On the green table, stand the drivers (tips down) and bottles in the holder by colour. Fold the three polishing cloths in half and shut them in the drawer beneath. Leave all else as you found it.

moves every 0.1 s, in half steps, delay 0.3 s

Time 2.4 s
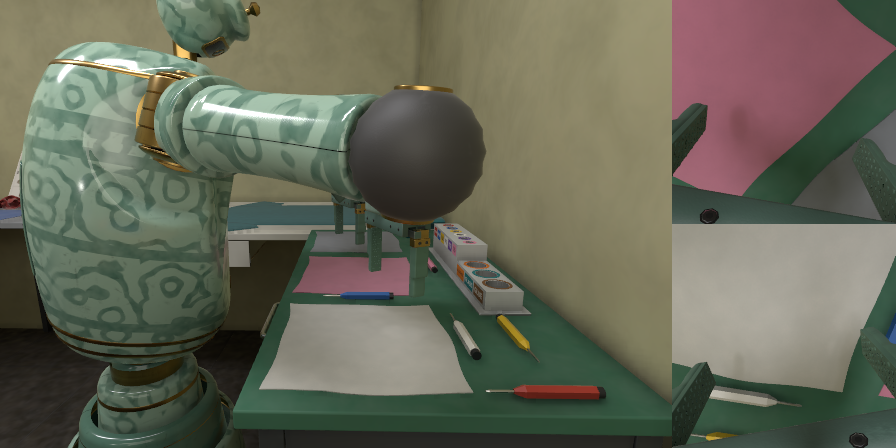C512 R520554388500600500462500592110e512503316 L507557476500600499461501592110e465493534

hold
B501503495
B505512484
B510523468
R499498504 L499500504 B516534452
B520542440
B522548433
B523550430
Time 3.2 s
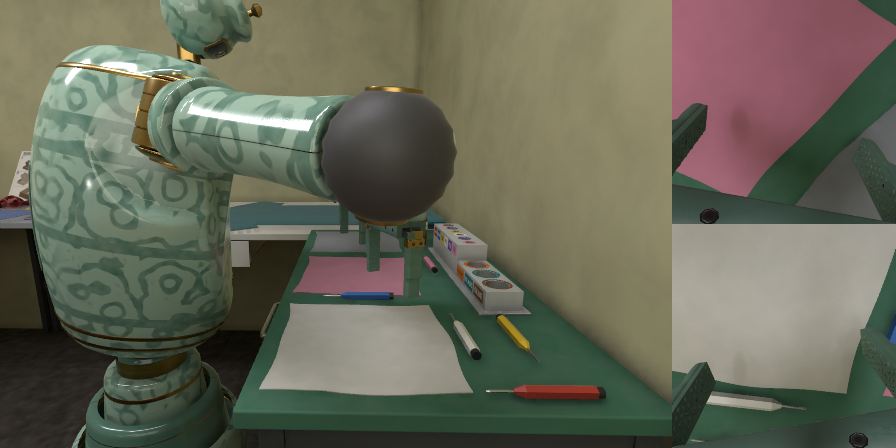C512 R518554387500600500468500595110e507503316 L511557476500600499467501594110e470493536

B523549430
B522545436
B518538446
B513529459
B508519473
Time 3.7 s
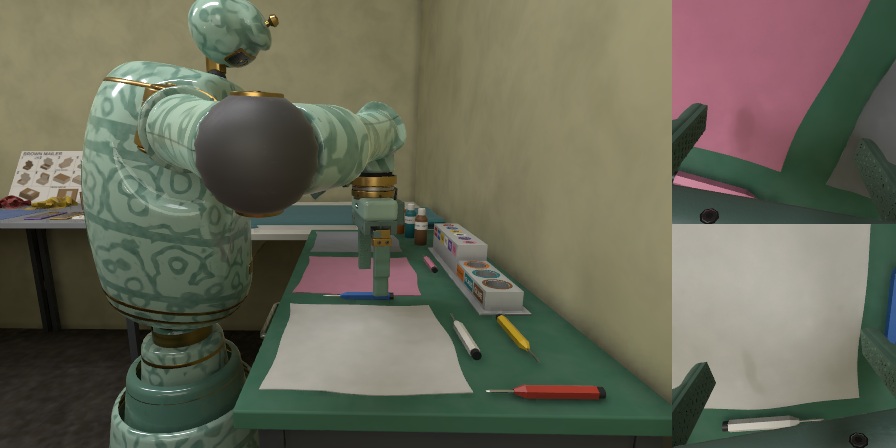C512 R511554389499600500492500600110e484503323 L526557477500600499492501600110e501493545

B504508489
R498500498
hold
hold
hold
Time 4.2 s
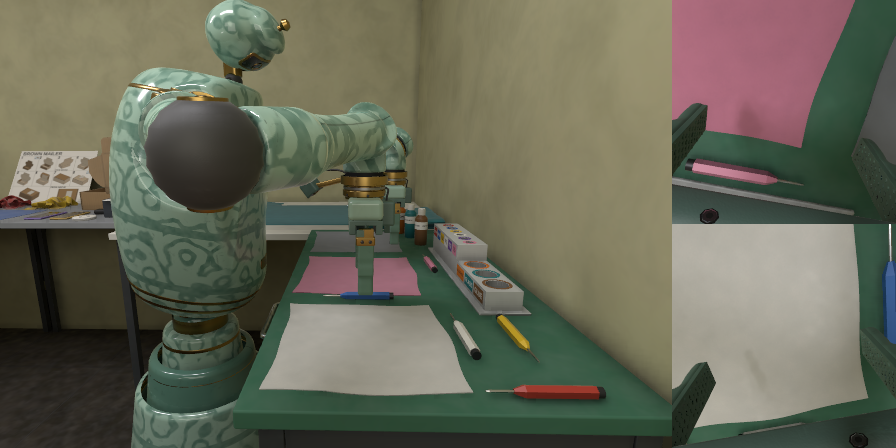C512 R509554390499600500503500600110e472503328 L533557476499600499502501600110e518493546

hold
hold
R503498496500508500500 L501490506500492500500
R508496491500518500495 L501480514500482500500
R510496488500528500500 L502470521500472500500
R513496484500534500495 L504466523500464500500
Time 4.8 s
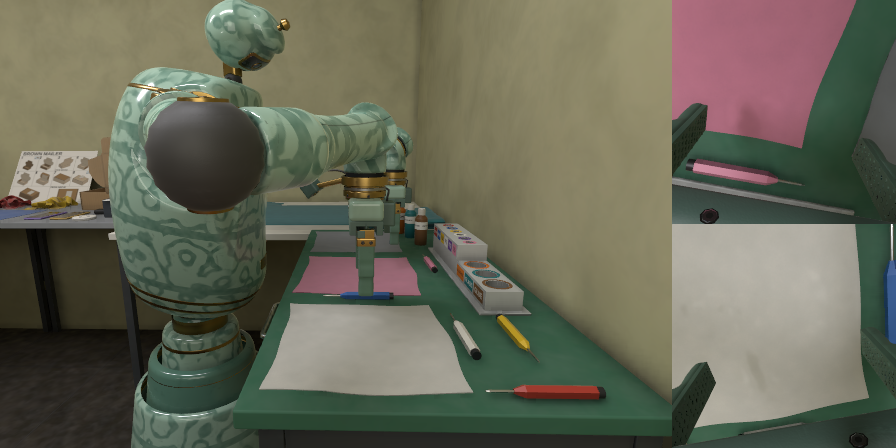C512 R509554390499600500503500600110e472503328 L533556476499600499502501600110e518493547

R515496482500536500500 L506464525500462500500
R517494483500536500496 L503462527502462500500
R517494483500536498500 L503464527502462500500
R515496482500538498497 L504466525500462498500
R515498482500536500500 L504470525500462498500
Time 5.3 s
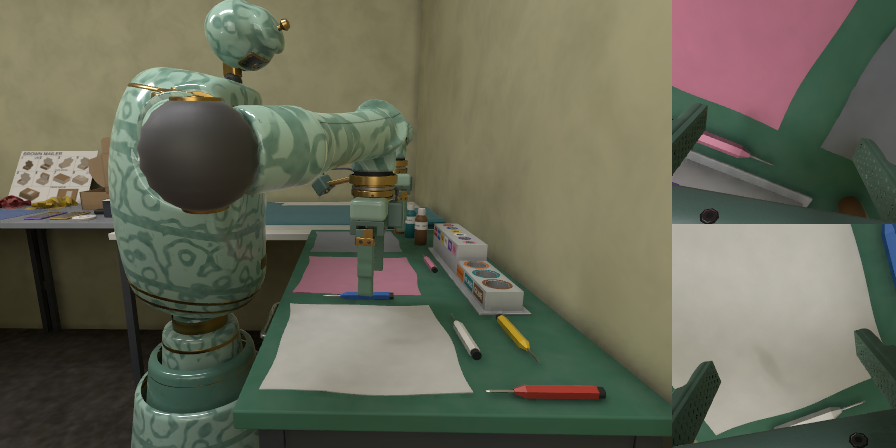C512 R513553386499600500531500595097e471503328 L534548482500600499473501596110e515489552

R517496483500536500496 L506472525500462500500
R517496483500536500500 L506472525500460500500
R517498483500536500497 L504476523502462500500
R518498481500536500500 L504480523502462500500
R518498481500536500496 L504482523500462500500
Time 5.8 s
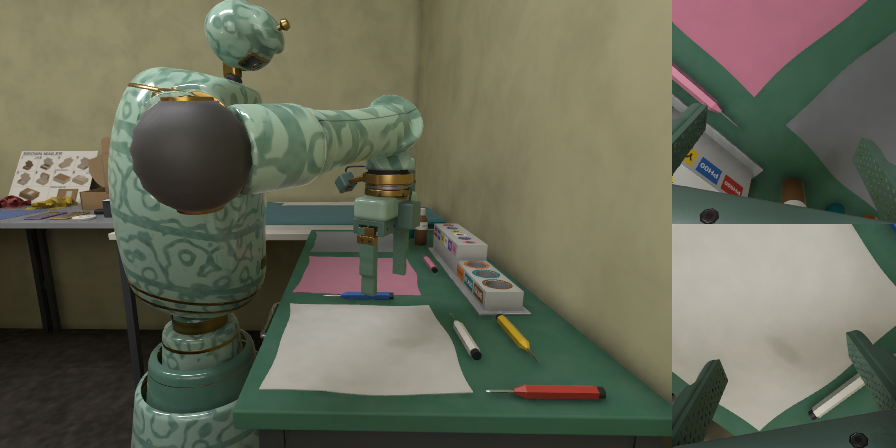C512 R517552382500600501558500581090e470503327 L535541488500600500444500583110e513487557

R519496483498536500500 L504482525500462500500
R519496483498538500497 L504480525500462500500
R519498483500538498500 L506482523500462500500
R518500481500536498496 L506484523500462500500
R518498481500536500500 L504484523500462500500
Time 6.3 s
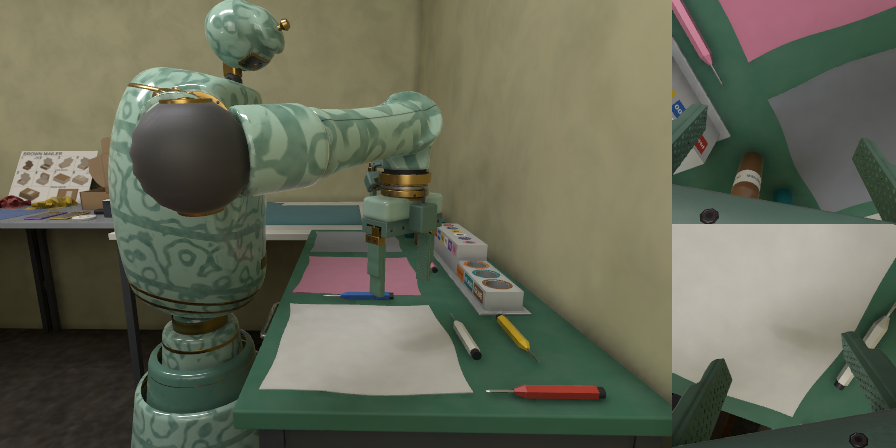C512 R522552377499600500582500557083e470504327 L537535494500600500418500558110e510485561

R519498483500536500497 L504484523500462500500
R519498483500536500500 L504486523500462498500
R519500483500536500496 L504486523502462498500
R520498481500536500500 L504486521502464500500
R520498481498536498500 L504486521500464500500
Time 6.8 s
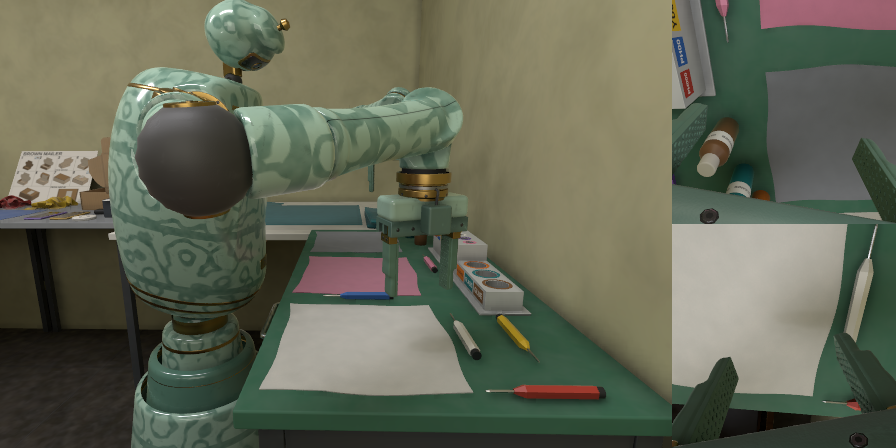C512 R527552372500600500597500526073e471504328 L538531500500600500403500526110e507484565

R520498481498536498500 L504488521500462500500
R519500483500536500496 L504488523500462500500
R521500483500538500500 L504488521500462500500
R522500481500538500500 L505488519500462498500
R520500481500536500500 L503488519500462498500
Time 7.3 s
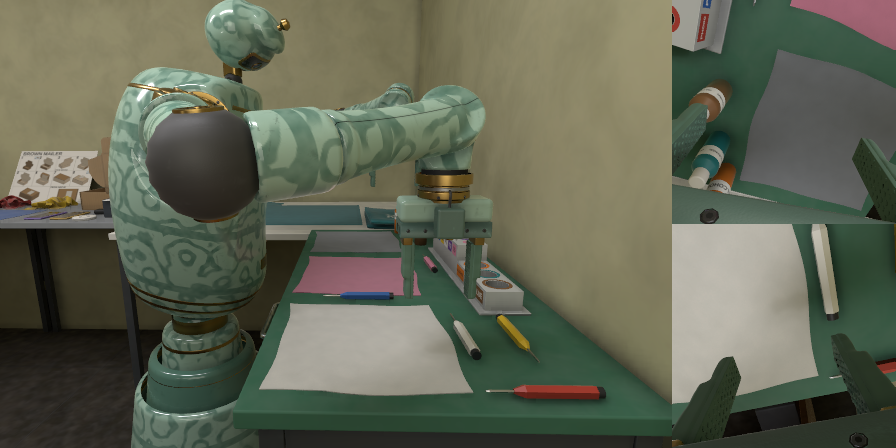C512 R533552367500600500599500489065e473505329 L540527507500600500401500487110e504484569

R520500481500536500496 L503490519500462500500
R522502481500536500500 L503490519500462500500e495506507
R524502482500536498500 L503490519500462500500e495508507
R522502481500536498500 L503492519500462500500
R521502483500536500495 L503492517500462500500
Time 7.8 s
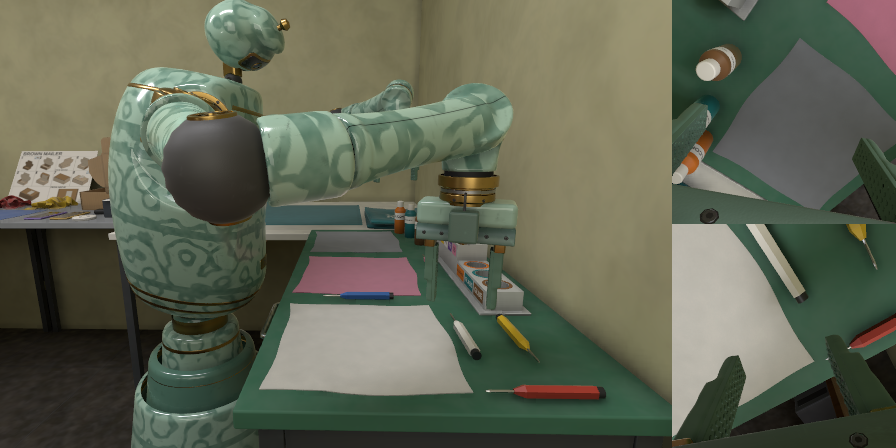C512 R539552363500600500591500459061e475506330 L541525511500600500410500457110e503484571

R522504481500536500500 L503492515502462500500
R522502481500534500500 L501492514502464502500
R512502490500522500500 L500494510500478502500
L499498504500492500500
R500498500
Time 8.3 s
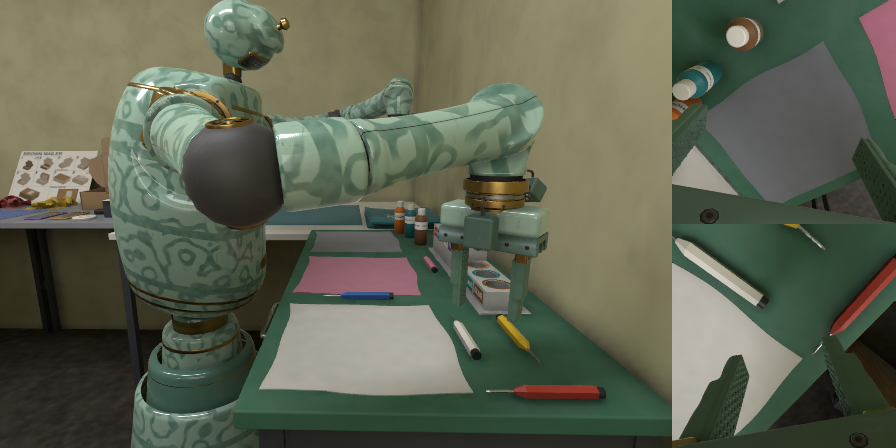C512 R545553357500600500570500429056e478508332 L542522516499600500433500426110e501485573

hold
hold
hold
hold
R498498500
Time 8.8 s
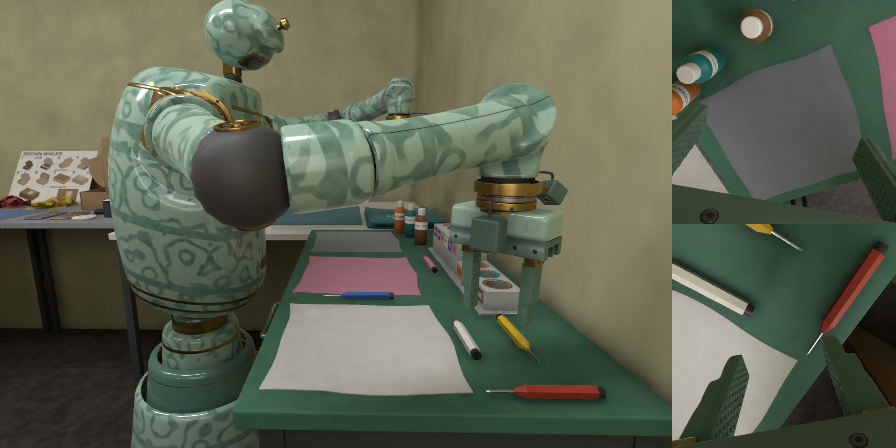C512 R547553356500600500566500424056e479508332 L542522517499600500438500421110e501485573

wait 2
R507500493500516500497 L499496506500484502500
R519504485500530500496 L500492512500468502500
R524504482500536500500 L501492514502462502500
R524504482500538500500 L501492514502462502500
R524504482500538500500 L501492514500462502500
R524504482500536500496 L501492514500462502500
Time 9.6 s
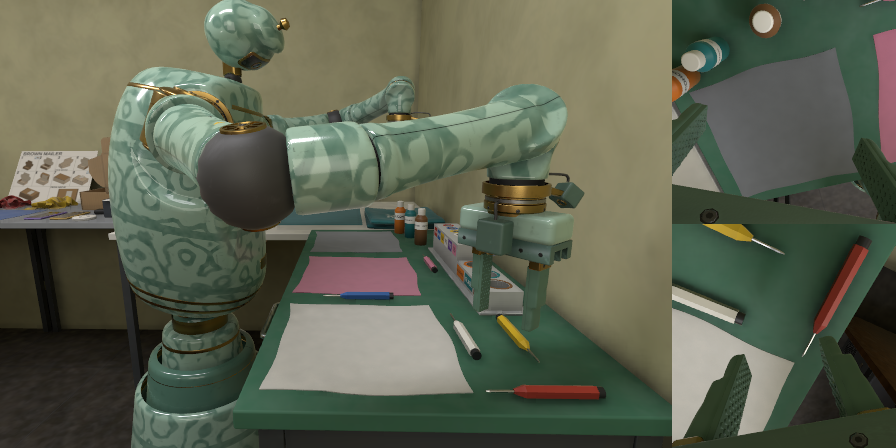C512 R550554354500600500551501414052e481509334 L543521519498600500454499411110e500485574

R524504482498536500500 L500494512502462502500
R525506482498536500500 L500494512502462502500
R526506480500538498500e518496511 L502494513502462502500
R524504482500536498497e517490509 L502494513500462502500
R519502485500528500500 L500494510500462502500
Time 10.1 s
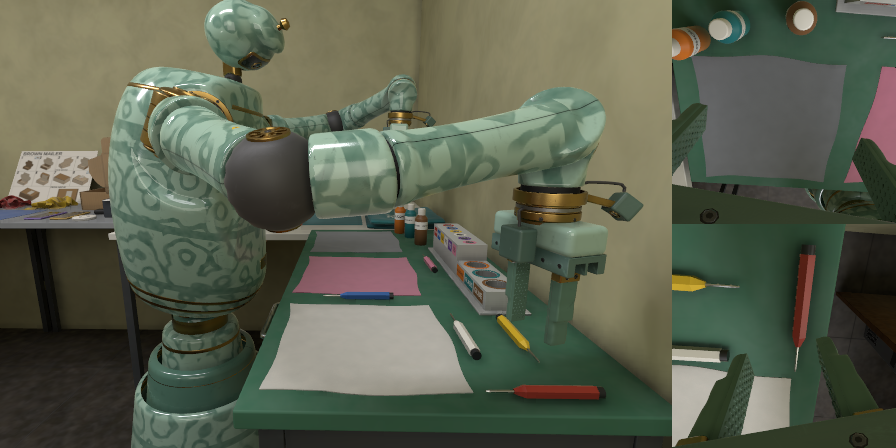C512 R556555349499600500523500403048e485509336 L543519522496600499484499401110e500485575

R514502492500518500500 L500494510502464502500
R505502497498510500500 L502496511502462502500
R500500498 L500496510500462502500
L500498510500462502500
L500498510502462502500
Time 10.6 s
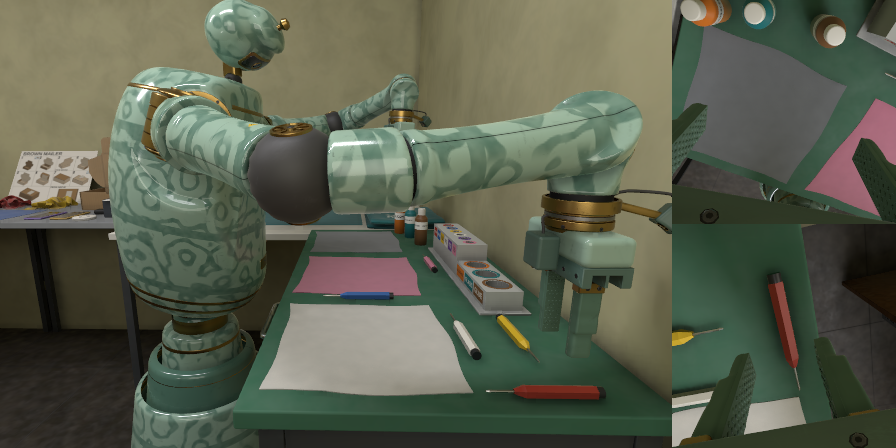C512 R561557346500600500497500400045e489508340 L544518525494600498519499402110e499486575

L503498509499462504500
L501498506495464503500
R498498500 L501500506494464501500
L501500508494462501500
L503500507493462503500
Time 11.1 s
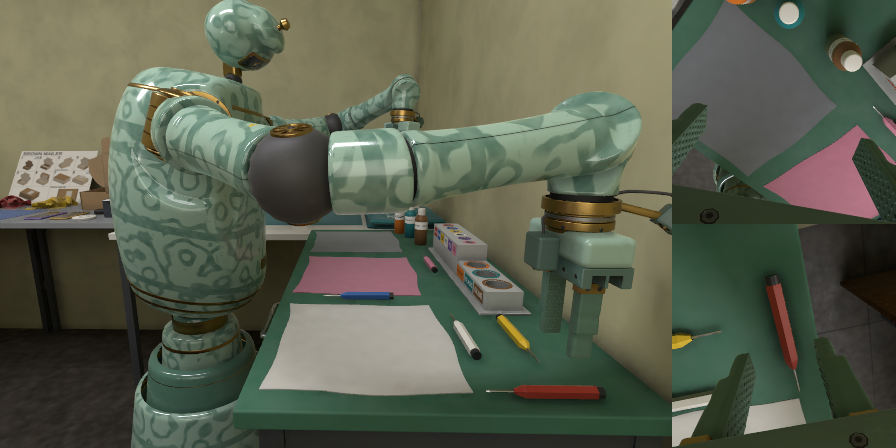C512 R561557345500600500497500400045e489508340 L544518528492599494555499417110e498488577

L503498507493462503500
L503498507493464503500
L501498506493464503500
L501500506495462503500
L503500507495462503500
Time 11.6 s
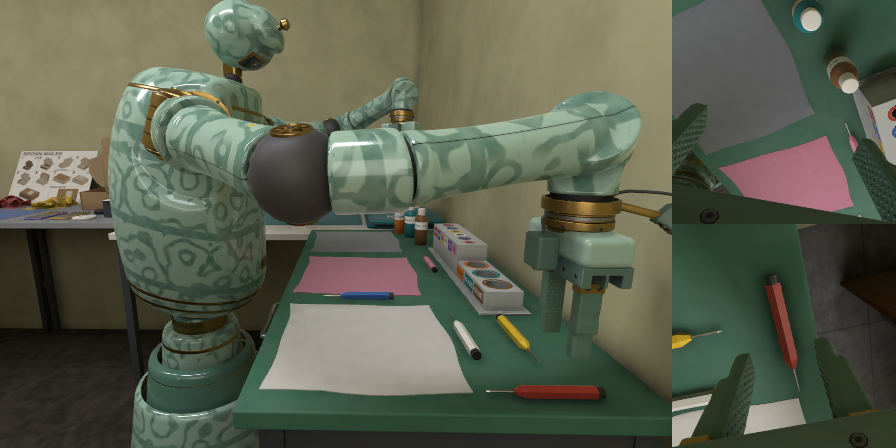C512 R561557345500600500497500400045e489508340 L545518529493599486578496438110e497491578

L503500505494462501500
L503498505494462501500e495526503
L503498505493464503500
L503500505493464503500
L503500505493462503500
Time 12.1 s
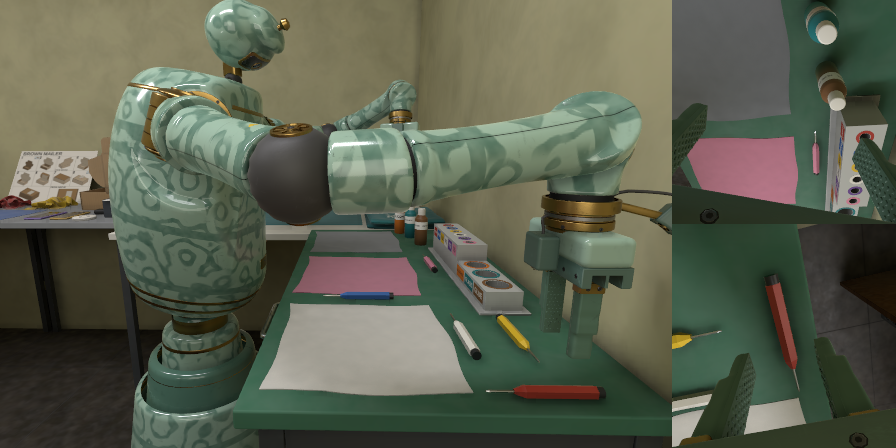C512 R561557345500600500497500400045e489508340 L546518531497598478595496469110e495495580

L501498504493462503500
L503498505493464503500
L503498505496464501500
L501500504496472501500
L502498502496480501500
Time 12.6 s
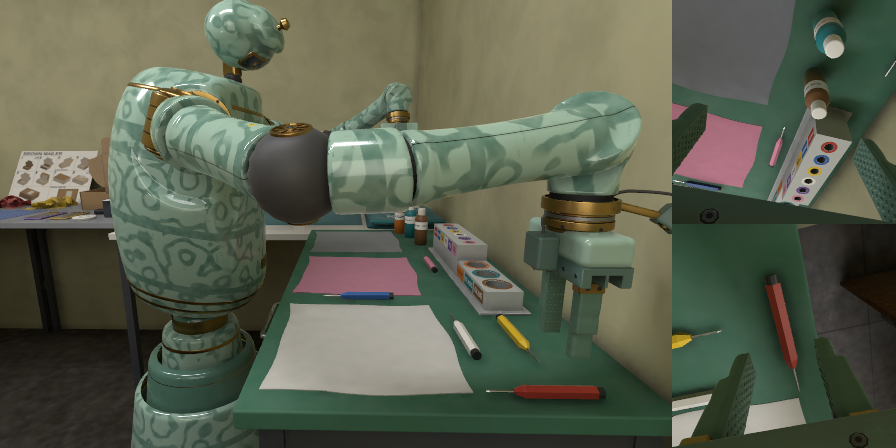C512 R561557345500600500497500400045e489508340 L548517532503596471600499507110e493502581

hold
L500500500500496500500
hold
hold
L498498500
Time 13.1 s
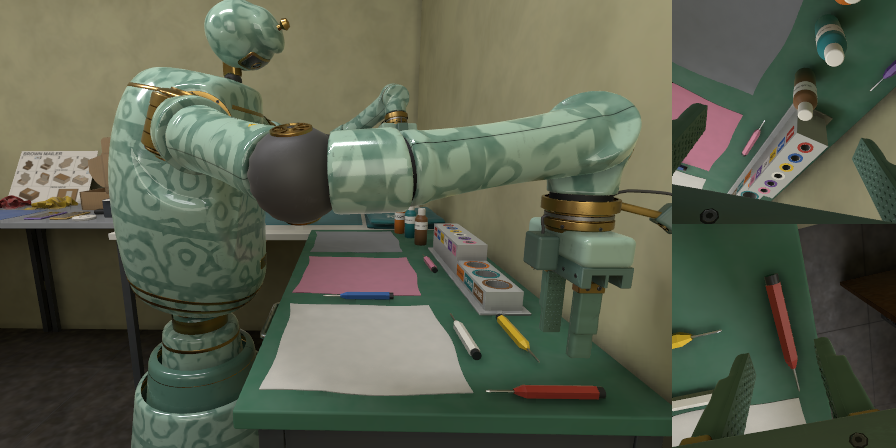C512 R561557345500600500497500400045e489508340 L548517533507595470597500523110e492503582

hold
L498498500
L496498499
hold
L498498500
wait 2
R508510499500500500494
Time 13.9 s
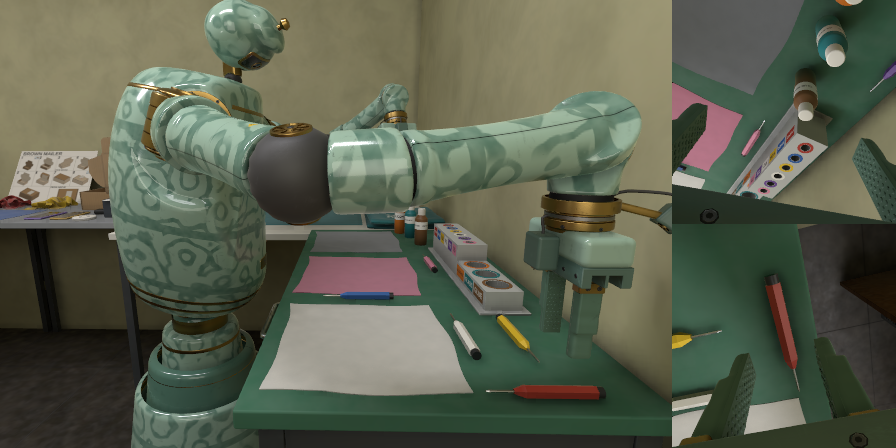C512 R561557345500600500497500400045e489508340 L548517533507595470597500523110e491503582

R518524501500500500487
R524540502
R522550500
R516550501
R508544499500500498500
R504534501
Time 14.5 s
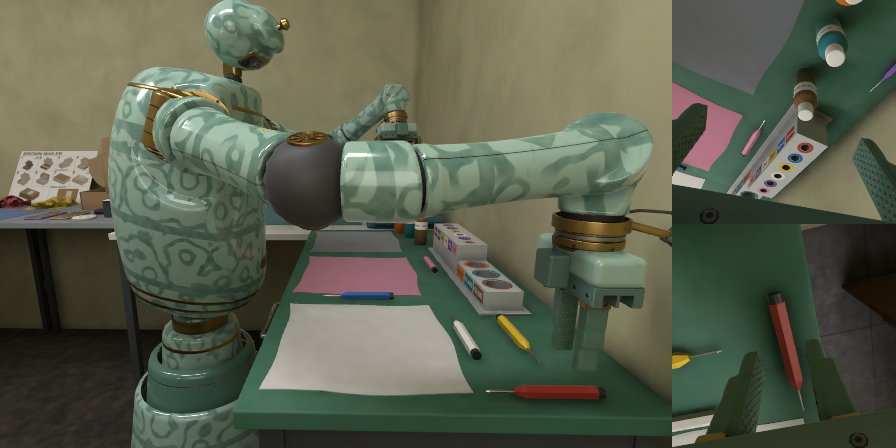C512 R566564346499600500497500400032e494511344 L548517533507595470597500523110e491503582

R502524500
hold
hold
R498498500
hold
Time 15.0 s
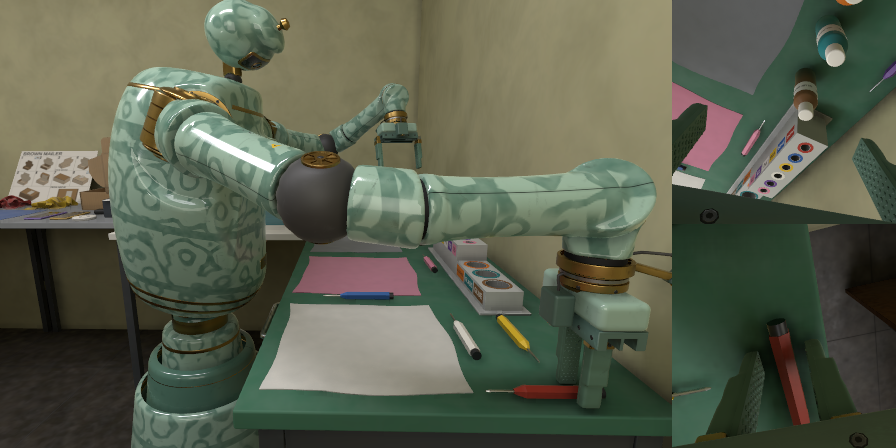C512 R567573346500600500497500400032e495515347 L548517533507595470597500523110e492503582

R500498500500500500468
R500498500
hold
hold
hold
hold
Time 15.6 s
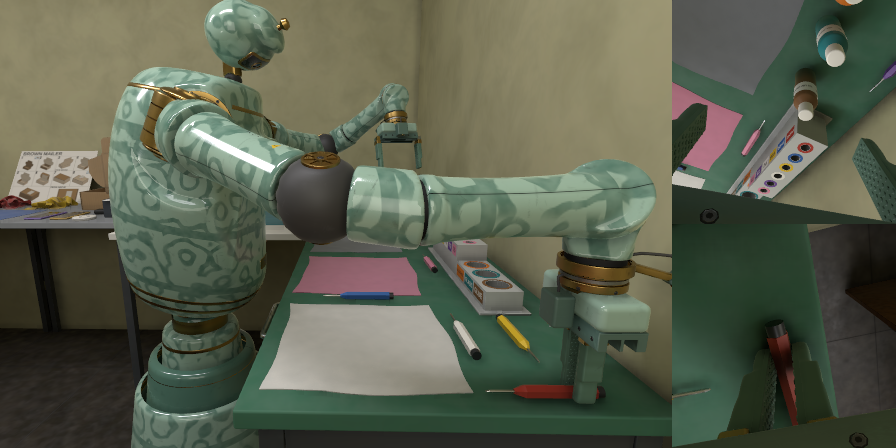C512 R567573346500600500497500400014e495515347 L548517533507595470597500523110e491503582

R494476501
R487452502
R481434503501492494500
R477430506504484491500
R475434514507476485500
R475444524507470481500
R475454536505468481500
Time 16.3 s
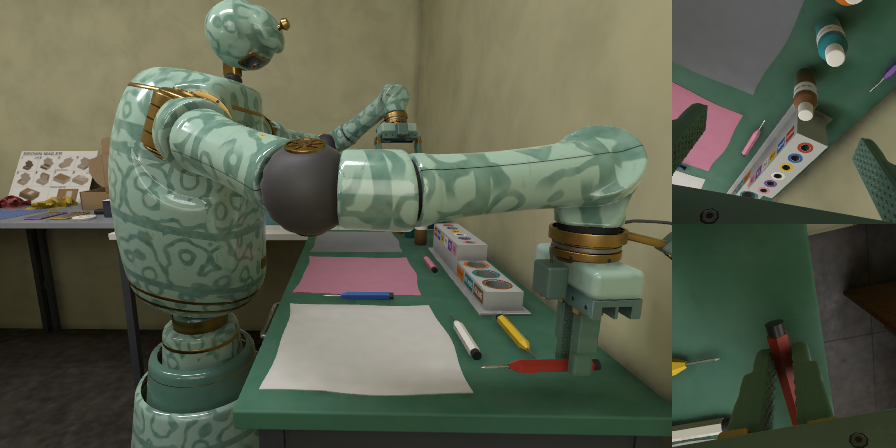C512 R564563346503600500501500400014e492512342 L548517533507595470597500523110e491503582

R476458544505468481500
R479462551507470481500
R480464555507470481500
R483466560508468479500
R487468565508468479500
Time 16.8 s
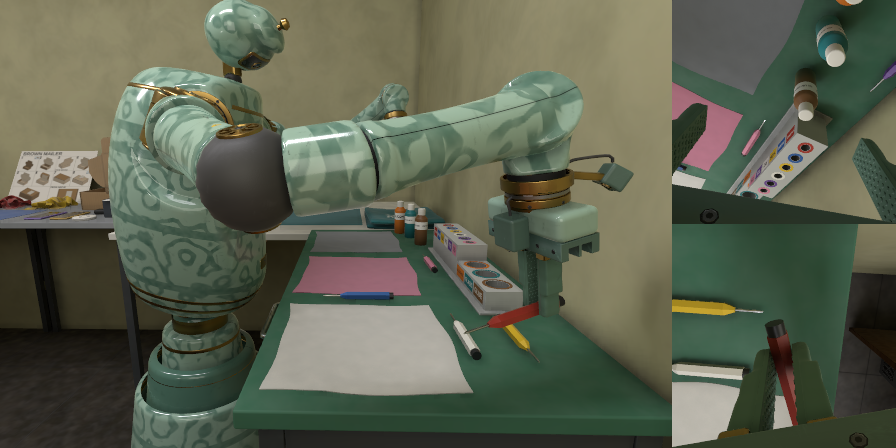C512 R558549355519598508528503404014e480509333 L548517533507595470597500523110e491503582

R490470565507468481500
R495472564507468481500
R501472565514472480500
R505472566520474481500
R508470570524476482500
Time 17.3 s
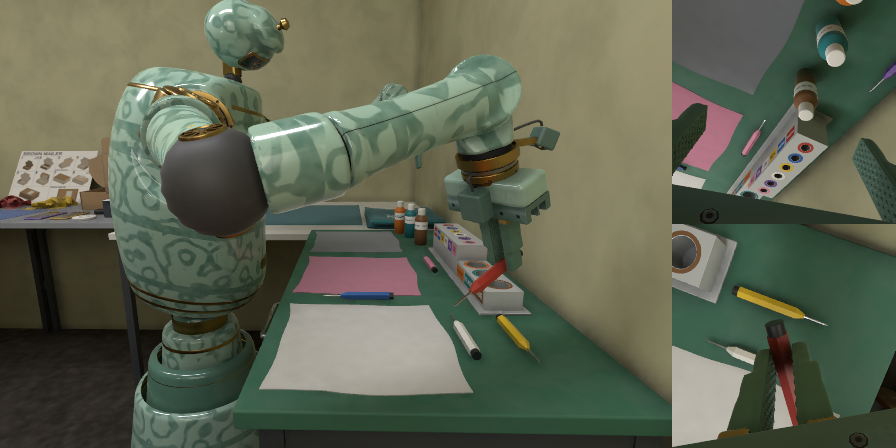C512 R555540373533591523557501418014e474509330 L548517533507595470597500523110e492503582

R507472574524476482500
R508472579524476482500
R510472583524476482500
R511474585524476482500
R511474587524476482500
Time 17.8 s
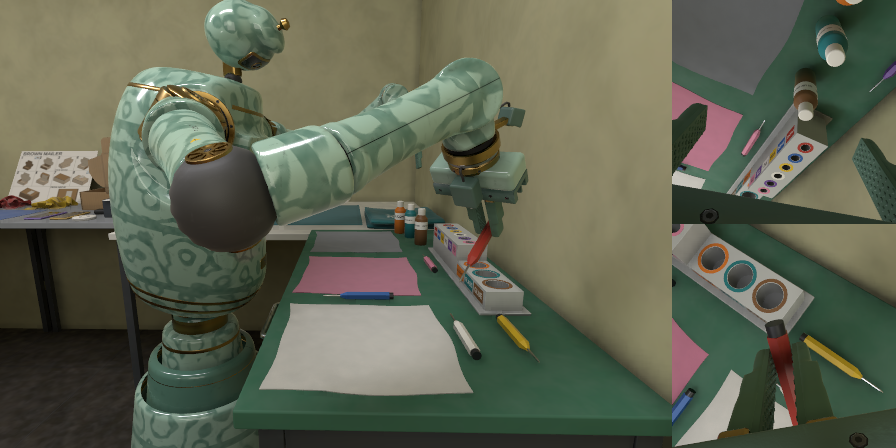C512 R557533392539578549574504433014e476514332 L548517533507595470597500523110e492503582

R511476589524476482500
R511480589524476482500
R510484591524476482500
R512486594524478482500
R513490598525484484500
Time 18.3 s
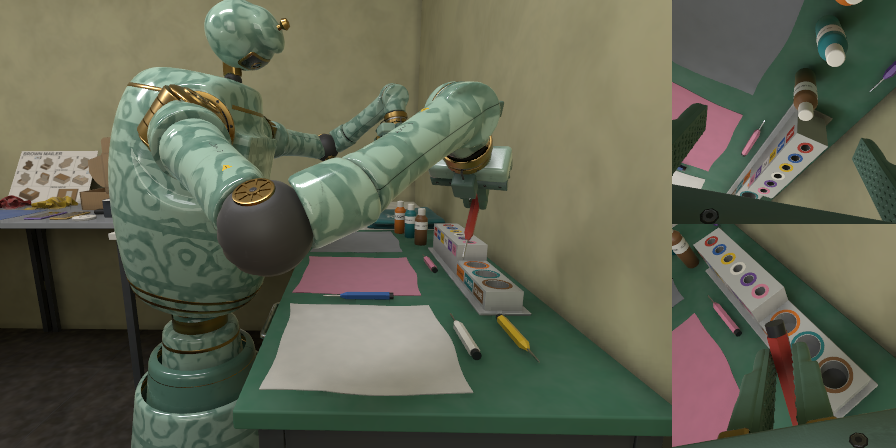C512 R559527413537561570587504450014e482521338 L548517533507595470597500523110e492503582

R512492602529488487500
R514492602528490489500
R516494602528492491500
R516494602528494491500
R516494604526494490500
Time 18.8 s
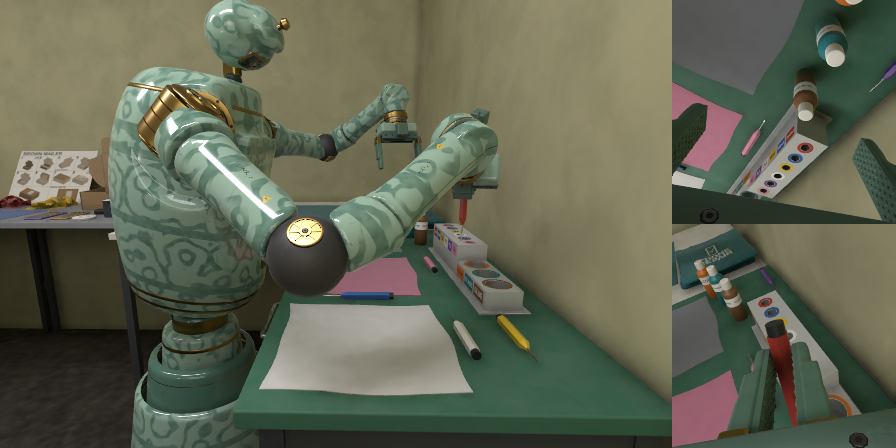C512 R563524442531535589594500467014e492534356 L548517533507595470597500523110e492503582

R518494603526494490500e520538593
R517496598524494492500e516532594
R513498577519496493500
R509498554513498496500
R504498525
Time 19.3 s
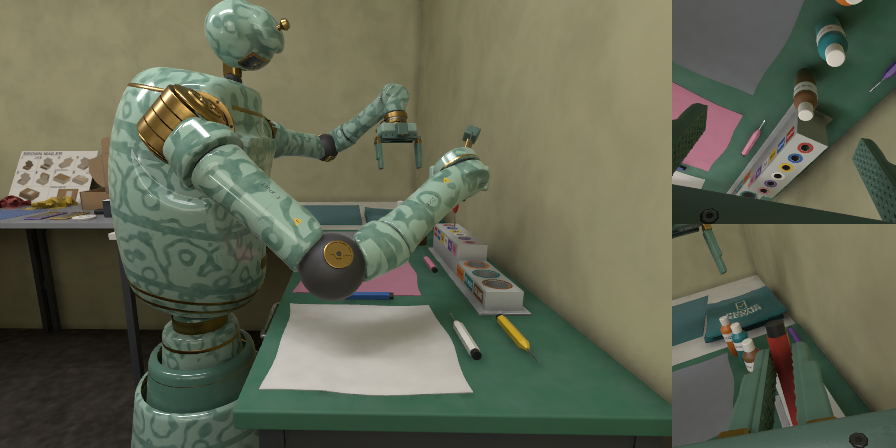C512 R568523469527510596596500473014e498544379 L548517533507595470597500523110e492504582

R501498508502500498500
hold
hold
hold
hold
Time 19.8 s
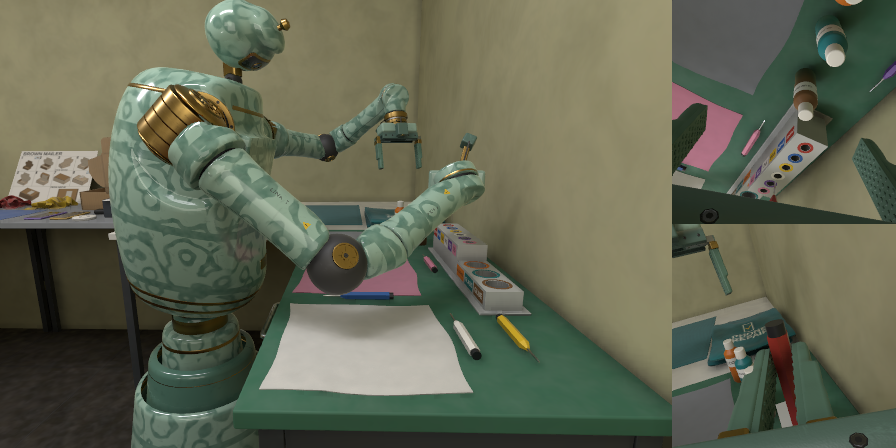C512 R569522477526503597597500474014e499546386 L548517533507595470597500523110e492504582

hold
R498498498
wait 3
R503500517
R508500536
R512500557502500500500
R514502570
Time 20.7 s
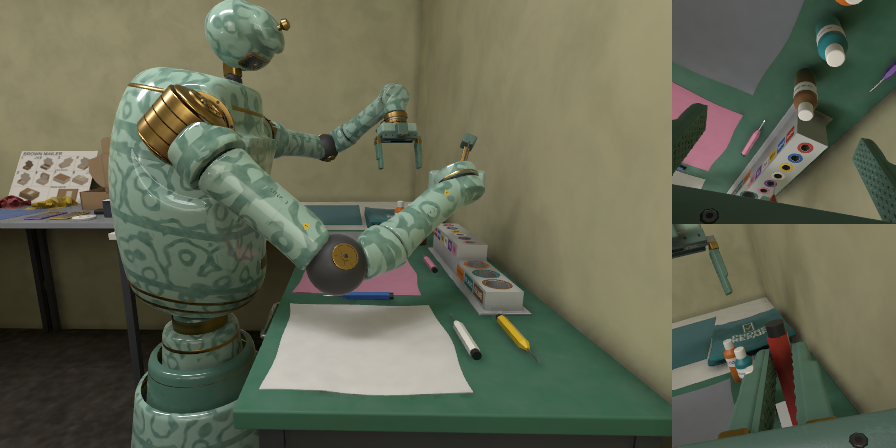C512 R569522476526503597597500474014e499546386 L548517533507595470597500523110e492504582

R513506573504500499500
R512514567504500499500
R506522544
R501530518
R500538502
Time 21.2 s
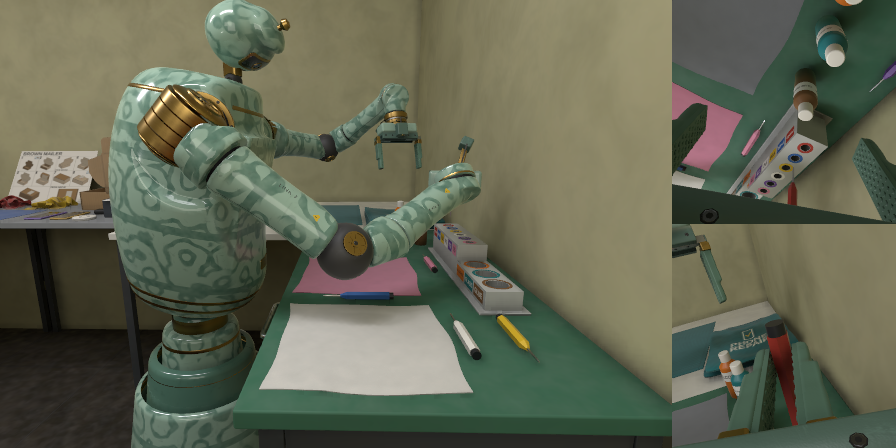C512 R573523491525501597597500475014e502543398 L548517533507595470597500523110e492503582

R498540500
R498534500
R498522500
hold
R498502500
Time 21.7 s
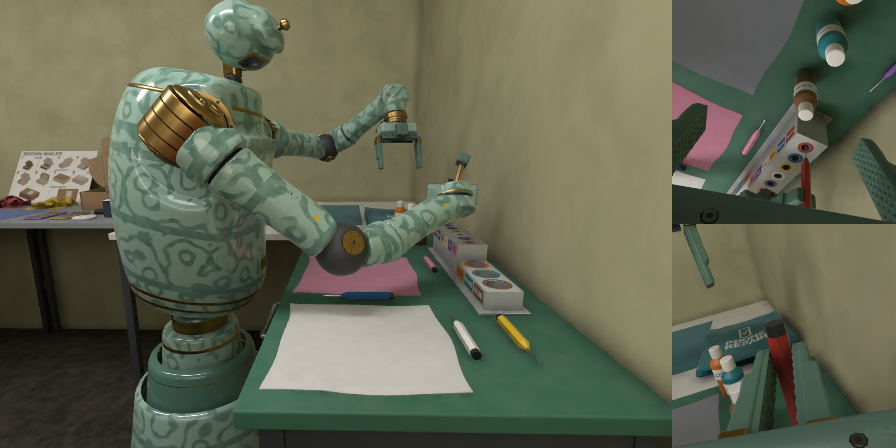C512 R574532497525500597597500475014e501545404 L548517533507595470597500523110e492504582

hold
hold
R500504500502500500506
R500508500
R500512500500500500500
R498516500
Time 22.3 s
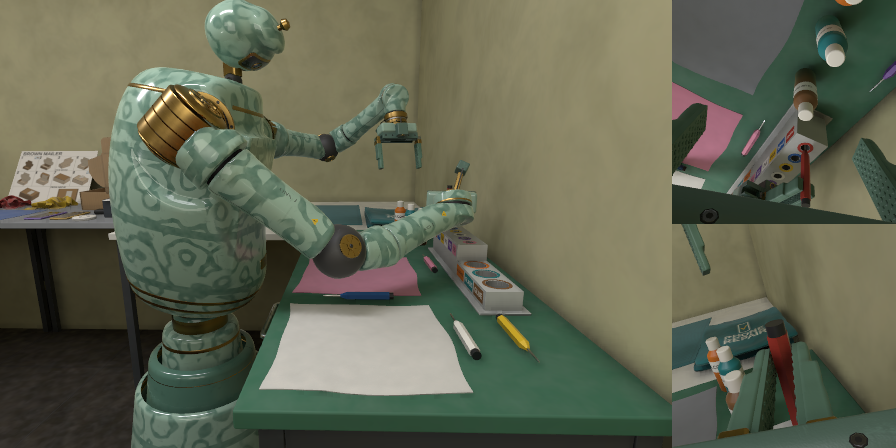C512 R574535497525500597597500475014e500546405 L548517533507595470597500523110e492504582

R498518500
R500516500
R500512500
R498510500
hold
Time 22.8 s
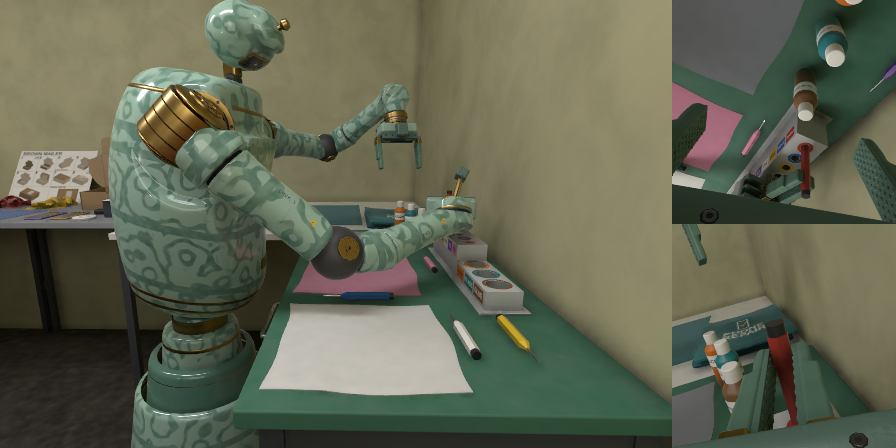C512 R574539497525500597597500475014e499547406 L548517533507595470597500523110e492504582

hold
hold
R500498500500500500517
hold
hold
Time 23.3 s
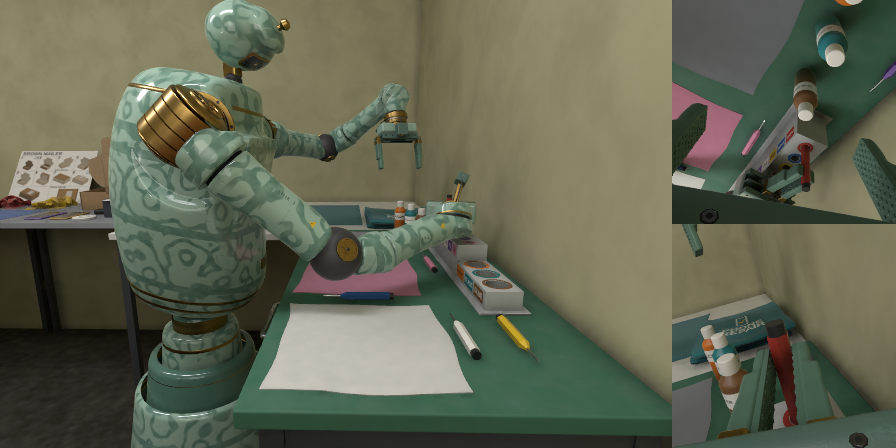C512 R574541497525500597597500475014e499547406 L548517533507595470597500523110e492504582

hold
hold
hold
R496494487
R491486468
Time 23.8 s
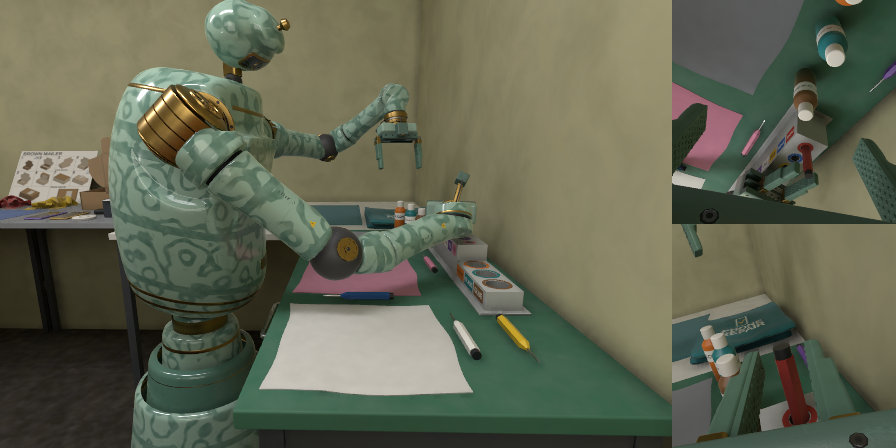C512 R574541497525500597597500475031e499547406 L548517533507595470597500523110e492504582

R485482447498502502500e488516451
R480480431491506505500e486516430
R480484442489506504500
R489492472
hold
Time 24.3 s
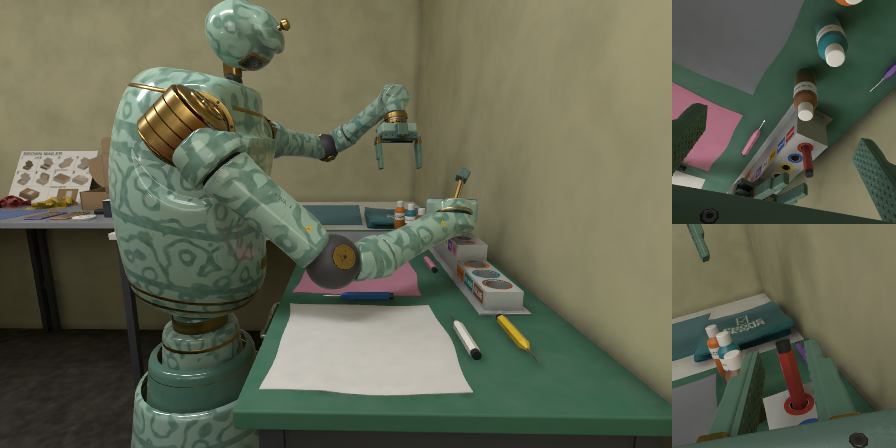C512 R571538487528503596596501472031e497550396 L548517533507595470597500523110e492504582

hold
hold
R487496471489506506500
R475496447476514512500
R467496435471518513500
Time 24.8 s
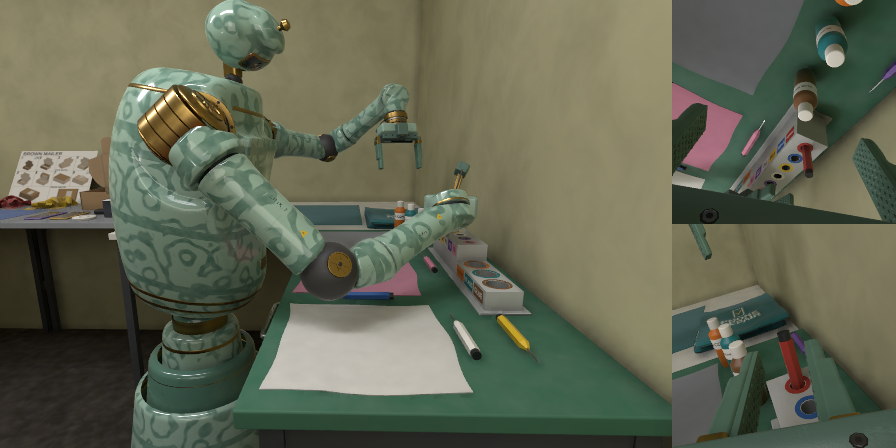C512 R570537484528506596596501471031e496550392 L548517533507595470597500523110e492504582

R464498439471516513500e490482431
R463500443471516515500
R465500445471516515500
R465500447471516515500
R464502451471516515500
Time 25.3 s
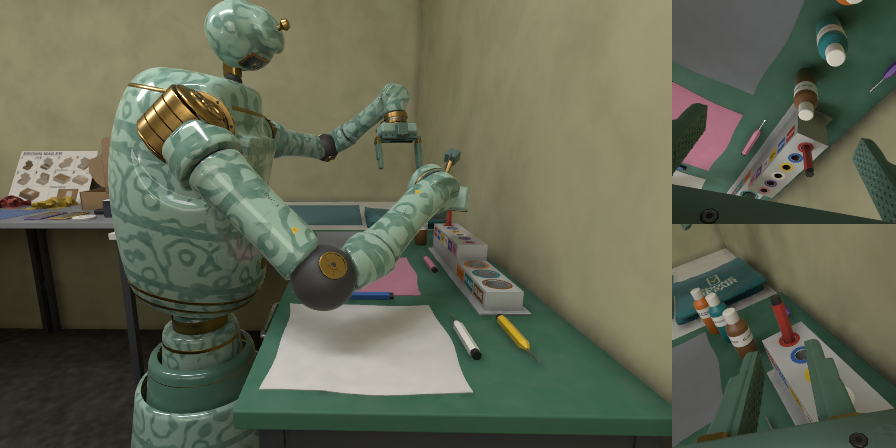C512 R563537470538530587591503459031e494547376 L548517533507595470597500523110e492504582

R464502453471516515500
R464504453471516515500
R466504453473518517500
R469506456478520519500
R469508458482520521500
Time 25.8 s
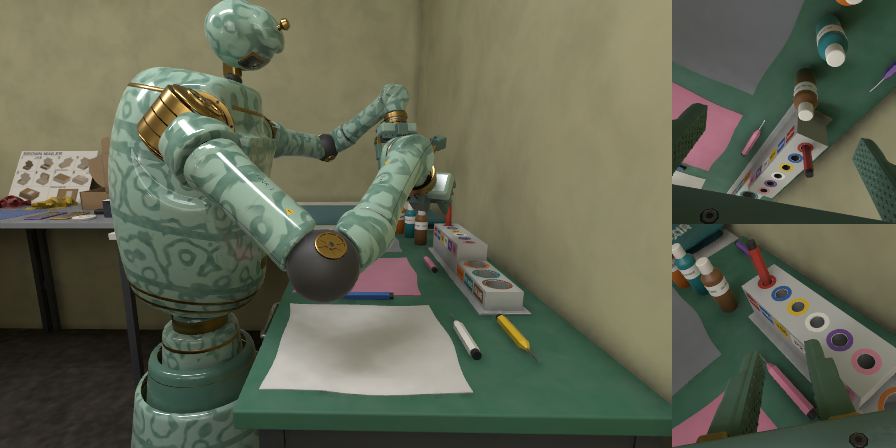C512 R554537456545556570583502444031e495539363 L548517533507595470597500523110e492503582

R469508460484520524500
R470508460483522525500
R472512461483522525500
R472514463483522525500
R472514465484522524500
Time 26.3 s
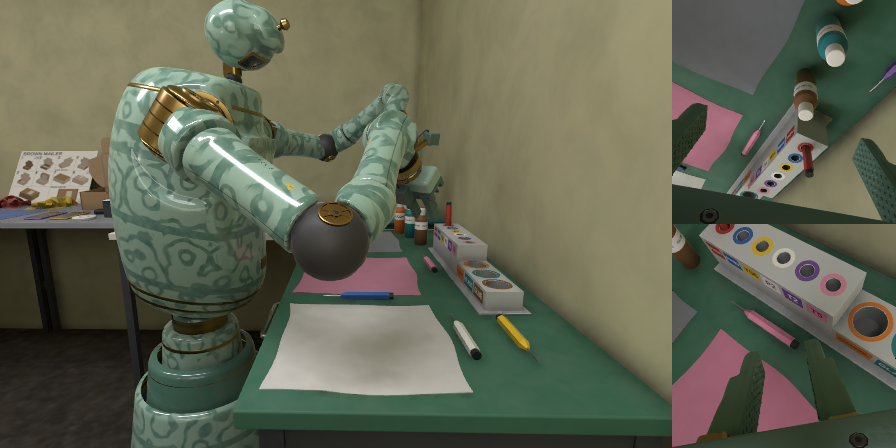C512 R546539445544575549571505429031e497529357 L548517533507595470597500523110e492503582

R472514465484524524500e512460490
R471516467484524524500e512460492
R471516468486522524500e509464494
R471516468486522524500e509466494
R471518468484522524500e509470497
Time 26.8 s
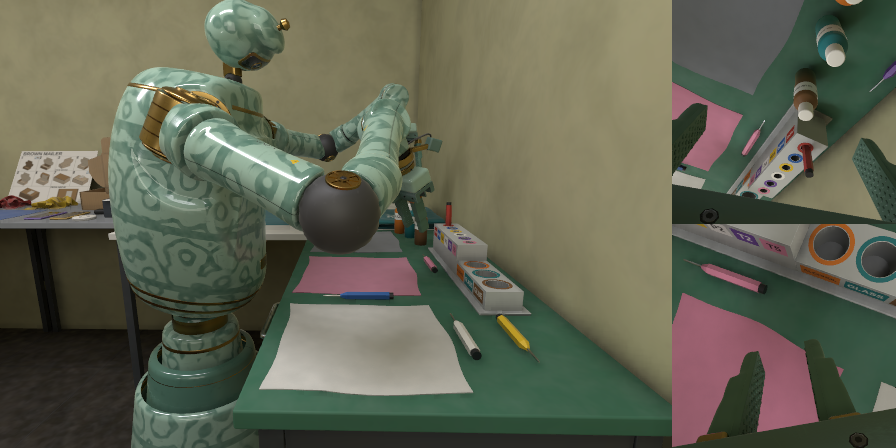C512 R538544434533591526550507414031e500518354 L548517533507595470597500523110e492503582

R471518470484522524500
R468516472486522524500
R468516474486522524500
R468518476489522527500
R465520478493522529500
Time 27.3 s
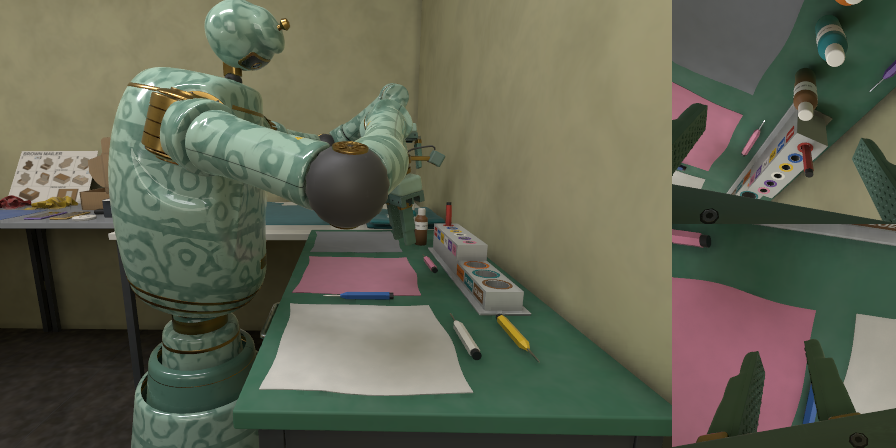C512 R531548427518598510533503406031e502512354 L548517533507595470597500523110e492503582

R465522480495522530500
R465524480495522528500
R464524484497520528500
R464524486497520528500
R472520489498516522500
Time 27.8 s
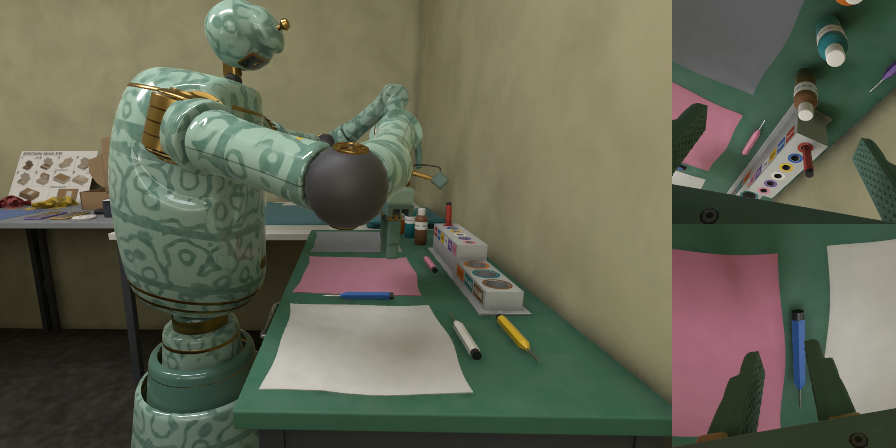C512 R521554420491600500510501401031e501513353 L548517533507595470597500523110e492503582

R481514493499512516500
R491508496
hold
R498500500
R498498500
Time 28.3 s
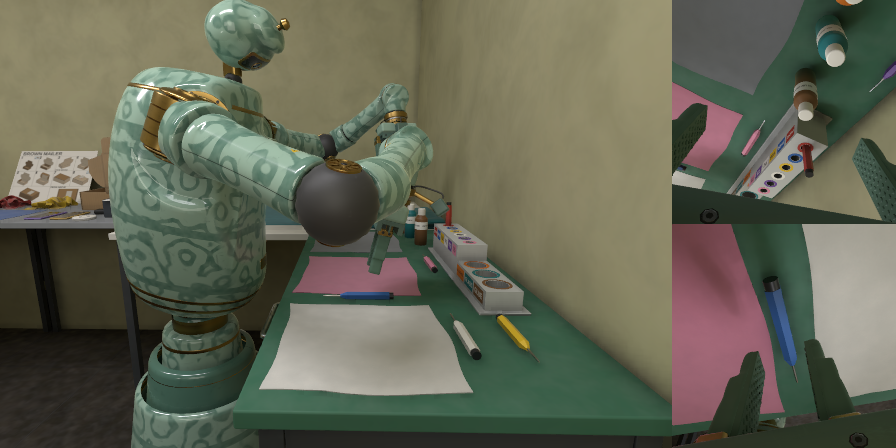C512 R515559417474597501497500400031e499517352 L548517533507595470597500523110e492503582

R500500500500500500497
R504510499
R510524500500500500495
R512538502
R512544502
R508538501
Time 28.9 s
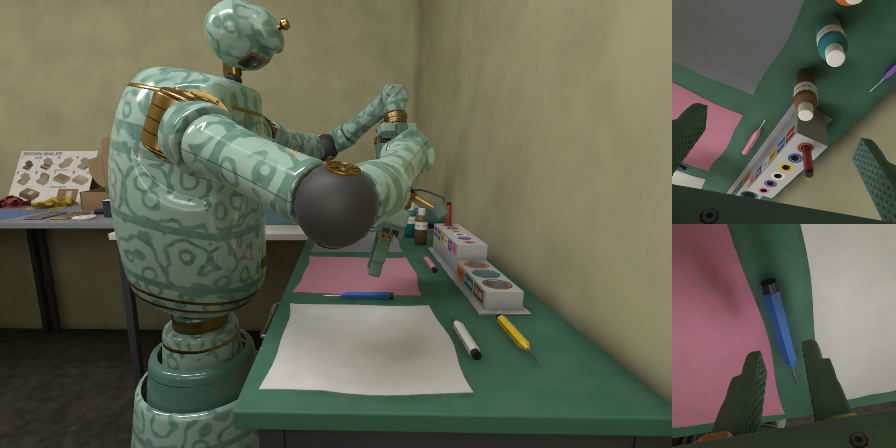C512 R516562417474596501497500400023e499518352 L548517533507595470597500523110e492503582

R502530500
R500522500
R498514500
R500506500
hold
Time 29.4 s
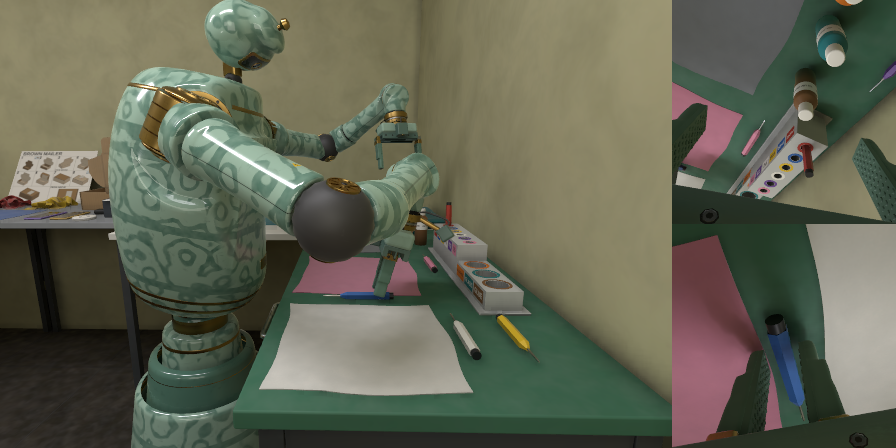C512 R518571417474596501497500400023e498522354 L548517533507595470597500523110e492503582

R500500500498500500500
hold
hold
R498498500500500500477
hold
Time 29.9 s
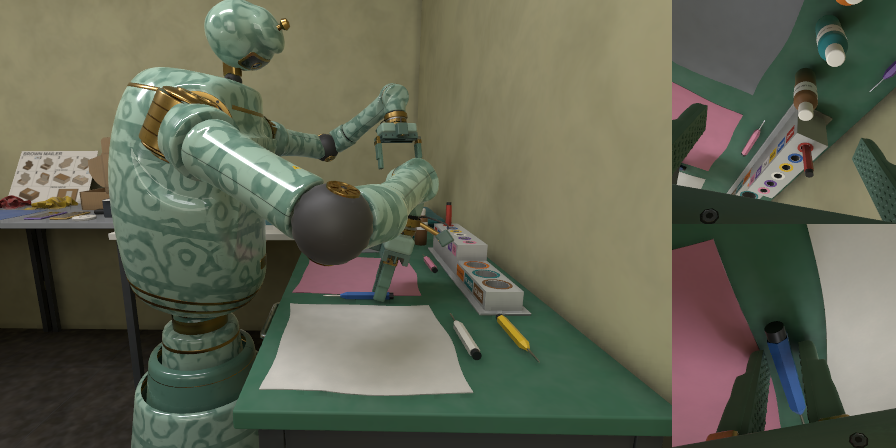C512 R518572417474597500497499400023e498523354 L548517533507595470597500523110e492503582

hold
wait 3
R500484500500500498500
R502466500501500496500
R504450501501500494500e507482497
R506442501501496492500
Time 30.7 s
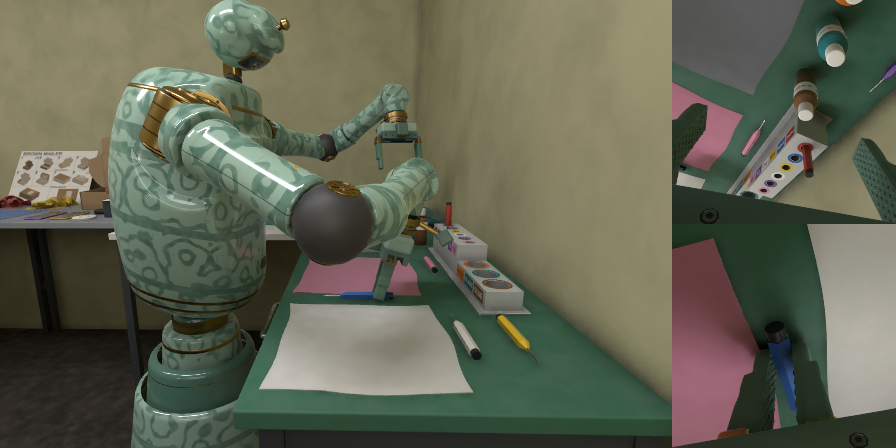C512 R518572417474596500497499400014e498523354 L548517533507595470597500523110e492503582

R514444502503486484500
R519452507506478479500
R522458512506476477500
R527462517506476477500
R533464522506474475500
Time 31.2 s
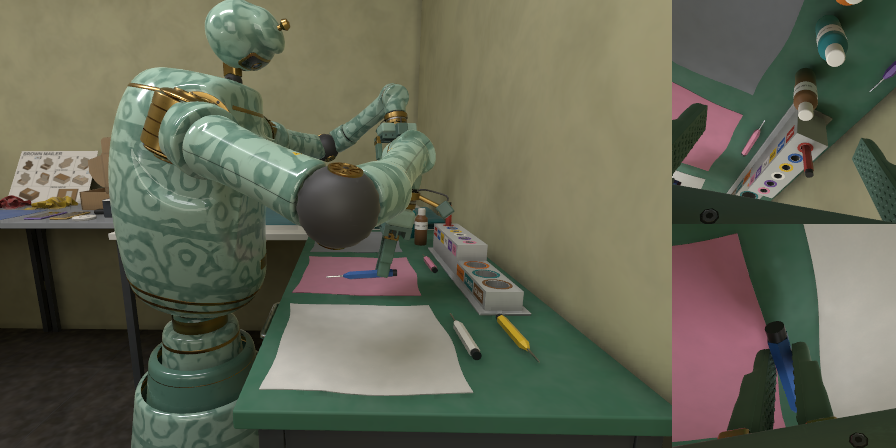C512 R520560418482598501502501400014e500517353 L548517533507595470597500523110e492504582

R534464526506474475500
R536466529506474475500
R539468531508474475500
R541470532508474475500
R539470533506474475500
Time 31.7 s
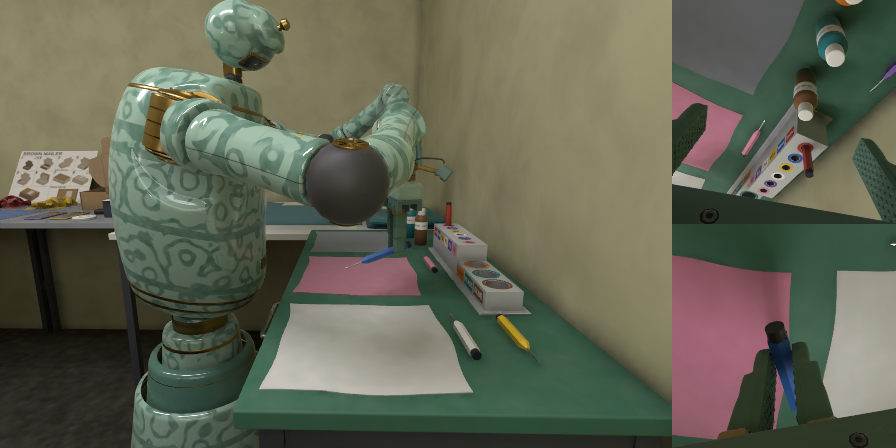C512 R528550423503600505525504403014e502511354 L548517533507595470597500523110e492504582

R536472535506474475500
R536472535508476475500
R535472535514478478500
R533472534518478479500
R530472536522478480500
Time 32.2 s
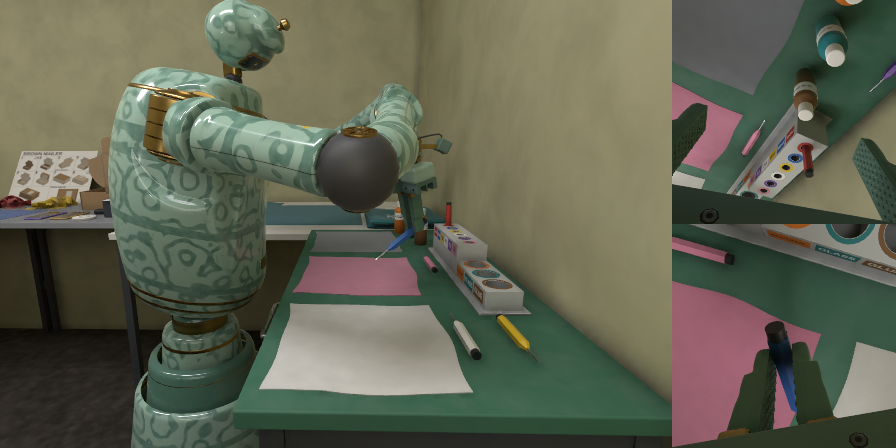C512 R539541432525596516550501414014e505508357 L548517533507595470597500523110e492504582

R530470538522478480500
R528472537522480480500e495534507
R528472537522480480500
R530472540522480480500
R529472544524480480500
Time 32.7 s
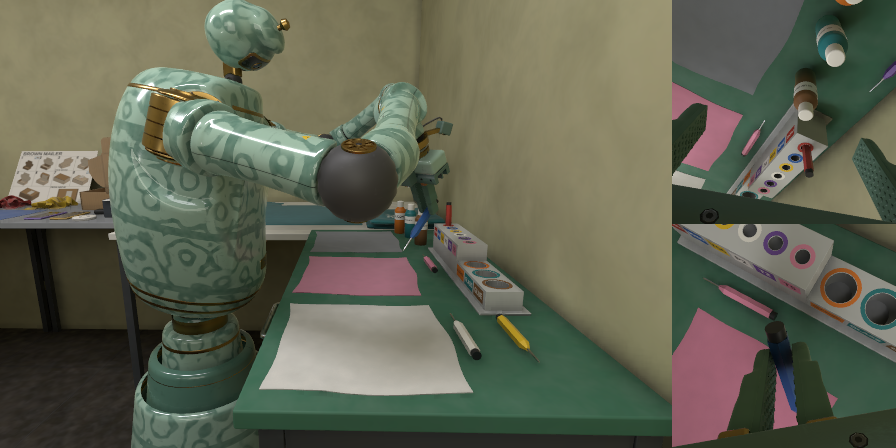C512 R548534442537585538567504426014e505514358 L548517533507595470597500523110e492504582

R528476546524480480500
R530478548522480480500
R531482552522478480500
R531484554522478480500
R534488559524480480500
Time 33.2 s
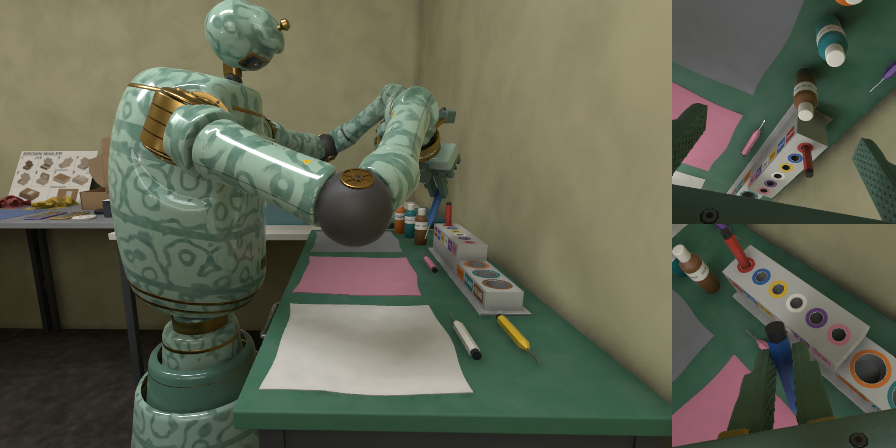C512 R555528452541570559579504439014e504521362 L548517533507595470597500523110e492504582

R539490564525482482500
R544494575527484484500
R547496581527488486500
R538498582526488488500
R526500572524490490500
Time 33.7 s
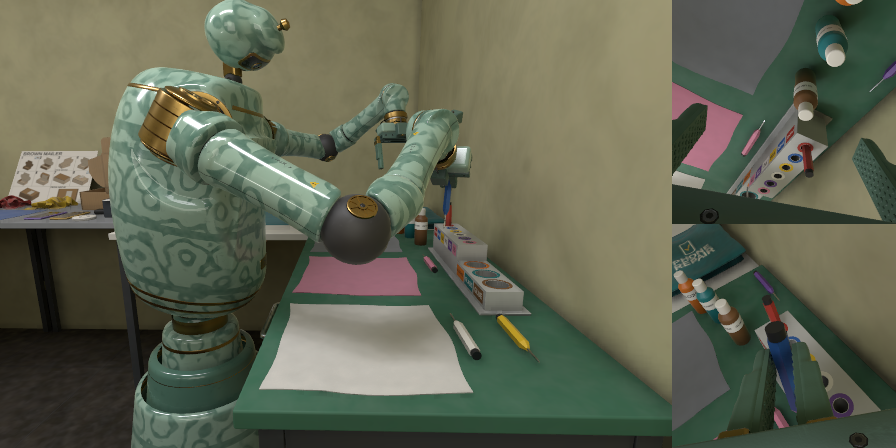C512 R565524468538548579590500456014e505529372 L548517533507595470597500523110e492504582

R512504549515494495500
R501508527
R498506510
hold
hold
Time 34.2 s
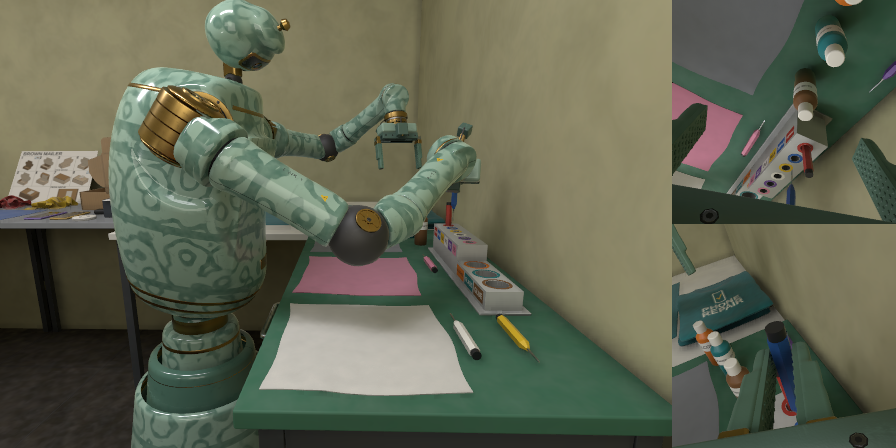C512 R574524487533526591594500466014e507535390 L548517533507595470597500523110e492503582

hold
R498508500500500500506
R498520500
R498532500
R498538500
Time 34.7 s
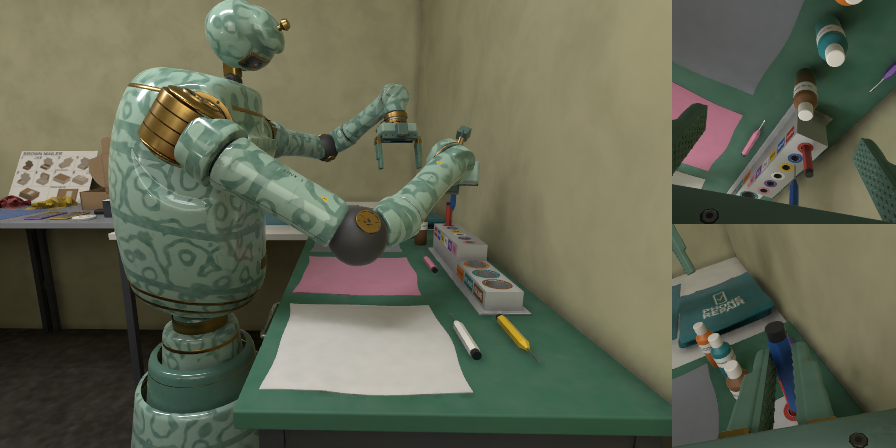C512 R573525488533526591594500466014e507536391 L548517533507595470597500523110e492504582

R500538500
R500538500
R498532500
R498524500
R498522500
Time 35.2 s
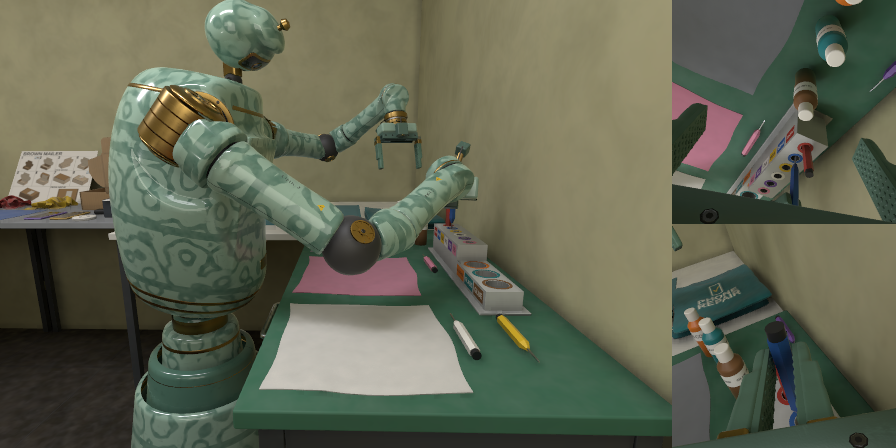C512 R574535488533526591594500466014e504540391 L548517533507595470597500523110e492504582

R498522500
R498522500
R500522500
R500516500
R500512500
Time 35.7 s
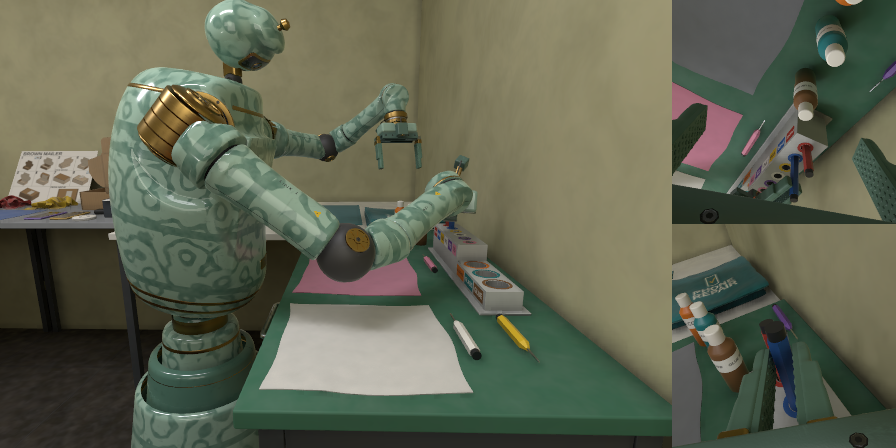C512 R573542488533526591594500466014e502543391 L548517533507595470597500523110e492504582

hold
hold
R498498500
hold
R498498500500500500517
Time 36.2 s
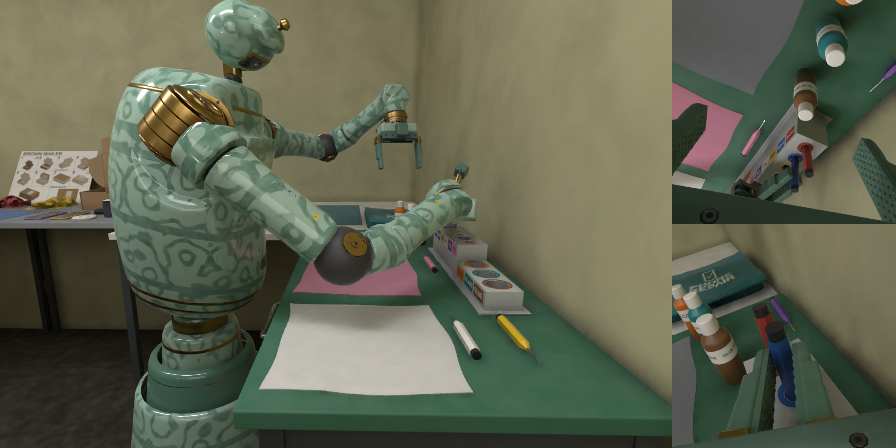C512 R573545488533526591594500466014e501544392 L548517533507595470597500523110e492504582

hold
hold
hold
hold
hold
R499498496
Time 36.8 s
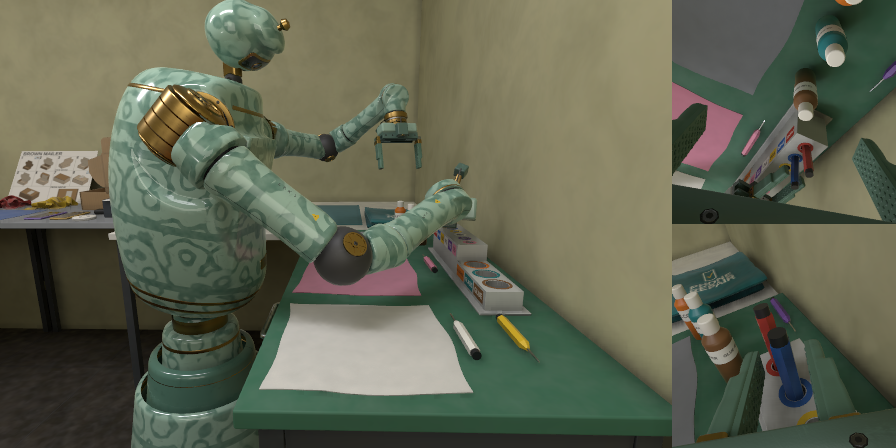C512 R573545488533527591594500466031e501544392 L548517533507595470597500523110e492504582

R491488482e494506487
R484476463
R480470442494498501500
R478470429487496504500
R484480452
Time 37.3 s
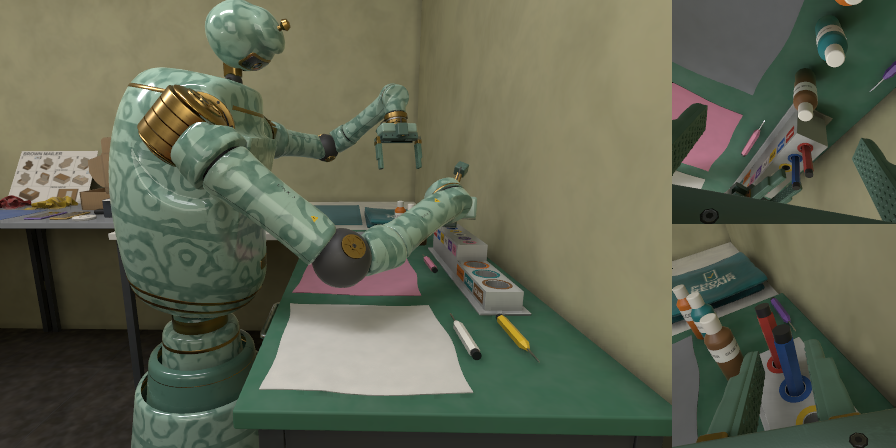C512 R572543485533527591594500466031e501544391 L548517533507595470597500523110e492504582

R493492483
hold
hold
R492492466485498503500
R483486434472494507500
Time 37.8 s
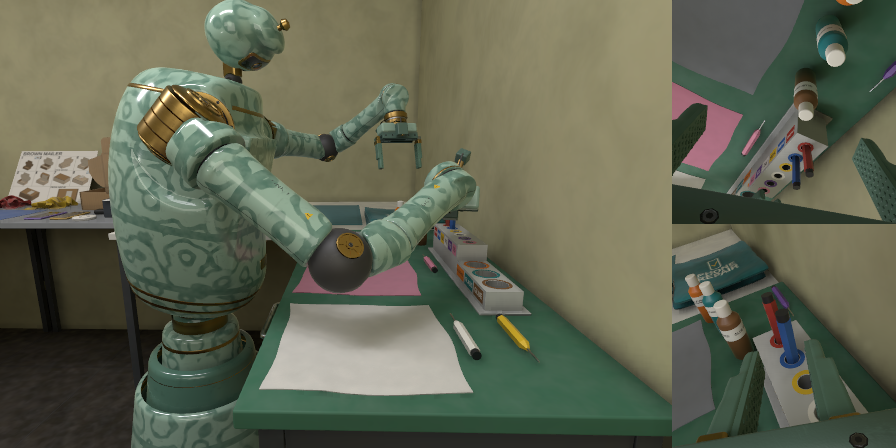C512 R569539474531532589594500467031e500542379 L548517533507595470597500523110e492504582

R478482417466492510500
R480486417465492512500
R484490420465492512500
R484494420466492510500
R488498421464492510500
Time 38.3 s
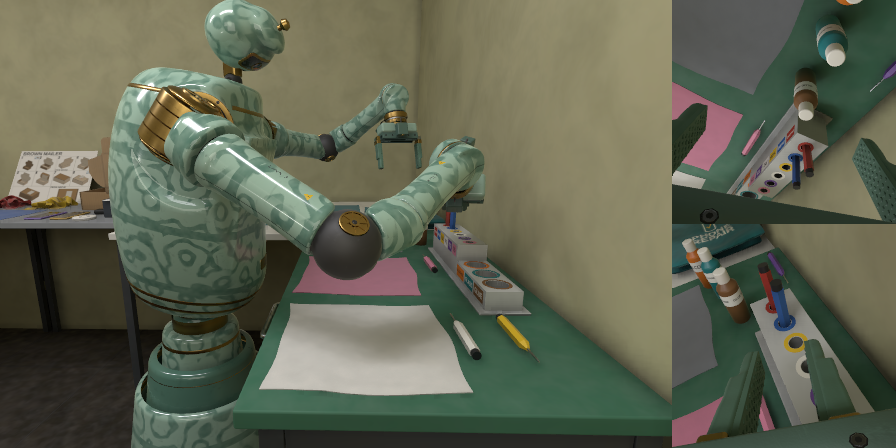C512 R565536459525553581596499471031e503530367 L548517533507595470597500523110e492504582

R492502421464492510500
R494506422464492508500
R496510422464494508500
R497512424464494506500
R499512425464492506500
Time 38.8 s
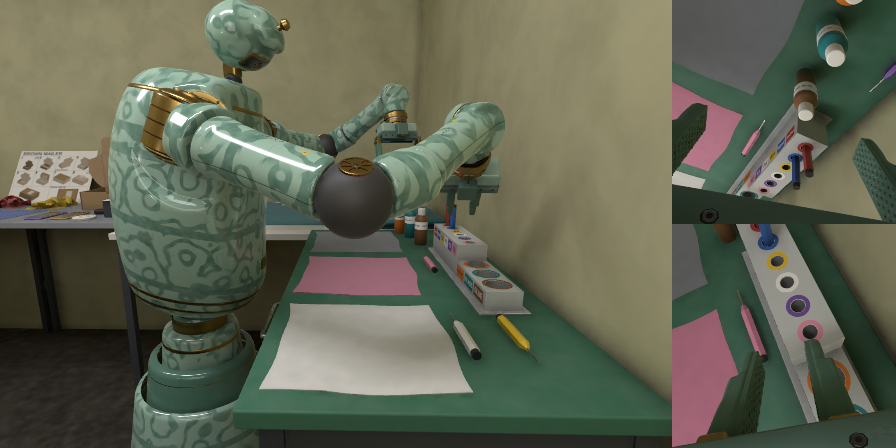C512 R563537438514578561598499478031e504514357 L548517533507595470597500523110e492504582

R499516425464492508500
R499516427464494508500
R499518427462494506500
R501518427464494506500
R500520429464494506500
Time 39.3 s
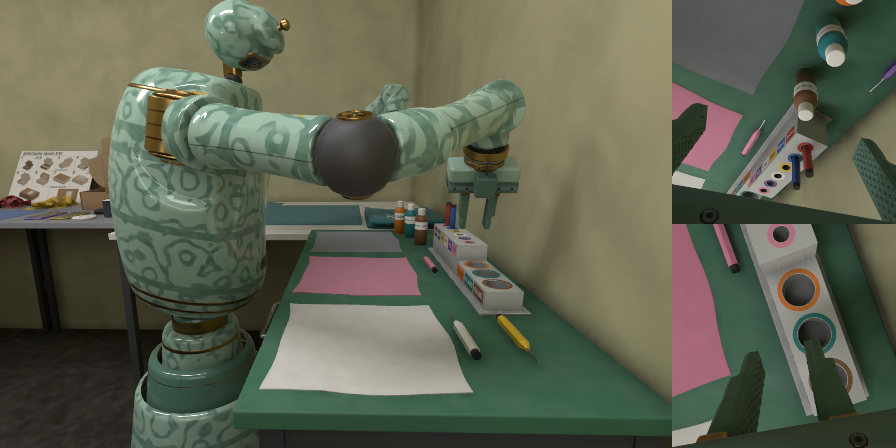C512 R563541418506594534599499485031e504502354 L548517533507595470597500523110e492504582

R502524429464494506500
R502530429463492504500
R504536430463492504500e503494507
R506542430465494502500
R506548434465494502500
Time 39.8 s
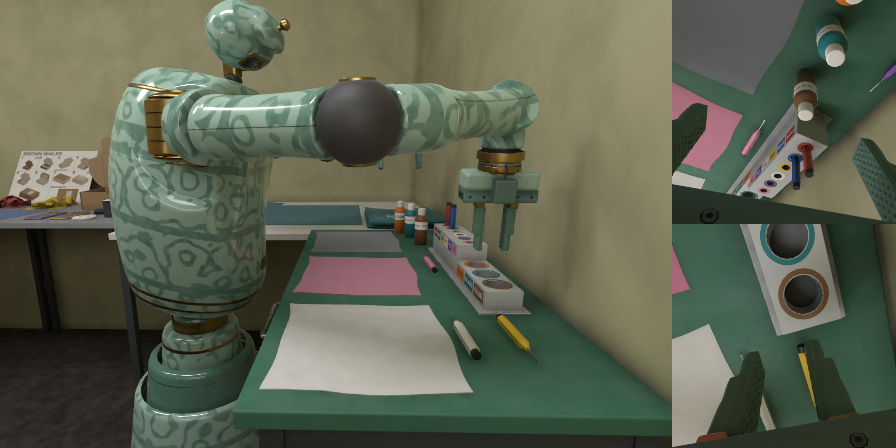C512 R563546401500600506600500490031e505496354 L548517533507595470597500523110e492504582

R505540448471494501500
R504526466480496500500
R501514482490498500500
hold
hold
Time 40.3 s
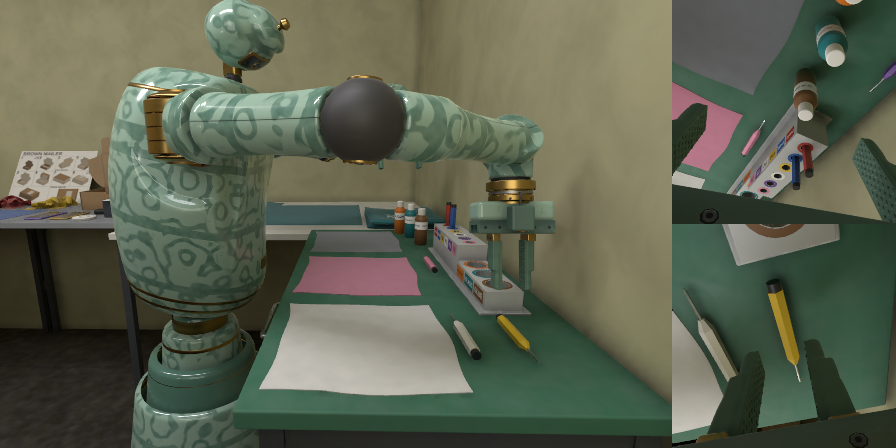C512 R565557384499597477600500496031e506495356 L548517533507595470597500523110e491503582

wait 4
R498498502
hold
hold
hold
R501512506
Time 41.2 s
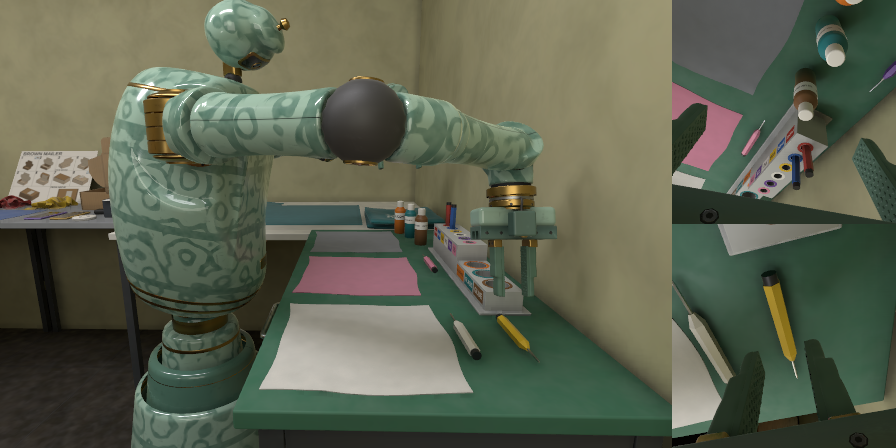C512 R565558383499597474600500497031e506496357 L548517533507595470597500523110e492503582

R500526512500500500496
R499540516
R499548518
R500544510
R499534504
R500522500
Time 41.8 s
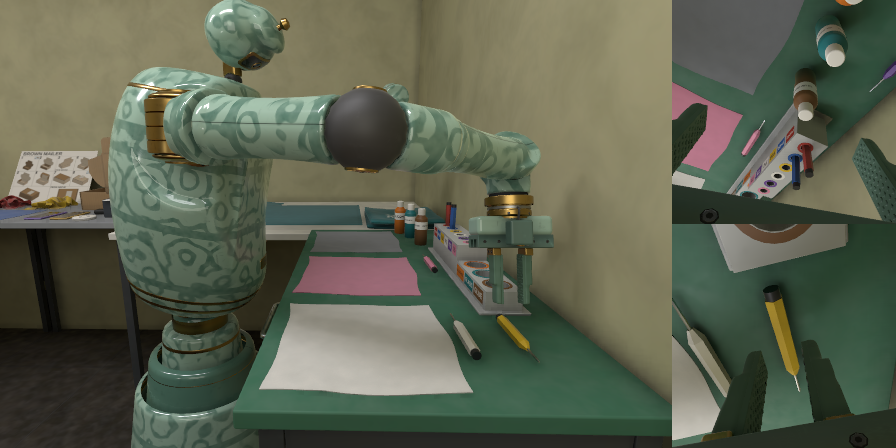C512 R565565386499597474600500497027e508500359 L548517533507595470597500523110e492503582

R500516500
hold
hold
hold
R498498500500500500472
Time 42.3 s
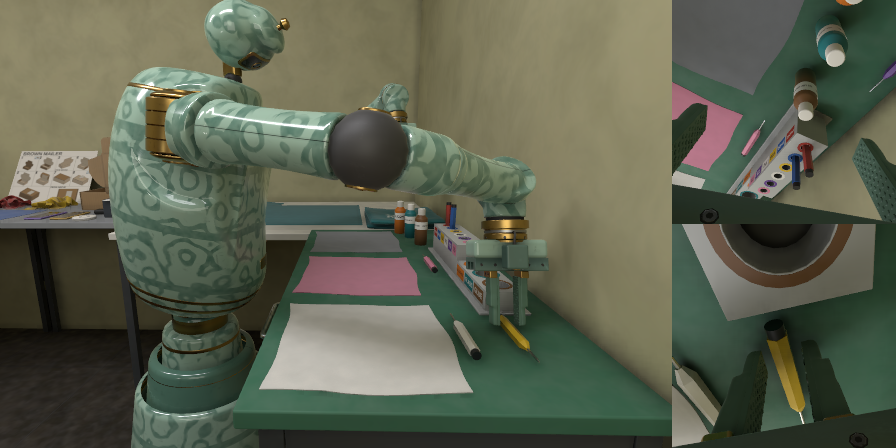C512 R565572387499597474600500497027e508503360 L548517533507595470597500523110e492503582

hold
hold
hold
hold
hold
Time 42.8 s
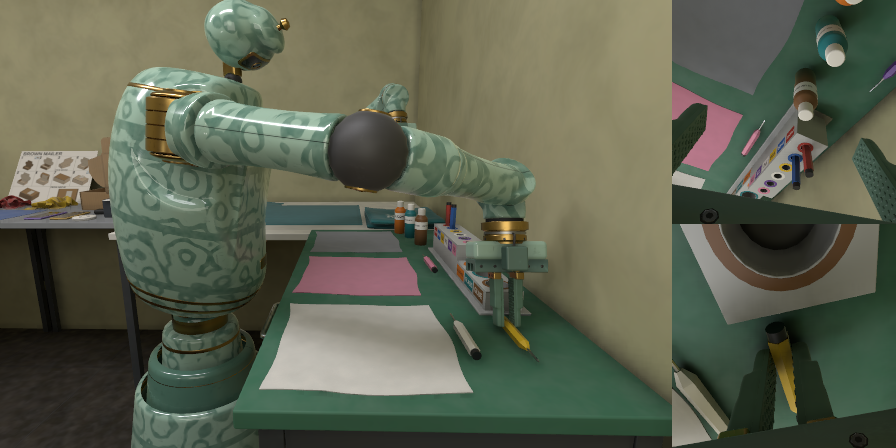C512 R565572387499597474600500497014e508503360 L548517533507595470597500523110e491503582

R500484502502500498500
R500466502506500499500
R498448502510500500500
R497438506514502499500
R496440511525506498500
R494446521533508498500
R493454527537508496500
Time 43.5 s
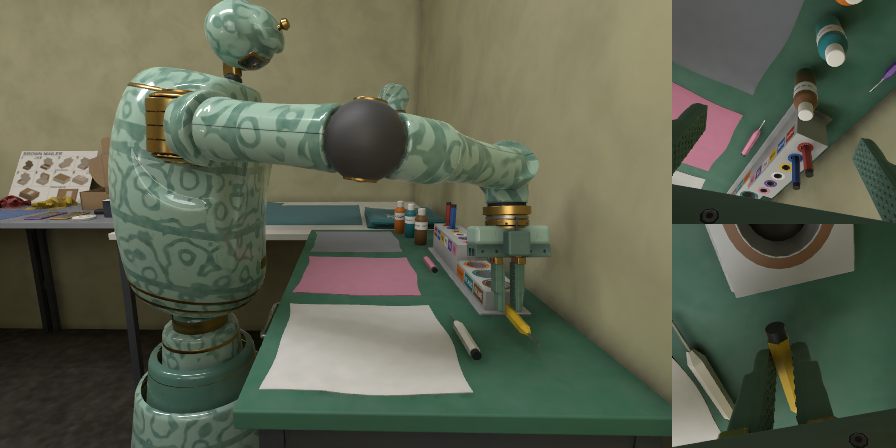C512 R565563387500598481600499496014e506499357 L548517533507595470597500523110e492503582

R490456535537508496500
R489458541537508496500
R490458545537508496500
R494460548537508496500
R496460548537508496500e490526490
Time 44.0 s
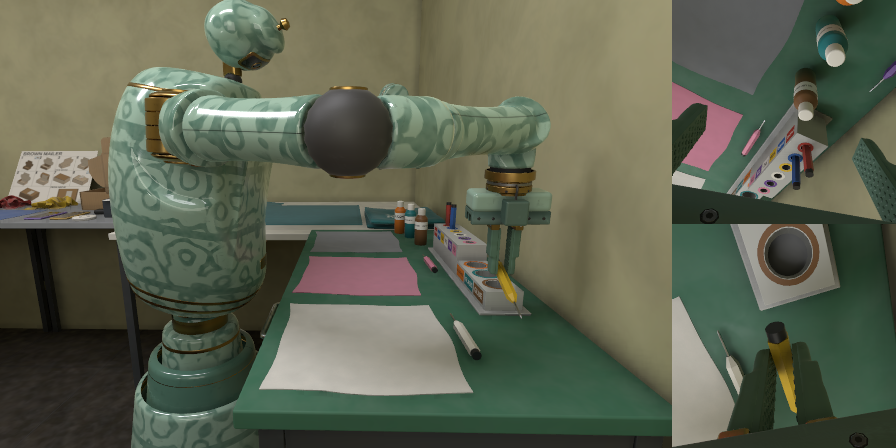C512 R564551394502600510599499489014e502498351 L548517533507595470597500523110e491503582

R499460551536508494500
R502458555536508492500
R505456564536506490500
R506456570536506490500
R505458574536508490500
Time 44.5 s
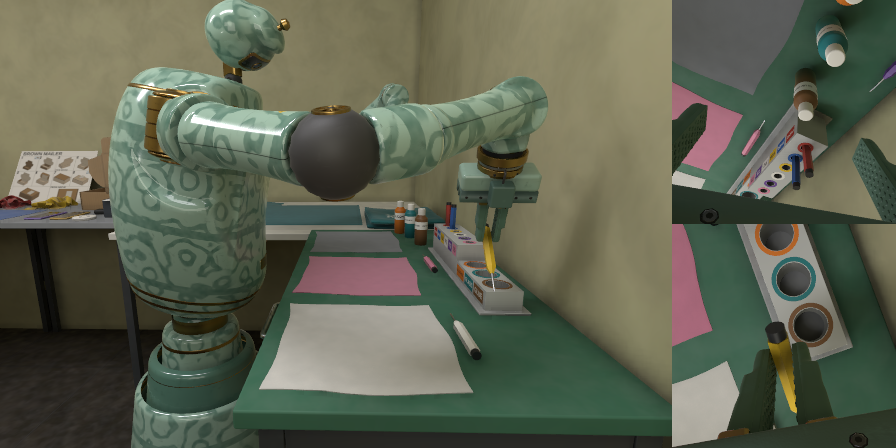C512 R563540409509589544598499481014e498505347 L548517533507595470597500523110e492504582

R506458580538508491500
R507460585538508491500
R509466587536506490500
R509474589536506490500
R508480591536508492500
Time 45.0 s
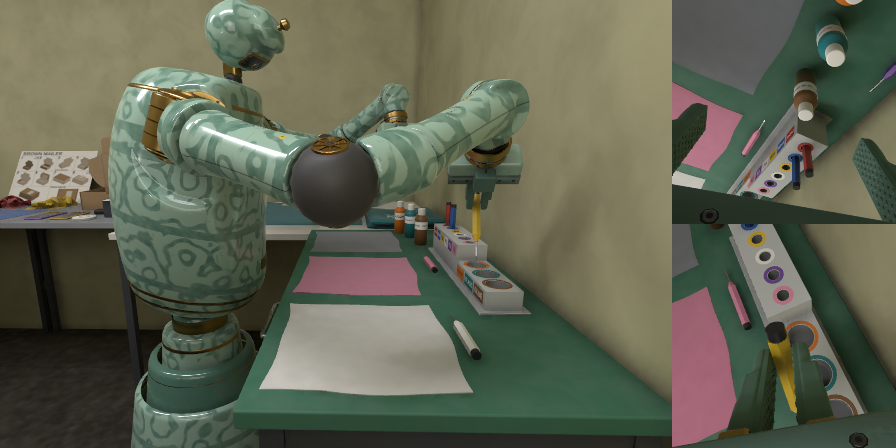C512 R565529427519571568597499474014e498511349 L548517533507595470597500523110e492504582

R514486596530506491500
R519492601526504490500
R521496601522504492500
R523498602522504492500
R521500597522504492500
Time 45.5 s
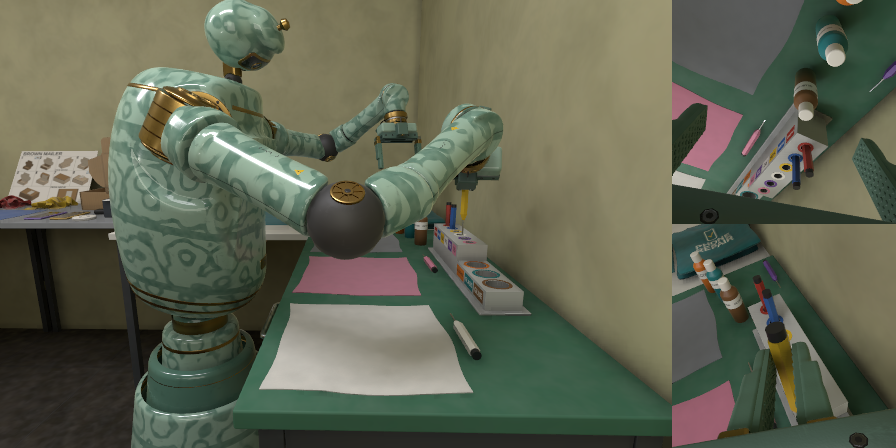C512 R568524452527546584595500469014e502523359 L548517533507595470597500523110e492504582

R517502588520504491500e507538574
R510506561513502494500
R502510533
hold
hold
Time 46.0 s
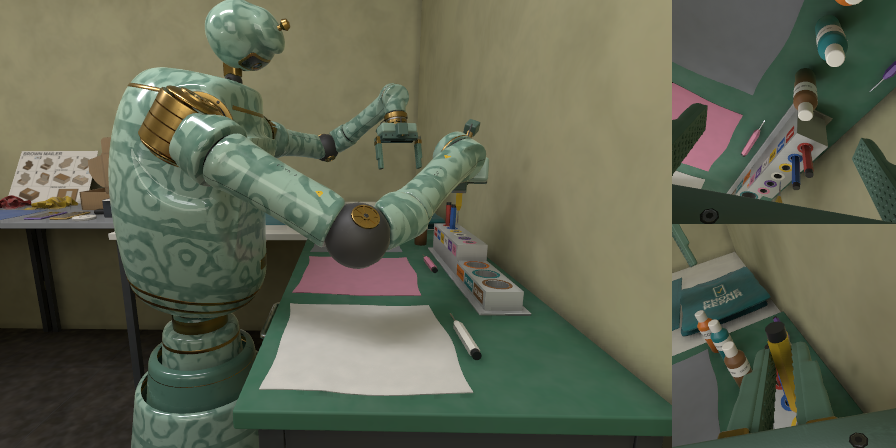C512 R573523477532527591594500467014e506532378 L548517533507595470597500523110e492504582

hold
hold
R498510500500500500506
R498522500
R498532500
R498538500
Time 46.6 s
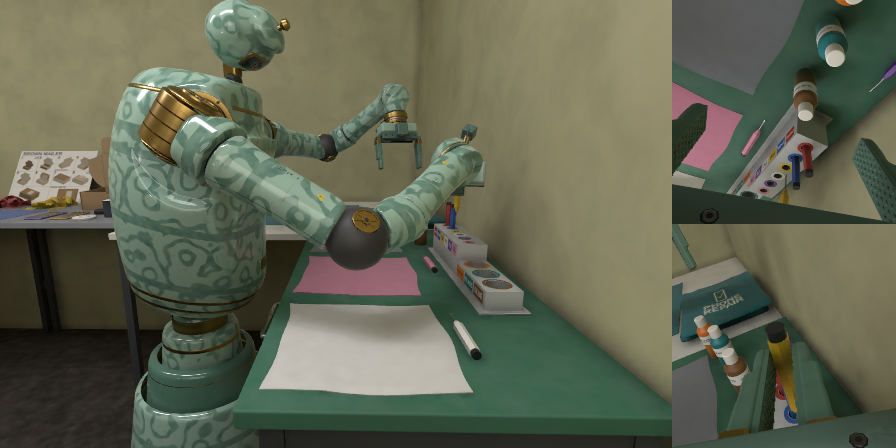C512 R573525479533526591594500466014e506535382 L548517533507595470597500523110e492504582

R498542500
R498538500
R498532500
R498526500
R500524500
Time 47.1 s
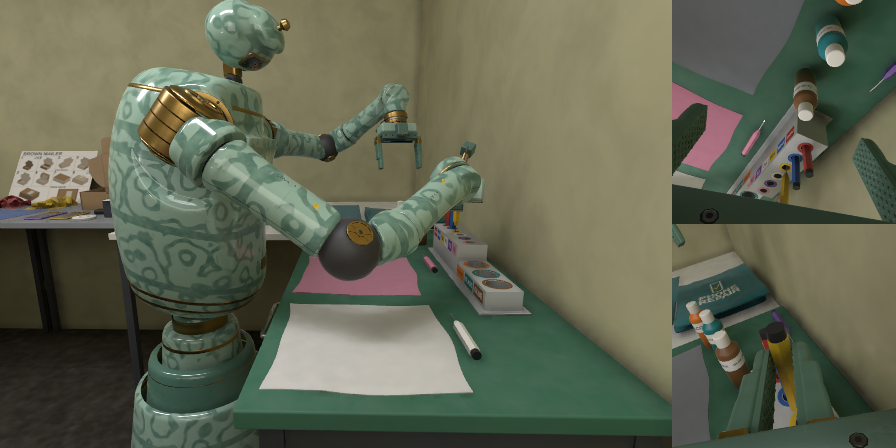C512 R573535479533526591594500466014e503539382 L548517533507595470597500523110e492504582

R500524500
R498524502
R498522502
R498518502
R500512502
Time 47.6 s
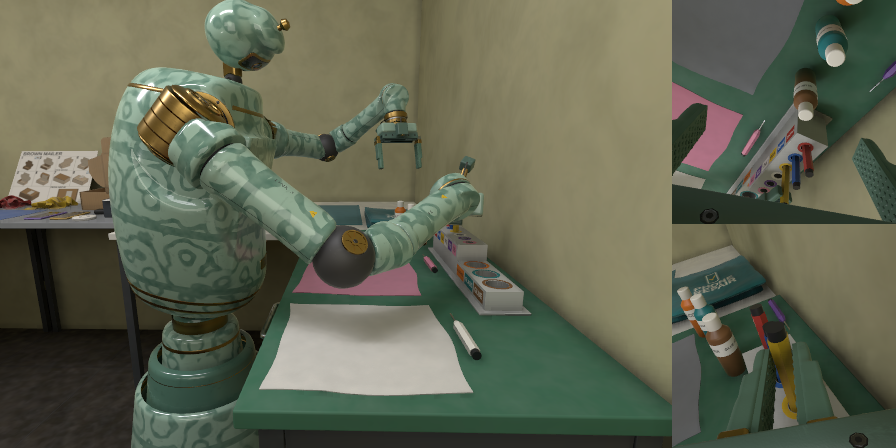C512 R573542479533526591594500466014e501542383 L548517533507595470597500523110e492504582

hold
hold
hold
R498498502500500500517
hold
hold
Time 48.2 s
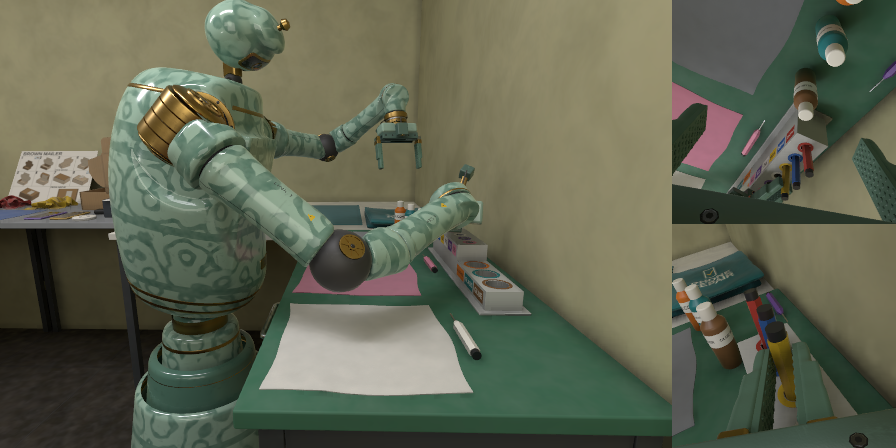C512 R573545479533526591594500466014e500543384 L548517533507595470597500523110e492504582

hold
hold
hold
R496494489
R489482472
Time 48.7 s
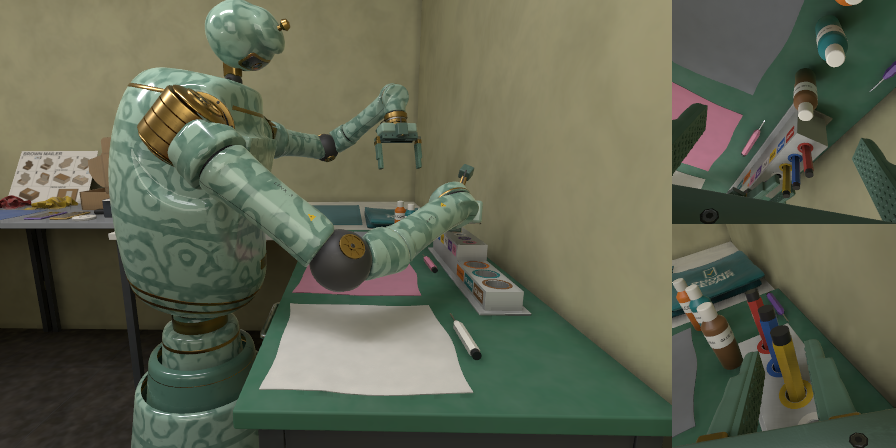C512 R573545479533526591594500466031e500543384 L548517533507595470597500523110e492504582

R482472450498504502500
R476470431491508505500
R478476439491508505500
R489486470
R497496493
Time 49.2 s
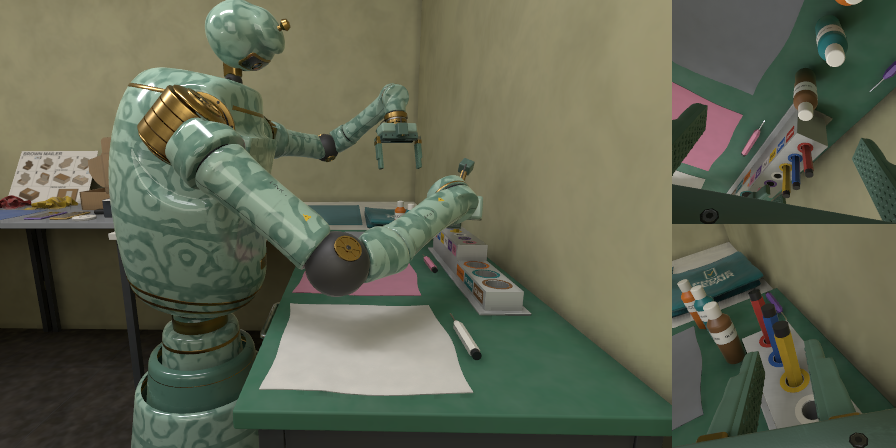C512 R570541472534528590593501464031e499543378 L548517533507595470597500523110e492504582

hold
hold
R489490468489510506500e494488475
R481484436479518513500
R477482421475524514500
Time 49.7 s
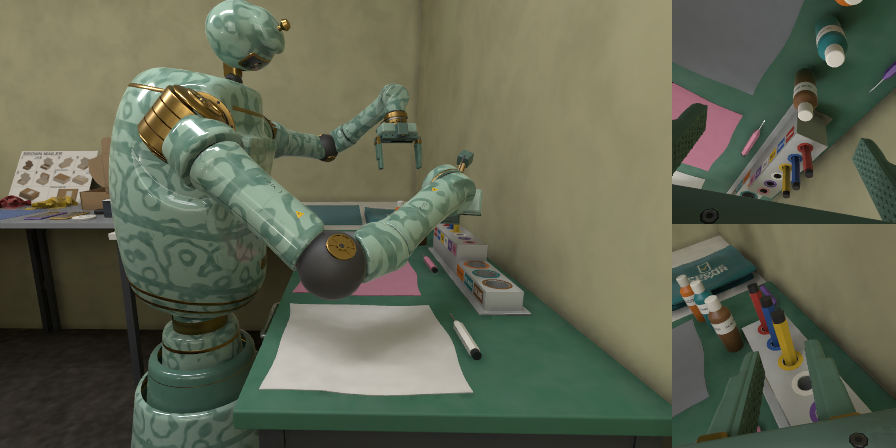C512 R568539466536531588592501462031e497541370 L548517533507595470597500523110e492504582

R477488423475524516500
R480490429475522516500
R480492431475522516500
R481496436475524516500
R484498440477524516500
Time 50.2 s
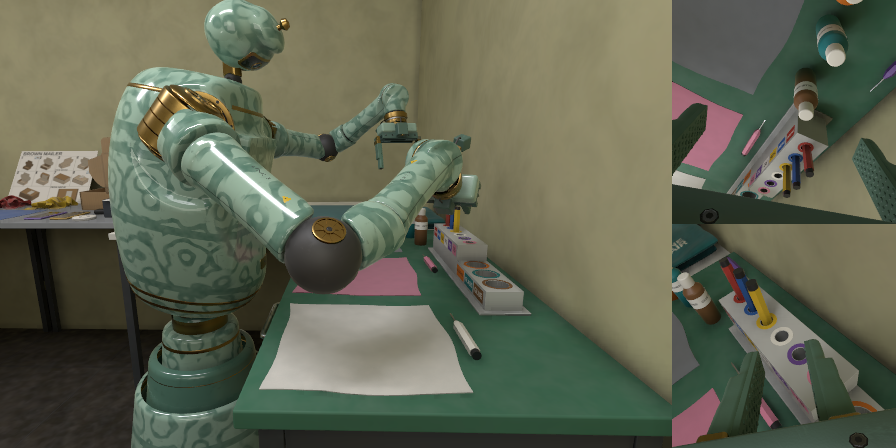C512 R564536449546551573584502446031e495534358 L548517533507595470597500523110e492504582

R487502449485526518500
R488504453491530519500
R488506455495532517500
R487504457495532517500
R487506459495530517500
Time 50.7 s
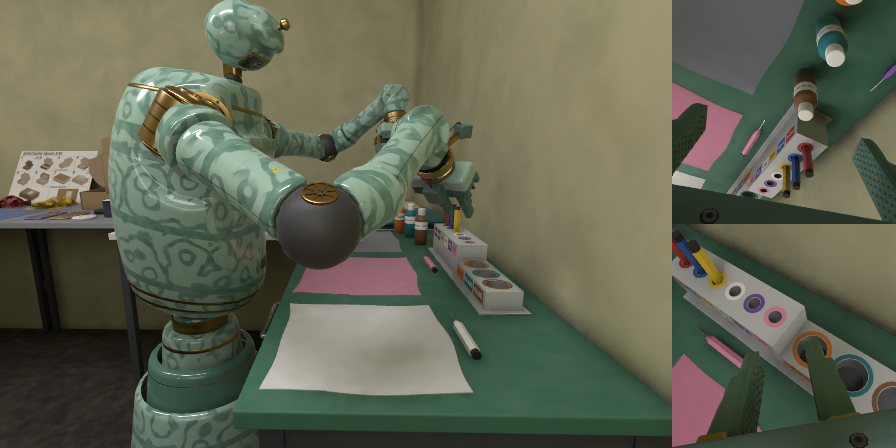C512 R560536432551570549567503426031e494522349 L548517533507595470597500523110e492504582

R489506461497532518500
R488508463497532518500
R488508465495532517500
R488508465495532517500
R489510468495530519500
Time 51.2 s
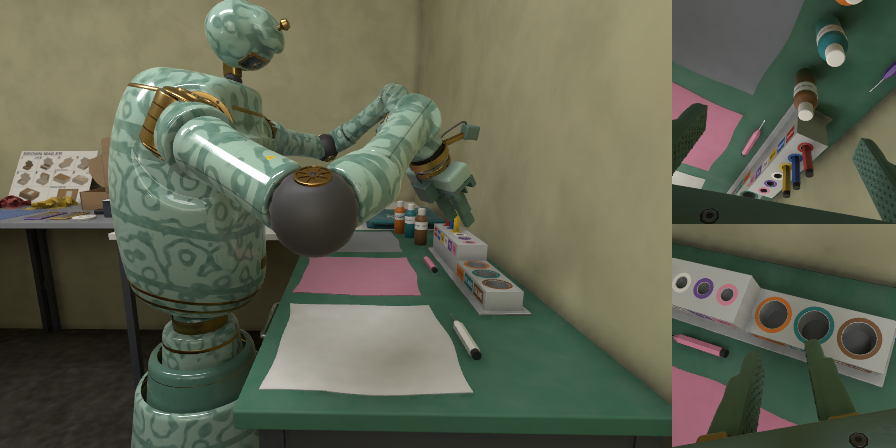C512 R557538422551579533544509411031e493519346 L548517533507595470597500523110e492503582

R489508468497530520500
R489510470497532518500
R489510470495532517500e507472497
R489510472495532517500e508470499
R489508472495532517500e508472499
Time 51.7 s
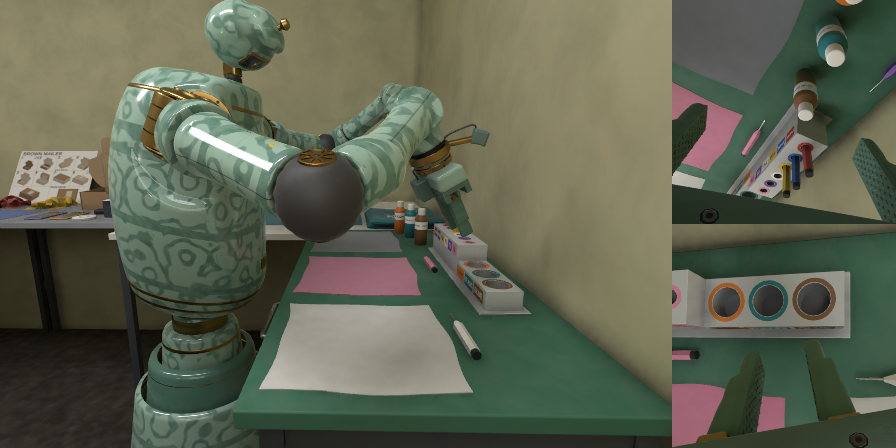C512 R554541412543589514512510401031e494514346 L548517533507595470597500523110e492503582

R489510472497532518500e508474499
R489510470497532518500e506476499
R489510470495530517500e506478501
R489510470497532518500e504476501
R489508472499532518500
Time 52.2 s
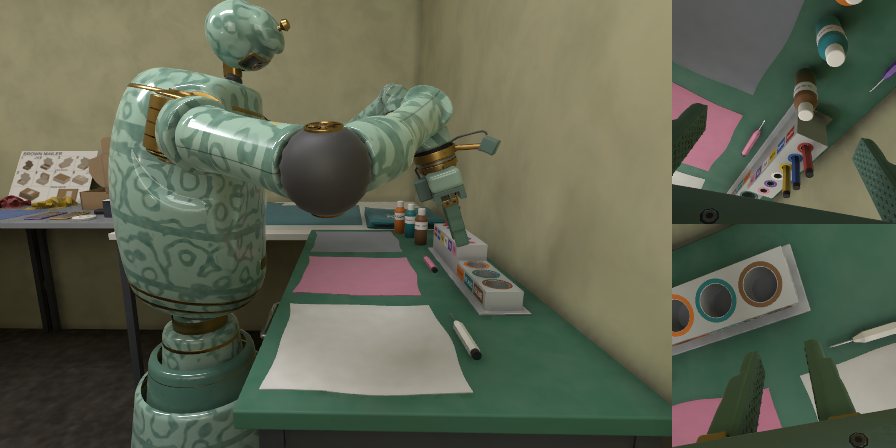C512 R552543405532595501484506402031e496508345 L548517533507595470597500523110e492504582

R491508472504532513500
R493510472508532510500
R493510472511534508500
R492510474511534508500
R494510477513532508500
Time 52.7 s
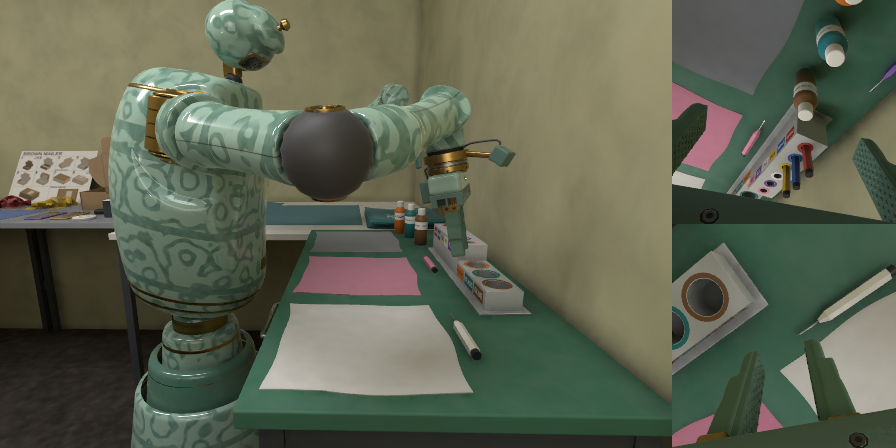C512 R549546398517598494455502411031e496504345 L548517533507595470597500523110e492504582

R494512475513534508500
R494512475511534508500
R494512475511534506500
R494512477511534506500
R494512477513532508500
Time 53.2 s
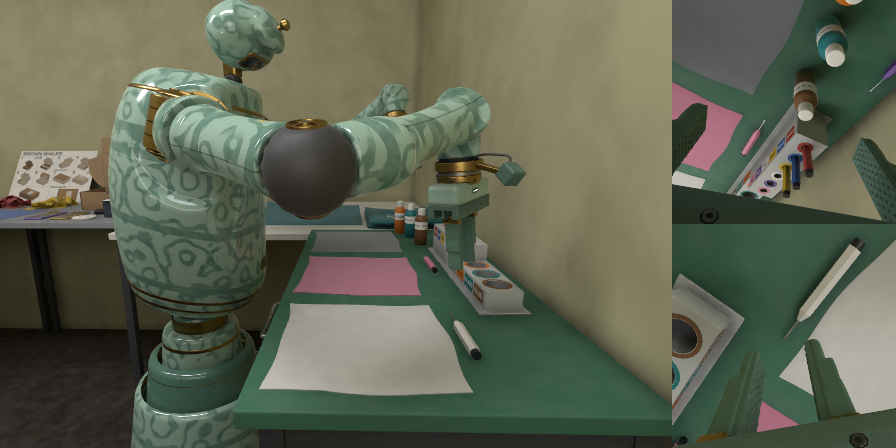C512 R548549391508600501430506429031e492507342 L548517533507595470597500523110e492504582

R496512477513532508500
R496512477511534508500
R496512477511534508500
R496514479513534506500
R496514477513534506500
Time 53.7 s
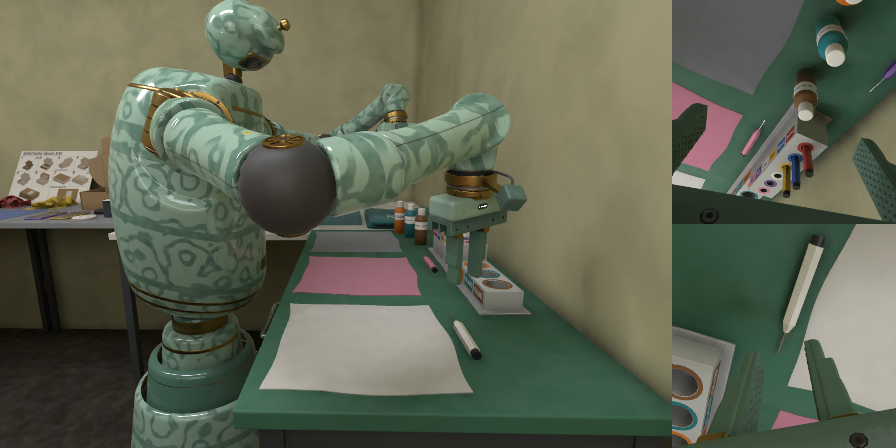C512 R547553385503599510411507455031e487511339 L548517533507595470597500523110e492504582

R496514479511532508500
R498514479511534508500
R498514479511532506500
R497510483509526506500
R498506489507518505500
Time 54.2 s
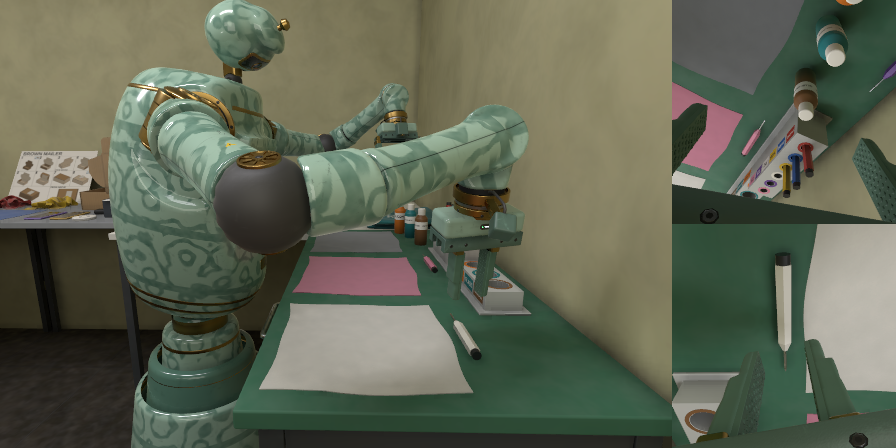C512 R546556379500598520401503486031e482515336 L548517533507595470597500523110e492504582

R499502494
R500500498
hold
hold
R499512494500500500497
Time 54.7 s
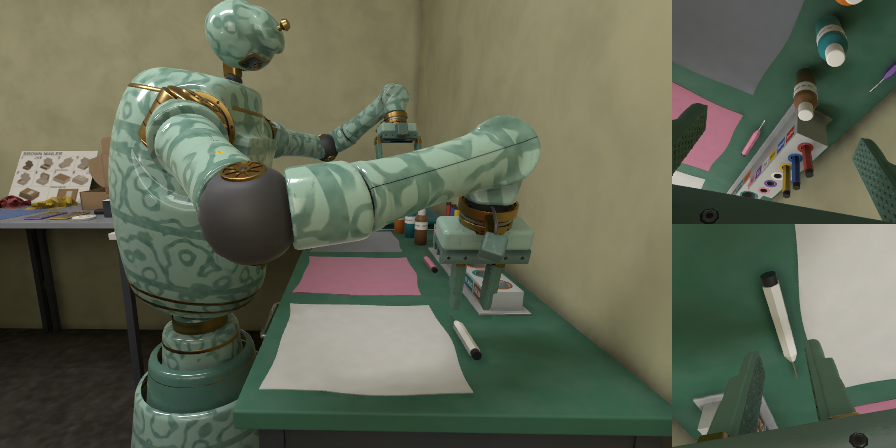C512 R546559375500597526400500503031e479517335 L548517533507595470597500523110e492504582

R498526487
R497540483498500498495
R497548483
R498544489
R501532496
R500522498
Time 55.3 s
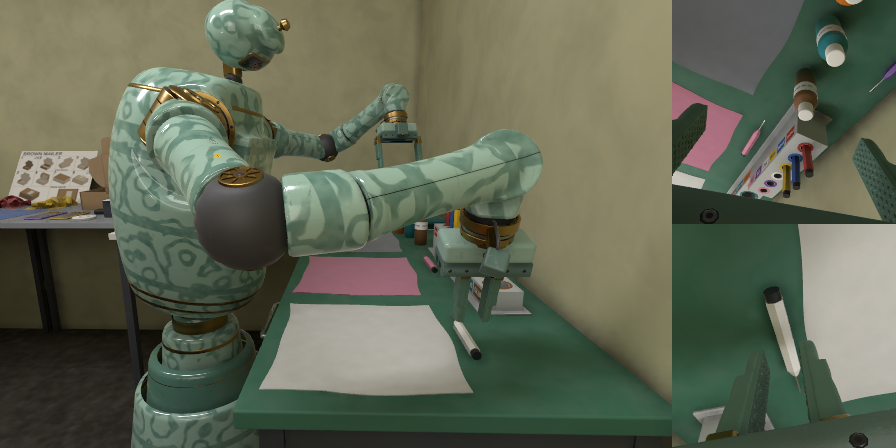C512 R546564373501597526400500503024e478519335 L548517533507595470597500523110e492504582

R498514500
R498508500
hold
hold
hold
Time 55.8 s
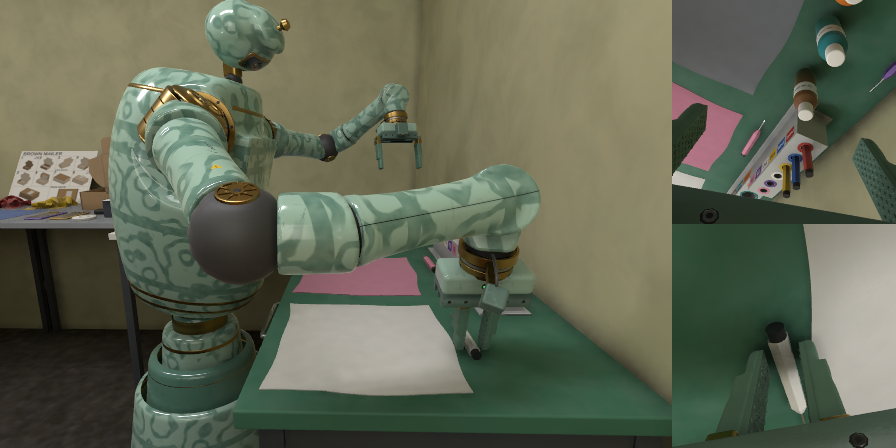C512 R545572372501597525400500503024e476522335 L548517533507595470597500523110e492504582

R500498500500500500476
hold
hold
hold
hold
hold
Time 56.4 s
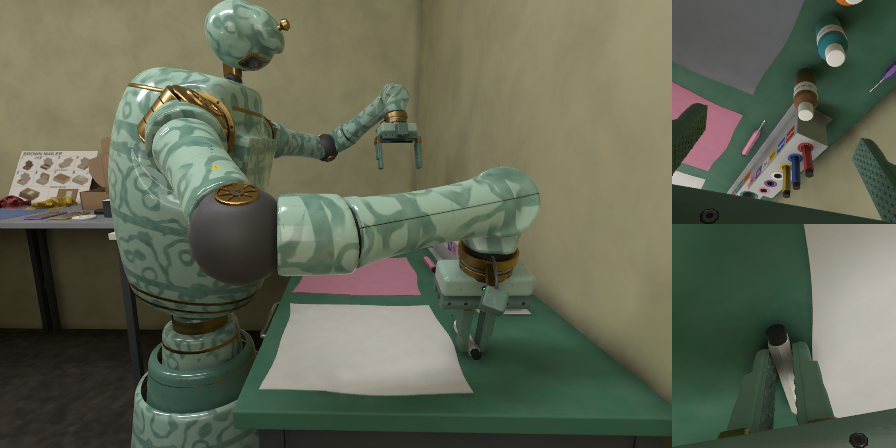C512 R546572372501597525400500503014e476522335 L548517533507595470597500523110e492504582

R498484500498500500500
R498466500496498499500
R498450500492492499500
R498442498490486500500
R500446500488478498500
R499458504489470494500
R498466510489464492500
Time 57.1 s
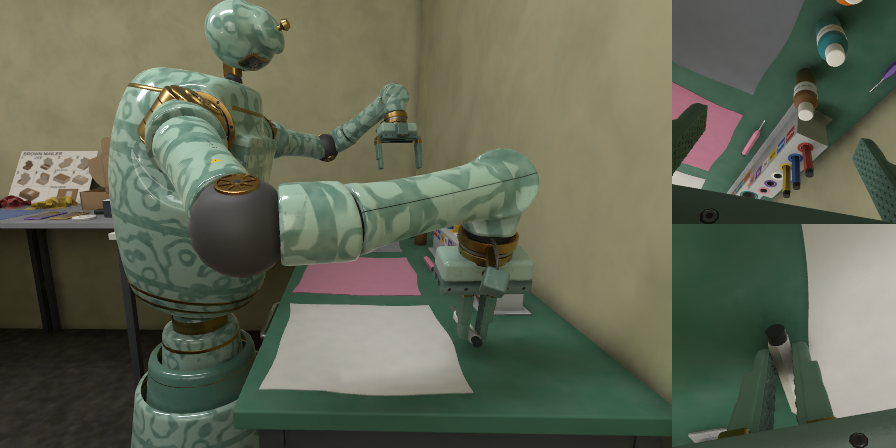C512 R545567372501597522400501501014e477519334 L548517533507595470597500523110e492504582

R498466514489462492500
R499468518489464492500
R500470522489464492500
R500474524487464494500
R501476527487464492500
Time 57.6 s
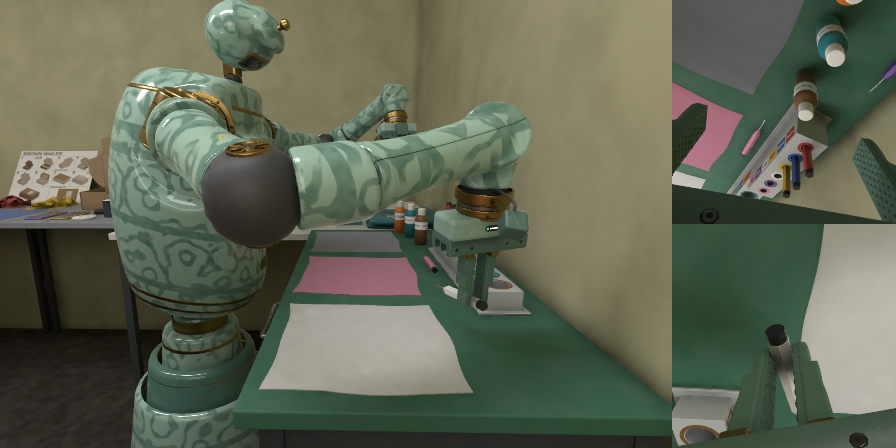C512 R545554374502599511405505470014e481511334 L548517533507595470597500523110e492504582

R501476531489464492500
R500476533489464492500
R500480533489464494500
R500480533489464492500
R502480535489464492500
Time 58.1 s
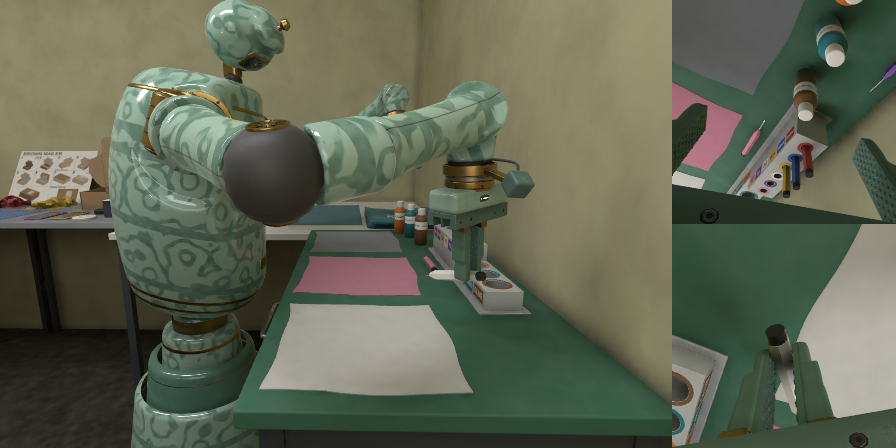C512 R546548380506600503419507442014e485507336 L548517533507595470597500523110e492504582

R502480535487464492500
R502482533489464492500
R502482533489464492500
R502482533492466488500
R504480533497466485500
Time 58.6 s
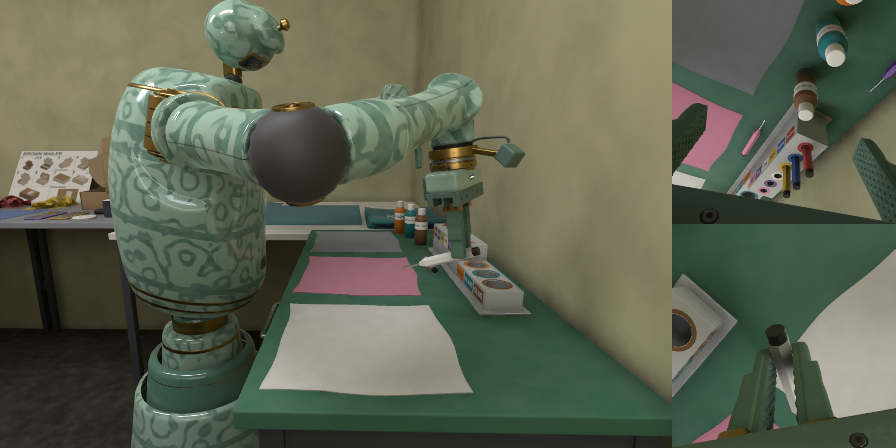C512 R546543389514599495443504418014e491503340 L548517533507595470597500523110e492504582

R506482534501466484500
R507482532503470482500
R505488519502482488500
R501494506
hold
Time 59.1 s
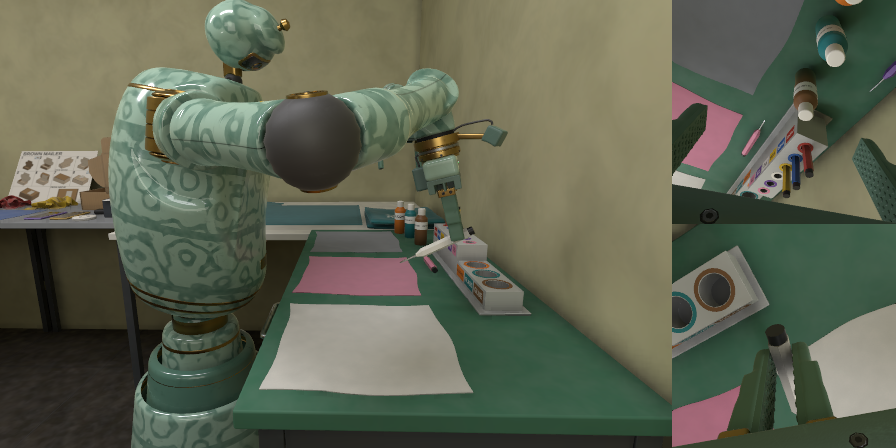C512 R548539398527596496473504404014e493501342 L548517533507595470597500523110e492504582

R498500500500500500500
R500498502500498498500
R503492515502486490500
R507484528503474484500
R510480536503468480500
R511480539504468478500
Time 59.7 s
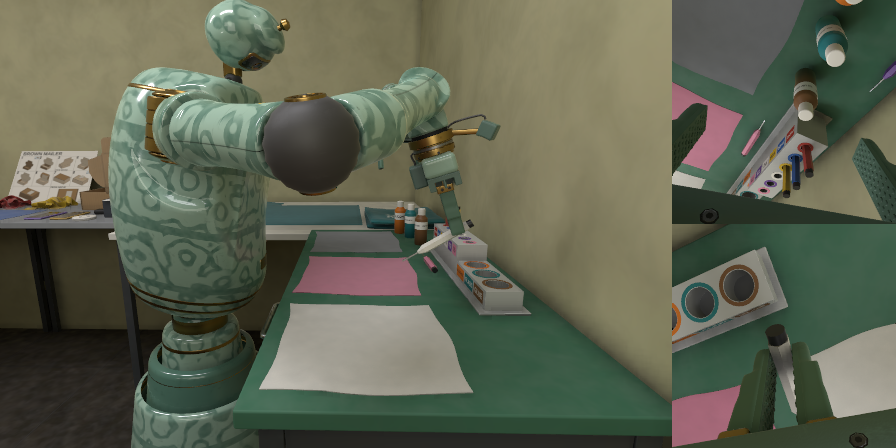C512 R548537400532595500481506402014e493501341 L548517533507595470597500523110e492504582

R514480537506468479500
R513480539506466479500
R513482539504466478500
R513482541504468478500
R515482543506468479500
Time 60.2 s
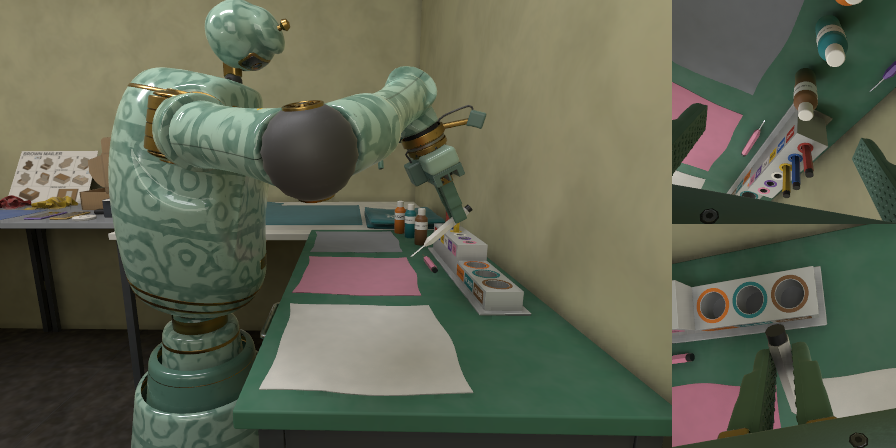C512 R552532410547587515513510401014e492504341 L548517533507595470597500523110e492504582

R515484543506468479500
R515486543504468478500
R516486546504466478500
R516486548505466481500
R516490549505468481500
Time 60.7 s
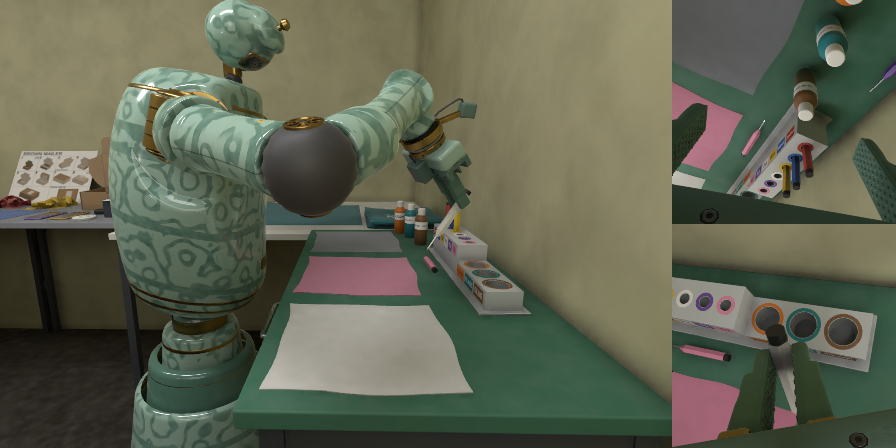C512 R556528422556576534544508410014e493508342 L548517533507595470597500523110e492504582

R515492551506468479500
R517492554508468479500
R520492560515470482500
R527494568521472483500
R531494575523474484500
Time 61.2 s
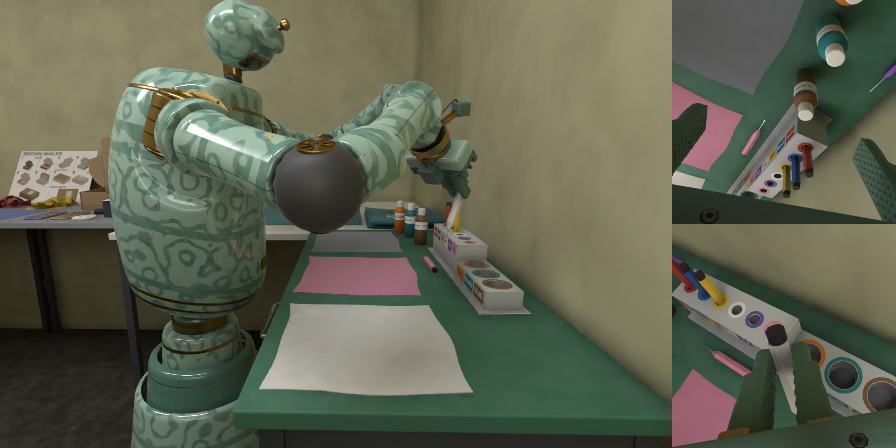C512 R560526435555563555570501428014e495514347 L548517533507595470597500523110e492504582

R535494577523474484500
R535494579523472486500
R531496577523472486500
R522496571523474486500
R512500561521478487500
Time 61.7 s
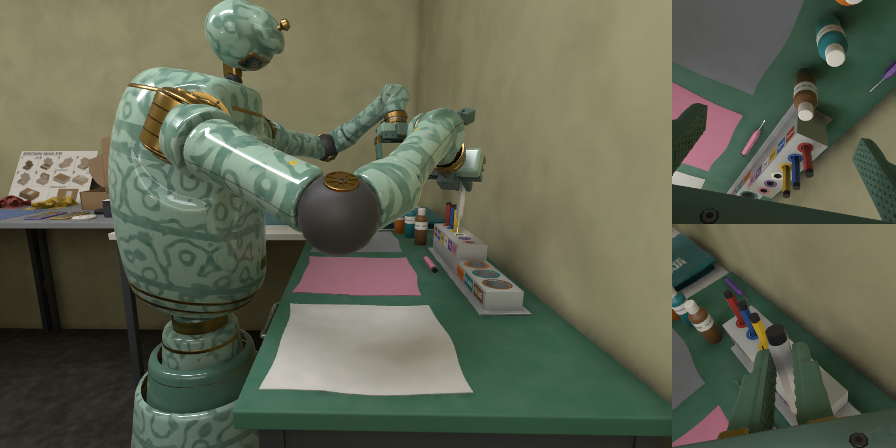C512 R568524454546543578586501449014e502523359 L548517533507595470597500523110e492504582

R505504541514486492500
R500508524
hold
hold
R498500500
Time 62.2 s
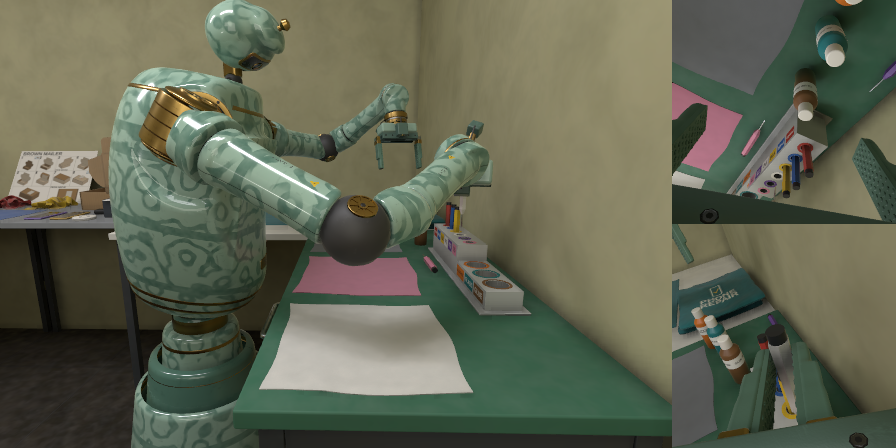C512 R573524469533526591594500466014e505529370 L548517533507595470597500523110e492504582

hold
R498500500500500500506
R498508500
R498520500
R498532500
R498540500
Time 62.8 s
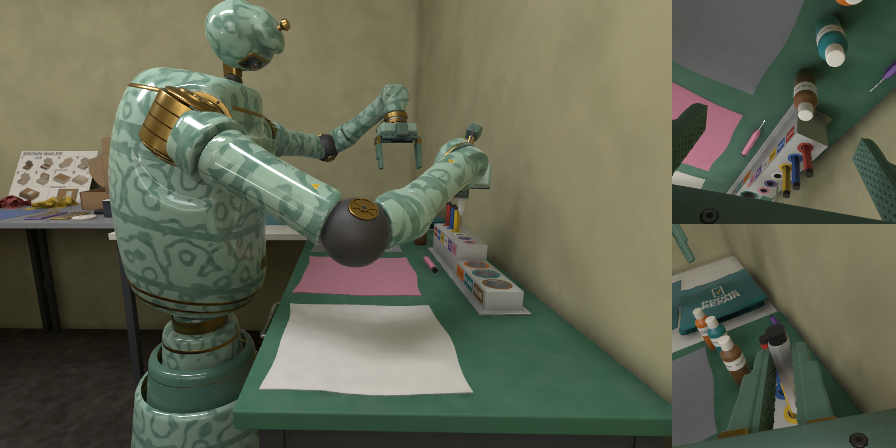C512 R573525470533526591594500466014e505530371 L548517533507595470597500523110e492504582

R498540500
R498538500
R500532500
R500526500
R498522500
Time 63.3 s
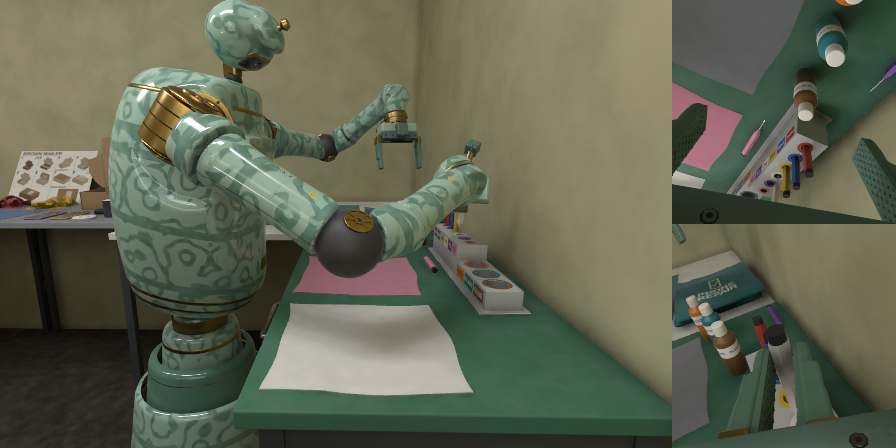C512 R573534470533526591594500466014e503534372 L548517533507595470597500523110e492504582

R498524500
R498526500
R500522500
R500516500
R498512500
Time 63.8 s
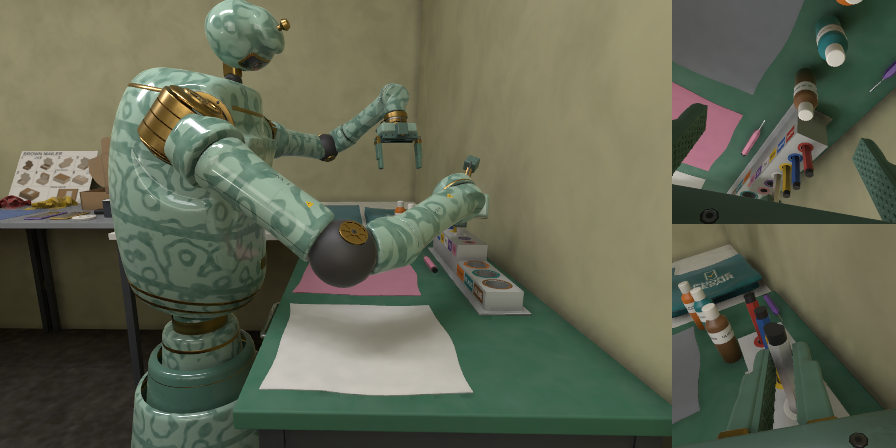C512 R572541470533526591594500466015e501538373 L548517533507595470597500523110e492504582

hold
hold
R500498500
hold
R500498500500500500517
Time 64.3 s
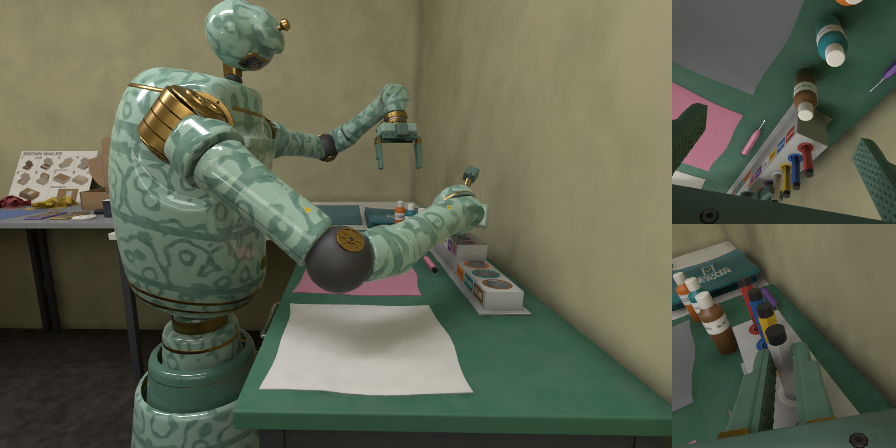C512 R572546470533526591594500466014e500540374 L548517533507595470597500523110e492504582

hold
hold
hold
hold
hold
R496498497
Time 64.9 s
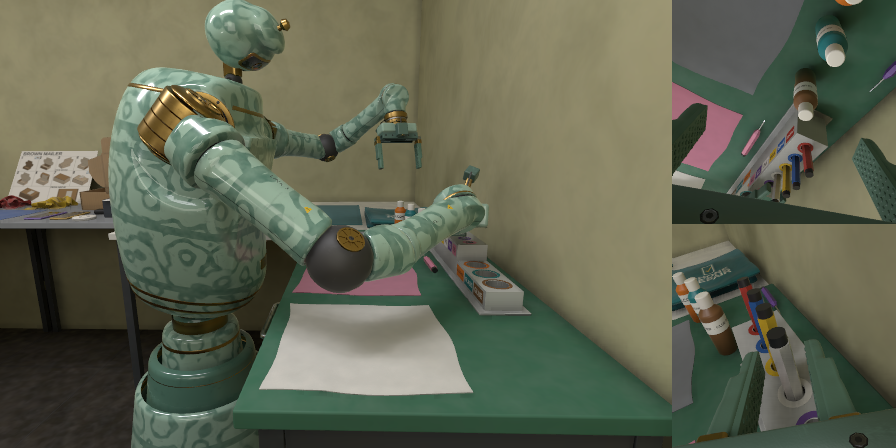C512 R573545470533526591594500466031e500539374 L548517533507595470597500523110e492504582

R491488482
R485476461498500500503
R478470441493506503500
R475470433491510506500
R482480454
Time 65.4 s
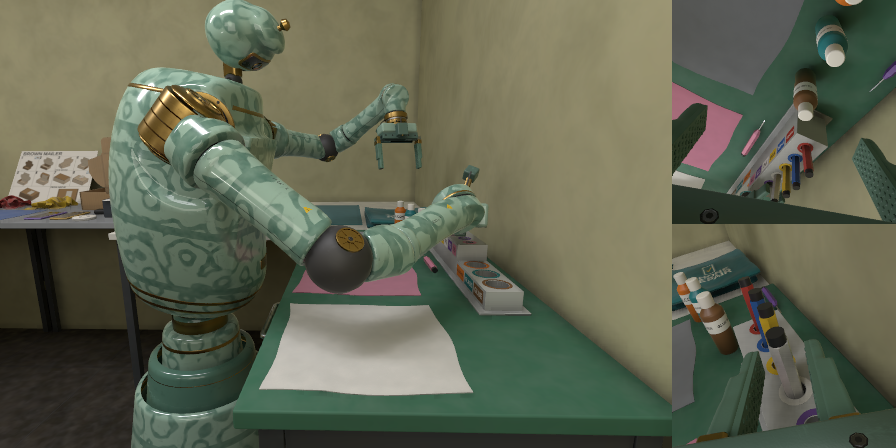C512 R572544468533526591594500466031e499539370 L548517533507595470597500523110e492504582

R493494484498502502500
hold
hold
hold
hold
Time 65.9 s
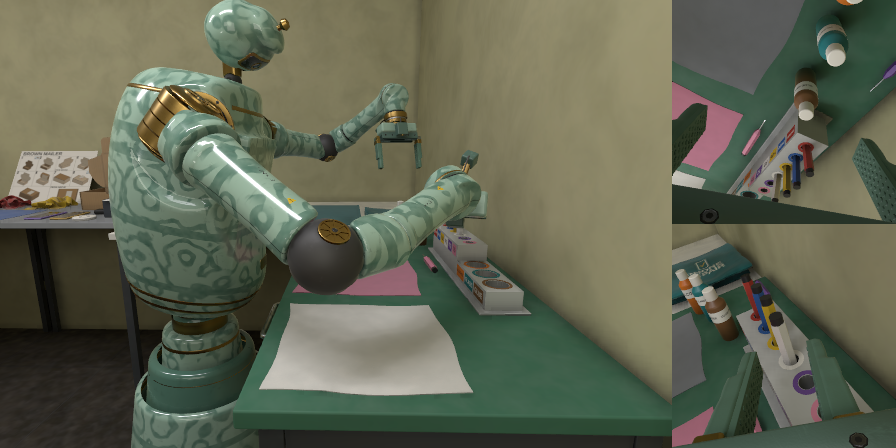C512 R568539457537531588592501461034e496535360 L548517533507595470597500523110e492504582

hold
R489494472491510506506e490488476
R480488444481520513512
R474484430477526514500
R475490435477524516505
R476492439477524516500
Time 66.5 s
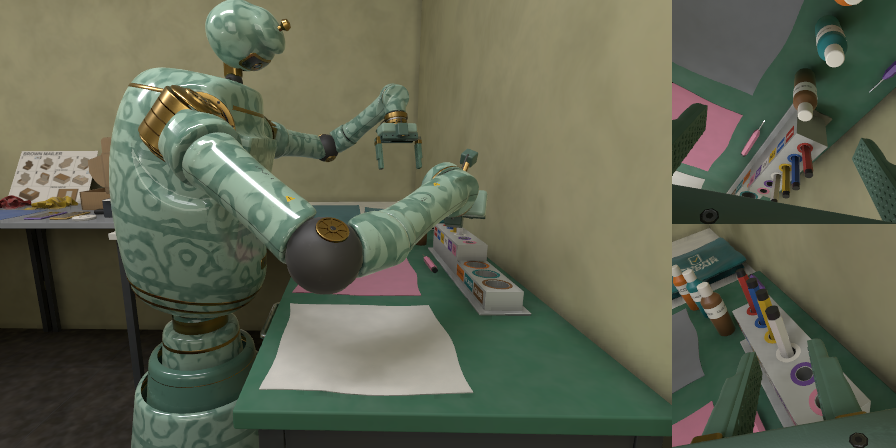C512 R566538451541539583589502455046e494532355 L548517533507595470597500523110e492504582

R478494441475524516506
R479494446475524516500
R480494450477524516504
R482494454481526517500
R483492456485528518503
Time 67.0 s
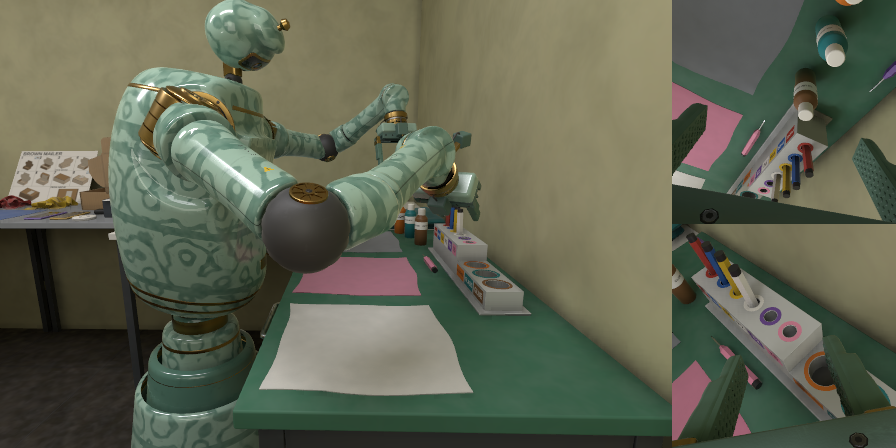C512 R560537436550559563578502437057e491523346 L548517533507595470597500523110e492504582

R485492461491530519500
R486492463495530519503
R486492463496530522500
R486492465497530520504
R486492467497532520500
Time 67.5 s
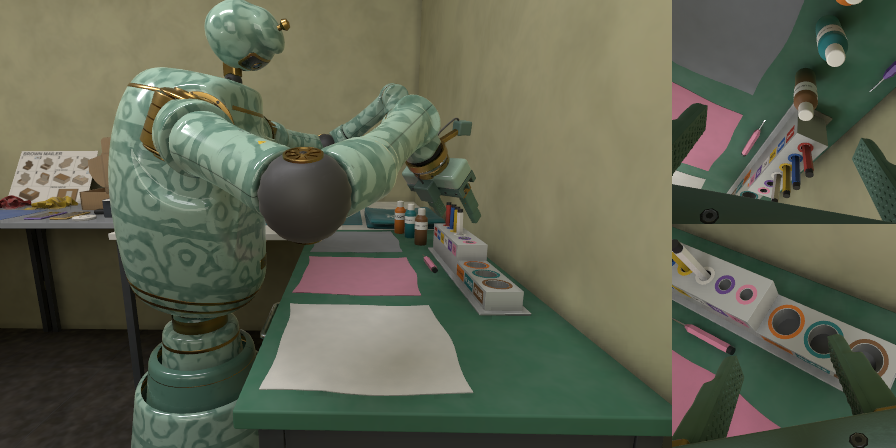C512 R556535424552575541559503419068e491514342 L548517533507595470597500523110e492504582

R486492467497532520503
R486494467497532520500
R486494467497532520503
R485492469495530519500
R487492471495530519503
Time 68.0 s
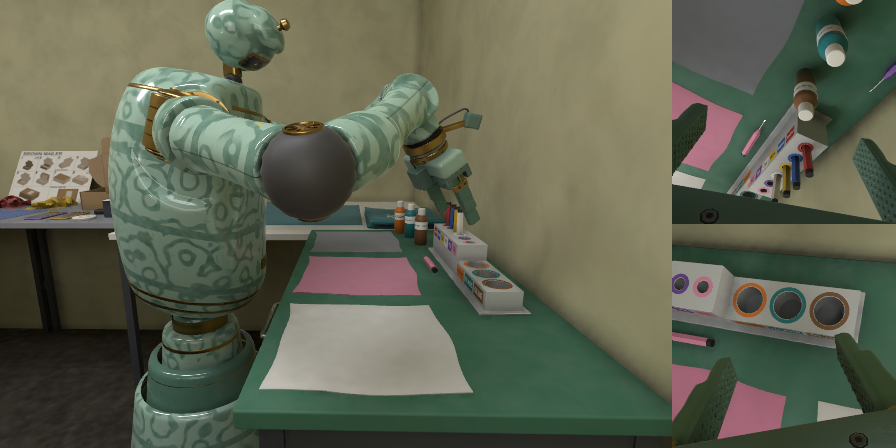C512 R553533415547585524532509406074e492508342 L548517533507595470597500523110e492504582

R488494476497532520500
R488496478497532520503
R488494478497532520500
R489494482497530520500
R494496491498518512500
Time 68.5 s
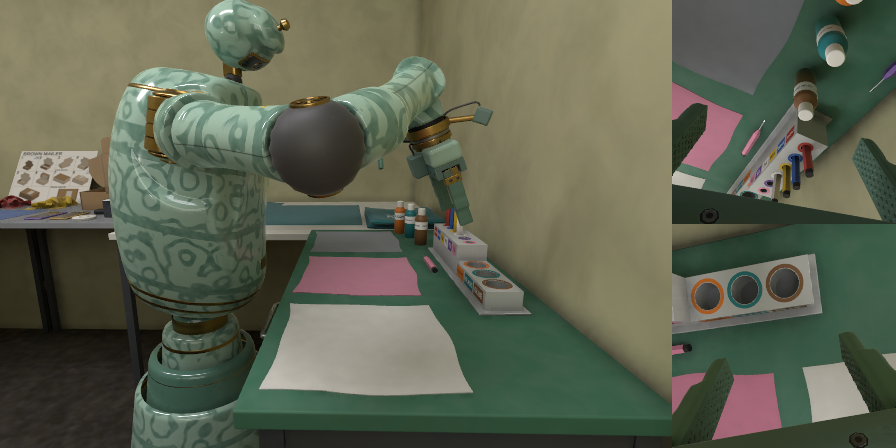C512 R550532407536593509502509400084e494502343 L548517533507595470597500523110e492504582

hold
hold
R495498495499512508504
R492496490497526516507
R491494492497532518500
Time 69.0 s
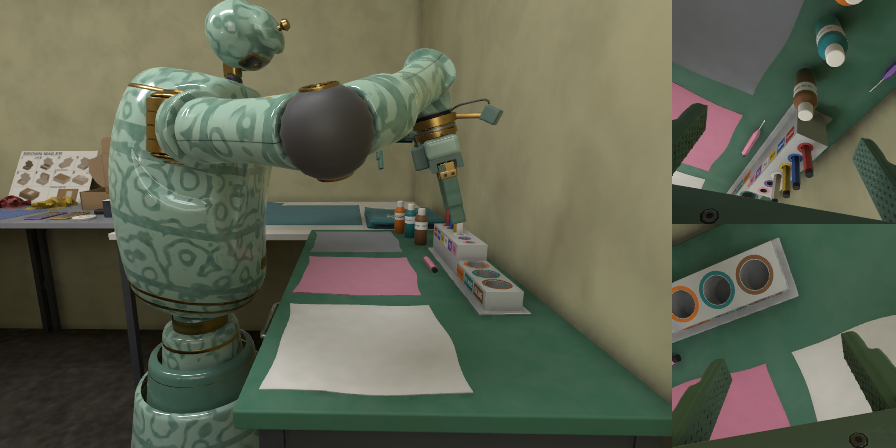C512 R548531404527596501484506402083e497498345 L548517533507595470597500523110e492504582

R493496495499532518500
R494496497506532513500
R496496501511534508504e502494502
R498496502511534506500
R498494502511534506500
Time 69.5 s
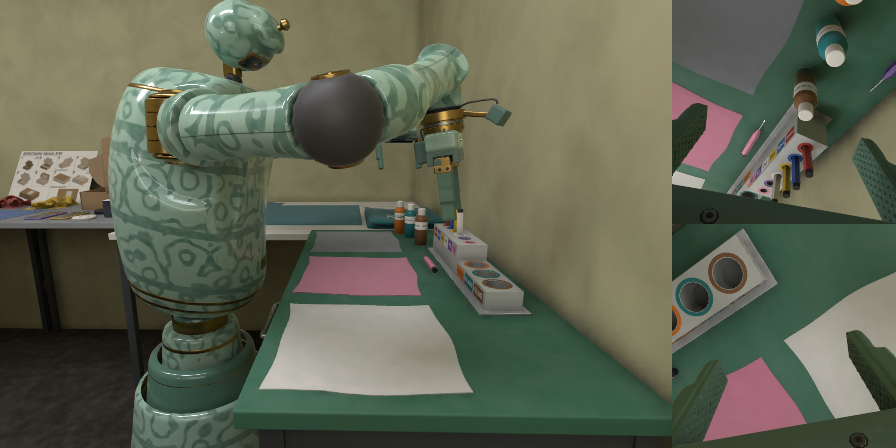C512 R547530402513599495460501408090e499495347 L548517533507595470597500523110e492504582

R497496504513534506500
R497496504513534506503
R498498502511534506500
R498496502511534506500
R497496504513534506500
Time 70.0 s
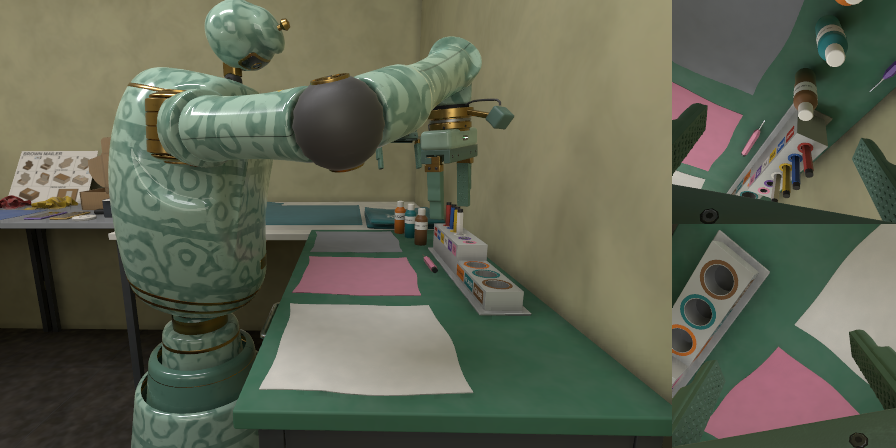C512 R546530403506600504431507428097e499497347 L548517533507595470597500523110e492504582

R497496504513534506504
R498498502511534506500
R500496502511536506500
R500496502513534506500
R497496504513534506504
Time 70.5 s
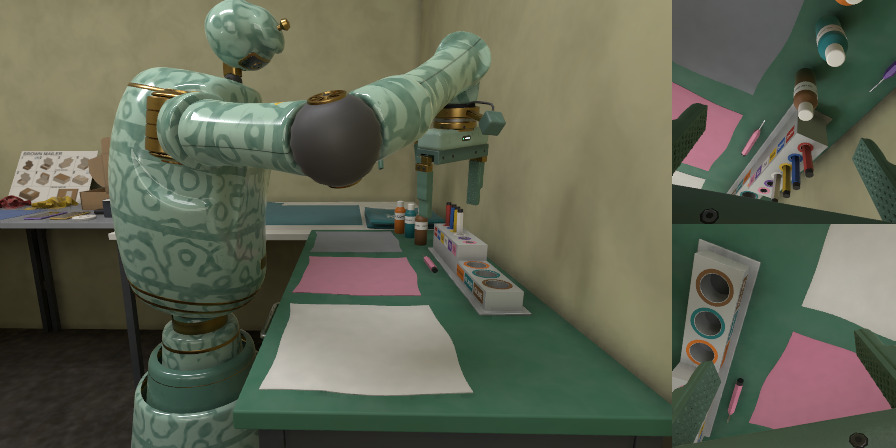C512 R546529404503599514411509455101e498501347 L548517533507595470597500523110e492504582

R500496502511534506500
R500498502511534506500
R500498502513534506500
R500498502513534506504
R500498502511534506500
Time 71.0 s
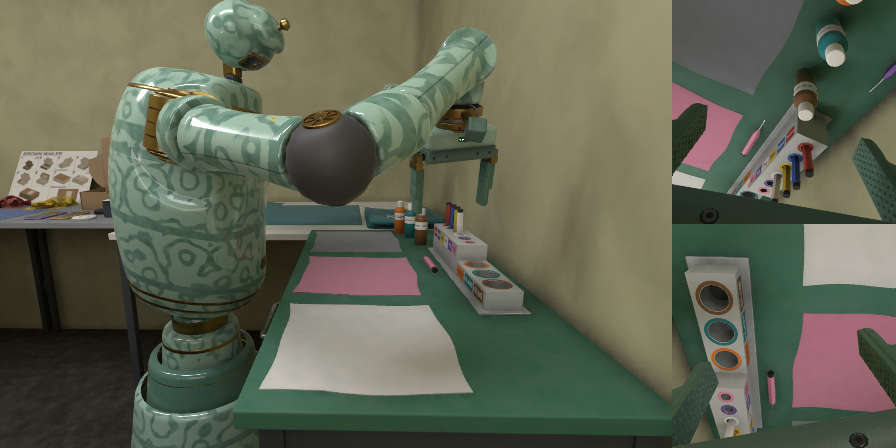C512 R546528404504597523401507487105e497506346 L548517533507595470597500523110e492503582

R499498504511532506500
R499498504509526504500
R500498502506518503500
R500498500504510503500
hold
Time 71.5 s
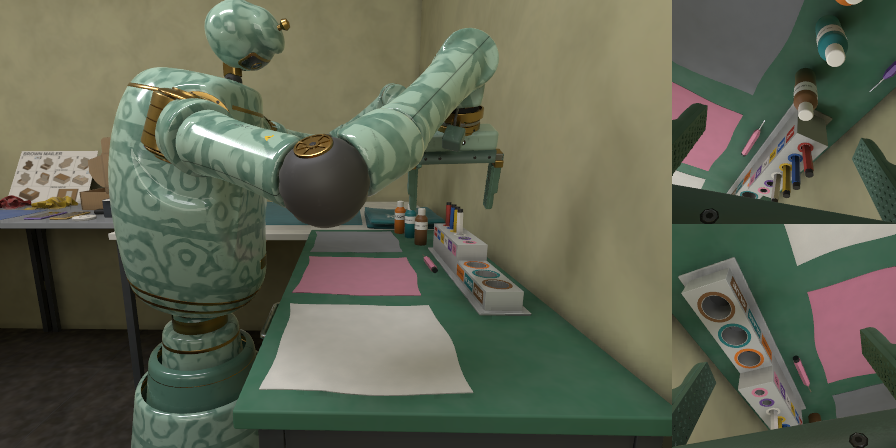C512 R546528405506595532401502515109e496511346 L548517533507595470597500523110e492503582

hold
hold
L514510511505504497491
L532522524509506494475
L549536535512510488500
L558546541515512484484
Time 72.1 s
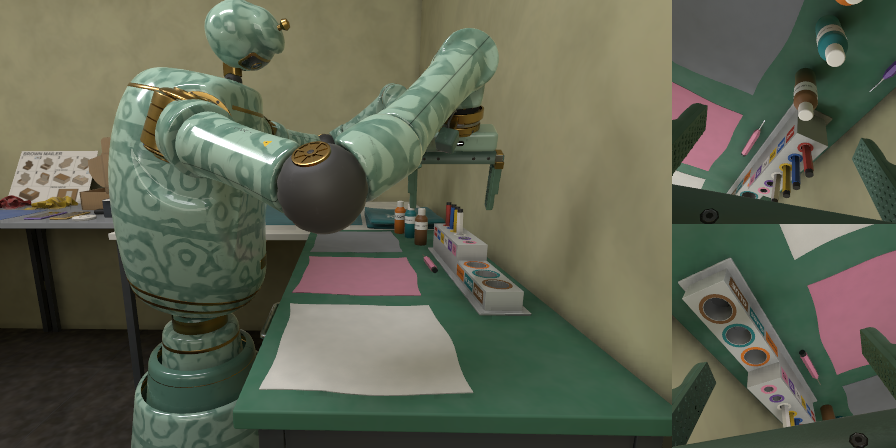C512 R546528405507594533402500521109e495512346 L548517533507595470597500523110e492504582

L562552541517512485500
L564556540519512483487
L563560534519510483500
L562562529517510485491
L558564527516508489500
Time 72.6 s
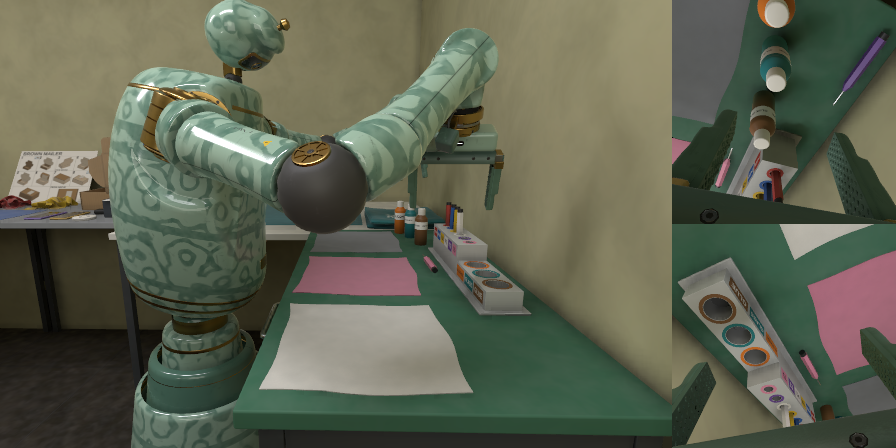C512 R546528405507594533402500521109e495512346 L563529542516597481598486512057e494506580

L557568524514508488491
L556572518514508488500
L552570515514506490496e516520476
L541556511510504492500e513512482
L527538507507502493500
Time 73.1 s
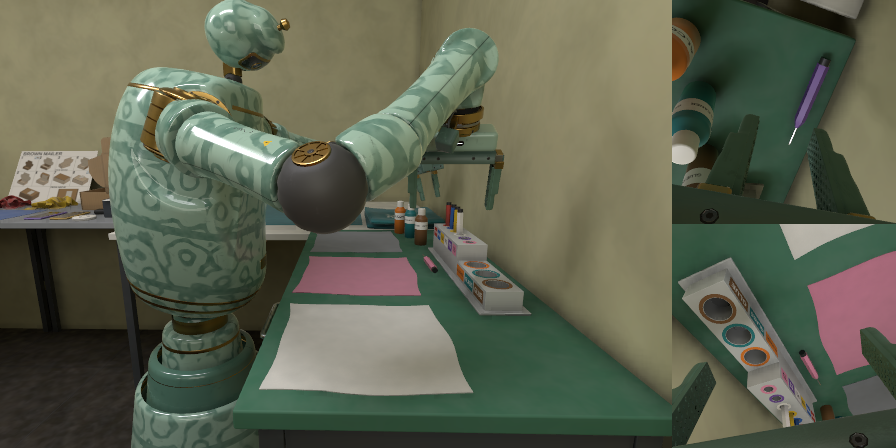C512 R546528405507594533402500521109e495512346 L579546550526596493597474501038e498513574

L512520502
hold
hold
hold
L504510499500502498497
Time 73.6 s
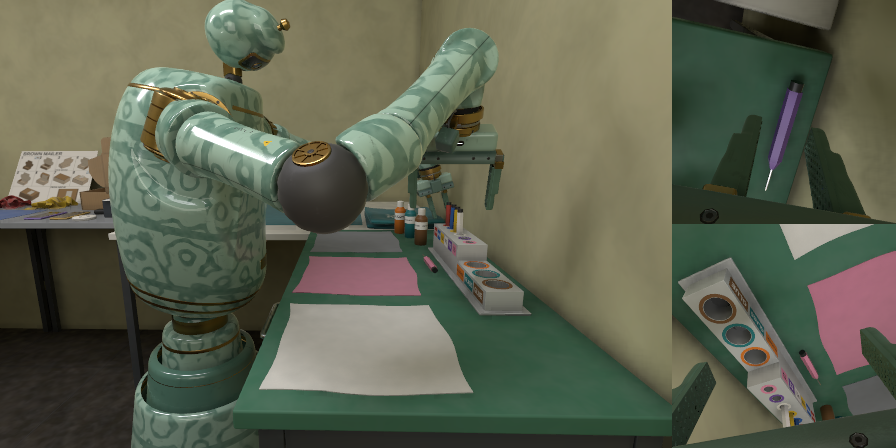C512 R546528405507594533402500521109e495512346 L587557552530595499595470497034e501515571

L511520498500502498493
L515532495500502500500
L517538493500504500500e513506482
L513534494e510504488
L511522498e506504491
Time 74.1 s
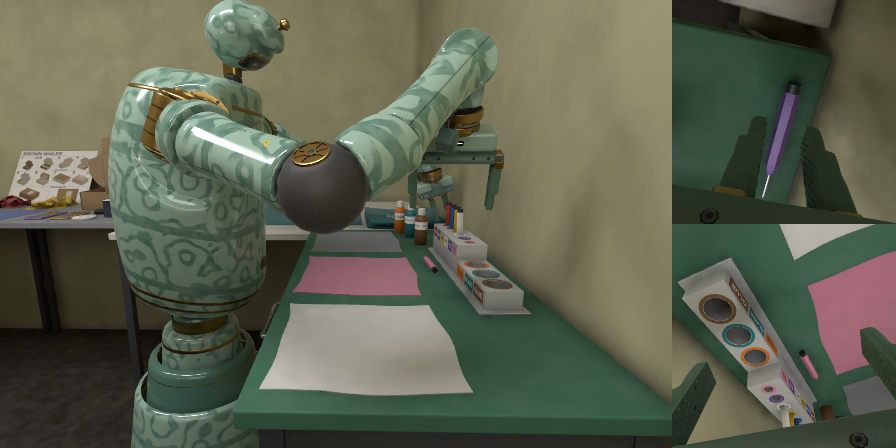C512 R546528405507594533402500521109e495512346 L589560551531595499595469496027e501516570

L506518499
L504516501500500500497
L502514500500500500497
L502510500
hold
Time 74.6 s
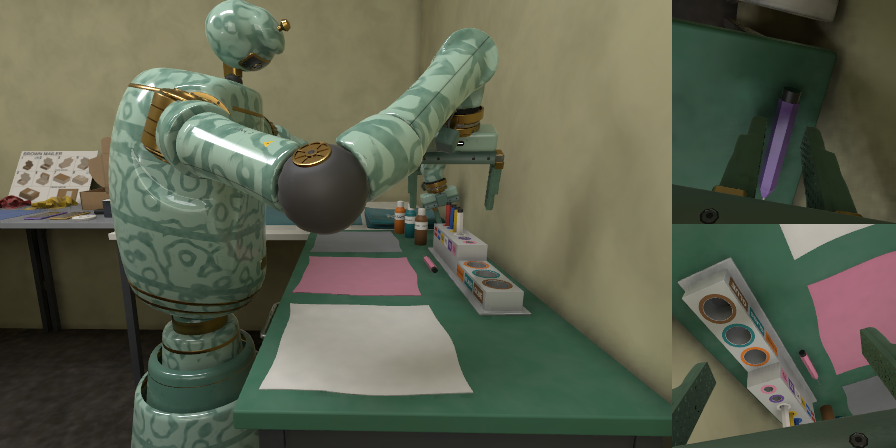C512 R546528405507594533402500521109e495513346 L592568550531595498595469495027e504517566

hold
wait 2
L496502499500500502495
L490504500499498504500
L482504501500496512500
L475506502499496518500
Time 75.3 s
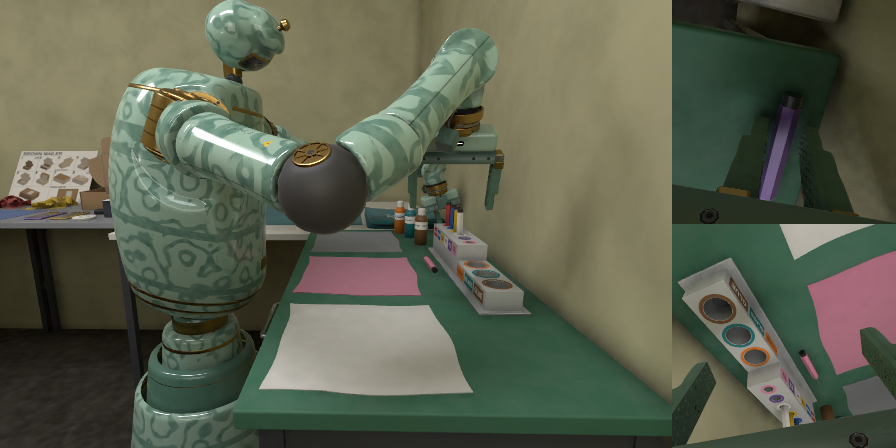C512 R546528405507594533402500521109e495513346 L593569550531595498595469495024e504518565

L476506500496496524500
L478506500493496527500
L480506500491494529500
L482504501489494528500
L484502499483494517500
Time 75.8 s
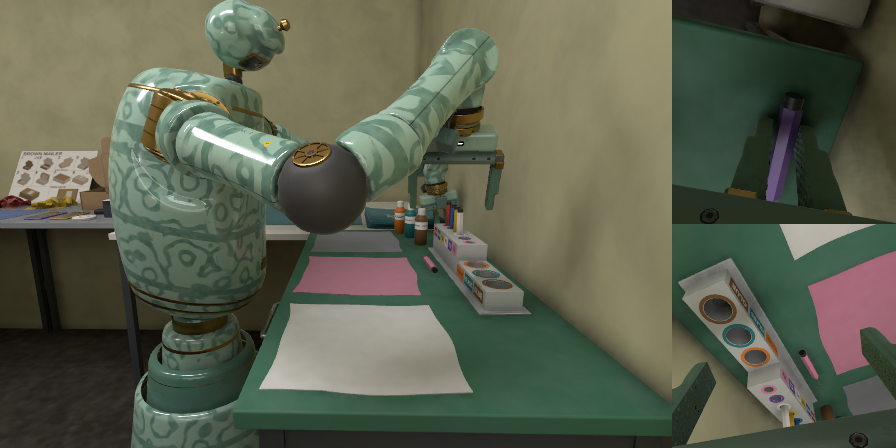C512 R546528405507594533402500521109e495513346 L589570550520598498598480498018e506516563

L486500500479492506500
L486500500475490502500
L488500500474490499500
L488498500472490499500
L488498500472490499500
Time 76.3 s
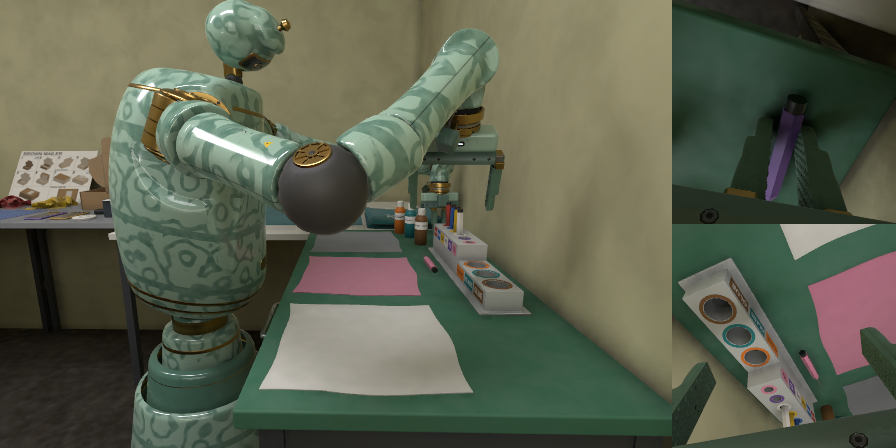C512 R546528405507594533402500521109e495513346 L585571550502598482600498505019e511513558

L490500500472488497500
L492500501472488495500
L494500501474490495500
L494500501474490495500
L494500499474490495500
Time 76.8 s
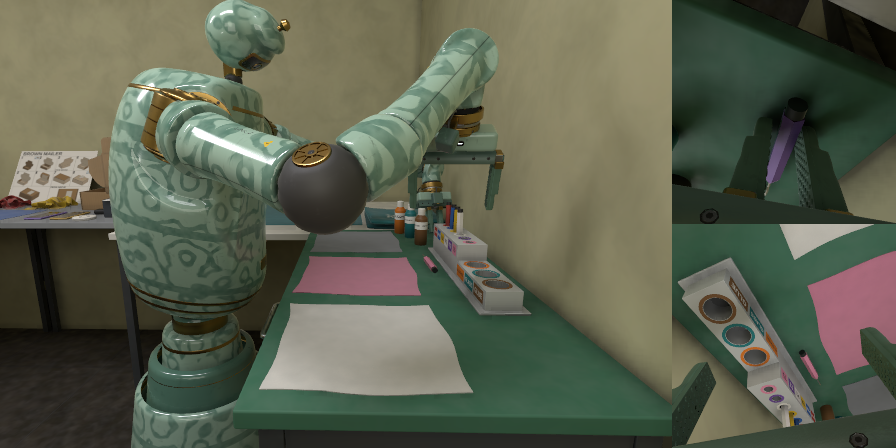C512 R546528405507594533402500521109e495513346 L583570550508590458599499515019e506517563

L494500499474490495500
L494502499480492497500
L496502499486494498500
hold
hold
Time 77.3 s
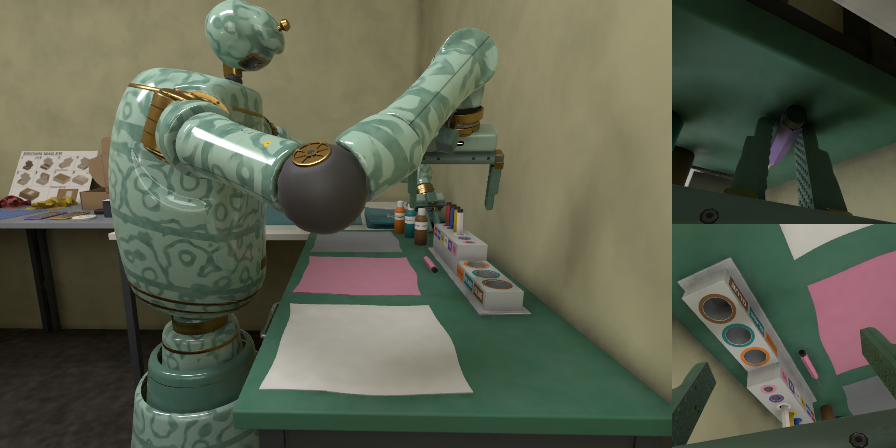C512 R546528405507594533402500521109e495513346 L582569550516579440597499523019e503520566

hold
L498504498500500502482
hold
hold
hold
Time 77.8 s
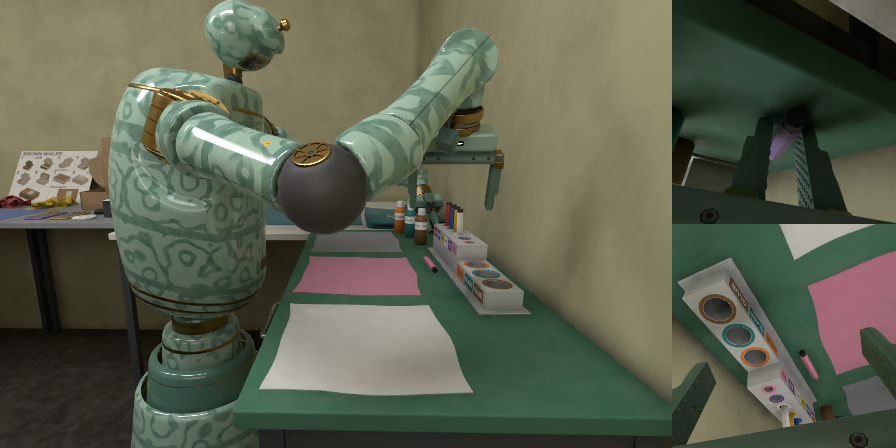C512 R546528405507594533402500521109e495513346 L581569550518574436597499526019e502521567

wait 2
L498488498
L498470498502500500500
L500448500
L498434502504502499500
L496430499512512500500
L492432497518520501500
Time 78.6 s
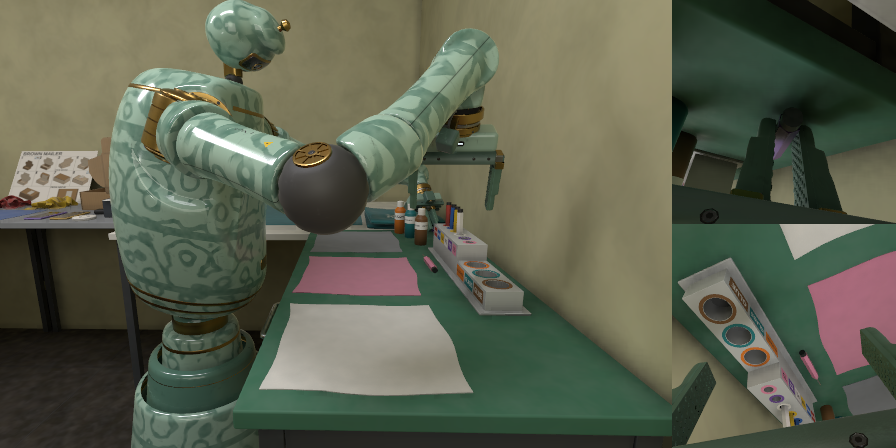C512 R546528405507594533402500521109e495513346 L581565550518575436597500526014e501520569

L488432490522526500500
L480432484524528500500
L475432479524530500500
L474434475524530500500
L475440469524530500500
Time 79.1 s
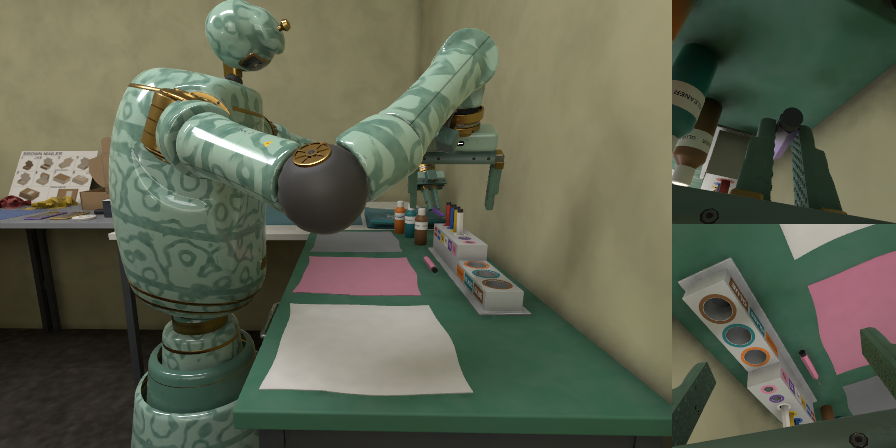C512 R546528405507594533402500521109e495512346 L579548549509583446599496511014e502509571

L475444467526530501500
L475452467526530501500
L477460470525530498500
L481470468521530494500
L485476469518530489500
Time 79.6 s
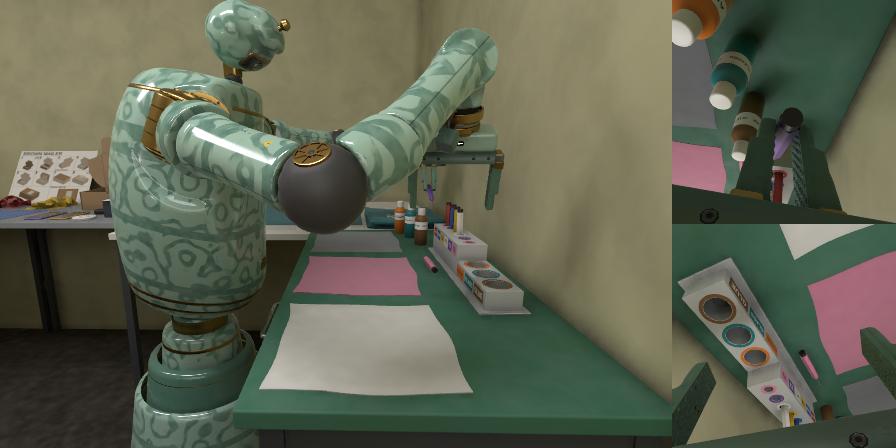C512 R546528405507594533402500521109e495512346 L573533542498593464599497486014e504499571

L488480467515532486500
L488482467515532484500
L488484465515532484500e500498498
L488484463513532484500
L489484461513532484500
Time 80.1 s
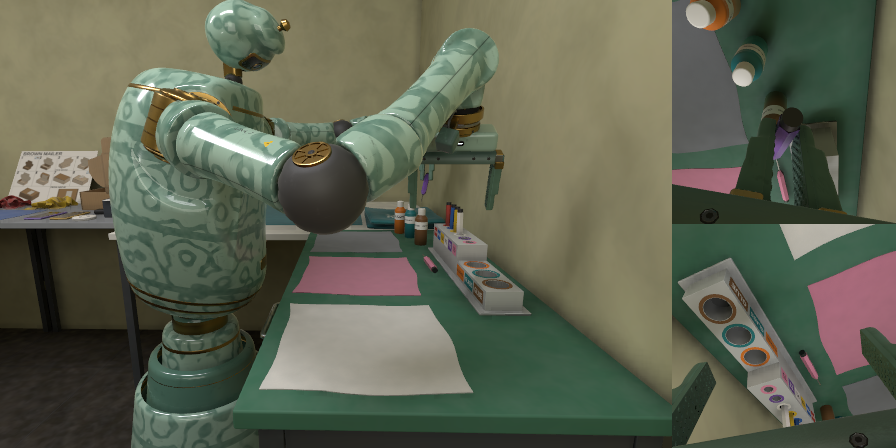C512 R546528405507594533402500521109e495512346 L568526534498599484591495458014e505493569

L491484460515532484500
L491484458515532484500
L492486456515532482500
L491488458513530482500
L492486456513530482500
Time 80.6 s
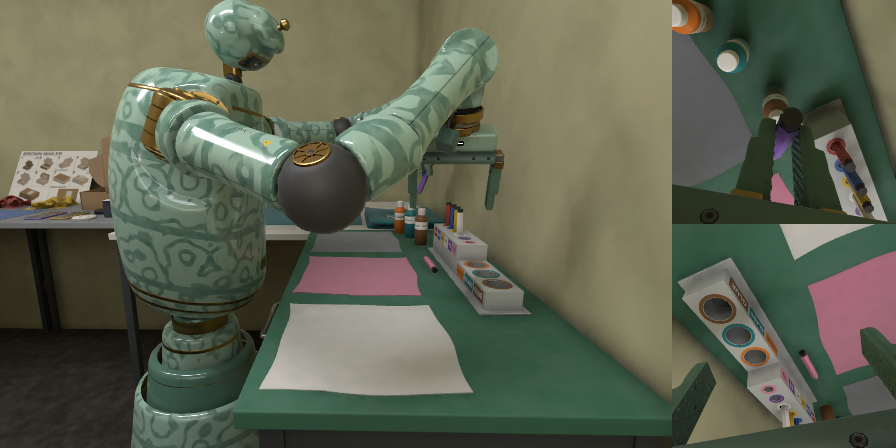C512 R546528405507594533402500521109e495512346 L565522524510599497573490433014e506491568

L492488452515532484500
L495490450515532484500
L497492449515532484500
L497492449515532482500
L498494445513532482500e512482476
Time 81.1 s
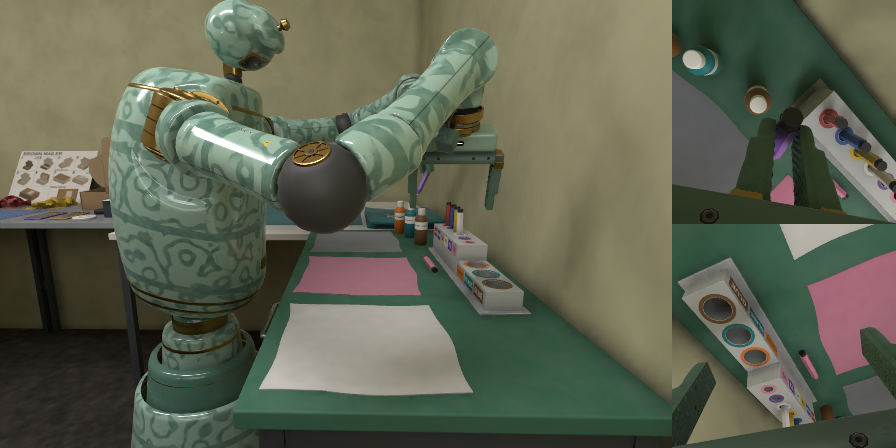C512 R546528405507594533402500521109e495512346 L563519511528596507546492412014e509487564

L500494441511532482500e513482474
L504496434505532481500e513490474
L505498424502532478500e513494474
L507500416498532477500e516500468
L510500408498532477500e519502463
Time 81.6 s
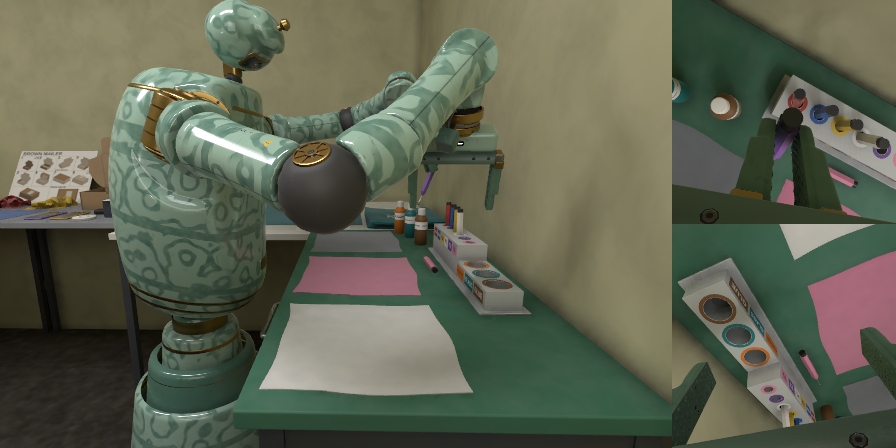C512 R546528405507594533402500521109e495512346 L563517496545589508518499402014e512483557

L512502409498532477500e517500460
L514502411496532477500
L514504421496532477500
L516508434498532479500e509512481
L519514453499526482500e506510491
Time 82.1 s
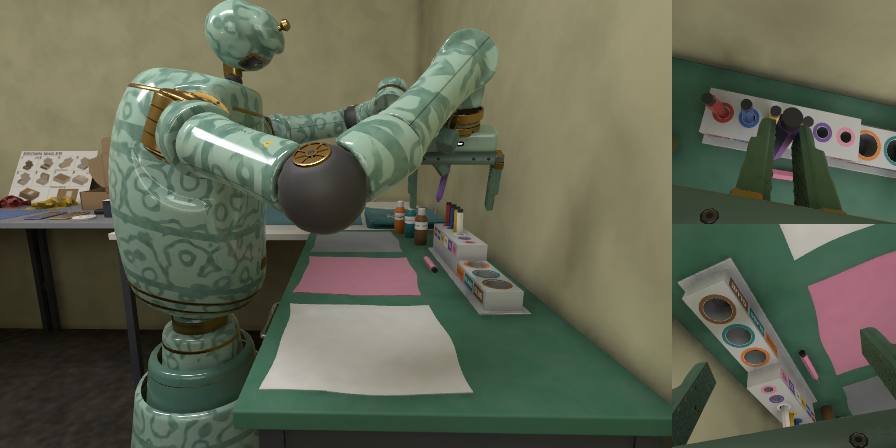C512 R546528405507594533402500521109e495512346 L566518473563578492489498401014e517483547

L519516471499520486500e502516498
L517518487
L513516498
L506512501
hold
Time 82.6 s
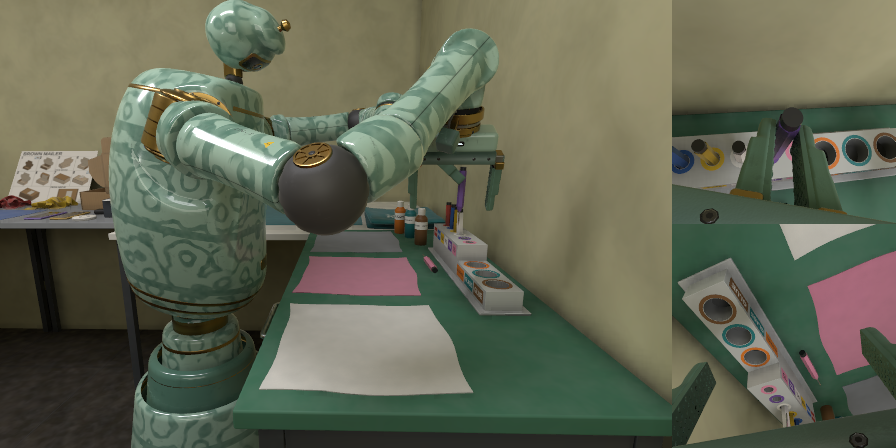C512 R546528405507594533402500521109e495512346 L570521460570567476467500406014e518487544

hold
hold
hold
hold
hold
hold
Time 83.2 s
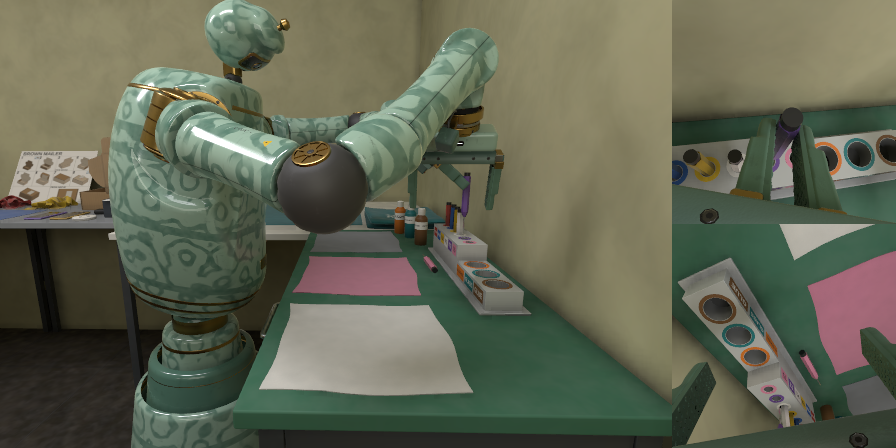C512 R546528405507594533402500521109e495512346 L572523460570567475466500406014e518489544

L502504500
L506512499
L504522499
L500528500
L498534500
L498534500
L498528500
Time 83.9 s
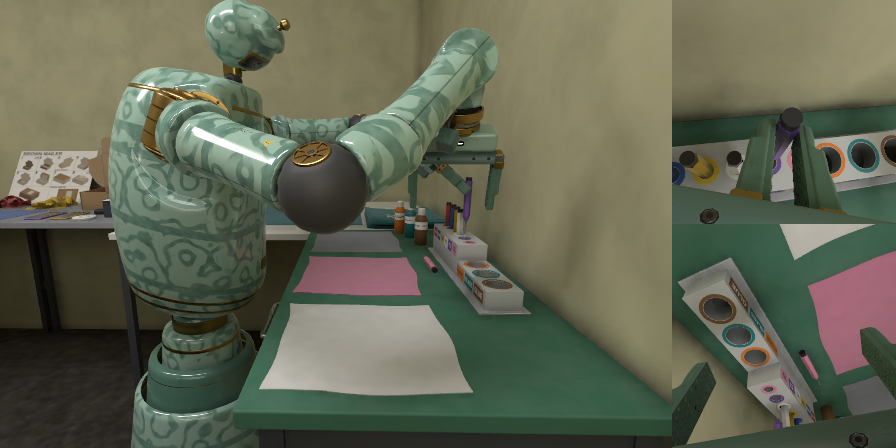C512 R546528405507594533402500521109e495512346 L573528459570567475466500406014e519491544

L500518502
hold
L498502500
hold
hold
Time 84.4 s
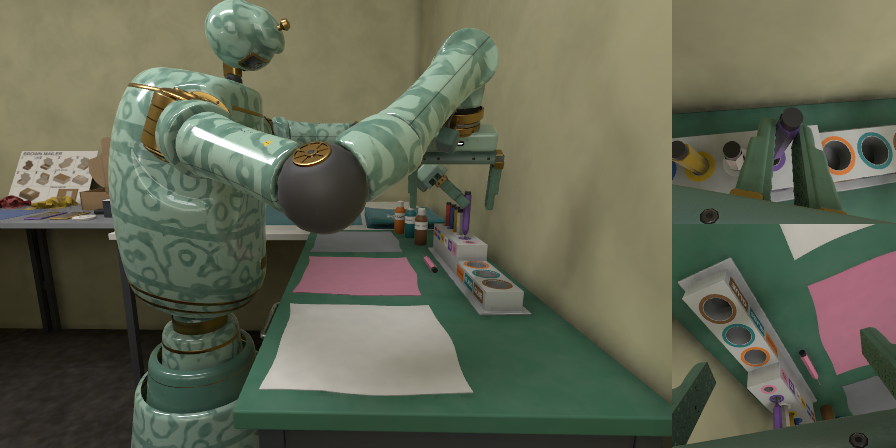C512 R546528405507594533402500521109e495512346 L573534460570567475466500406014e519495544

L500504500500500500506
L500510502
L498516502
L498518500
L498520500
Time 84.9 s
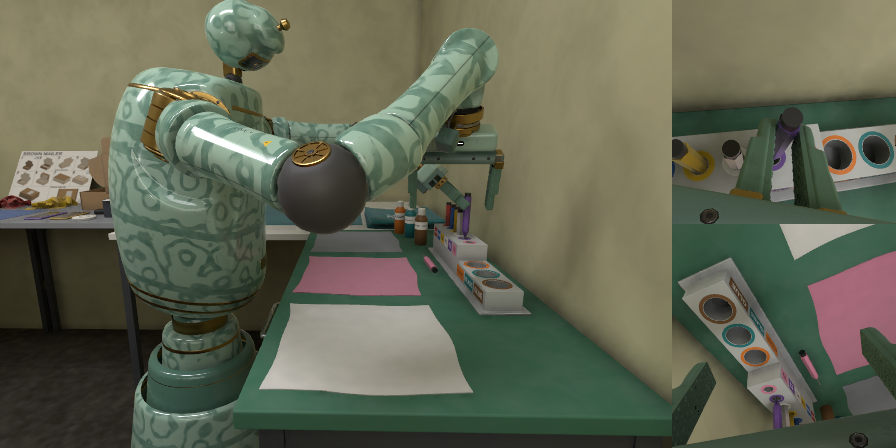C512 R546528405507594533402500521109e495512346 L573535459570567475466500406015e519496544

L498522500
L500522502
L500522500
L498518500
L498510500
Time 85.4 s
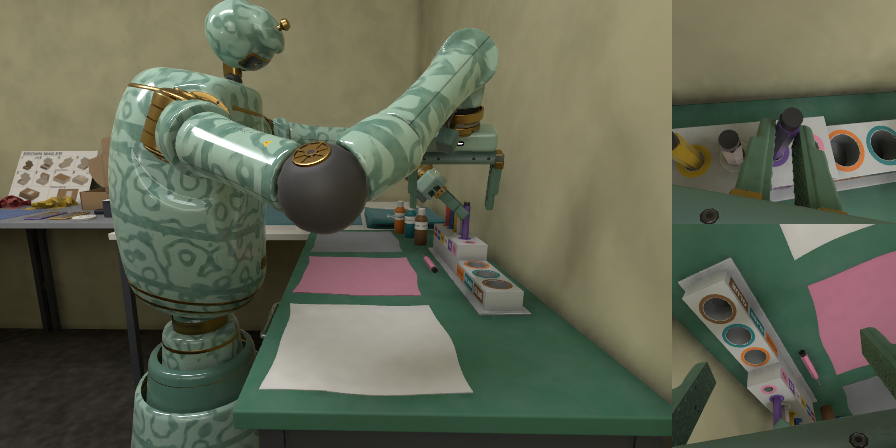C512 R546528405507594533402500521109e495512346 L573541459570567475466500406015e519500544

L498504500
hold
hold
hold
L498498502500502500510
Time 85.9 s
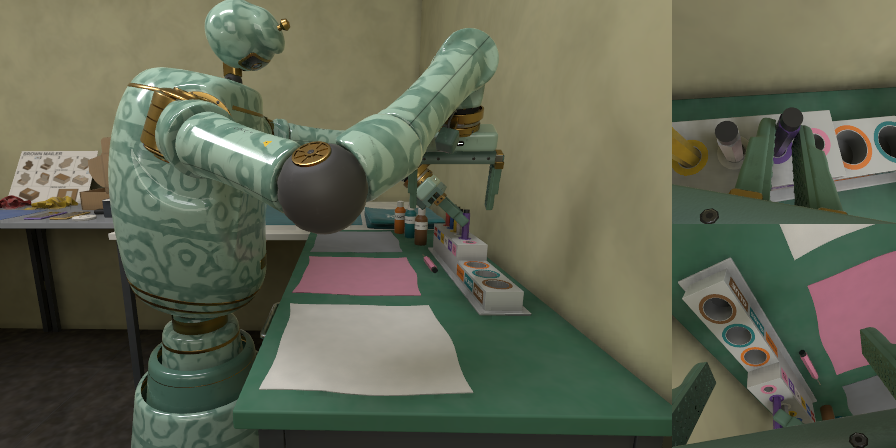C512 R546528405507594533402500521109e495512346 L573544459570567475466500406015e519501544

L498498502500502500507
hold
L500500500
hold
hold
L492488501
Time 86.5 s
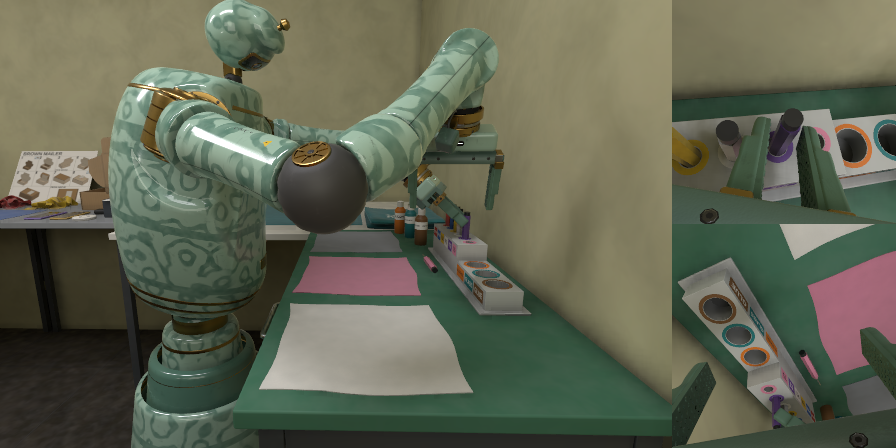C512 R546528405507594533402500521109e495512346 L573544459570567474465500406022e519502544

L481468505
L465454516500500500504e494462523
L445450533500502500500
L449462536
L474482520500502502500
hold
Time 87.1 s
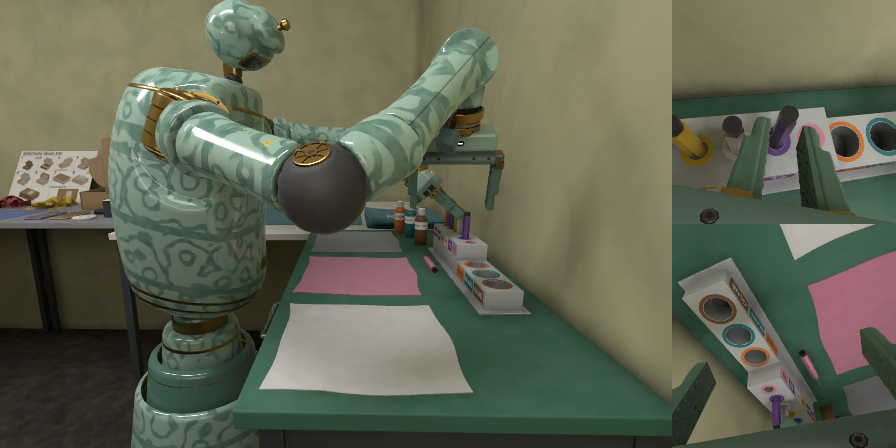C512 R546528405507594533402500521109e495512346 L568537462570567474465500406026e517495549

hold
hold
hold
hold
hold
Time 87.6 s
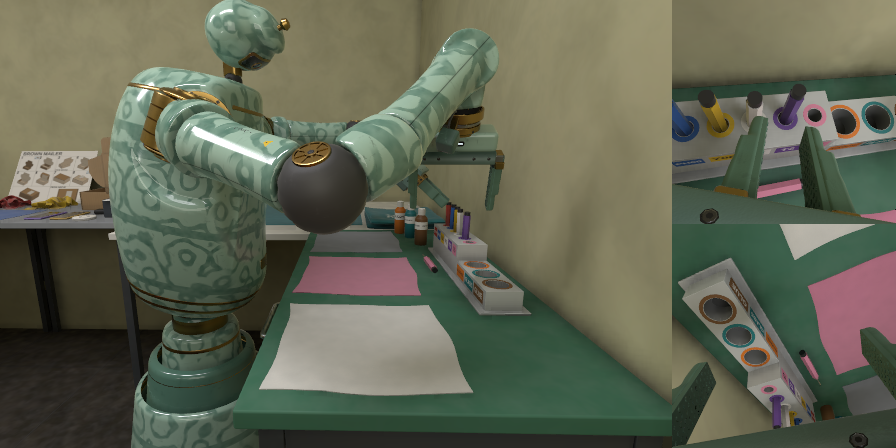C512 R546528405507594533402500521109e495512346 L563534466569567473464500407026e516494552

L479496539502504500505
L462492577502506502511
L462492599501508504500
L472496601501508504504
L482502602502508502500
L486506603502508502504e412502586
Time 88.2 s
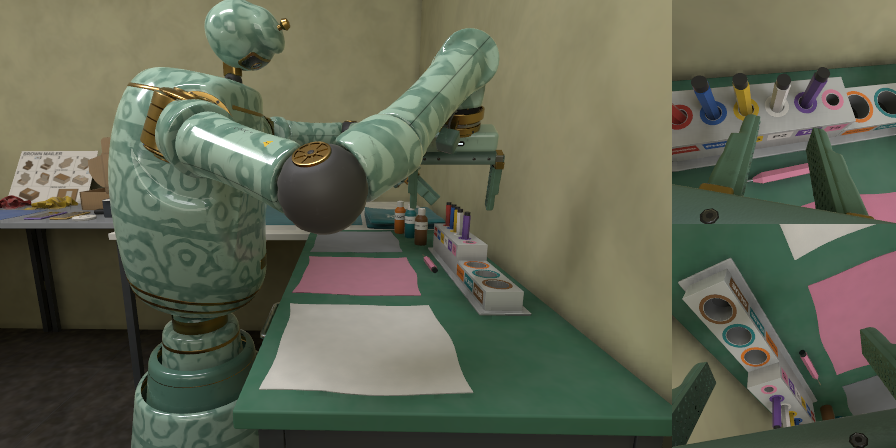C512 R546528405507594533402500521109e495512346 L557533478567568471460500408037e508494565

L488510603502508502500e407500579
L490512602502508502504e407502565
L492516600502508502500
L495516597502506502500
L498516579502504500500
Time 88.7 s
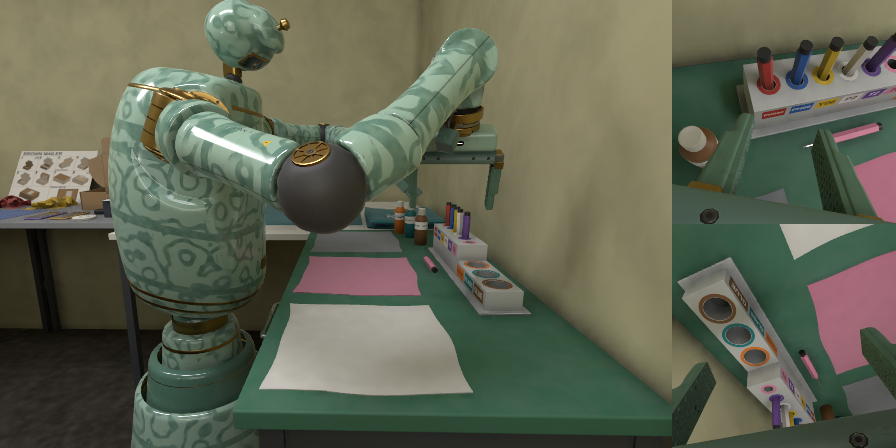C512 R546528405507594533402500521109e495512346 L554535503564570467454500411049e490495584

L500512555500504500500
L499506526
hold
hold
L500500500
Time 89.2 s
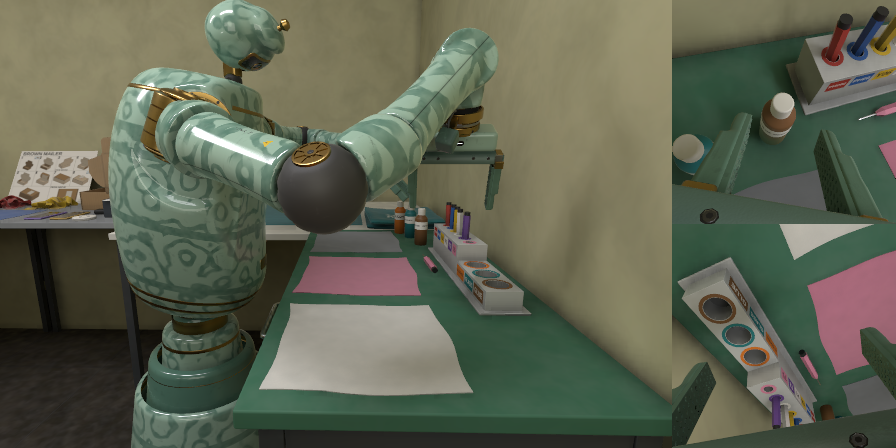C512 R546528405507594533402500521109e495512346 L553539523562570464450500413049e470496594

R499500504498500500493
R498502520496498499500
R501506539492496497487
R503512562489494496500
R505520576485492495486
R506524582485490495500e544480552
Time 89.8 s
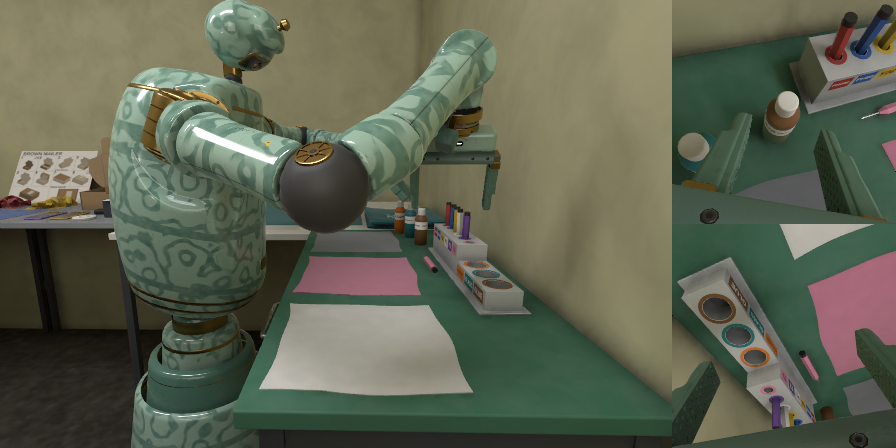C512 R546528407507594532402500521102e496512347 L553539523562570464450500413049e469496594

R506526580484490497485e541474554
R506530578482492497500e541474558
R506534578483492495491e538480564
R507538576487494496500e533490567
R507540574489496496492e529490568
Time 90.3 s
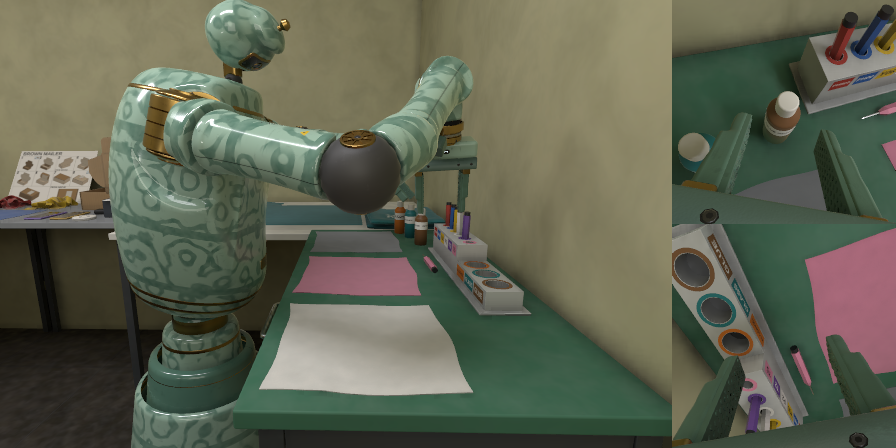C512 R548533426508598520401506513060e507509359 L554539523562570464450500413049e469496594

R508546570489496496500e525496567
R510552569491496496492e521496567
R511556565490498498500e514504568
R510556561490498498497e510506569
R506546546492498499500e507510554 L498498500
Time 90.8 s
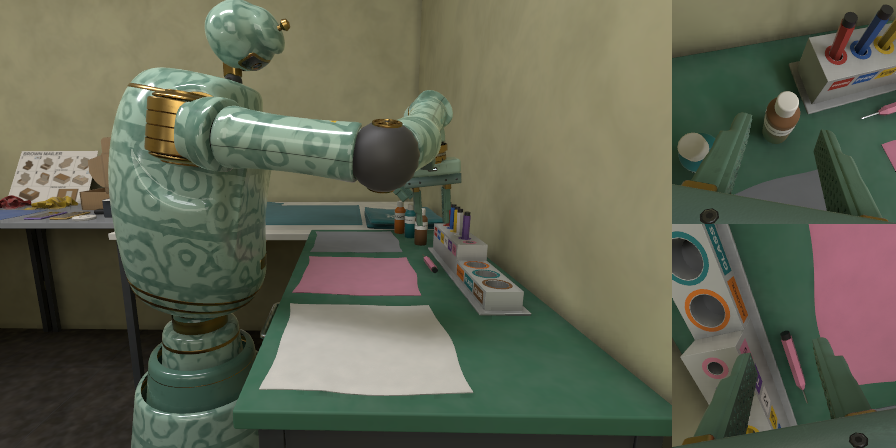C512 R550544446511599507401510506043e515505377 L553539523562570464450500413049e469496594

R503534531496498497500e504510535
R501518514e501508516
hold
R500500500500500500500
hold
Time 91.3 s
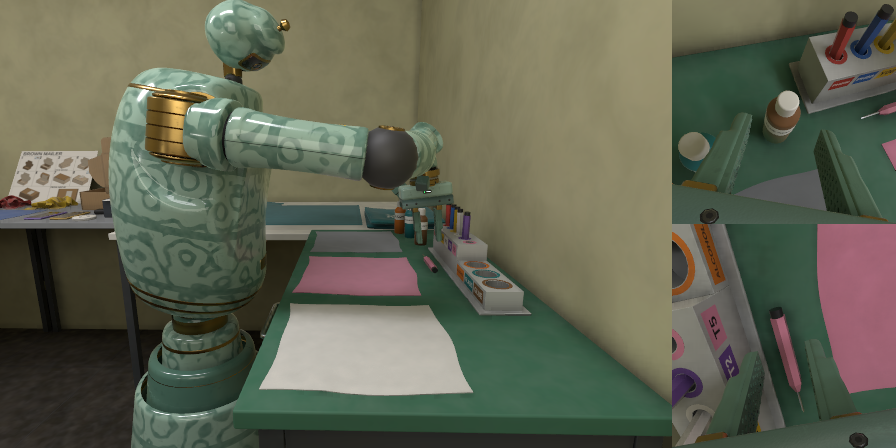C512 R552558460513599499401513503032e518507393 L553539523561570464450500413049e469496594

hold
R502512500500500500497
R504526501500502500491
R508542501502502500500
R510550502502502500500
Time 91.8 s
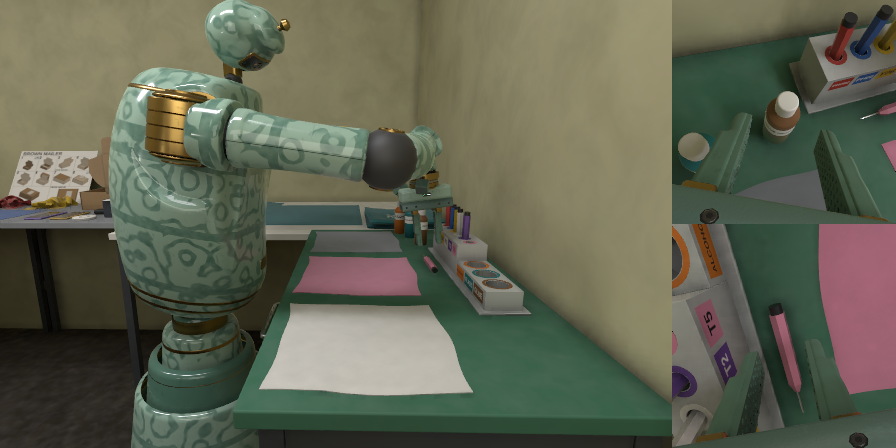C512 R552558460513599499401513503032e518507394 L553539523562570464450500413049e469496594

R508546501
R504534501
R502522500e500502502
R500516500e500496500
hold
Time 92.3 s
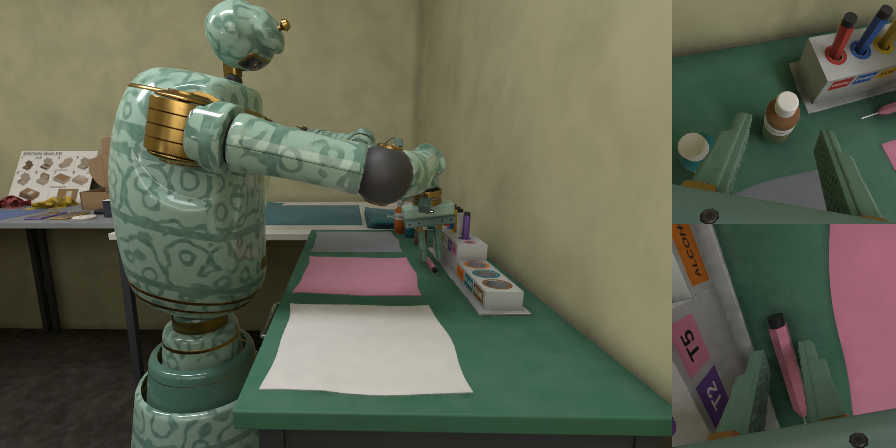C512 R555570461512599500401512504023e517514396 L553539523562570464450500413049e469496594

R498502500
hold
hold
R500498500500500500477
hold
hold
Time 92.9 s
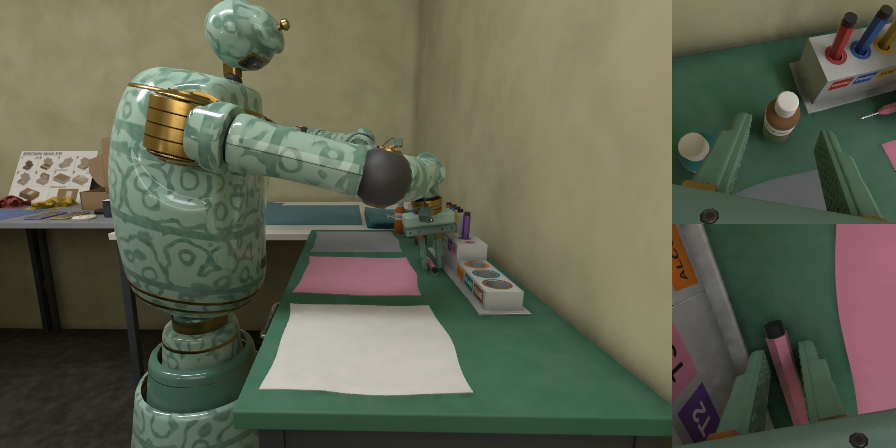C512 R555573461512599500401512504023e517514396 L553539523562570464450500413049e469496594

hold
hold
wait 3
R496484499
R494464499
R494446499500498500500
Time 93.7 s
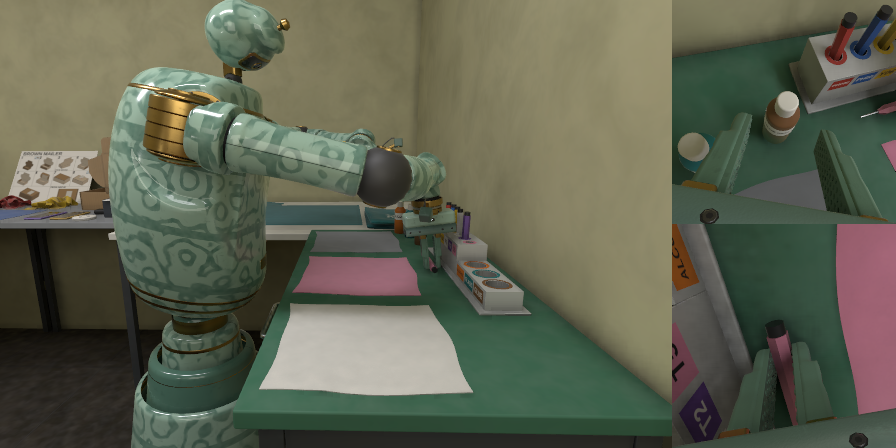C512 R555572461512599500401512504014e517514396 L553539523562570464450500413049e469496594

R492436501500496500500
R488434498496486501500
R485438491492472501500
R483442483490464500500
R480446476489462502500
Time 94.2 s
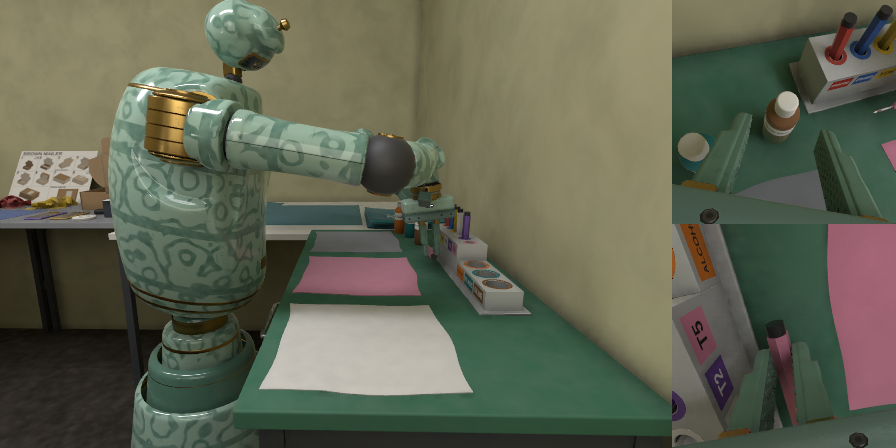C512 R554563461512599500401512503014e518508394 L553539523562570464450500413049e469496594

R479448472489462502500
R479452468490462500500
R482456464488462500500
R484460465487464502500
R489466470489464502500
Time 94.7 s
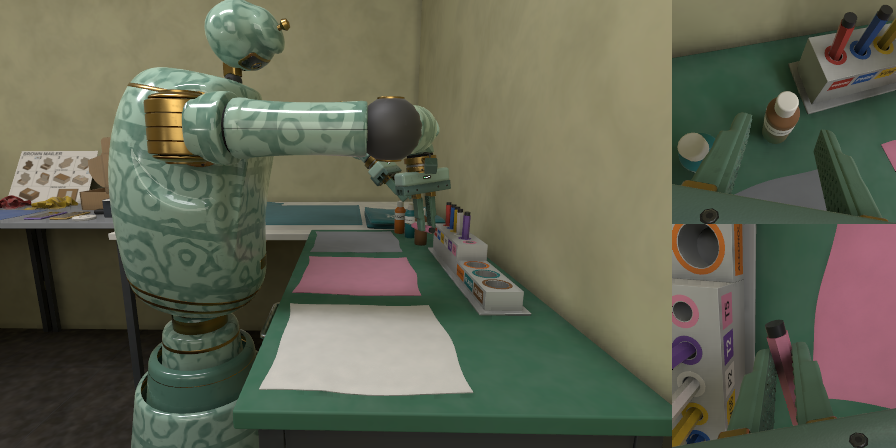C512 R549548456512599495405511472014e518495390 L553539523562570464450500413049e469496594

R493472470490462498500
R497478473491462492500
R502480476492464488500
R504480476492466486500
R504482476493464484500
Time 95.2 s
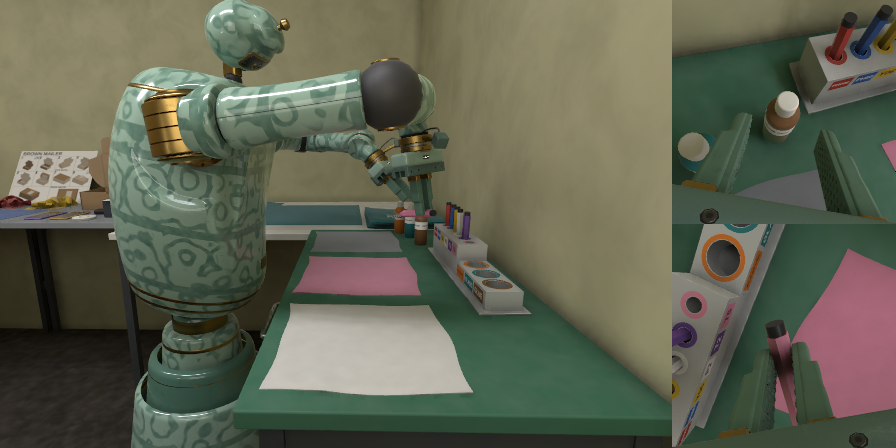C512 R546538446516598490423506437014e516483382 L553539523562570464450500413049e469496594

R504484476495464485500
R504484476495464485500
R504484476494466487500
R504486478492466486500
R506486479493464484500
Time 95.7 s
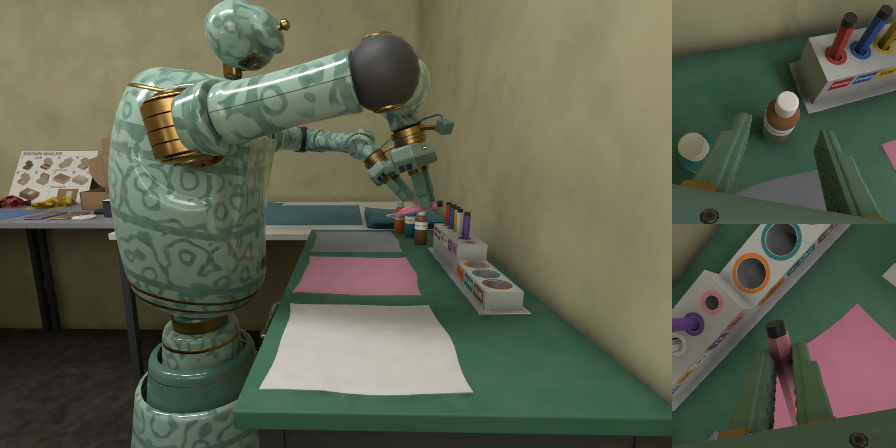C512 R547533440532594492449511415014e513479373 L553539523562570464450500413049e469496594

R506486479495464485500
R503488480495464485500
R505488485494466487500
R501492492495480491500
hold
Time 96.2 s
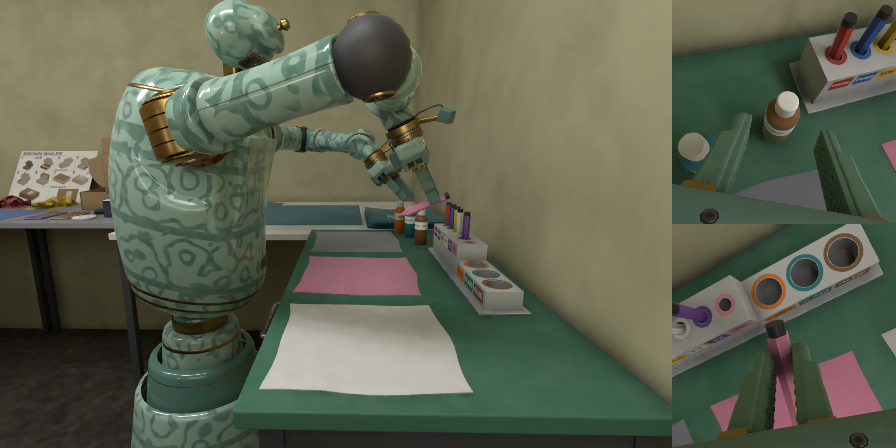C512 R549530434546589500481510402014e508477362 L553539523562570464450500413049e469496594

hold
R500500500500500500500
R500498498500498500500
R503494494497484493500
R504492491496472487500
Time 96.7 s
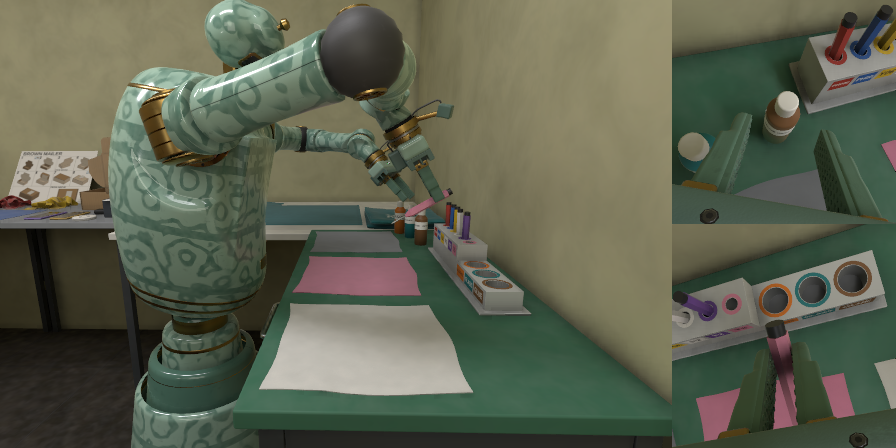C512 R549528433550586504494508401014e506477360 L553539523562570464450500413049e469496594

R504492491495466485500
R505492495495464485500
R506492499497464485500
R506492501499466484500
R508492503505468481500
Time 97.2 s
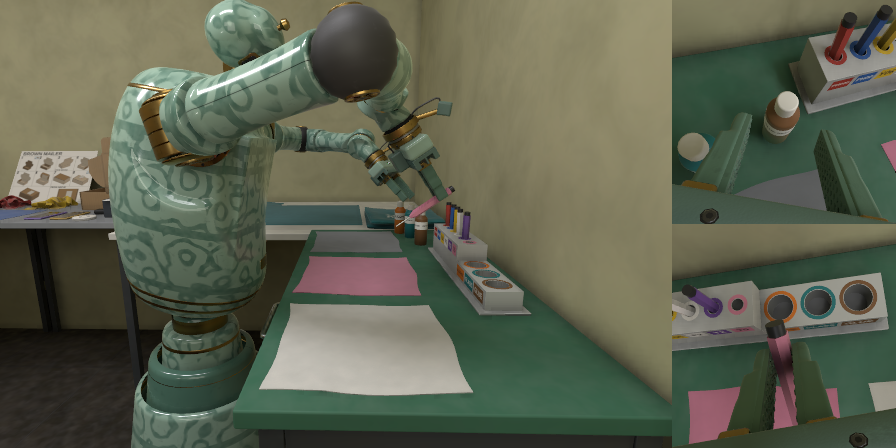C512 R550527431555583511512505401014e503478355 L553539523562570464450500414049e469496594

R513492506514470480500
R517492507516470480500
R519492507516470480500
R521492510518470479500
R521492510518470479500
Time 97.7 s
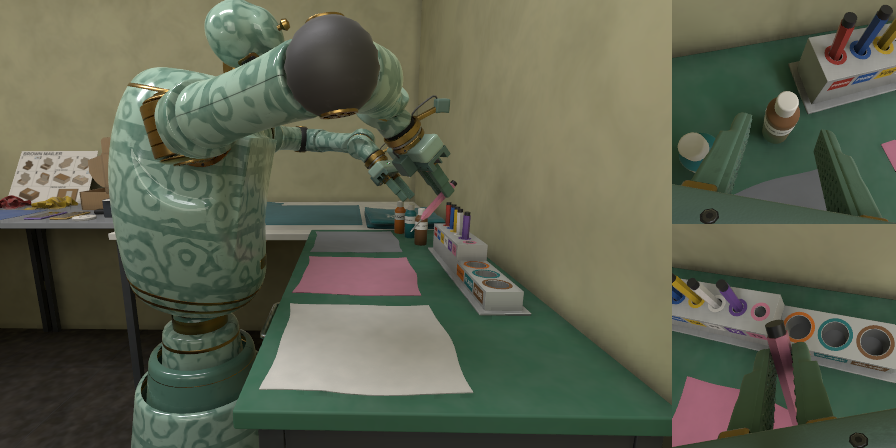C512 R553525433562571534544504411014e496486344 L553539523562570464450500413049e469496594

R523490508516470478500
R525492508516468478500e484518487
R525492510518468481500
R523492510518470481500
R521492510516472480500
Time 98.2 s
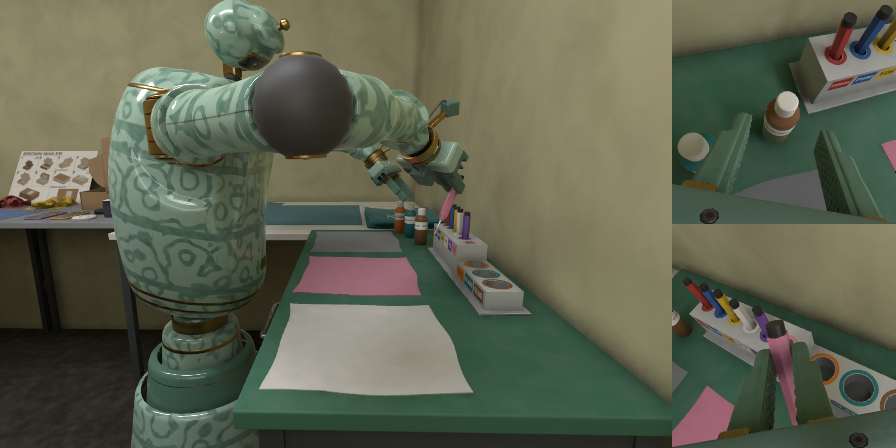C512 R558524435561555558566506425014e491494339 L553539523562570464450500413049e469496594

R521492510514472480500e505532505
R522492514517474483500e510570514
R522496522525474484500
R525500531529474487500
R526502539529474487500
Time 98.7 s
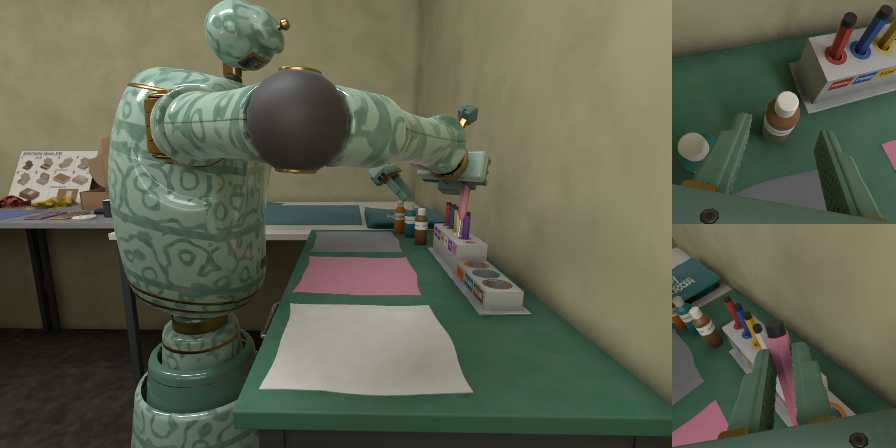C512 R564522438550535579584502446014e490498339 L553539523562570464450500413049e469496594

R521504544529476487500
R512508547527478486500
R506510538518486491500
R499510526
R498506514
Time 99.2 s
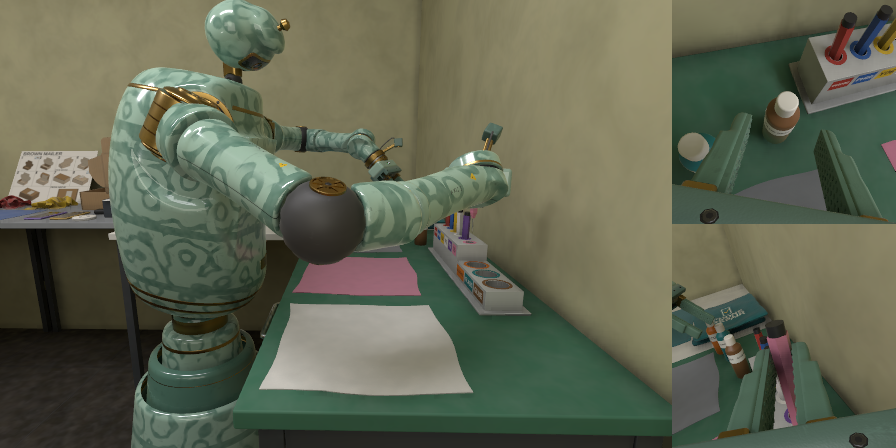C512 R571522446532509594595502468014e496524352 L553539523562570464450500413049e469496594

hold
hold
hold
R498506500
R498514500
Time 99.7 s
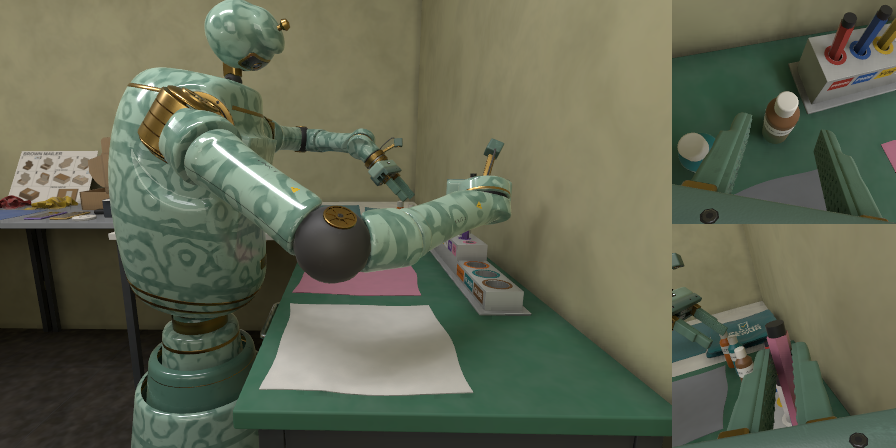C512 R572524452526500596596500474014e498531359 L553539523562570464450500413049e469496594

R500522502
R500528502
R498532500
R498528498
R498522500
R500516502
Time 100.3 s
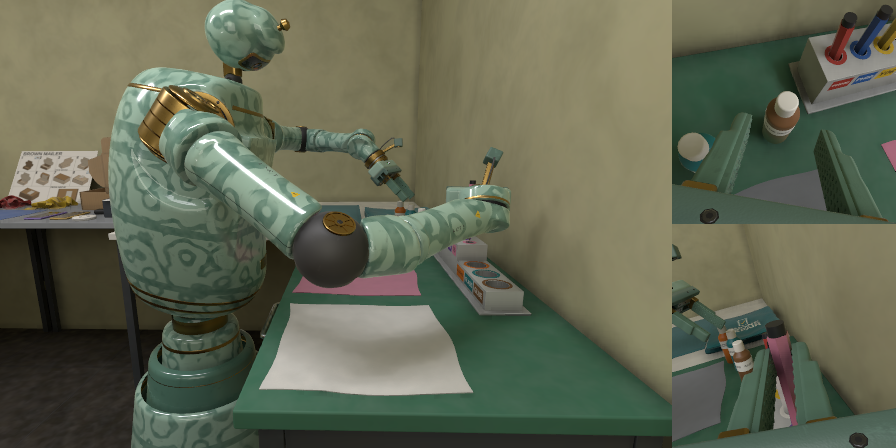C512 R572529452526500597597500474014e497533360 L553539523562570464450500413049e469496594

hold
hold
hold
R498504500500498500506
R498510500
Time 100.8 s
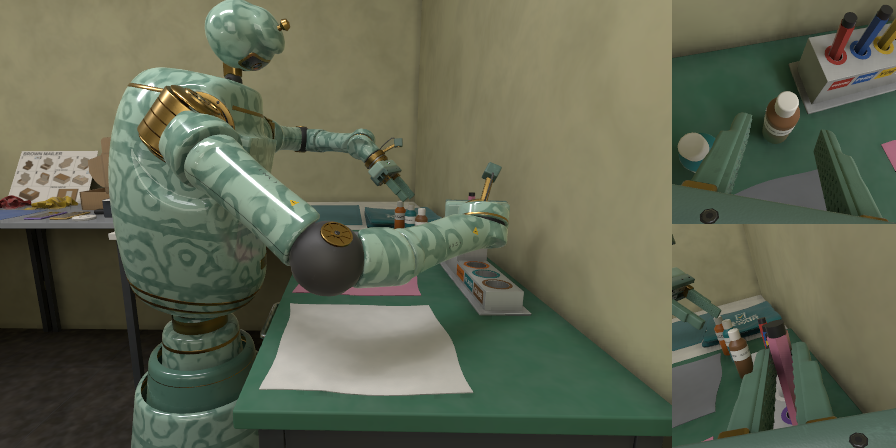C512 R572534452526500597597500474014e496536362 L553539523562570464450500413049e469496594

R500516500
R500520500
R498522500
R498522500
R500522500
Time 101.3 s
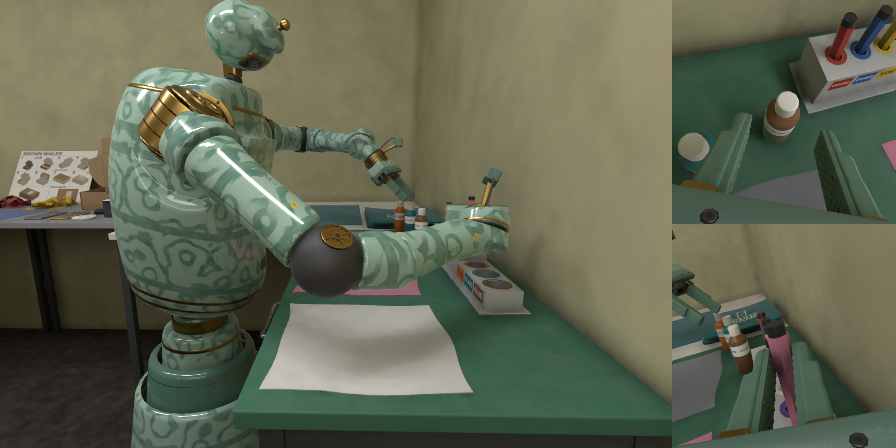C512 R572538452525500597597500475014e496537363 L553539523562570464450500413049e469496594

R500522502
R498516502
R498510502
R500504502
hold
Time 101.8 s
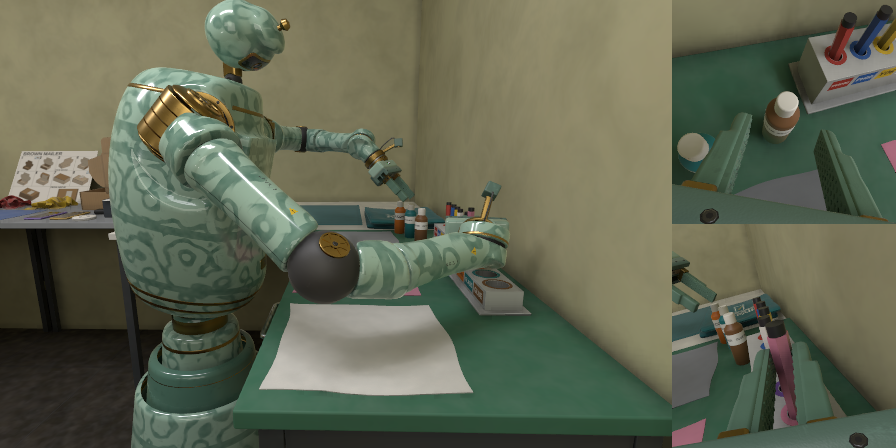C512 R572543452525500597597500475014e495540364 L553539523562570464450500413049e469496594

hold
hold
R500500502500500500518
hold
hold
R498498500
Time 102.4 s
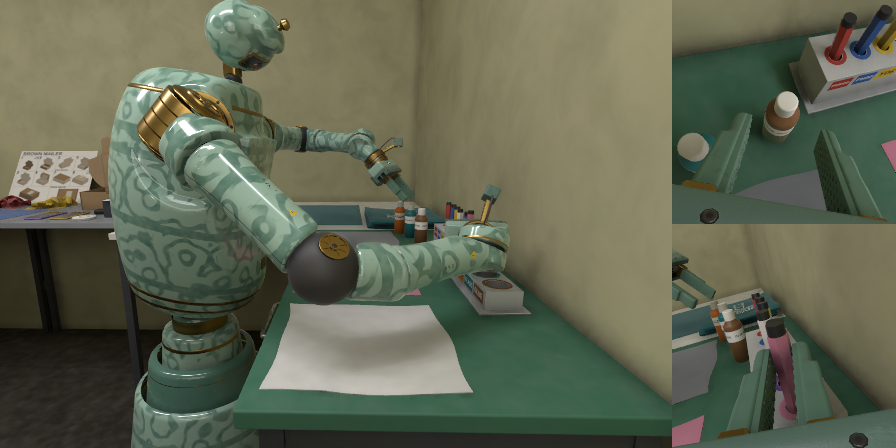C512 R572544452525500597597500475014e495540364 L553539523562570464450500413049e469496594

hold
hold
R496496487
R491490468
R485484447498504502503
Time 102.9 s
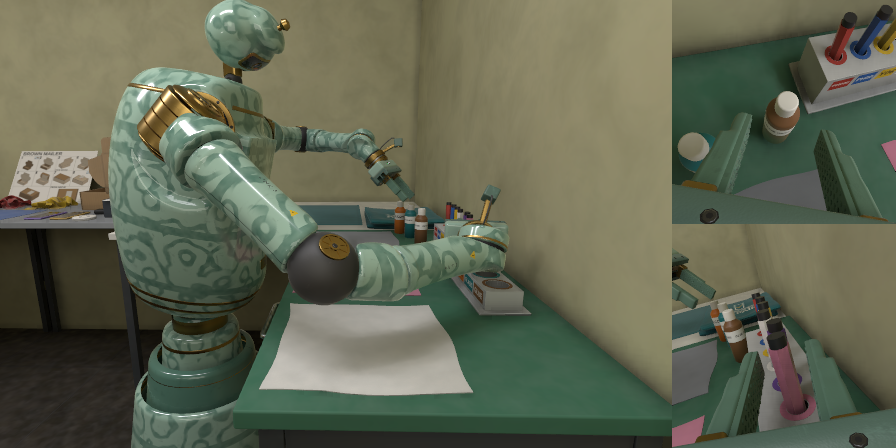C512 R572544452525500597597500475032e495540365 L553539523562570464450500413049e469496594

R480482431493510505500
R478482427484514507504
R478482431478518512500
R479484437475522516504
R480486444475524516500e472412430
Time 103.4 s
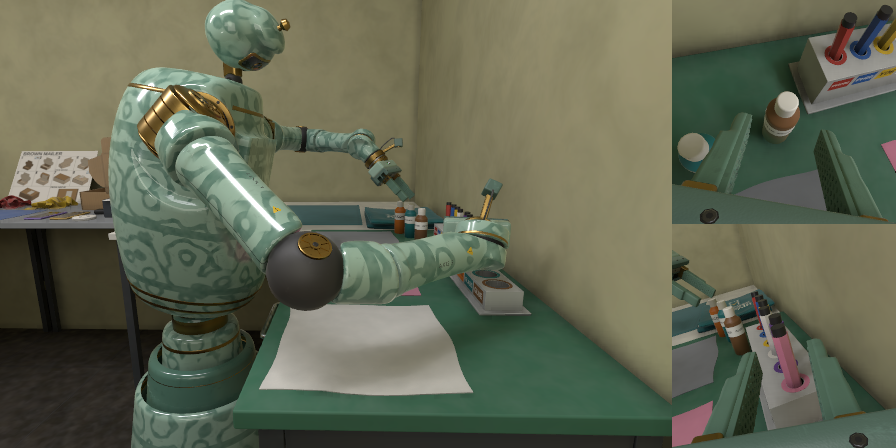C512 R569541440530505595595502470040e490538356 L553539523562570464450500414049e469496594

R479486446475524516505
R479486448475524516500
R478488449475524516505
R480488452475524516500
R482490454475524518504
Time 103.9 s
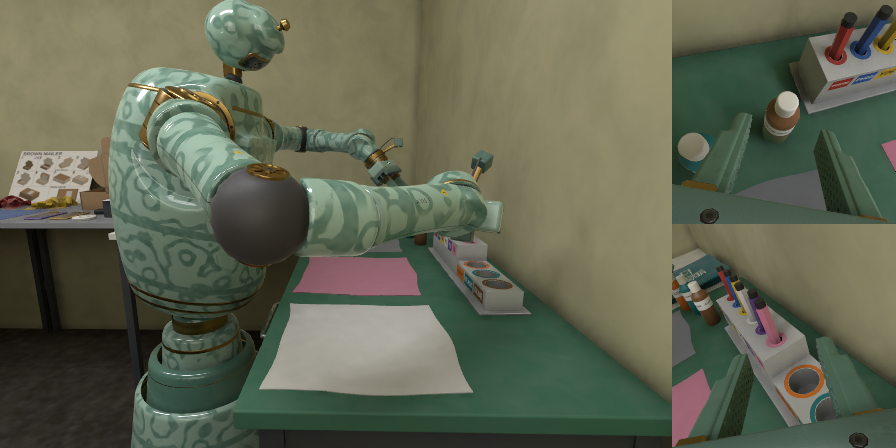C512 R563538424546531583586505450048e481517336 L553539523562570464450500413049e469496594

R483492456475524518500
R485494457476524518504
R487494457481526517500
R489496459486528520503
R489496461492532521500
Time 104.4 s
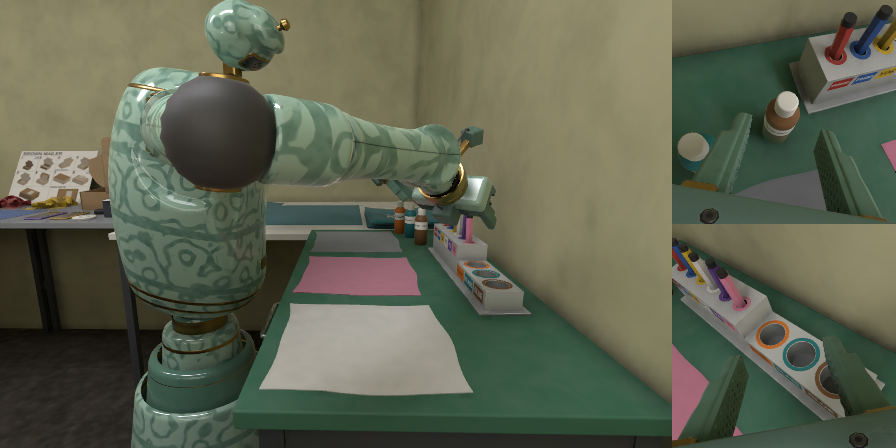C512 R558535411557557559571502430061e474498329 L553539523562570464450500413049e469496594

R488494463496532522503
R488496463498532522500
R488496465498530520503
R488496467497530520500
R488496467496532522503
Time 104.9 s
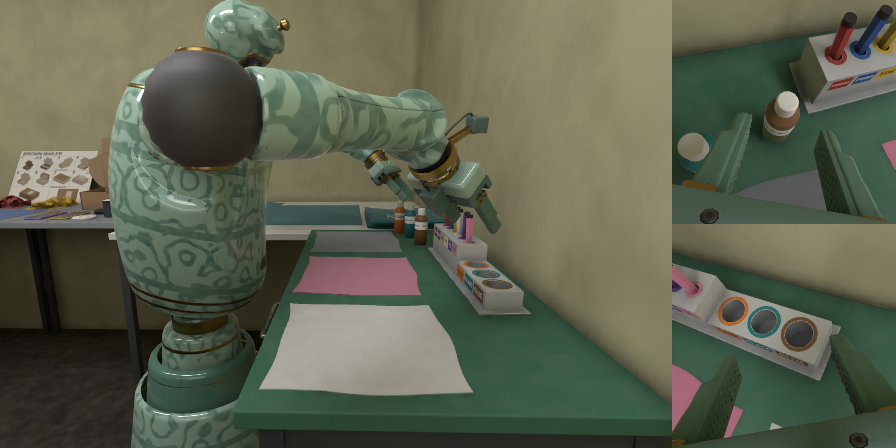C512 R555534401558571540551507414067e473495328 L553539523562570464450500413049e469496594

R488496467496532522500
R487496469496532522503
R489498470498532522500
R492498478499524518500
R494498489
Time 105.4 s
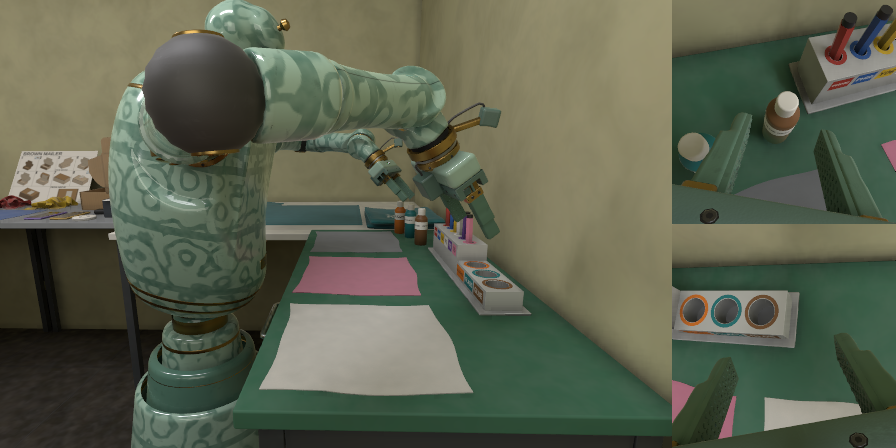C512 R552533391551583520519512402076e474491328 L553539523562570464450500413049e469496594

R496498497498502502500
hold
hold
R496500489499512508503
R490498478499526518506
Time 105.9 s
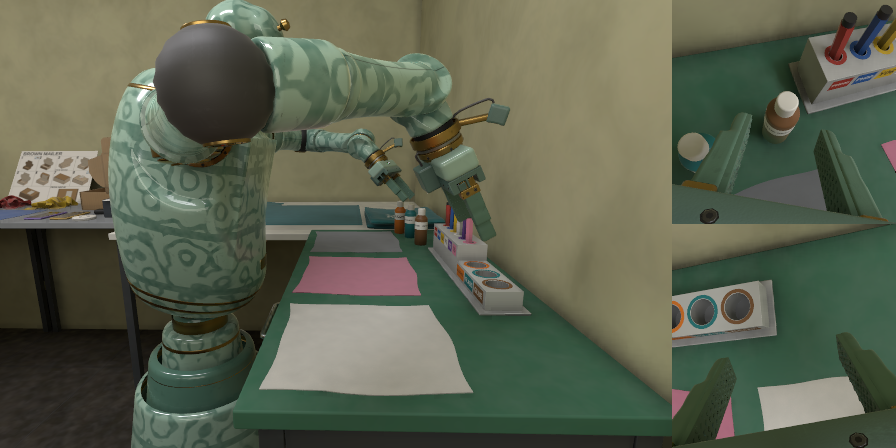C512 R551533388547587513507512401076e475490329 L553539523562570464450500413049e469496594

R488498474498532522500
R488498474496532522503
R488498474497532520500e516482511
R488498476497532520503e514478511
R488498478496532522500
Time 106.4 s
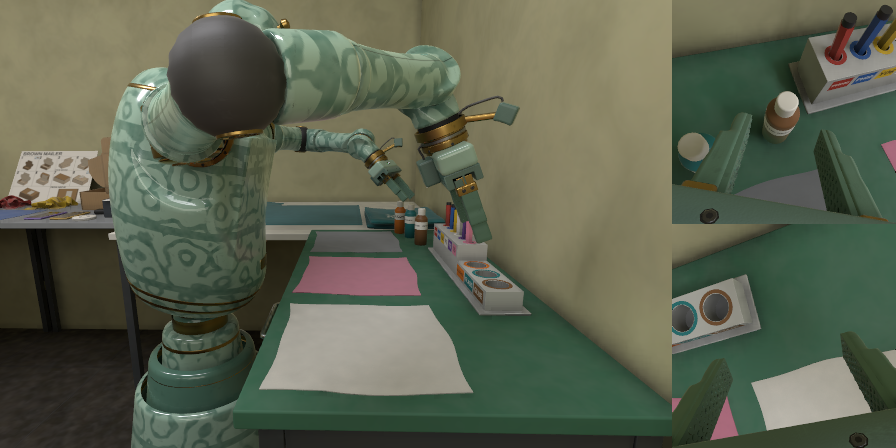C512 R549533384537593505488510401085e477489330 L553539523562570464450500413049e469496594

R487498479498532522503
R489500482503532519500
R491500482506532513500
R493500483508534510500
R493500484513536508504
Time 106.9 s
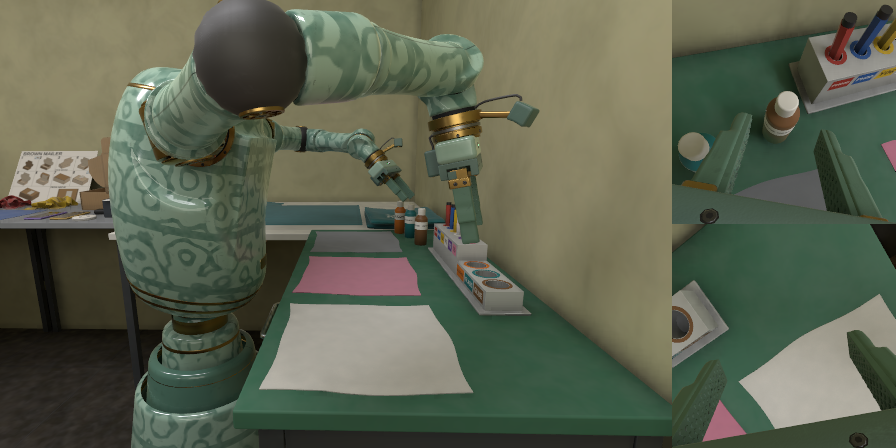C512 R546533377517598494455502411091e482484334 L553539523562570464450500413049e469496594

R492500486515534507500
R493500484513534506500
R495498485513534506500
R494500487513534506504
R494502489513534506500
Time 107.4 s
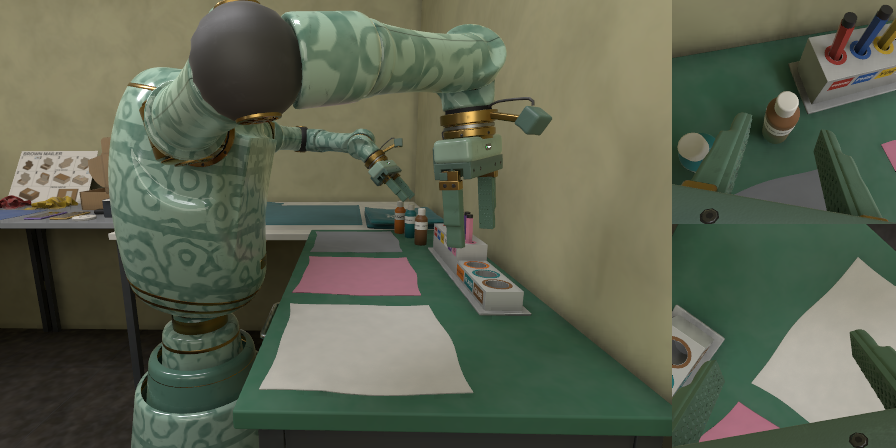C512 R545533373509600500431506427095e481485333 L553539523562570464450500413049e469496594

R494500487513534504500
R494500487515534507500
R496500489515536507504
R496502489513536506500
R496502489513534506500
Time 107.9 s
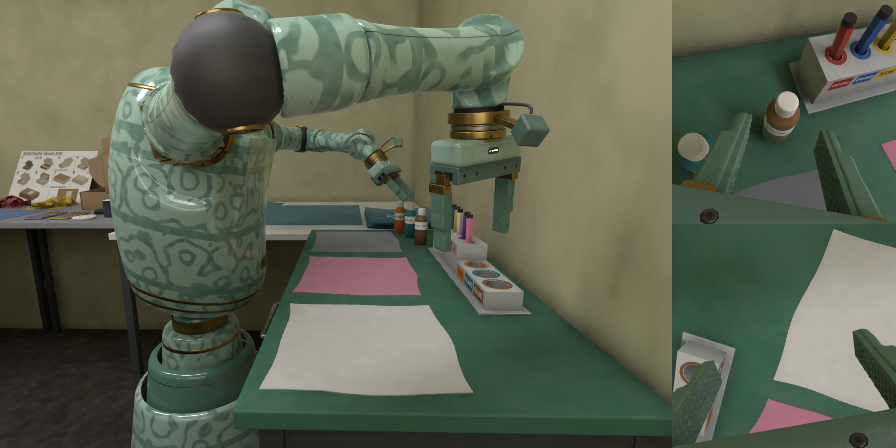C512 R543533370505599512410509457099e477488330 L553539523562570464450500413049e469496594

R497500491513534506500
R497502491513534506504
R497502491513534504500
R497502491515534507500
R499502492515536507500
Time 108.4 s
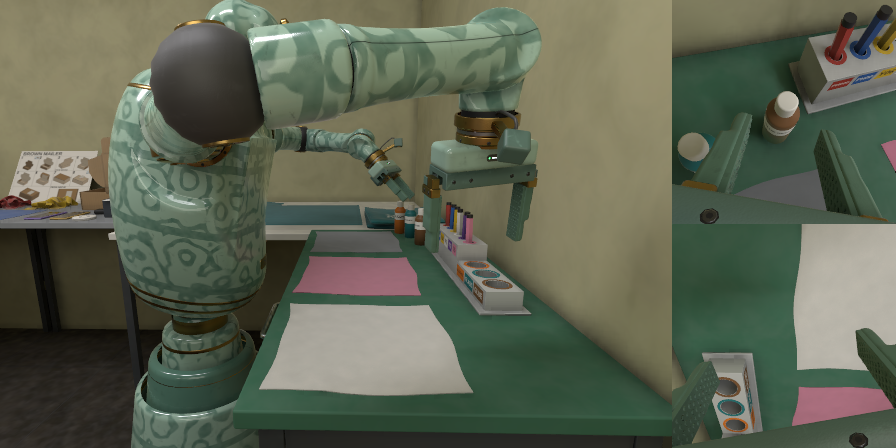C512 R543534367504598521401507486108e474490329 L553539523562570464450500413049e469496594

R499504494513534506500
R499502496509526504500
R498500498508518503500
hold
R500500500
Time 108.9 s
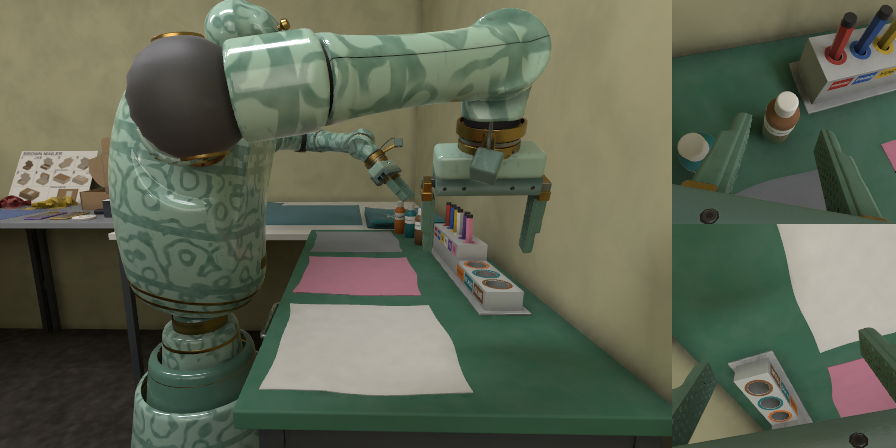C512 R542535365507594532402501520107e470493327 L553539523562570464450500413049e469496594

hold
hold
L507508493502500500497
L519520487
L528530481500500500492
L532534479500498500500
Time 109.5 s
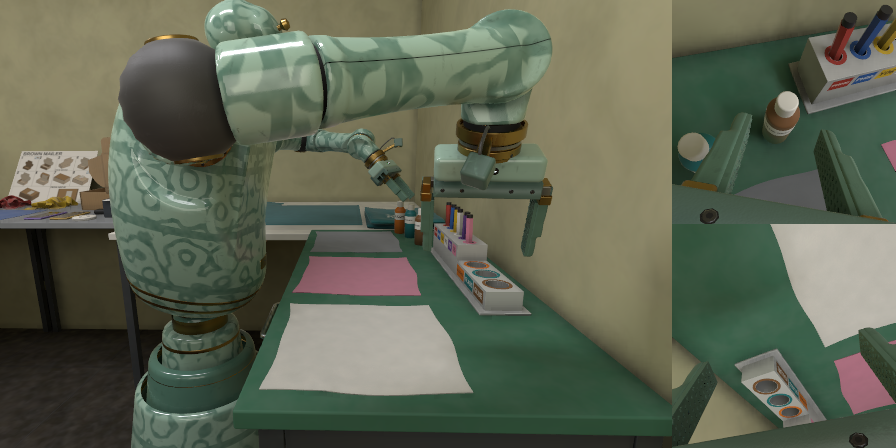C512 R542535365508594533403500524107e469493327 L554539523562570464450500413048e470496594

L527530483
L521524485
L514516490
L507510495
L502506498
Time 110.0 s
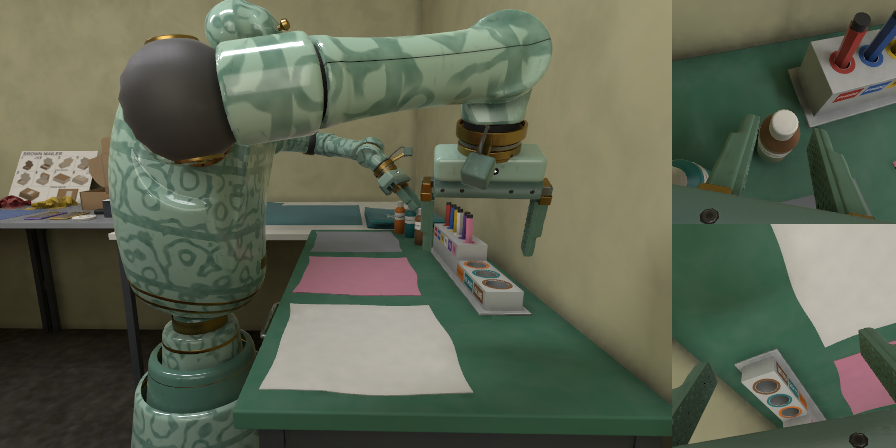C512 R543535365508594533403500524107e469493327 L561547518561571465450500413038e479499590

hold
hold
hold
L500498500500500500494
hold
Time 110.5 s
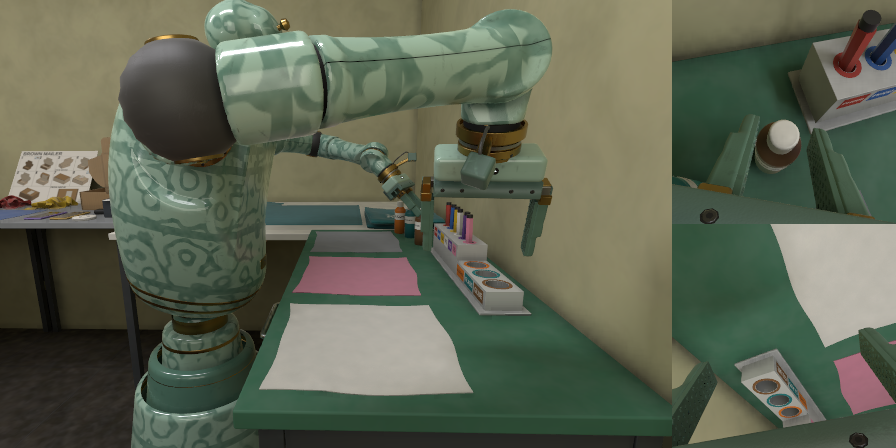C512 R543535365508594533403500524107e469493327 L563549517562571465451501413038e481500589

L498498500500500500494
hold
L500498502500500500494
hold
L500500500500500500494
hold
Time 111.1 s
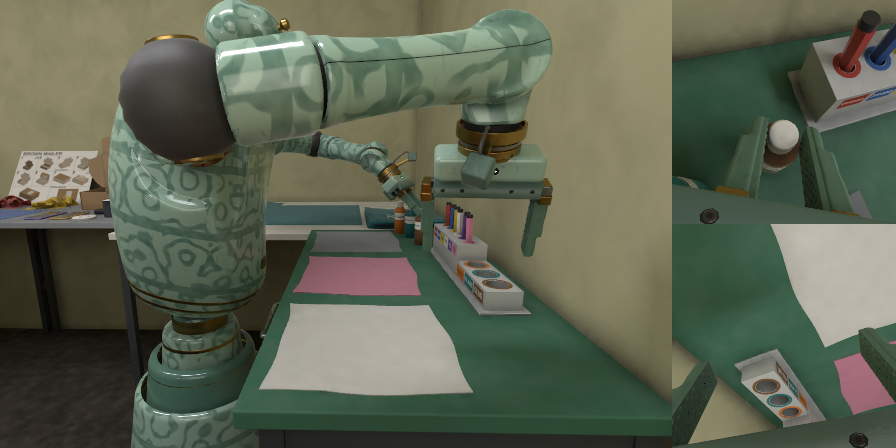C512 R542535365508594533403500524107e469493327 L563548517562571465451501413021e481500589

L498500500500500500494
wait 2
L500486500
L498472500
L496454501
L489448496
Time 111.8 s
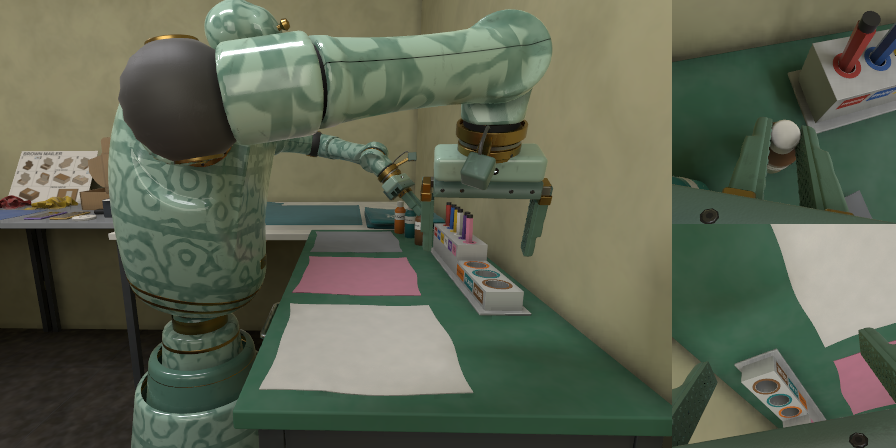C512 R542535365508594533403500524107e469493327 L563548517561571465450500413020e481500589

L477452468500502500500e509478495
L467462435500504500500e527482486
L465474413500504500500e548488472
L469484401498504500500e559494464
L477492398498504500500e570496449
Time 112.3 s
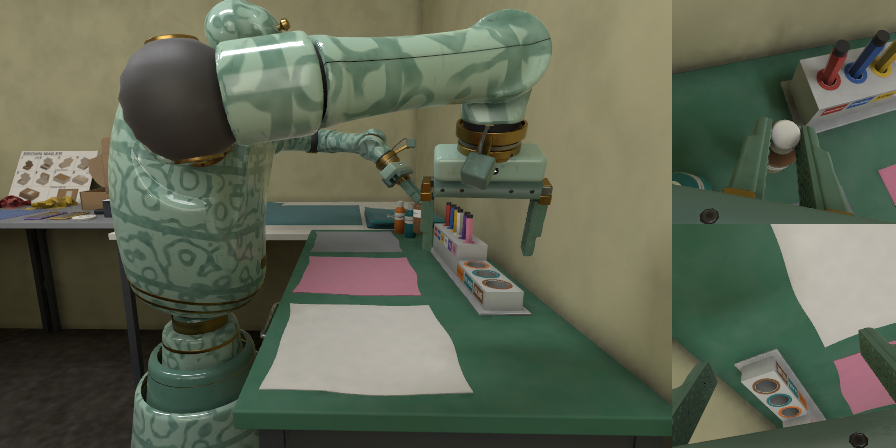C512 R542535365508594533403500524107e469493327 L560538515561571465450500413020e481496590

L486496398498504498500e574498440
L490498395498504498500e575498430
L492498397500504500500
L492498397
L492498397498502500500
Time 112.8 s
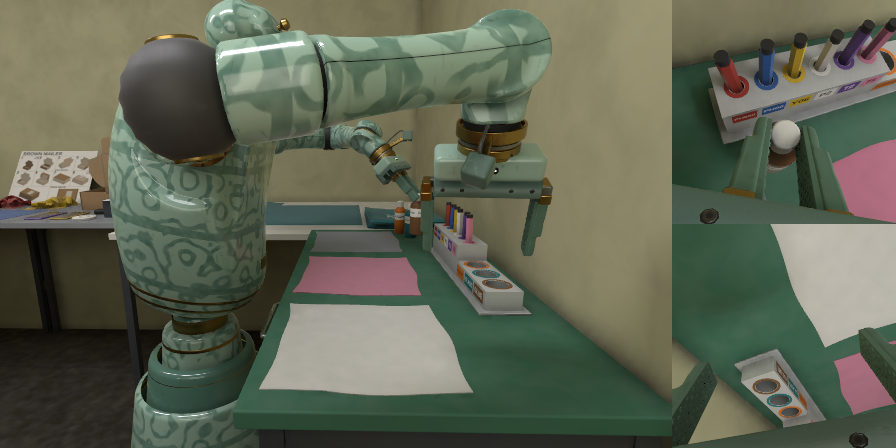C512 R543535365508594533403500524107e469493327 L553535487560571463447500415020e501494574

L492498397498504500500
L493496399e545492406
L494496397e540490401
L494498397498504500500e532494402
L501500401e523500405
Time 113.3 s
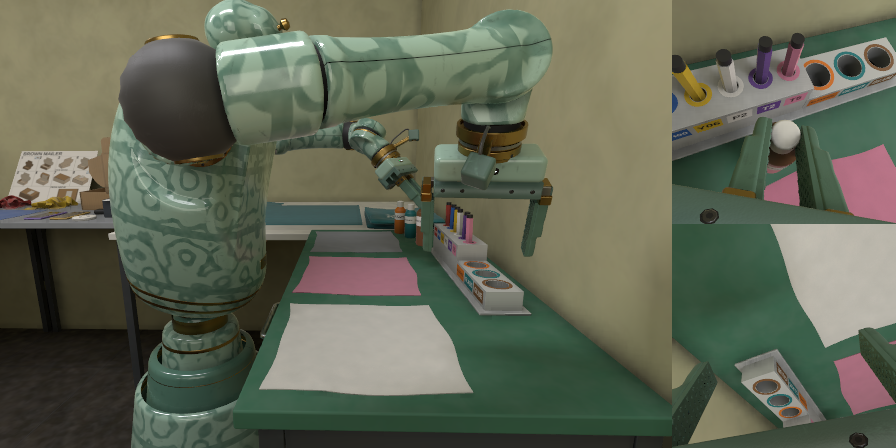C512 R543535365508594533403500524107e469493327 L551535459558571461444500417020e517493550

L513500403500504500500
L531500408
L548500415500502498500
L563500422498504498500
L568502427
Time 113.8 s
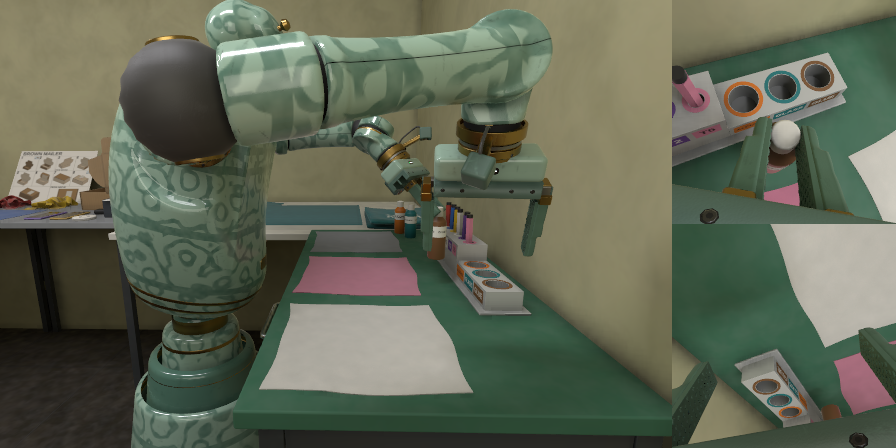C512 R543535365508594533403500524107e469493327 L552535435557571460443500418020e522493529

L564504436500502500500
L554506449500502498500
L534506467
L519508487
hold
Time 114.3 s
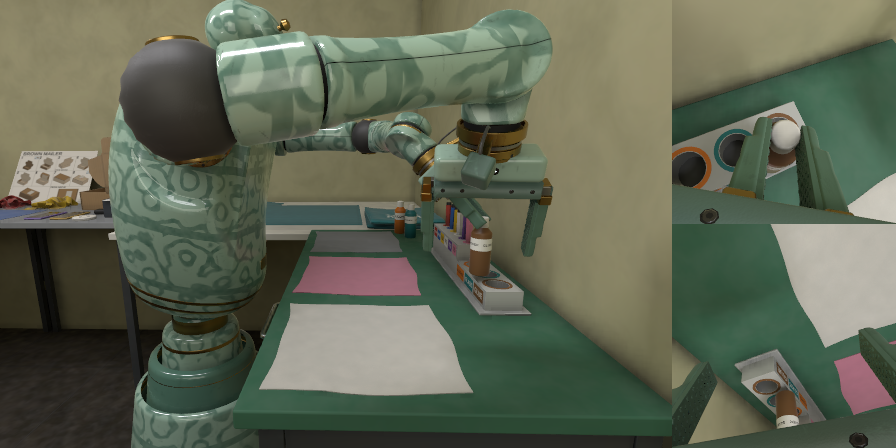C512 R543535365508594533403500524107e469493327 L569536412556572459441500419020e521497504

hold
hold
L500498500
L500500500500500500506
L498500502
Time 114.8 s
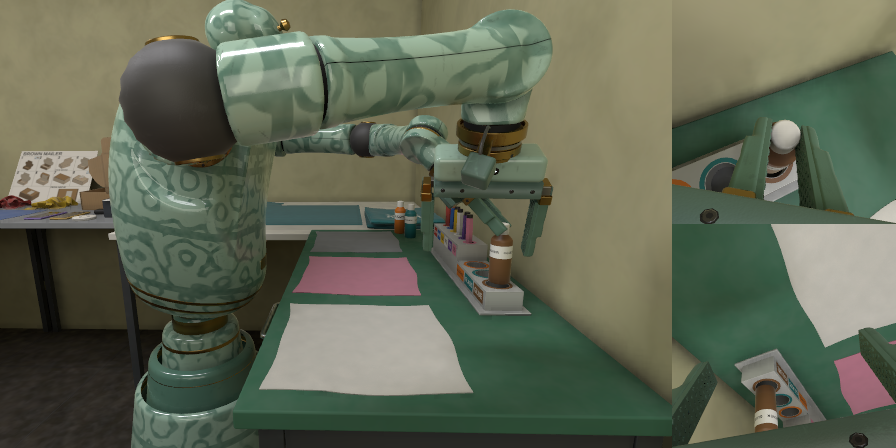C512 R543535365508594533403500524107e469493327 L572537409557571458440500420020e520498501

L496500501
L496502501
L496508501
L498514502
L498516502
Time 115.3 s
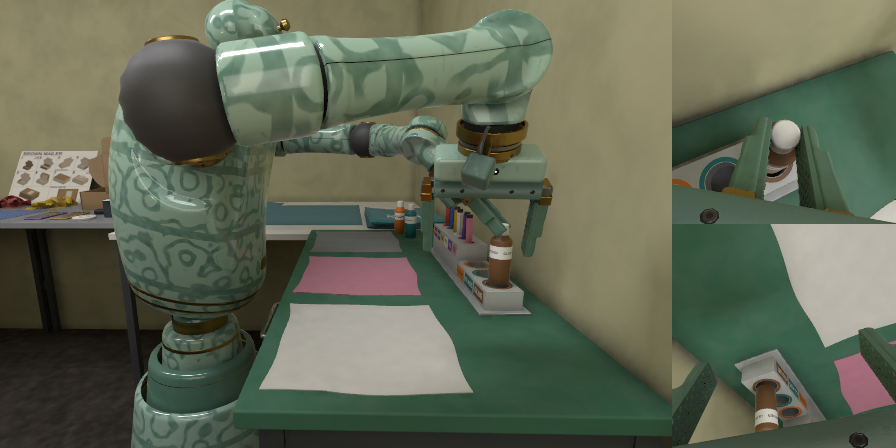C512 R543535365508594533403500524107e469493326 L572538409557571458440500420020e520498501

L498518500
L498522500
L498524500
L498524502
L498518502
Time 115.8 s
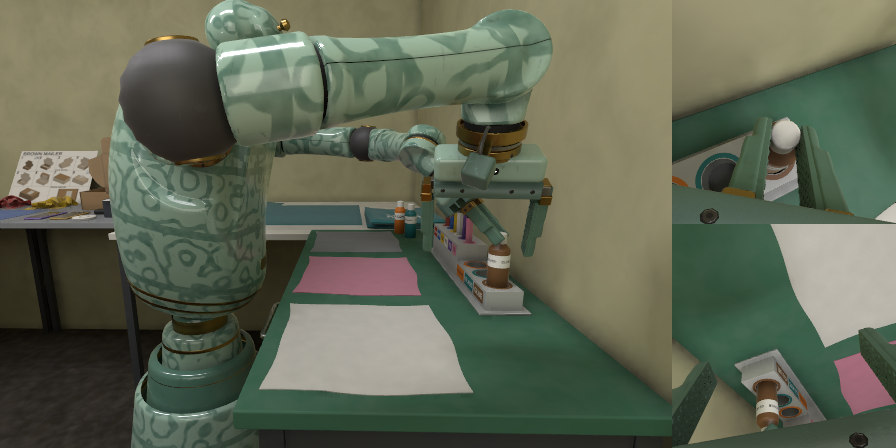C512 R543535365508594533403500524107e469493326 L572543409557571458440500420020e520501501

L500512500
L500506500
hold
hold
L498500502500500500516
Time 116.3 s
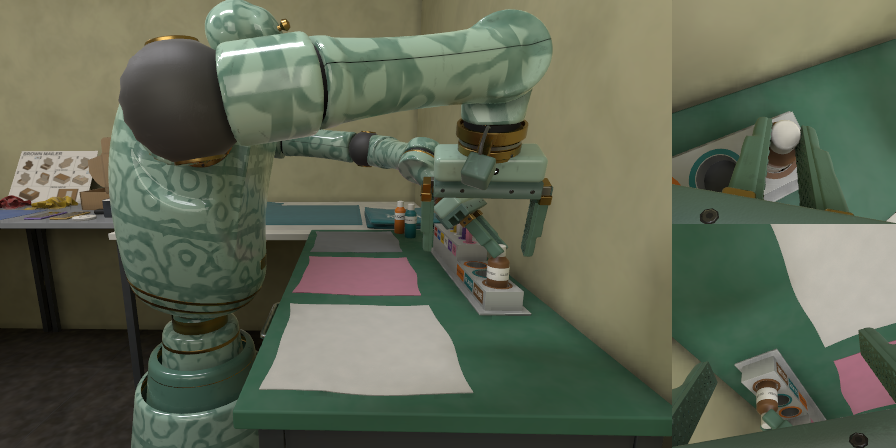C512 R543535365508594533403500524107e469493326 L572547409557571458440500420020e520504501

hold
hold
hold
hold
hold
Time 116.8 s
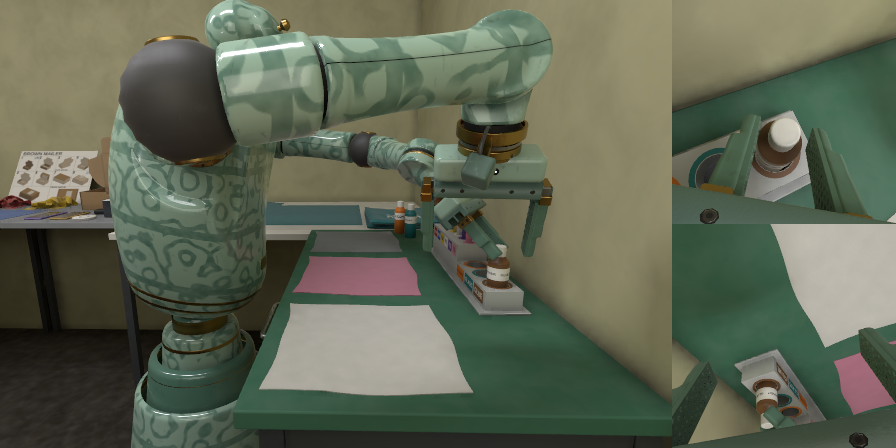C512 R543535365508594533403499524107e469493326 L572548409557571458440500420036e520504501

L495488503
L486470508
L472454521
L459446539
L460456540500498502500
L480476523
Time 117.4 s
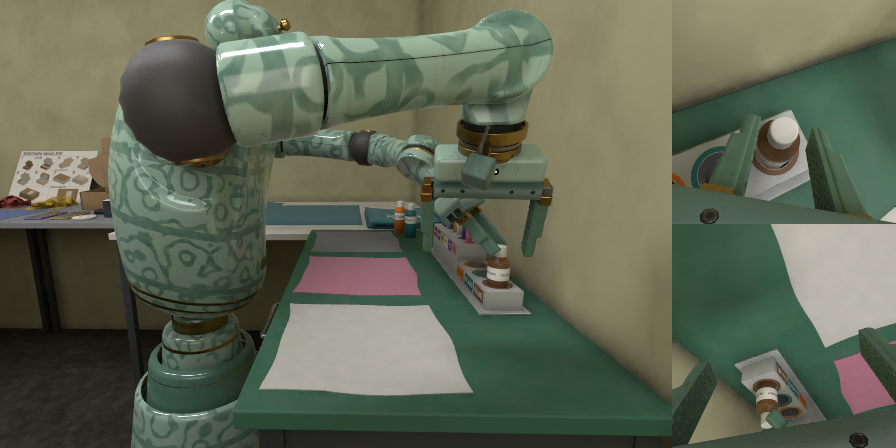C512 R543535365508594533403499524107e469493326 L570543410557571458440500420036e521501505

L495494505
hold
hold
L478490535500498500500
L458482568500496500500
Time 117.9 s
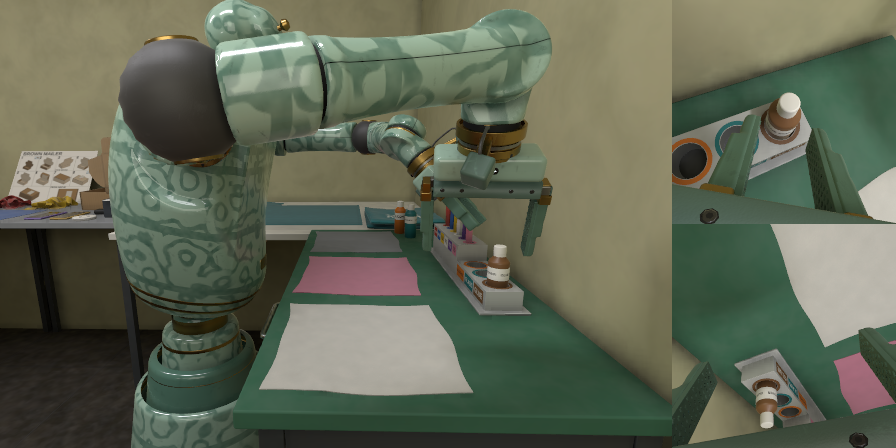C512 R543535365508594533403499524107e469493326 L564537416557571458441500419036e522496511

L454482587500494500500
L458488590500494500500
L465494593500494500500
L473496595
L478498600500496502500
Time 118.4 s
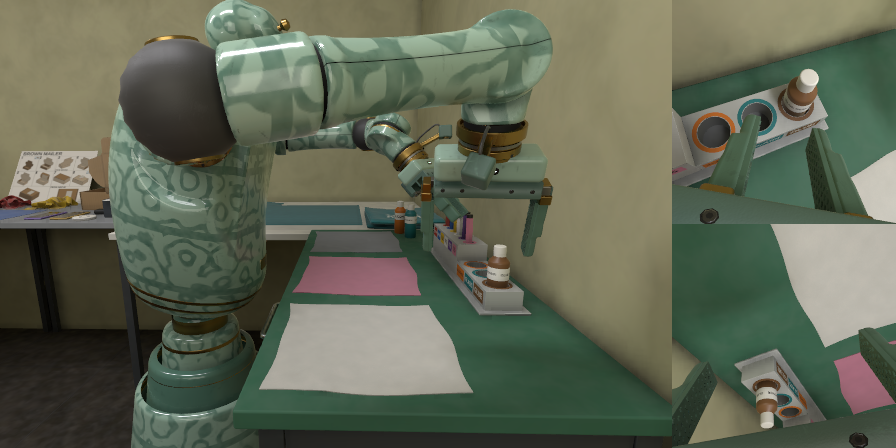C512 R542535365508594533403500523107e469493327 L556534430558571460444500417036e522493526

L480500600500494502500
L485500599502494500500e468492588
L487502599502494500503e460492588
L488502600
L488502600502496500500
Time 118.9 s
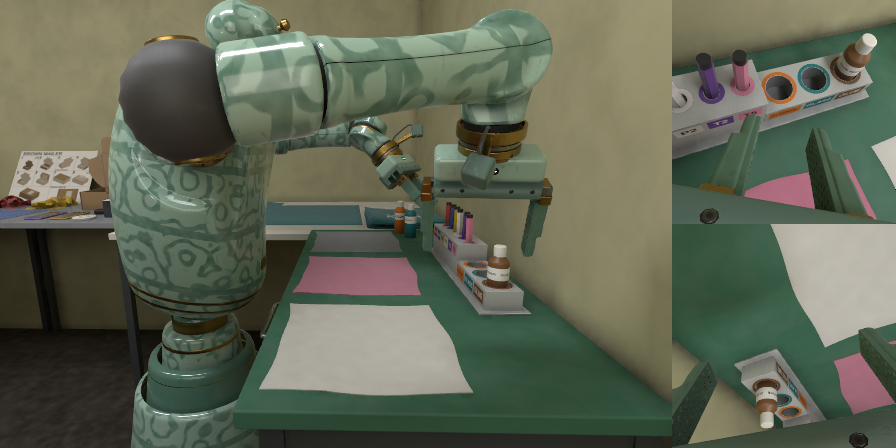C512 R543535365508594533403500524107e469493326 L550533455560571462447499415036e516492550

L490502600502494500500
L492502600500494500500
L494502601500494500500
L497502599502494500503
L501504598e416498564
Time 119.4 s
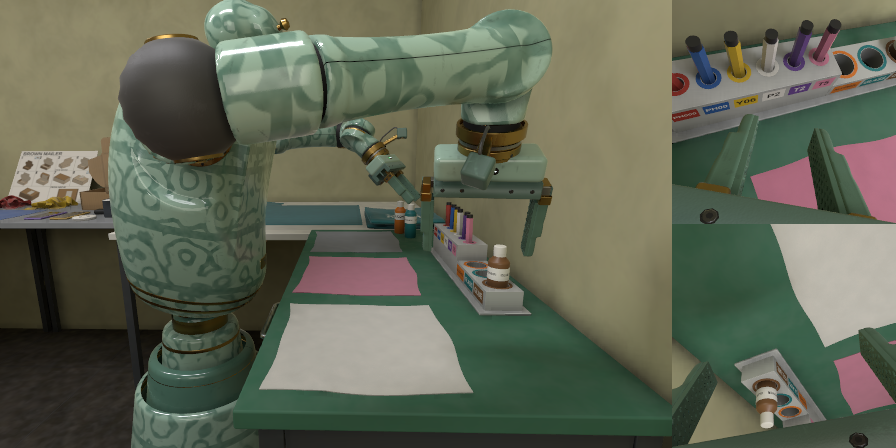C512 R543535365508594534403500524107e469493327 L547534479561571465451500413039e505493570

L501506598502496502500
L505506600500494500500
L507508601500496500500
L509512597502496500500
L512512595502496500503
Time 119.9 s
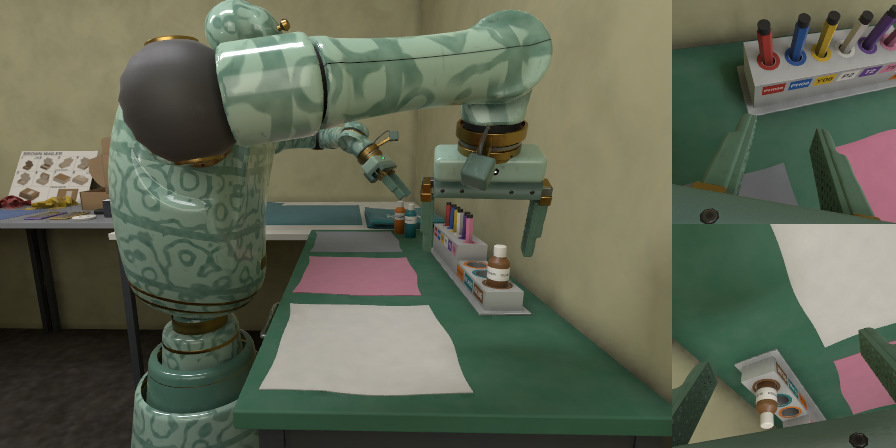C512 R543535365508594533403499524107e469493326 L547535508563571468455500411042e477495591

L514514596500496500500
L514514594500496500500
L511512575
L507508552
L505504527
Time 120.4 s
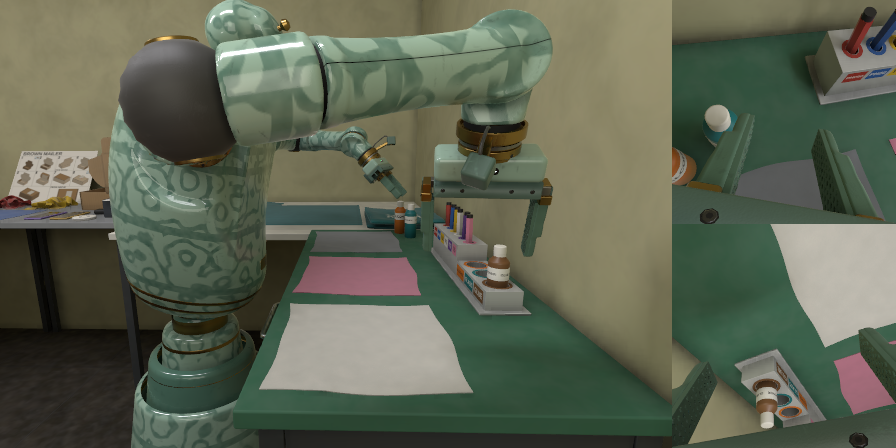C512 R542535365508594533403500524107e469493326 L550538533564571470458500409045e459496597

L501502508500498500500
hold
hold
L507508495500500500497
L516518491500500500491
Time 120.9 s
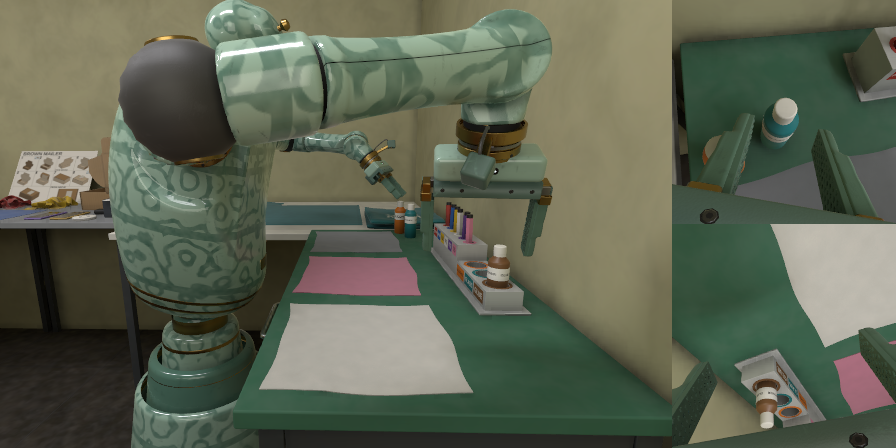C512 R542535365508594533403500524107e469493326 L552540543565571471459500409045e455496598

L522526488
L525528486502500500500
L522526488
L518520491
L513514494
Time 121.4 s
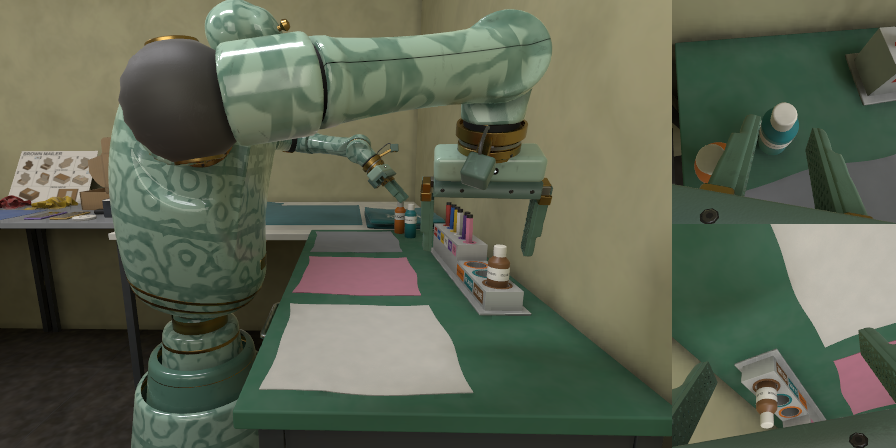C512 R543535365508594533403500524107e469493326 L556544541564571471459500409036e461497597

L507510497500500500497
L502504498500500500497
hold
L500498500
hold
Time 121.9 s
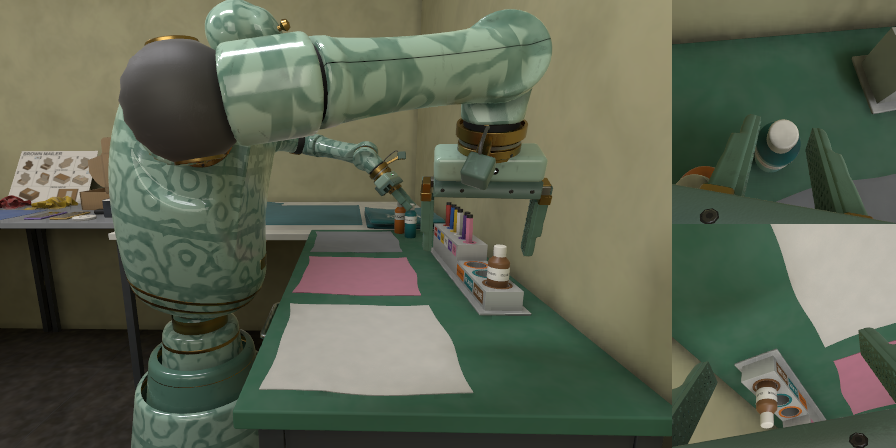C512 R543535365508594533403500524107e469493326 L559548539564571472459500409033e465498596

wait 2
L498500500500500500494
hold
L498498500500500500494
L500498500
L500500500500500500494
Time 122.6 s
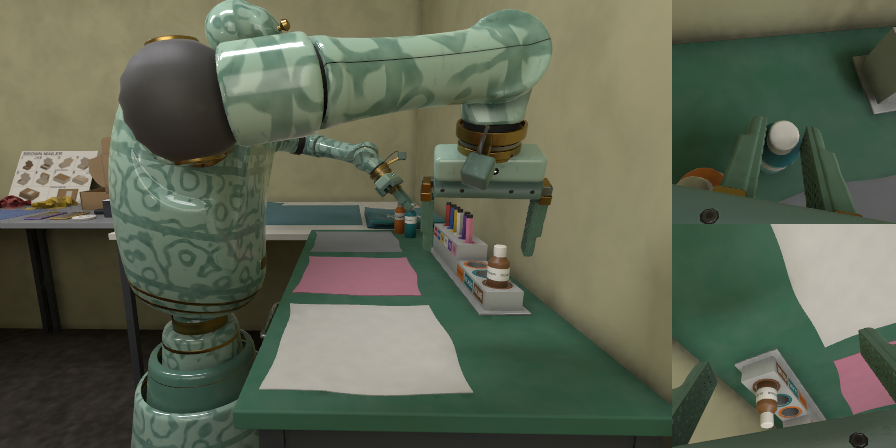C512 R542535365508594533403500524107e469493326 L560549539564571472459500409027e466498595

hold
L498500500500500500494
hold
hold
L500500500
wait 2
L500488500
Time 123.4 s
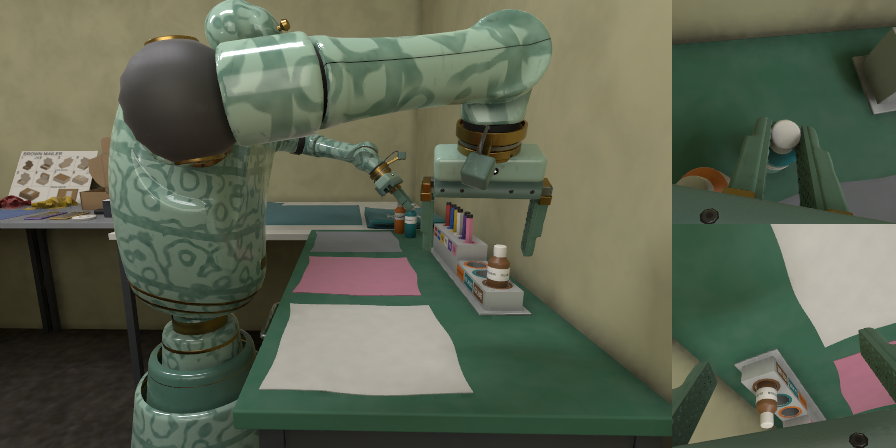C512 R542535365508594533403500524107e469493326 L560548539564571472459500409020e466498596

L498472500
L497456495
L494448487e500486500
L489452459e513482498
L484464430498502500500
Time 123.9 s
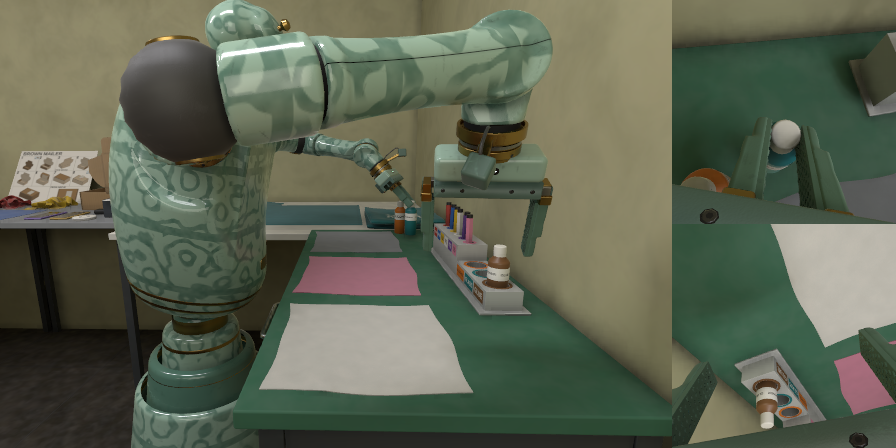C512 R543535365508594533403500524107e469493326 L559544539564571472459500409020e465497596

L483478412
L483484403500504498500
L483490400500504498500
L486494398498504500500
L490496397
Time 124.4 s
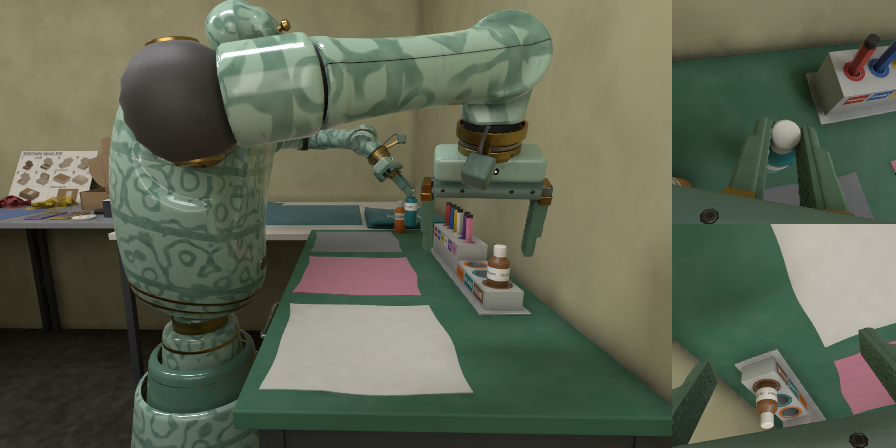C512 R543535365508594533403499524107e469494326 L556536523564571471458500409020e471494594

L493496399498504500500
L493498399e580492439
L493498399e580488429
L493498399500502500500
L493498399500504500500
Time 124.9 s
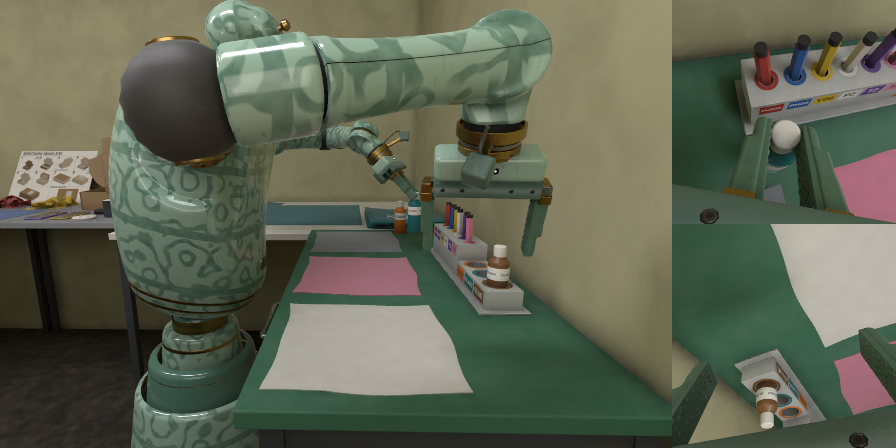C512 R543535365508594533403500524107e469493326 L553535497563571469455500410020e491494583

L493498399
L493496399498502498500
L493496399498504498500e547492405
L495498400e541490406
L499498400
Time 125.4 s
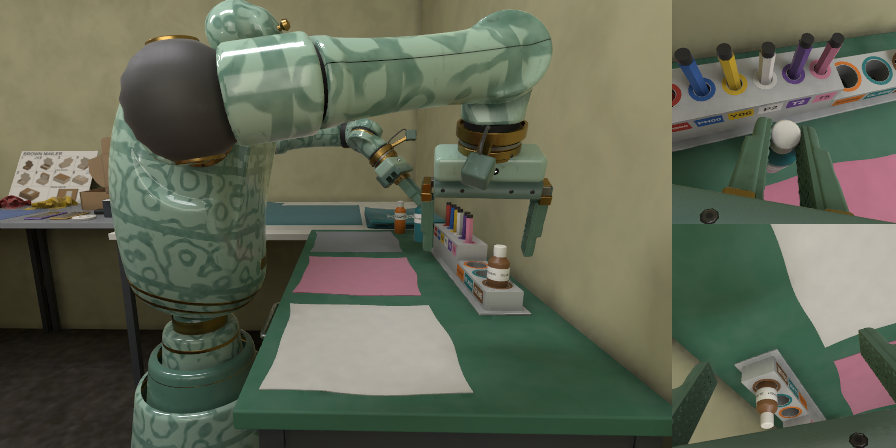C512 R543535365508594533403500524107e469493327 L552535467562571468454500411020e513492557

L505500401500502500500
L524498409500504500500
L545500417e510496421
L562500426498502500500e505490426
L569500433
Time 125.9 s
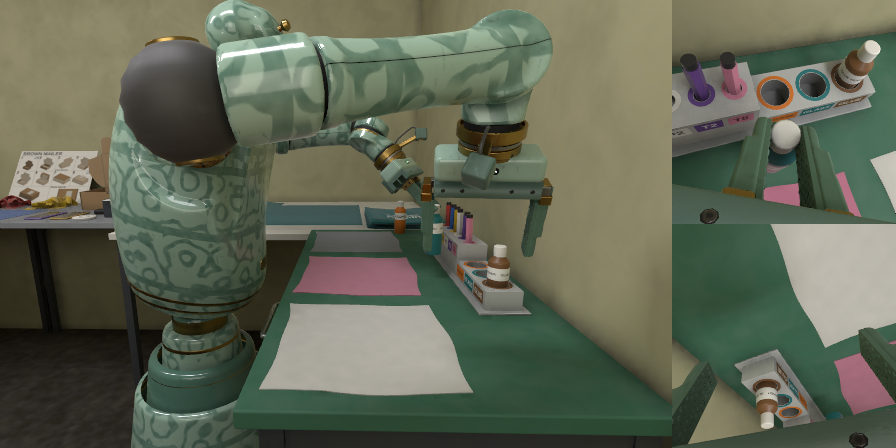C512 R543535365508594533403500524107e469494326 L553535443562571467452501412020e521491536

L566504447
L556506459500502498500
L539506476
L520506491
L508502501
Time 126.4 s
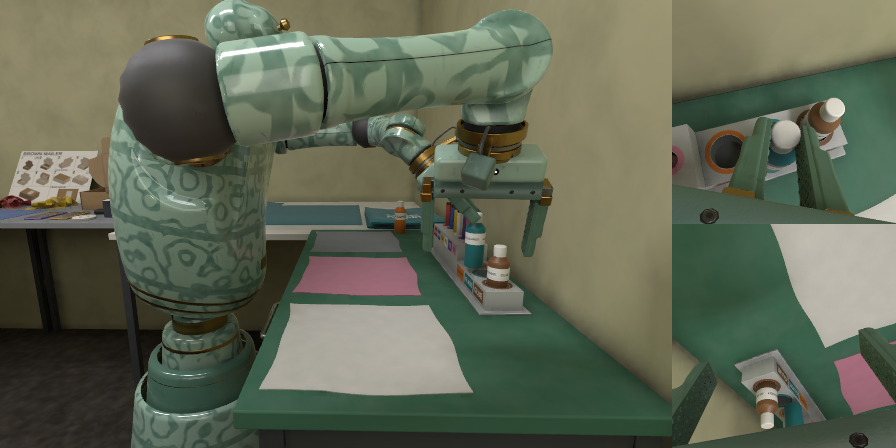C512 R543535365508594533403500524107e469493327 L570536424561571466451500413020e522493514

hold
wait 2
L500498502500500500506
L497500504
L495504503
L496508501
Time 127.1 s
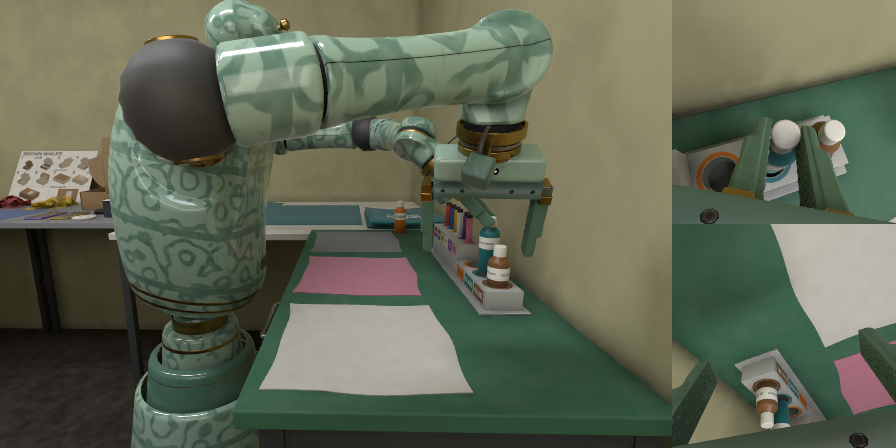C512 R543535365508594533403500524107e469493327 L573537423561571465450500413020e522494512

L498512502
L498516500
L498522502
L498524502
L500524502
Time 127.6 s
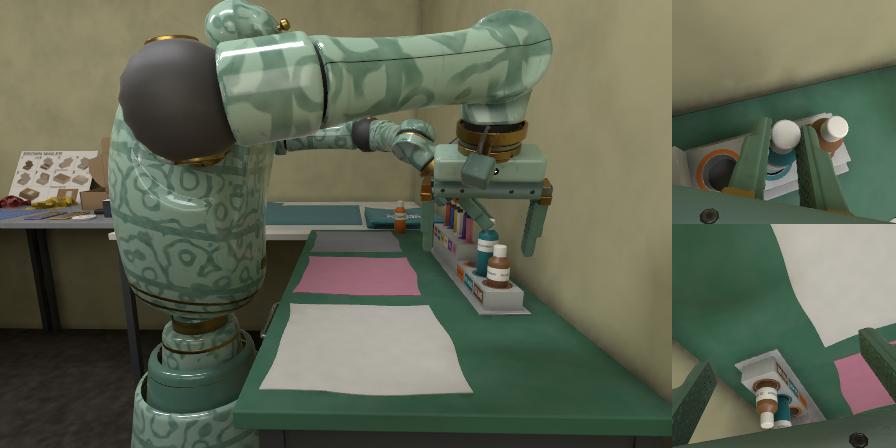C512 R543535365508594533403500524107e469493327 L572539423561571465450500413020e522495512

L498524500
L498520500
L498512500
hold
hold
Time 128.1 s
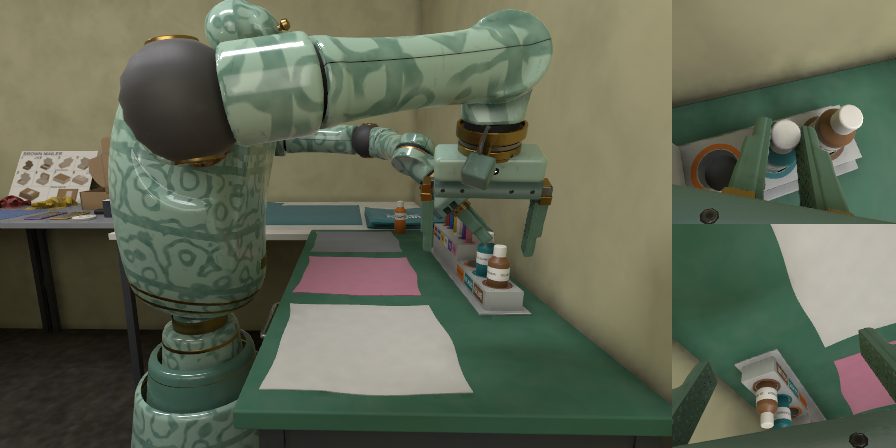C512 R543535365508594533403500524107e469493327 L572546423561571465450500413020e522500512

hold
L500500500500500500514
hold
hold
L498498502
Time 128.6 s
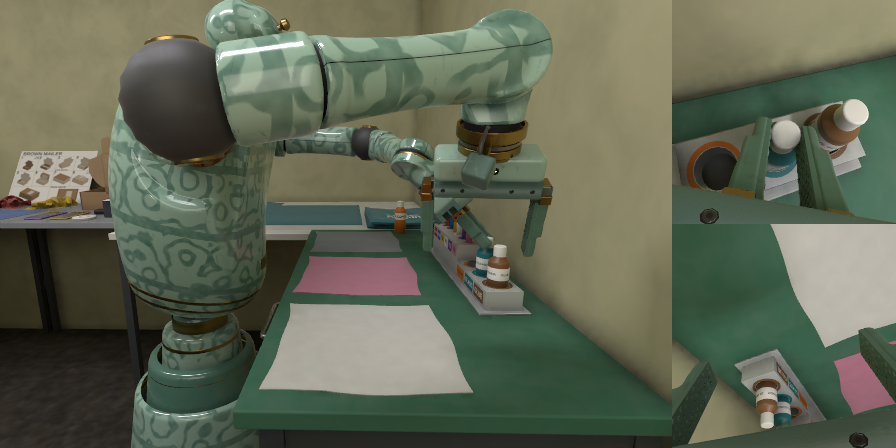C512 R543535365508594533403500524107e469493327 L572547423561571465450500413021e522500512

hold
hold
L493488503
L485470505
L471452517
L453444534500498500500
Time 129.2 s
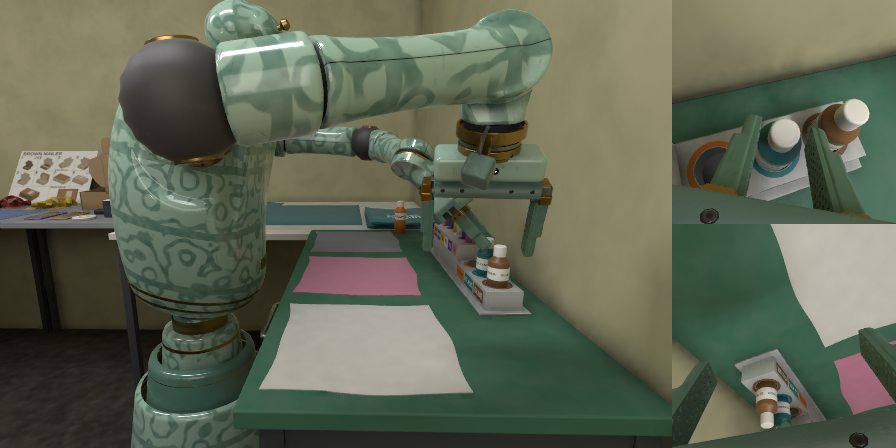C512 R543535365508594533403500524107e469493327 L572547423561571465450500413034e522500512

L457456537
L476478522
hold
hold
hold
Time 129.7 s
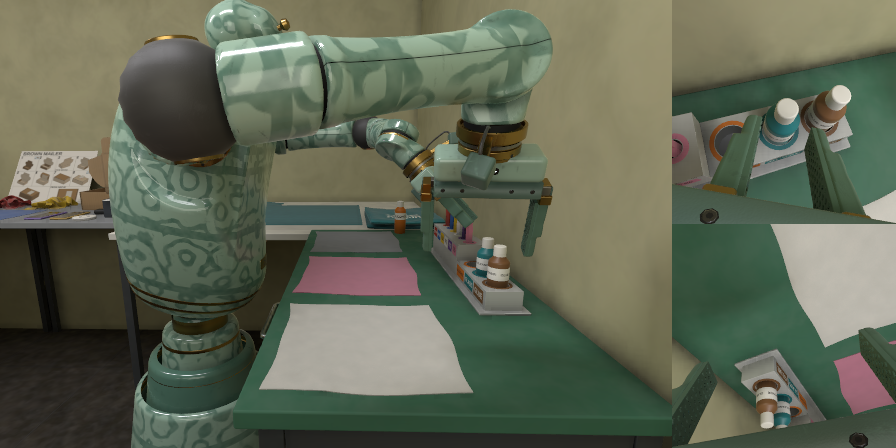C512 R542535365508594533403500524107e469493327 L563536429562571466451500413034e522492520

L478490535498498500500
L458484568498496500500
L452484587500496500500
L458490590500496500500e485478583
L463494595500496500500
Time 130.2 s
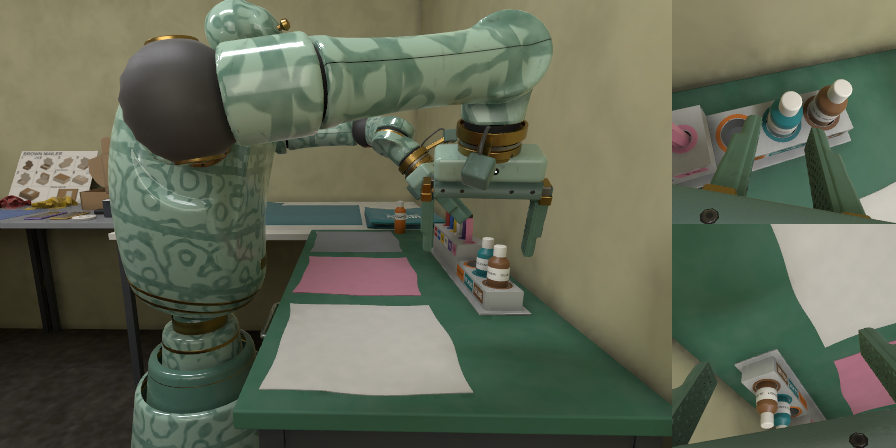C512 R543535365508594534403499524107e469493327 L562536432562571466452500412034e522491523

L468496598500496500500
L474498599502496502500
L478498600502496502503
L480500600502496500500
L480502600500494500500e443498592
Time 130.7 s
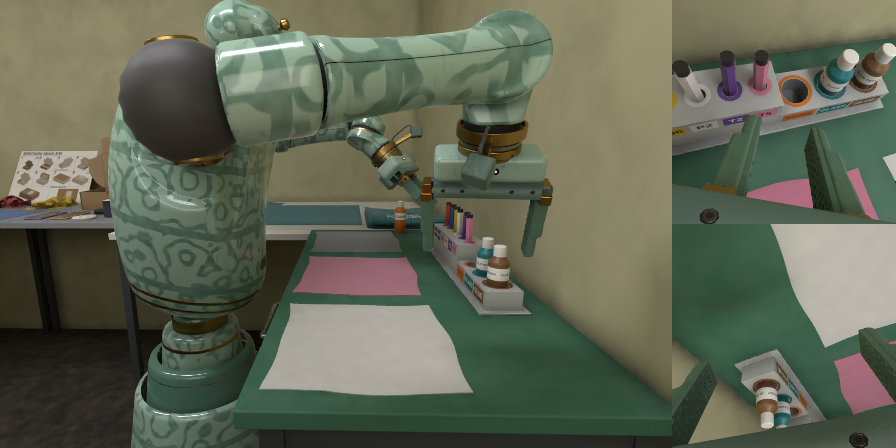C512 R543535365508594534403500524107e469493326 L551533456563570467455500411034e518487546

L482502602e434504588
L484500601502496500500e425508588
L487502599502496500500e418512583
L488502600502496500500e409512579
L490504600502496500503e405514568
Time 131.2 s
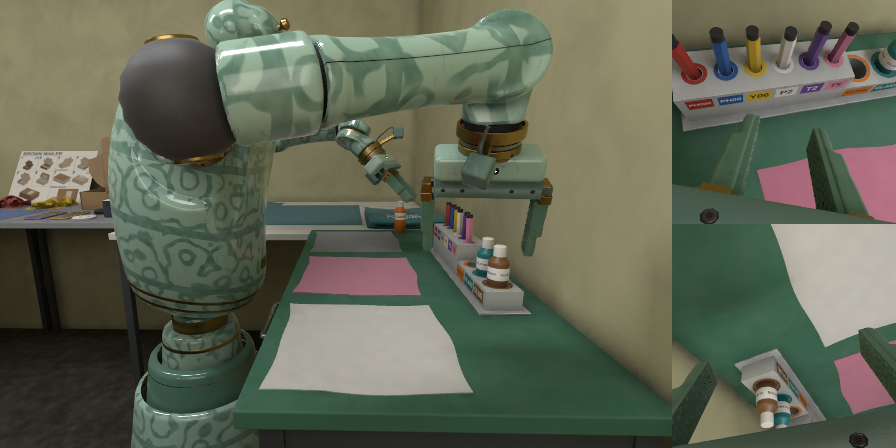C512 R542535365508594534403499524107e469493326 L545534485564571470458499409037e500488575

L494502603500494500500e398514559
L496504601e393514554
L498504601502496500500
L503506600502496500500
L503508598500496502504
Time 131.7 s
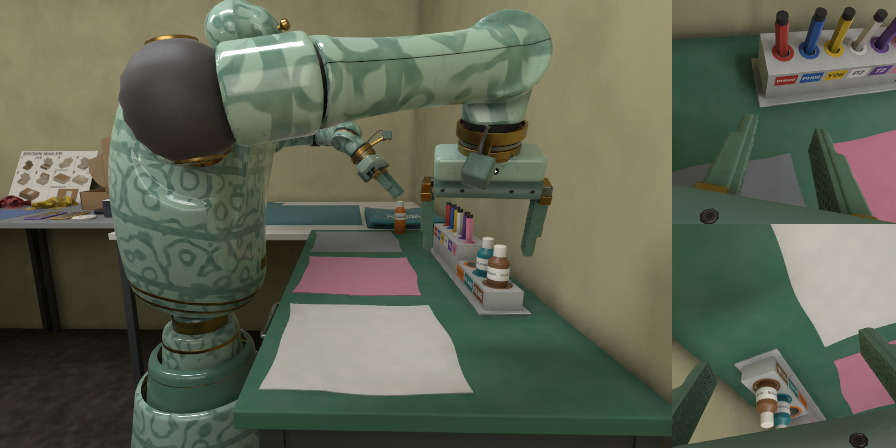C512 R543535365508594534403500524107e469493327 L543534511566570473462500408040e473492593

L503512600
L503514600502498500500
L505514600502498500500
L506516594502496500500
L505514576
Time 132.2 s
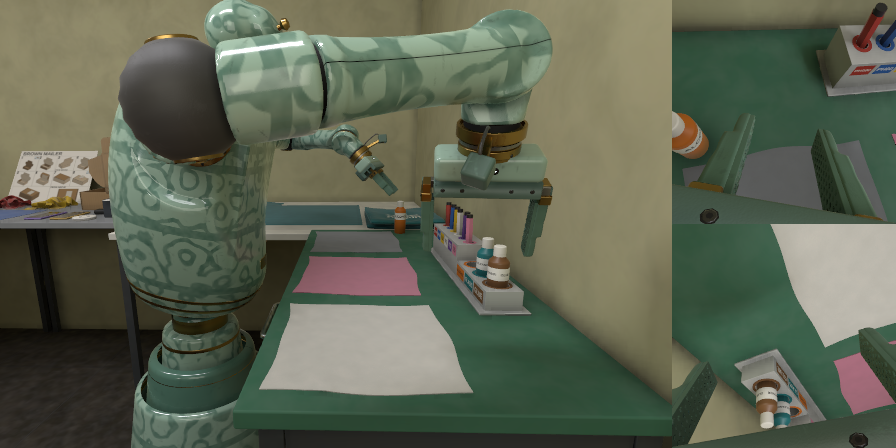C512 R542535365508594533403500524107e469493327 L544536535566571474464499407044e454495598

L505508552500498500503e480506500
Re498496500 L503504527e492508501
hold
hold
hold
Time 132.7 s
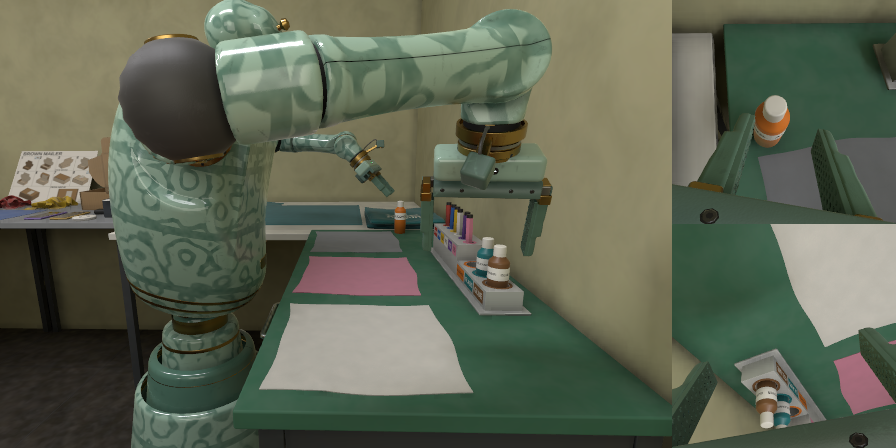C512 R542535365508594533403500524107e469493327 L545540556567571476466500406047e443496599

L498500500
hold
hold
hold
L509508495500500500495
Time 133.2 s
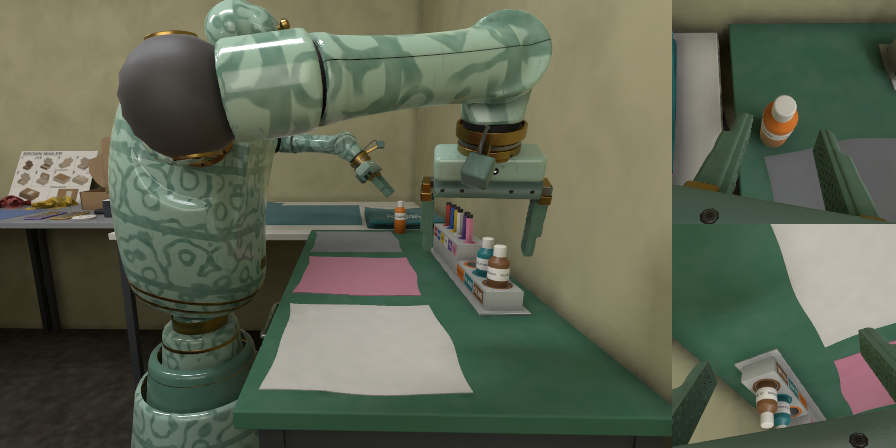C512 R543535365508594533403500524107e469493326 L546540558567571476466500406047e442497598

L519516493500500500489
L526526490
L528528489
L526526490
L519520493
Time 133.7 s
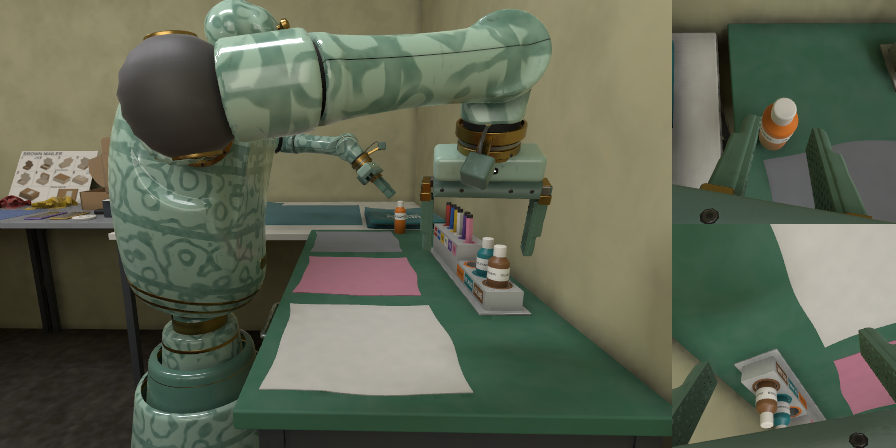C512 R542535365508594533403500524107e469493326 L548542557566571476466500406036e447497598

L513514496
L509508497502500500497
L504504499
hold
L498500500
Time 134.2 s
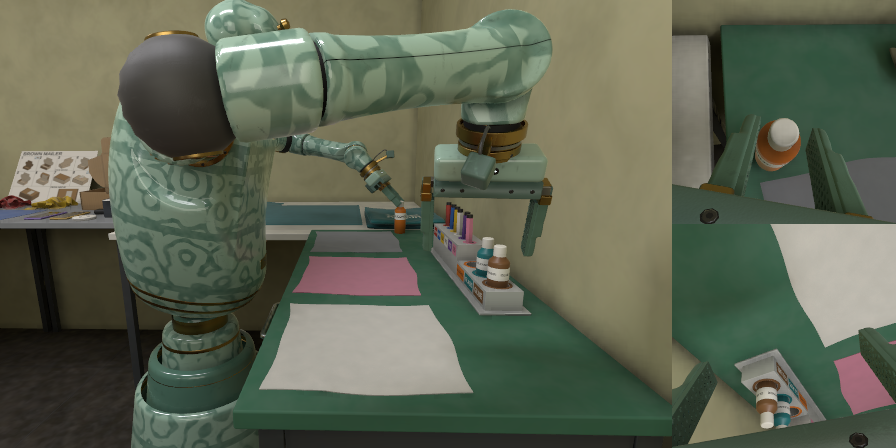C512 R543535365508594533403500524107e469493326 L554548555566571476466500406036e453496598

hold
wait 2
L500498500500500500494
hold
L500498500500500500494
hold
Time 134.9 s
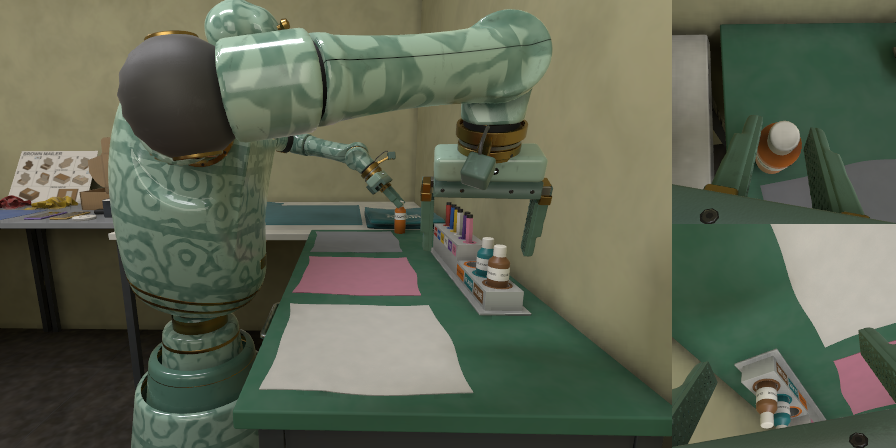C512 R542535365508594533403500524107e469493326 L554549555566571477466500406027e454496598

L498500500500500500494
hold
L498500500500500500494
hold
hold
L500488500
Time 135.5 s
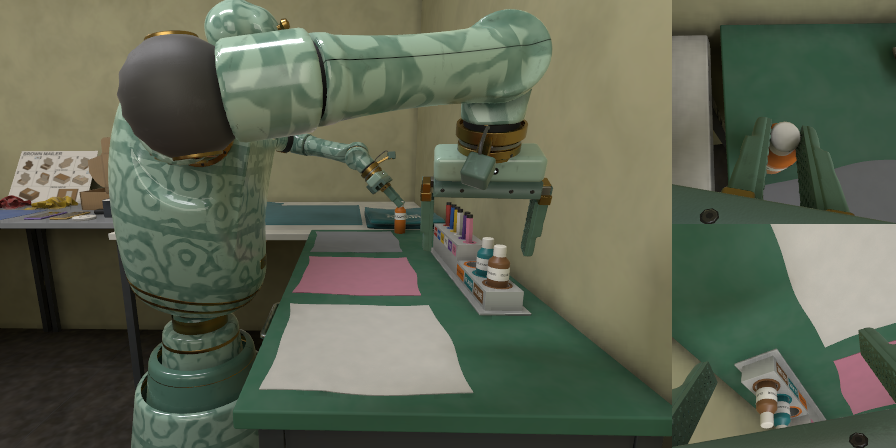C512 R542535365508594533403500524107e469493326 L554548555566571477466501406020e454496598

L500472500
L501454496
L498448487
L499454459
L498466429498502498500
L498476406
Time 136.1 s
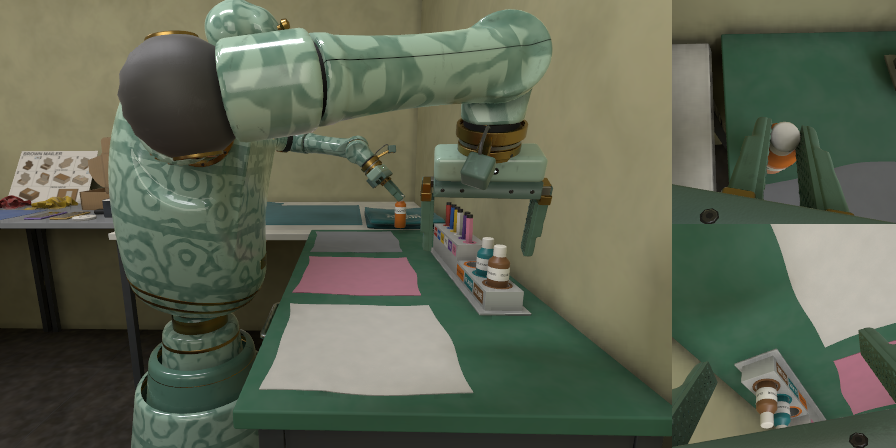C512 R542535365508594533403500524107e469493326 L554541553566571476466500406020e453496598

L497484400
L497490400500502500500
L496494398e575484479
L496496398498502500500e581480470
L498496398
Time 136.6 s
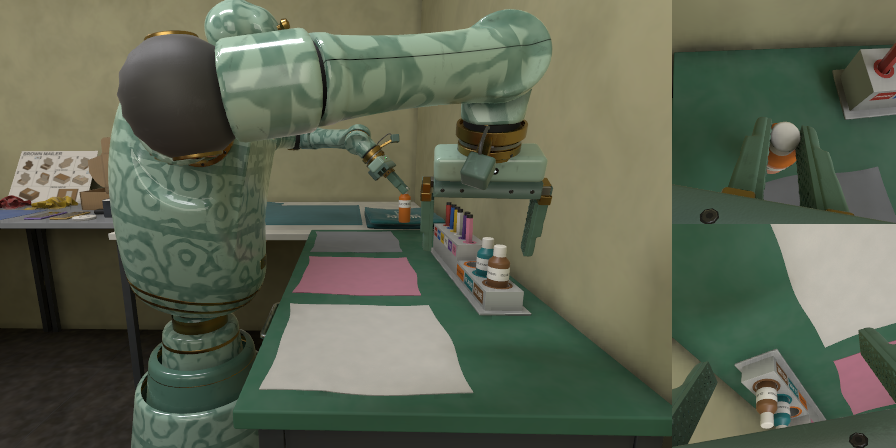C512 R542535365508594533403500524107e469493326 L554535530566571476465500406020e466494595

L495498400
L495498400
L495498400
L495498400498502500500e582488427
L495498400e577486420
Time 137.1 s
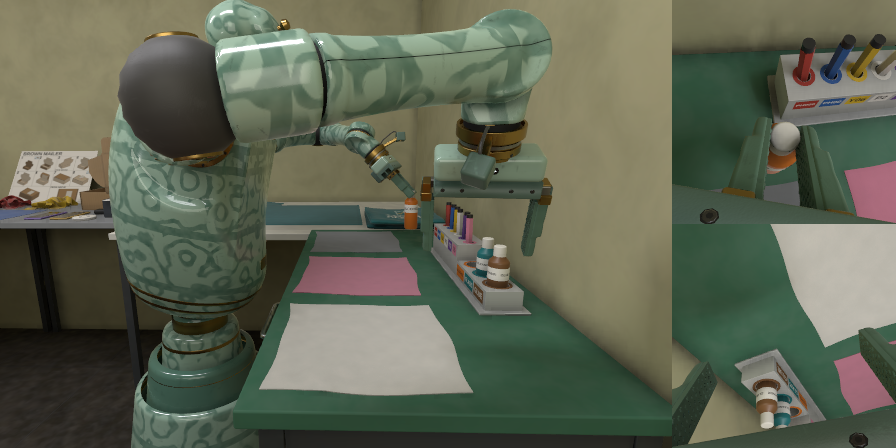C512 R543535365508594533403500524107e469493326 L553535504566571475464500407020e489490584

L495498400e572486415
L495498400500502498500
L495496400
L493498401
L495498402498502500500
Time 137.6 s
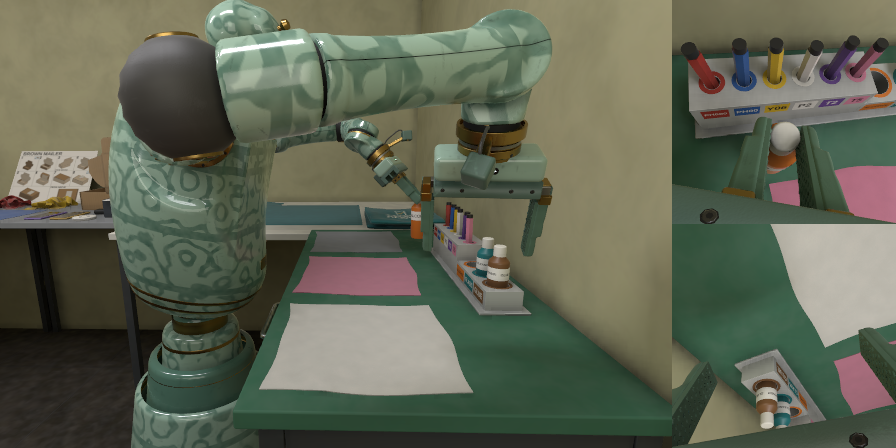C512 R543535365508594533403500524107e469493326 L552535477566571475464500407020e510487562

L498498406
L503498415e523492417
L513498425e514478423
L525500437e508480434
L536500447
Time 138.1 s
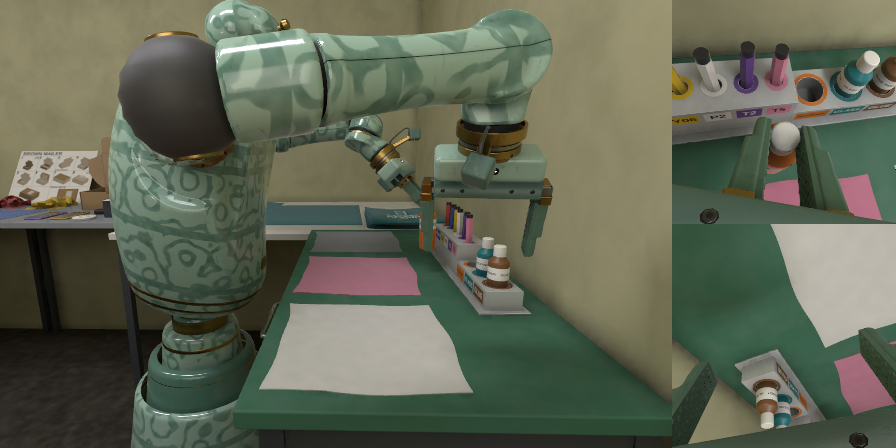C512 R543535365508594533403500524107e469493326 L552535454566571474463500407020e519487542

L545500455
L550500470
L551502487
L549504499
L544506502500500500500
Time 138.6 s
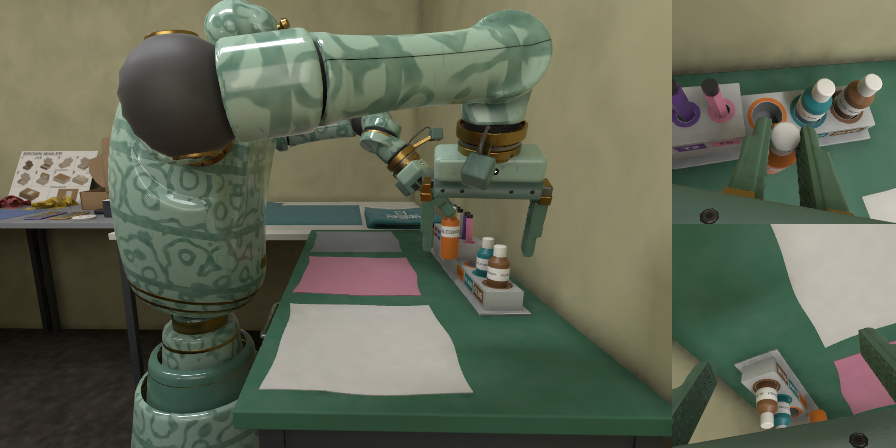C512 R543535365508594533403499524107e469492327 L560535438565571474463500407020e522484525

L534506502
L524504502
L512502502
hold
hold
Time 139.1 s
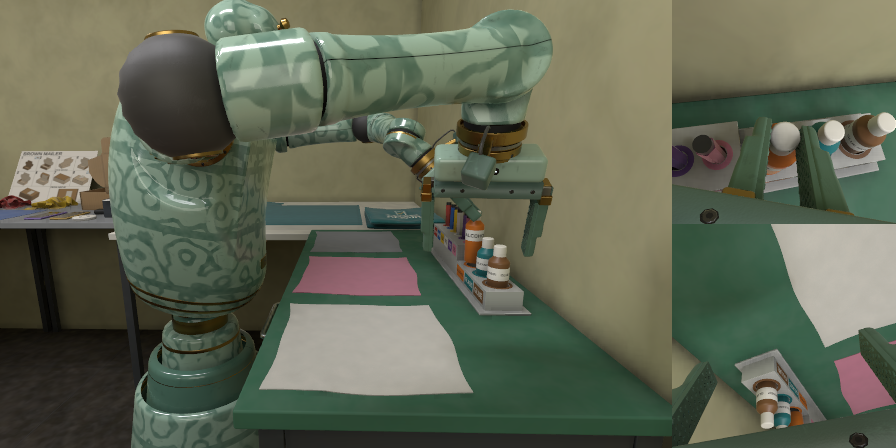C512 R543535365508594533403500524107e469492327 L572537437565571474463500407020e522488522

hold
L500498502500500500506
L500502502
L500506500
L500510500
L498514500
L498516502
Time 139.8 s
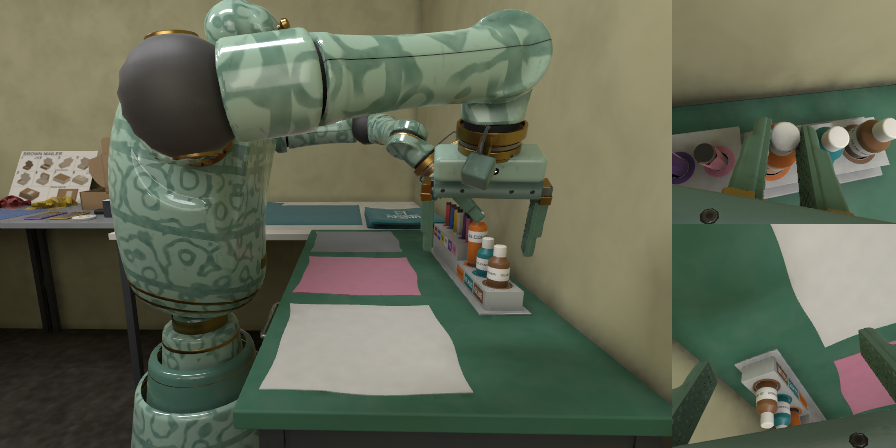C512 R543535365508594533403500524107e469492327 L573538437565571474463500407020e522490522

L498520502
L498520500
L498522500
L498522500
L498518502
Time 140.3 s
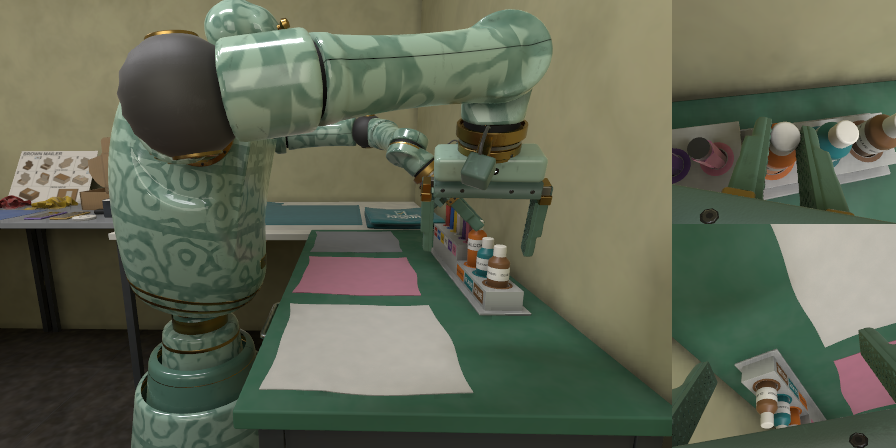C512 R543535365508594533403500524107e469492327 L573542437565571474463500407020e522492522

L498512502
hold
hold
L500498500
hold
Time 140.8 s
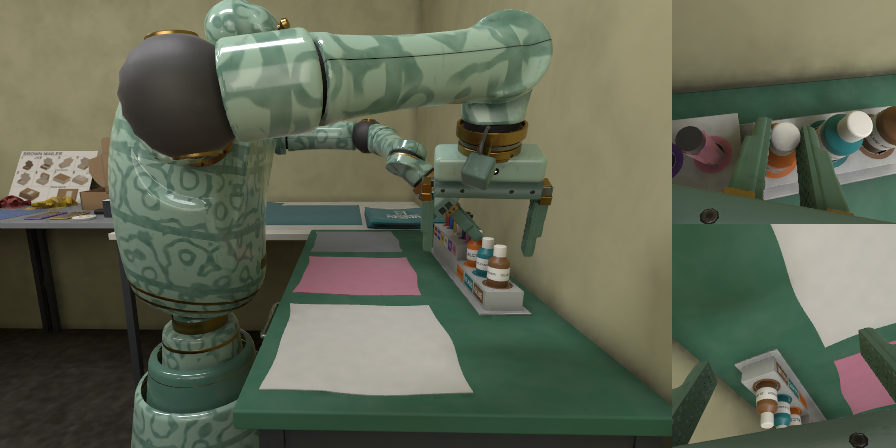C512 R543535365508594533403500524107e469492327 L573547437565571474463500407020e522495521

L498500500500500500512
hold
hold
hold
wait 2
L498494502
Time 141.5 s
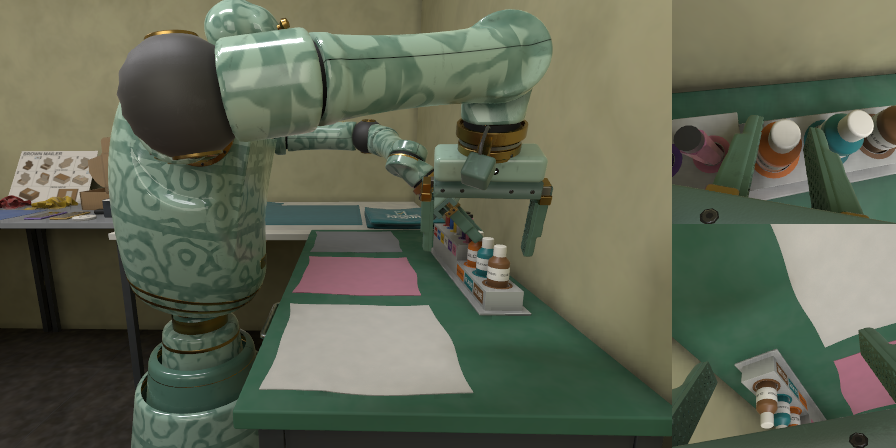C512 R543535365508594533403500524107e469492327 L573547437565571474463500407032e522495521

L489480504
L479464506
L465450516502496502500
L455444527503492507504
L452450540504484513500
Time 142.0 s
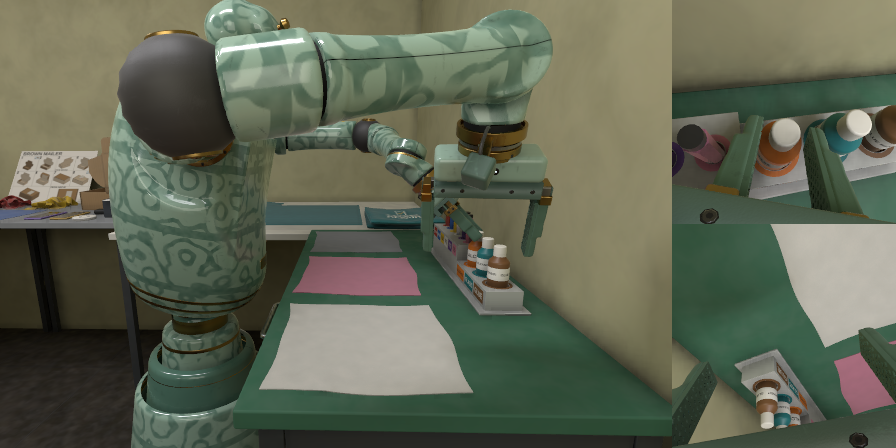C512 R543535365508594533403499524107e469492327 L571545438565571474463500407032e522493523

L454464553505478519500
L456476563506474521500
L461482570506474521504
L468488563505480517500
L479496549504486513500
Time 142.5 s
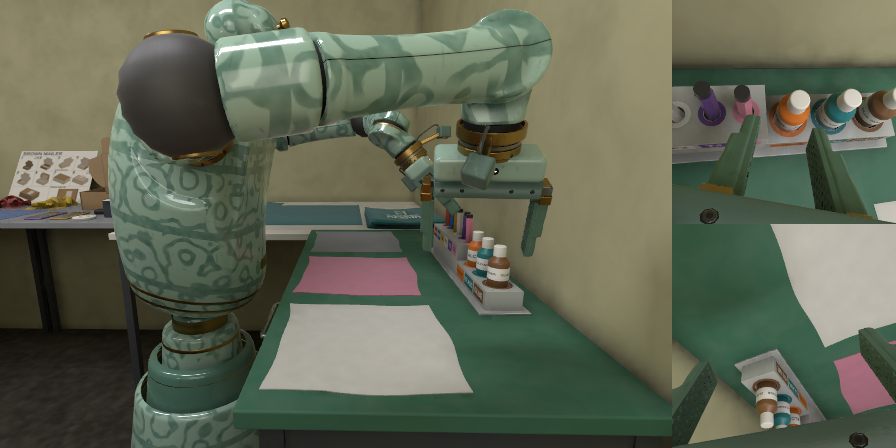C512 R542535365508594533403500524107e469492327 L561534446561577482472499404036e521483527

L489500527503492507500
L496500509
hold
hold
hold
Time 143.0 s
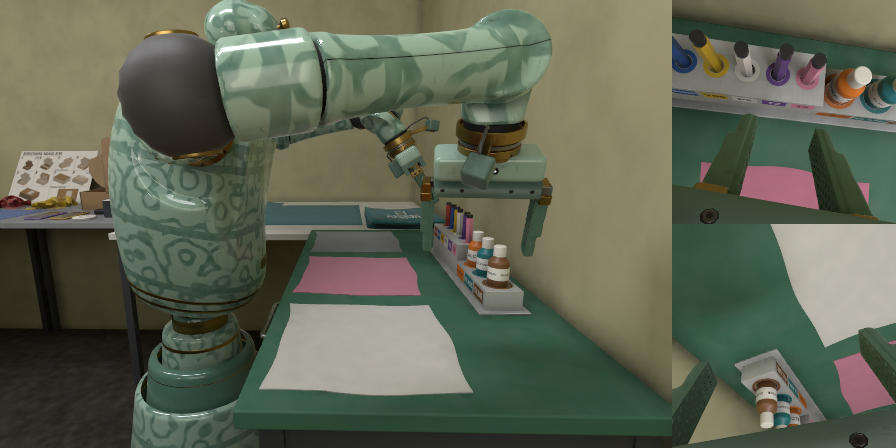C512 R543535365508594533403500524107e469492327 L554532459553585494488500401040e519478535

B494499500
B482499500
B469498500
R492494501500502498500 B459497500
B449496500
B442495500
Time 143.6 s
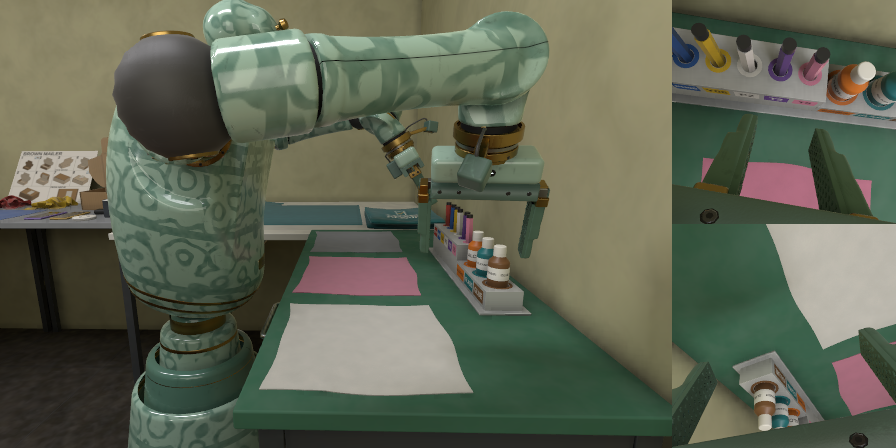C512 R538536365507594533403499523107e462492326 L550532459552585494488501401040e513478534

B437495500
B435495500
B436495499
B438495499
B443496500
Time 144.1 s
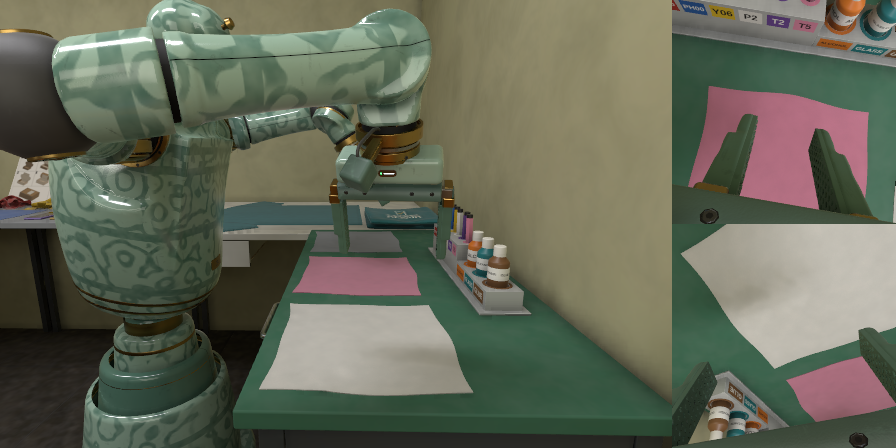C512 R512535363508594534403500524107e438493325 L523532458553585494488501401040e488478533

B451496500
B462497500
B474498500
B487499500
hold
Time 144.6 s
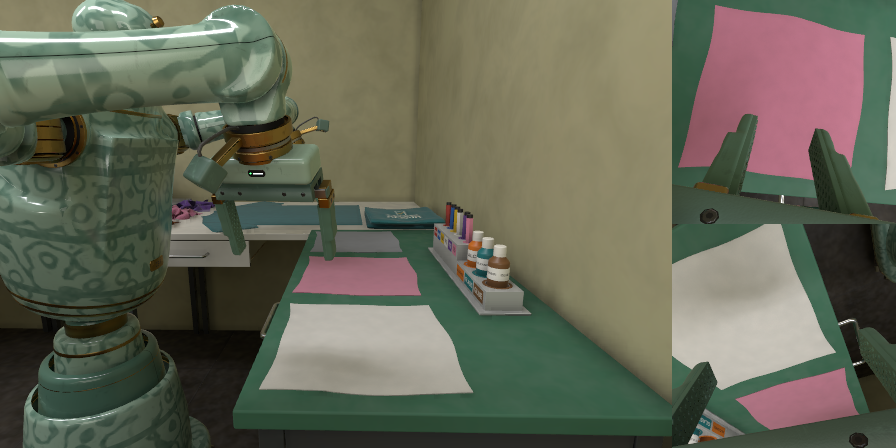C512 R478535362509594533403500525107e403493323 L489531456553585494488501401040e454478531

hold
hold
hold
R497498504500500500497 L498498502500498500500
R494502521498498500500 L504500511500492502500
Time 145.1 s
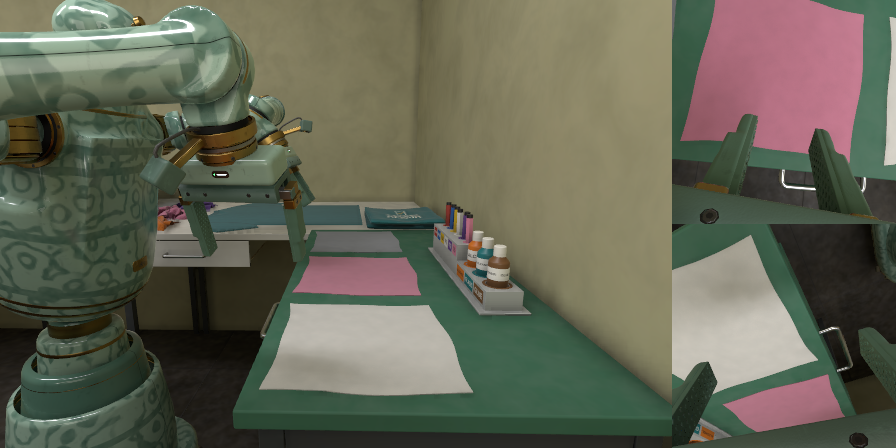C512 R473535361508594534403500525107e400493323 L485532456553585494488501401040e450478531

R489506541494496499489 L510502524497484506500
R483510564490496498500 L514502537496476509500
R480514580488494498489 L517502544496470511500
R479520586488494498500 L519504544496468513500
R479524586488494498489 L519506544496466513500
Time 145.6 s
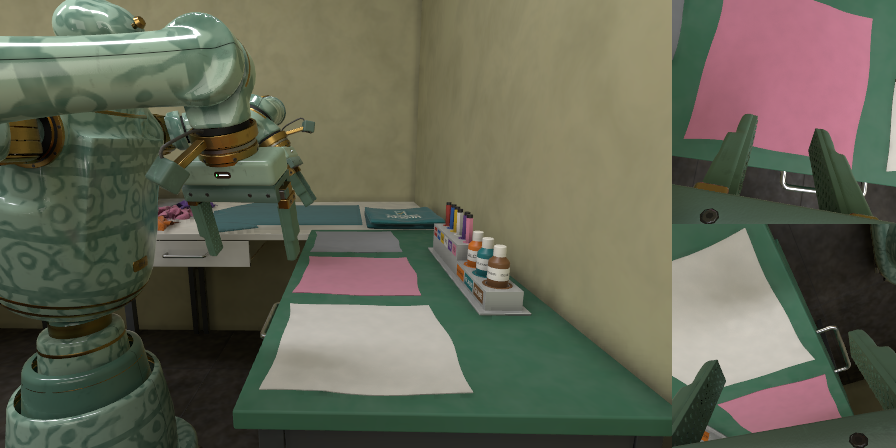C512 R472536366508594532403500523093e400493323 L486532458551586496494500400040e450478532

R481528586488494498500 L519506542496466513500
R481532584486494498488 L519506540496466513500
R483534582486492498500 L518508536496466513500
R485536583488492498489e560504541 L517510531498466512500
R485540583488494498500 L517510527498466512500
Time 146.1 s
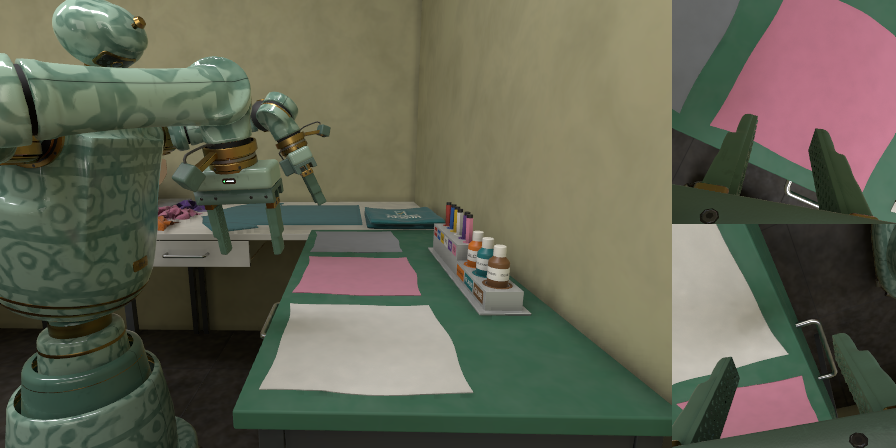C512 R467542388509597521402505518071e409494327 L491533470540591506523496403040e450480536

R486540579488494498493 L516510525496468511500
R488546577488492498500 L515510521496468513500
R491550576488494498493 L517508517496468513500
R491556572488494498500 L516510513494466511500
R492558566491494496500 L517510509493466507500
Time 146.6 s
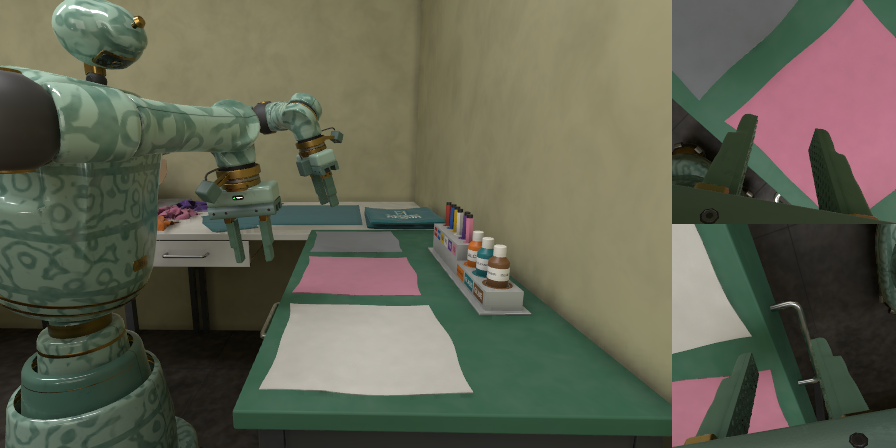C512 R463553411510599509401509510041e429497343 L496536478524596513555498416040e450482535

R495548550492496497500 L517512507493466505500
R496534534494496497500 L518514503493466505503
R497516518 L518516503491464503500
R497504506500500500497 L518516503491464503500
L518518503491466503500
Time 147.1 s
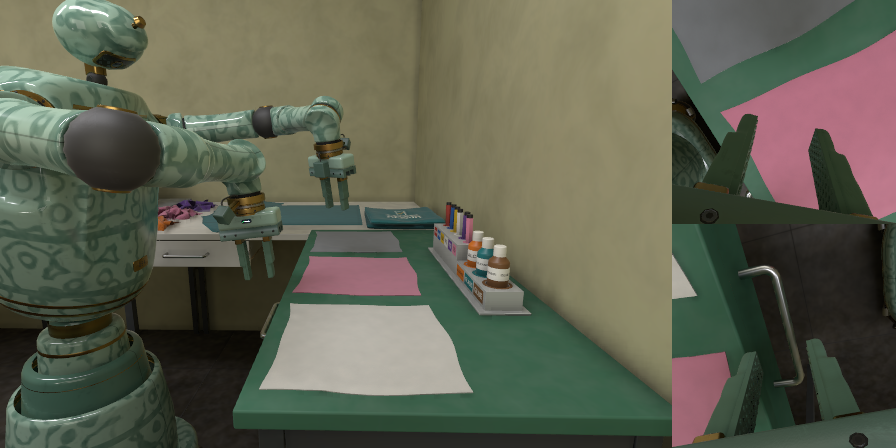C512 R461567428512599500401512504034e440504359 L501539481511599513578499438040e452486531

L518518501491466503500
L518520501491466503500
L518522501491464503503
L518524501491464503500
L518522499491468503500
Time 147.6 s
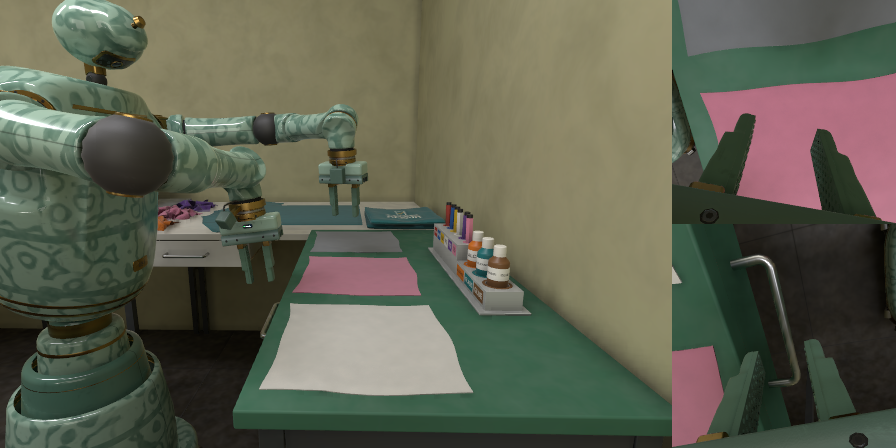C512 R461569429512599499401512503031e440504359 L507544482504600507594498466043e452491528

L514518499493474503500
L508512499496482501500
L504506499498490500500
hold
hold
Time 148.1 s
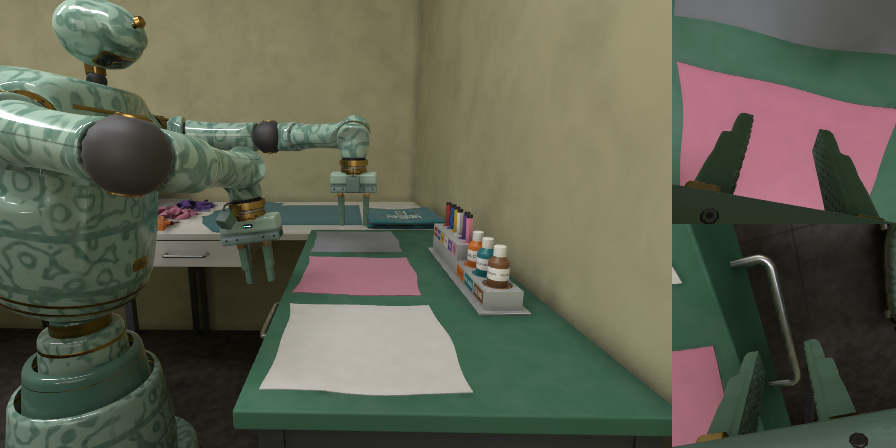C512 R461569429512599499401512503031e440504359 L511550482500600501600500492046e453496524

L498498500
R500502500
R502516498
R502532498
R504548501
R506560501
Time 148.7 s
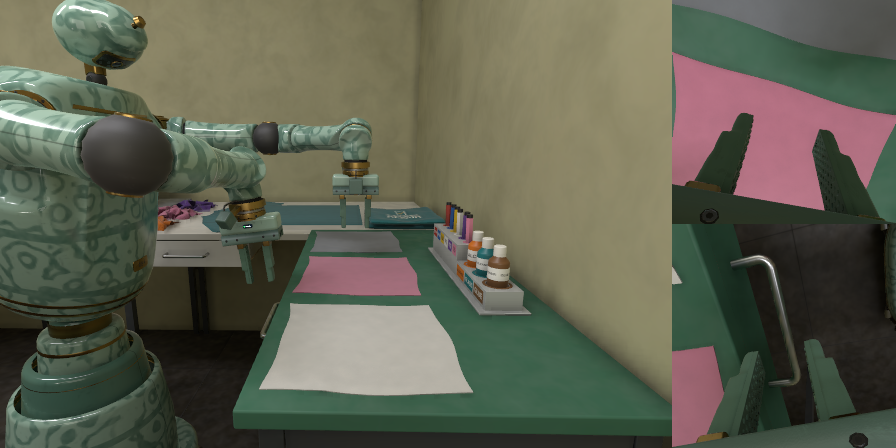C512 R461569429512599499401512503031e440504359 L512550481500600500600500497046e453496524

R508562499
R506556499e497528506
R504548499e497522506
R504540499e497520506
R504528501
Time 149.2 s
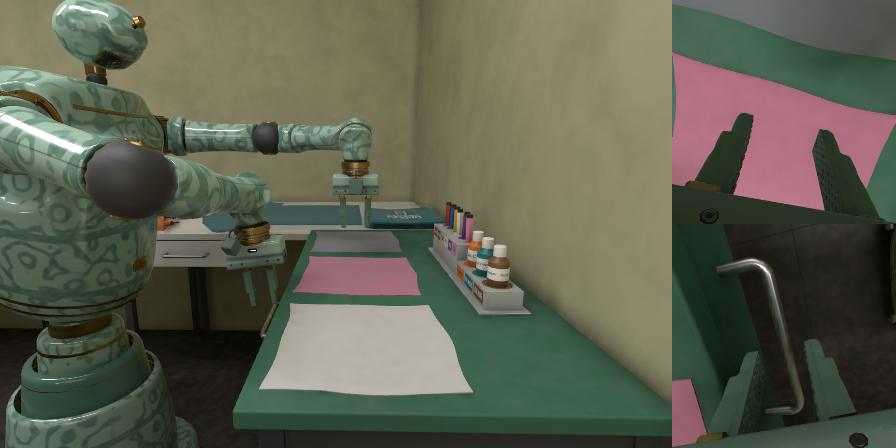C512 R463583429512599499401512503031e439513361 L512550481500600500600500497046e453496524

R500520500
R500508500
R500502500
hold
hold
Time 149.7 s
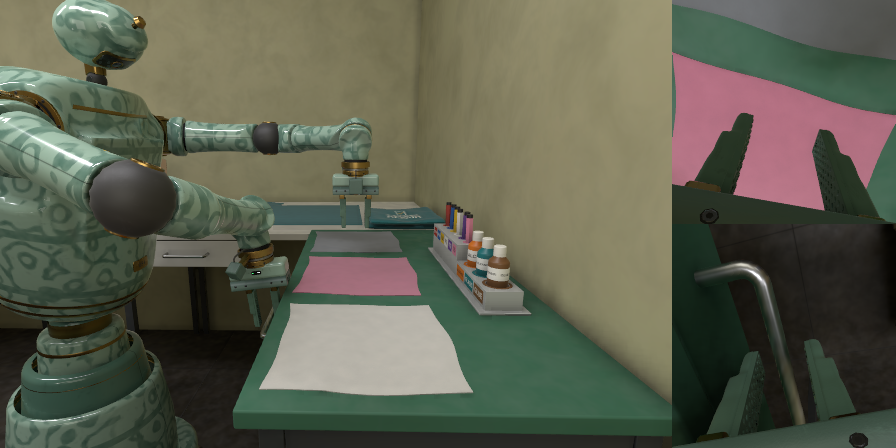C512 R464592429512599499401512503031e438517362 L512550481500600500600500497046e453496524

R498498500500500500468
hold
hold
hold
hold
hold
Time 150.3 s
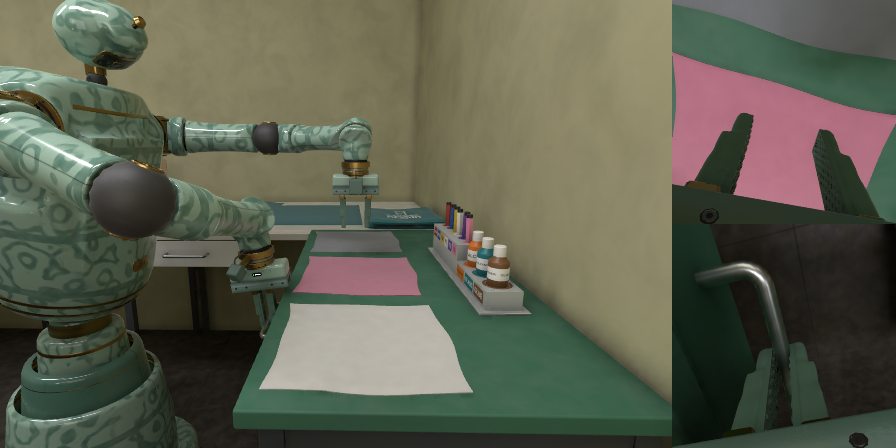C512 R464592429512599500401512503011e438517362 L512550481500600500600500497046e453496524

R494500501
R492500501
R486500501
R480500500
R473500501
R467500500501500504500
R457500503501500506500
R449500501501500508500
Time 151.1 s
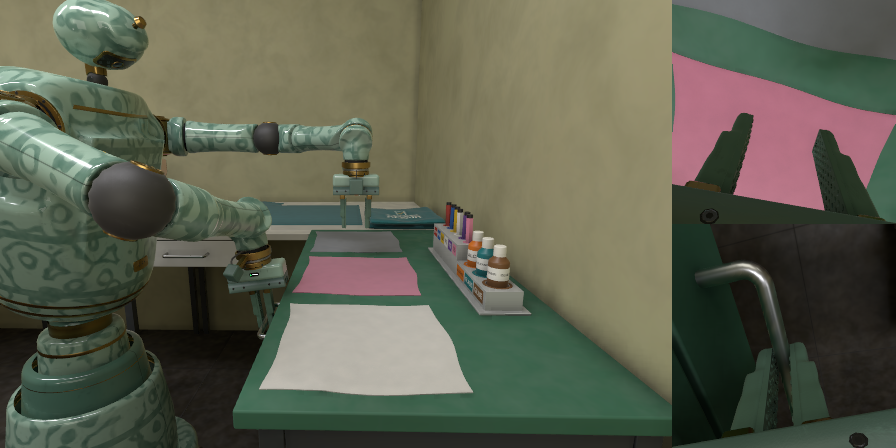C512 R462592429513599500401513503011e438517362 L512551481500600500600500497046e453496524

R445500502501500508500
R445500502501500508500
R445500502
R447500503499500506500
R447502501499500506500
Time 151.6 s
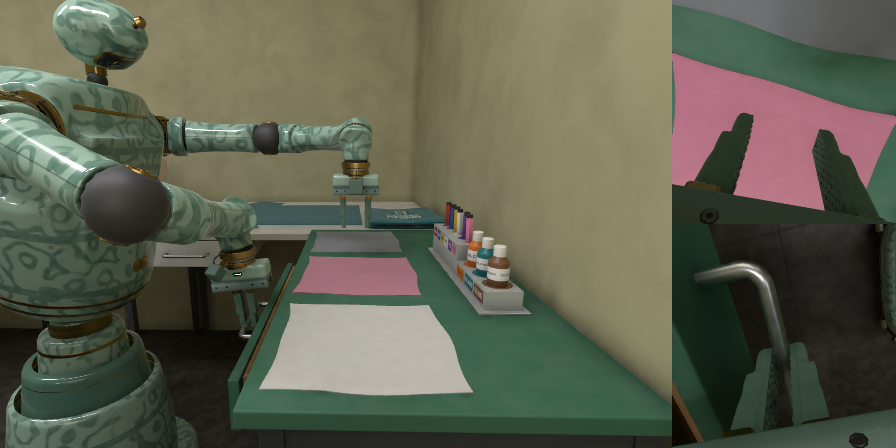C512 R453592429510600500401510503011e437518360 L512551481500600500600500497046e453496524

R445502502501500508500
R445502502e498504498
R445502502501500506500
R445502500499500506500
R445502500499500506500
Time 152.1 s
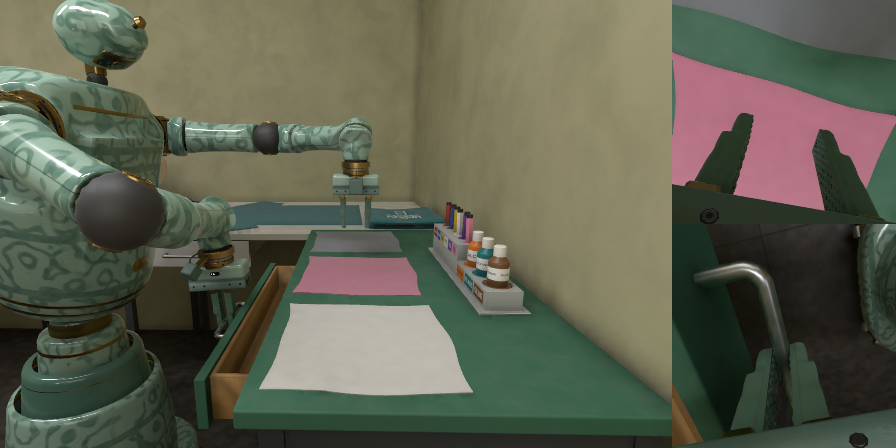C512 R440592430506600500400506503011e436520359 L512551481500600500600500497046e453497524

R445502500501500506500
R447502501501500506500
R455502500
R465502500499500506500
R478502500
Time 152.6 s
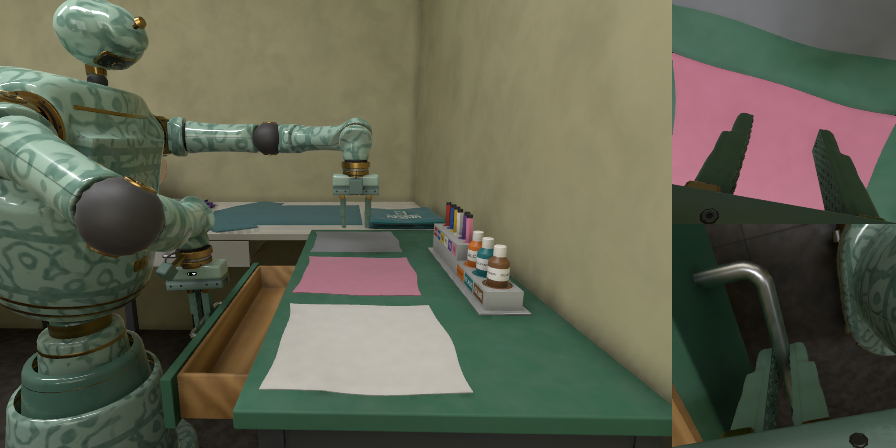C512 R428592430504600500400504503011e435522360 L512550481500600500600500497046e453497524

hold
hold
hold
R484504499499500506500
R476504500501500508500
R467504500500500510500
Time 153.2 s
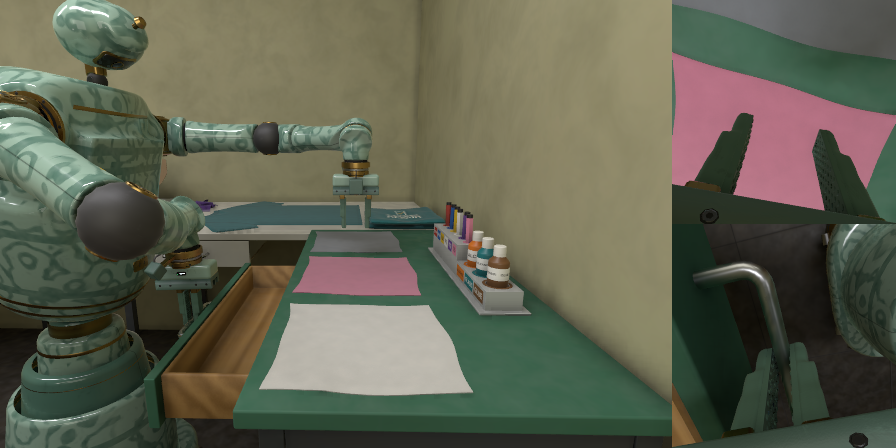C512 R424592430503600500400503503011e435523360 L512550481500600500600500497046e453497524

R464504500500500512500
R459504501500500514500
R457504501501500516500
R459502501501500514500
R459502501500500514500
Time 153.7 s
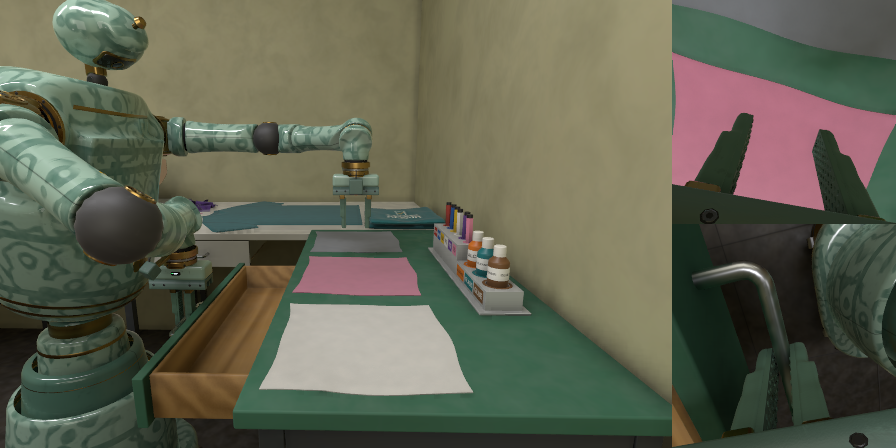C512 R419592431497600500400497503011e434524360 L512551481500600500600500497046e453497524

R459502501500500514500e498508502
R462502499500500514500
R467502500500500512500
R474502499500500510500
R482502499
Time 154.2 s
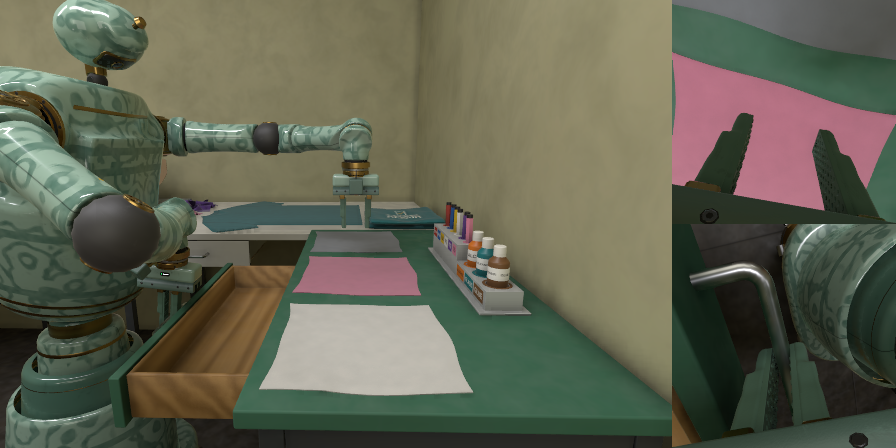C512 R410592431485599501401485503011e433527360 L512550481500600500600500497046e453497524

hold
hold
R494502499500500502510
R496502499500500502509
hold
R500498500
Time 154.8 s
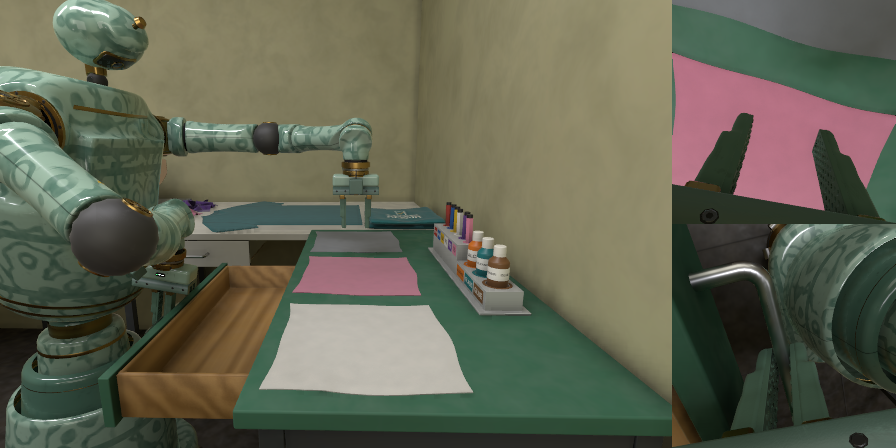C512 R408592431482598501402482503011e433528360 L512550481500600500600500497046e453497524

R500486500
R502472500500500498500
R502458500501500496500
R502446500499500496503
R510434500499500494500
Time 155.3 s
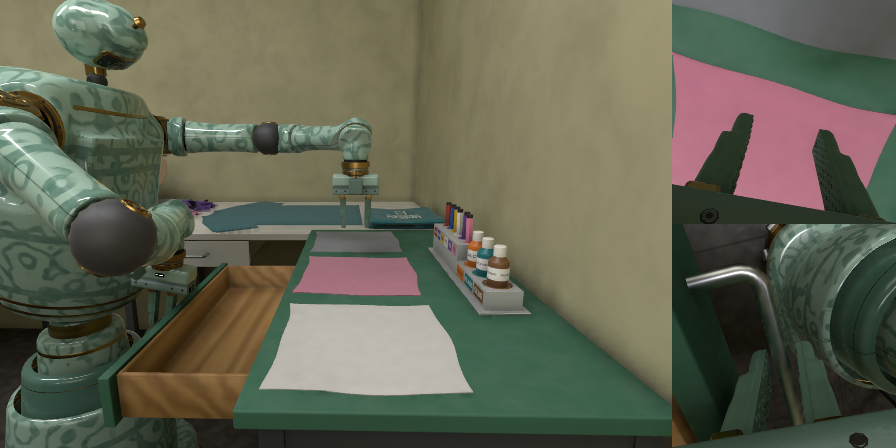C512 R408590431481598501402481503020e433527360 L512550481500600500600500497046e453497524

R520426500499500492500
R539422499500500490500
R551426499499500492500
R537454498
R514482499500500498503
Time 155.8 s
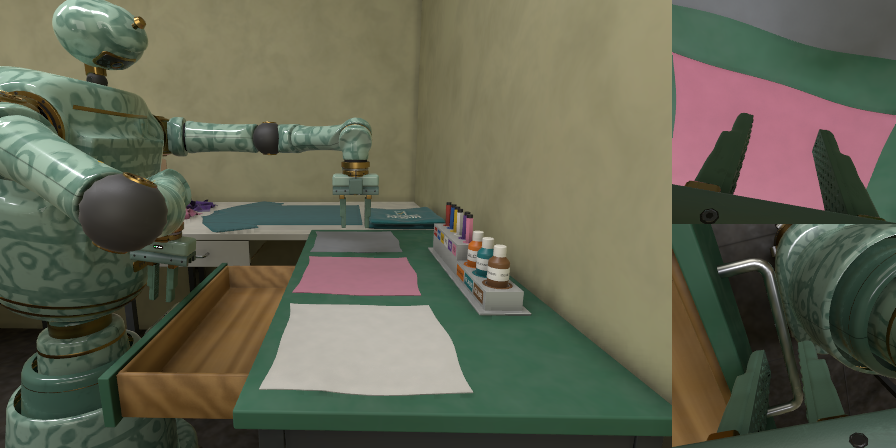C512 R410576431487599501401487503023e437519360 L512550481500600500600500497046e453497524

R502498500
hold
hold
hold
R537482498499500496503e503472494
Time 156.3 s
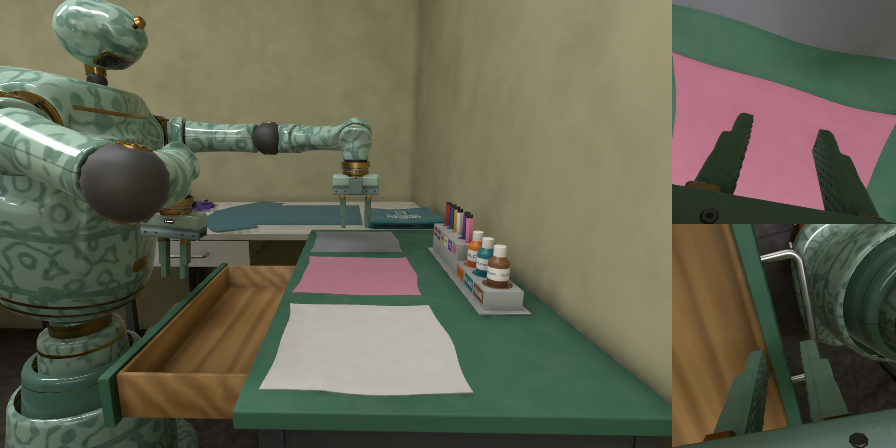C512 R418566430491600501400491503026e438512359 L512550481500600500600500497046e453497524

R576464497499502494507e504454489
R596460497499502494500e502452488
R598468497499500494504
R598472497501500494500
R600478497501502494503
R600484495499502492500
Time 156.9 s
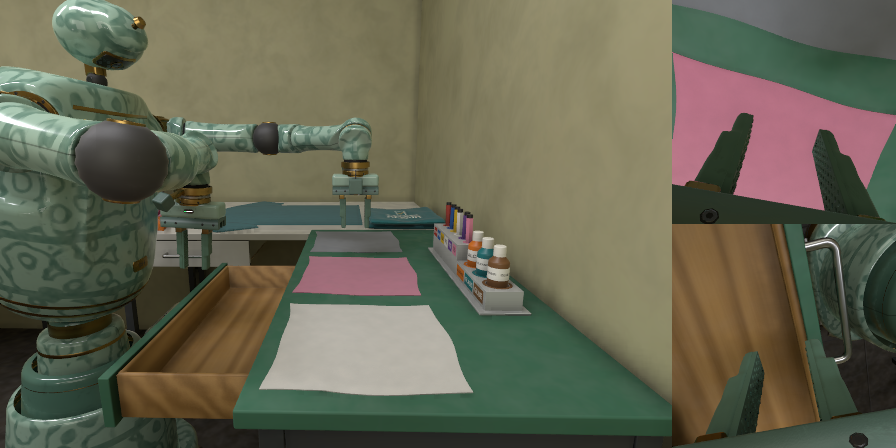C512 R431560430494600500400494504033e439505358 L512550481500600500600500497046e453497524

R602490496
R600496497499502496500
R600498497
R602498498501502496500
R602498500500502498504
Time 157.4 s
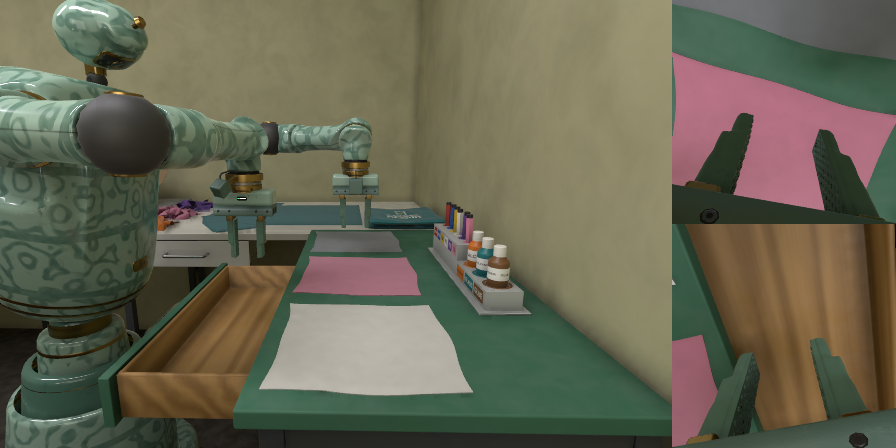C512 R460555429499600500400499505040e441498360 L512550481500600500600500497046e453496524

R600500499500502498500
R599500501
R599500501500502498500
R597500501
R577500501
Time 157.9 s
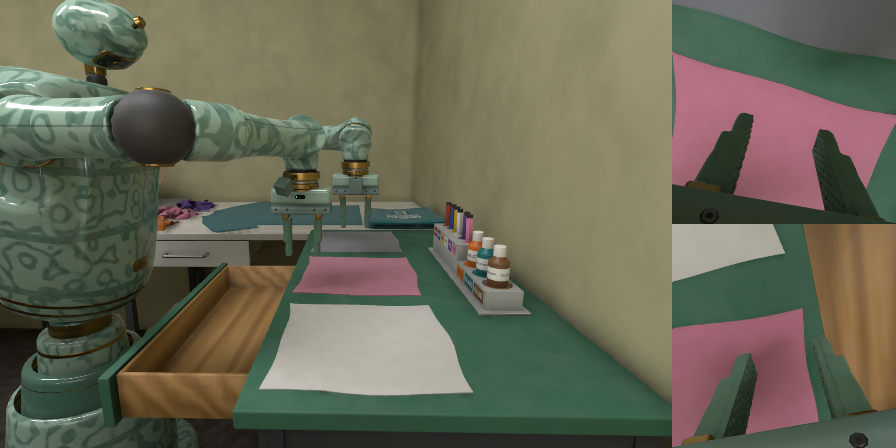C512 R488555429499600500400499507044e446496372 L512550481500600500600500497046e453496524

R553500501
R526500501498502498500
hold
hold
R500500500500500498500
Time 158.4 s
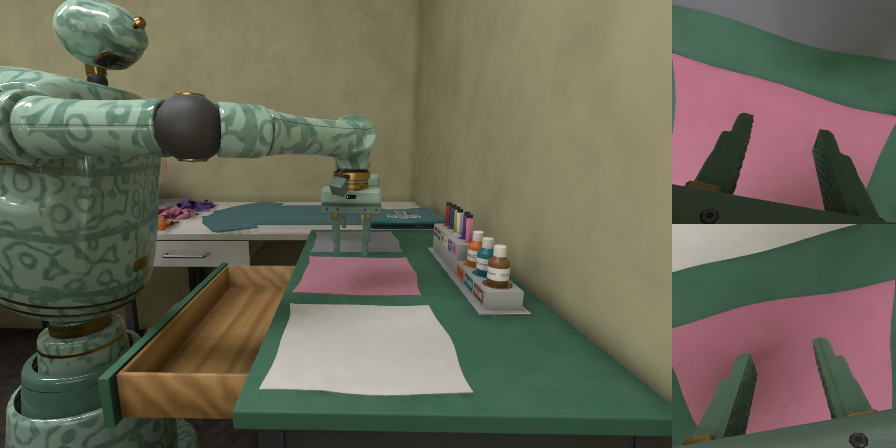C512 R508555429499600501400499507044e449495387 L512550481500600500600500497046e453496524

hold
R498502500 L498500500
R498512500 L500512498
R500526500 L503528494500502500500
R500542498 L506546489500504500500
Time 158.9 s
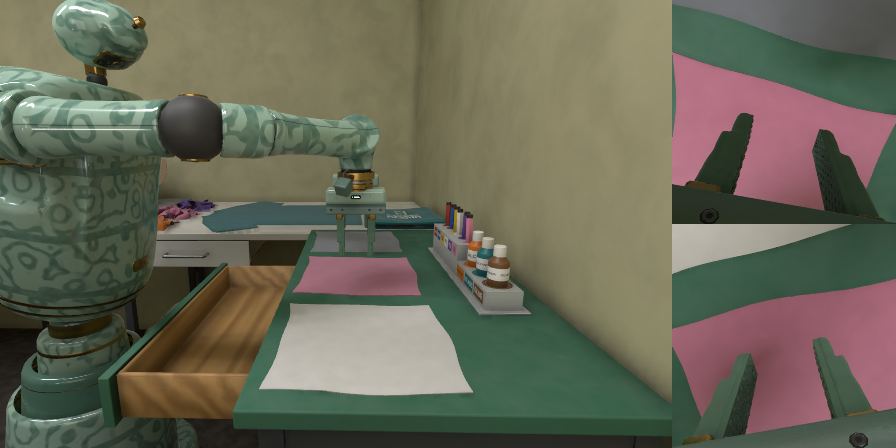C512 R508555429500600500400500508044e449496387 L512550481500600500600500497046e453496524

R501554496 L506558487500504500500
R501554496 L504564487500506500500
R500548498 L504560491500506500500
R500534500 L503542494
R500520500 L500524498
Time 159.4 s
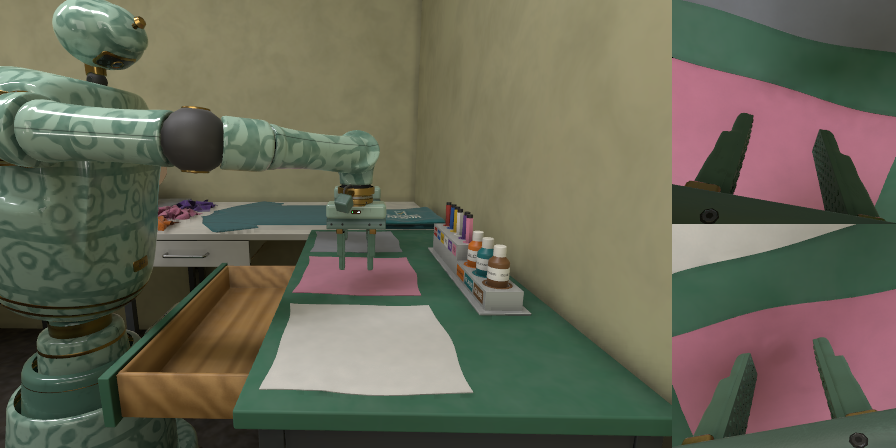C512 R509566428500600500400500508044e449502388 L513561479500600500600500494046e453503518

R498512500 L498514500
R498510500 L498512500
R498508500 L500510500
R500504500 L500506500
R500504500 L498506500500500500497
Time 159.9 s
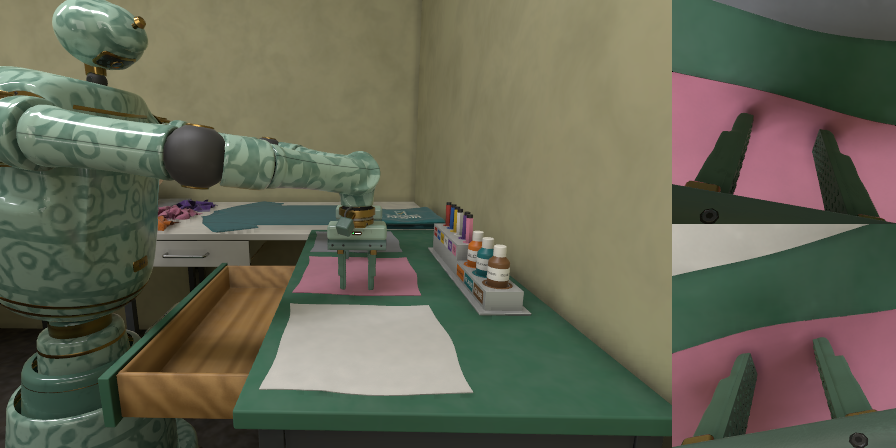C512 R509573428500600500400500508044e449506389 L514570478500600500600500492046e452508515

hold
hold
hold
hold
R500506500
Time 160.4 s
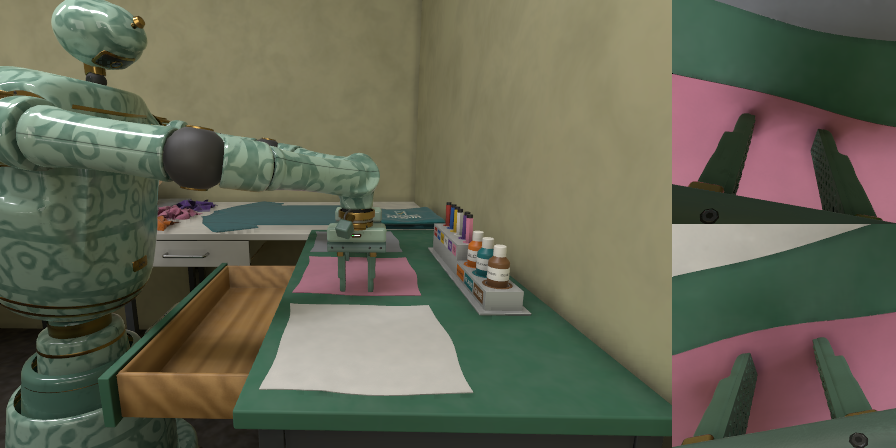C512 R509573428500600500400500508044e449506389 L514571478501600500600499492044e452508515

R500506500500500500495 L500504500500500502495
hold
R500506500
hold
R500506500500500500493 L498504502500502500493
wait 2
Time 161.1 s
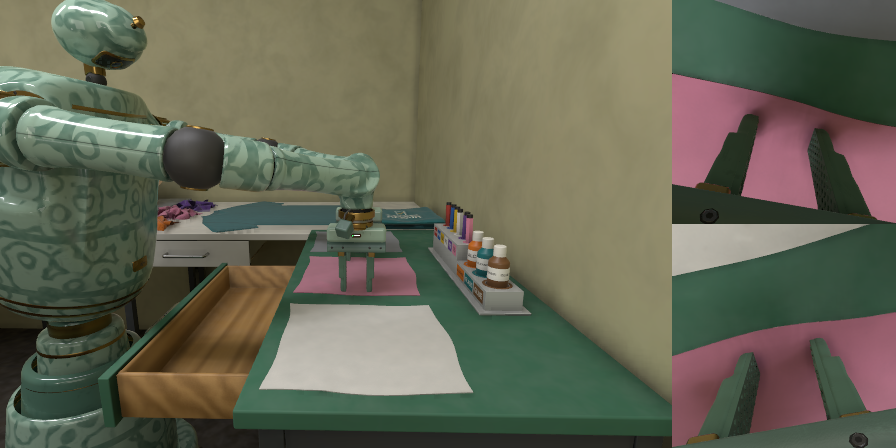C512 R509573428500600500400500508039e449506389 L514571478500600500600500492039e452508515

hold
R500506500500500498493 L498504500500500502494
hold
hold
hold
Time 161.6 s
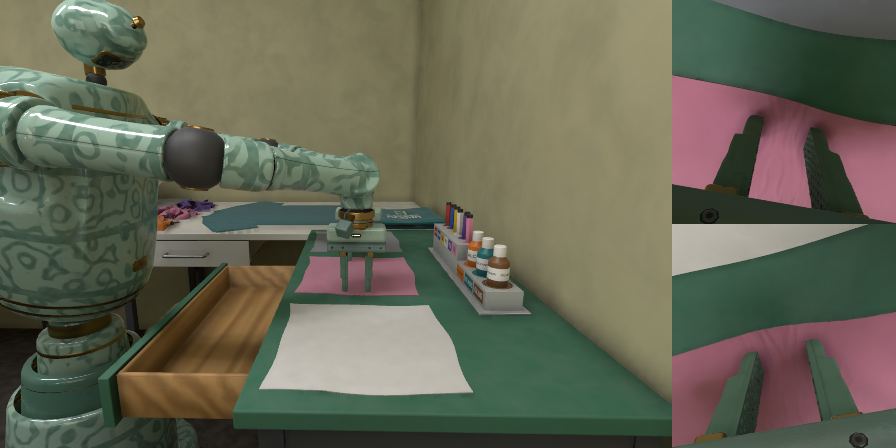C512 R509573428500600500400500508027e449506390 L514571478501600500600499491027e452508515

R500506500500500500493 L498504502500500500493
hold
hold
hold
R502506498500500500493 L500504502502500502494
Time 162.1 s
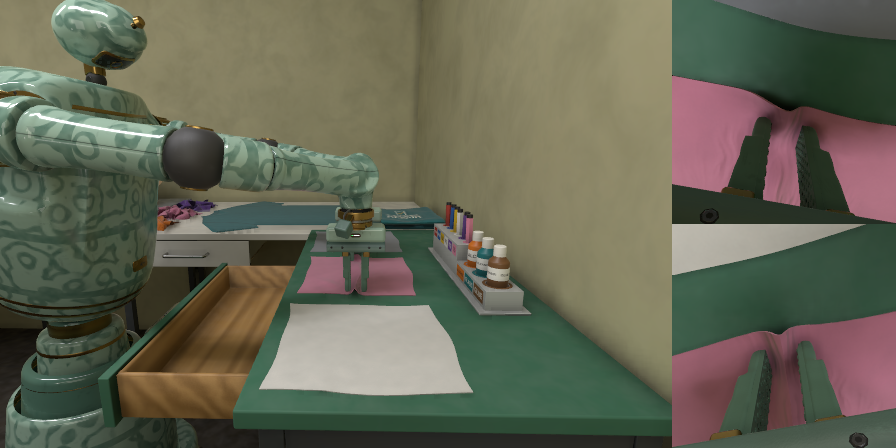C512 R508573428500600500400500508021e449506389 L514571478501600500600499491020e452508516

hold
hold
hold
R500506498500500500494 L500504502500500500493
hold
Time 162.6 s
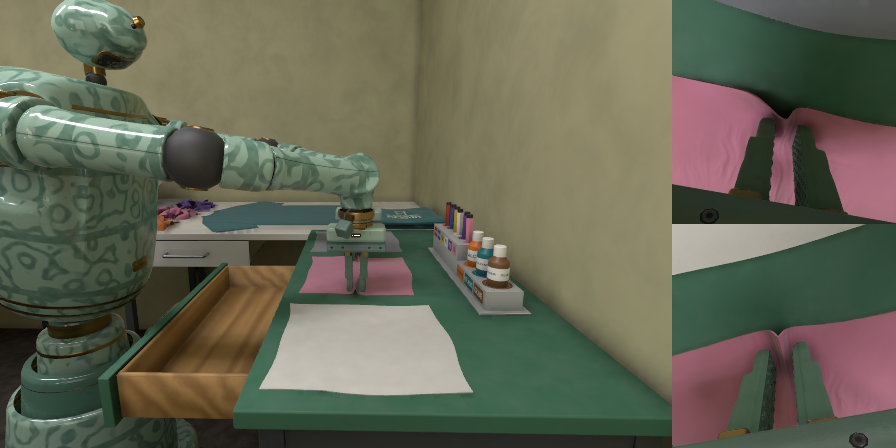C512 R509573428500600500400500508014e449506390 L514571478500600500600500491015e452508515

hold
hold
R500506498500500500495 L498504502500498500495
hold
hold
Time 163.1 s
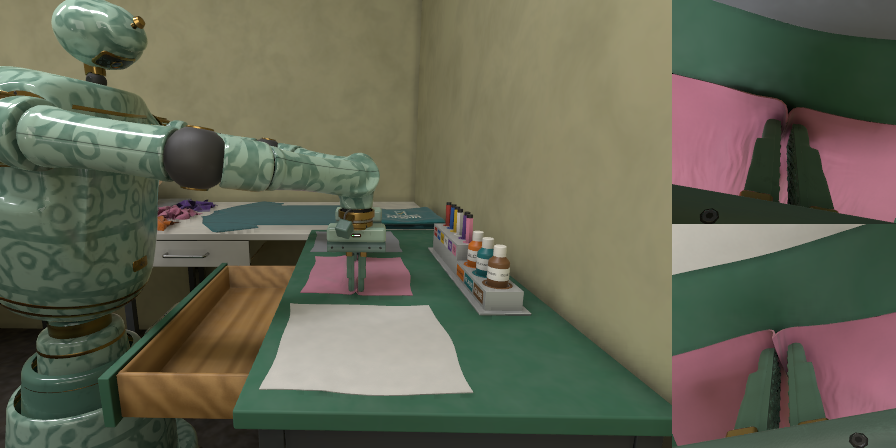C512 R509573428500600500400500508008e449506390 L514571478500600500600500491007e452508515

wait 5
R500496498 L500494502
R500486498 L500482502
R500470498 L500468502
R498458500 L498456502
R498454500 L498454502
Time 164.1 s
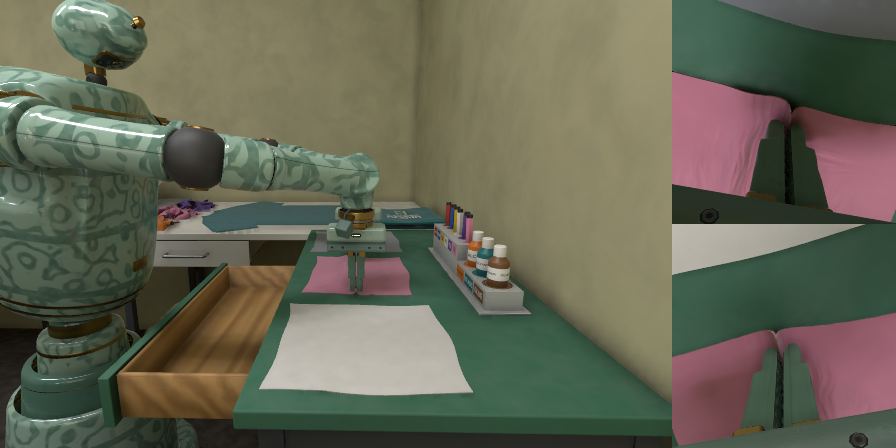C512 R509573428500600500400500508002e449505389 L514570478500600500600500492003e452507516

R498454498 L500454500
R498454498 L498452502
R496448499 L496446501
R494446501500498500500 L493444503
R492444501 L493444503
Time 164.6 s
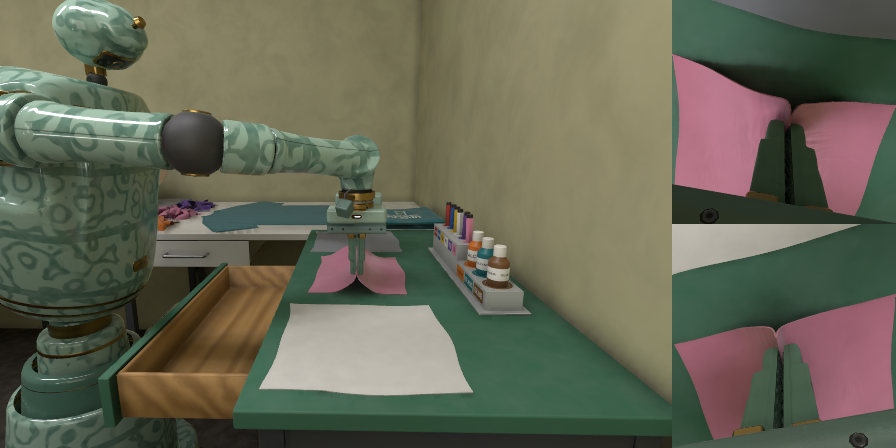C512 R509563428500600500400500508002e449500387 L514560478500600500600500492003e453502518

R492446501 L489444502502498500500
R487448502 L485446503
R477454502500498500500 L473456505500498500500
R465464502500496500500 L460468505500498500500
R455476504 L450480505500496502500
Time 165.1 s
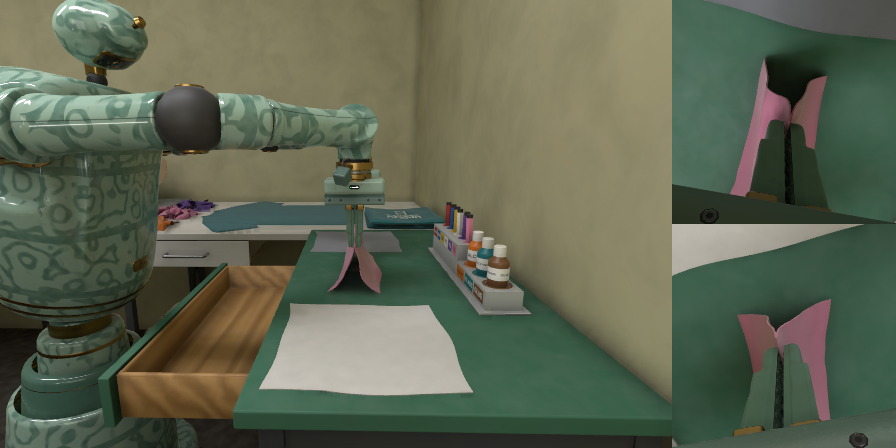C512 R507548428500600500400500507002e449490385 L512544478500600500600500493003e453492522

R449486503500498500500 L446488505
R444494504 L444494506500498500500
R442496504500496502500 L442496506500498500500
R442496504 L442496504e491512537
R444498504 L442498504500498502500
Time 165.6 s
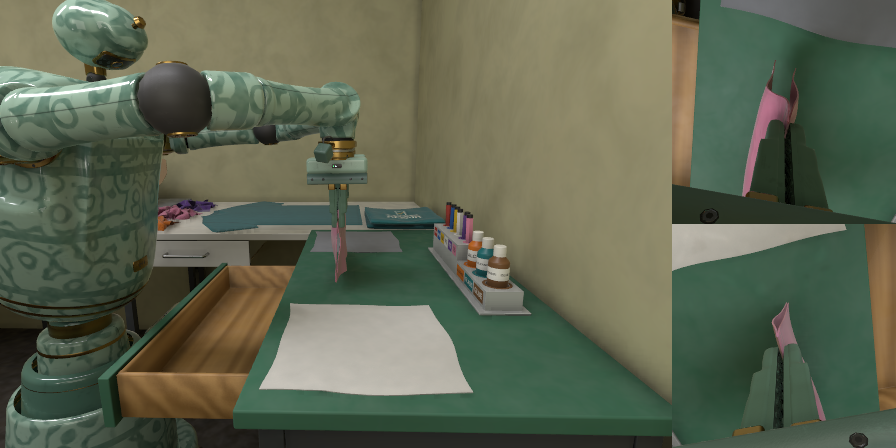C512 R499541429501600501400501505002e447487377 L502538479500600500600500495003e452490531

R445504502 L442502504
R444508504 L442506504
R444512504 L442510504
R446516505 L444514504
R447520503 L445520502
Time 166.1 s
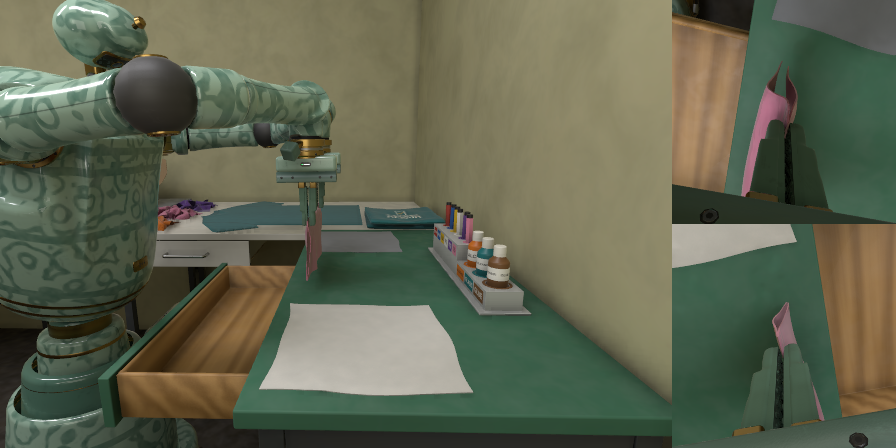C512 R484541430501600501400501504002e445487369 L487538480500600500600500496003e449492542

R449522503 L449522503
R459520503 L459518503
R473514501 L471514501500500500500
R486506501 L484508501
hold
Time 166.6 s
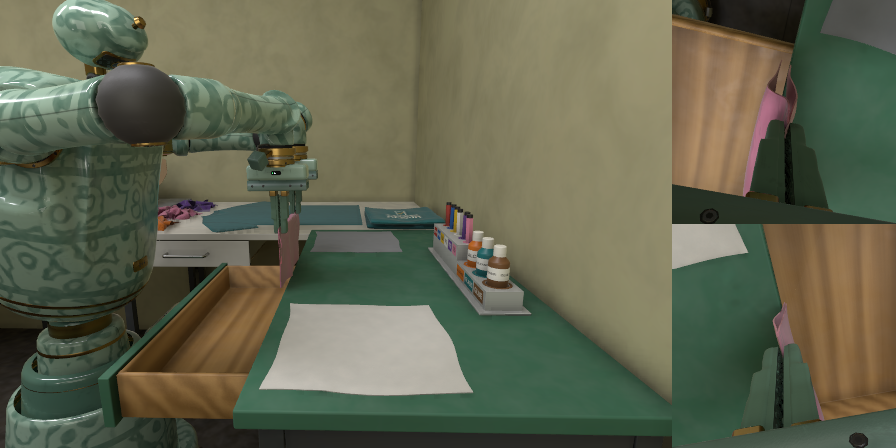C512 R470545431501600501400501504002e443491364 L473542481500600500600500496003e447496548

hold
hold
hold
hold
hold
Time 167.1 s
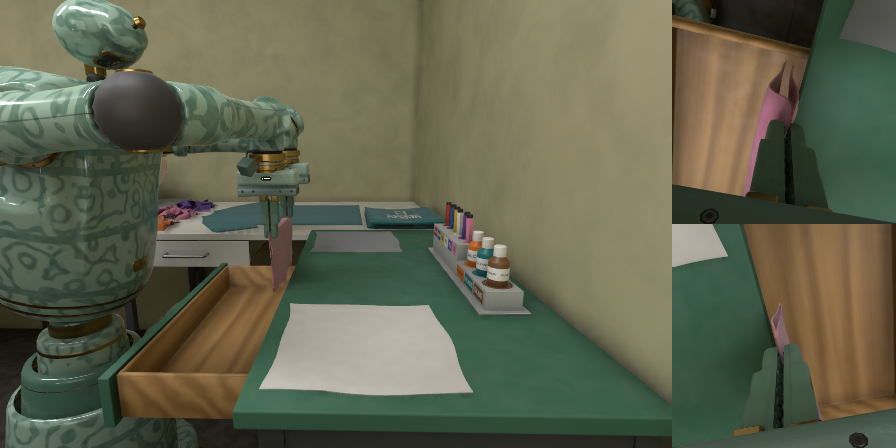C512 R467547432500600501400500503002e442492363 L469544482500600500600500496003e446497550

hold
hold
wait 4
R500514498 L500514500
R503532496 L500532498
R503550496 L502550498
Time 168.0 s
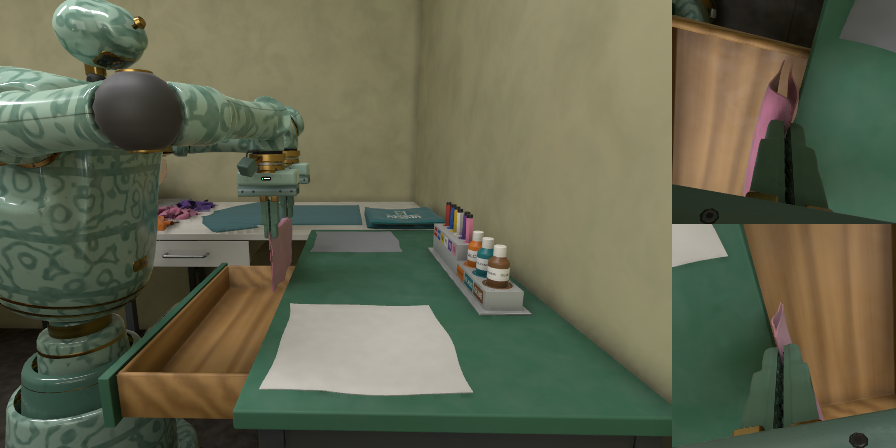C512 R467547432500600501400500503002e442492363 L469544482500600500600500496003e446497550

R503560496 L502560498
R502566498 L500564498
R500564498 L498564498
R496558497 L496558499
R492550499 L492548501
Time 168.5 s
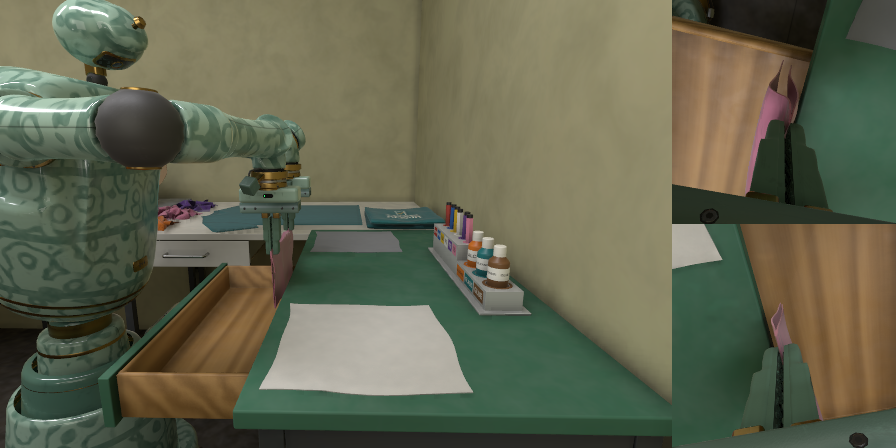C512 R467558431500600501400500503002e442500363 L470556481500600500600500496003e446505549

R484536499 L484536501
R478526500 L475526502
R471522501498500500500 L471522501
R469522501 L469520501
R469518501 L467518500
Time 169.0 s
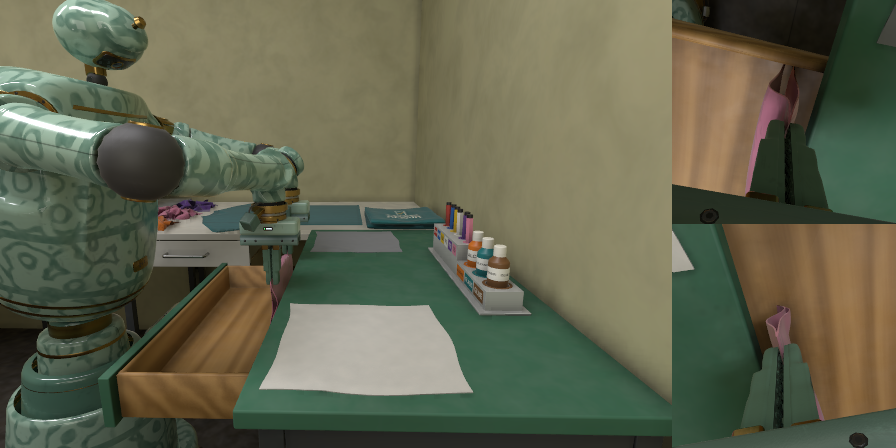C512 R466571431500600501400500503002e441506363 L469568481500600500600500497003e444512549

R467516500 L467516500
R467516500 L467514502
R467518500 L467516502
R469518501 L469518501
R469520501 L469520501
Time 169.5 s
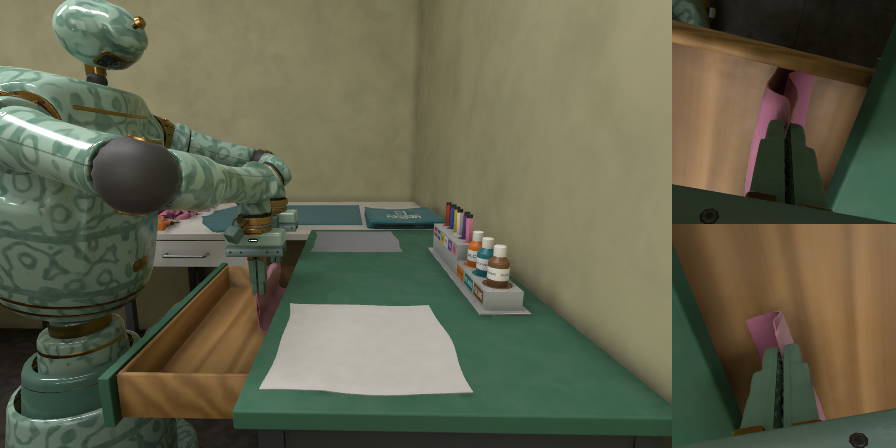C512 R458576431500600500400500503002e440510362 L461574481500600500600500497003e442516551

R471522501 L469520501
R471522501 L471520501
R472522499 L471522501
R472524499 L473522501
R473524501 L471522501
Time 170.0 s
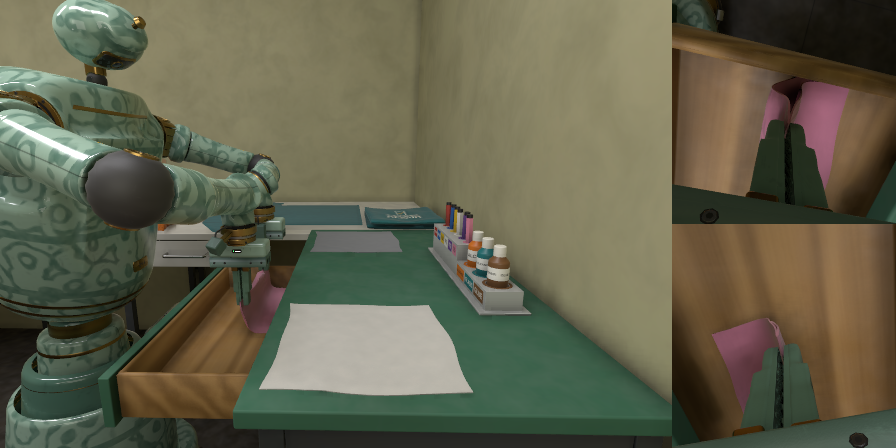C512 R450582431500600500400500503002e439514361 L453579481500600500600500497003e440520552

R473522501 L473522501
R475522502 L473522501
R476522500 L475522502
R478520500 L477520502
R480520500 L480520500
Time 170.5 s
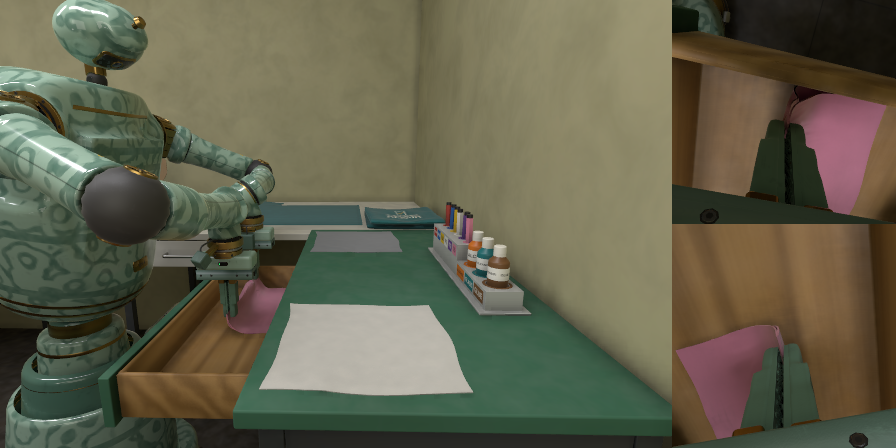C512 R442589432500600500400500503002e437520361 L445586482500600500600500497003e437525553

R480520500 L480520500
R480520500 L480518500
R484516499 L484514501
R488512500 L488510500
L494506501
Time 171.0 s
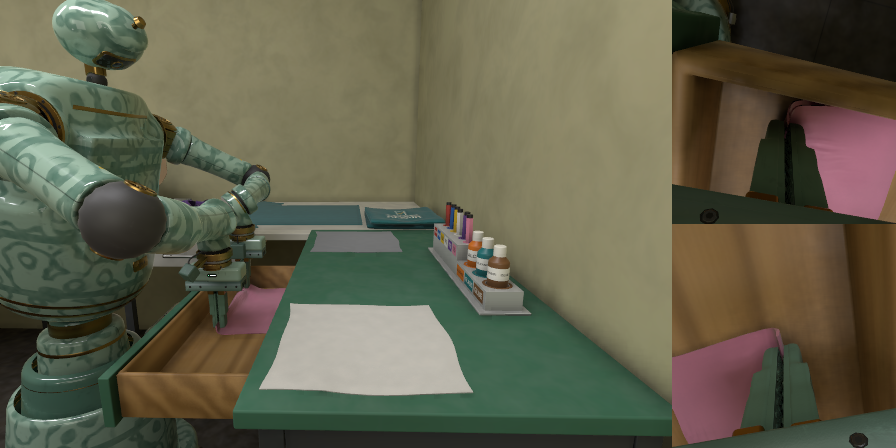C512 R437594432500600500400500503002e435524361 L439591482500600500600500497003e435529553

R494506499
hold
hold
R496506497500500502510 L500498500500500500511
hold
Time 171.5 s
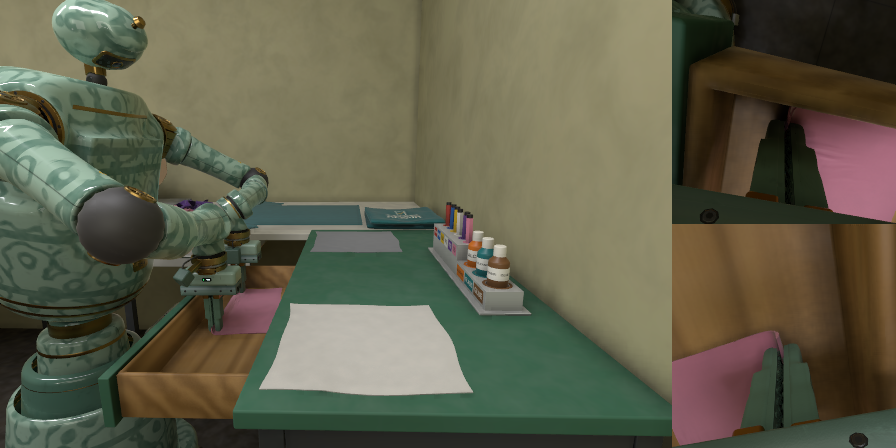C512 R435595432501600500400501503002e435525361 L437594482500600500600500497003e435530554

hold
hold
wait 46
R500506498500500500512 L500500500500500500511
hold
hold
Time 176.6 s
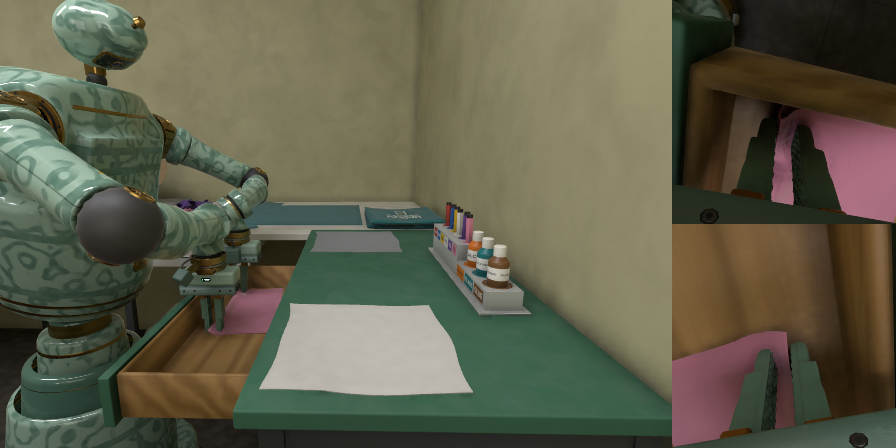C512 R435595432501600500400500503012e435525361 L437593482500600500600500497014e435530554

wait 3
L500498500
R500498498 L500490500
R500486498 L500480500
R500474500e508478499 L500468500
R500462502 L498458500
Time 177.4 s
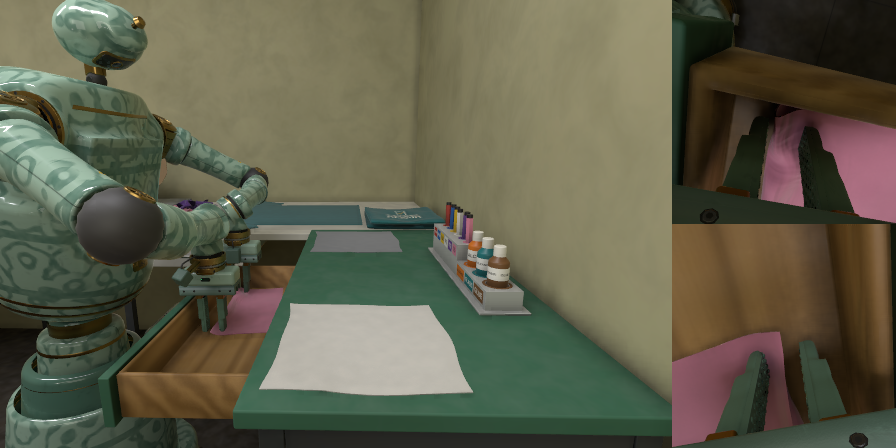C512 R435595432501600500400501503024e435525361 L437593482500600500600500497025e435530554

R500458502 L500452500
R500458500500500500504 L502450498500500500505
R508442499 L516434499
R518426499500500500503 L529420499500500500504e522448500
R531420499 L543418499e523442498
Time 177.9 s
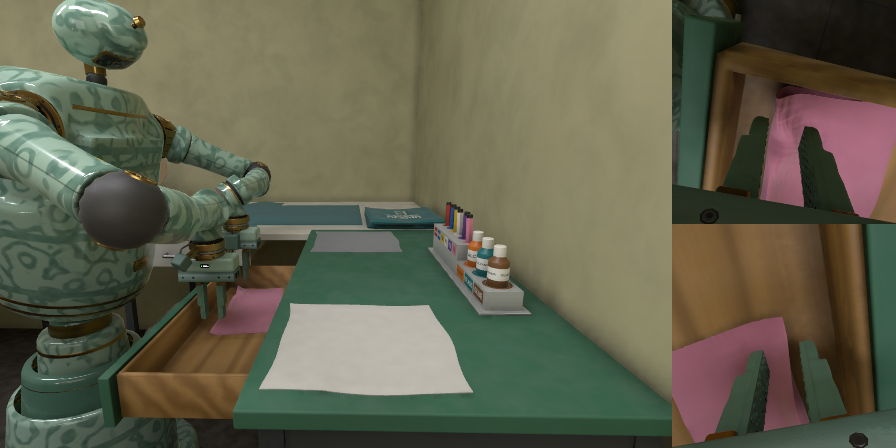C512 R435586432501600500400501503029e437519360 L438582482500600500600500497030e437524554

R541424497500500502504 L553424499500500500503
R553434497 L565438497500502500500
R557444500500502500500 L571454498500504500500
R538466501 L549474499500504500500
L518490499
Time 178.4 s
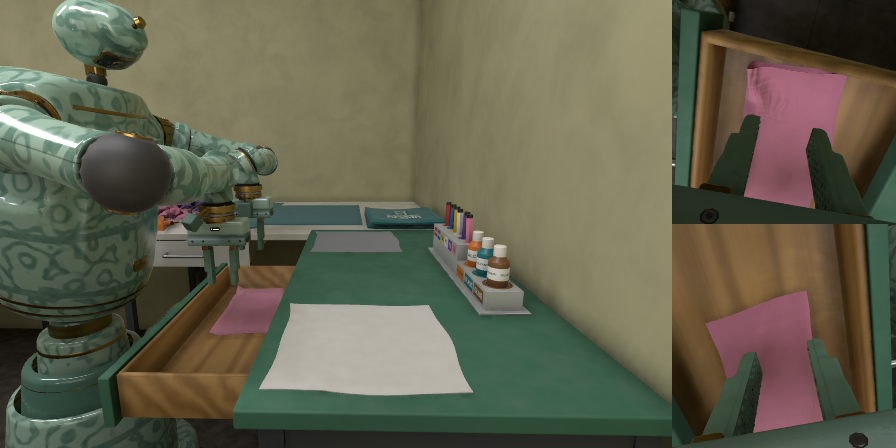C512 R443569431500600500400500503036e439509359 L448563482500600500600500496037e442513554

hold
R498500500
hold
hold
hold
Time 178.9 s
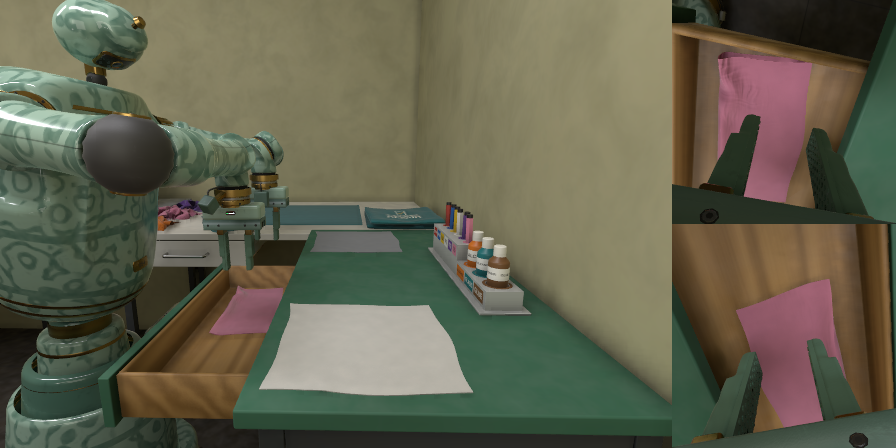C512 R449563431501600500400501504036e440504359 L456558481500600500600500494037e443508553

R500502498 L498502500
hold
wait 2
R532486502500504500503 L538488501500504500503
R567472502500508500504 L577478501502508500504
R583470502500510500500 L593478502502508500500
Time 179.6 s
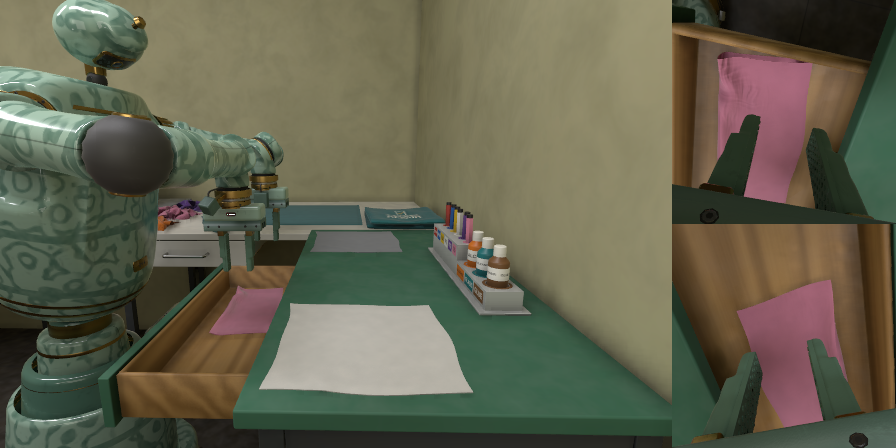C512 R450563431501600500400501504036e440504359 L456559481500600500600500494037e443508553

R584474505500510500500 L593482504500508500500
R584478507500510500500 L593484504500508500500
R586482507500508498503 L595486505500508500503
R586488507500508498500 L595490505500508498500
R586490507500508498500 L595492505500508498500
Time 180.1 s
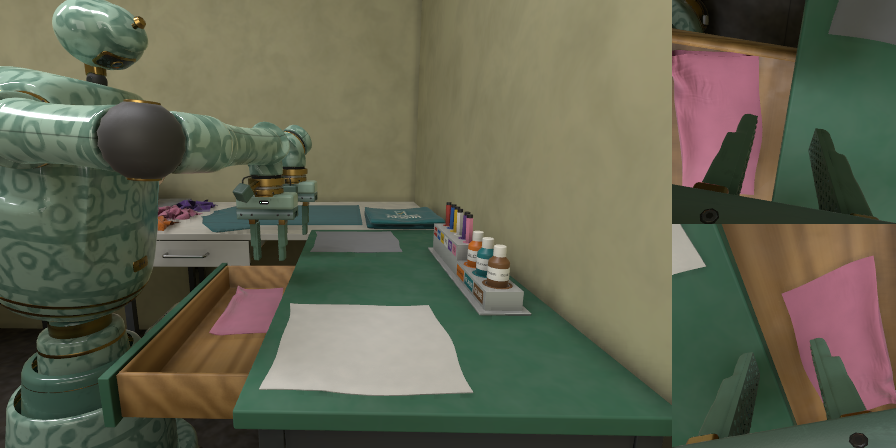C512 R470557432500600500401500512040e443499365 L479554482499600500599501487041e447502547

R586492509500508498500 L594494507500506498500
R582494508500506498500 L590494506500506498500
R568496506500504498500 L574498505
R548498504500504498503 L552498503500504498500
R524498504 L524498500
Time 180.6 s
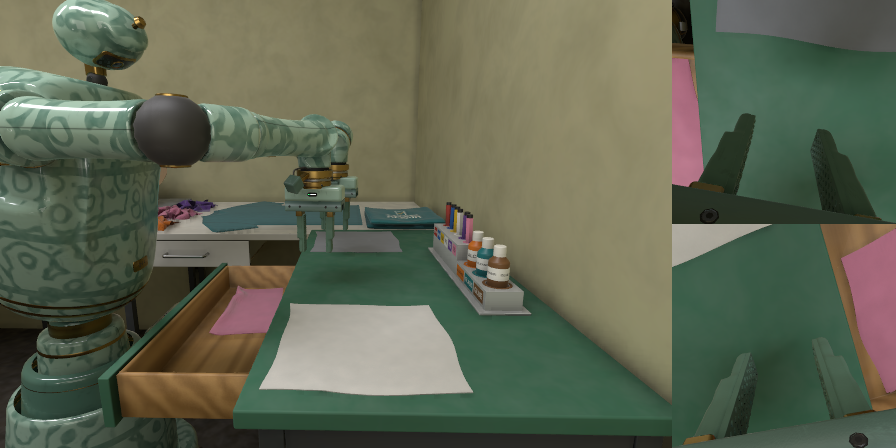C512 R493555434500600500402500519043e448497378 L504552483499600500598501481044e452498533

hold
L500500500
hold
hold
hold
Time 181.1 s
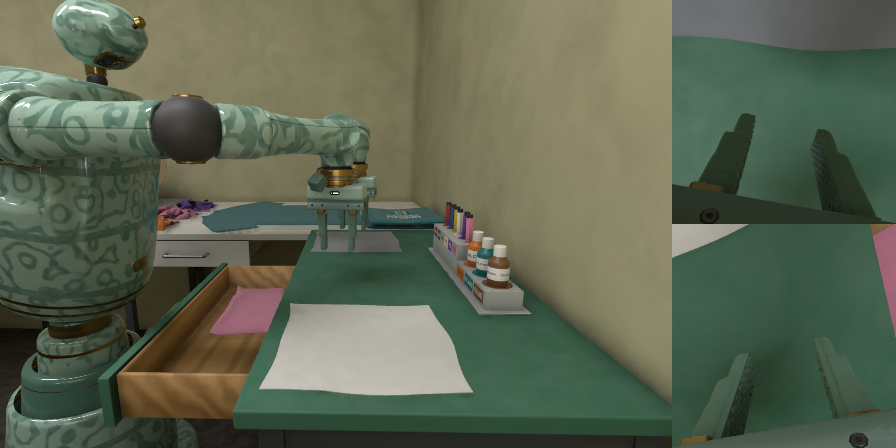C512 R500554435500600500402500521046e449496383 L511552483500600500598500479044e453497527

hold
hold
hold
R498498500 L500496500
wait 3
B501502502
B503508506
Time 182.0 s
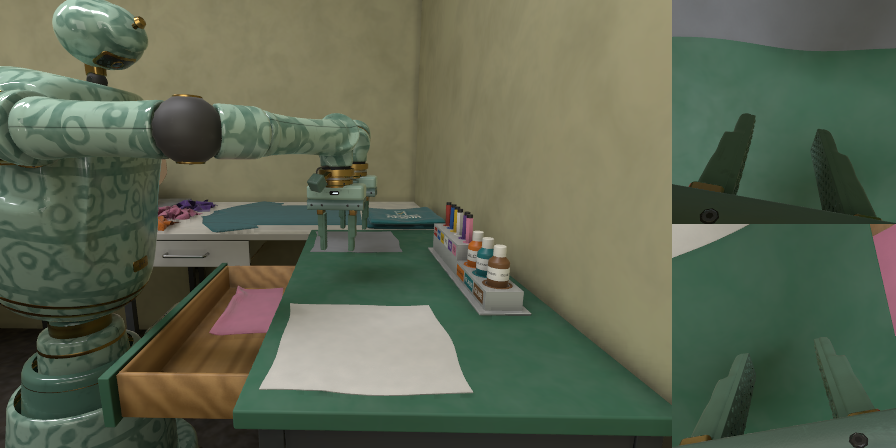C512 R499554435501600500402500521046e449496383 L511551483500600500598500479044e453497527

B507517513
B510526520
B513533526
B515538529
B516540531
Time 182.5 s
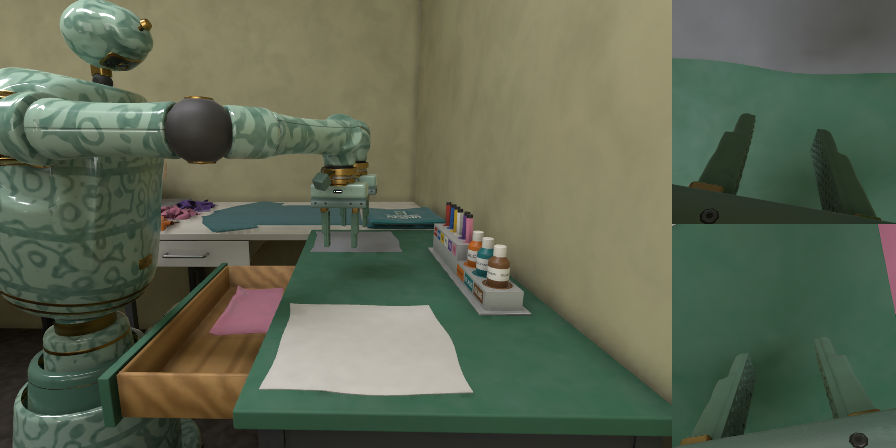C512 R503554446501600501402500517046e454496393 L513551495500600500598500482044e453497537

B516541532
B515539530
B513536527
B511530523
B509522518
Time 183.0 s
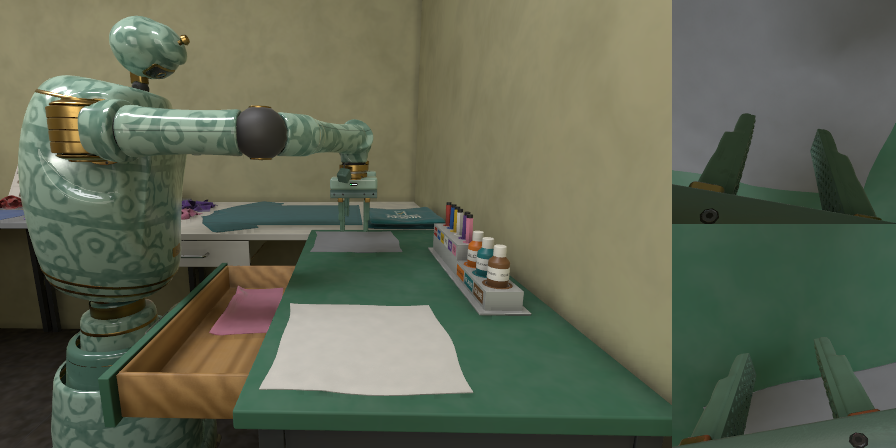C512 R511554485500600500400500506046e469496426 L516552534500600500600500493044e452497569

B506513511
hold
hold
R497512495 L498512498 B500500500
R496530497 L498530500
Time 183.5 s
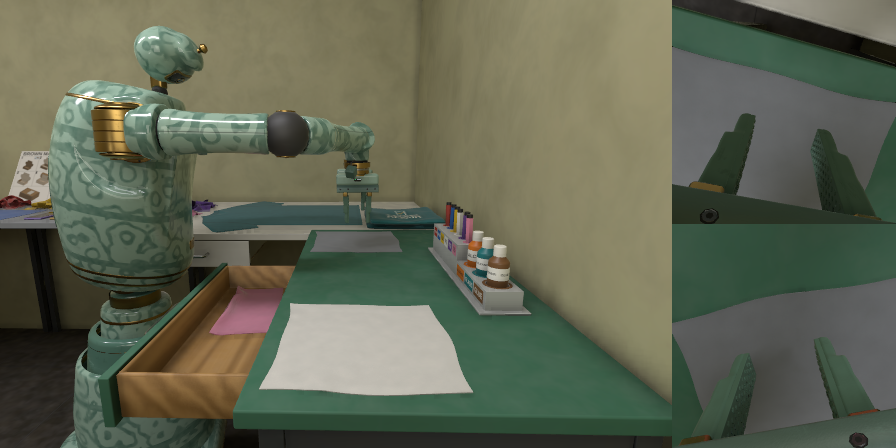C512 R514554504500600500400500501046e474496443 L515552554500600500600500499044e449497584

R496546497500502500500 L500546500500502500500
R497554495500502500500 L500554498
R495558493500502500500 L499556496500502500500
R497554495500502500500 L498554498500502500500
R498536498 L498538500
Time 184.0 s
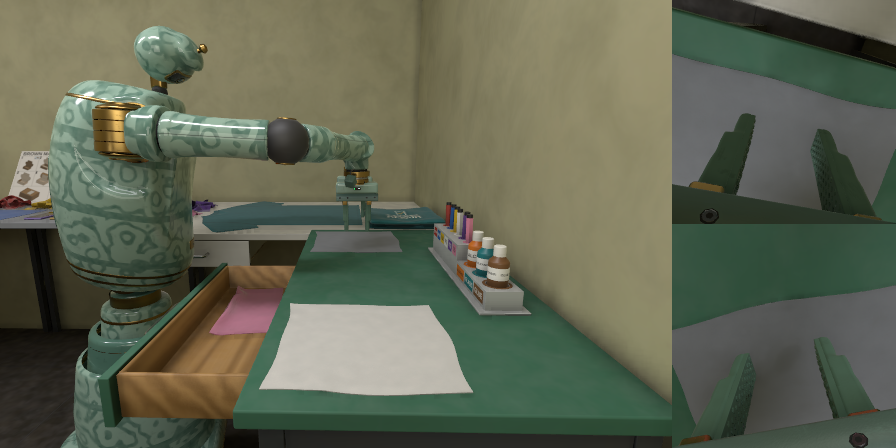C512 R513561503500600501400500501046e474499442 L515559553500600500600500498044e449500584

R498522500 L498522500
R498512500 L498512500
R498512500 L500510500
R500510500 L500508500
R500506500 L498506500
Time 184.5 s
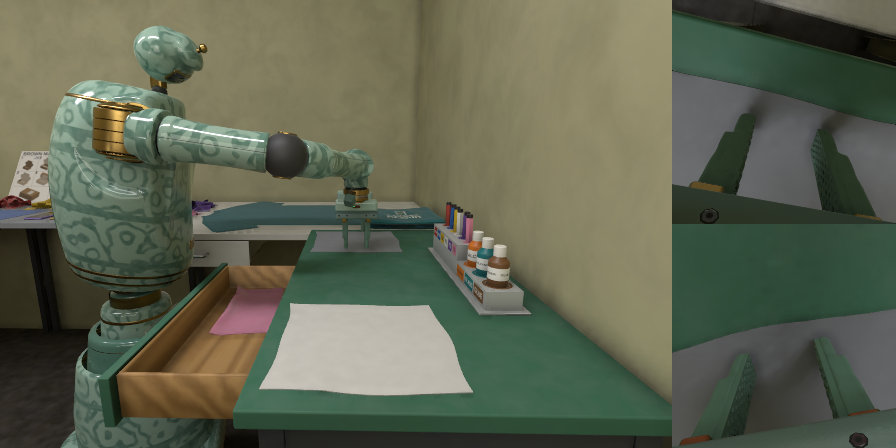C512 R513572503500600501400500502046e474507442 L515570553500600500600500497044e449507582

R500504500500500500497
R500504500500500500496
hold
hold
hold
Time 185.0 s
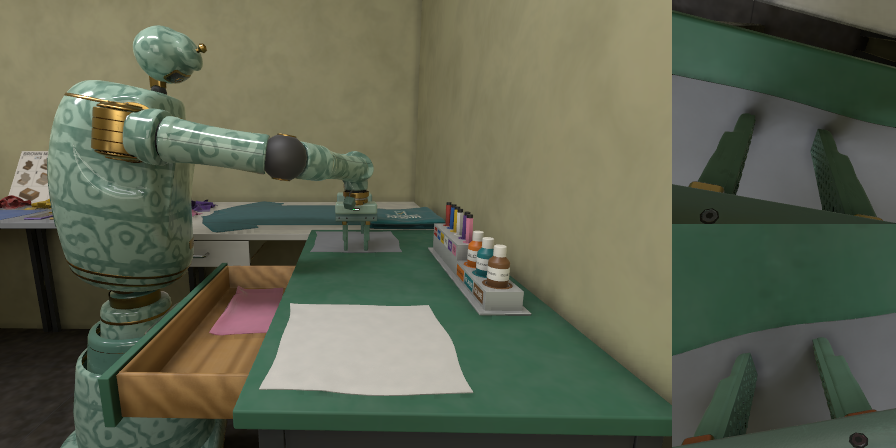C512 R513573503500600501400500502042e473507443 L516571553501600500600499497044e449508581

hold
R500504500500500500496 L498502500500500502495
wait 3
R500504500500500500493 L498502500500500500493
hold
hold
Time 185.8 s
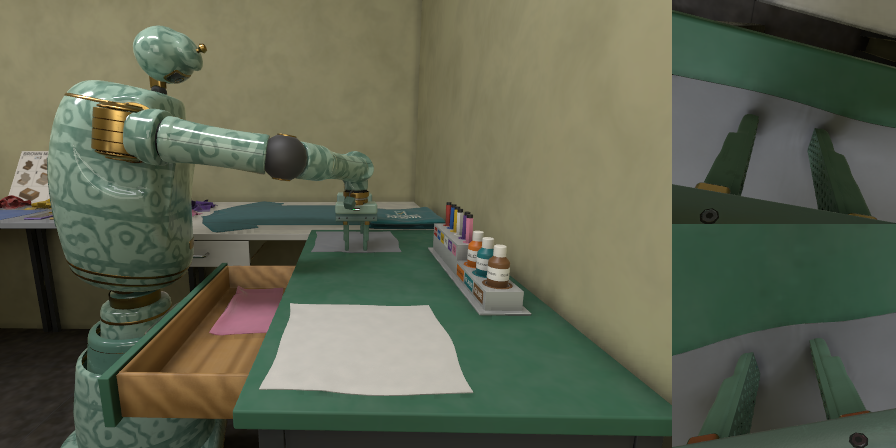C512 R513573503500600500400500503039e473507443 L516571553500600500600500497039e449508581

hold
R498504500500500500493 L498502500500500502494
hold
hold
hold
R500504500500500500494 L498502500500500500493
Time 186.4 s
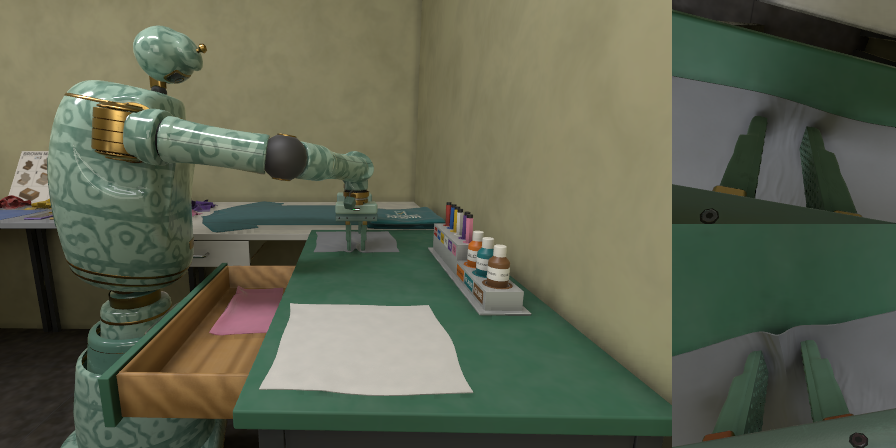C512 R513573503500600500400500503026e473507443 L516571553500600500600500498027e449508581

hold
hold
hold
R500504500500500500493 L498502500500500502494
hold
hold
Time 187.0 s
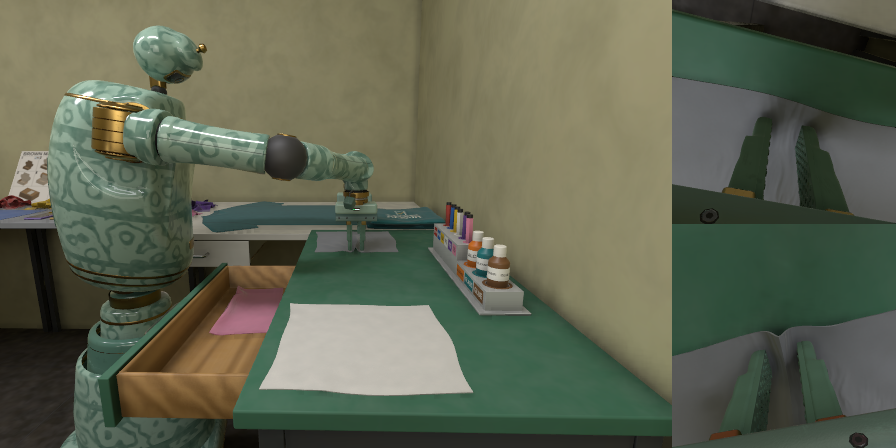C512 R513573503500600500400500503021e473507443 L516571553501600500600499498020e449508582

hold
R498504500500500500494 L500502500500500500494
hold
hold
hold
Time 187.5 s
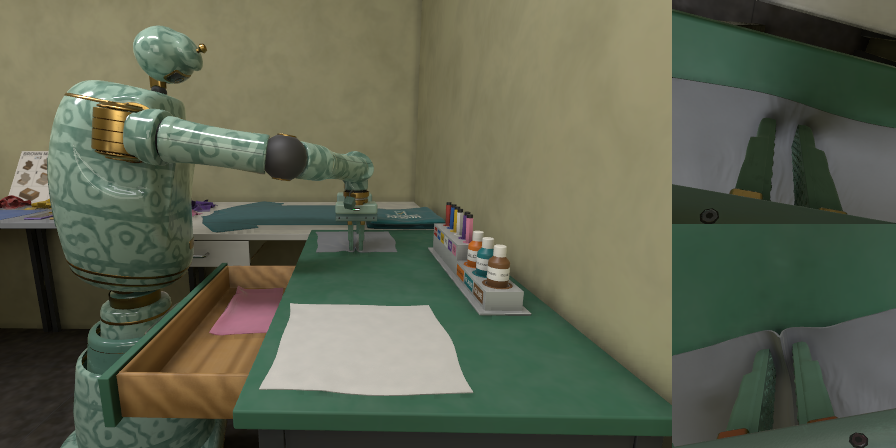C512 R513573503500600500400500503009e473507443 L516571553500600500600500498007e449508581

R500504498500500500495 L498502500500500500495
hold
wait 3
R500504498500500500490
hold
hold
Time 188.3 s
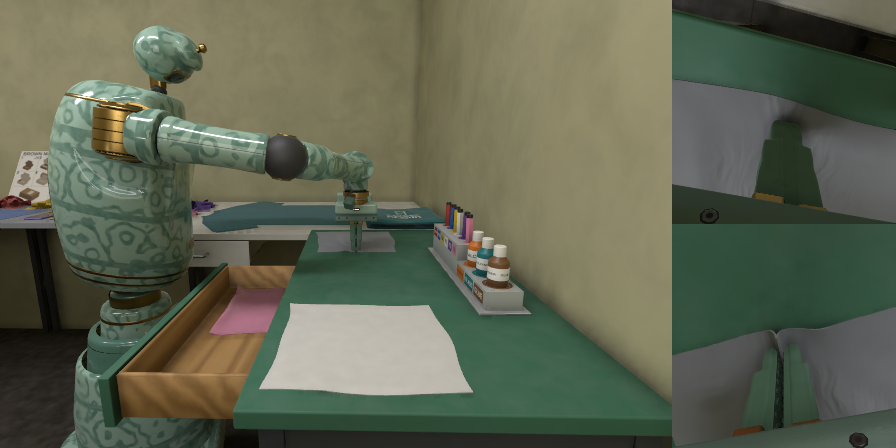C512 R513573503500600500400500503003e473507443 L516571553501600500600499498000e449508582

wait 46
L498492500
L496482497500500502525
L498482498
hold
hold
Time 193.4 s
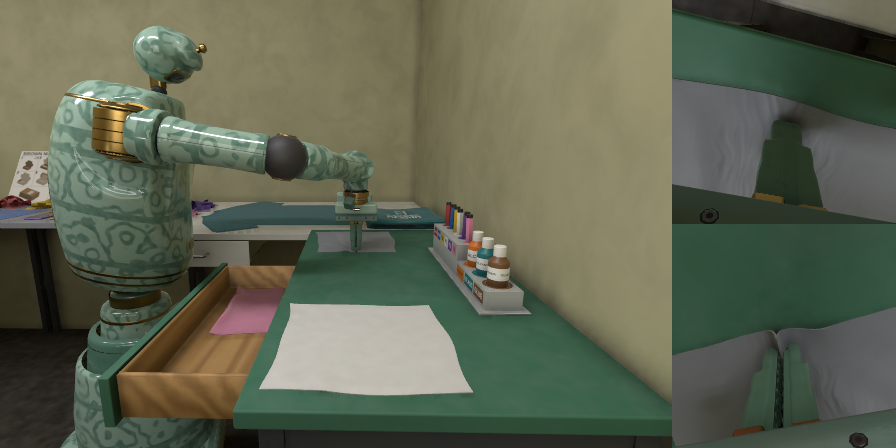C512 R513573503500600500400500503002e473507443 L515569553500600500600500498000e449507582

L500500500500500500523
hold
hold
hold
hold
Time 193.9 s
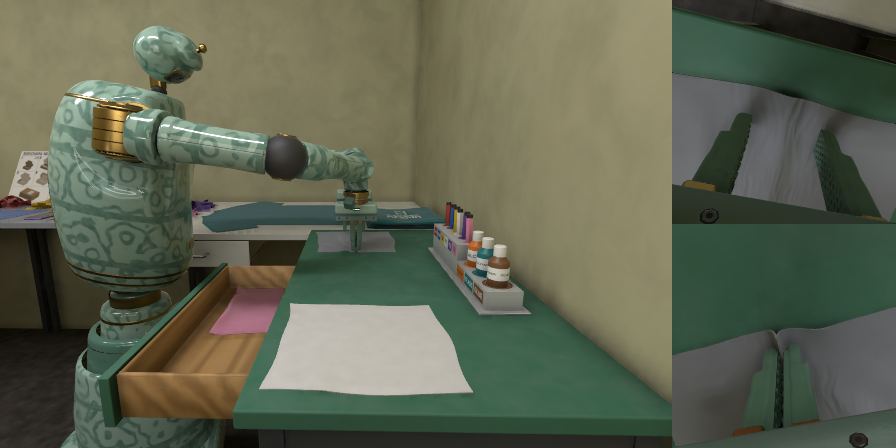C512 R513573503500600501400500503002e473507443 L515568553500600500600500498048e449506582

hold
hold
L498504498
L498510498
L500514500
L500514500
L500508500
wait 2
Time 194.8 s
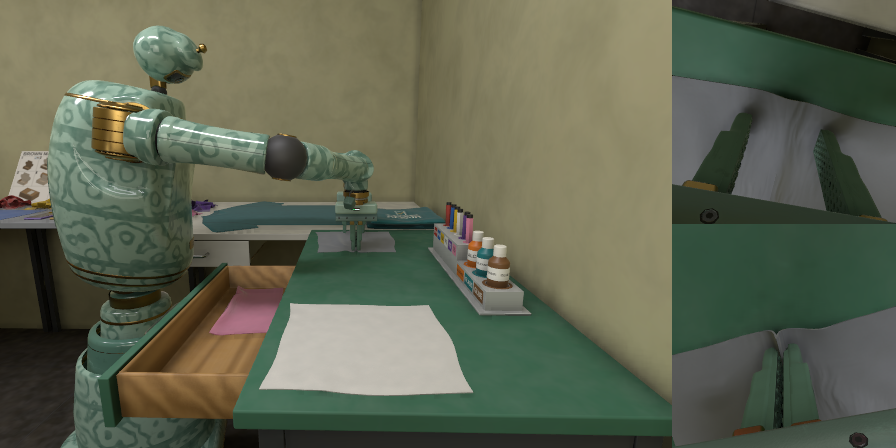C512 R513573503500600501400500503002e473507443 L515571553500600500600500498048e449507582

L500502500500500502493
hold
L498502500
hold
L498502500500500500494
hold
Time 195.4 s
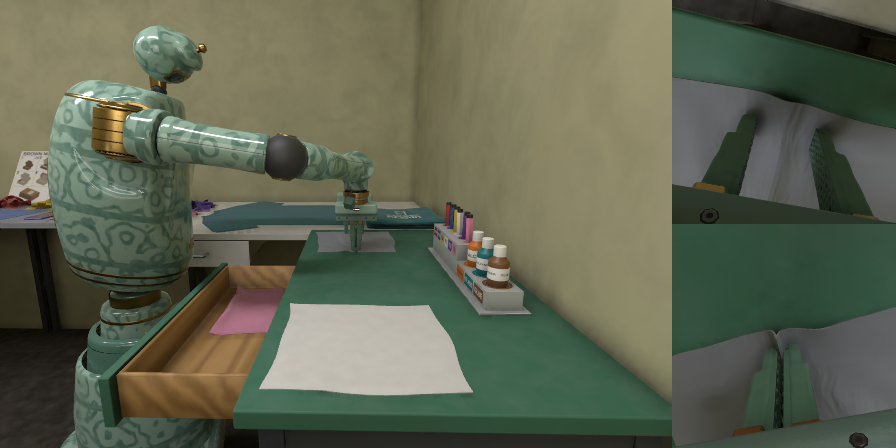C512 R513573503500600501400500503002e473507443 L515571553500600500600500498041e449508581

hold
hold
L498502500500500502494
hold
hold
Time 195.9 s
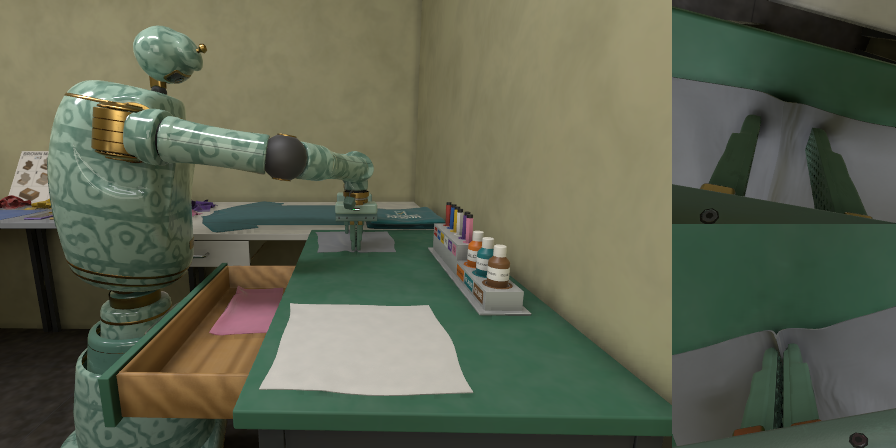C512 R513573503500600501400500503002e473507443 L515571553500600500600500498036e449508581

hold
L498502500500500500493
hold
hold
hold
hold
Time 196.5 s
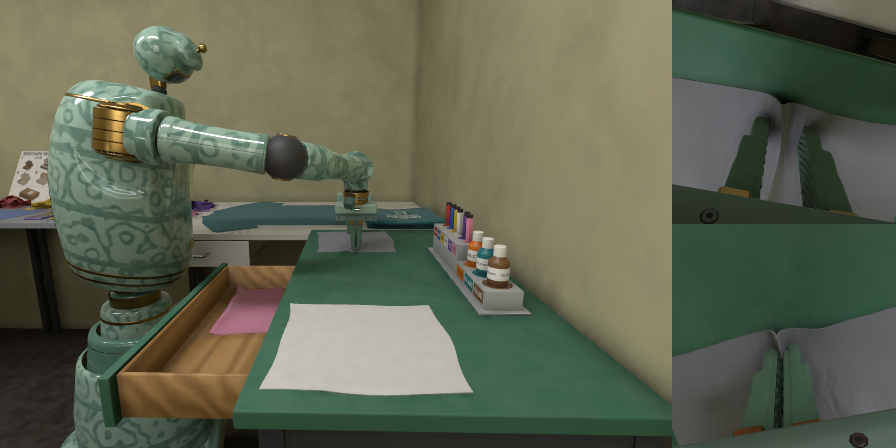C512 R513573503500600501400500503002e473507443 L515571553500600500600500498023e449508581

hold
L498502500500500502494
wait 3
L498502500500500500494
hold
hold
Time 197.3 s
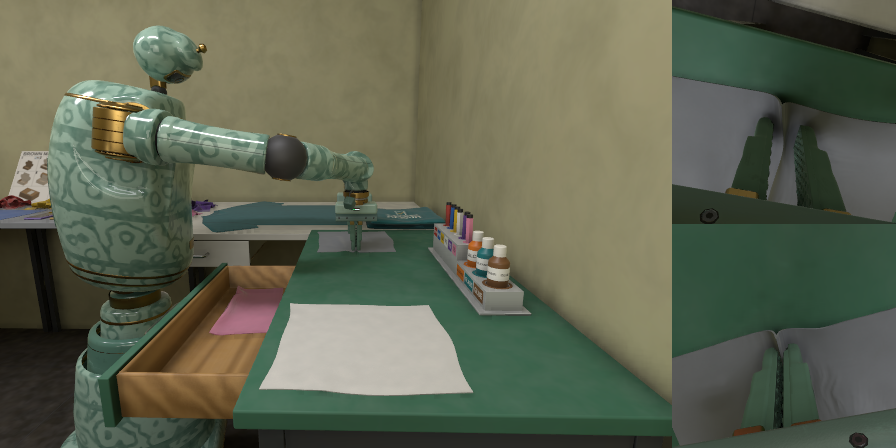C512 R513573503500600501400500503002e473507443 L515571553500600500600500498018e449508581

hold
L498502500500500502494
L498502500500500502494
hold
hold
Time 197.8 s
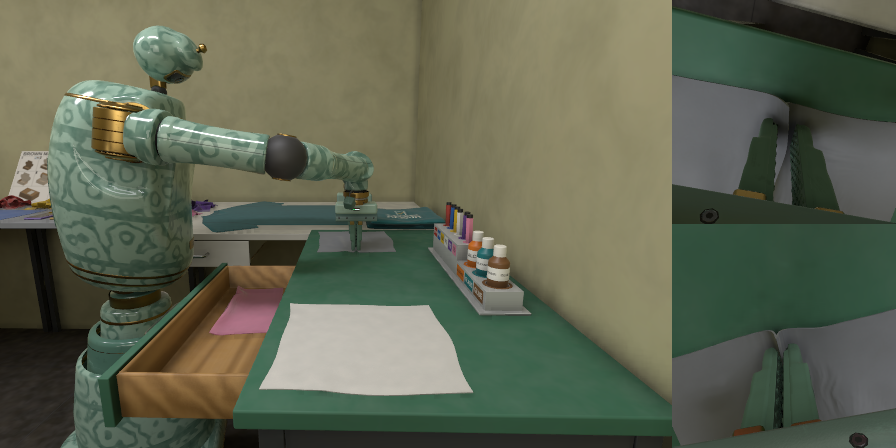C512 R513573503500600501400500503002e473507443 L515571553500600500600500498003e449508581

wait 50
R500496498 L498492500
R498486498 L498480500
R498472500 L500466500
R498462500 L500458498500502498500
R498458500 L498454498
R496458499500502500500 L498454498
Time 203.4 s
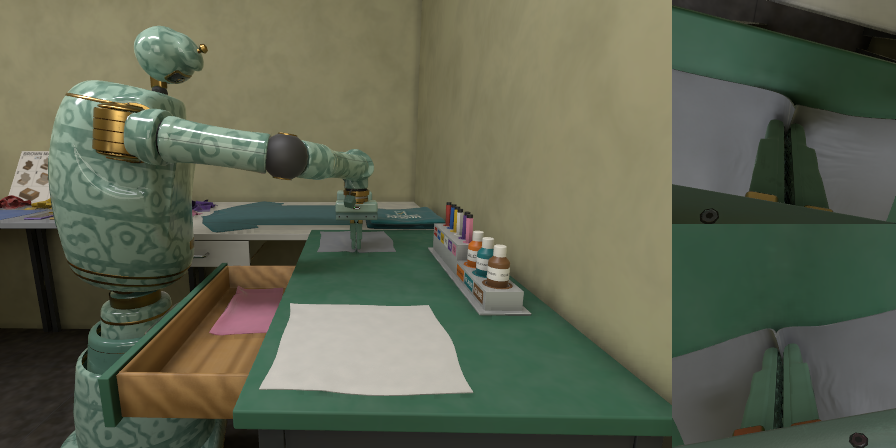C512 R513571503500600500400500503002e474506442 L515567552499600500600501497003e450506582

R496458499 L498452498
R496456497 L496446497500498500500
R496454497500498500500 L494444499
R494452499 L492444499
R494452499 L488444498
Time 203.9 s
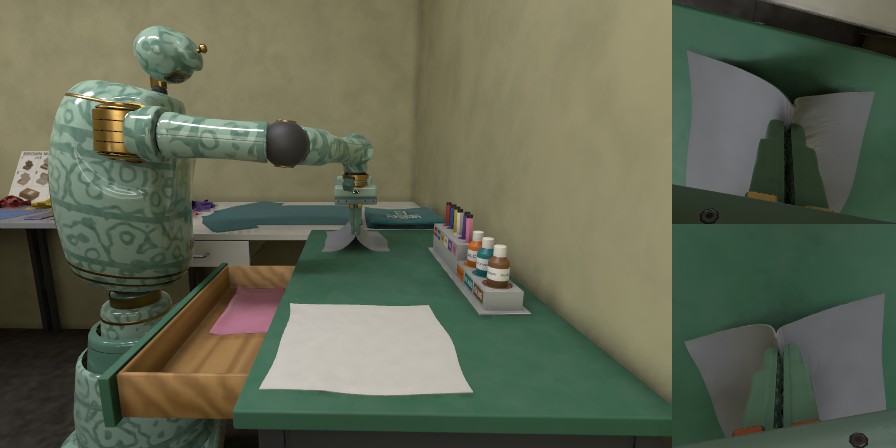C512 R512561502500600500400500504002e474501441 L515556552500600500600500497003e450500583

R492452497 L482448497500498500500
R489452496500498500500 L471462493500494500500
R485454495 L459476491500490500500
R475468494500494500500 L451490489500488500500
R463482491500488500500 L447496489500490500500
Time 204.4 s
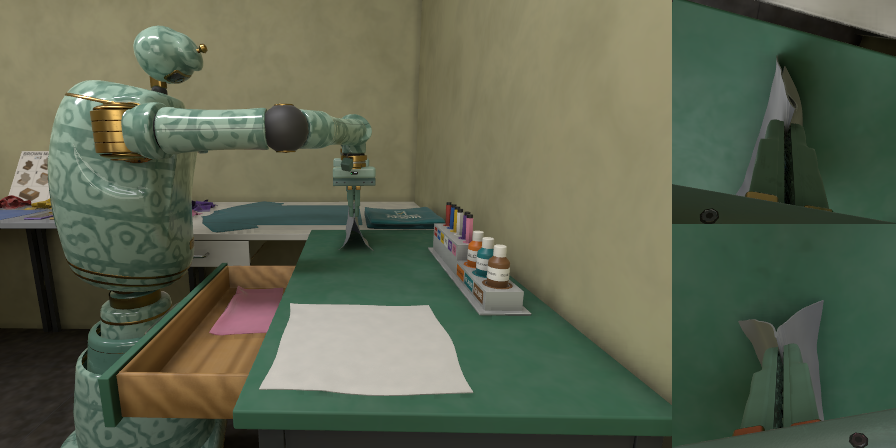C512 R511548502500600500400500503002e474493439 L512542551501600500600499498003e449492586

R455494488500486502500 L445498488500490502500
R451498487500488502500 L443498490500492502500
R451500489500490500500 L443500490500492500500
R451500491498492500500 L443500490500492500500
R451500489498492502500 L443498490498494502500
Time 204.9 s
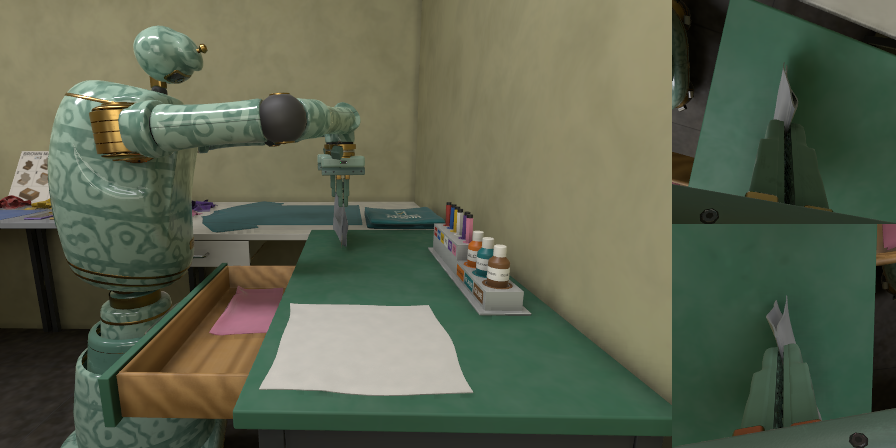C512 R503542499500600501400500494002e474489433 L498540548500600500600500508003e445491595

R451500489500492502500 L445498490498494502500
R451500489500492500500 L445498490500494502500
R453500490500494500500 L447498489500494500500
R463498491500494500500 L457500492500496500500
R474500495 L470500495
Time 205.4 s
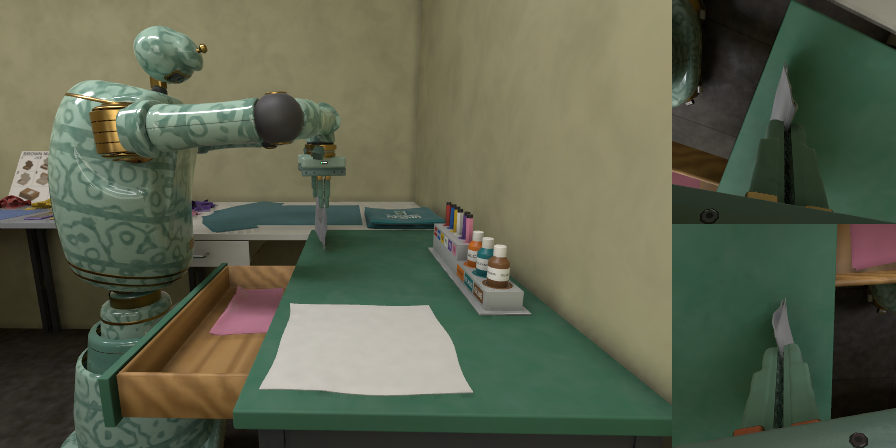C512 R490543497500600500401500487002e473490427 L484540546501600500599500514003e440493603

R486500498500498502500 L484500497500498502500
hold
hold
hold
hold
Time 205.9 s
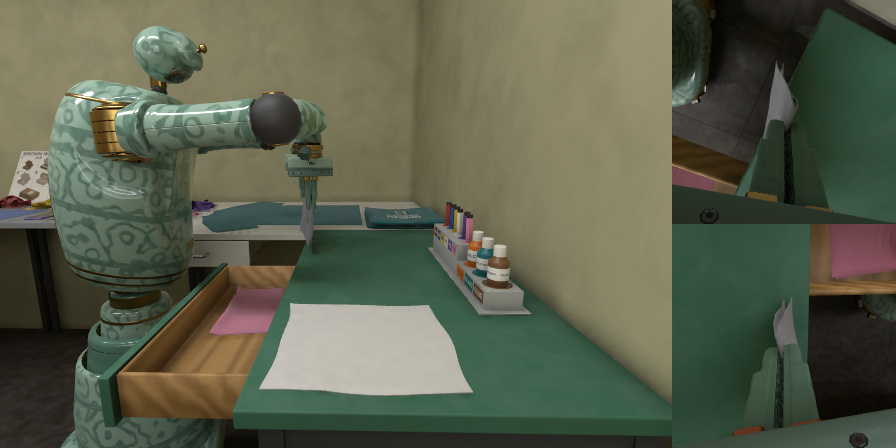C512 R483543495500600500401500483002e473490423 L475540545500600500598500517003e438494606

B499497498
B496490493
B492480485
B487469477
B483461470
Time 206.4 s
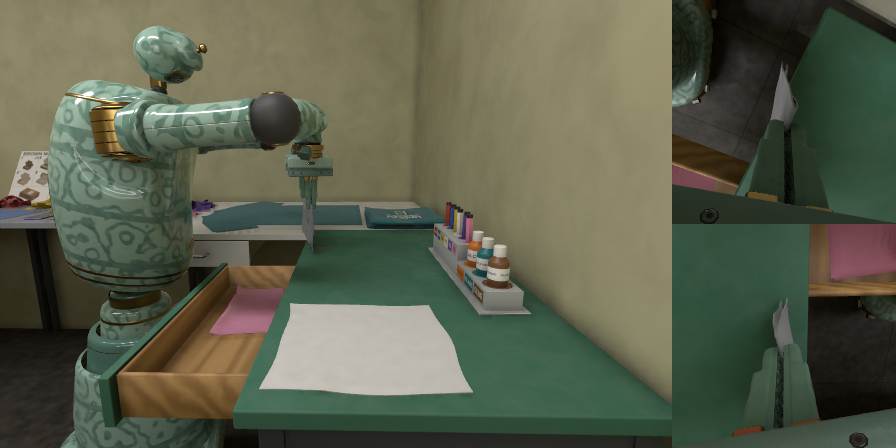C512 R483543493500600500401500484002e472490421 L476540543500600500599500517003e439494604

B481456467
R498498500 B480454465
B481455466
B482459469
B485464473
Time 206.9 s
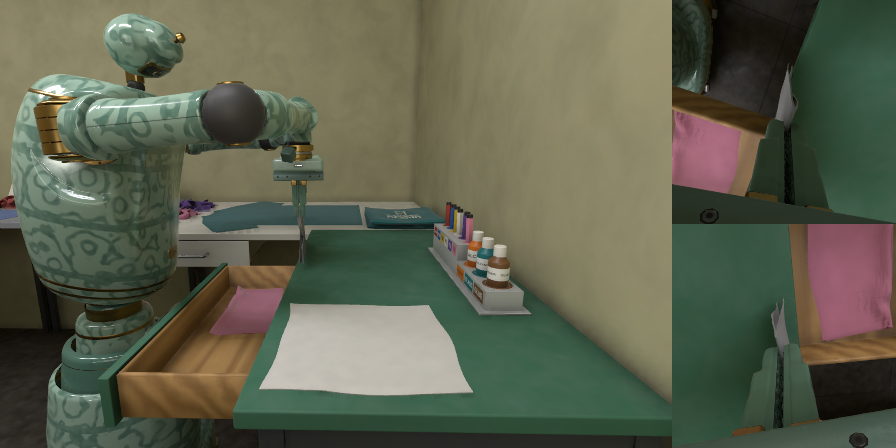C512 R476543458500600500400500495002e457490388 L474540508500600500600500506003e444494573

B489473480
B493483487
hold
hold
hold
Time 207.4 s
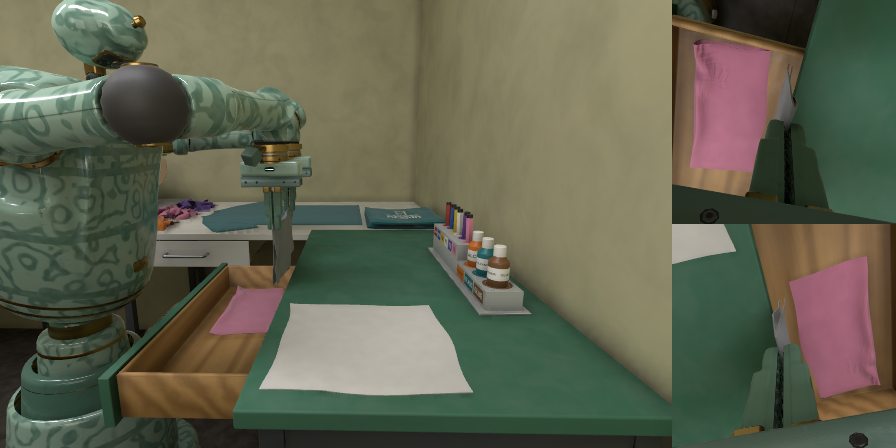C512 R468543430500600501400500503002e443490362 L470540480500600500600500497003e446494548

hold
hold
hold
hold
hold
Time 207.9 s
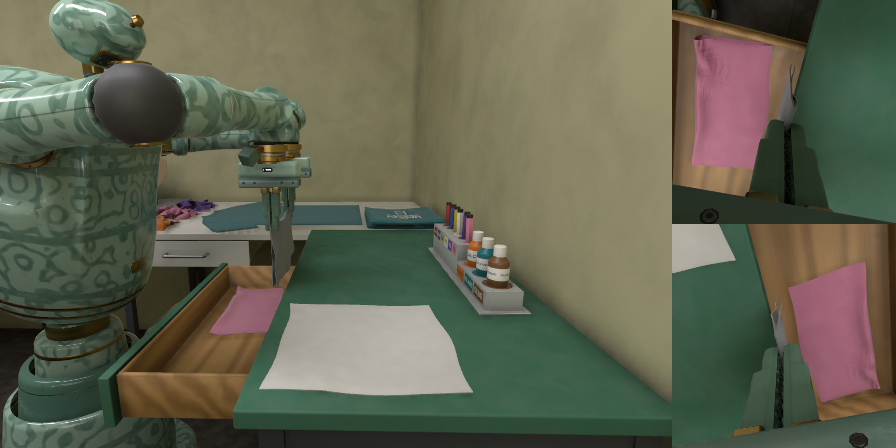C512 R468543430500600500400500503002e443490362 L470540480500600500600500497003e446494548

hold
hold
hold
R500514500 L500514500
R500532500 L500532500
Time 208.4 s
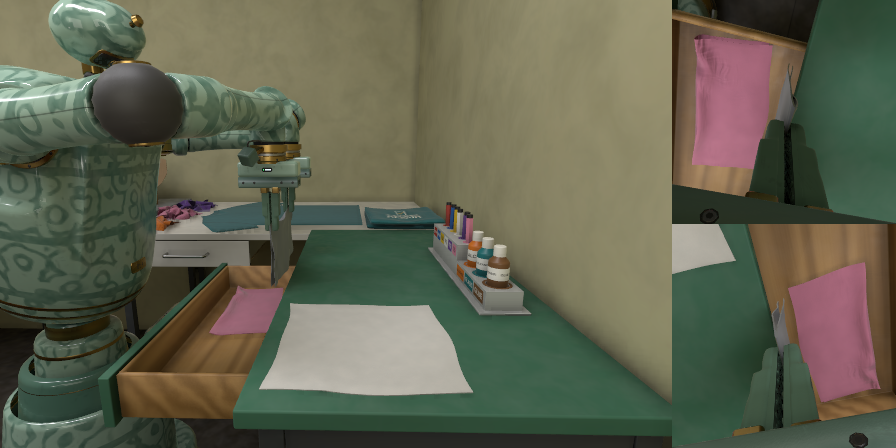C512 R468543430500600500400500503002e443490362 L470540480500600500600500497003e446494548

R502552500 L500552500
R502562500 L500562500
R502568500 L500568502
R500568500 L498568502
R500566500 L498566500
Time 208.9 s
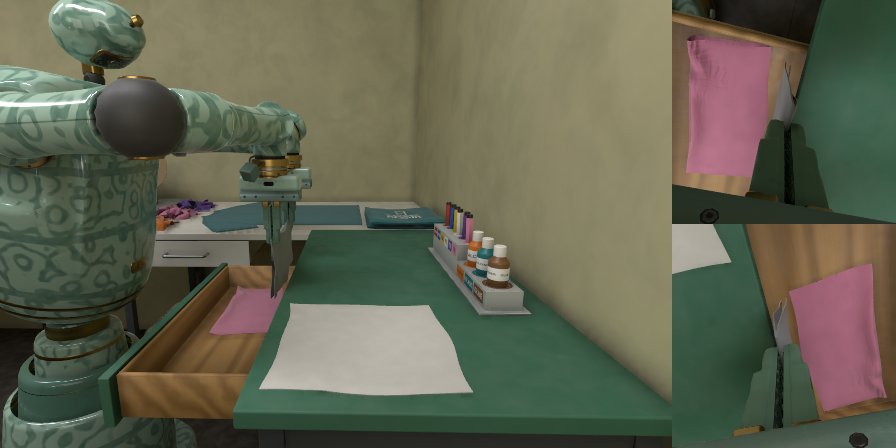C512 R468553430499600500400499503002e443496362 L471550480500600500600500497003e446500548

R498560500 L496560499
R490548500 L490546500
R480534500 L480534500
R474524499 L473526501
R471524501 L471522501
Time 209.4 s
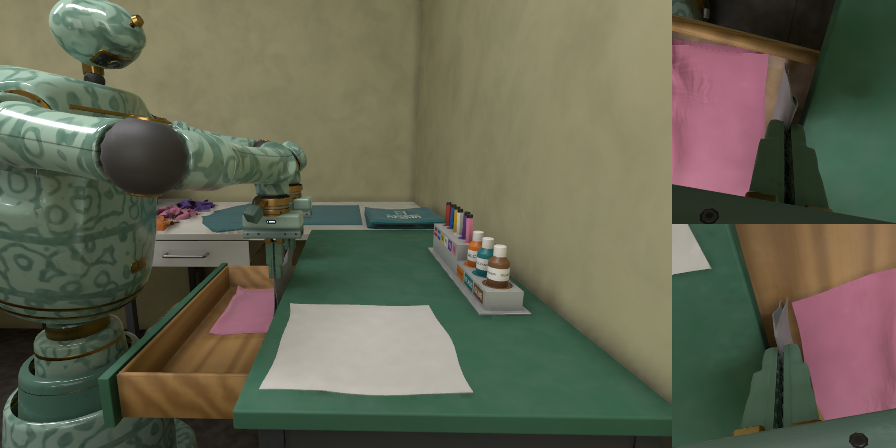C512 R467569430500600500400500503002e442506363 L470567480500600500600500497003e445510548

R469522501 L469520501
R469520501 L467520500
R469518501 L467518502
R467520500 L469518503
R469520501 L467520500
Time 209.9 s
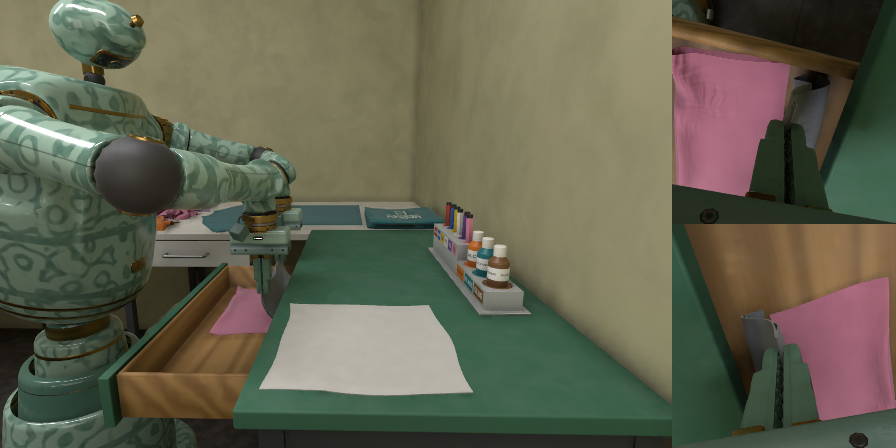C512 R461575430500600500400500503002e441510362 L463573480500600500600500497003e443513549

R469522501 L468522498
R469522501 L471522501
R471524501 L471522501
R471524501 L471522501
R471524501 L471524501
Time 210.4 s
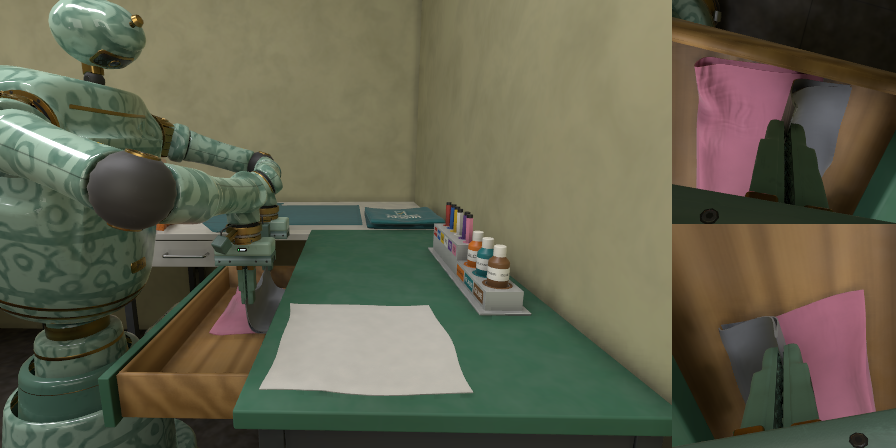C512 R452582431500600500400500503002e439515360 L455579480500600500600500497003e440518551

R473524501 L473524501
R473524501 L473522501
R477520502 L476520500
R478520500 L478520500
R478520500 L476520500
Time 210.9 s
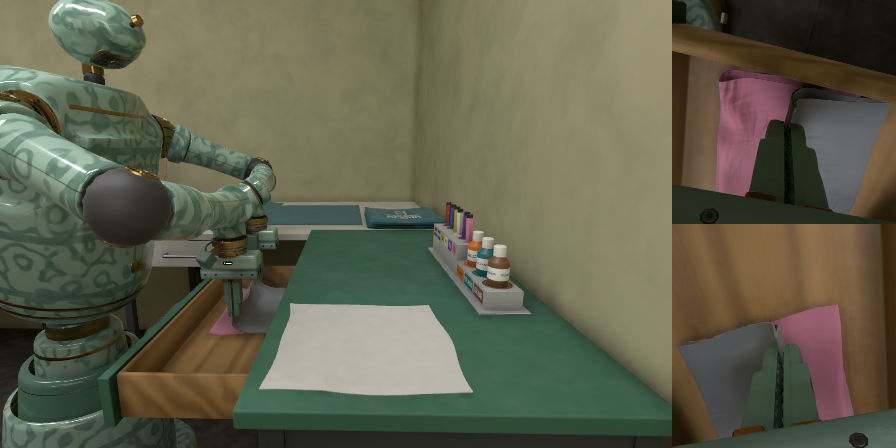C512 R445588431500600500400500503002e438519360 L448585481500600500600500497003e439522552

R478520500 L478518500
R482516501 L482514501
R488510500 L487510502
R494504501498500500500 L494506501
hold
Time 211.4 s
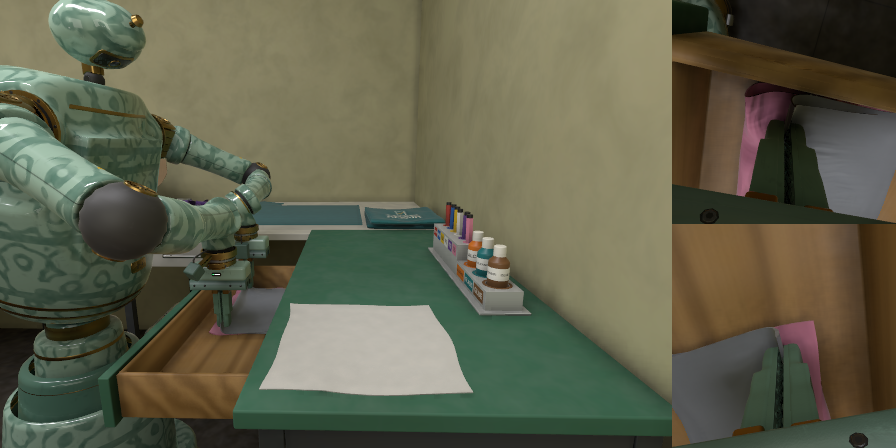C512 R440593431500600500400500503002e436523360 L442590481500600500600500497003e437526552

hold
hold
R498500500500500500511 L498498500500502500510
hold
hold
hold
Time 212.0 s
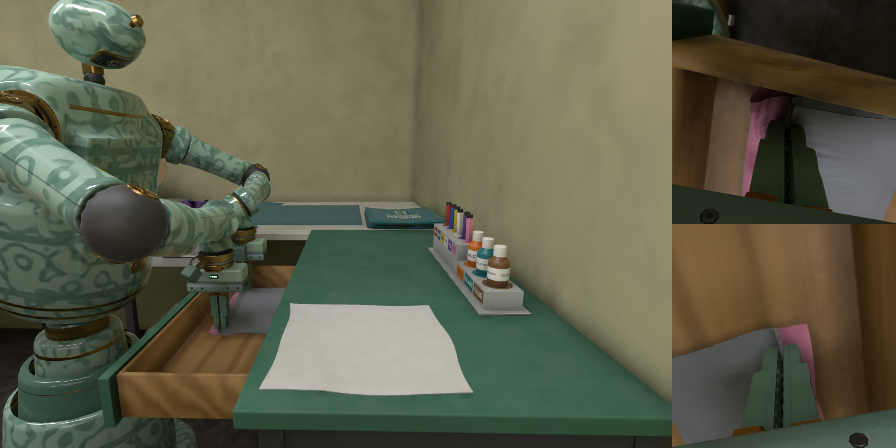C512 R439594431500600500400500503002e436524361 L441592481500600500600500497003e436527552

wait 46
R500498500500500500511 L500498500500500500511
hold
R500496500 L500496500
L500496500
R498490500 L500490500
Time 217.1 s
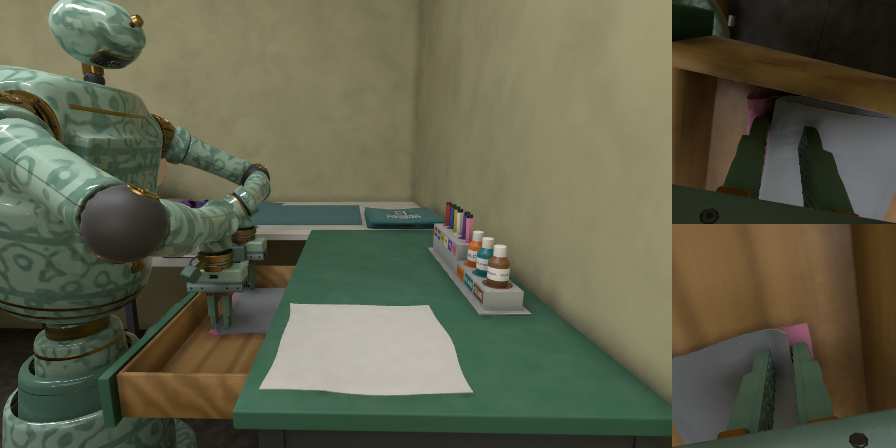C512 R439594431500600500400500503024e436524361 L441591481500600500600500496024e436527552

R498482500 L500482500
R500472500 L500470500
R500462500 L500462500
R500452500500500500503e511468496 L500452500500498500503
R502442500e513460496 L504442499
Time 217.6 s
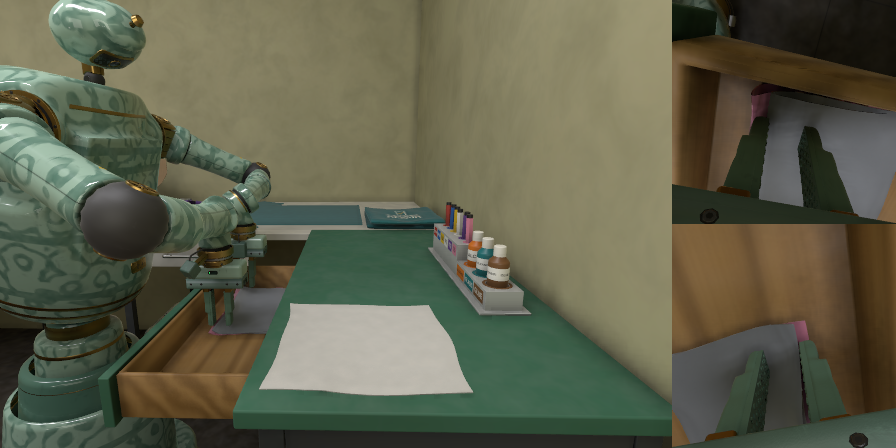C512 R439591431500600500400500503024e436523360 L441589481500600500600500496024e436526552

R512430500500500500504 L514432499500500500507
R529418499 L529422499
R545418498500500500505 L547418498500500500505
R559426498 L562426497
R572440494500500500503 L574442495500500500503
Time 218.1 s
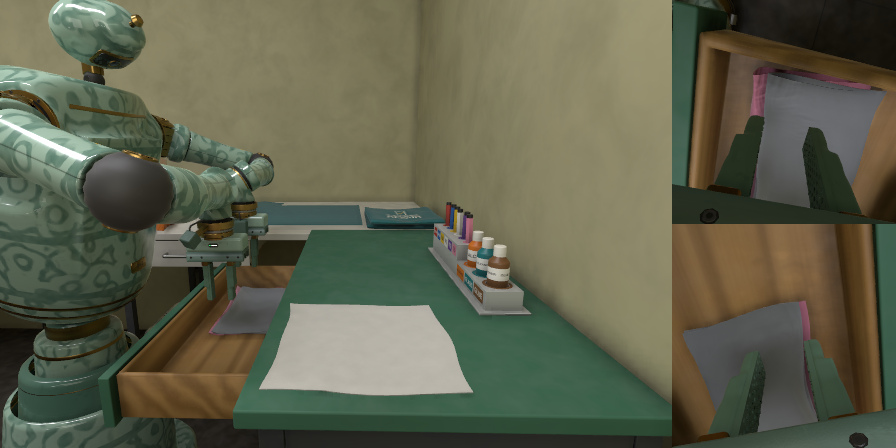C512 R441576431500600500400500503031e439514359 L443574481500600500600500497031e439519553

R585452489 L585456489
R570470486 L569472488
R534488492 L534488492
R507496497500500500500
hold
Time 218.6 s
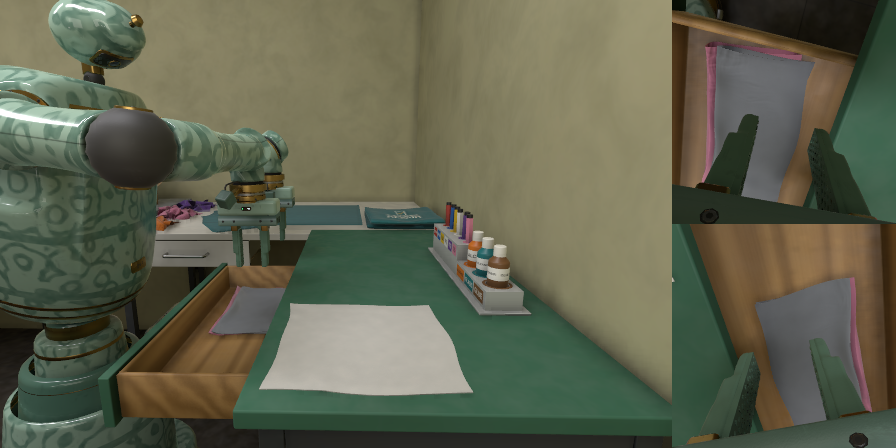C512 R461559429500600500400500503039e441501359 L463557479500600500600500497039e445506549

hold
hold
R537492488500500500503 L537490488500500500503
R575482477500500500505 L575482477500500500505
R595480470 L595482470
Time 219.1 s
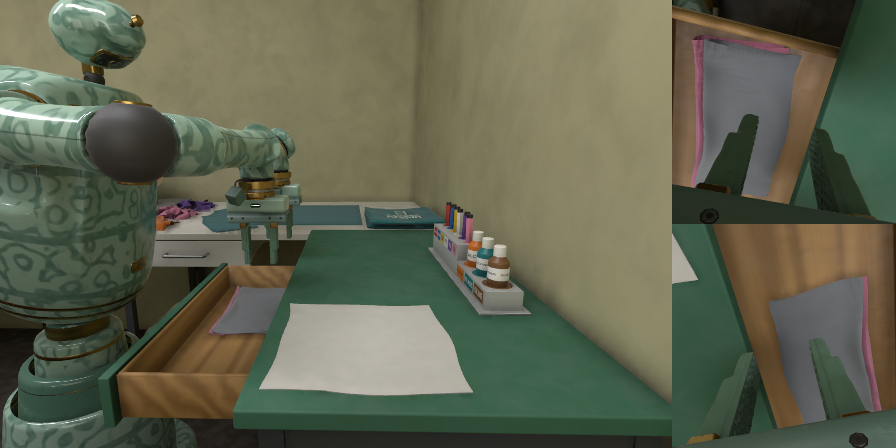C512 R462559429500600500400500503039e441501359 L464557478500600500600500497039e445506548

R593484468 L595486468
R591486467 L591488467
R591488465500500498503 L591490465502500498503
R592492463 L591494465
R587494465 L587496465
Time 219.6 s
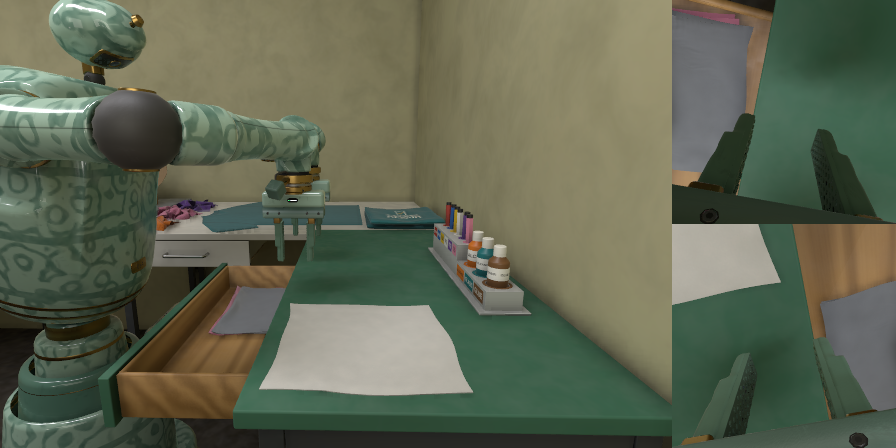C512 R484555421499600500400499503044e443496362 L487553471499600500600501497044e451501534

R570496472 L570496474
R548498482 L550498482
R524498492 L526498490
R509498497
hold
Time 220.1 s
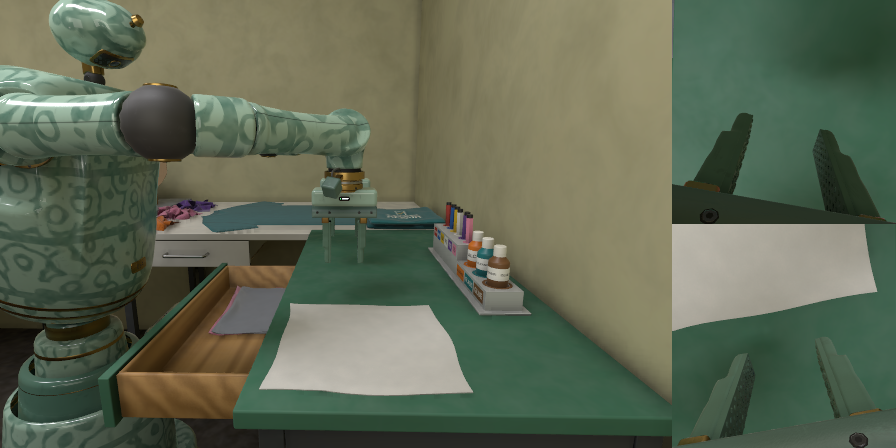C512 R503554413499600500400499503047e446495369 L506552464499600500600501497047e454498515

hold
hold
B500493500
B501482500
B502469500
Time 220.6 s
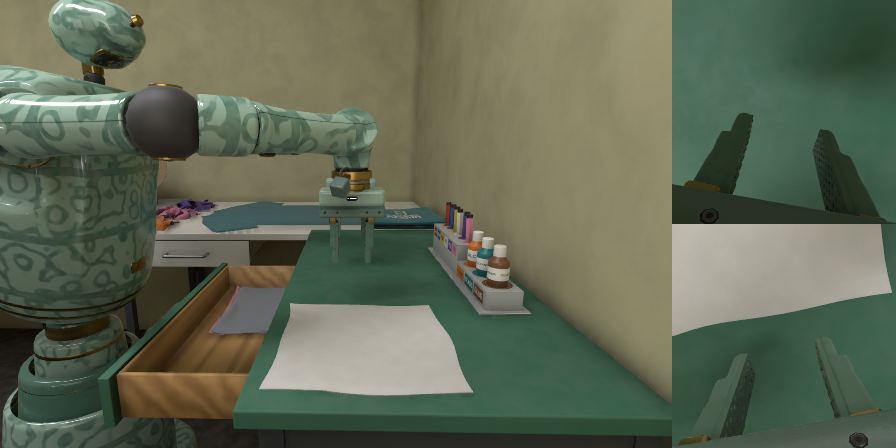C512 R506554413500600500400500503047e446495371 L508552463500600500600500497047e454497510

B503457500
B503448500
B503442500
B503440500
B504439500
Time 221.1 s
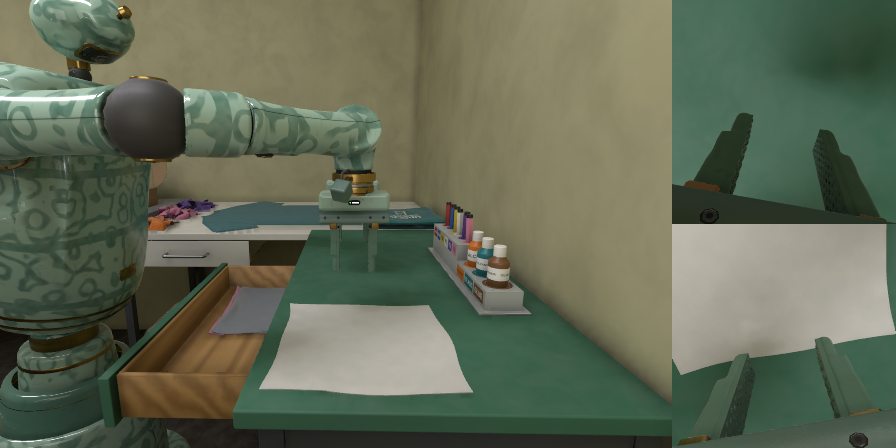C512 R506554398500600500400500503047e447495359 L509552448500600500600500497047e454498499

B504442500
B503448500
B502457499
B502468500
B501481500
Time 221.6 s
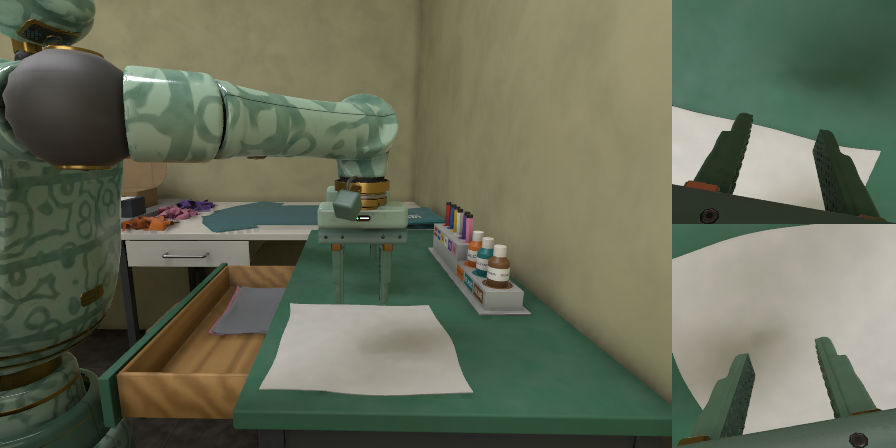C512 R507554364500600500400500503047e448495323 L509552413500600500600500497047e455498462

hold
hold
hold
hold
R498500498
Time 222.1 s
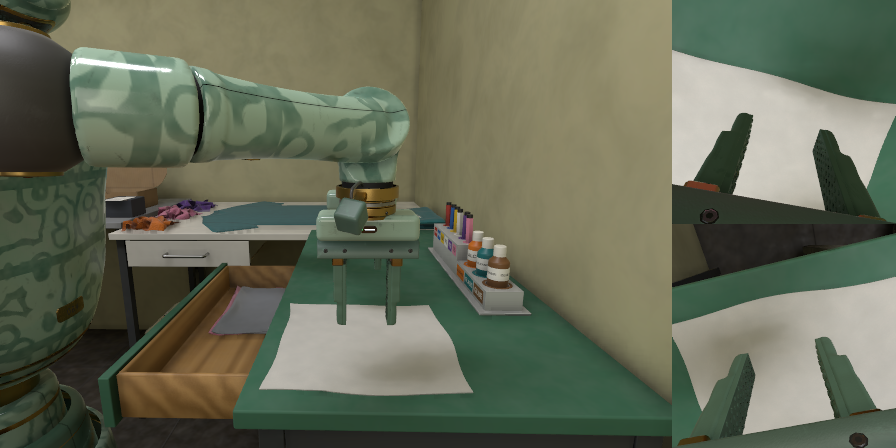C512 R507554354500600500400500503047e448495313 L510552404500600500600500497047e455497452

hold
hold
hold
hold
R498512498 L498512500
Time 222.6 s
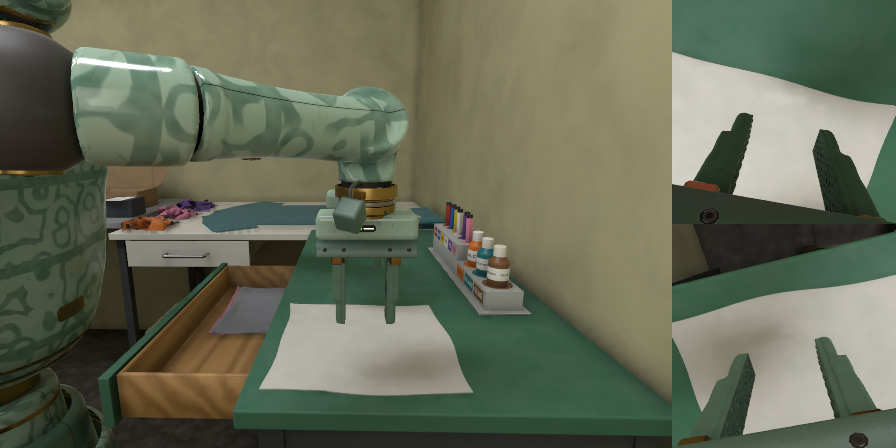C512 R507554355500600500400500503047e448495313 L510552405500600500600500497047e455498453

R498528498 L498528498
R499546496 L501546496
R499556494 L501556496
R499560494500502500500 L499560496500502502500
R499554494 L499554496
R498538498 L498538498
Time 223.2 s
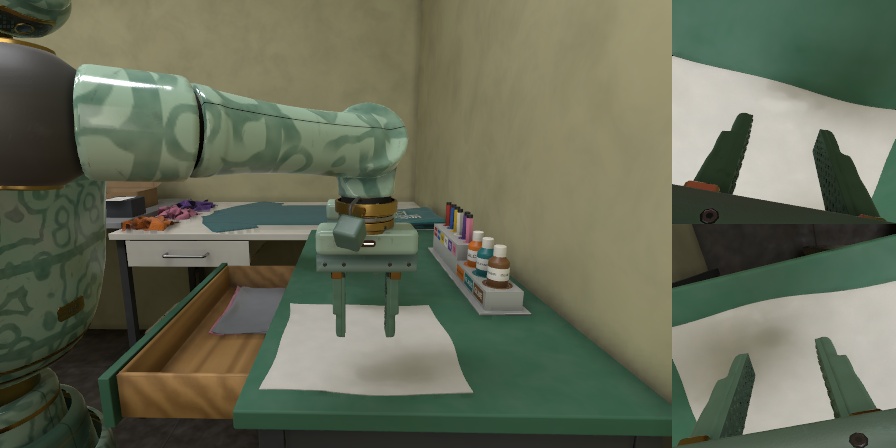C512 R507560354500600500400500503047e448498313 L510557404500600500600500497047e455501452

R498522500 L498520500
R498512502 L500512502
R500510500 L500512500
R500508500 L500510500
R498506500 L498506500
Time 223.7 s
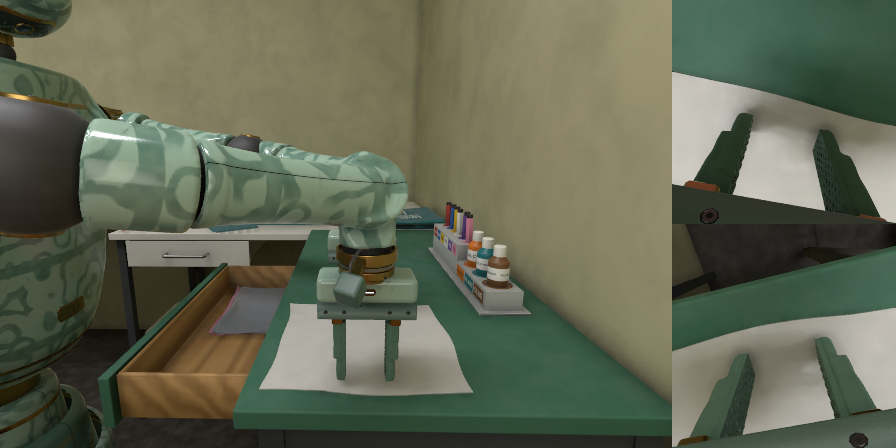C512 R507572353499600500400500504047e447505314 L510569403499600500600501496047e454507448

R498506500
hold
hold
R498506500500500500494 L498504500500500502495
hold
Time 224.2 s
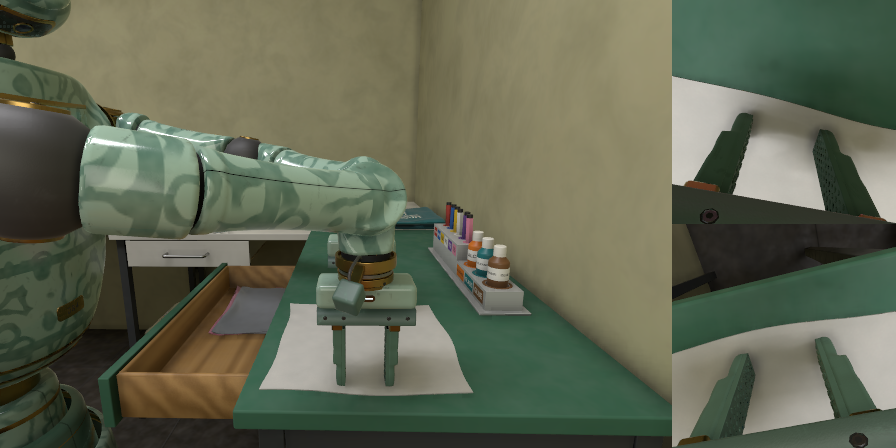C512 R507573353500600500400500504047e447506314 L510571403500600500600500496047e453508448

hold
hold
R500506500500500500493 L498504500500500500493
hold
L498504502500500502500
hold
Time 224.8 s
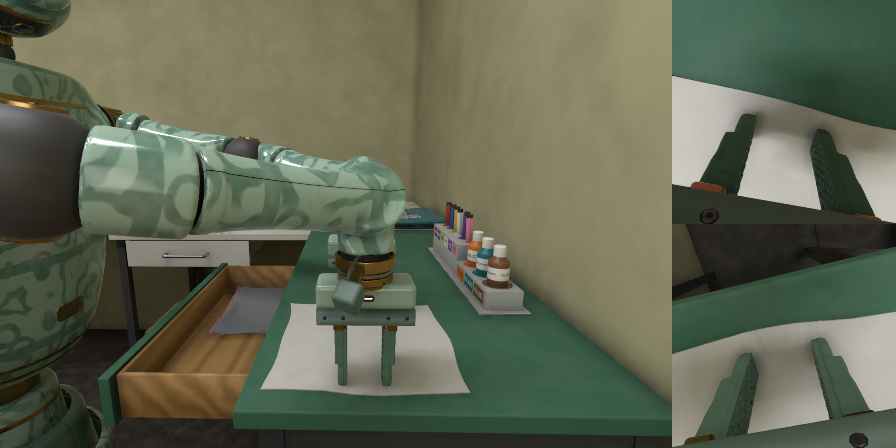C512 R507573353500600500400500504042e447506314 L510571403500600500600500496043e453508448

R500506500500500500494 L498504500500500502493
hold
hold
hold
R500506500500500500492 L498504502500500502494
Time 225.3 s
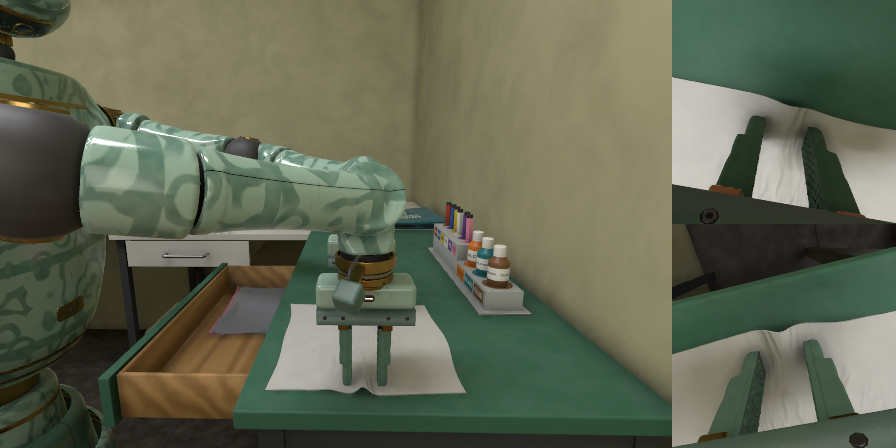C512 R507573353500600500400500504031e447506314 L510571403500600500600500496030e453508448

hold
hold
hold
R500506498500500498494 L498504500502500500493
hold
hold
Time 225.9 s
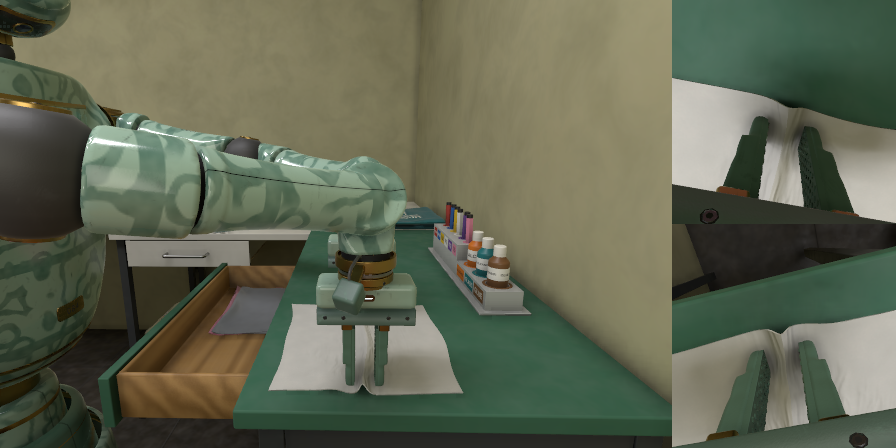C512 R507573353500600499400500504023e447506314 L510571403500600500600500496024e453508448

hold
R500506500500500500493 L498504502500500502494
hold
hold
hold
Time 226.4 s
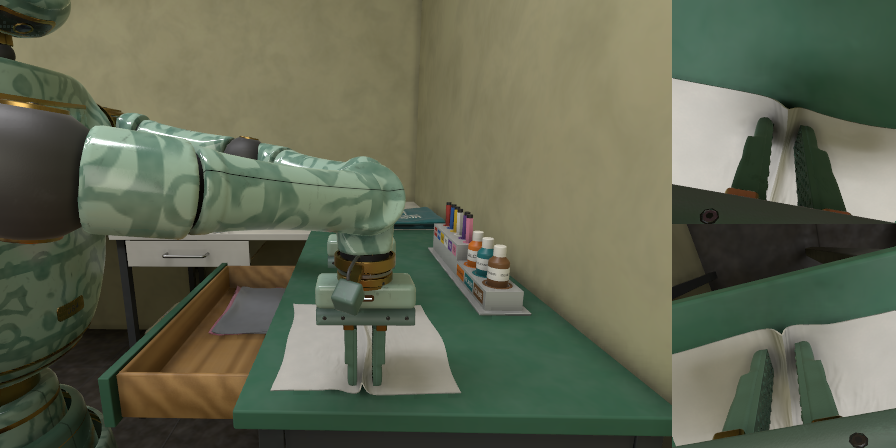C512 R507573353500600500400500504018e447506314 L510571403500600500600500496018e453508448

R500506498500500500494 L498504500500500500494
R500506498500500500494 L498504500500500500494
L500504500500500502495
hold
hold
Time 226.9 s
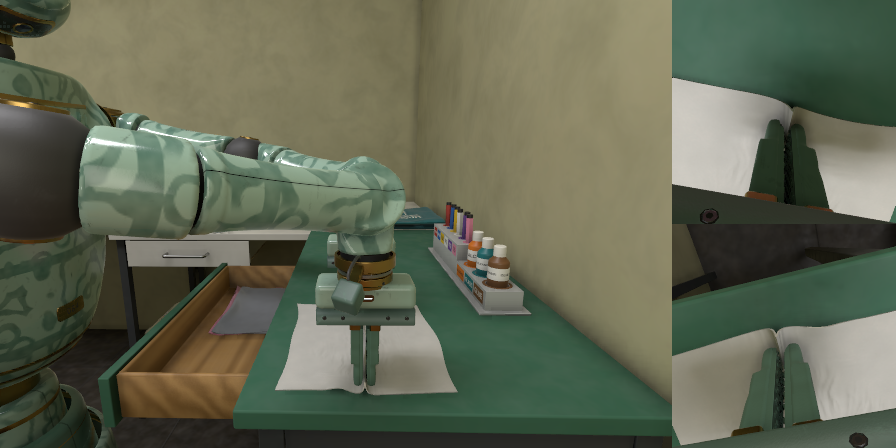C512 R507573353500600500400500504003e447506314 L510571403500600500600500496003e453508448

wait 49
R500494498 L500494500
R500482500 L500482500
R500466500500500500495 L500466500
R498456500 L498454502
R496452501 L498452500500500498500
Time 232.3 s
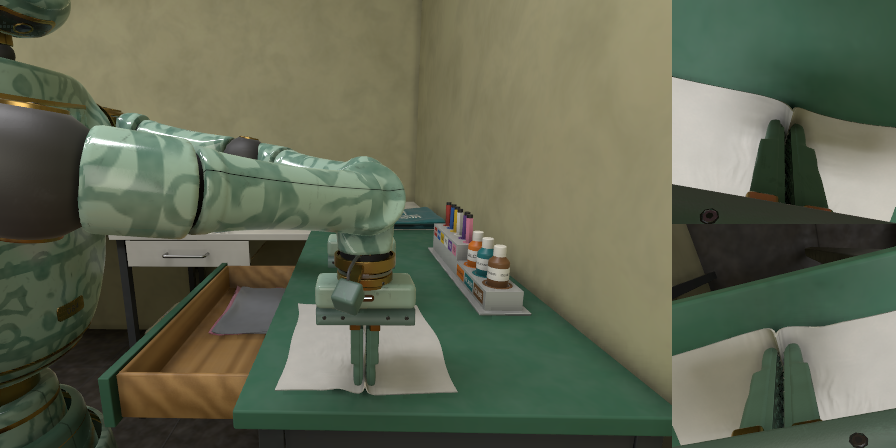C512 R507573353500600500400500504003e447506314 L510571403499600500600501496002e453508448

R498452502 L498452500
R498450502 L496448501
R495444503 L493444503500498500500
R491442505 L493444505
R489442506 L491442506
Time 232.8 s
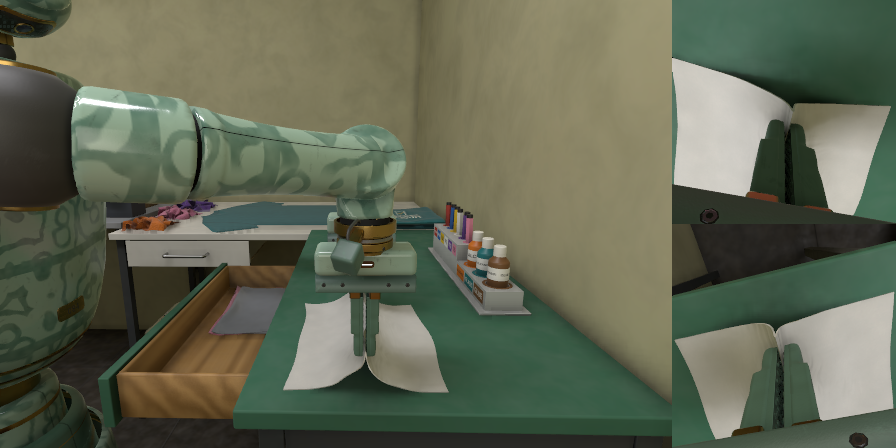C512 R507561353500600500400500504003e447498312 L510558403500600500600500496002e455500451

R486444508502498500500 L486444508
R484448511 L482448511
R472460519 L472460519
R463474528 L460474530500498502500
R456484533 L456486533
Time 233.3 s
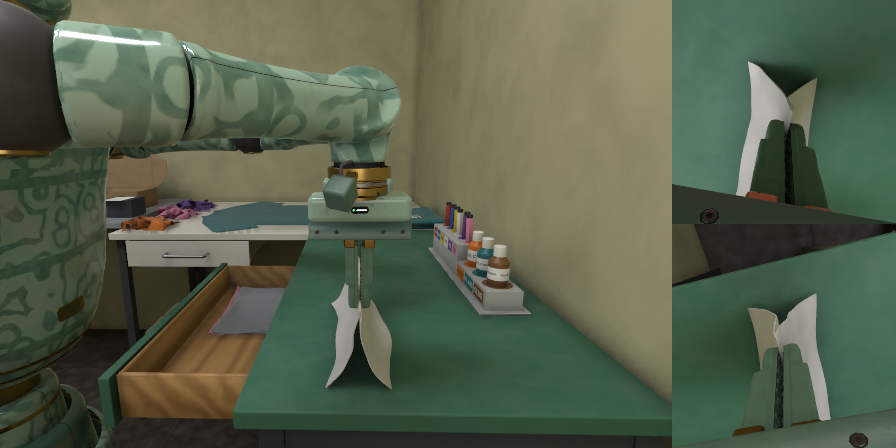C512 R505548355500600500400500504002e447491311 L508545405500600500600500496002e455493455

R453490536 L453490534
R453494534 L453494534500500500500
R453496534 L451494534
R451498534 L451496534
R450498532 L452498532500500502500
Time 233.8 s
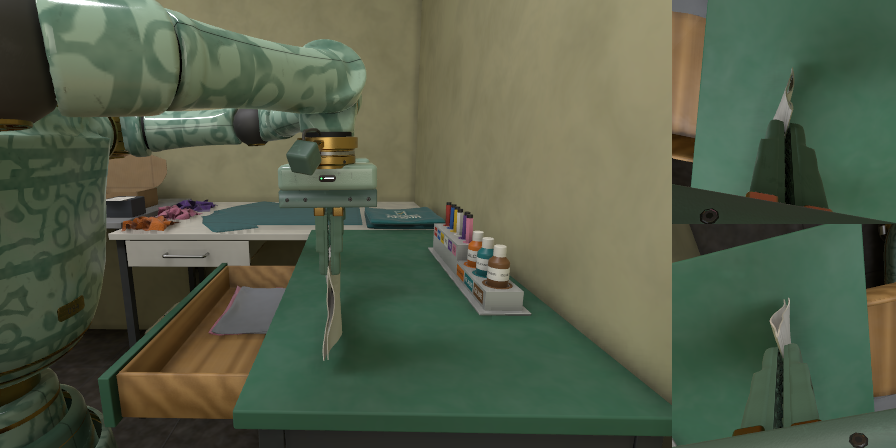C512 R494541363500600500400500503002e446487308 L497538413500600500600500497002e453490472

R450502530 L450502532
R452506530 L450506530
R452510530 L450510528
R450514528 L451514526
R451518526 L453518524
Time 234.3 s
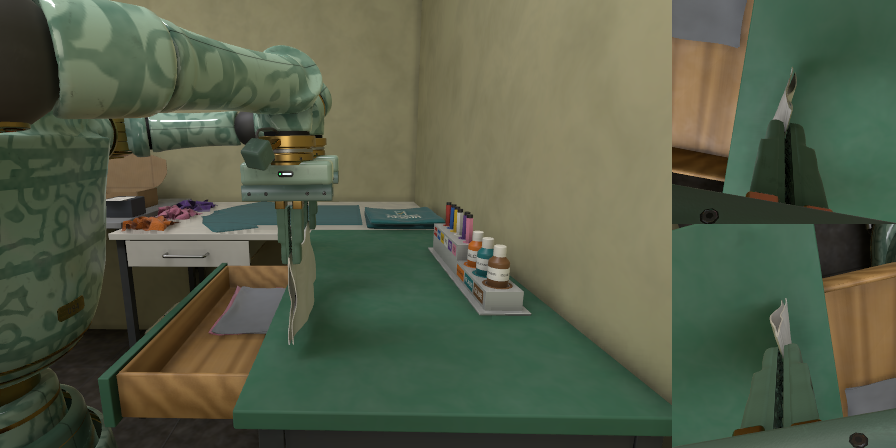C512 R481541371500600500400500503002e446489308 L484538422500600500600500497002e449491486

R453522524 L453520524
R464518520 L462516518
R473512514 L474512512
R485506505 L487506506
hold
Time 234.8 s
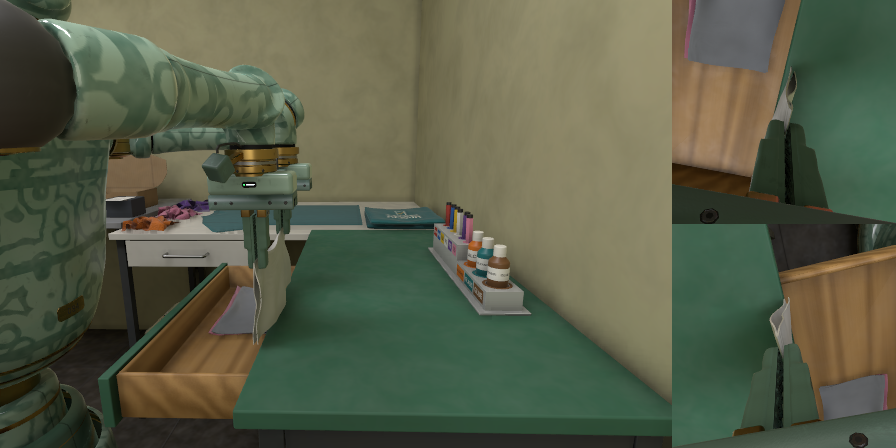C512 R470545378500600500400500503002e446492309 L472542428500600500600500497002e445495495

hold
hold
R500498500
hold
hold
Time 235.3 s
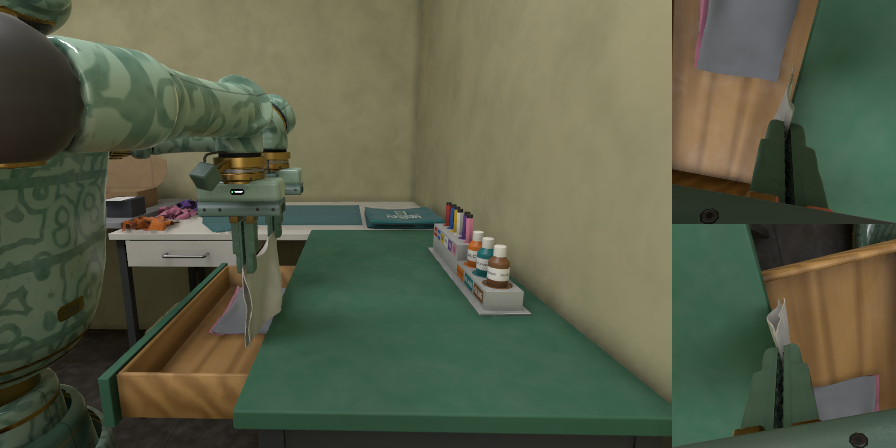C512 R466547379500600501400500503002e447493309 L469544430500600500600500497002e444496497

hold
hold
hold
hold
R500514500498500500500 L498514500
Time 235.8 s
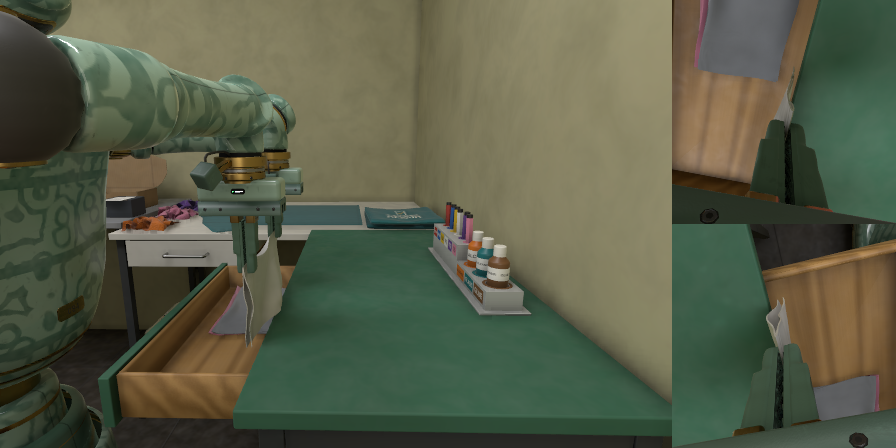C512 R466547379500600501400500503002e447493309 L469544430500600500600500497002e444496497

R500532500 L498532500
R500550500 L500548500
R500560500 L500558500
R500566500 L500562500
R500566500 L498562502
R498556500 L496554501
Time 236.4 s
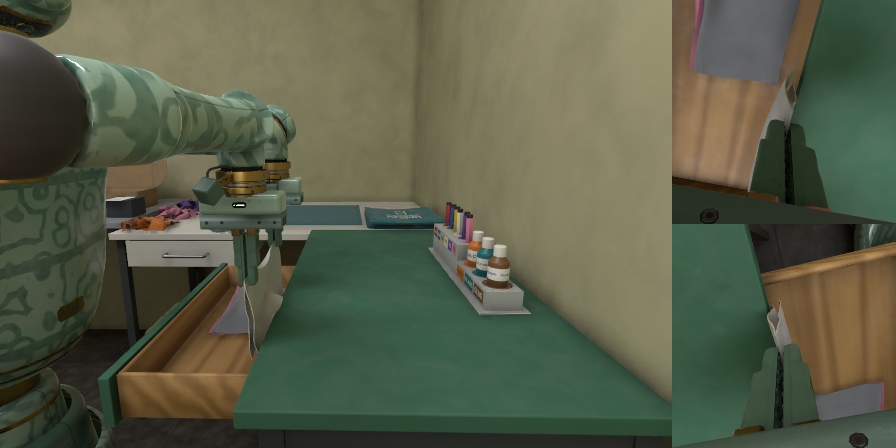C512 R467553379500600500400500503002e447497310 L469550429499600500600501497002e444499497

R492548499 L492548501
R484536499 L484536499
R478528500 L478528500
R473522501 L473522501
R471522501 L471520501
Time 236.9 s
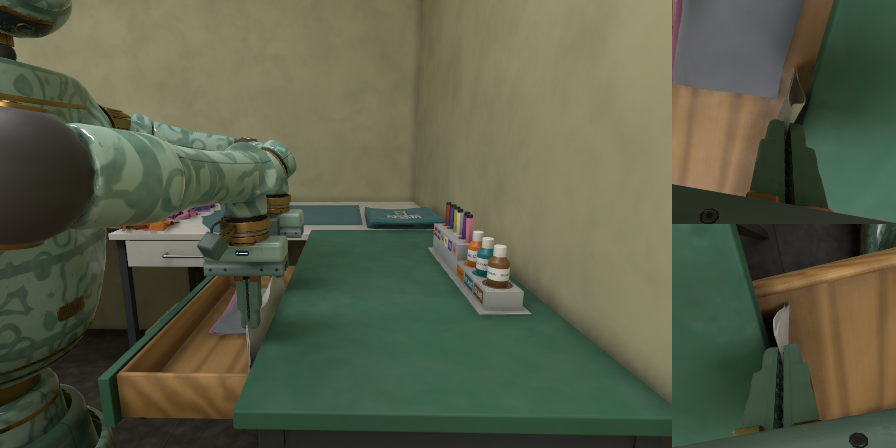C512 R466570379500600500400500503002e446508310 L468567430500600500600500497002e442509497

R471520501 L471518501498500500500
R469520501 L469516501
R469520501 L469516501
R469520501 L471516501
R471520501 L471518501
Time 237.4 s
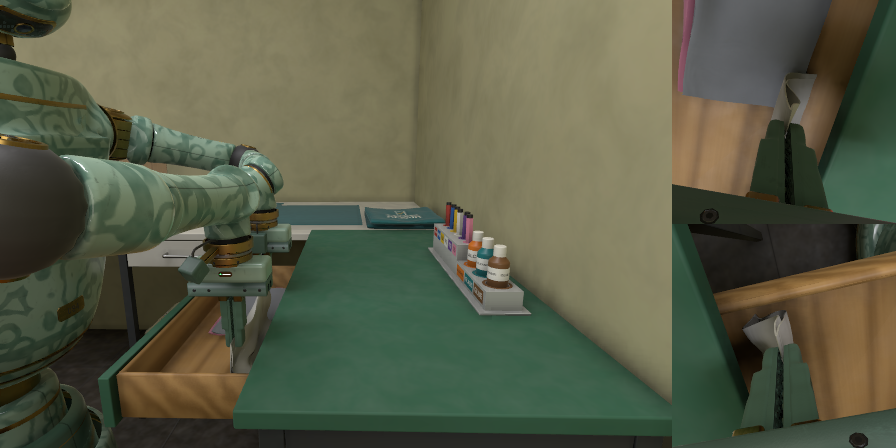C512 R459576380500600500400500503002e444512309 L461573430500600500600500497002e440513499

R471522501 L471520501
R473522501 L471522501
R473524501 L473520501
R473524501 L474520499
R476524500 L474522499
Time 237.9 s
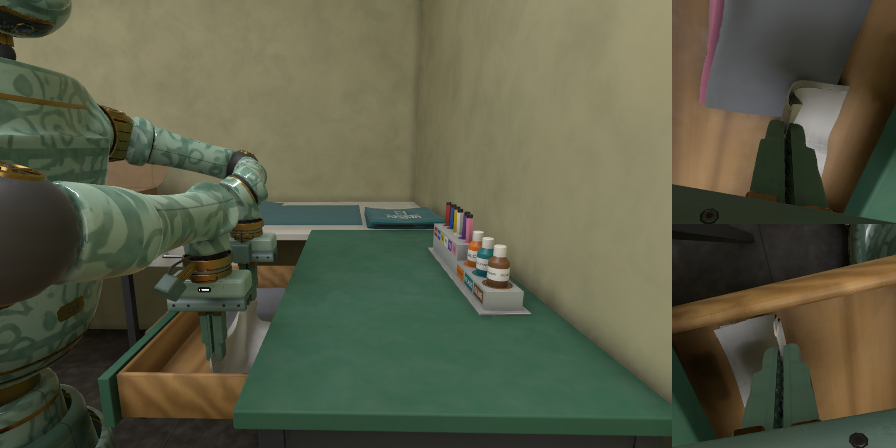C512 R451582380500600500400500503002e443517309 L454578430500600500600500497002e438517501

R476524500 L474520499
R478522500 L475520502
R477520502 L478518500
R478518500 L478518500
R478520500 L478518500
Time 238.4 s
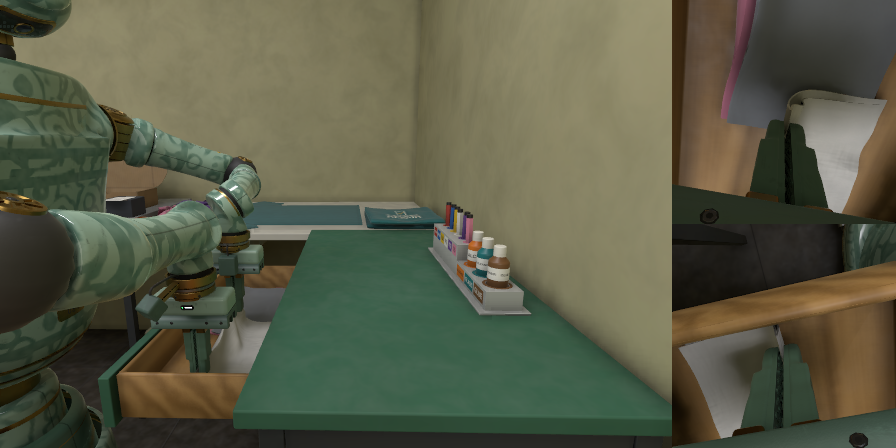C512 R445588380500600500400500503002e441521309 L448583430500600500600500497002e436520501

R480520500 L480518500
R486516501 L484514501
R490510500 L487508502
R494506499 L494504501
hold
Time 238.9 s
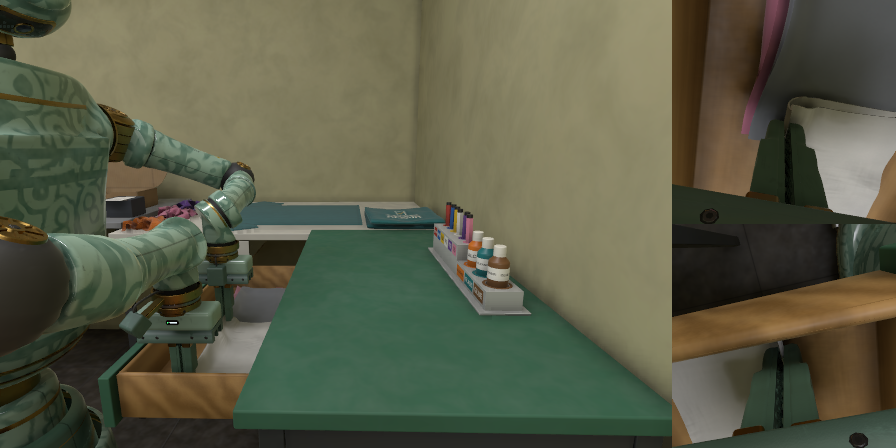C512 R440593380500600500400500503002e440525309 L442588430500600500600500497002e434524501

hold
hold
R498500500500500500511 L498498500500500500511
hold
hold
R500498500
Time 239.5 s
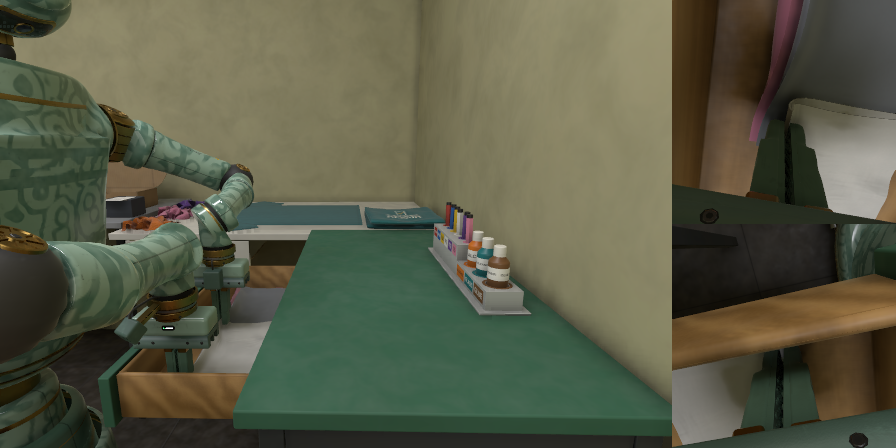C512 R438595380500600500400500503002e439526309 L441590430500600500600500497002e433525502

hold
hold
hold
L500500500
R500498500500500500511 L500498500500500500511
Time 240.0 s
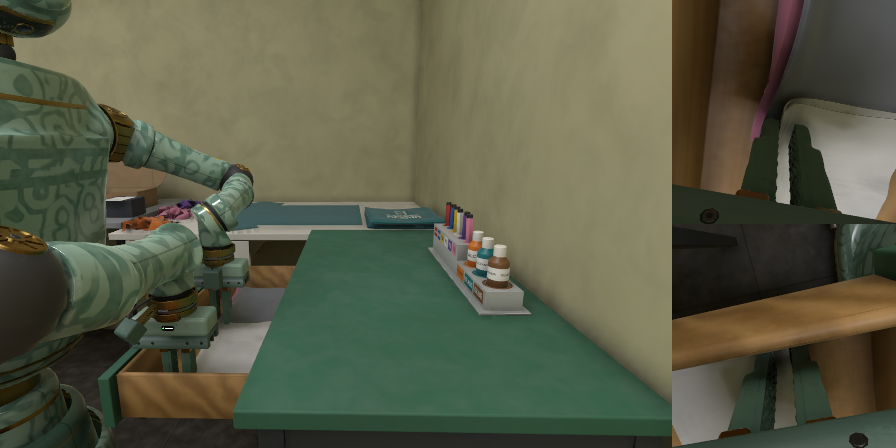C512 R438595380500600500400500503013e439526309 L441590430500600500600500497013e433525502

hold
R500496500 L500496500
R498496500 L500496500
R498490500 L498492500
R498482500 L498488500
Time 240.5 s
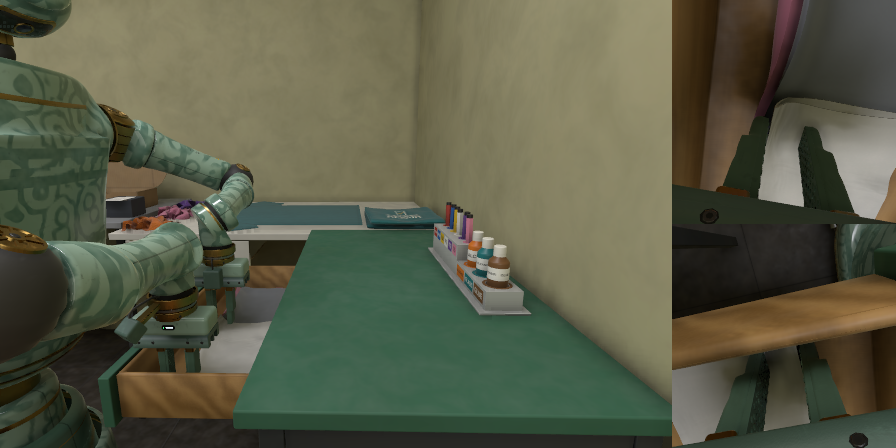C512 R438595380500600500400500503024e439526309 L441589430500600500600500497024e433525502

R498474502 L500484500
R500466502 L500480500
R500456500500500500503 L500476500
R500448498 L500474500
R502440488500500500508 L498474500
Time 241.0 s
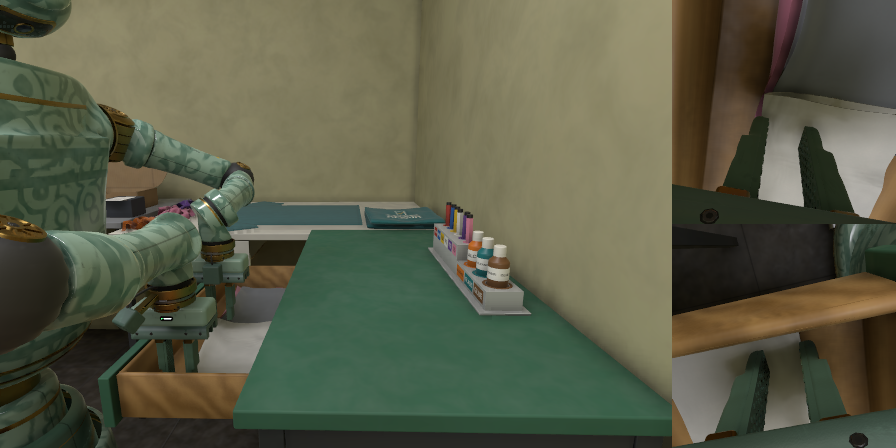C512 R438589380500600500400500503024e441523309 L441586430500600500600500497024e434523502

R508426477 L500474500
R514420464500500500512 L498470500
R518420454 L494464501500500502500
R522426447500500502514 L487458504501500504500
R527432442 L481452507501500504500
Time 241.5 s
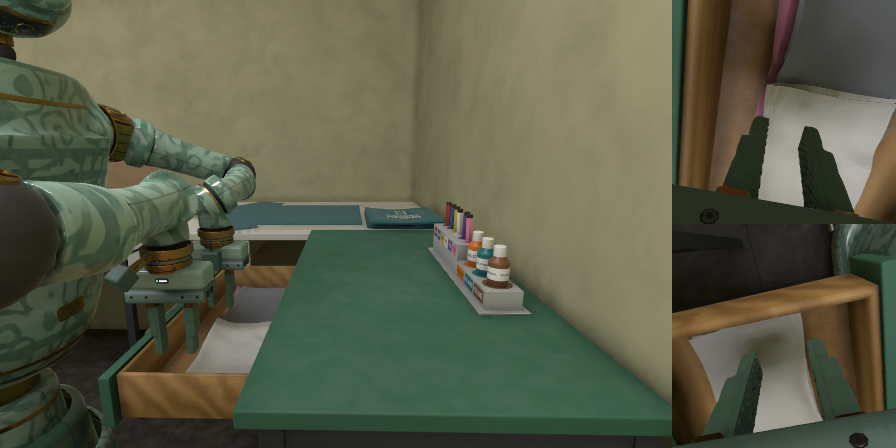C512 R440572376500600500400500503047e442512303 L441579430500600500600500497024e435520502

R531440438498500500513 L471458505501500506484
R534446435 L457472504500500510500
R531456438500500500505 L455484504500500512487
R525470452e473470467 L463492504500500510500
R515482470 L477496502
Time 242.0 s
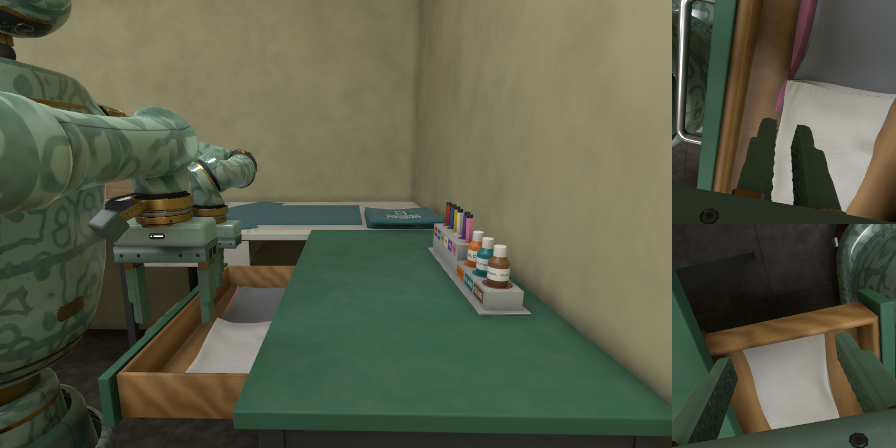C512 R448555360500600500400500503074e435500289 L434569432494600500600506497007e436515504

R506492489 L490498500
L496500499500500502500
hold
hold
B496500500
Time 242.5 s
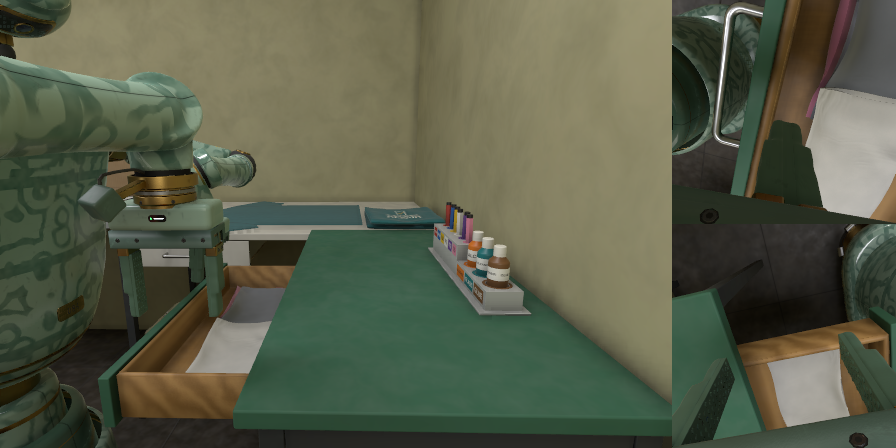C512 R452550353500600500400500503079e431496283 L429568432490599500599510497000e435516504

B483500500
B467500500
B455501500
B452501500
R500500500 B457501500
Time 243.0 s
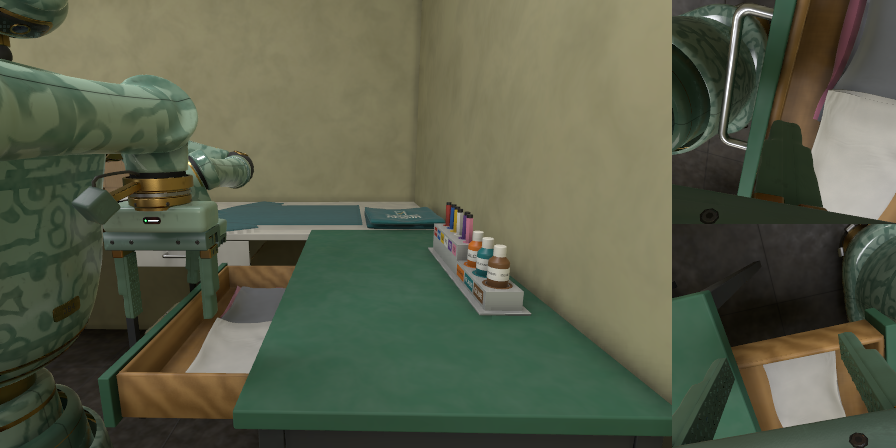C512 R446551353499600500400499503079e424496284 L423568432489599500599511497000e428516505

B471500500
B487500500
hold
hold
hold
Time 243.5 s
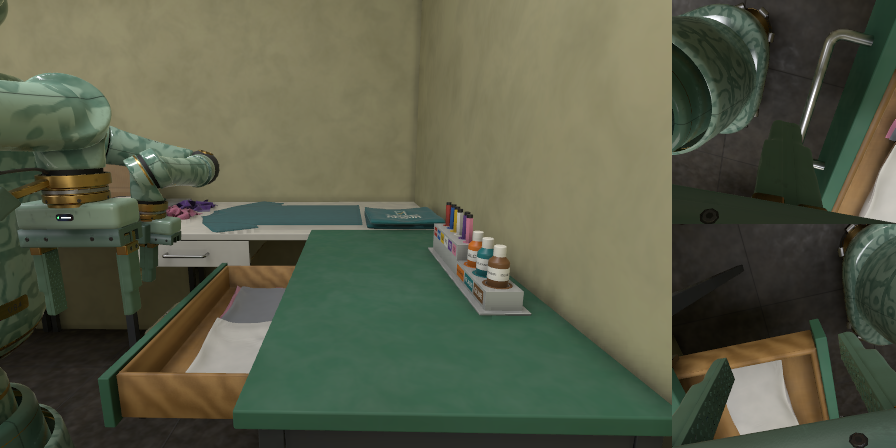C512 R426550354500600500400500503079e407496285 L403568433490599500599510497000e411516505

hold
hold
hold
L498510500
L496522499
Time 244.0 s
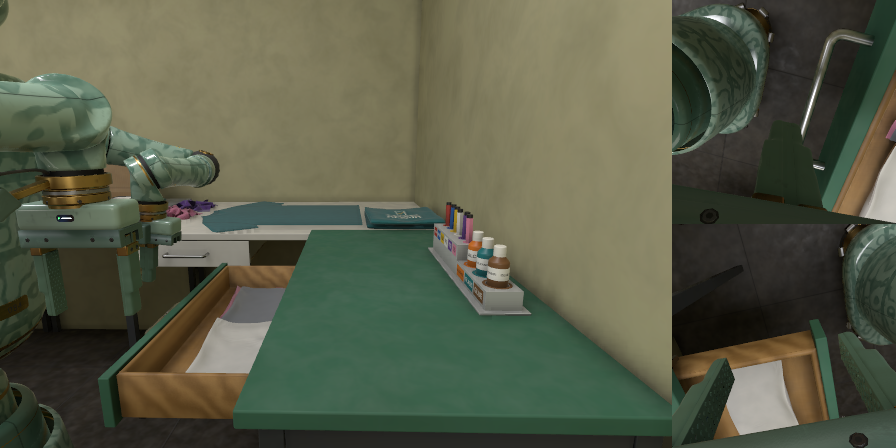C512 R427550354500600500400500503079e406496285 L404568433489599500599511497000e410516505

L496534499
L496542499
L496546499
L496544499
L496540499
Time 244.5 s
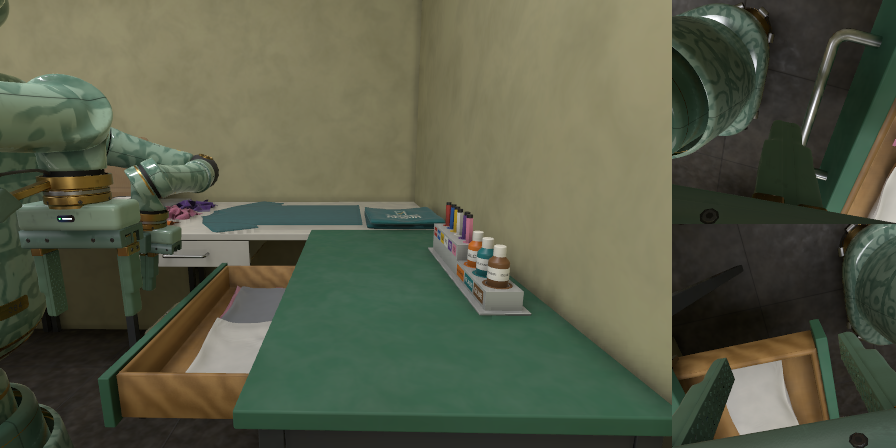C512 R427550354500600500400500503079e406496285 L404575433489599500599511497000e409520505

L498538502
L500536502
L500536500
L498528500
L498518500
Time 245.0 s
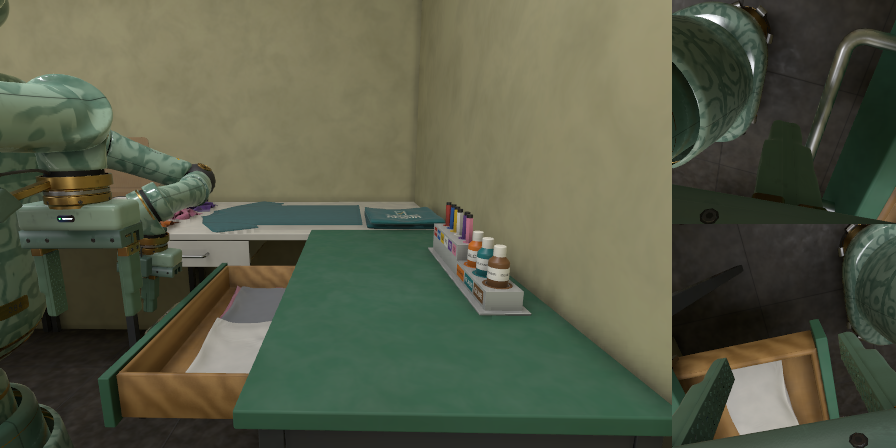C512 R427550354500600500400500503079e406496285 L403586433489599500599511497000e406525505

L500510500
hold
hold
hold
L502498500
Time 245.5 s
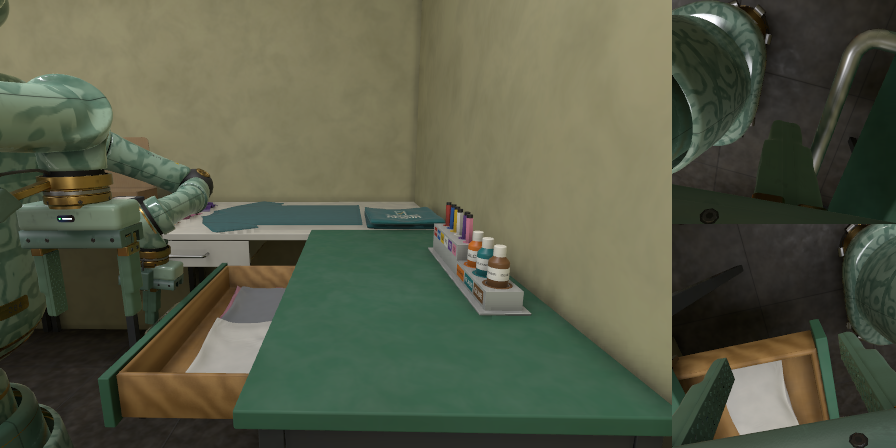C512 R427550354500600500400500503079e406496285 L403591433489599500599511497000e405528505

L508498501500500498500
L514498500
L516500499
L516500499
L518500499
L533500500501500496500
L543500499501500494500
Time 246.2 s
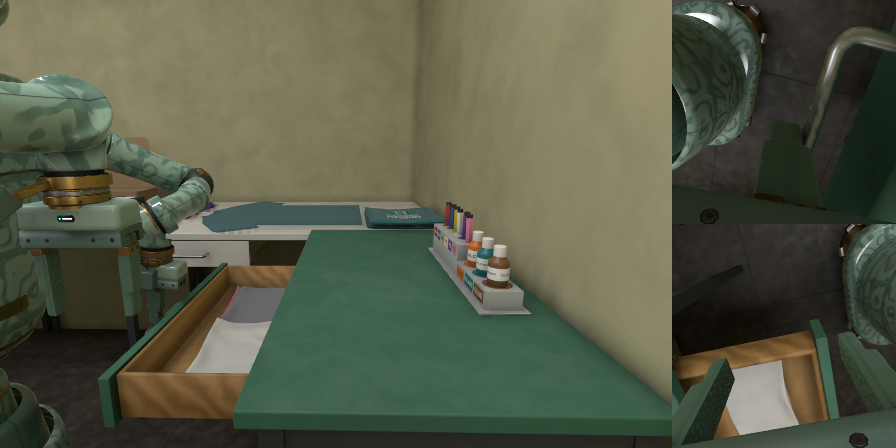C512 R427550354500600500400500503079e406496285 L406591433490600500599510497000e406527504

L547500498499500492500
L549500499
L549500499499502494500
L549500499
L549502500499500494500
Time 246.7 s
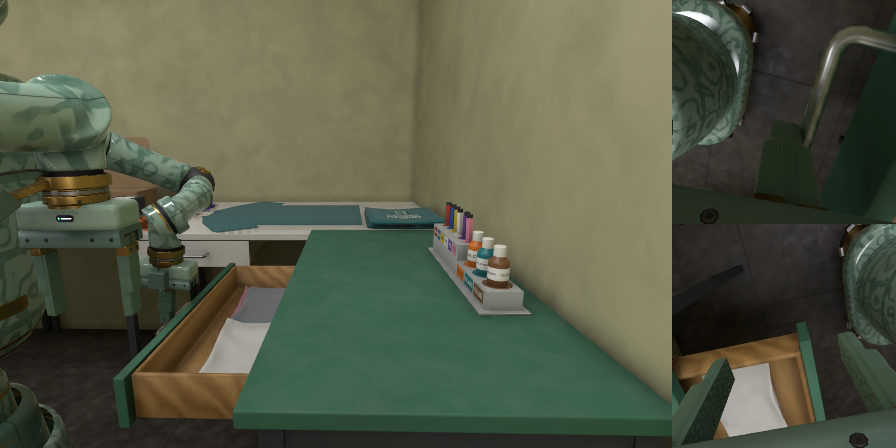C512 R427550354500600500400500503079e406496285 L412591433491600501600509497000e407526503

L549502500499500494500
L549502500501500494500e514488490
L549502500501500494500
L549502500501500494500
L549502500499500494500
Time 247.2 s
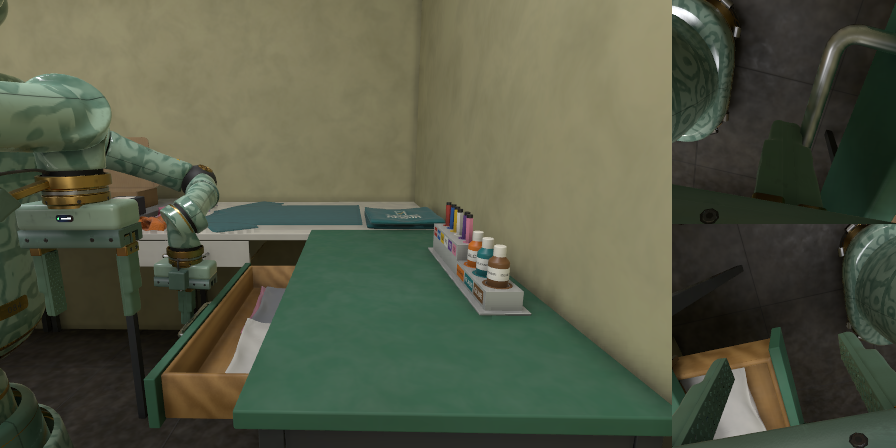C512 R427550354500600500400500503079e406496285 L424590432494600500600505497000e410524501

L549502500499500494500
L549504500
L549504500501500494500
L548504502501500494500
L546504502
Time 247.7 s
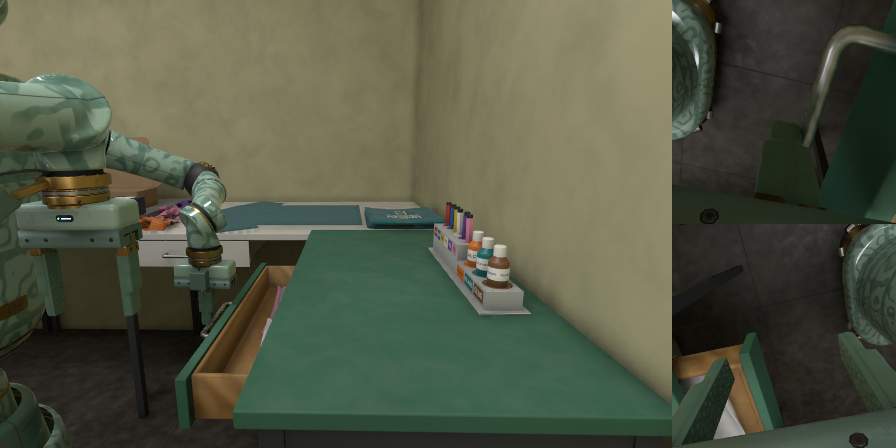C512 R427550354500600500400500503079e406496285 L435590432498600500600502497000e412523498

L548504502501500494500
L548504502
L548504502499500494500
L544504502499500494500
L540504503501500494500
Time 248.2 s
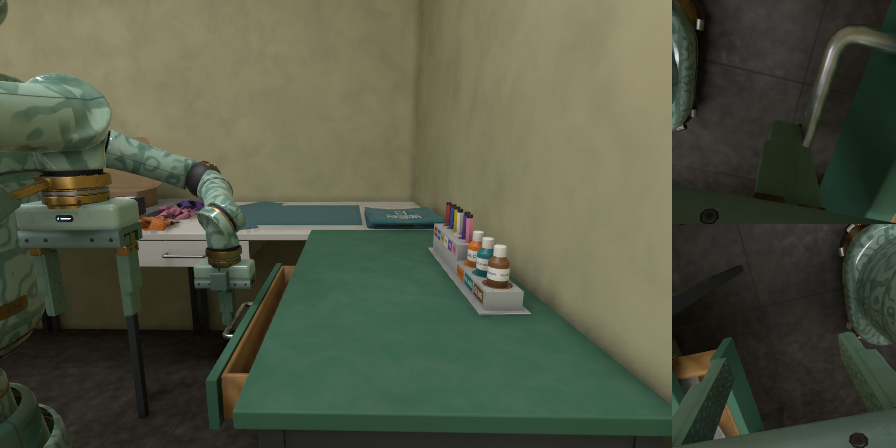C512 R427550354500600500400500503079e406496285 L446590431501600500600499497000e415523495

L532504504
L528504503501500496500
L524504502
L524504504
L520504503
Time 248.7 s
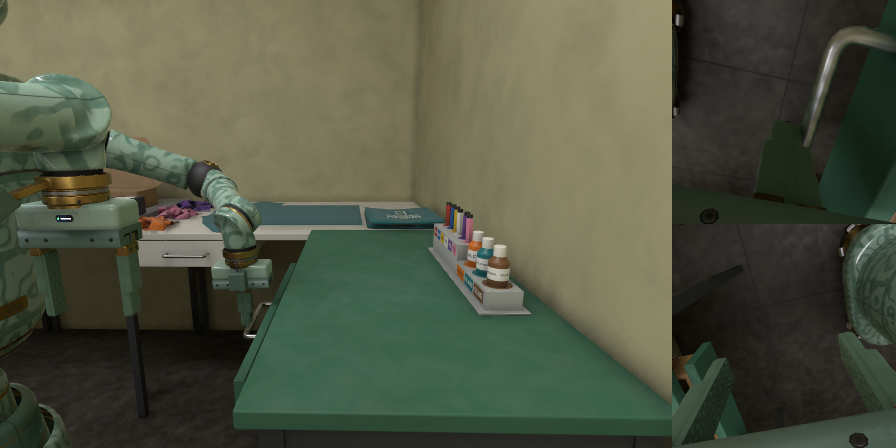C512 R427550354500600500400500503079e406496285 L454590431503600500600497497000e417522492

L518504503
L511504504
hold
hold
L509504504
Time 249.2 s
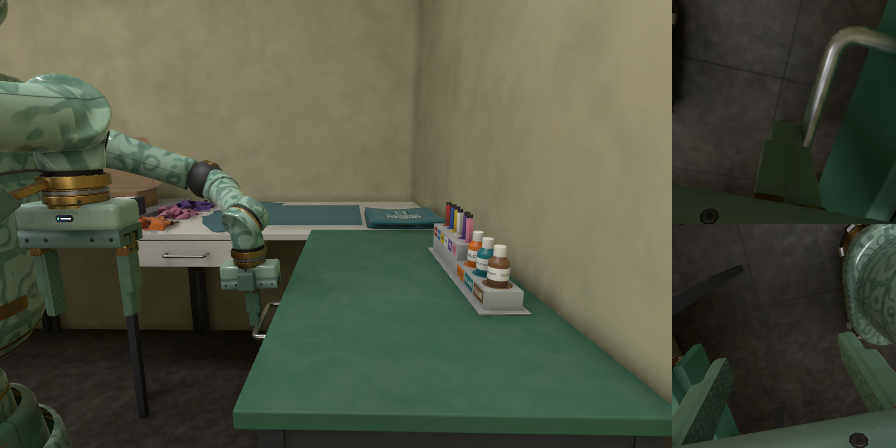C512 R427550354500600500400500503079e406496285 L458590431504600500600496497000e418522491

L511504504
L513504504
L515504505
L515504505
L513504504
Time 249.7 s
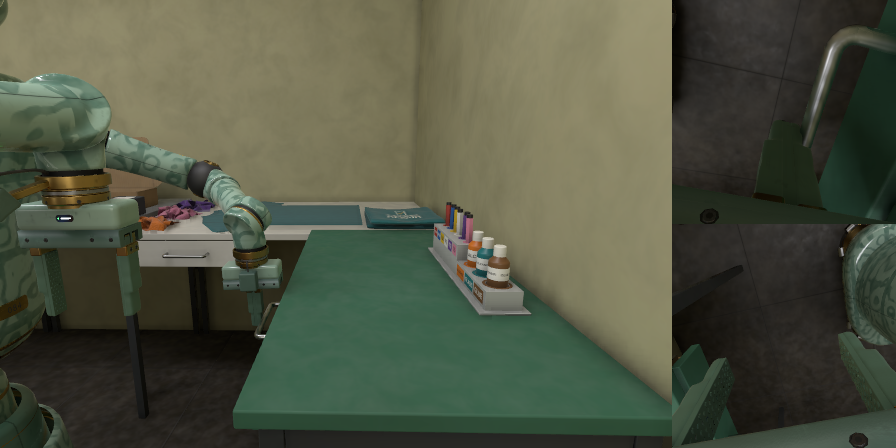C512 R427550354500600500400500503079e406496285 L459590431504600500600496497000e418522490

L513504504
L513504504
L511504504
hold
hold
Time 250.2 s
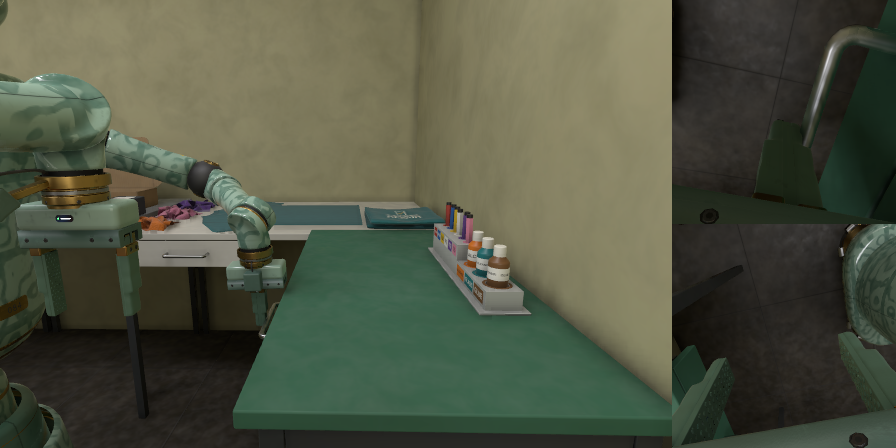C512 R427550354500600500400500503079e406496285 L462590431504600500600496497000e418522489

L509504504
L511504504
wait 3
L503504505
L493504505
L477500506
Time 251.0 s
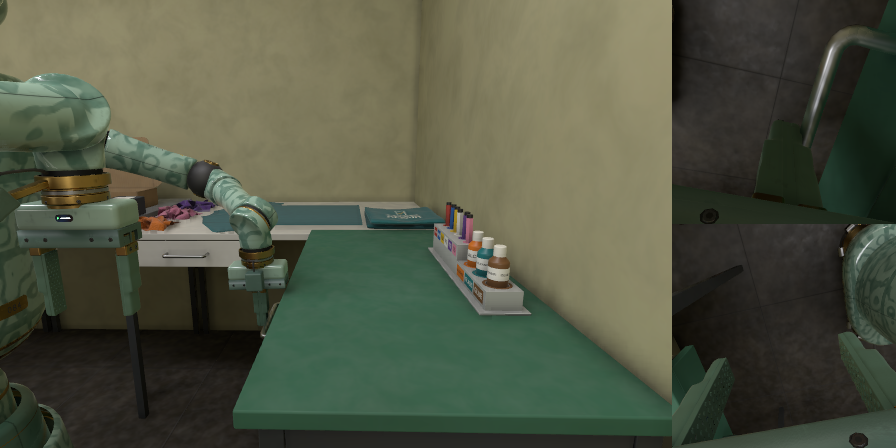C512 R427550354500600500400500503079e406496285 L462590431504600500600496497000e419522488

L459492503500500498513
L448478505500500500500
L444464508499500504514
L448444517
L453430524499500506516
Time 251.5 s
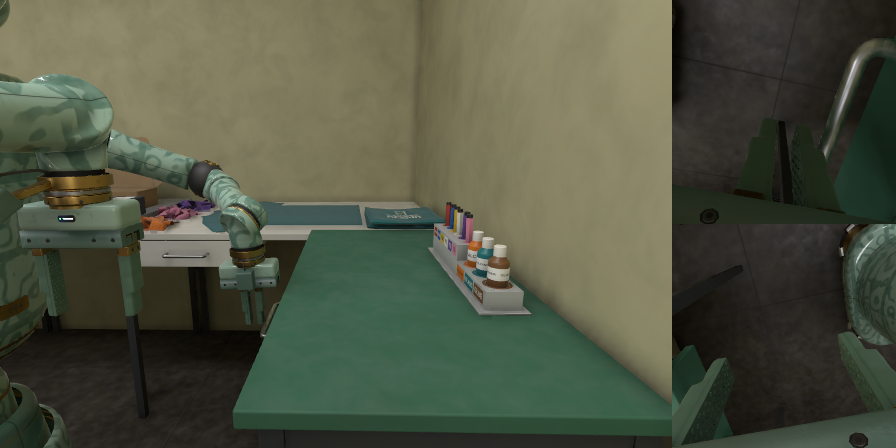C512 R427550354500600500400500503079e406496285 L454589432505600500600495497013e416522494

L458422531501500506500
L463420534501500506520
L469420539
L473420548500500502519
L480424553
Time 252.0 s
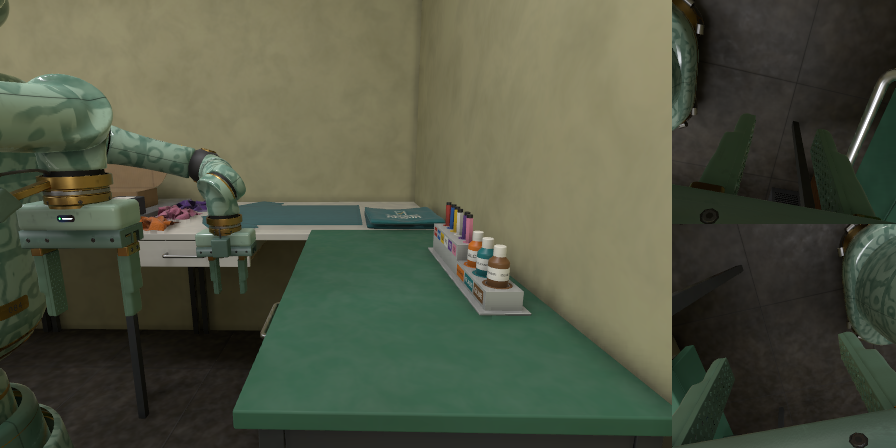C512 R427550354500600500400500503079e406496285 L443571438501600500600499497063e412512504

L486428556502500502508
L492442547
L496460534
L499480518
hold
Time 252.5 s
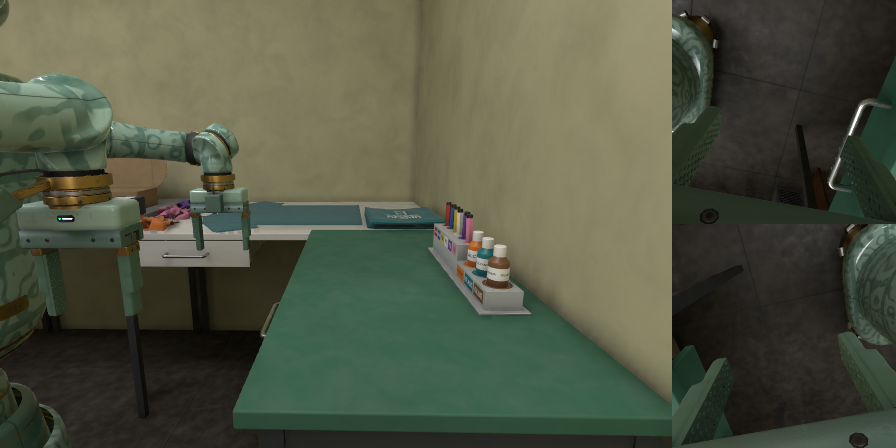C512 R427550354500600500400500503079e406496285 L438554450501600500600499497090e406503514

hold
hold
hold
hold
hold
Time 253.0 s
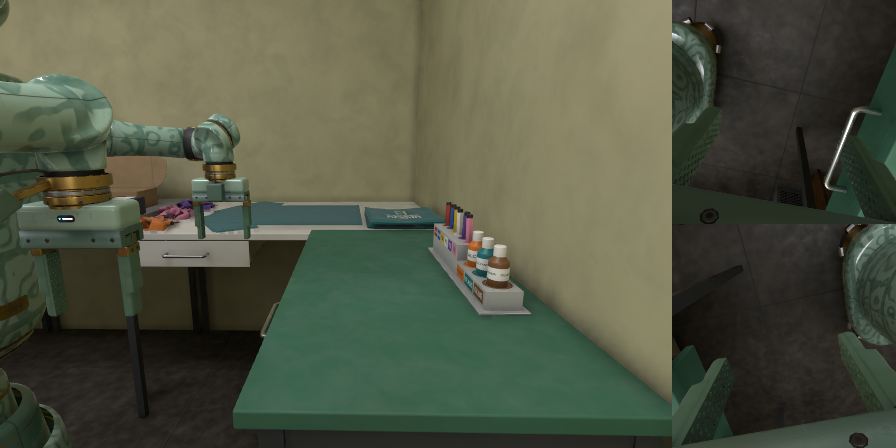C512 R427550354500600500400500503079e406496285 L438551454500600500600500497090e403500517

hold
hold
hold
hold
hold
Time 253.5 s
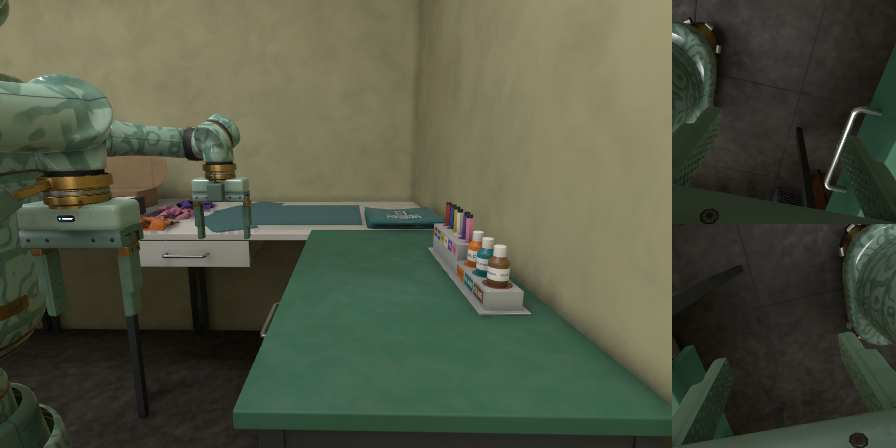C512 R427550354500600500400500503079e406496285 L438551454500600500600500497090e403500517

done
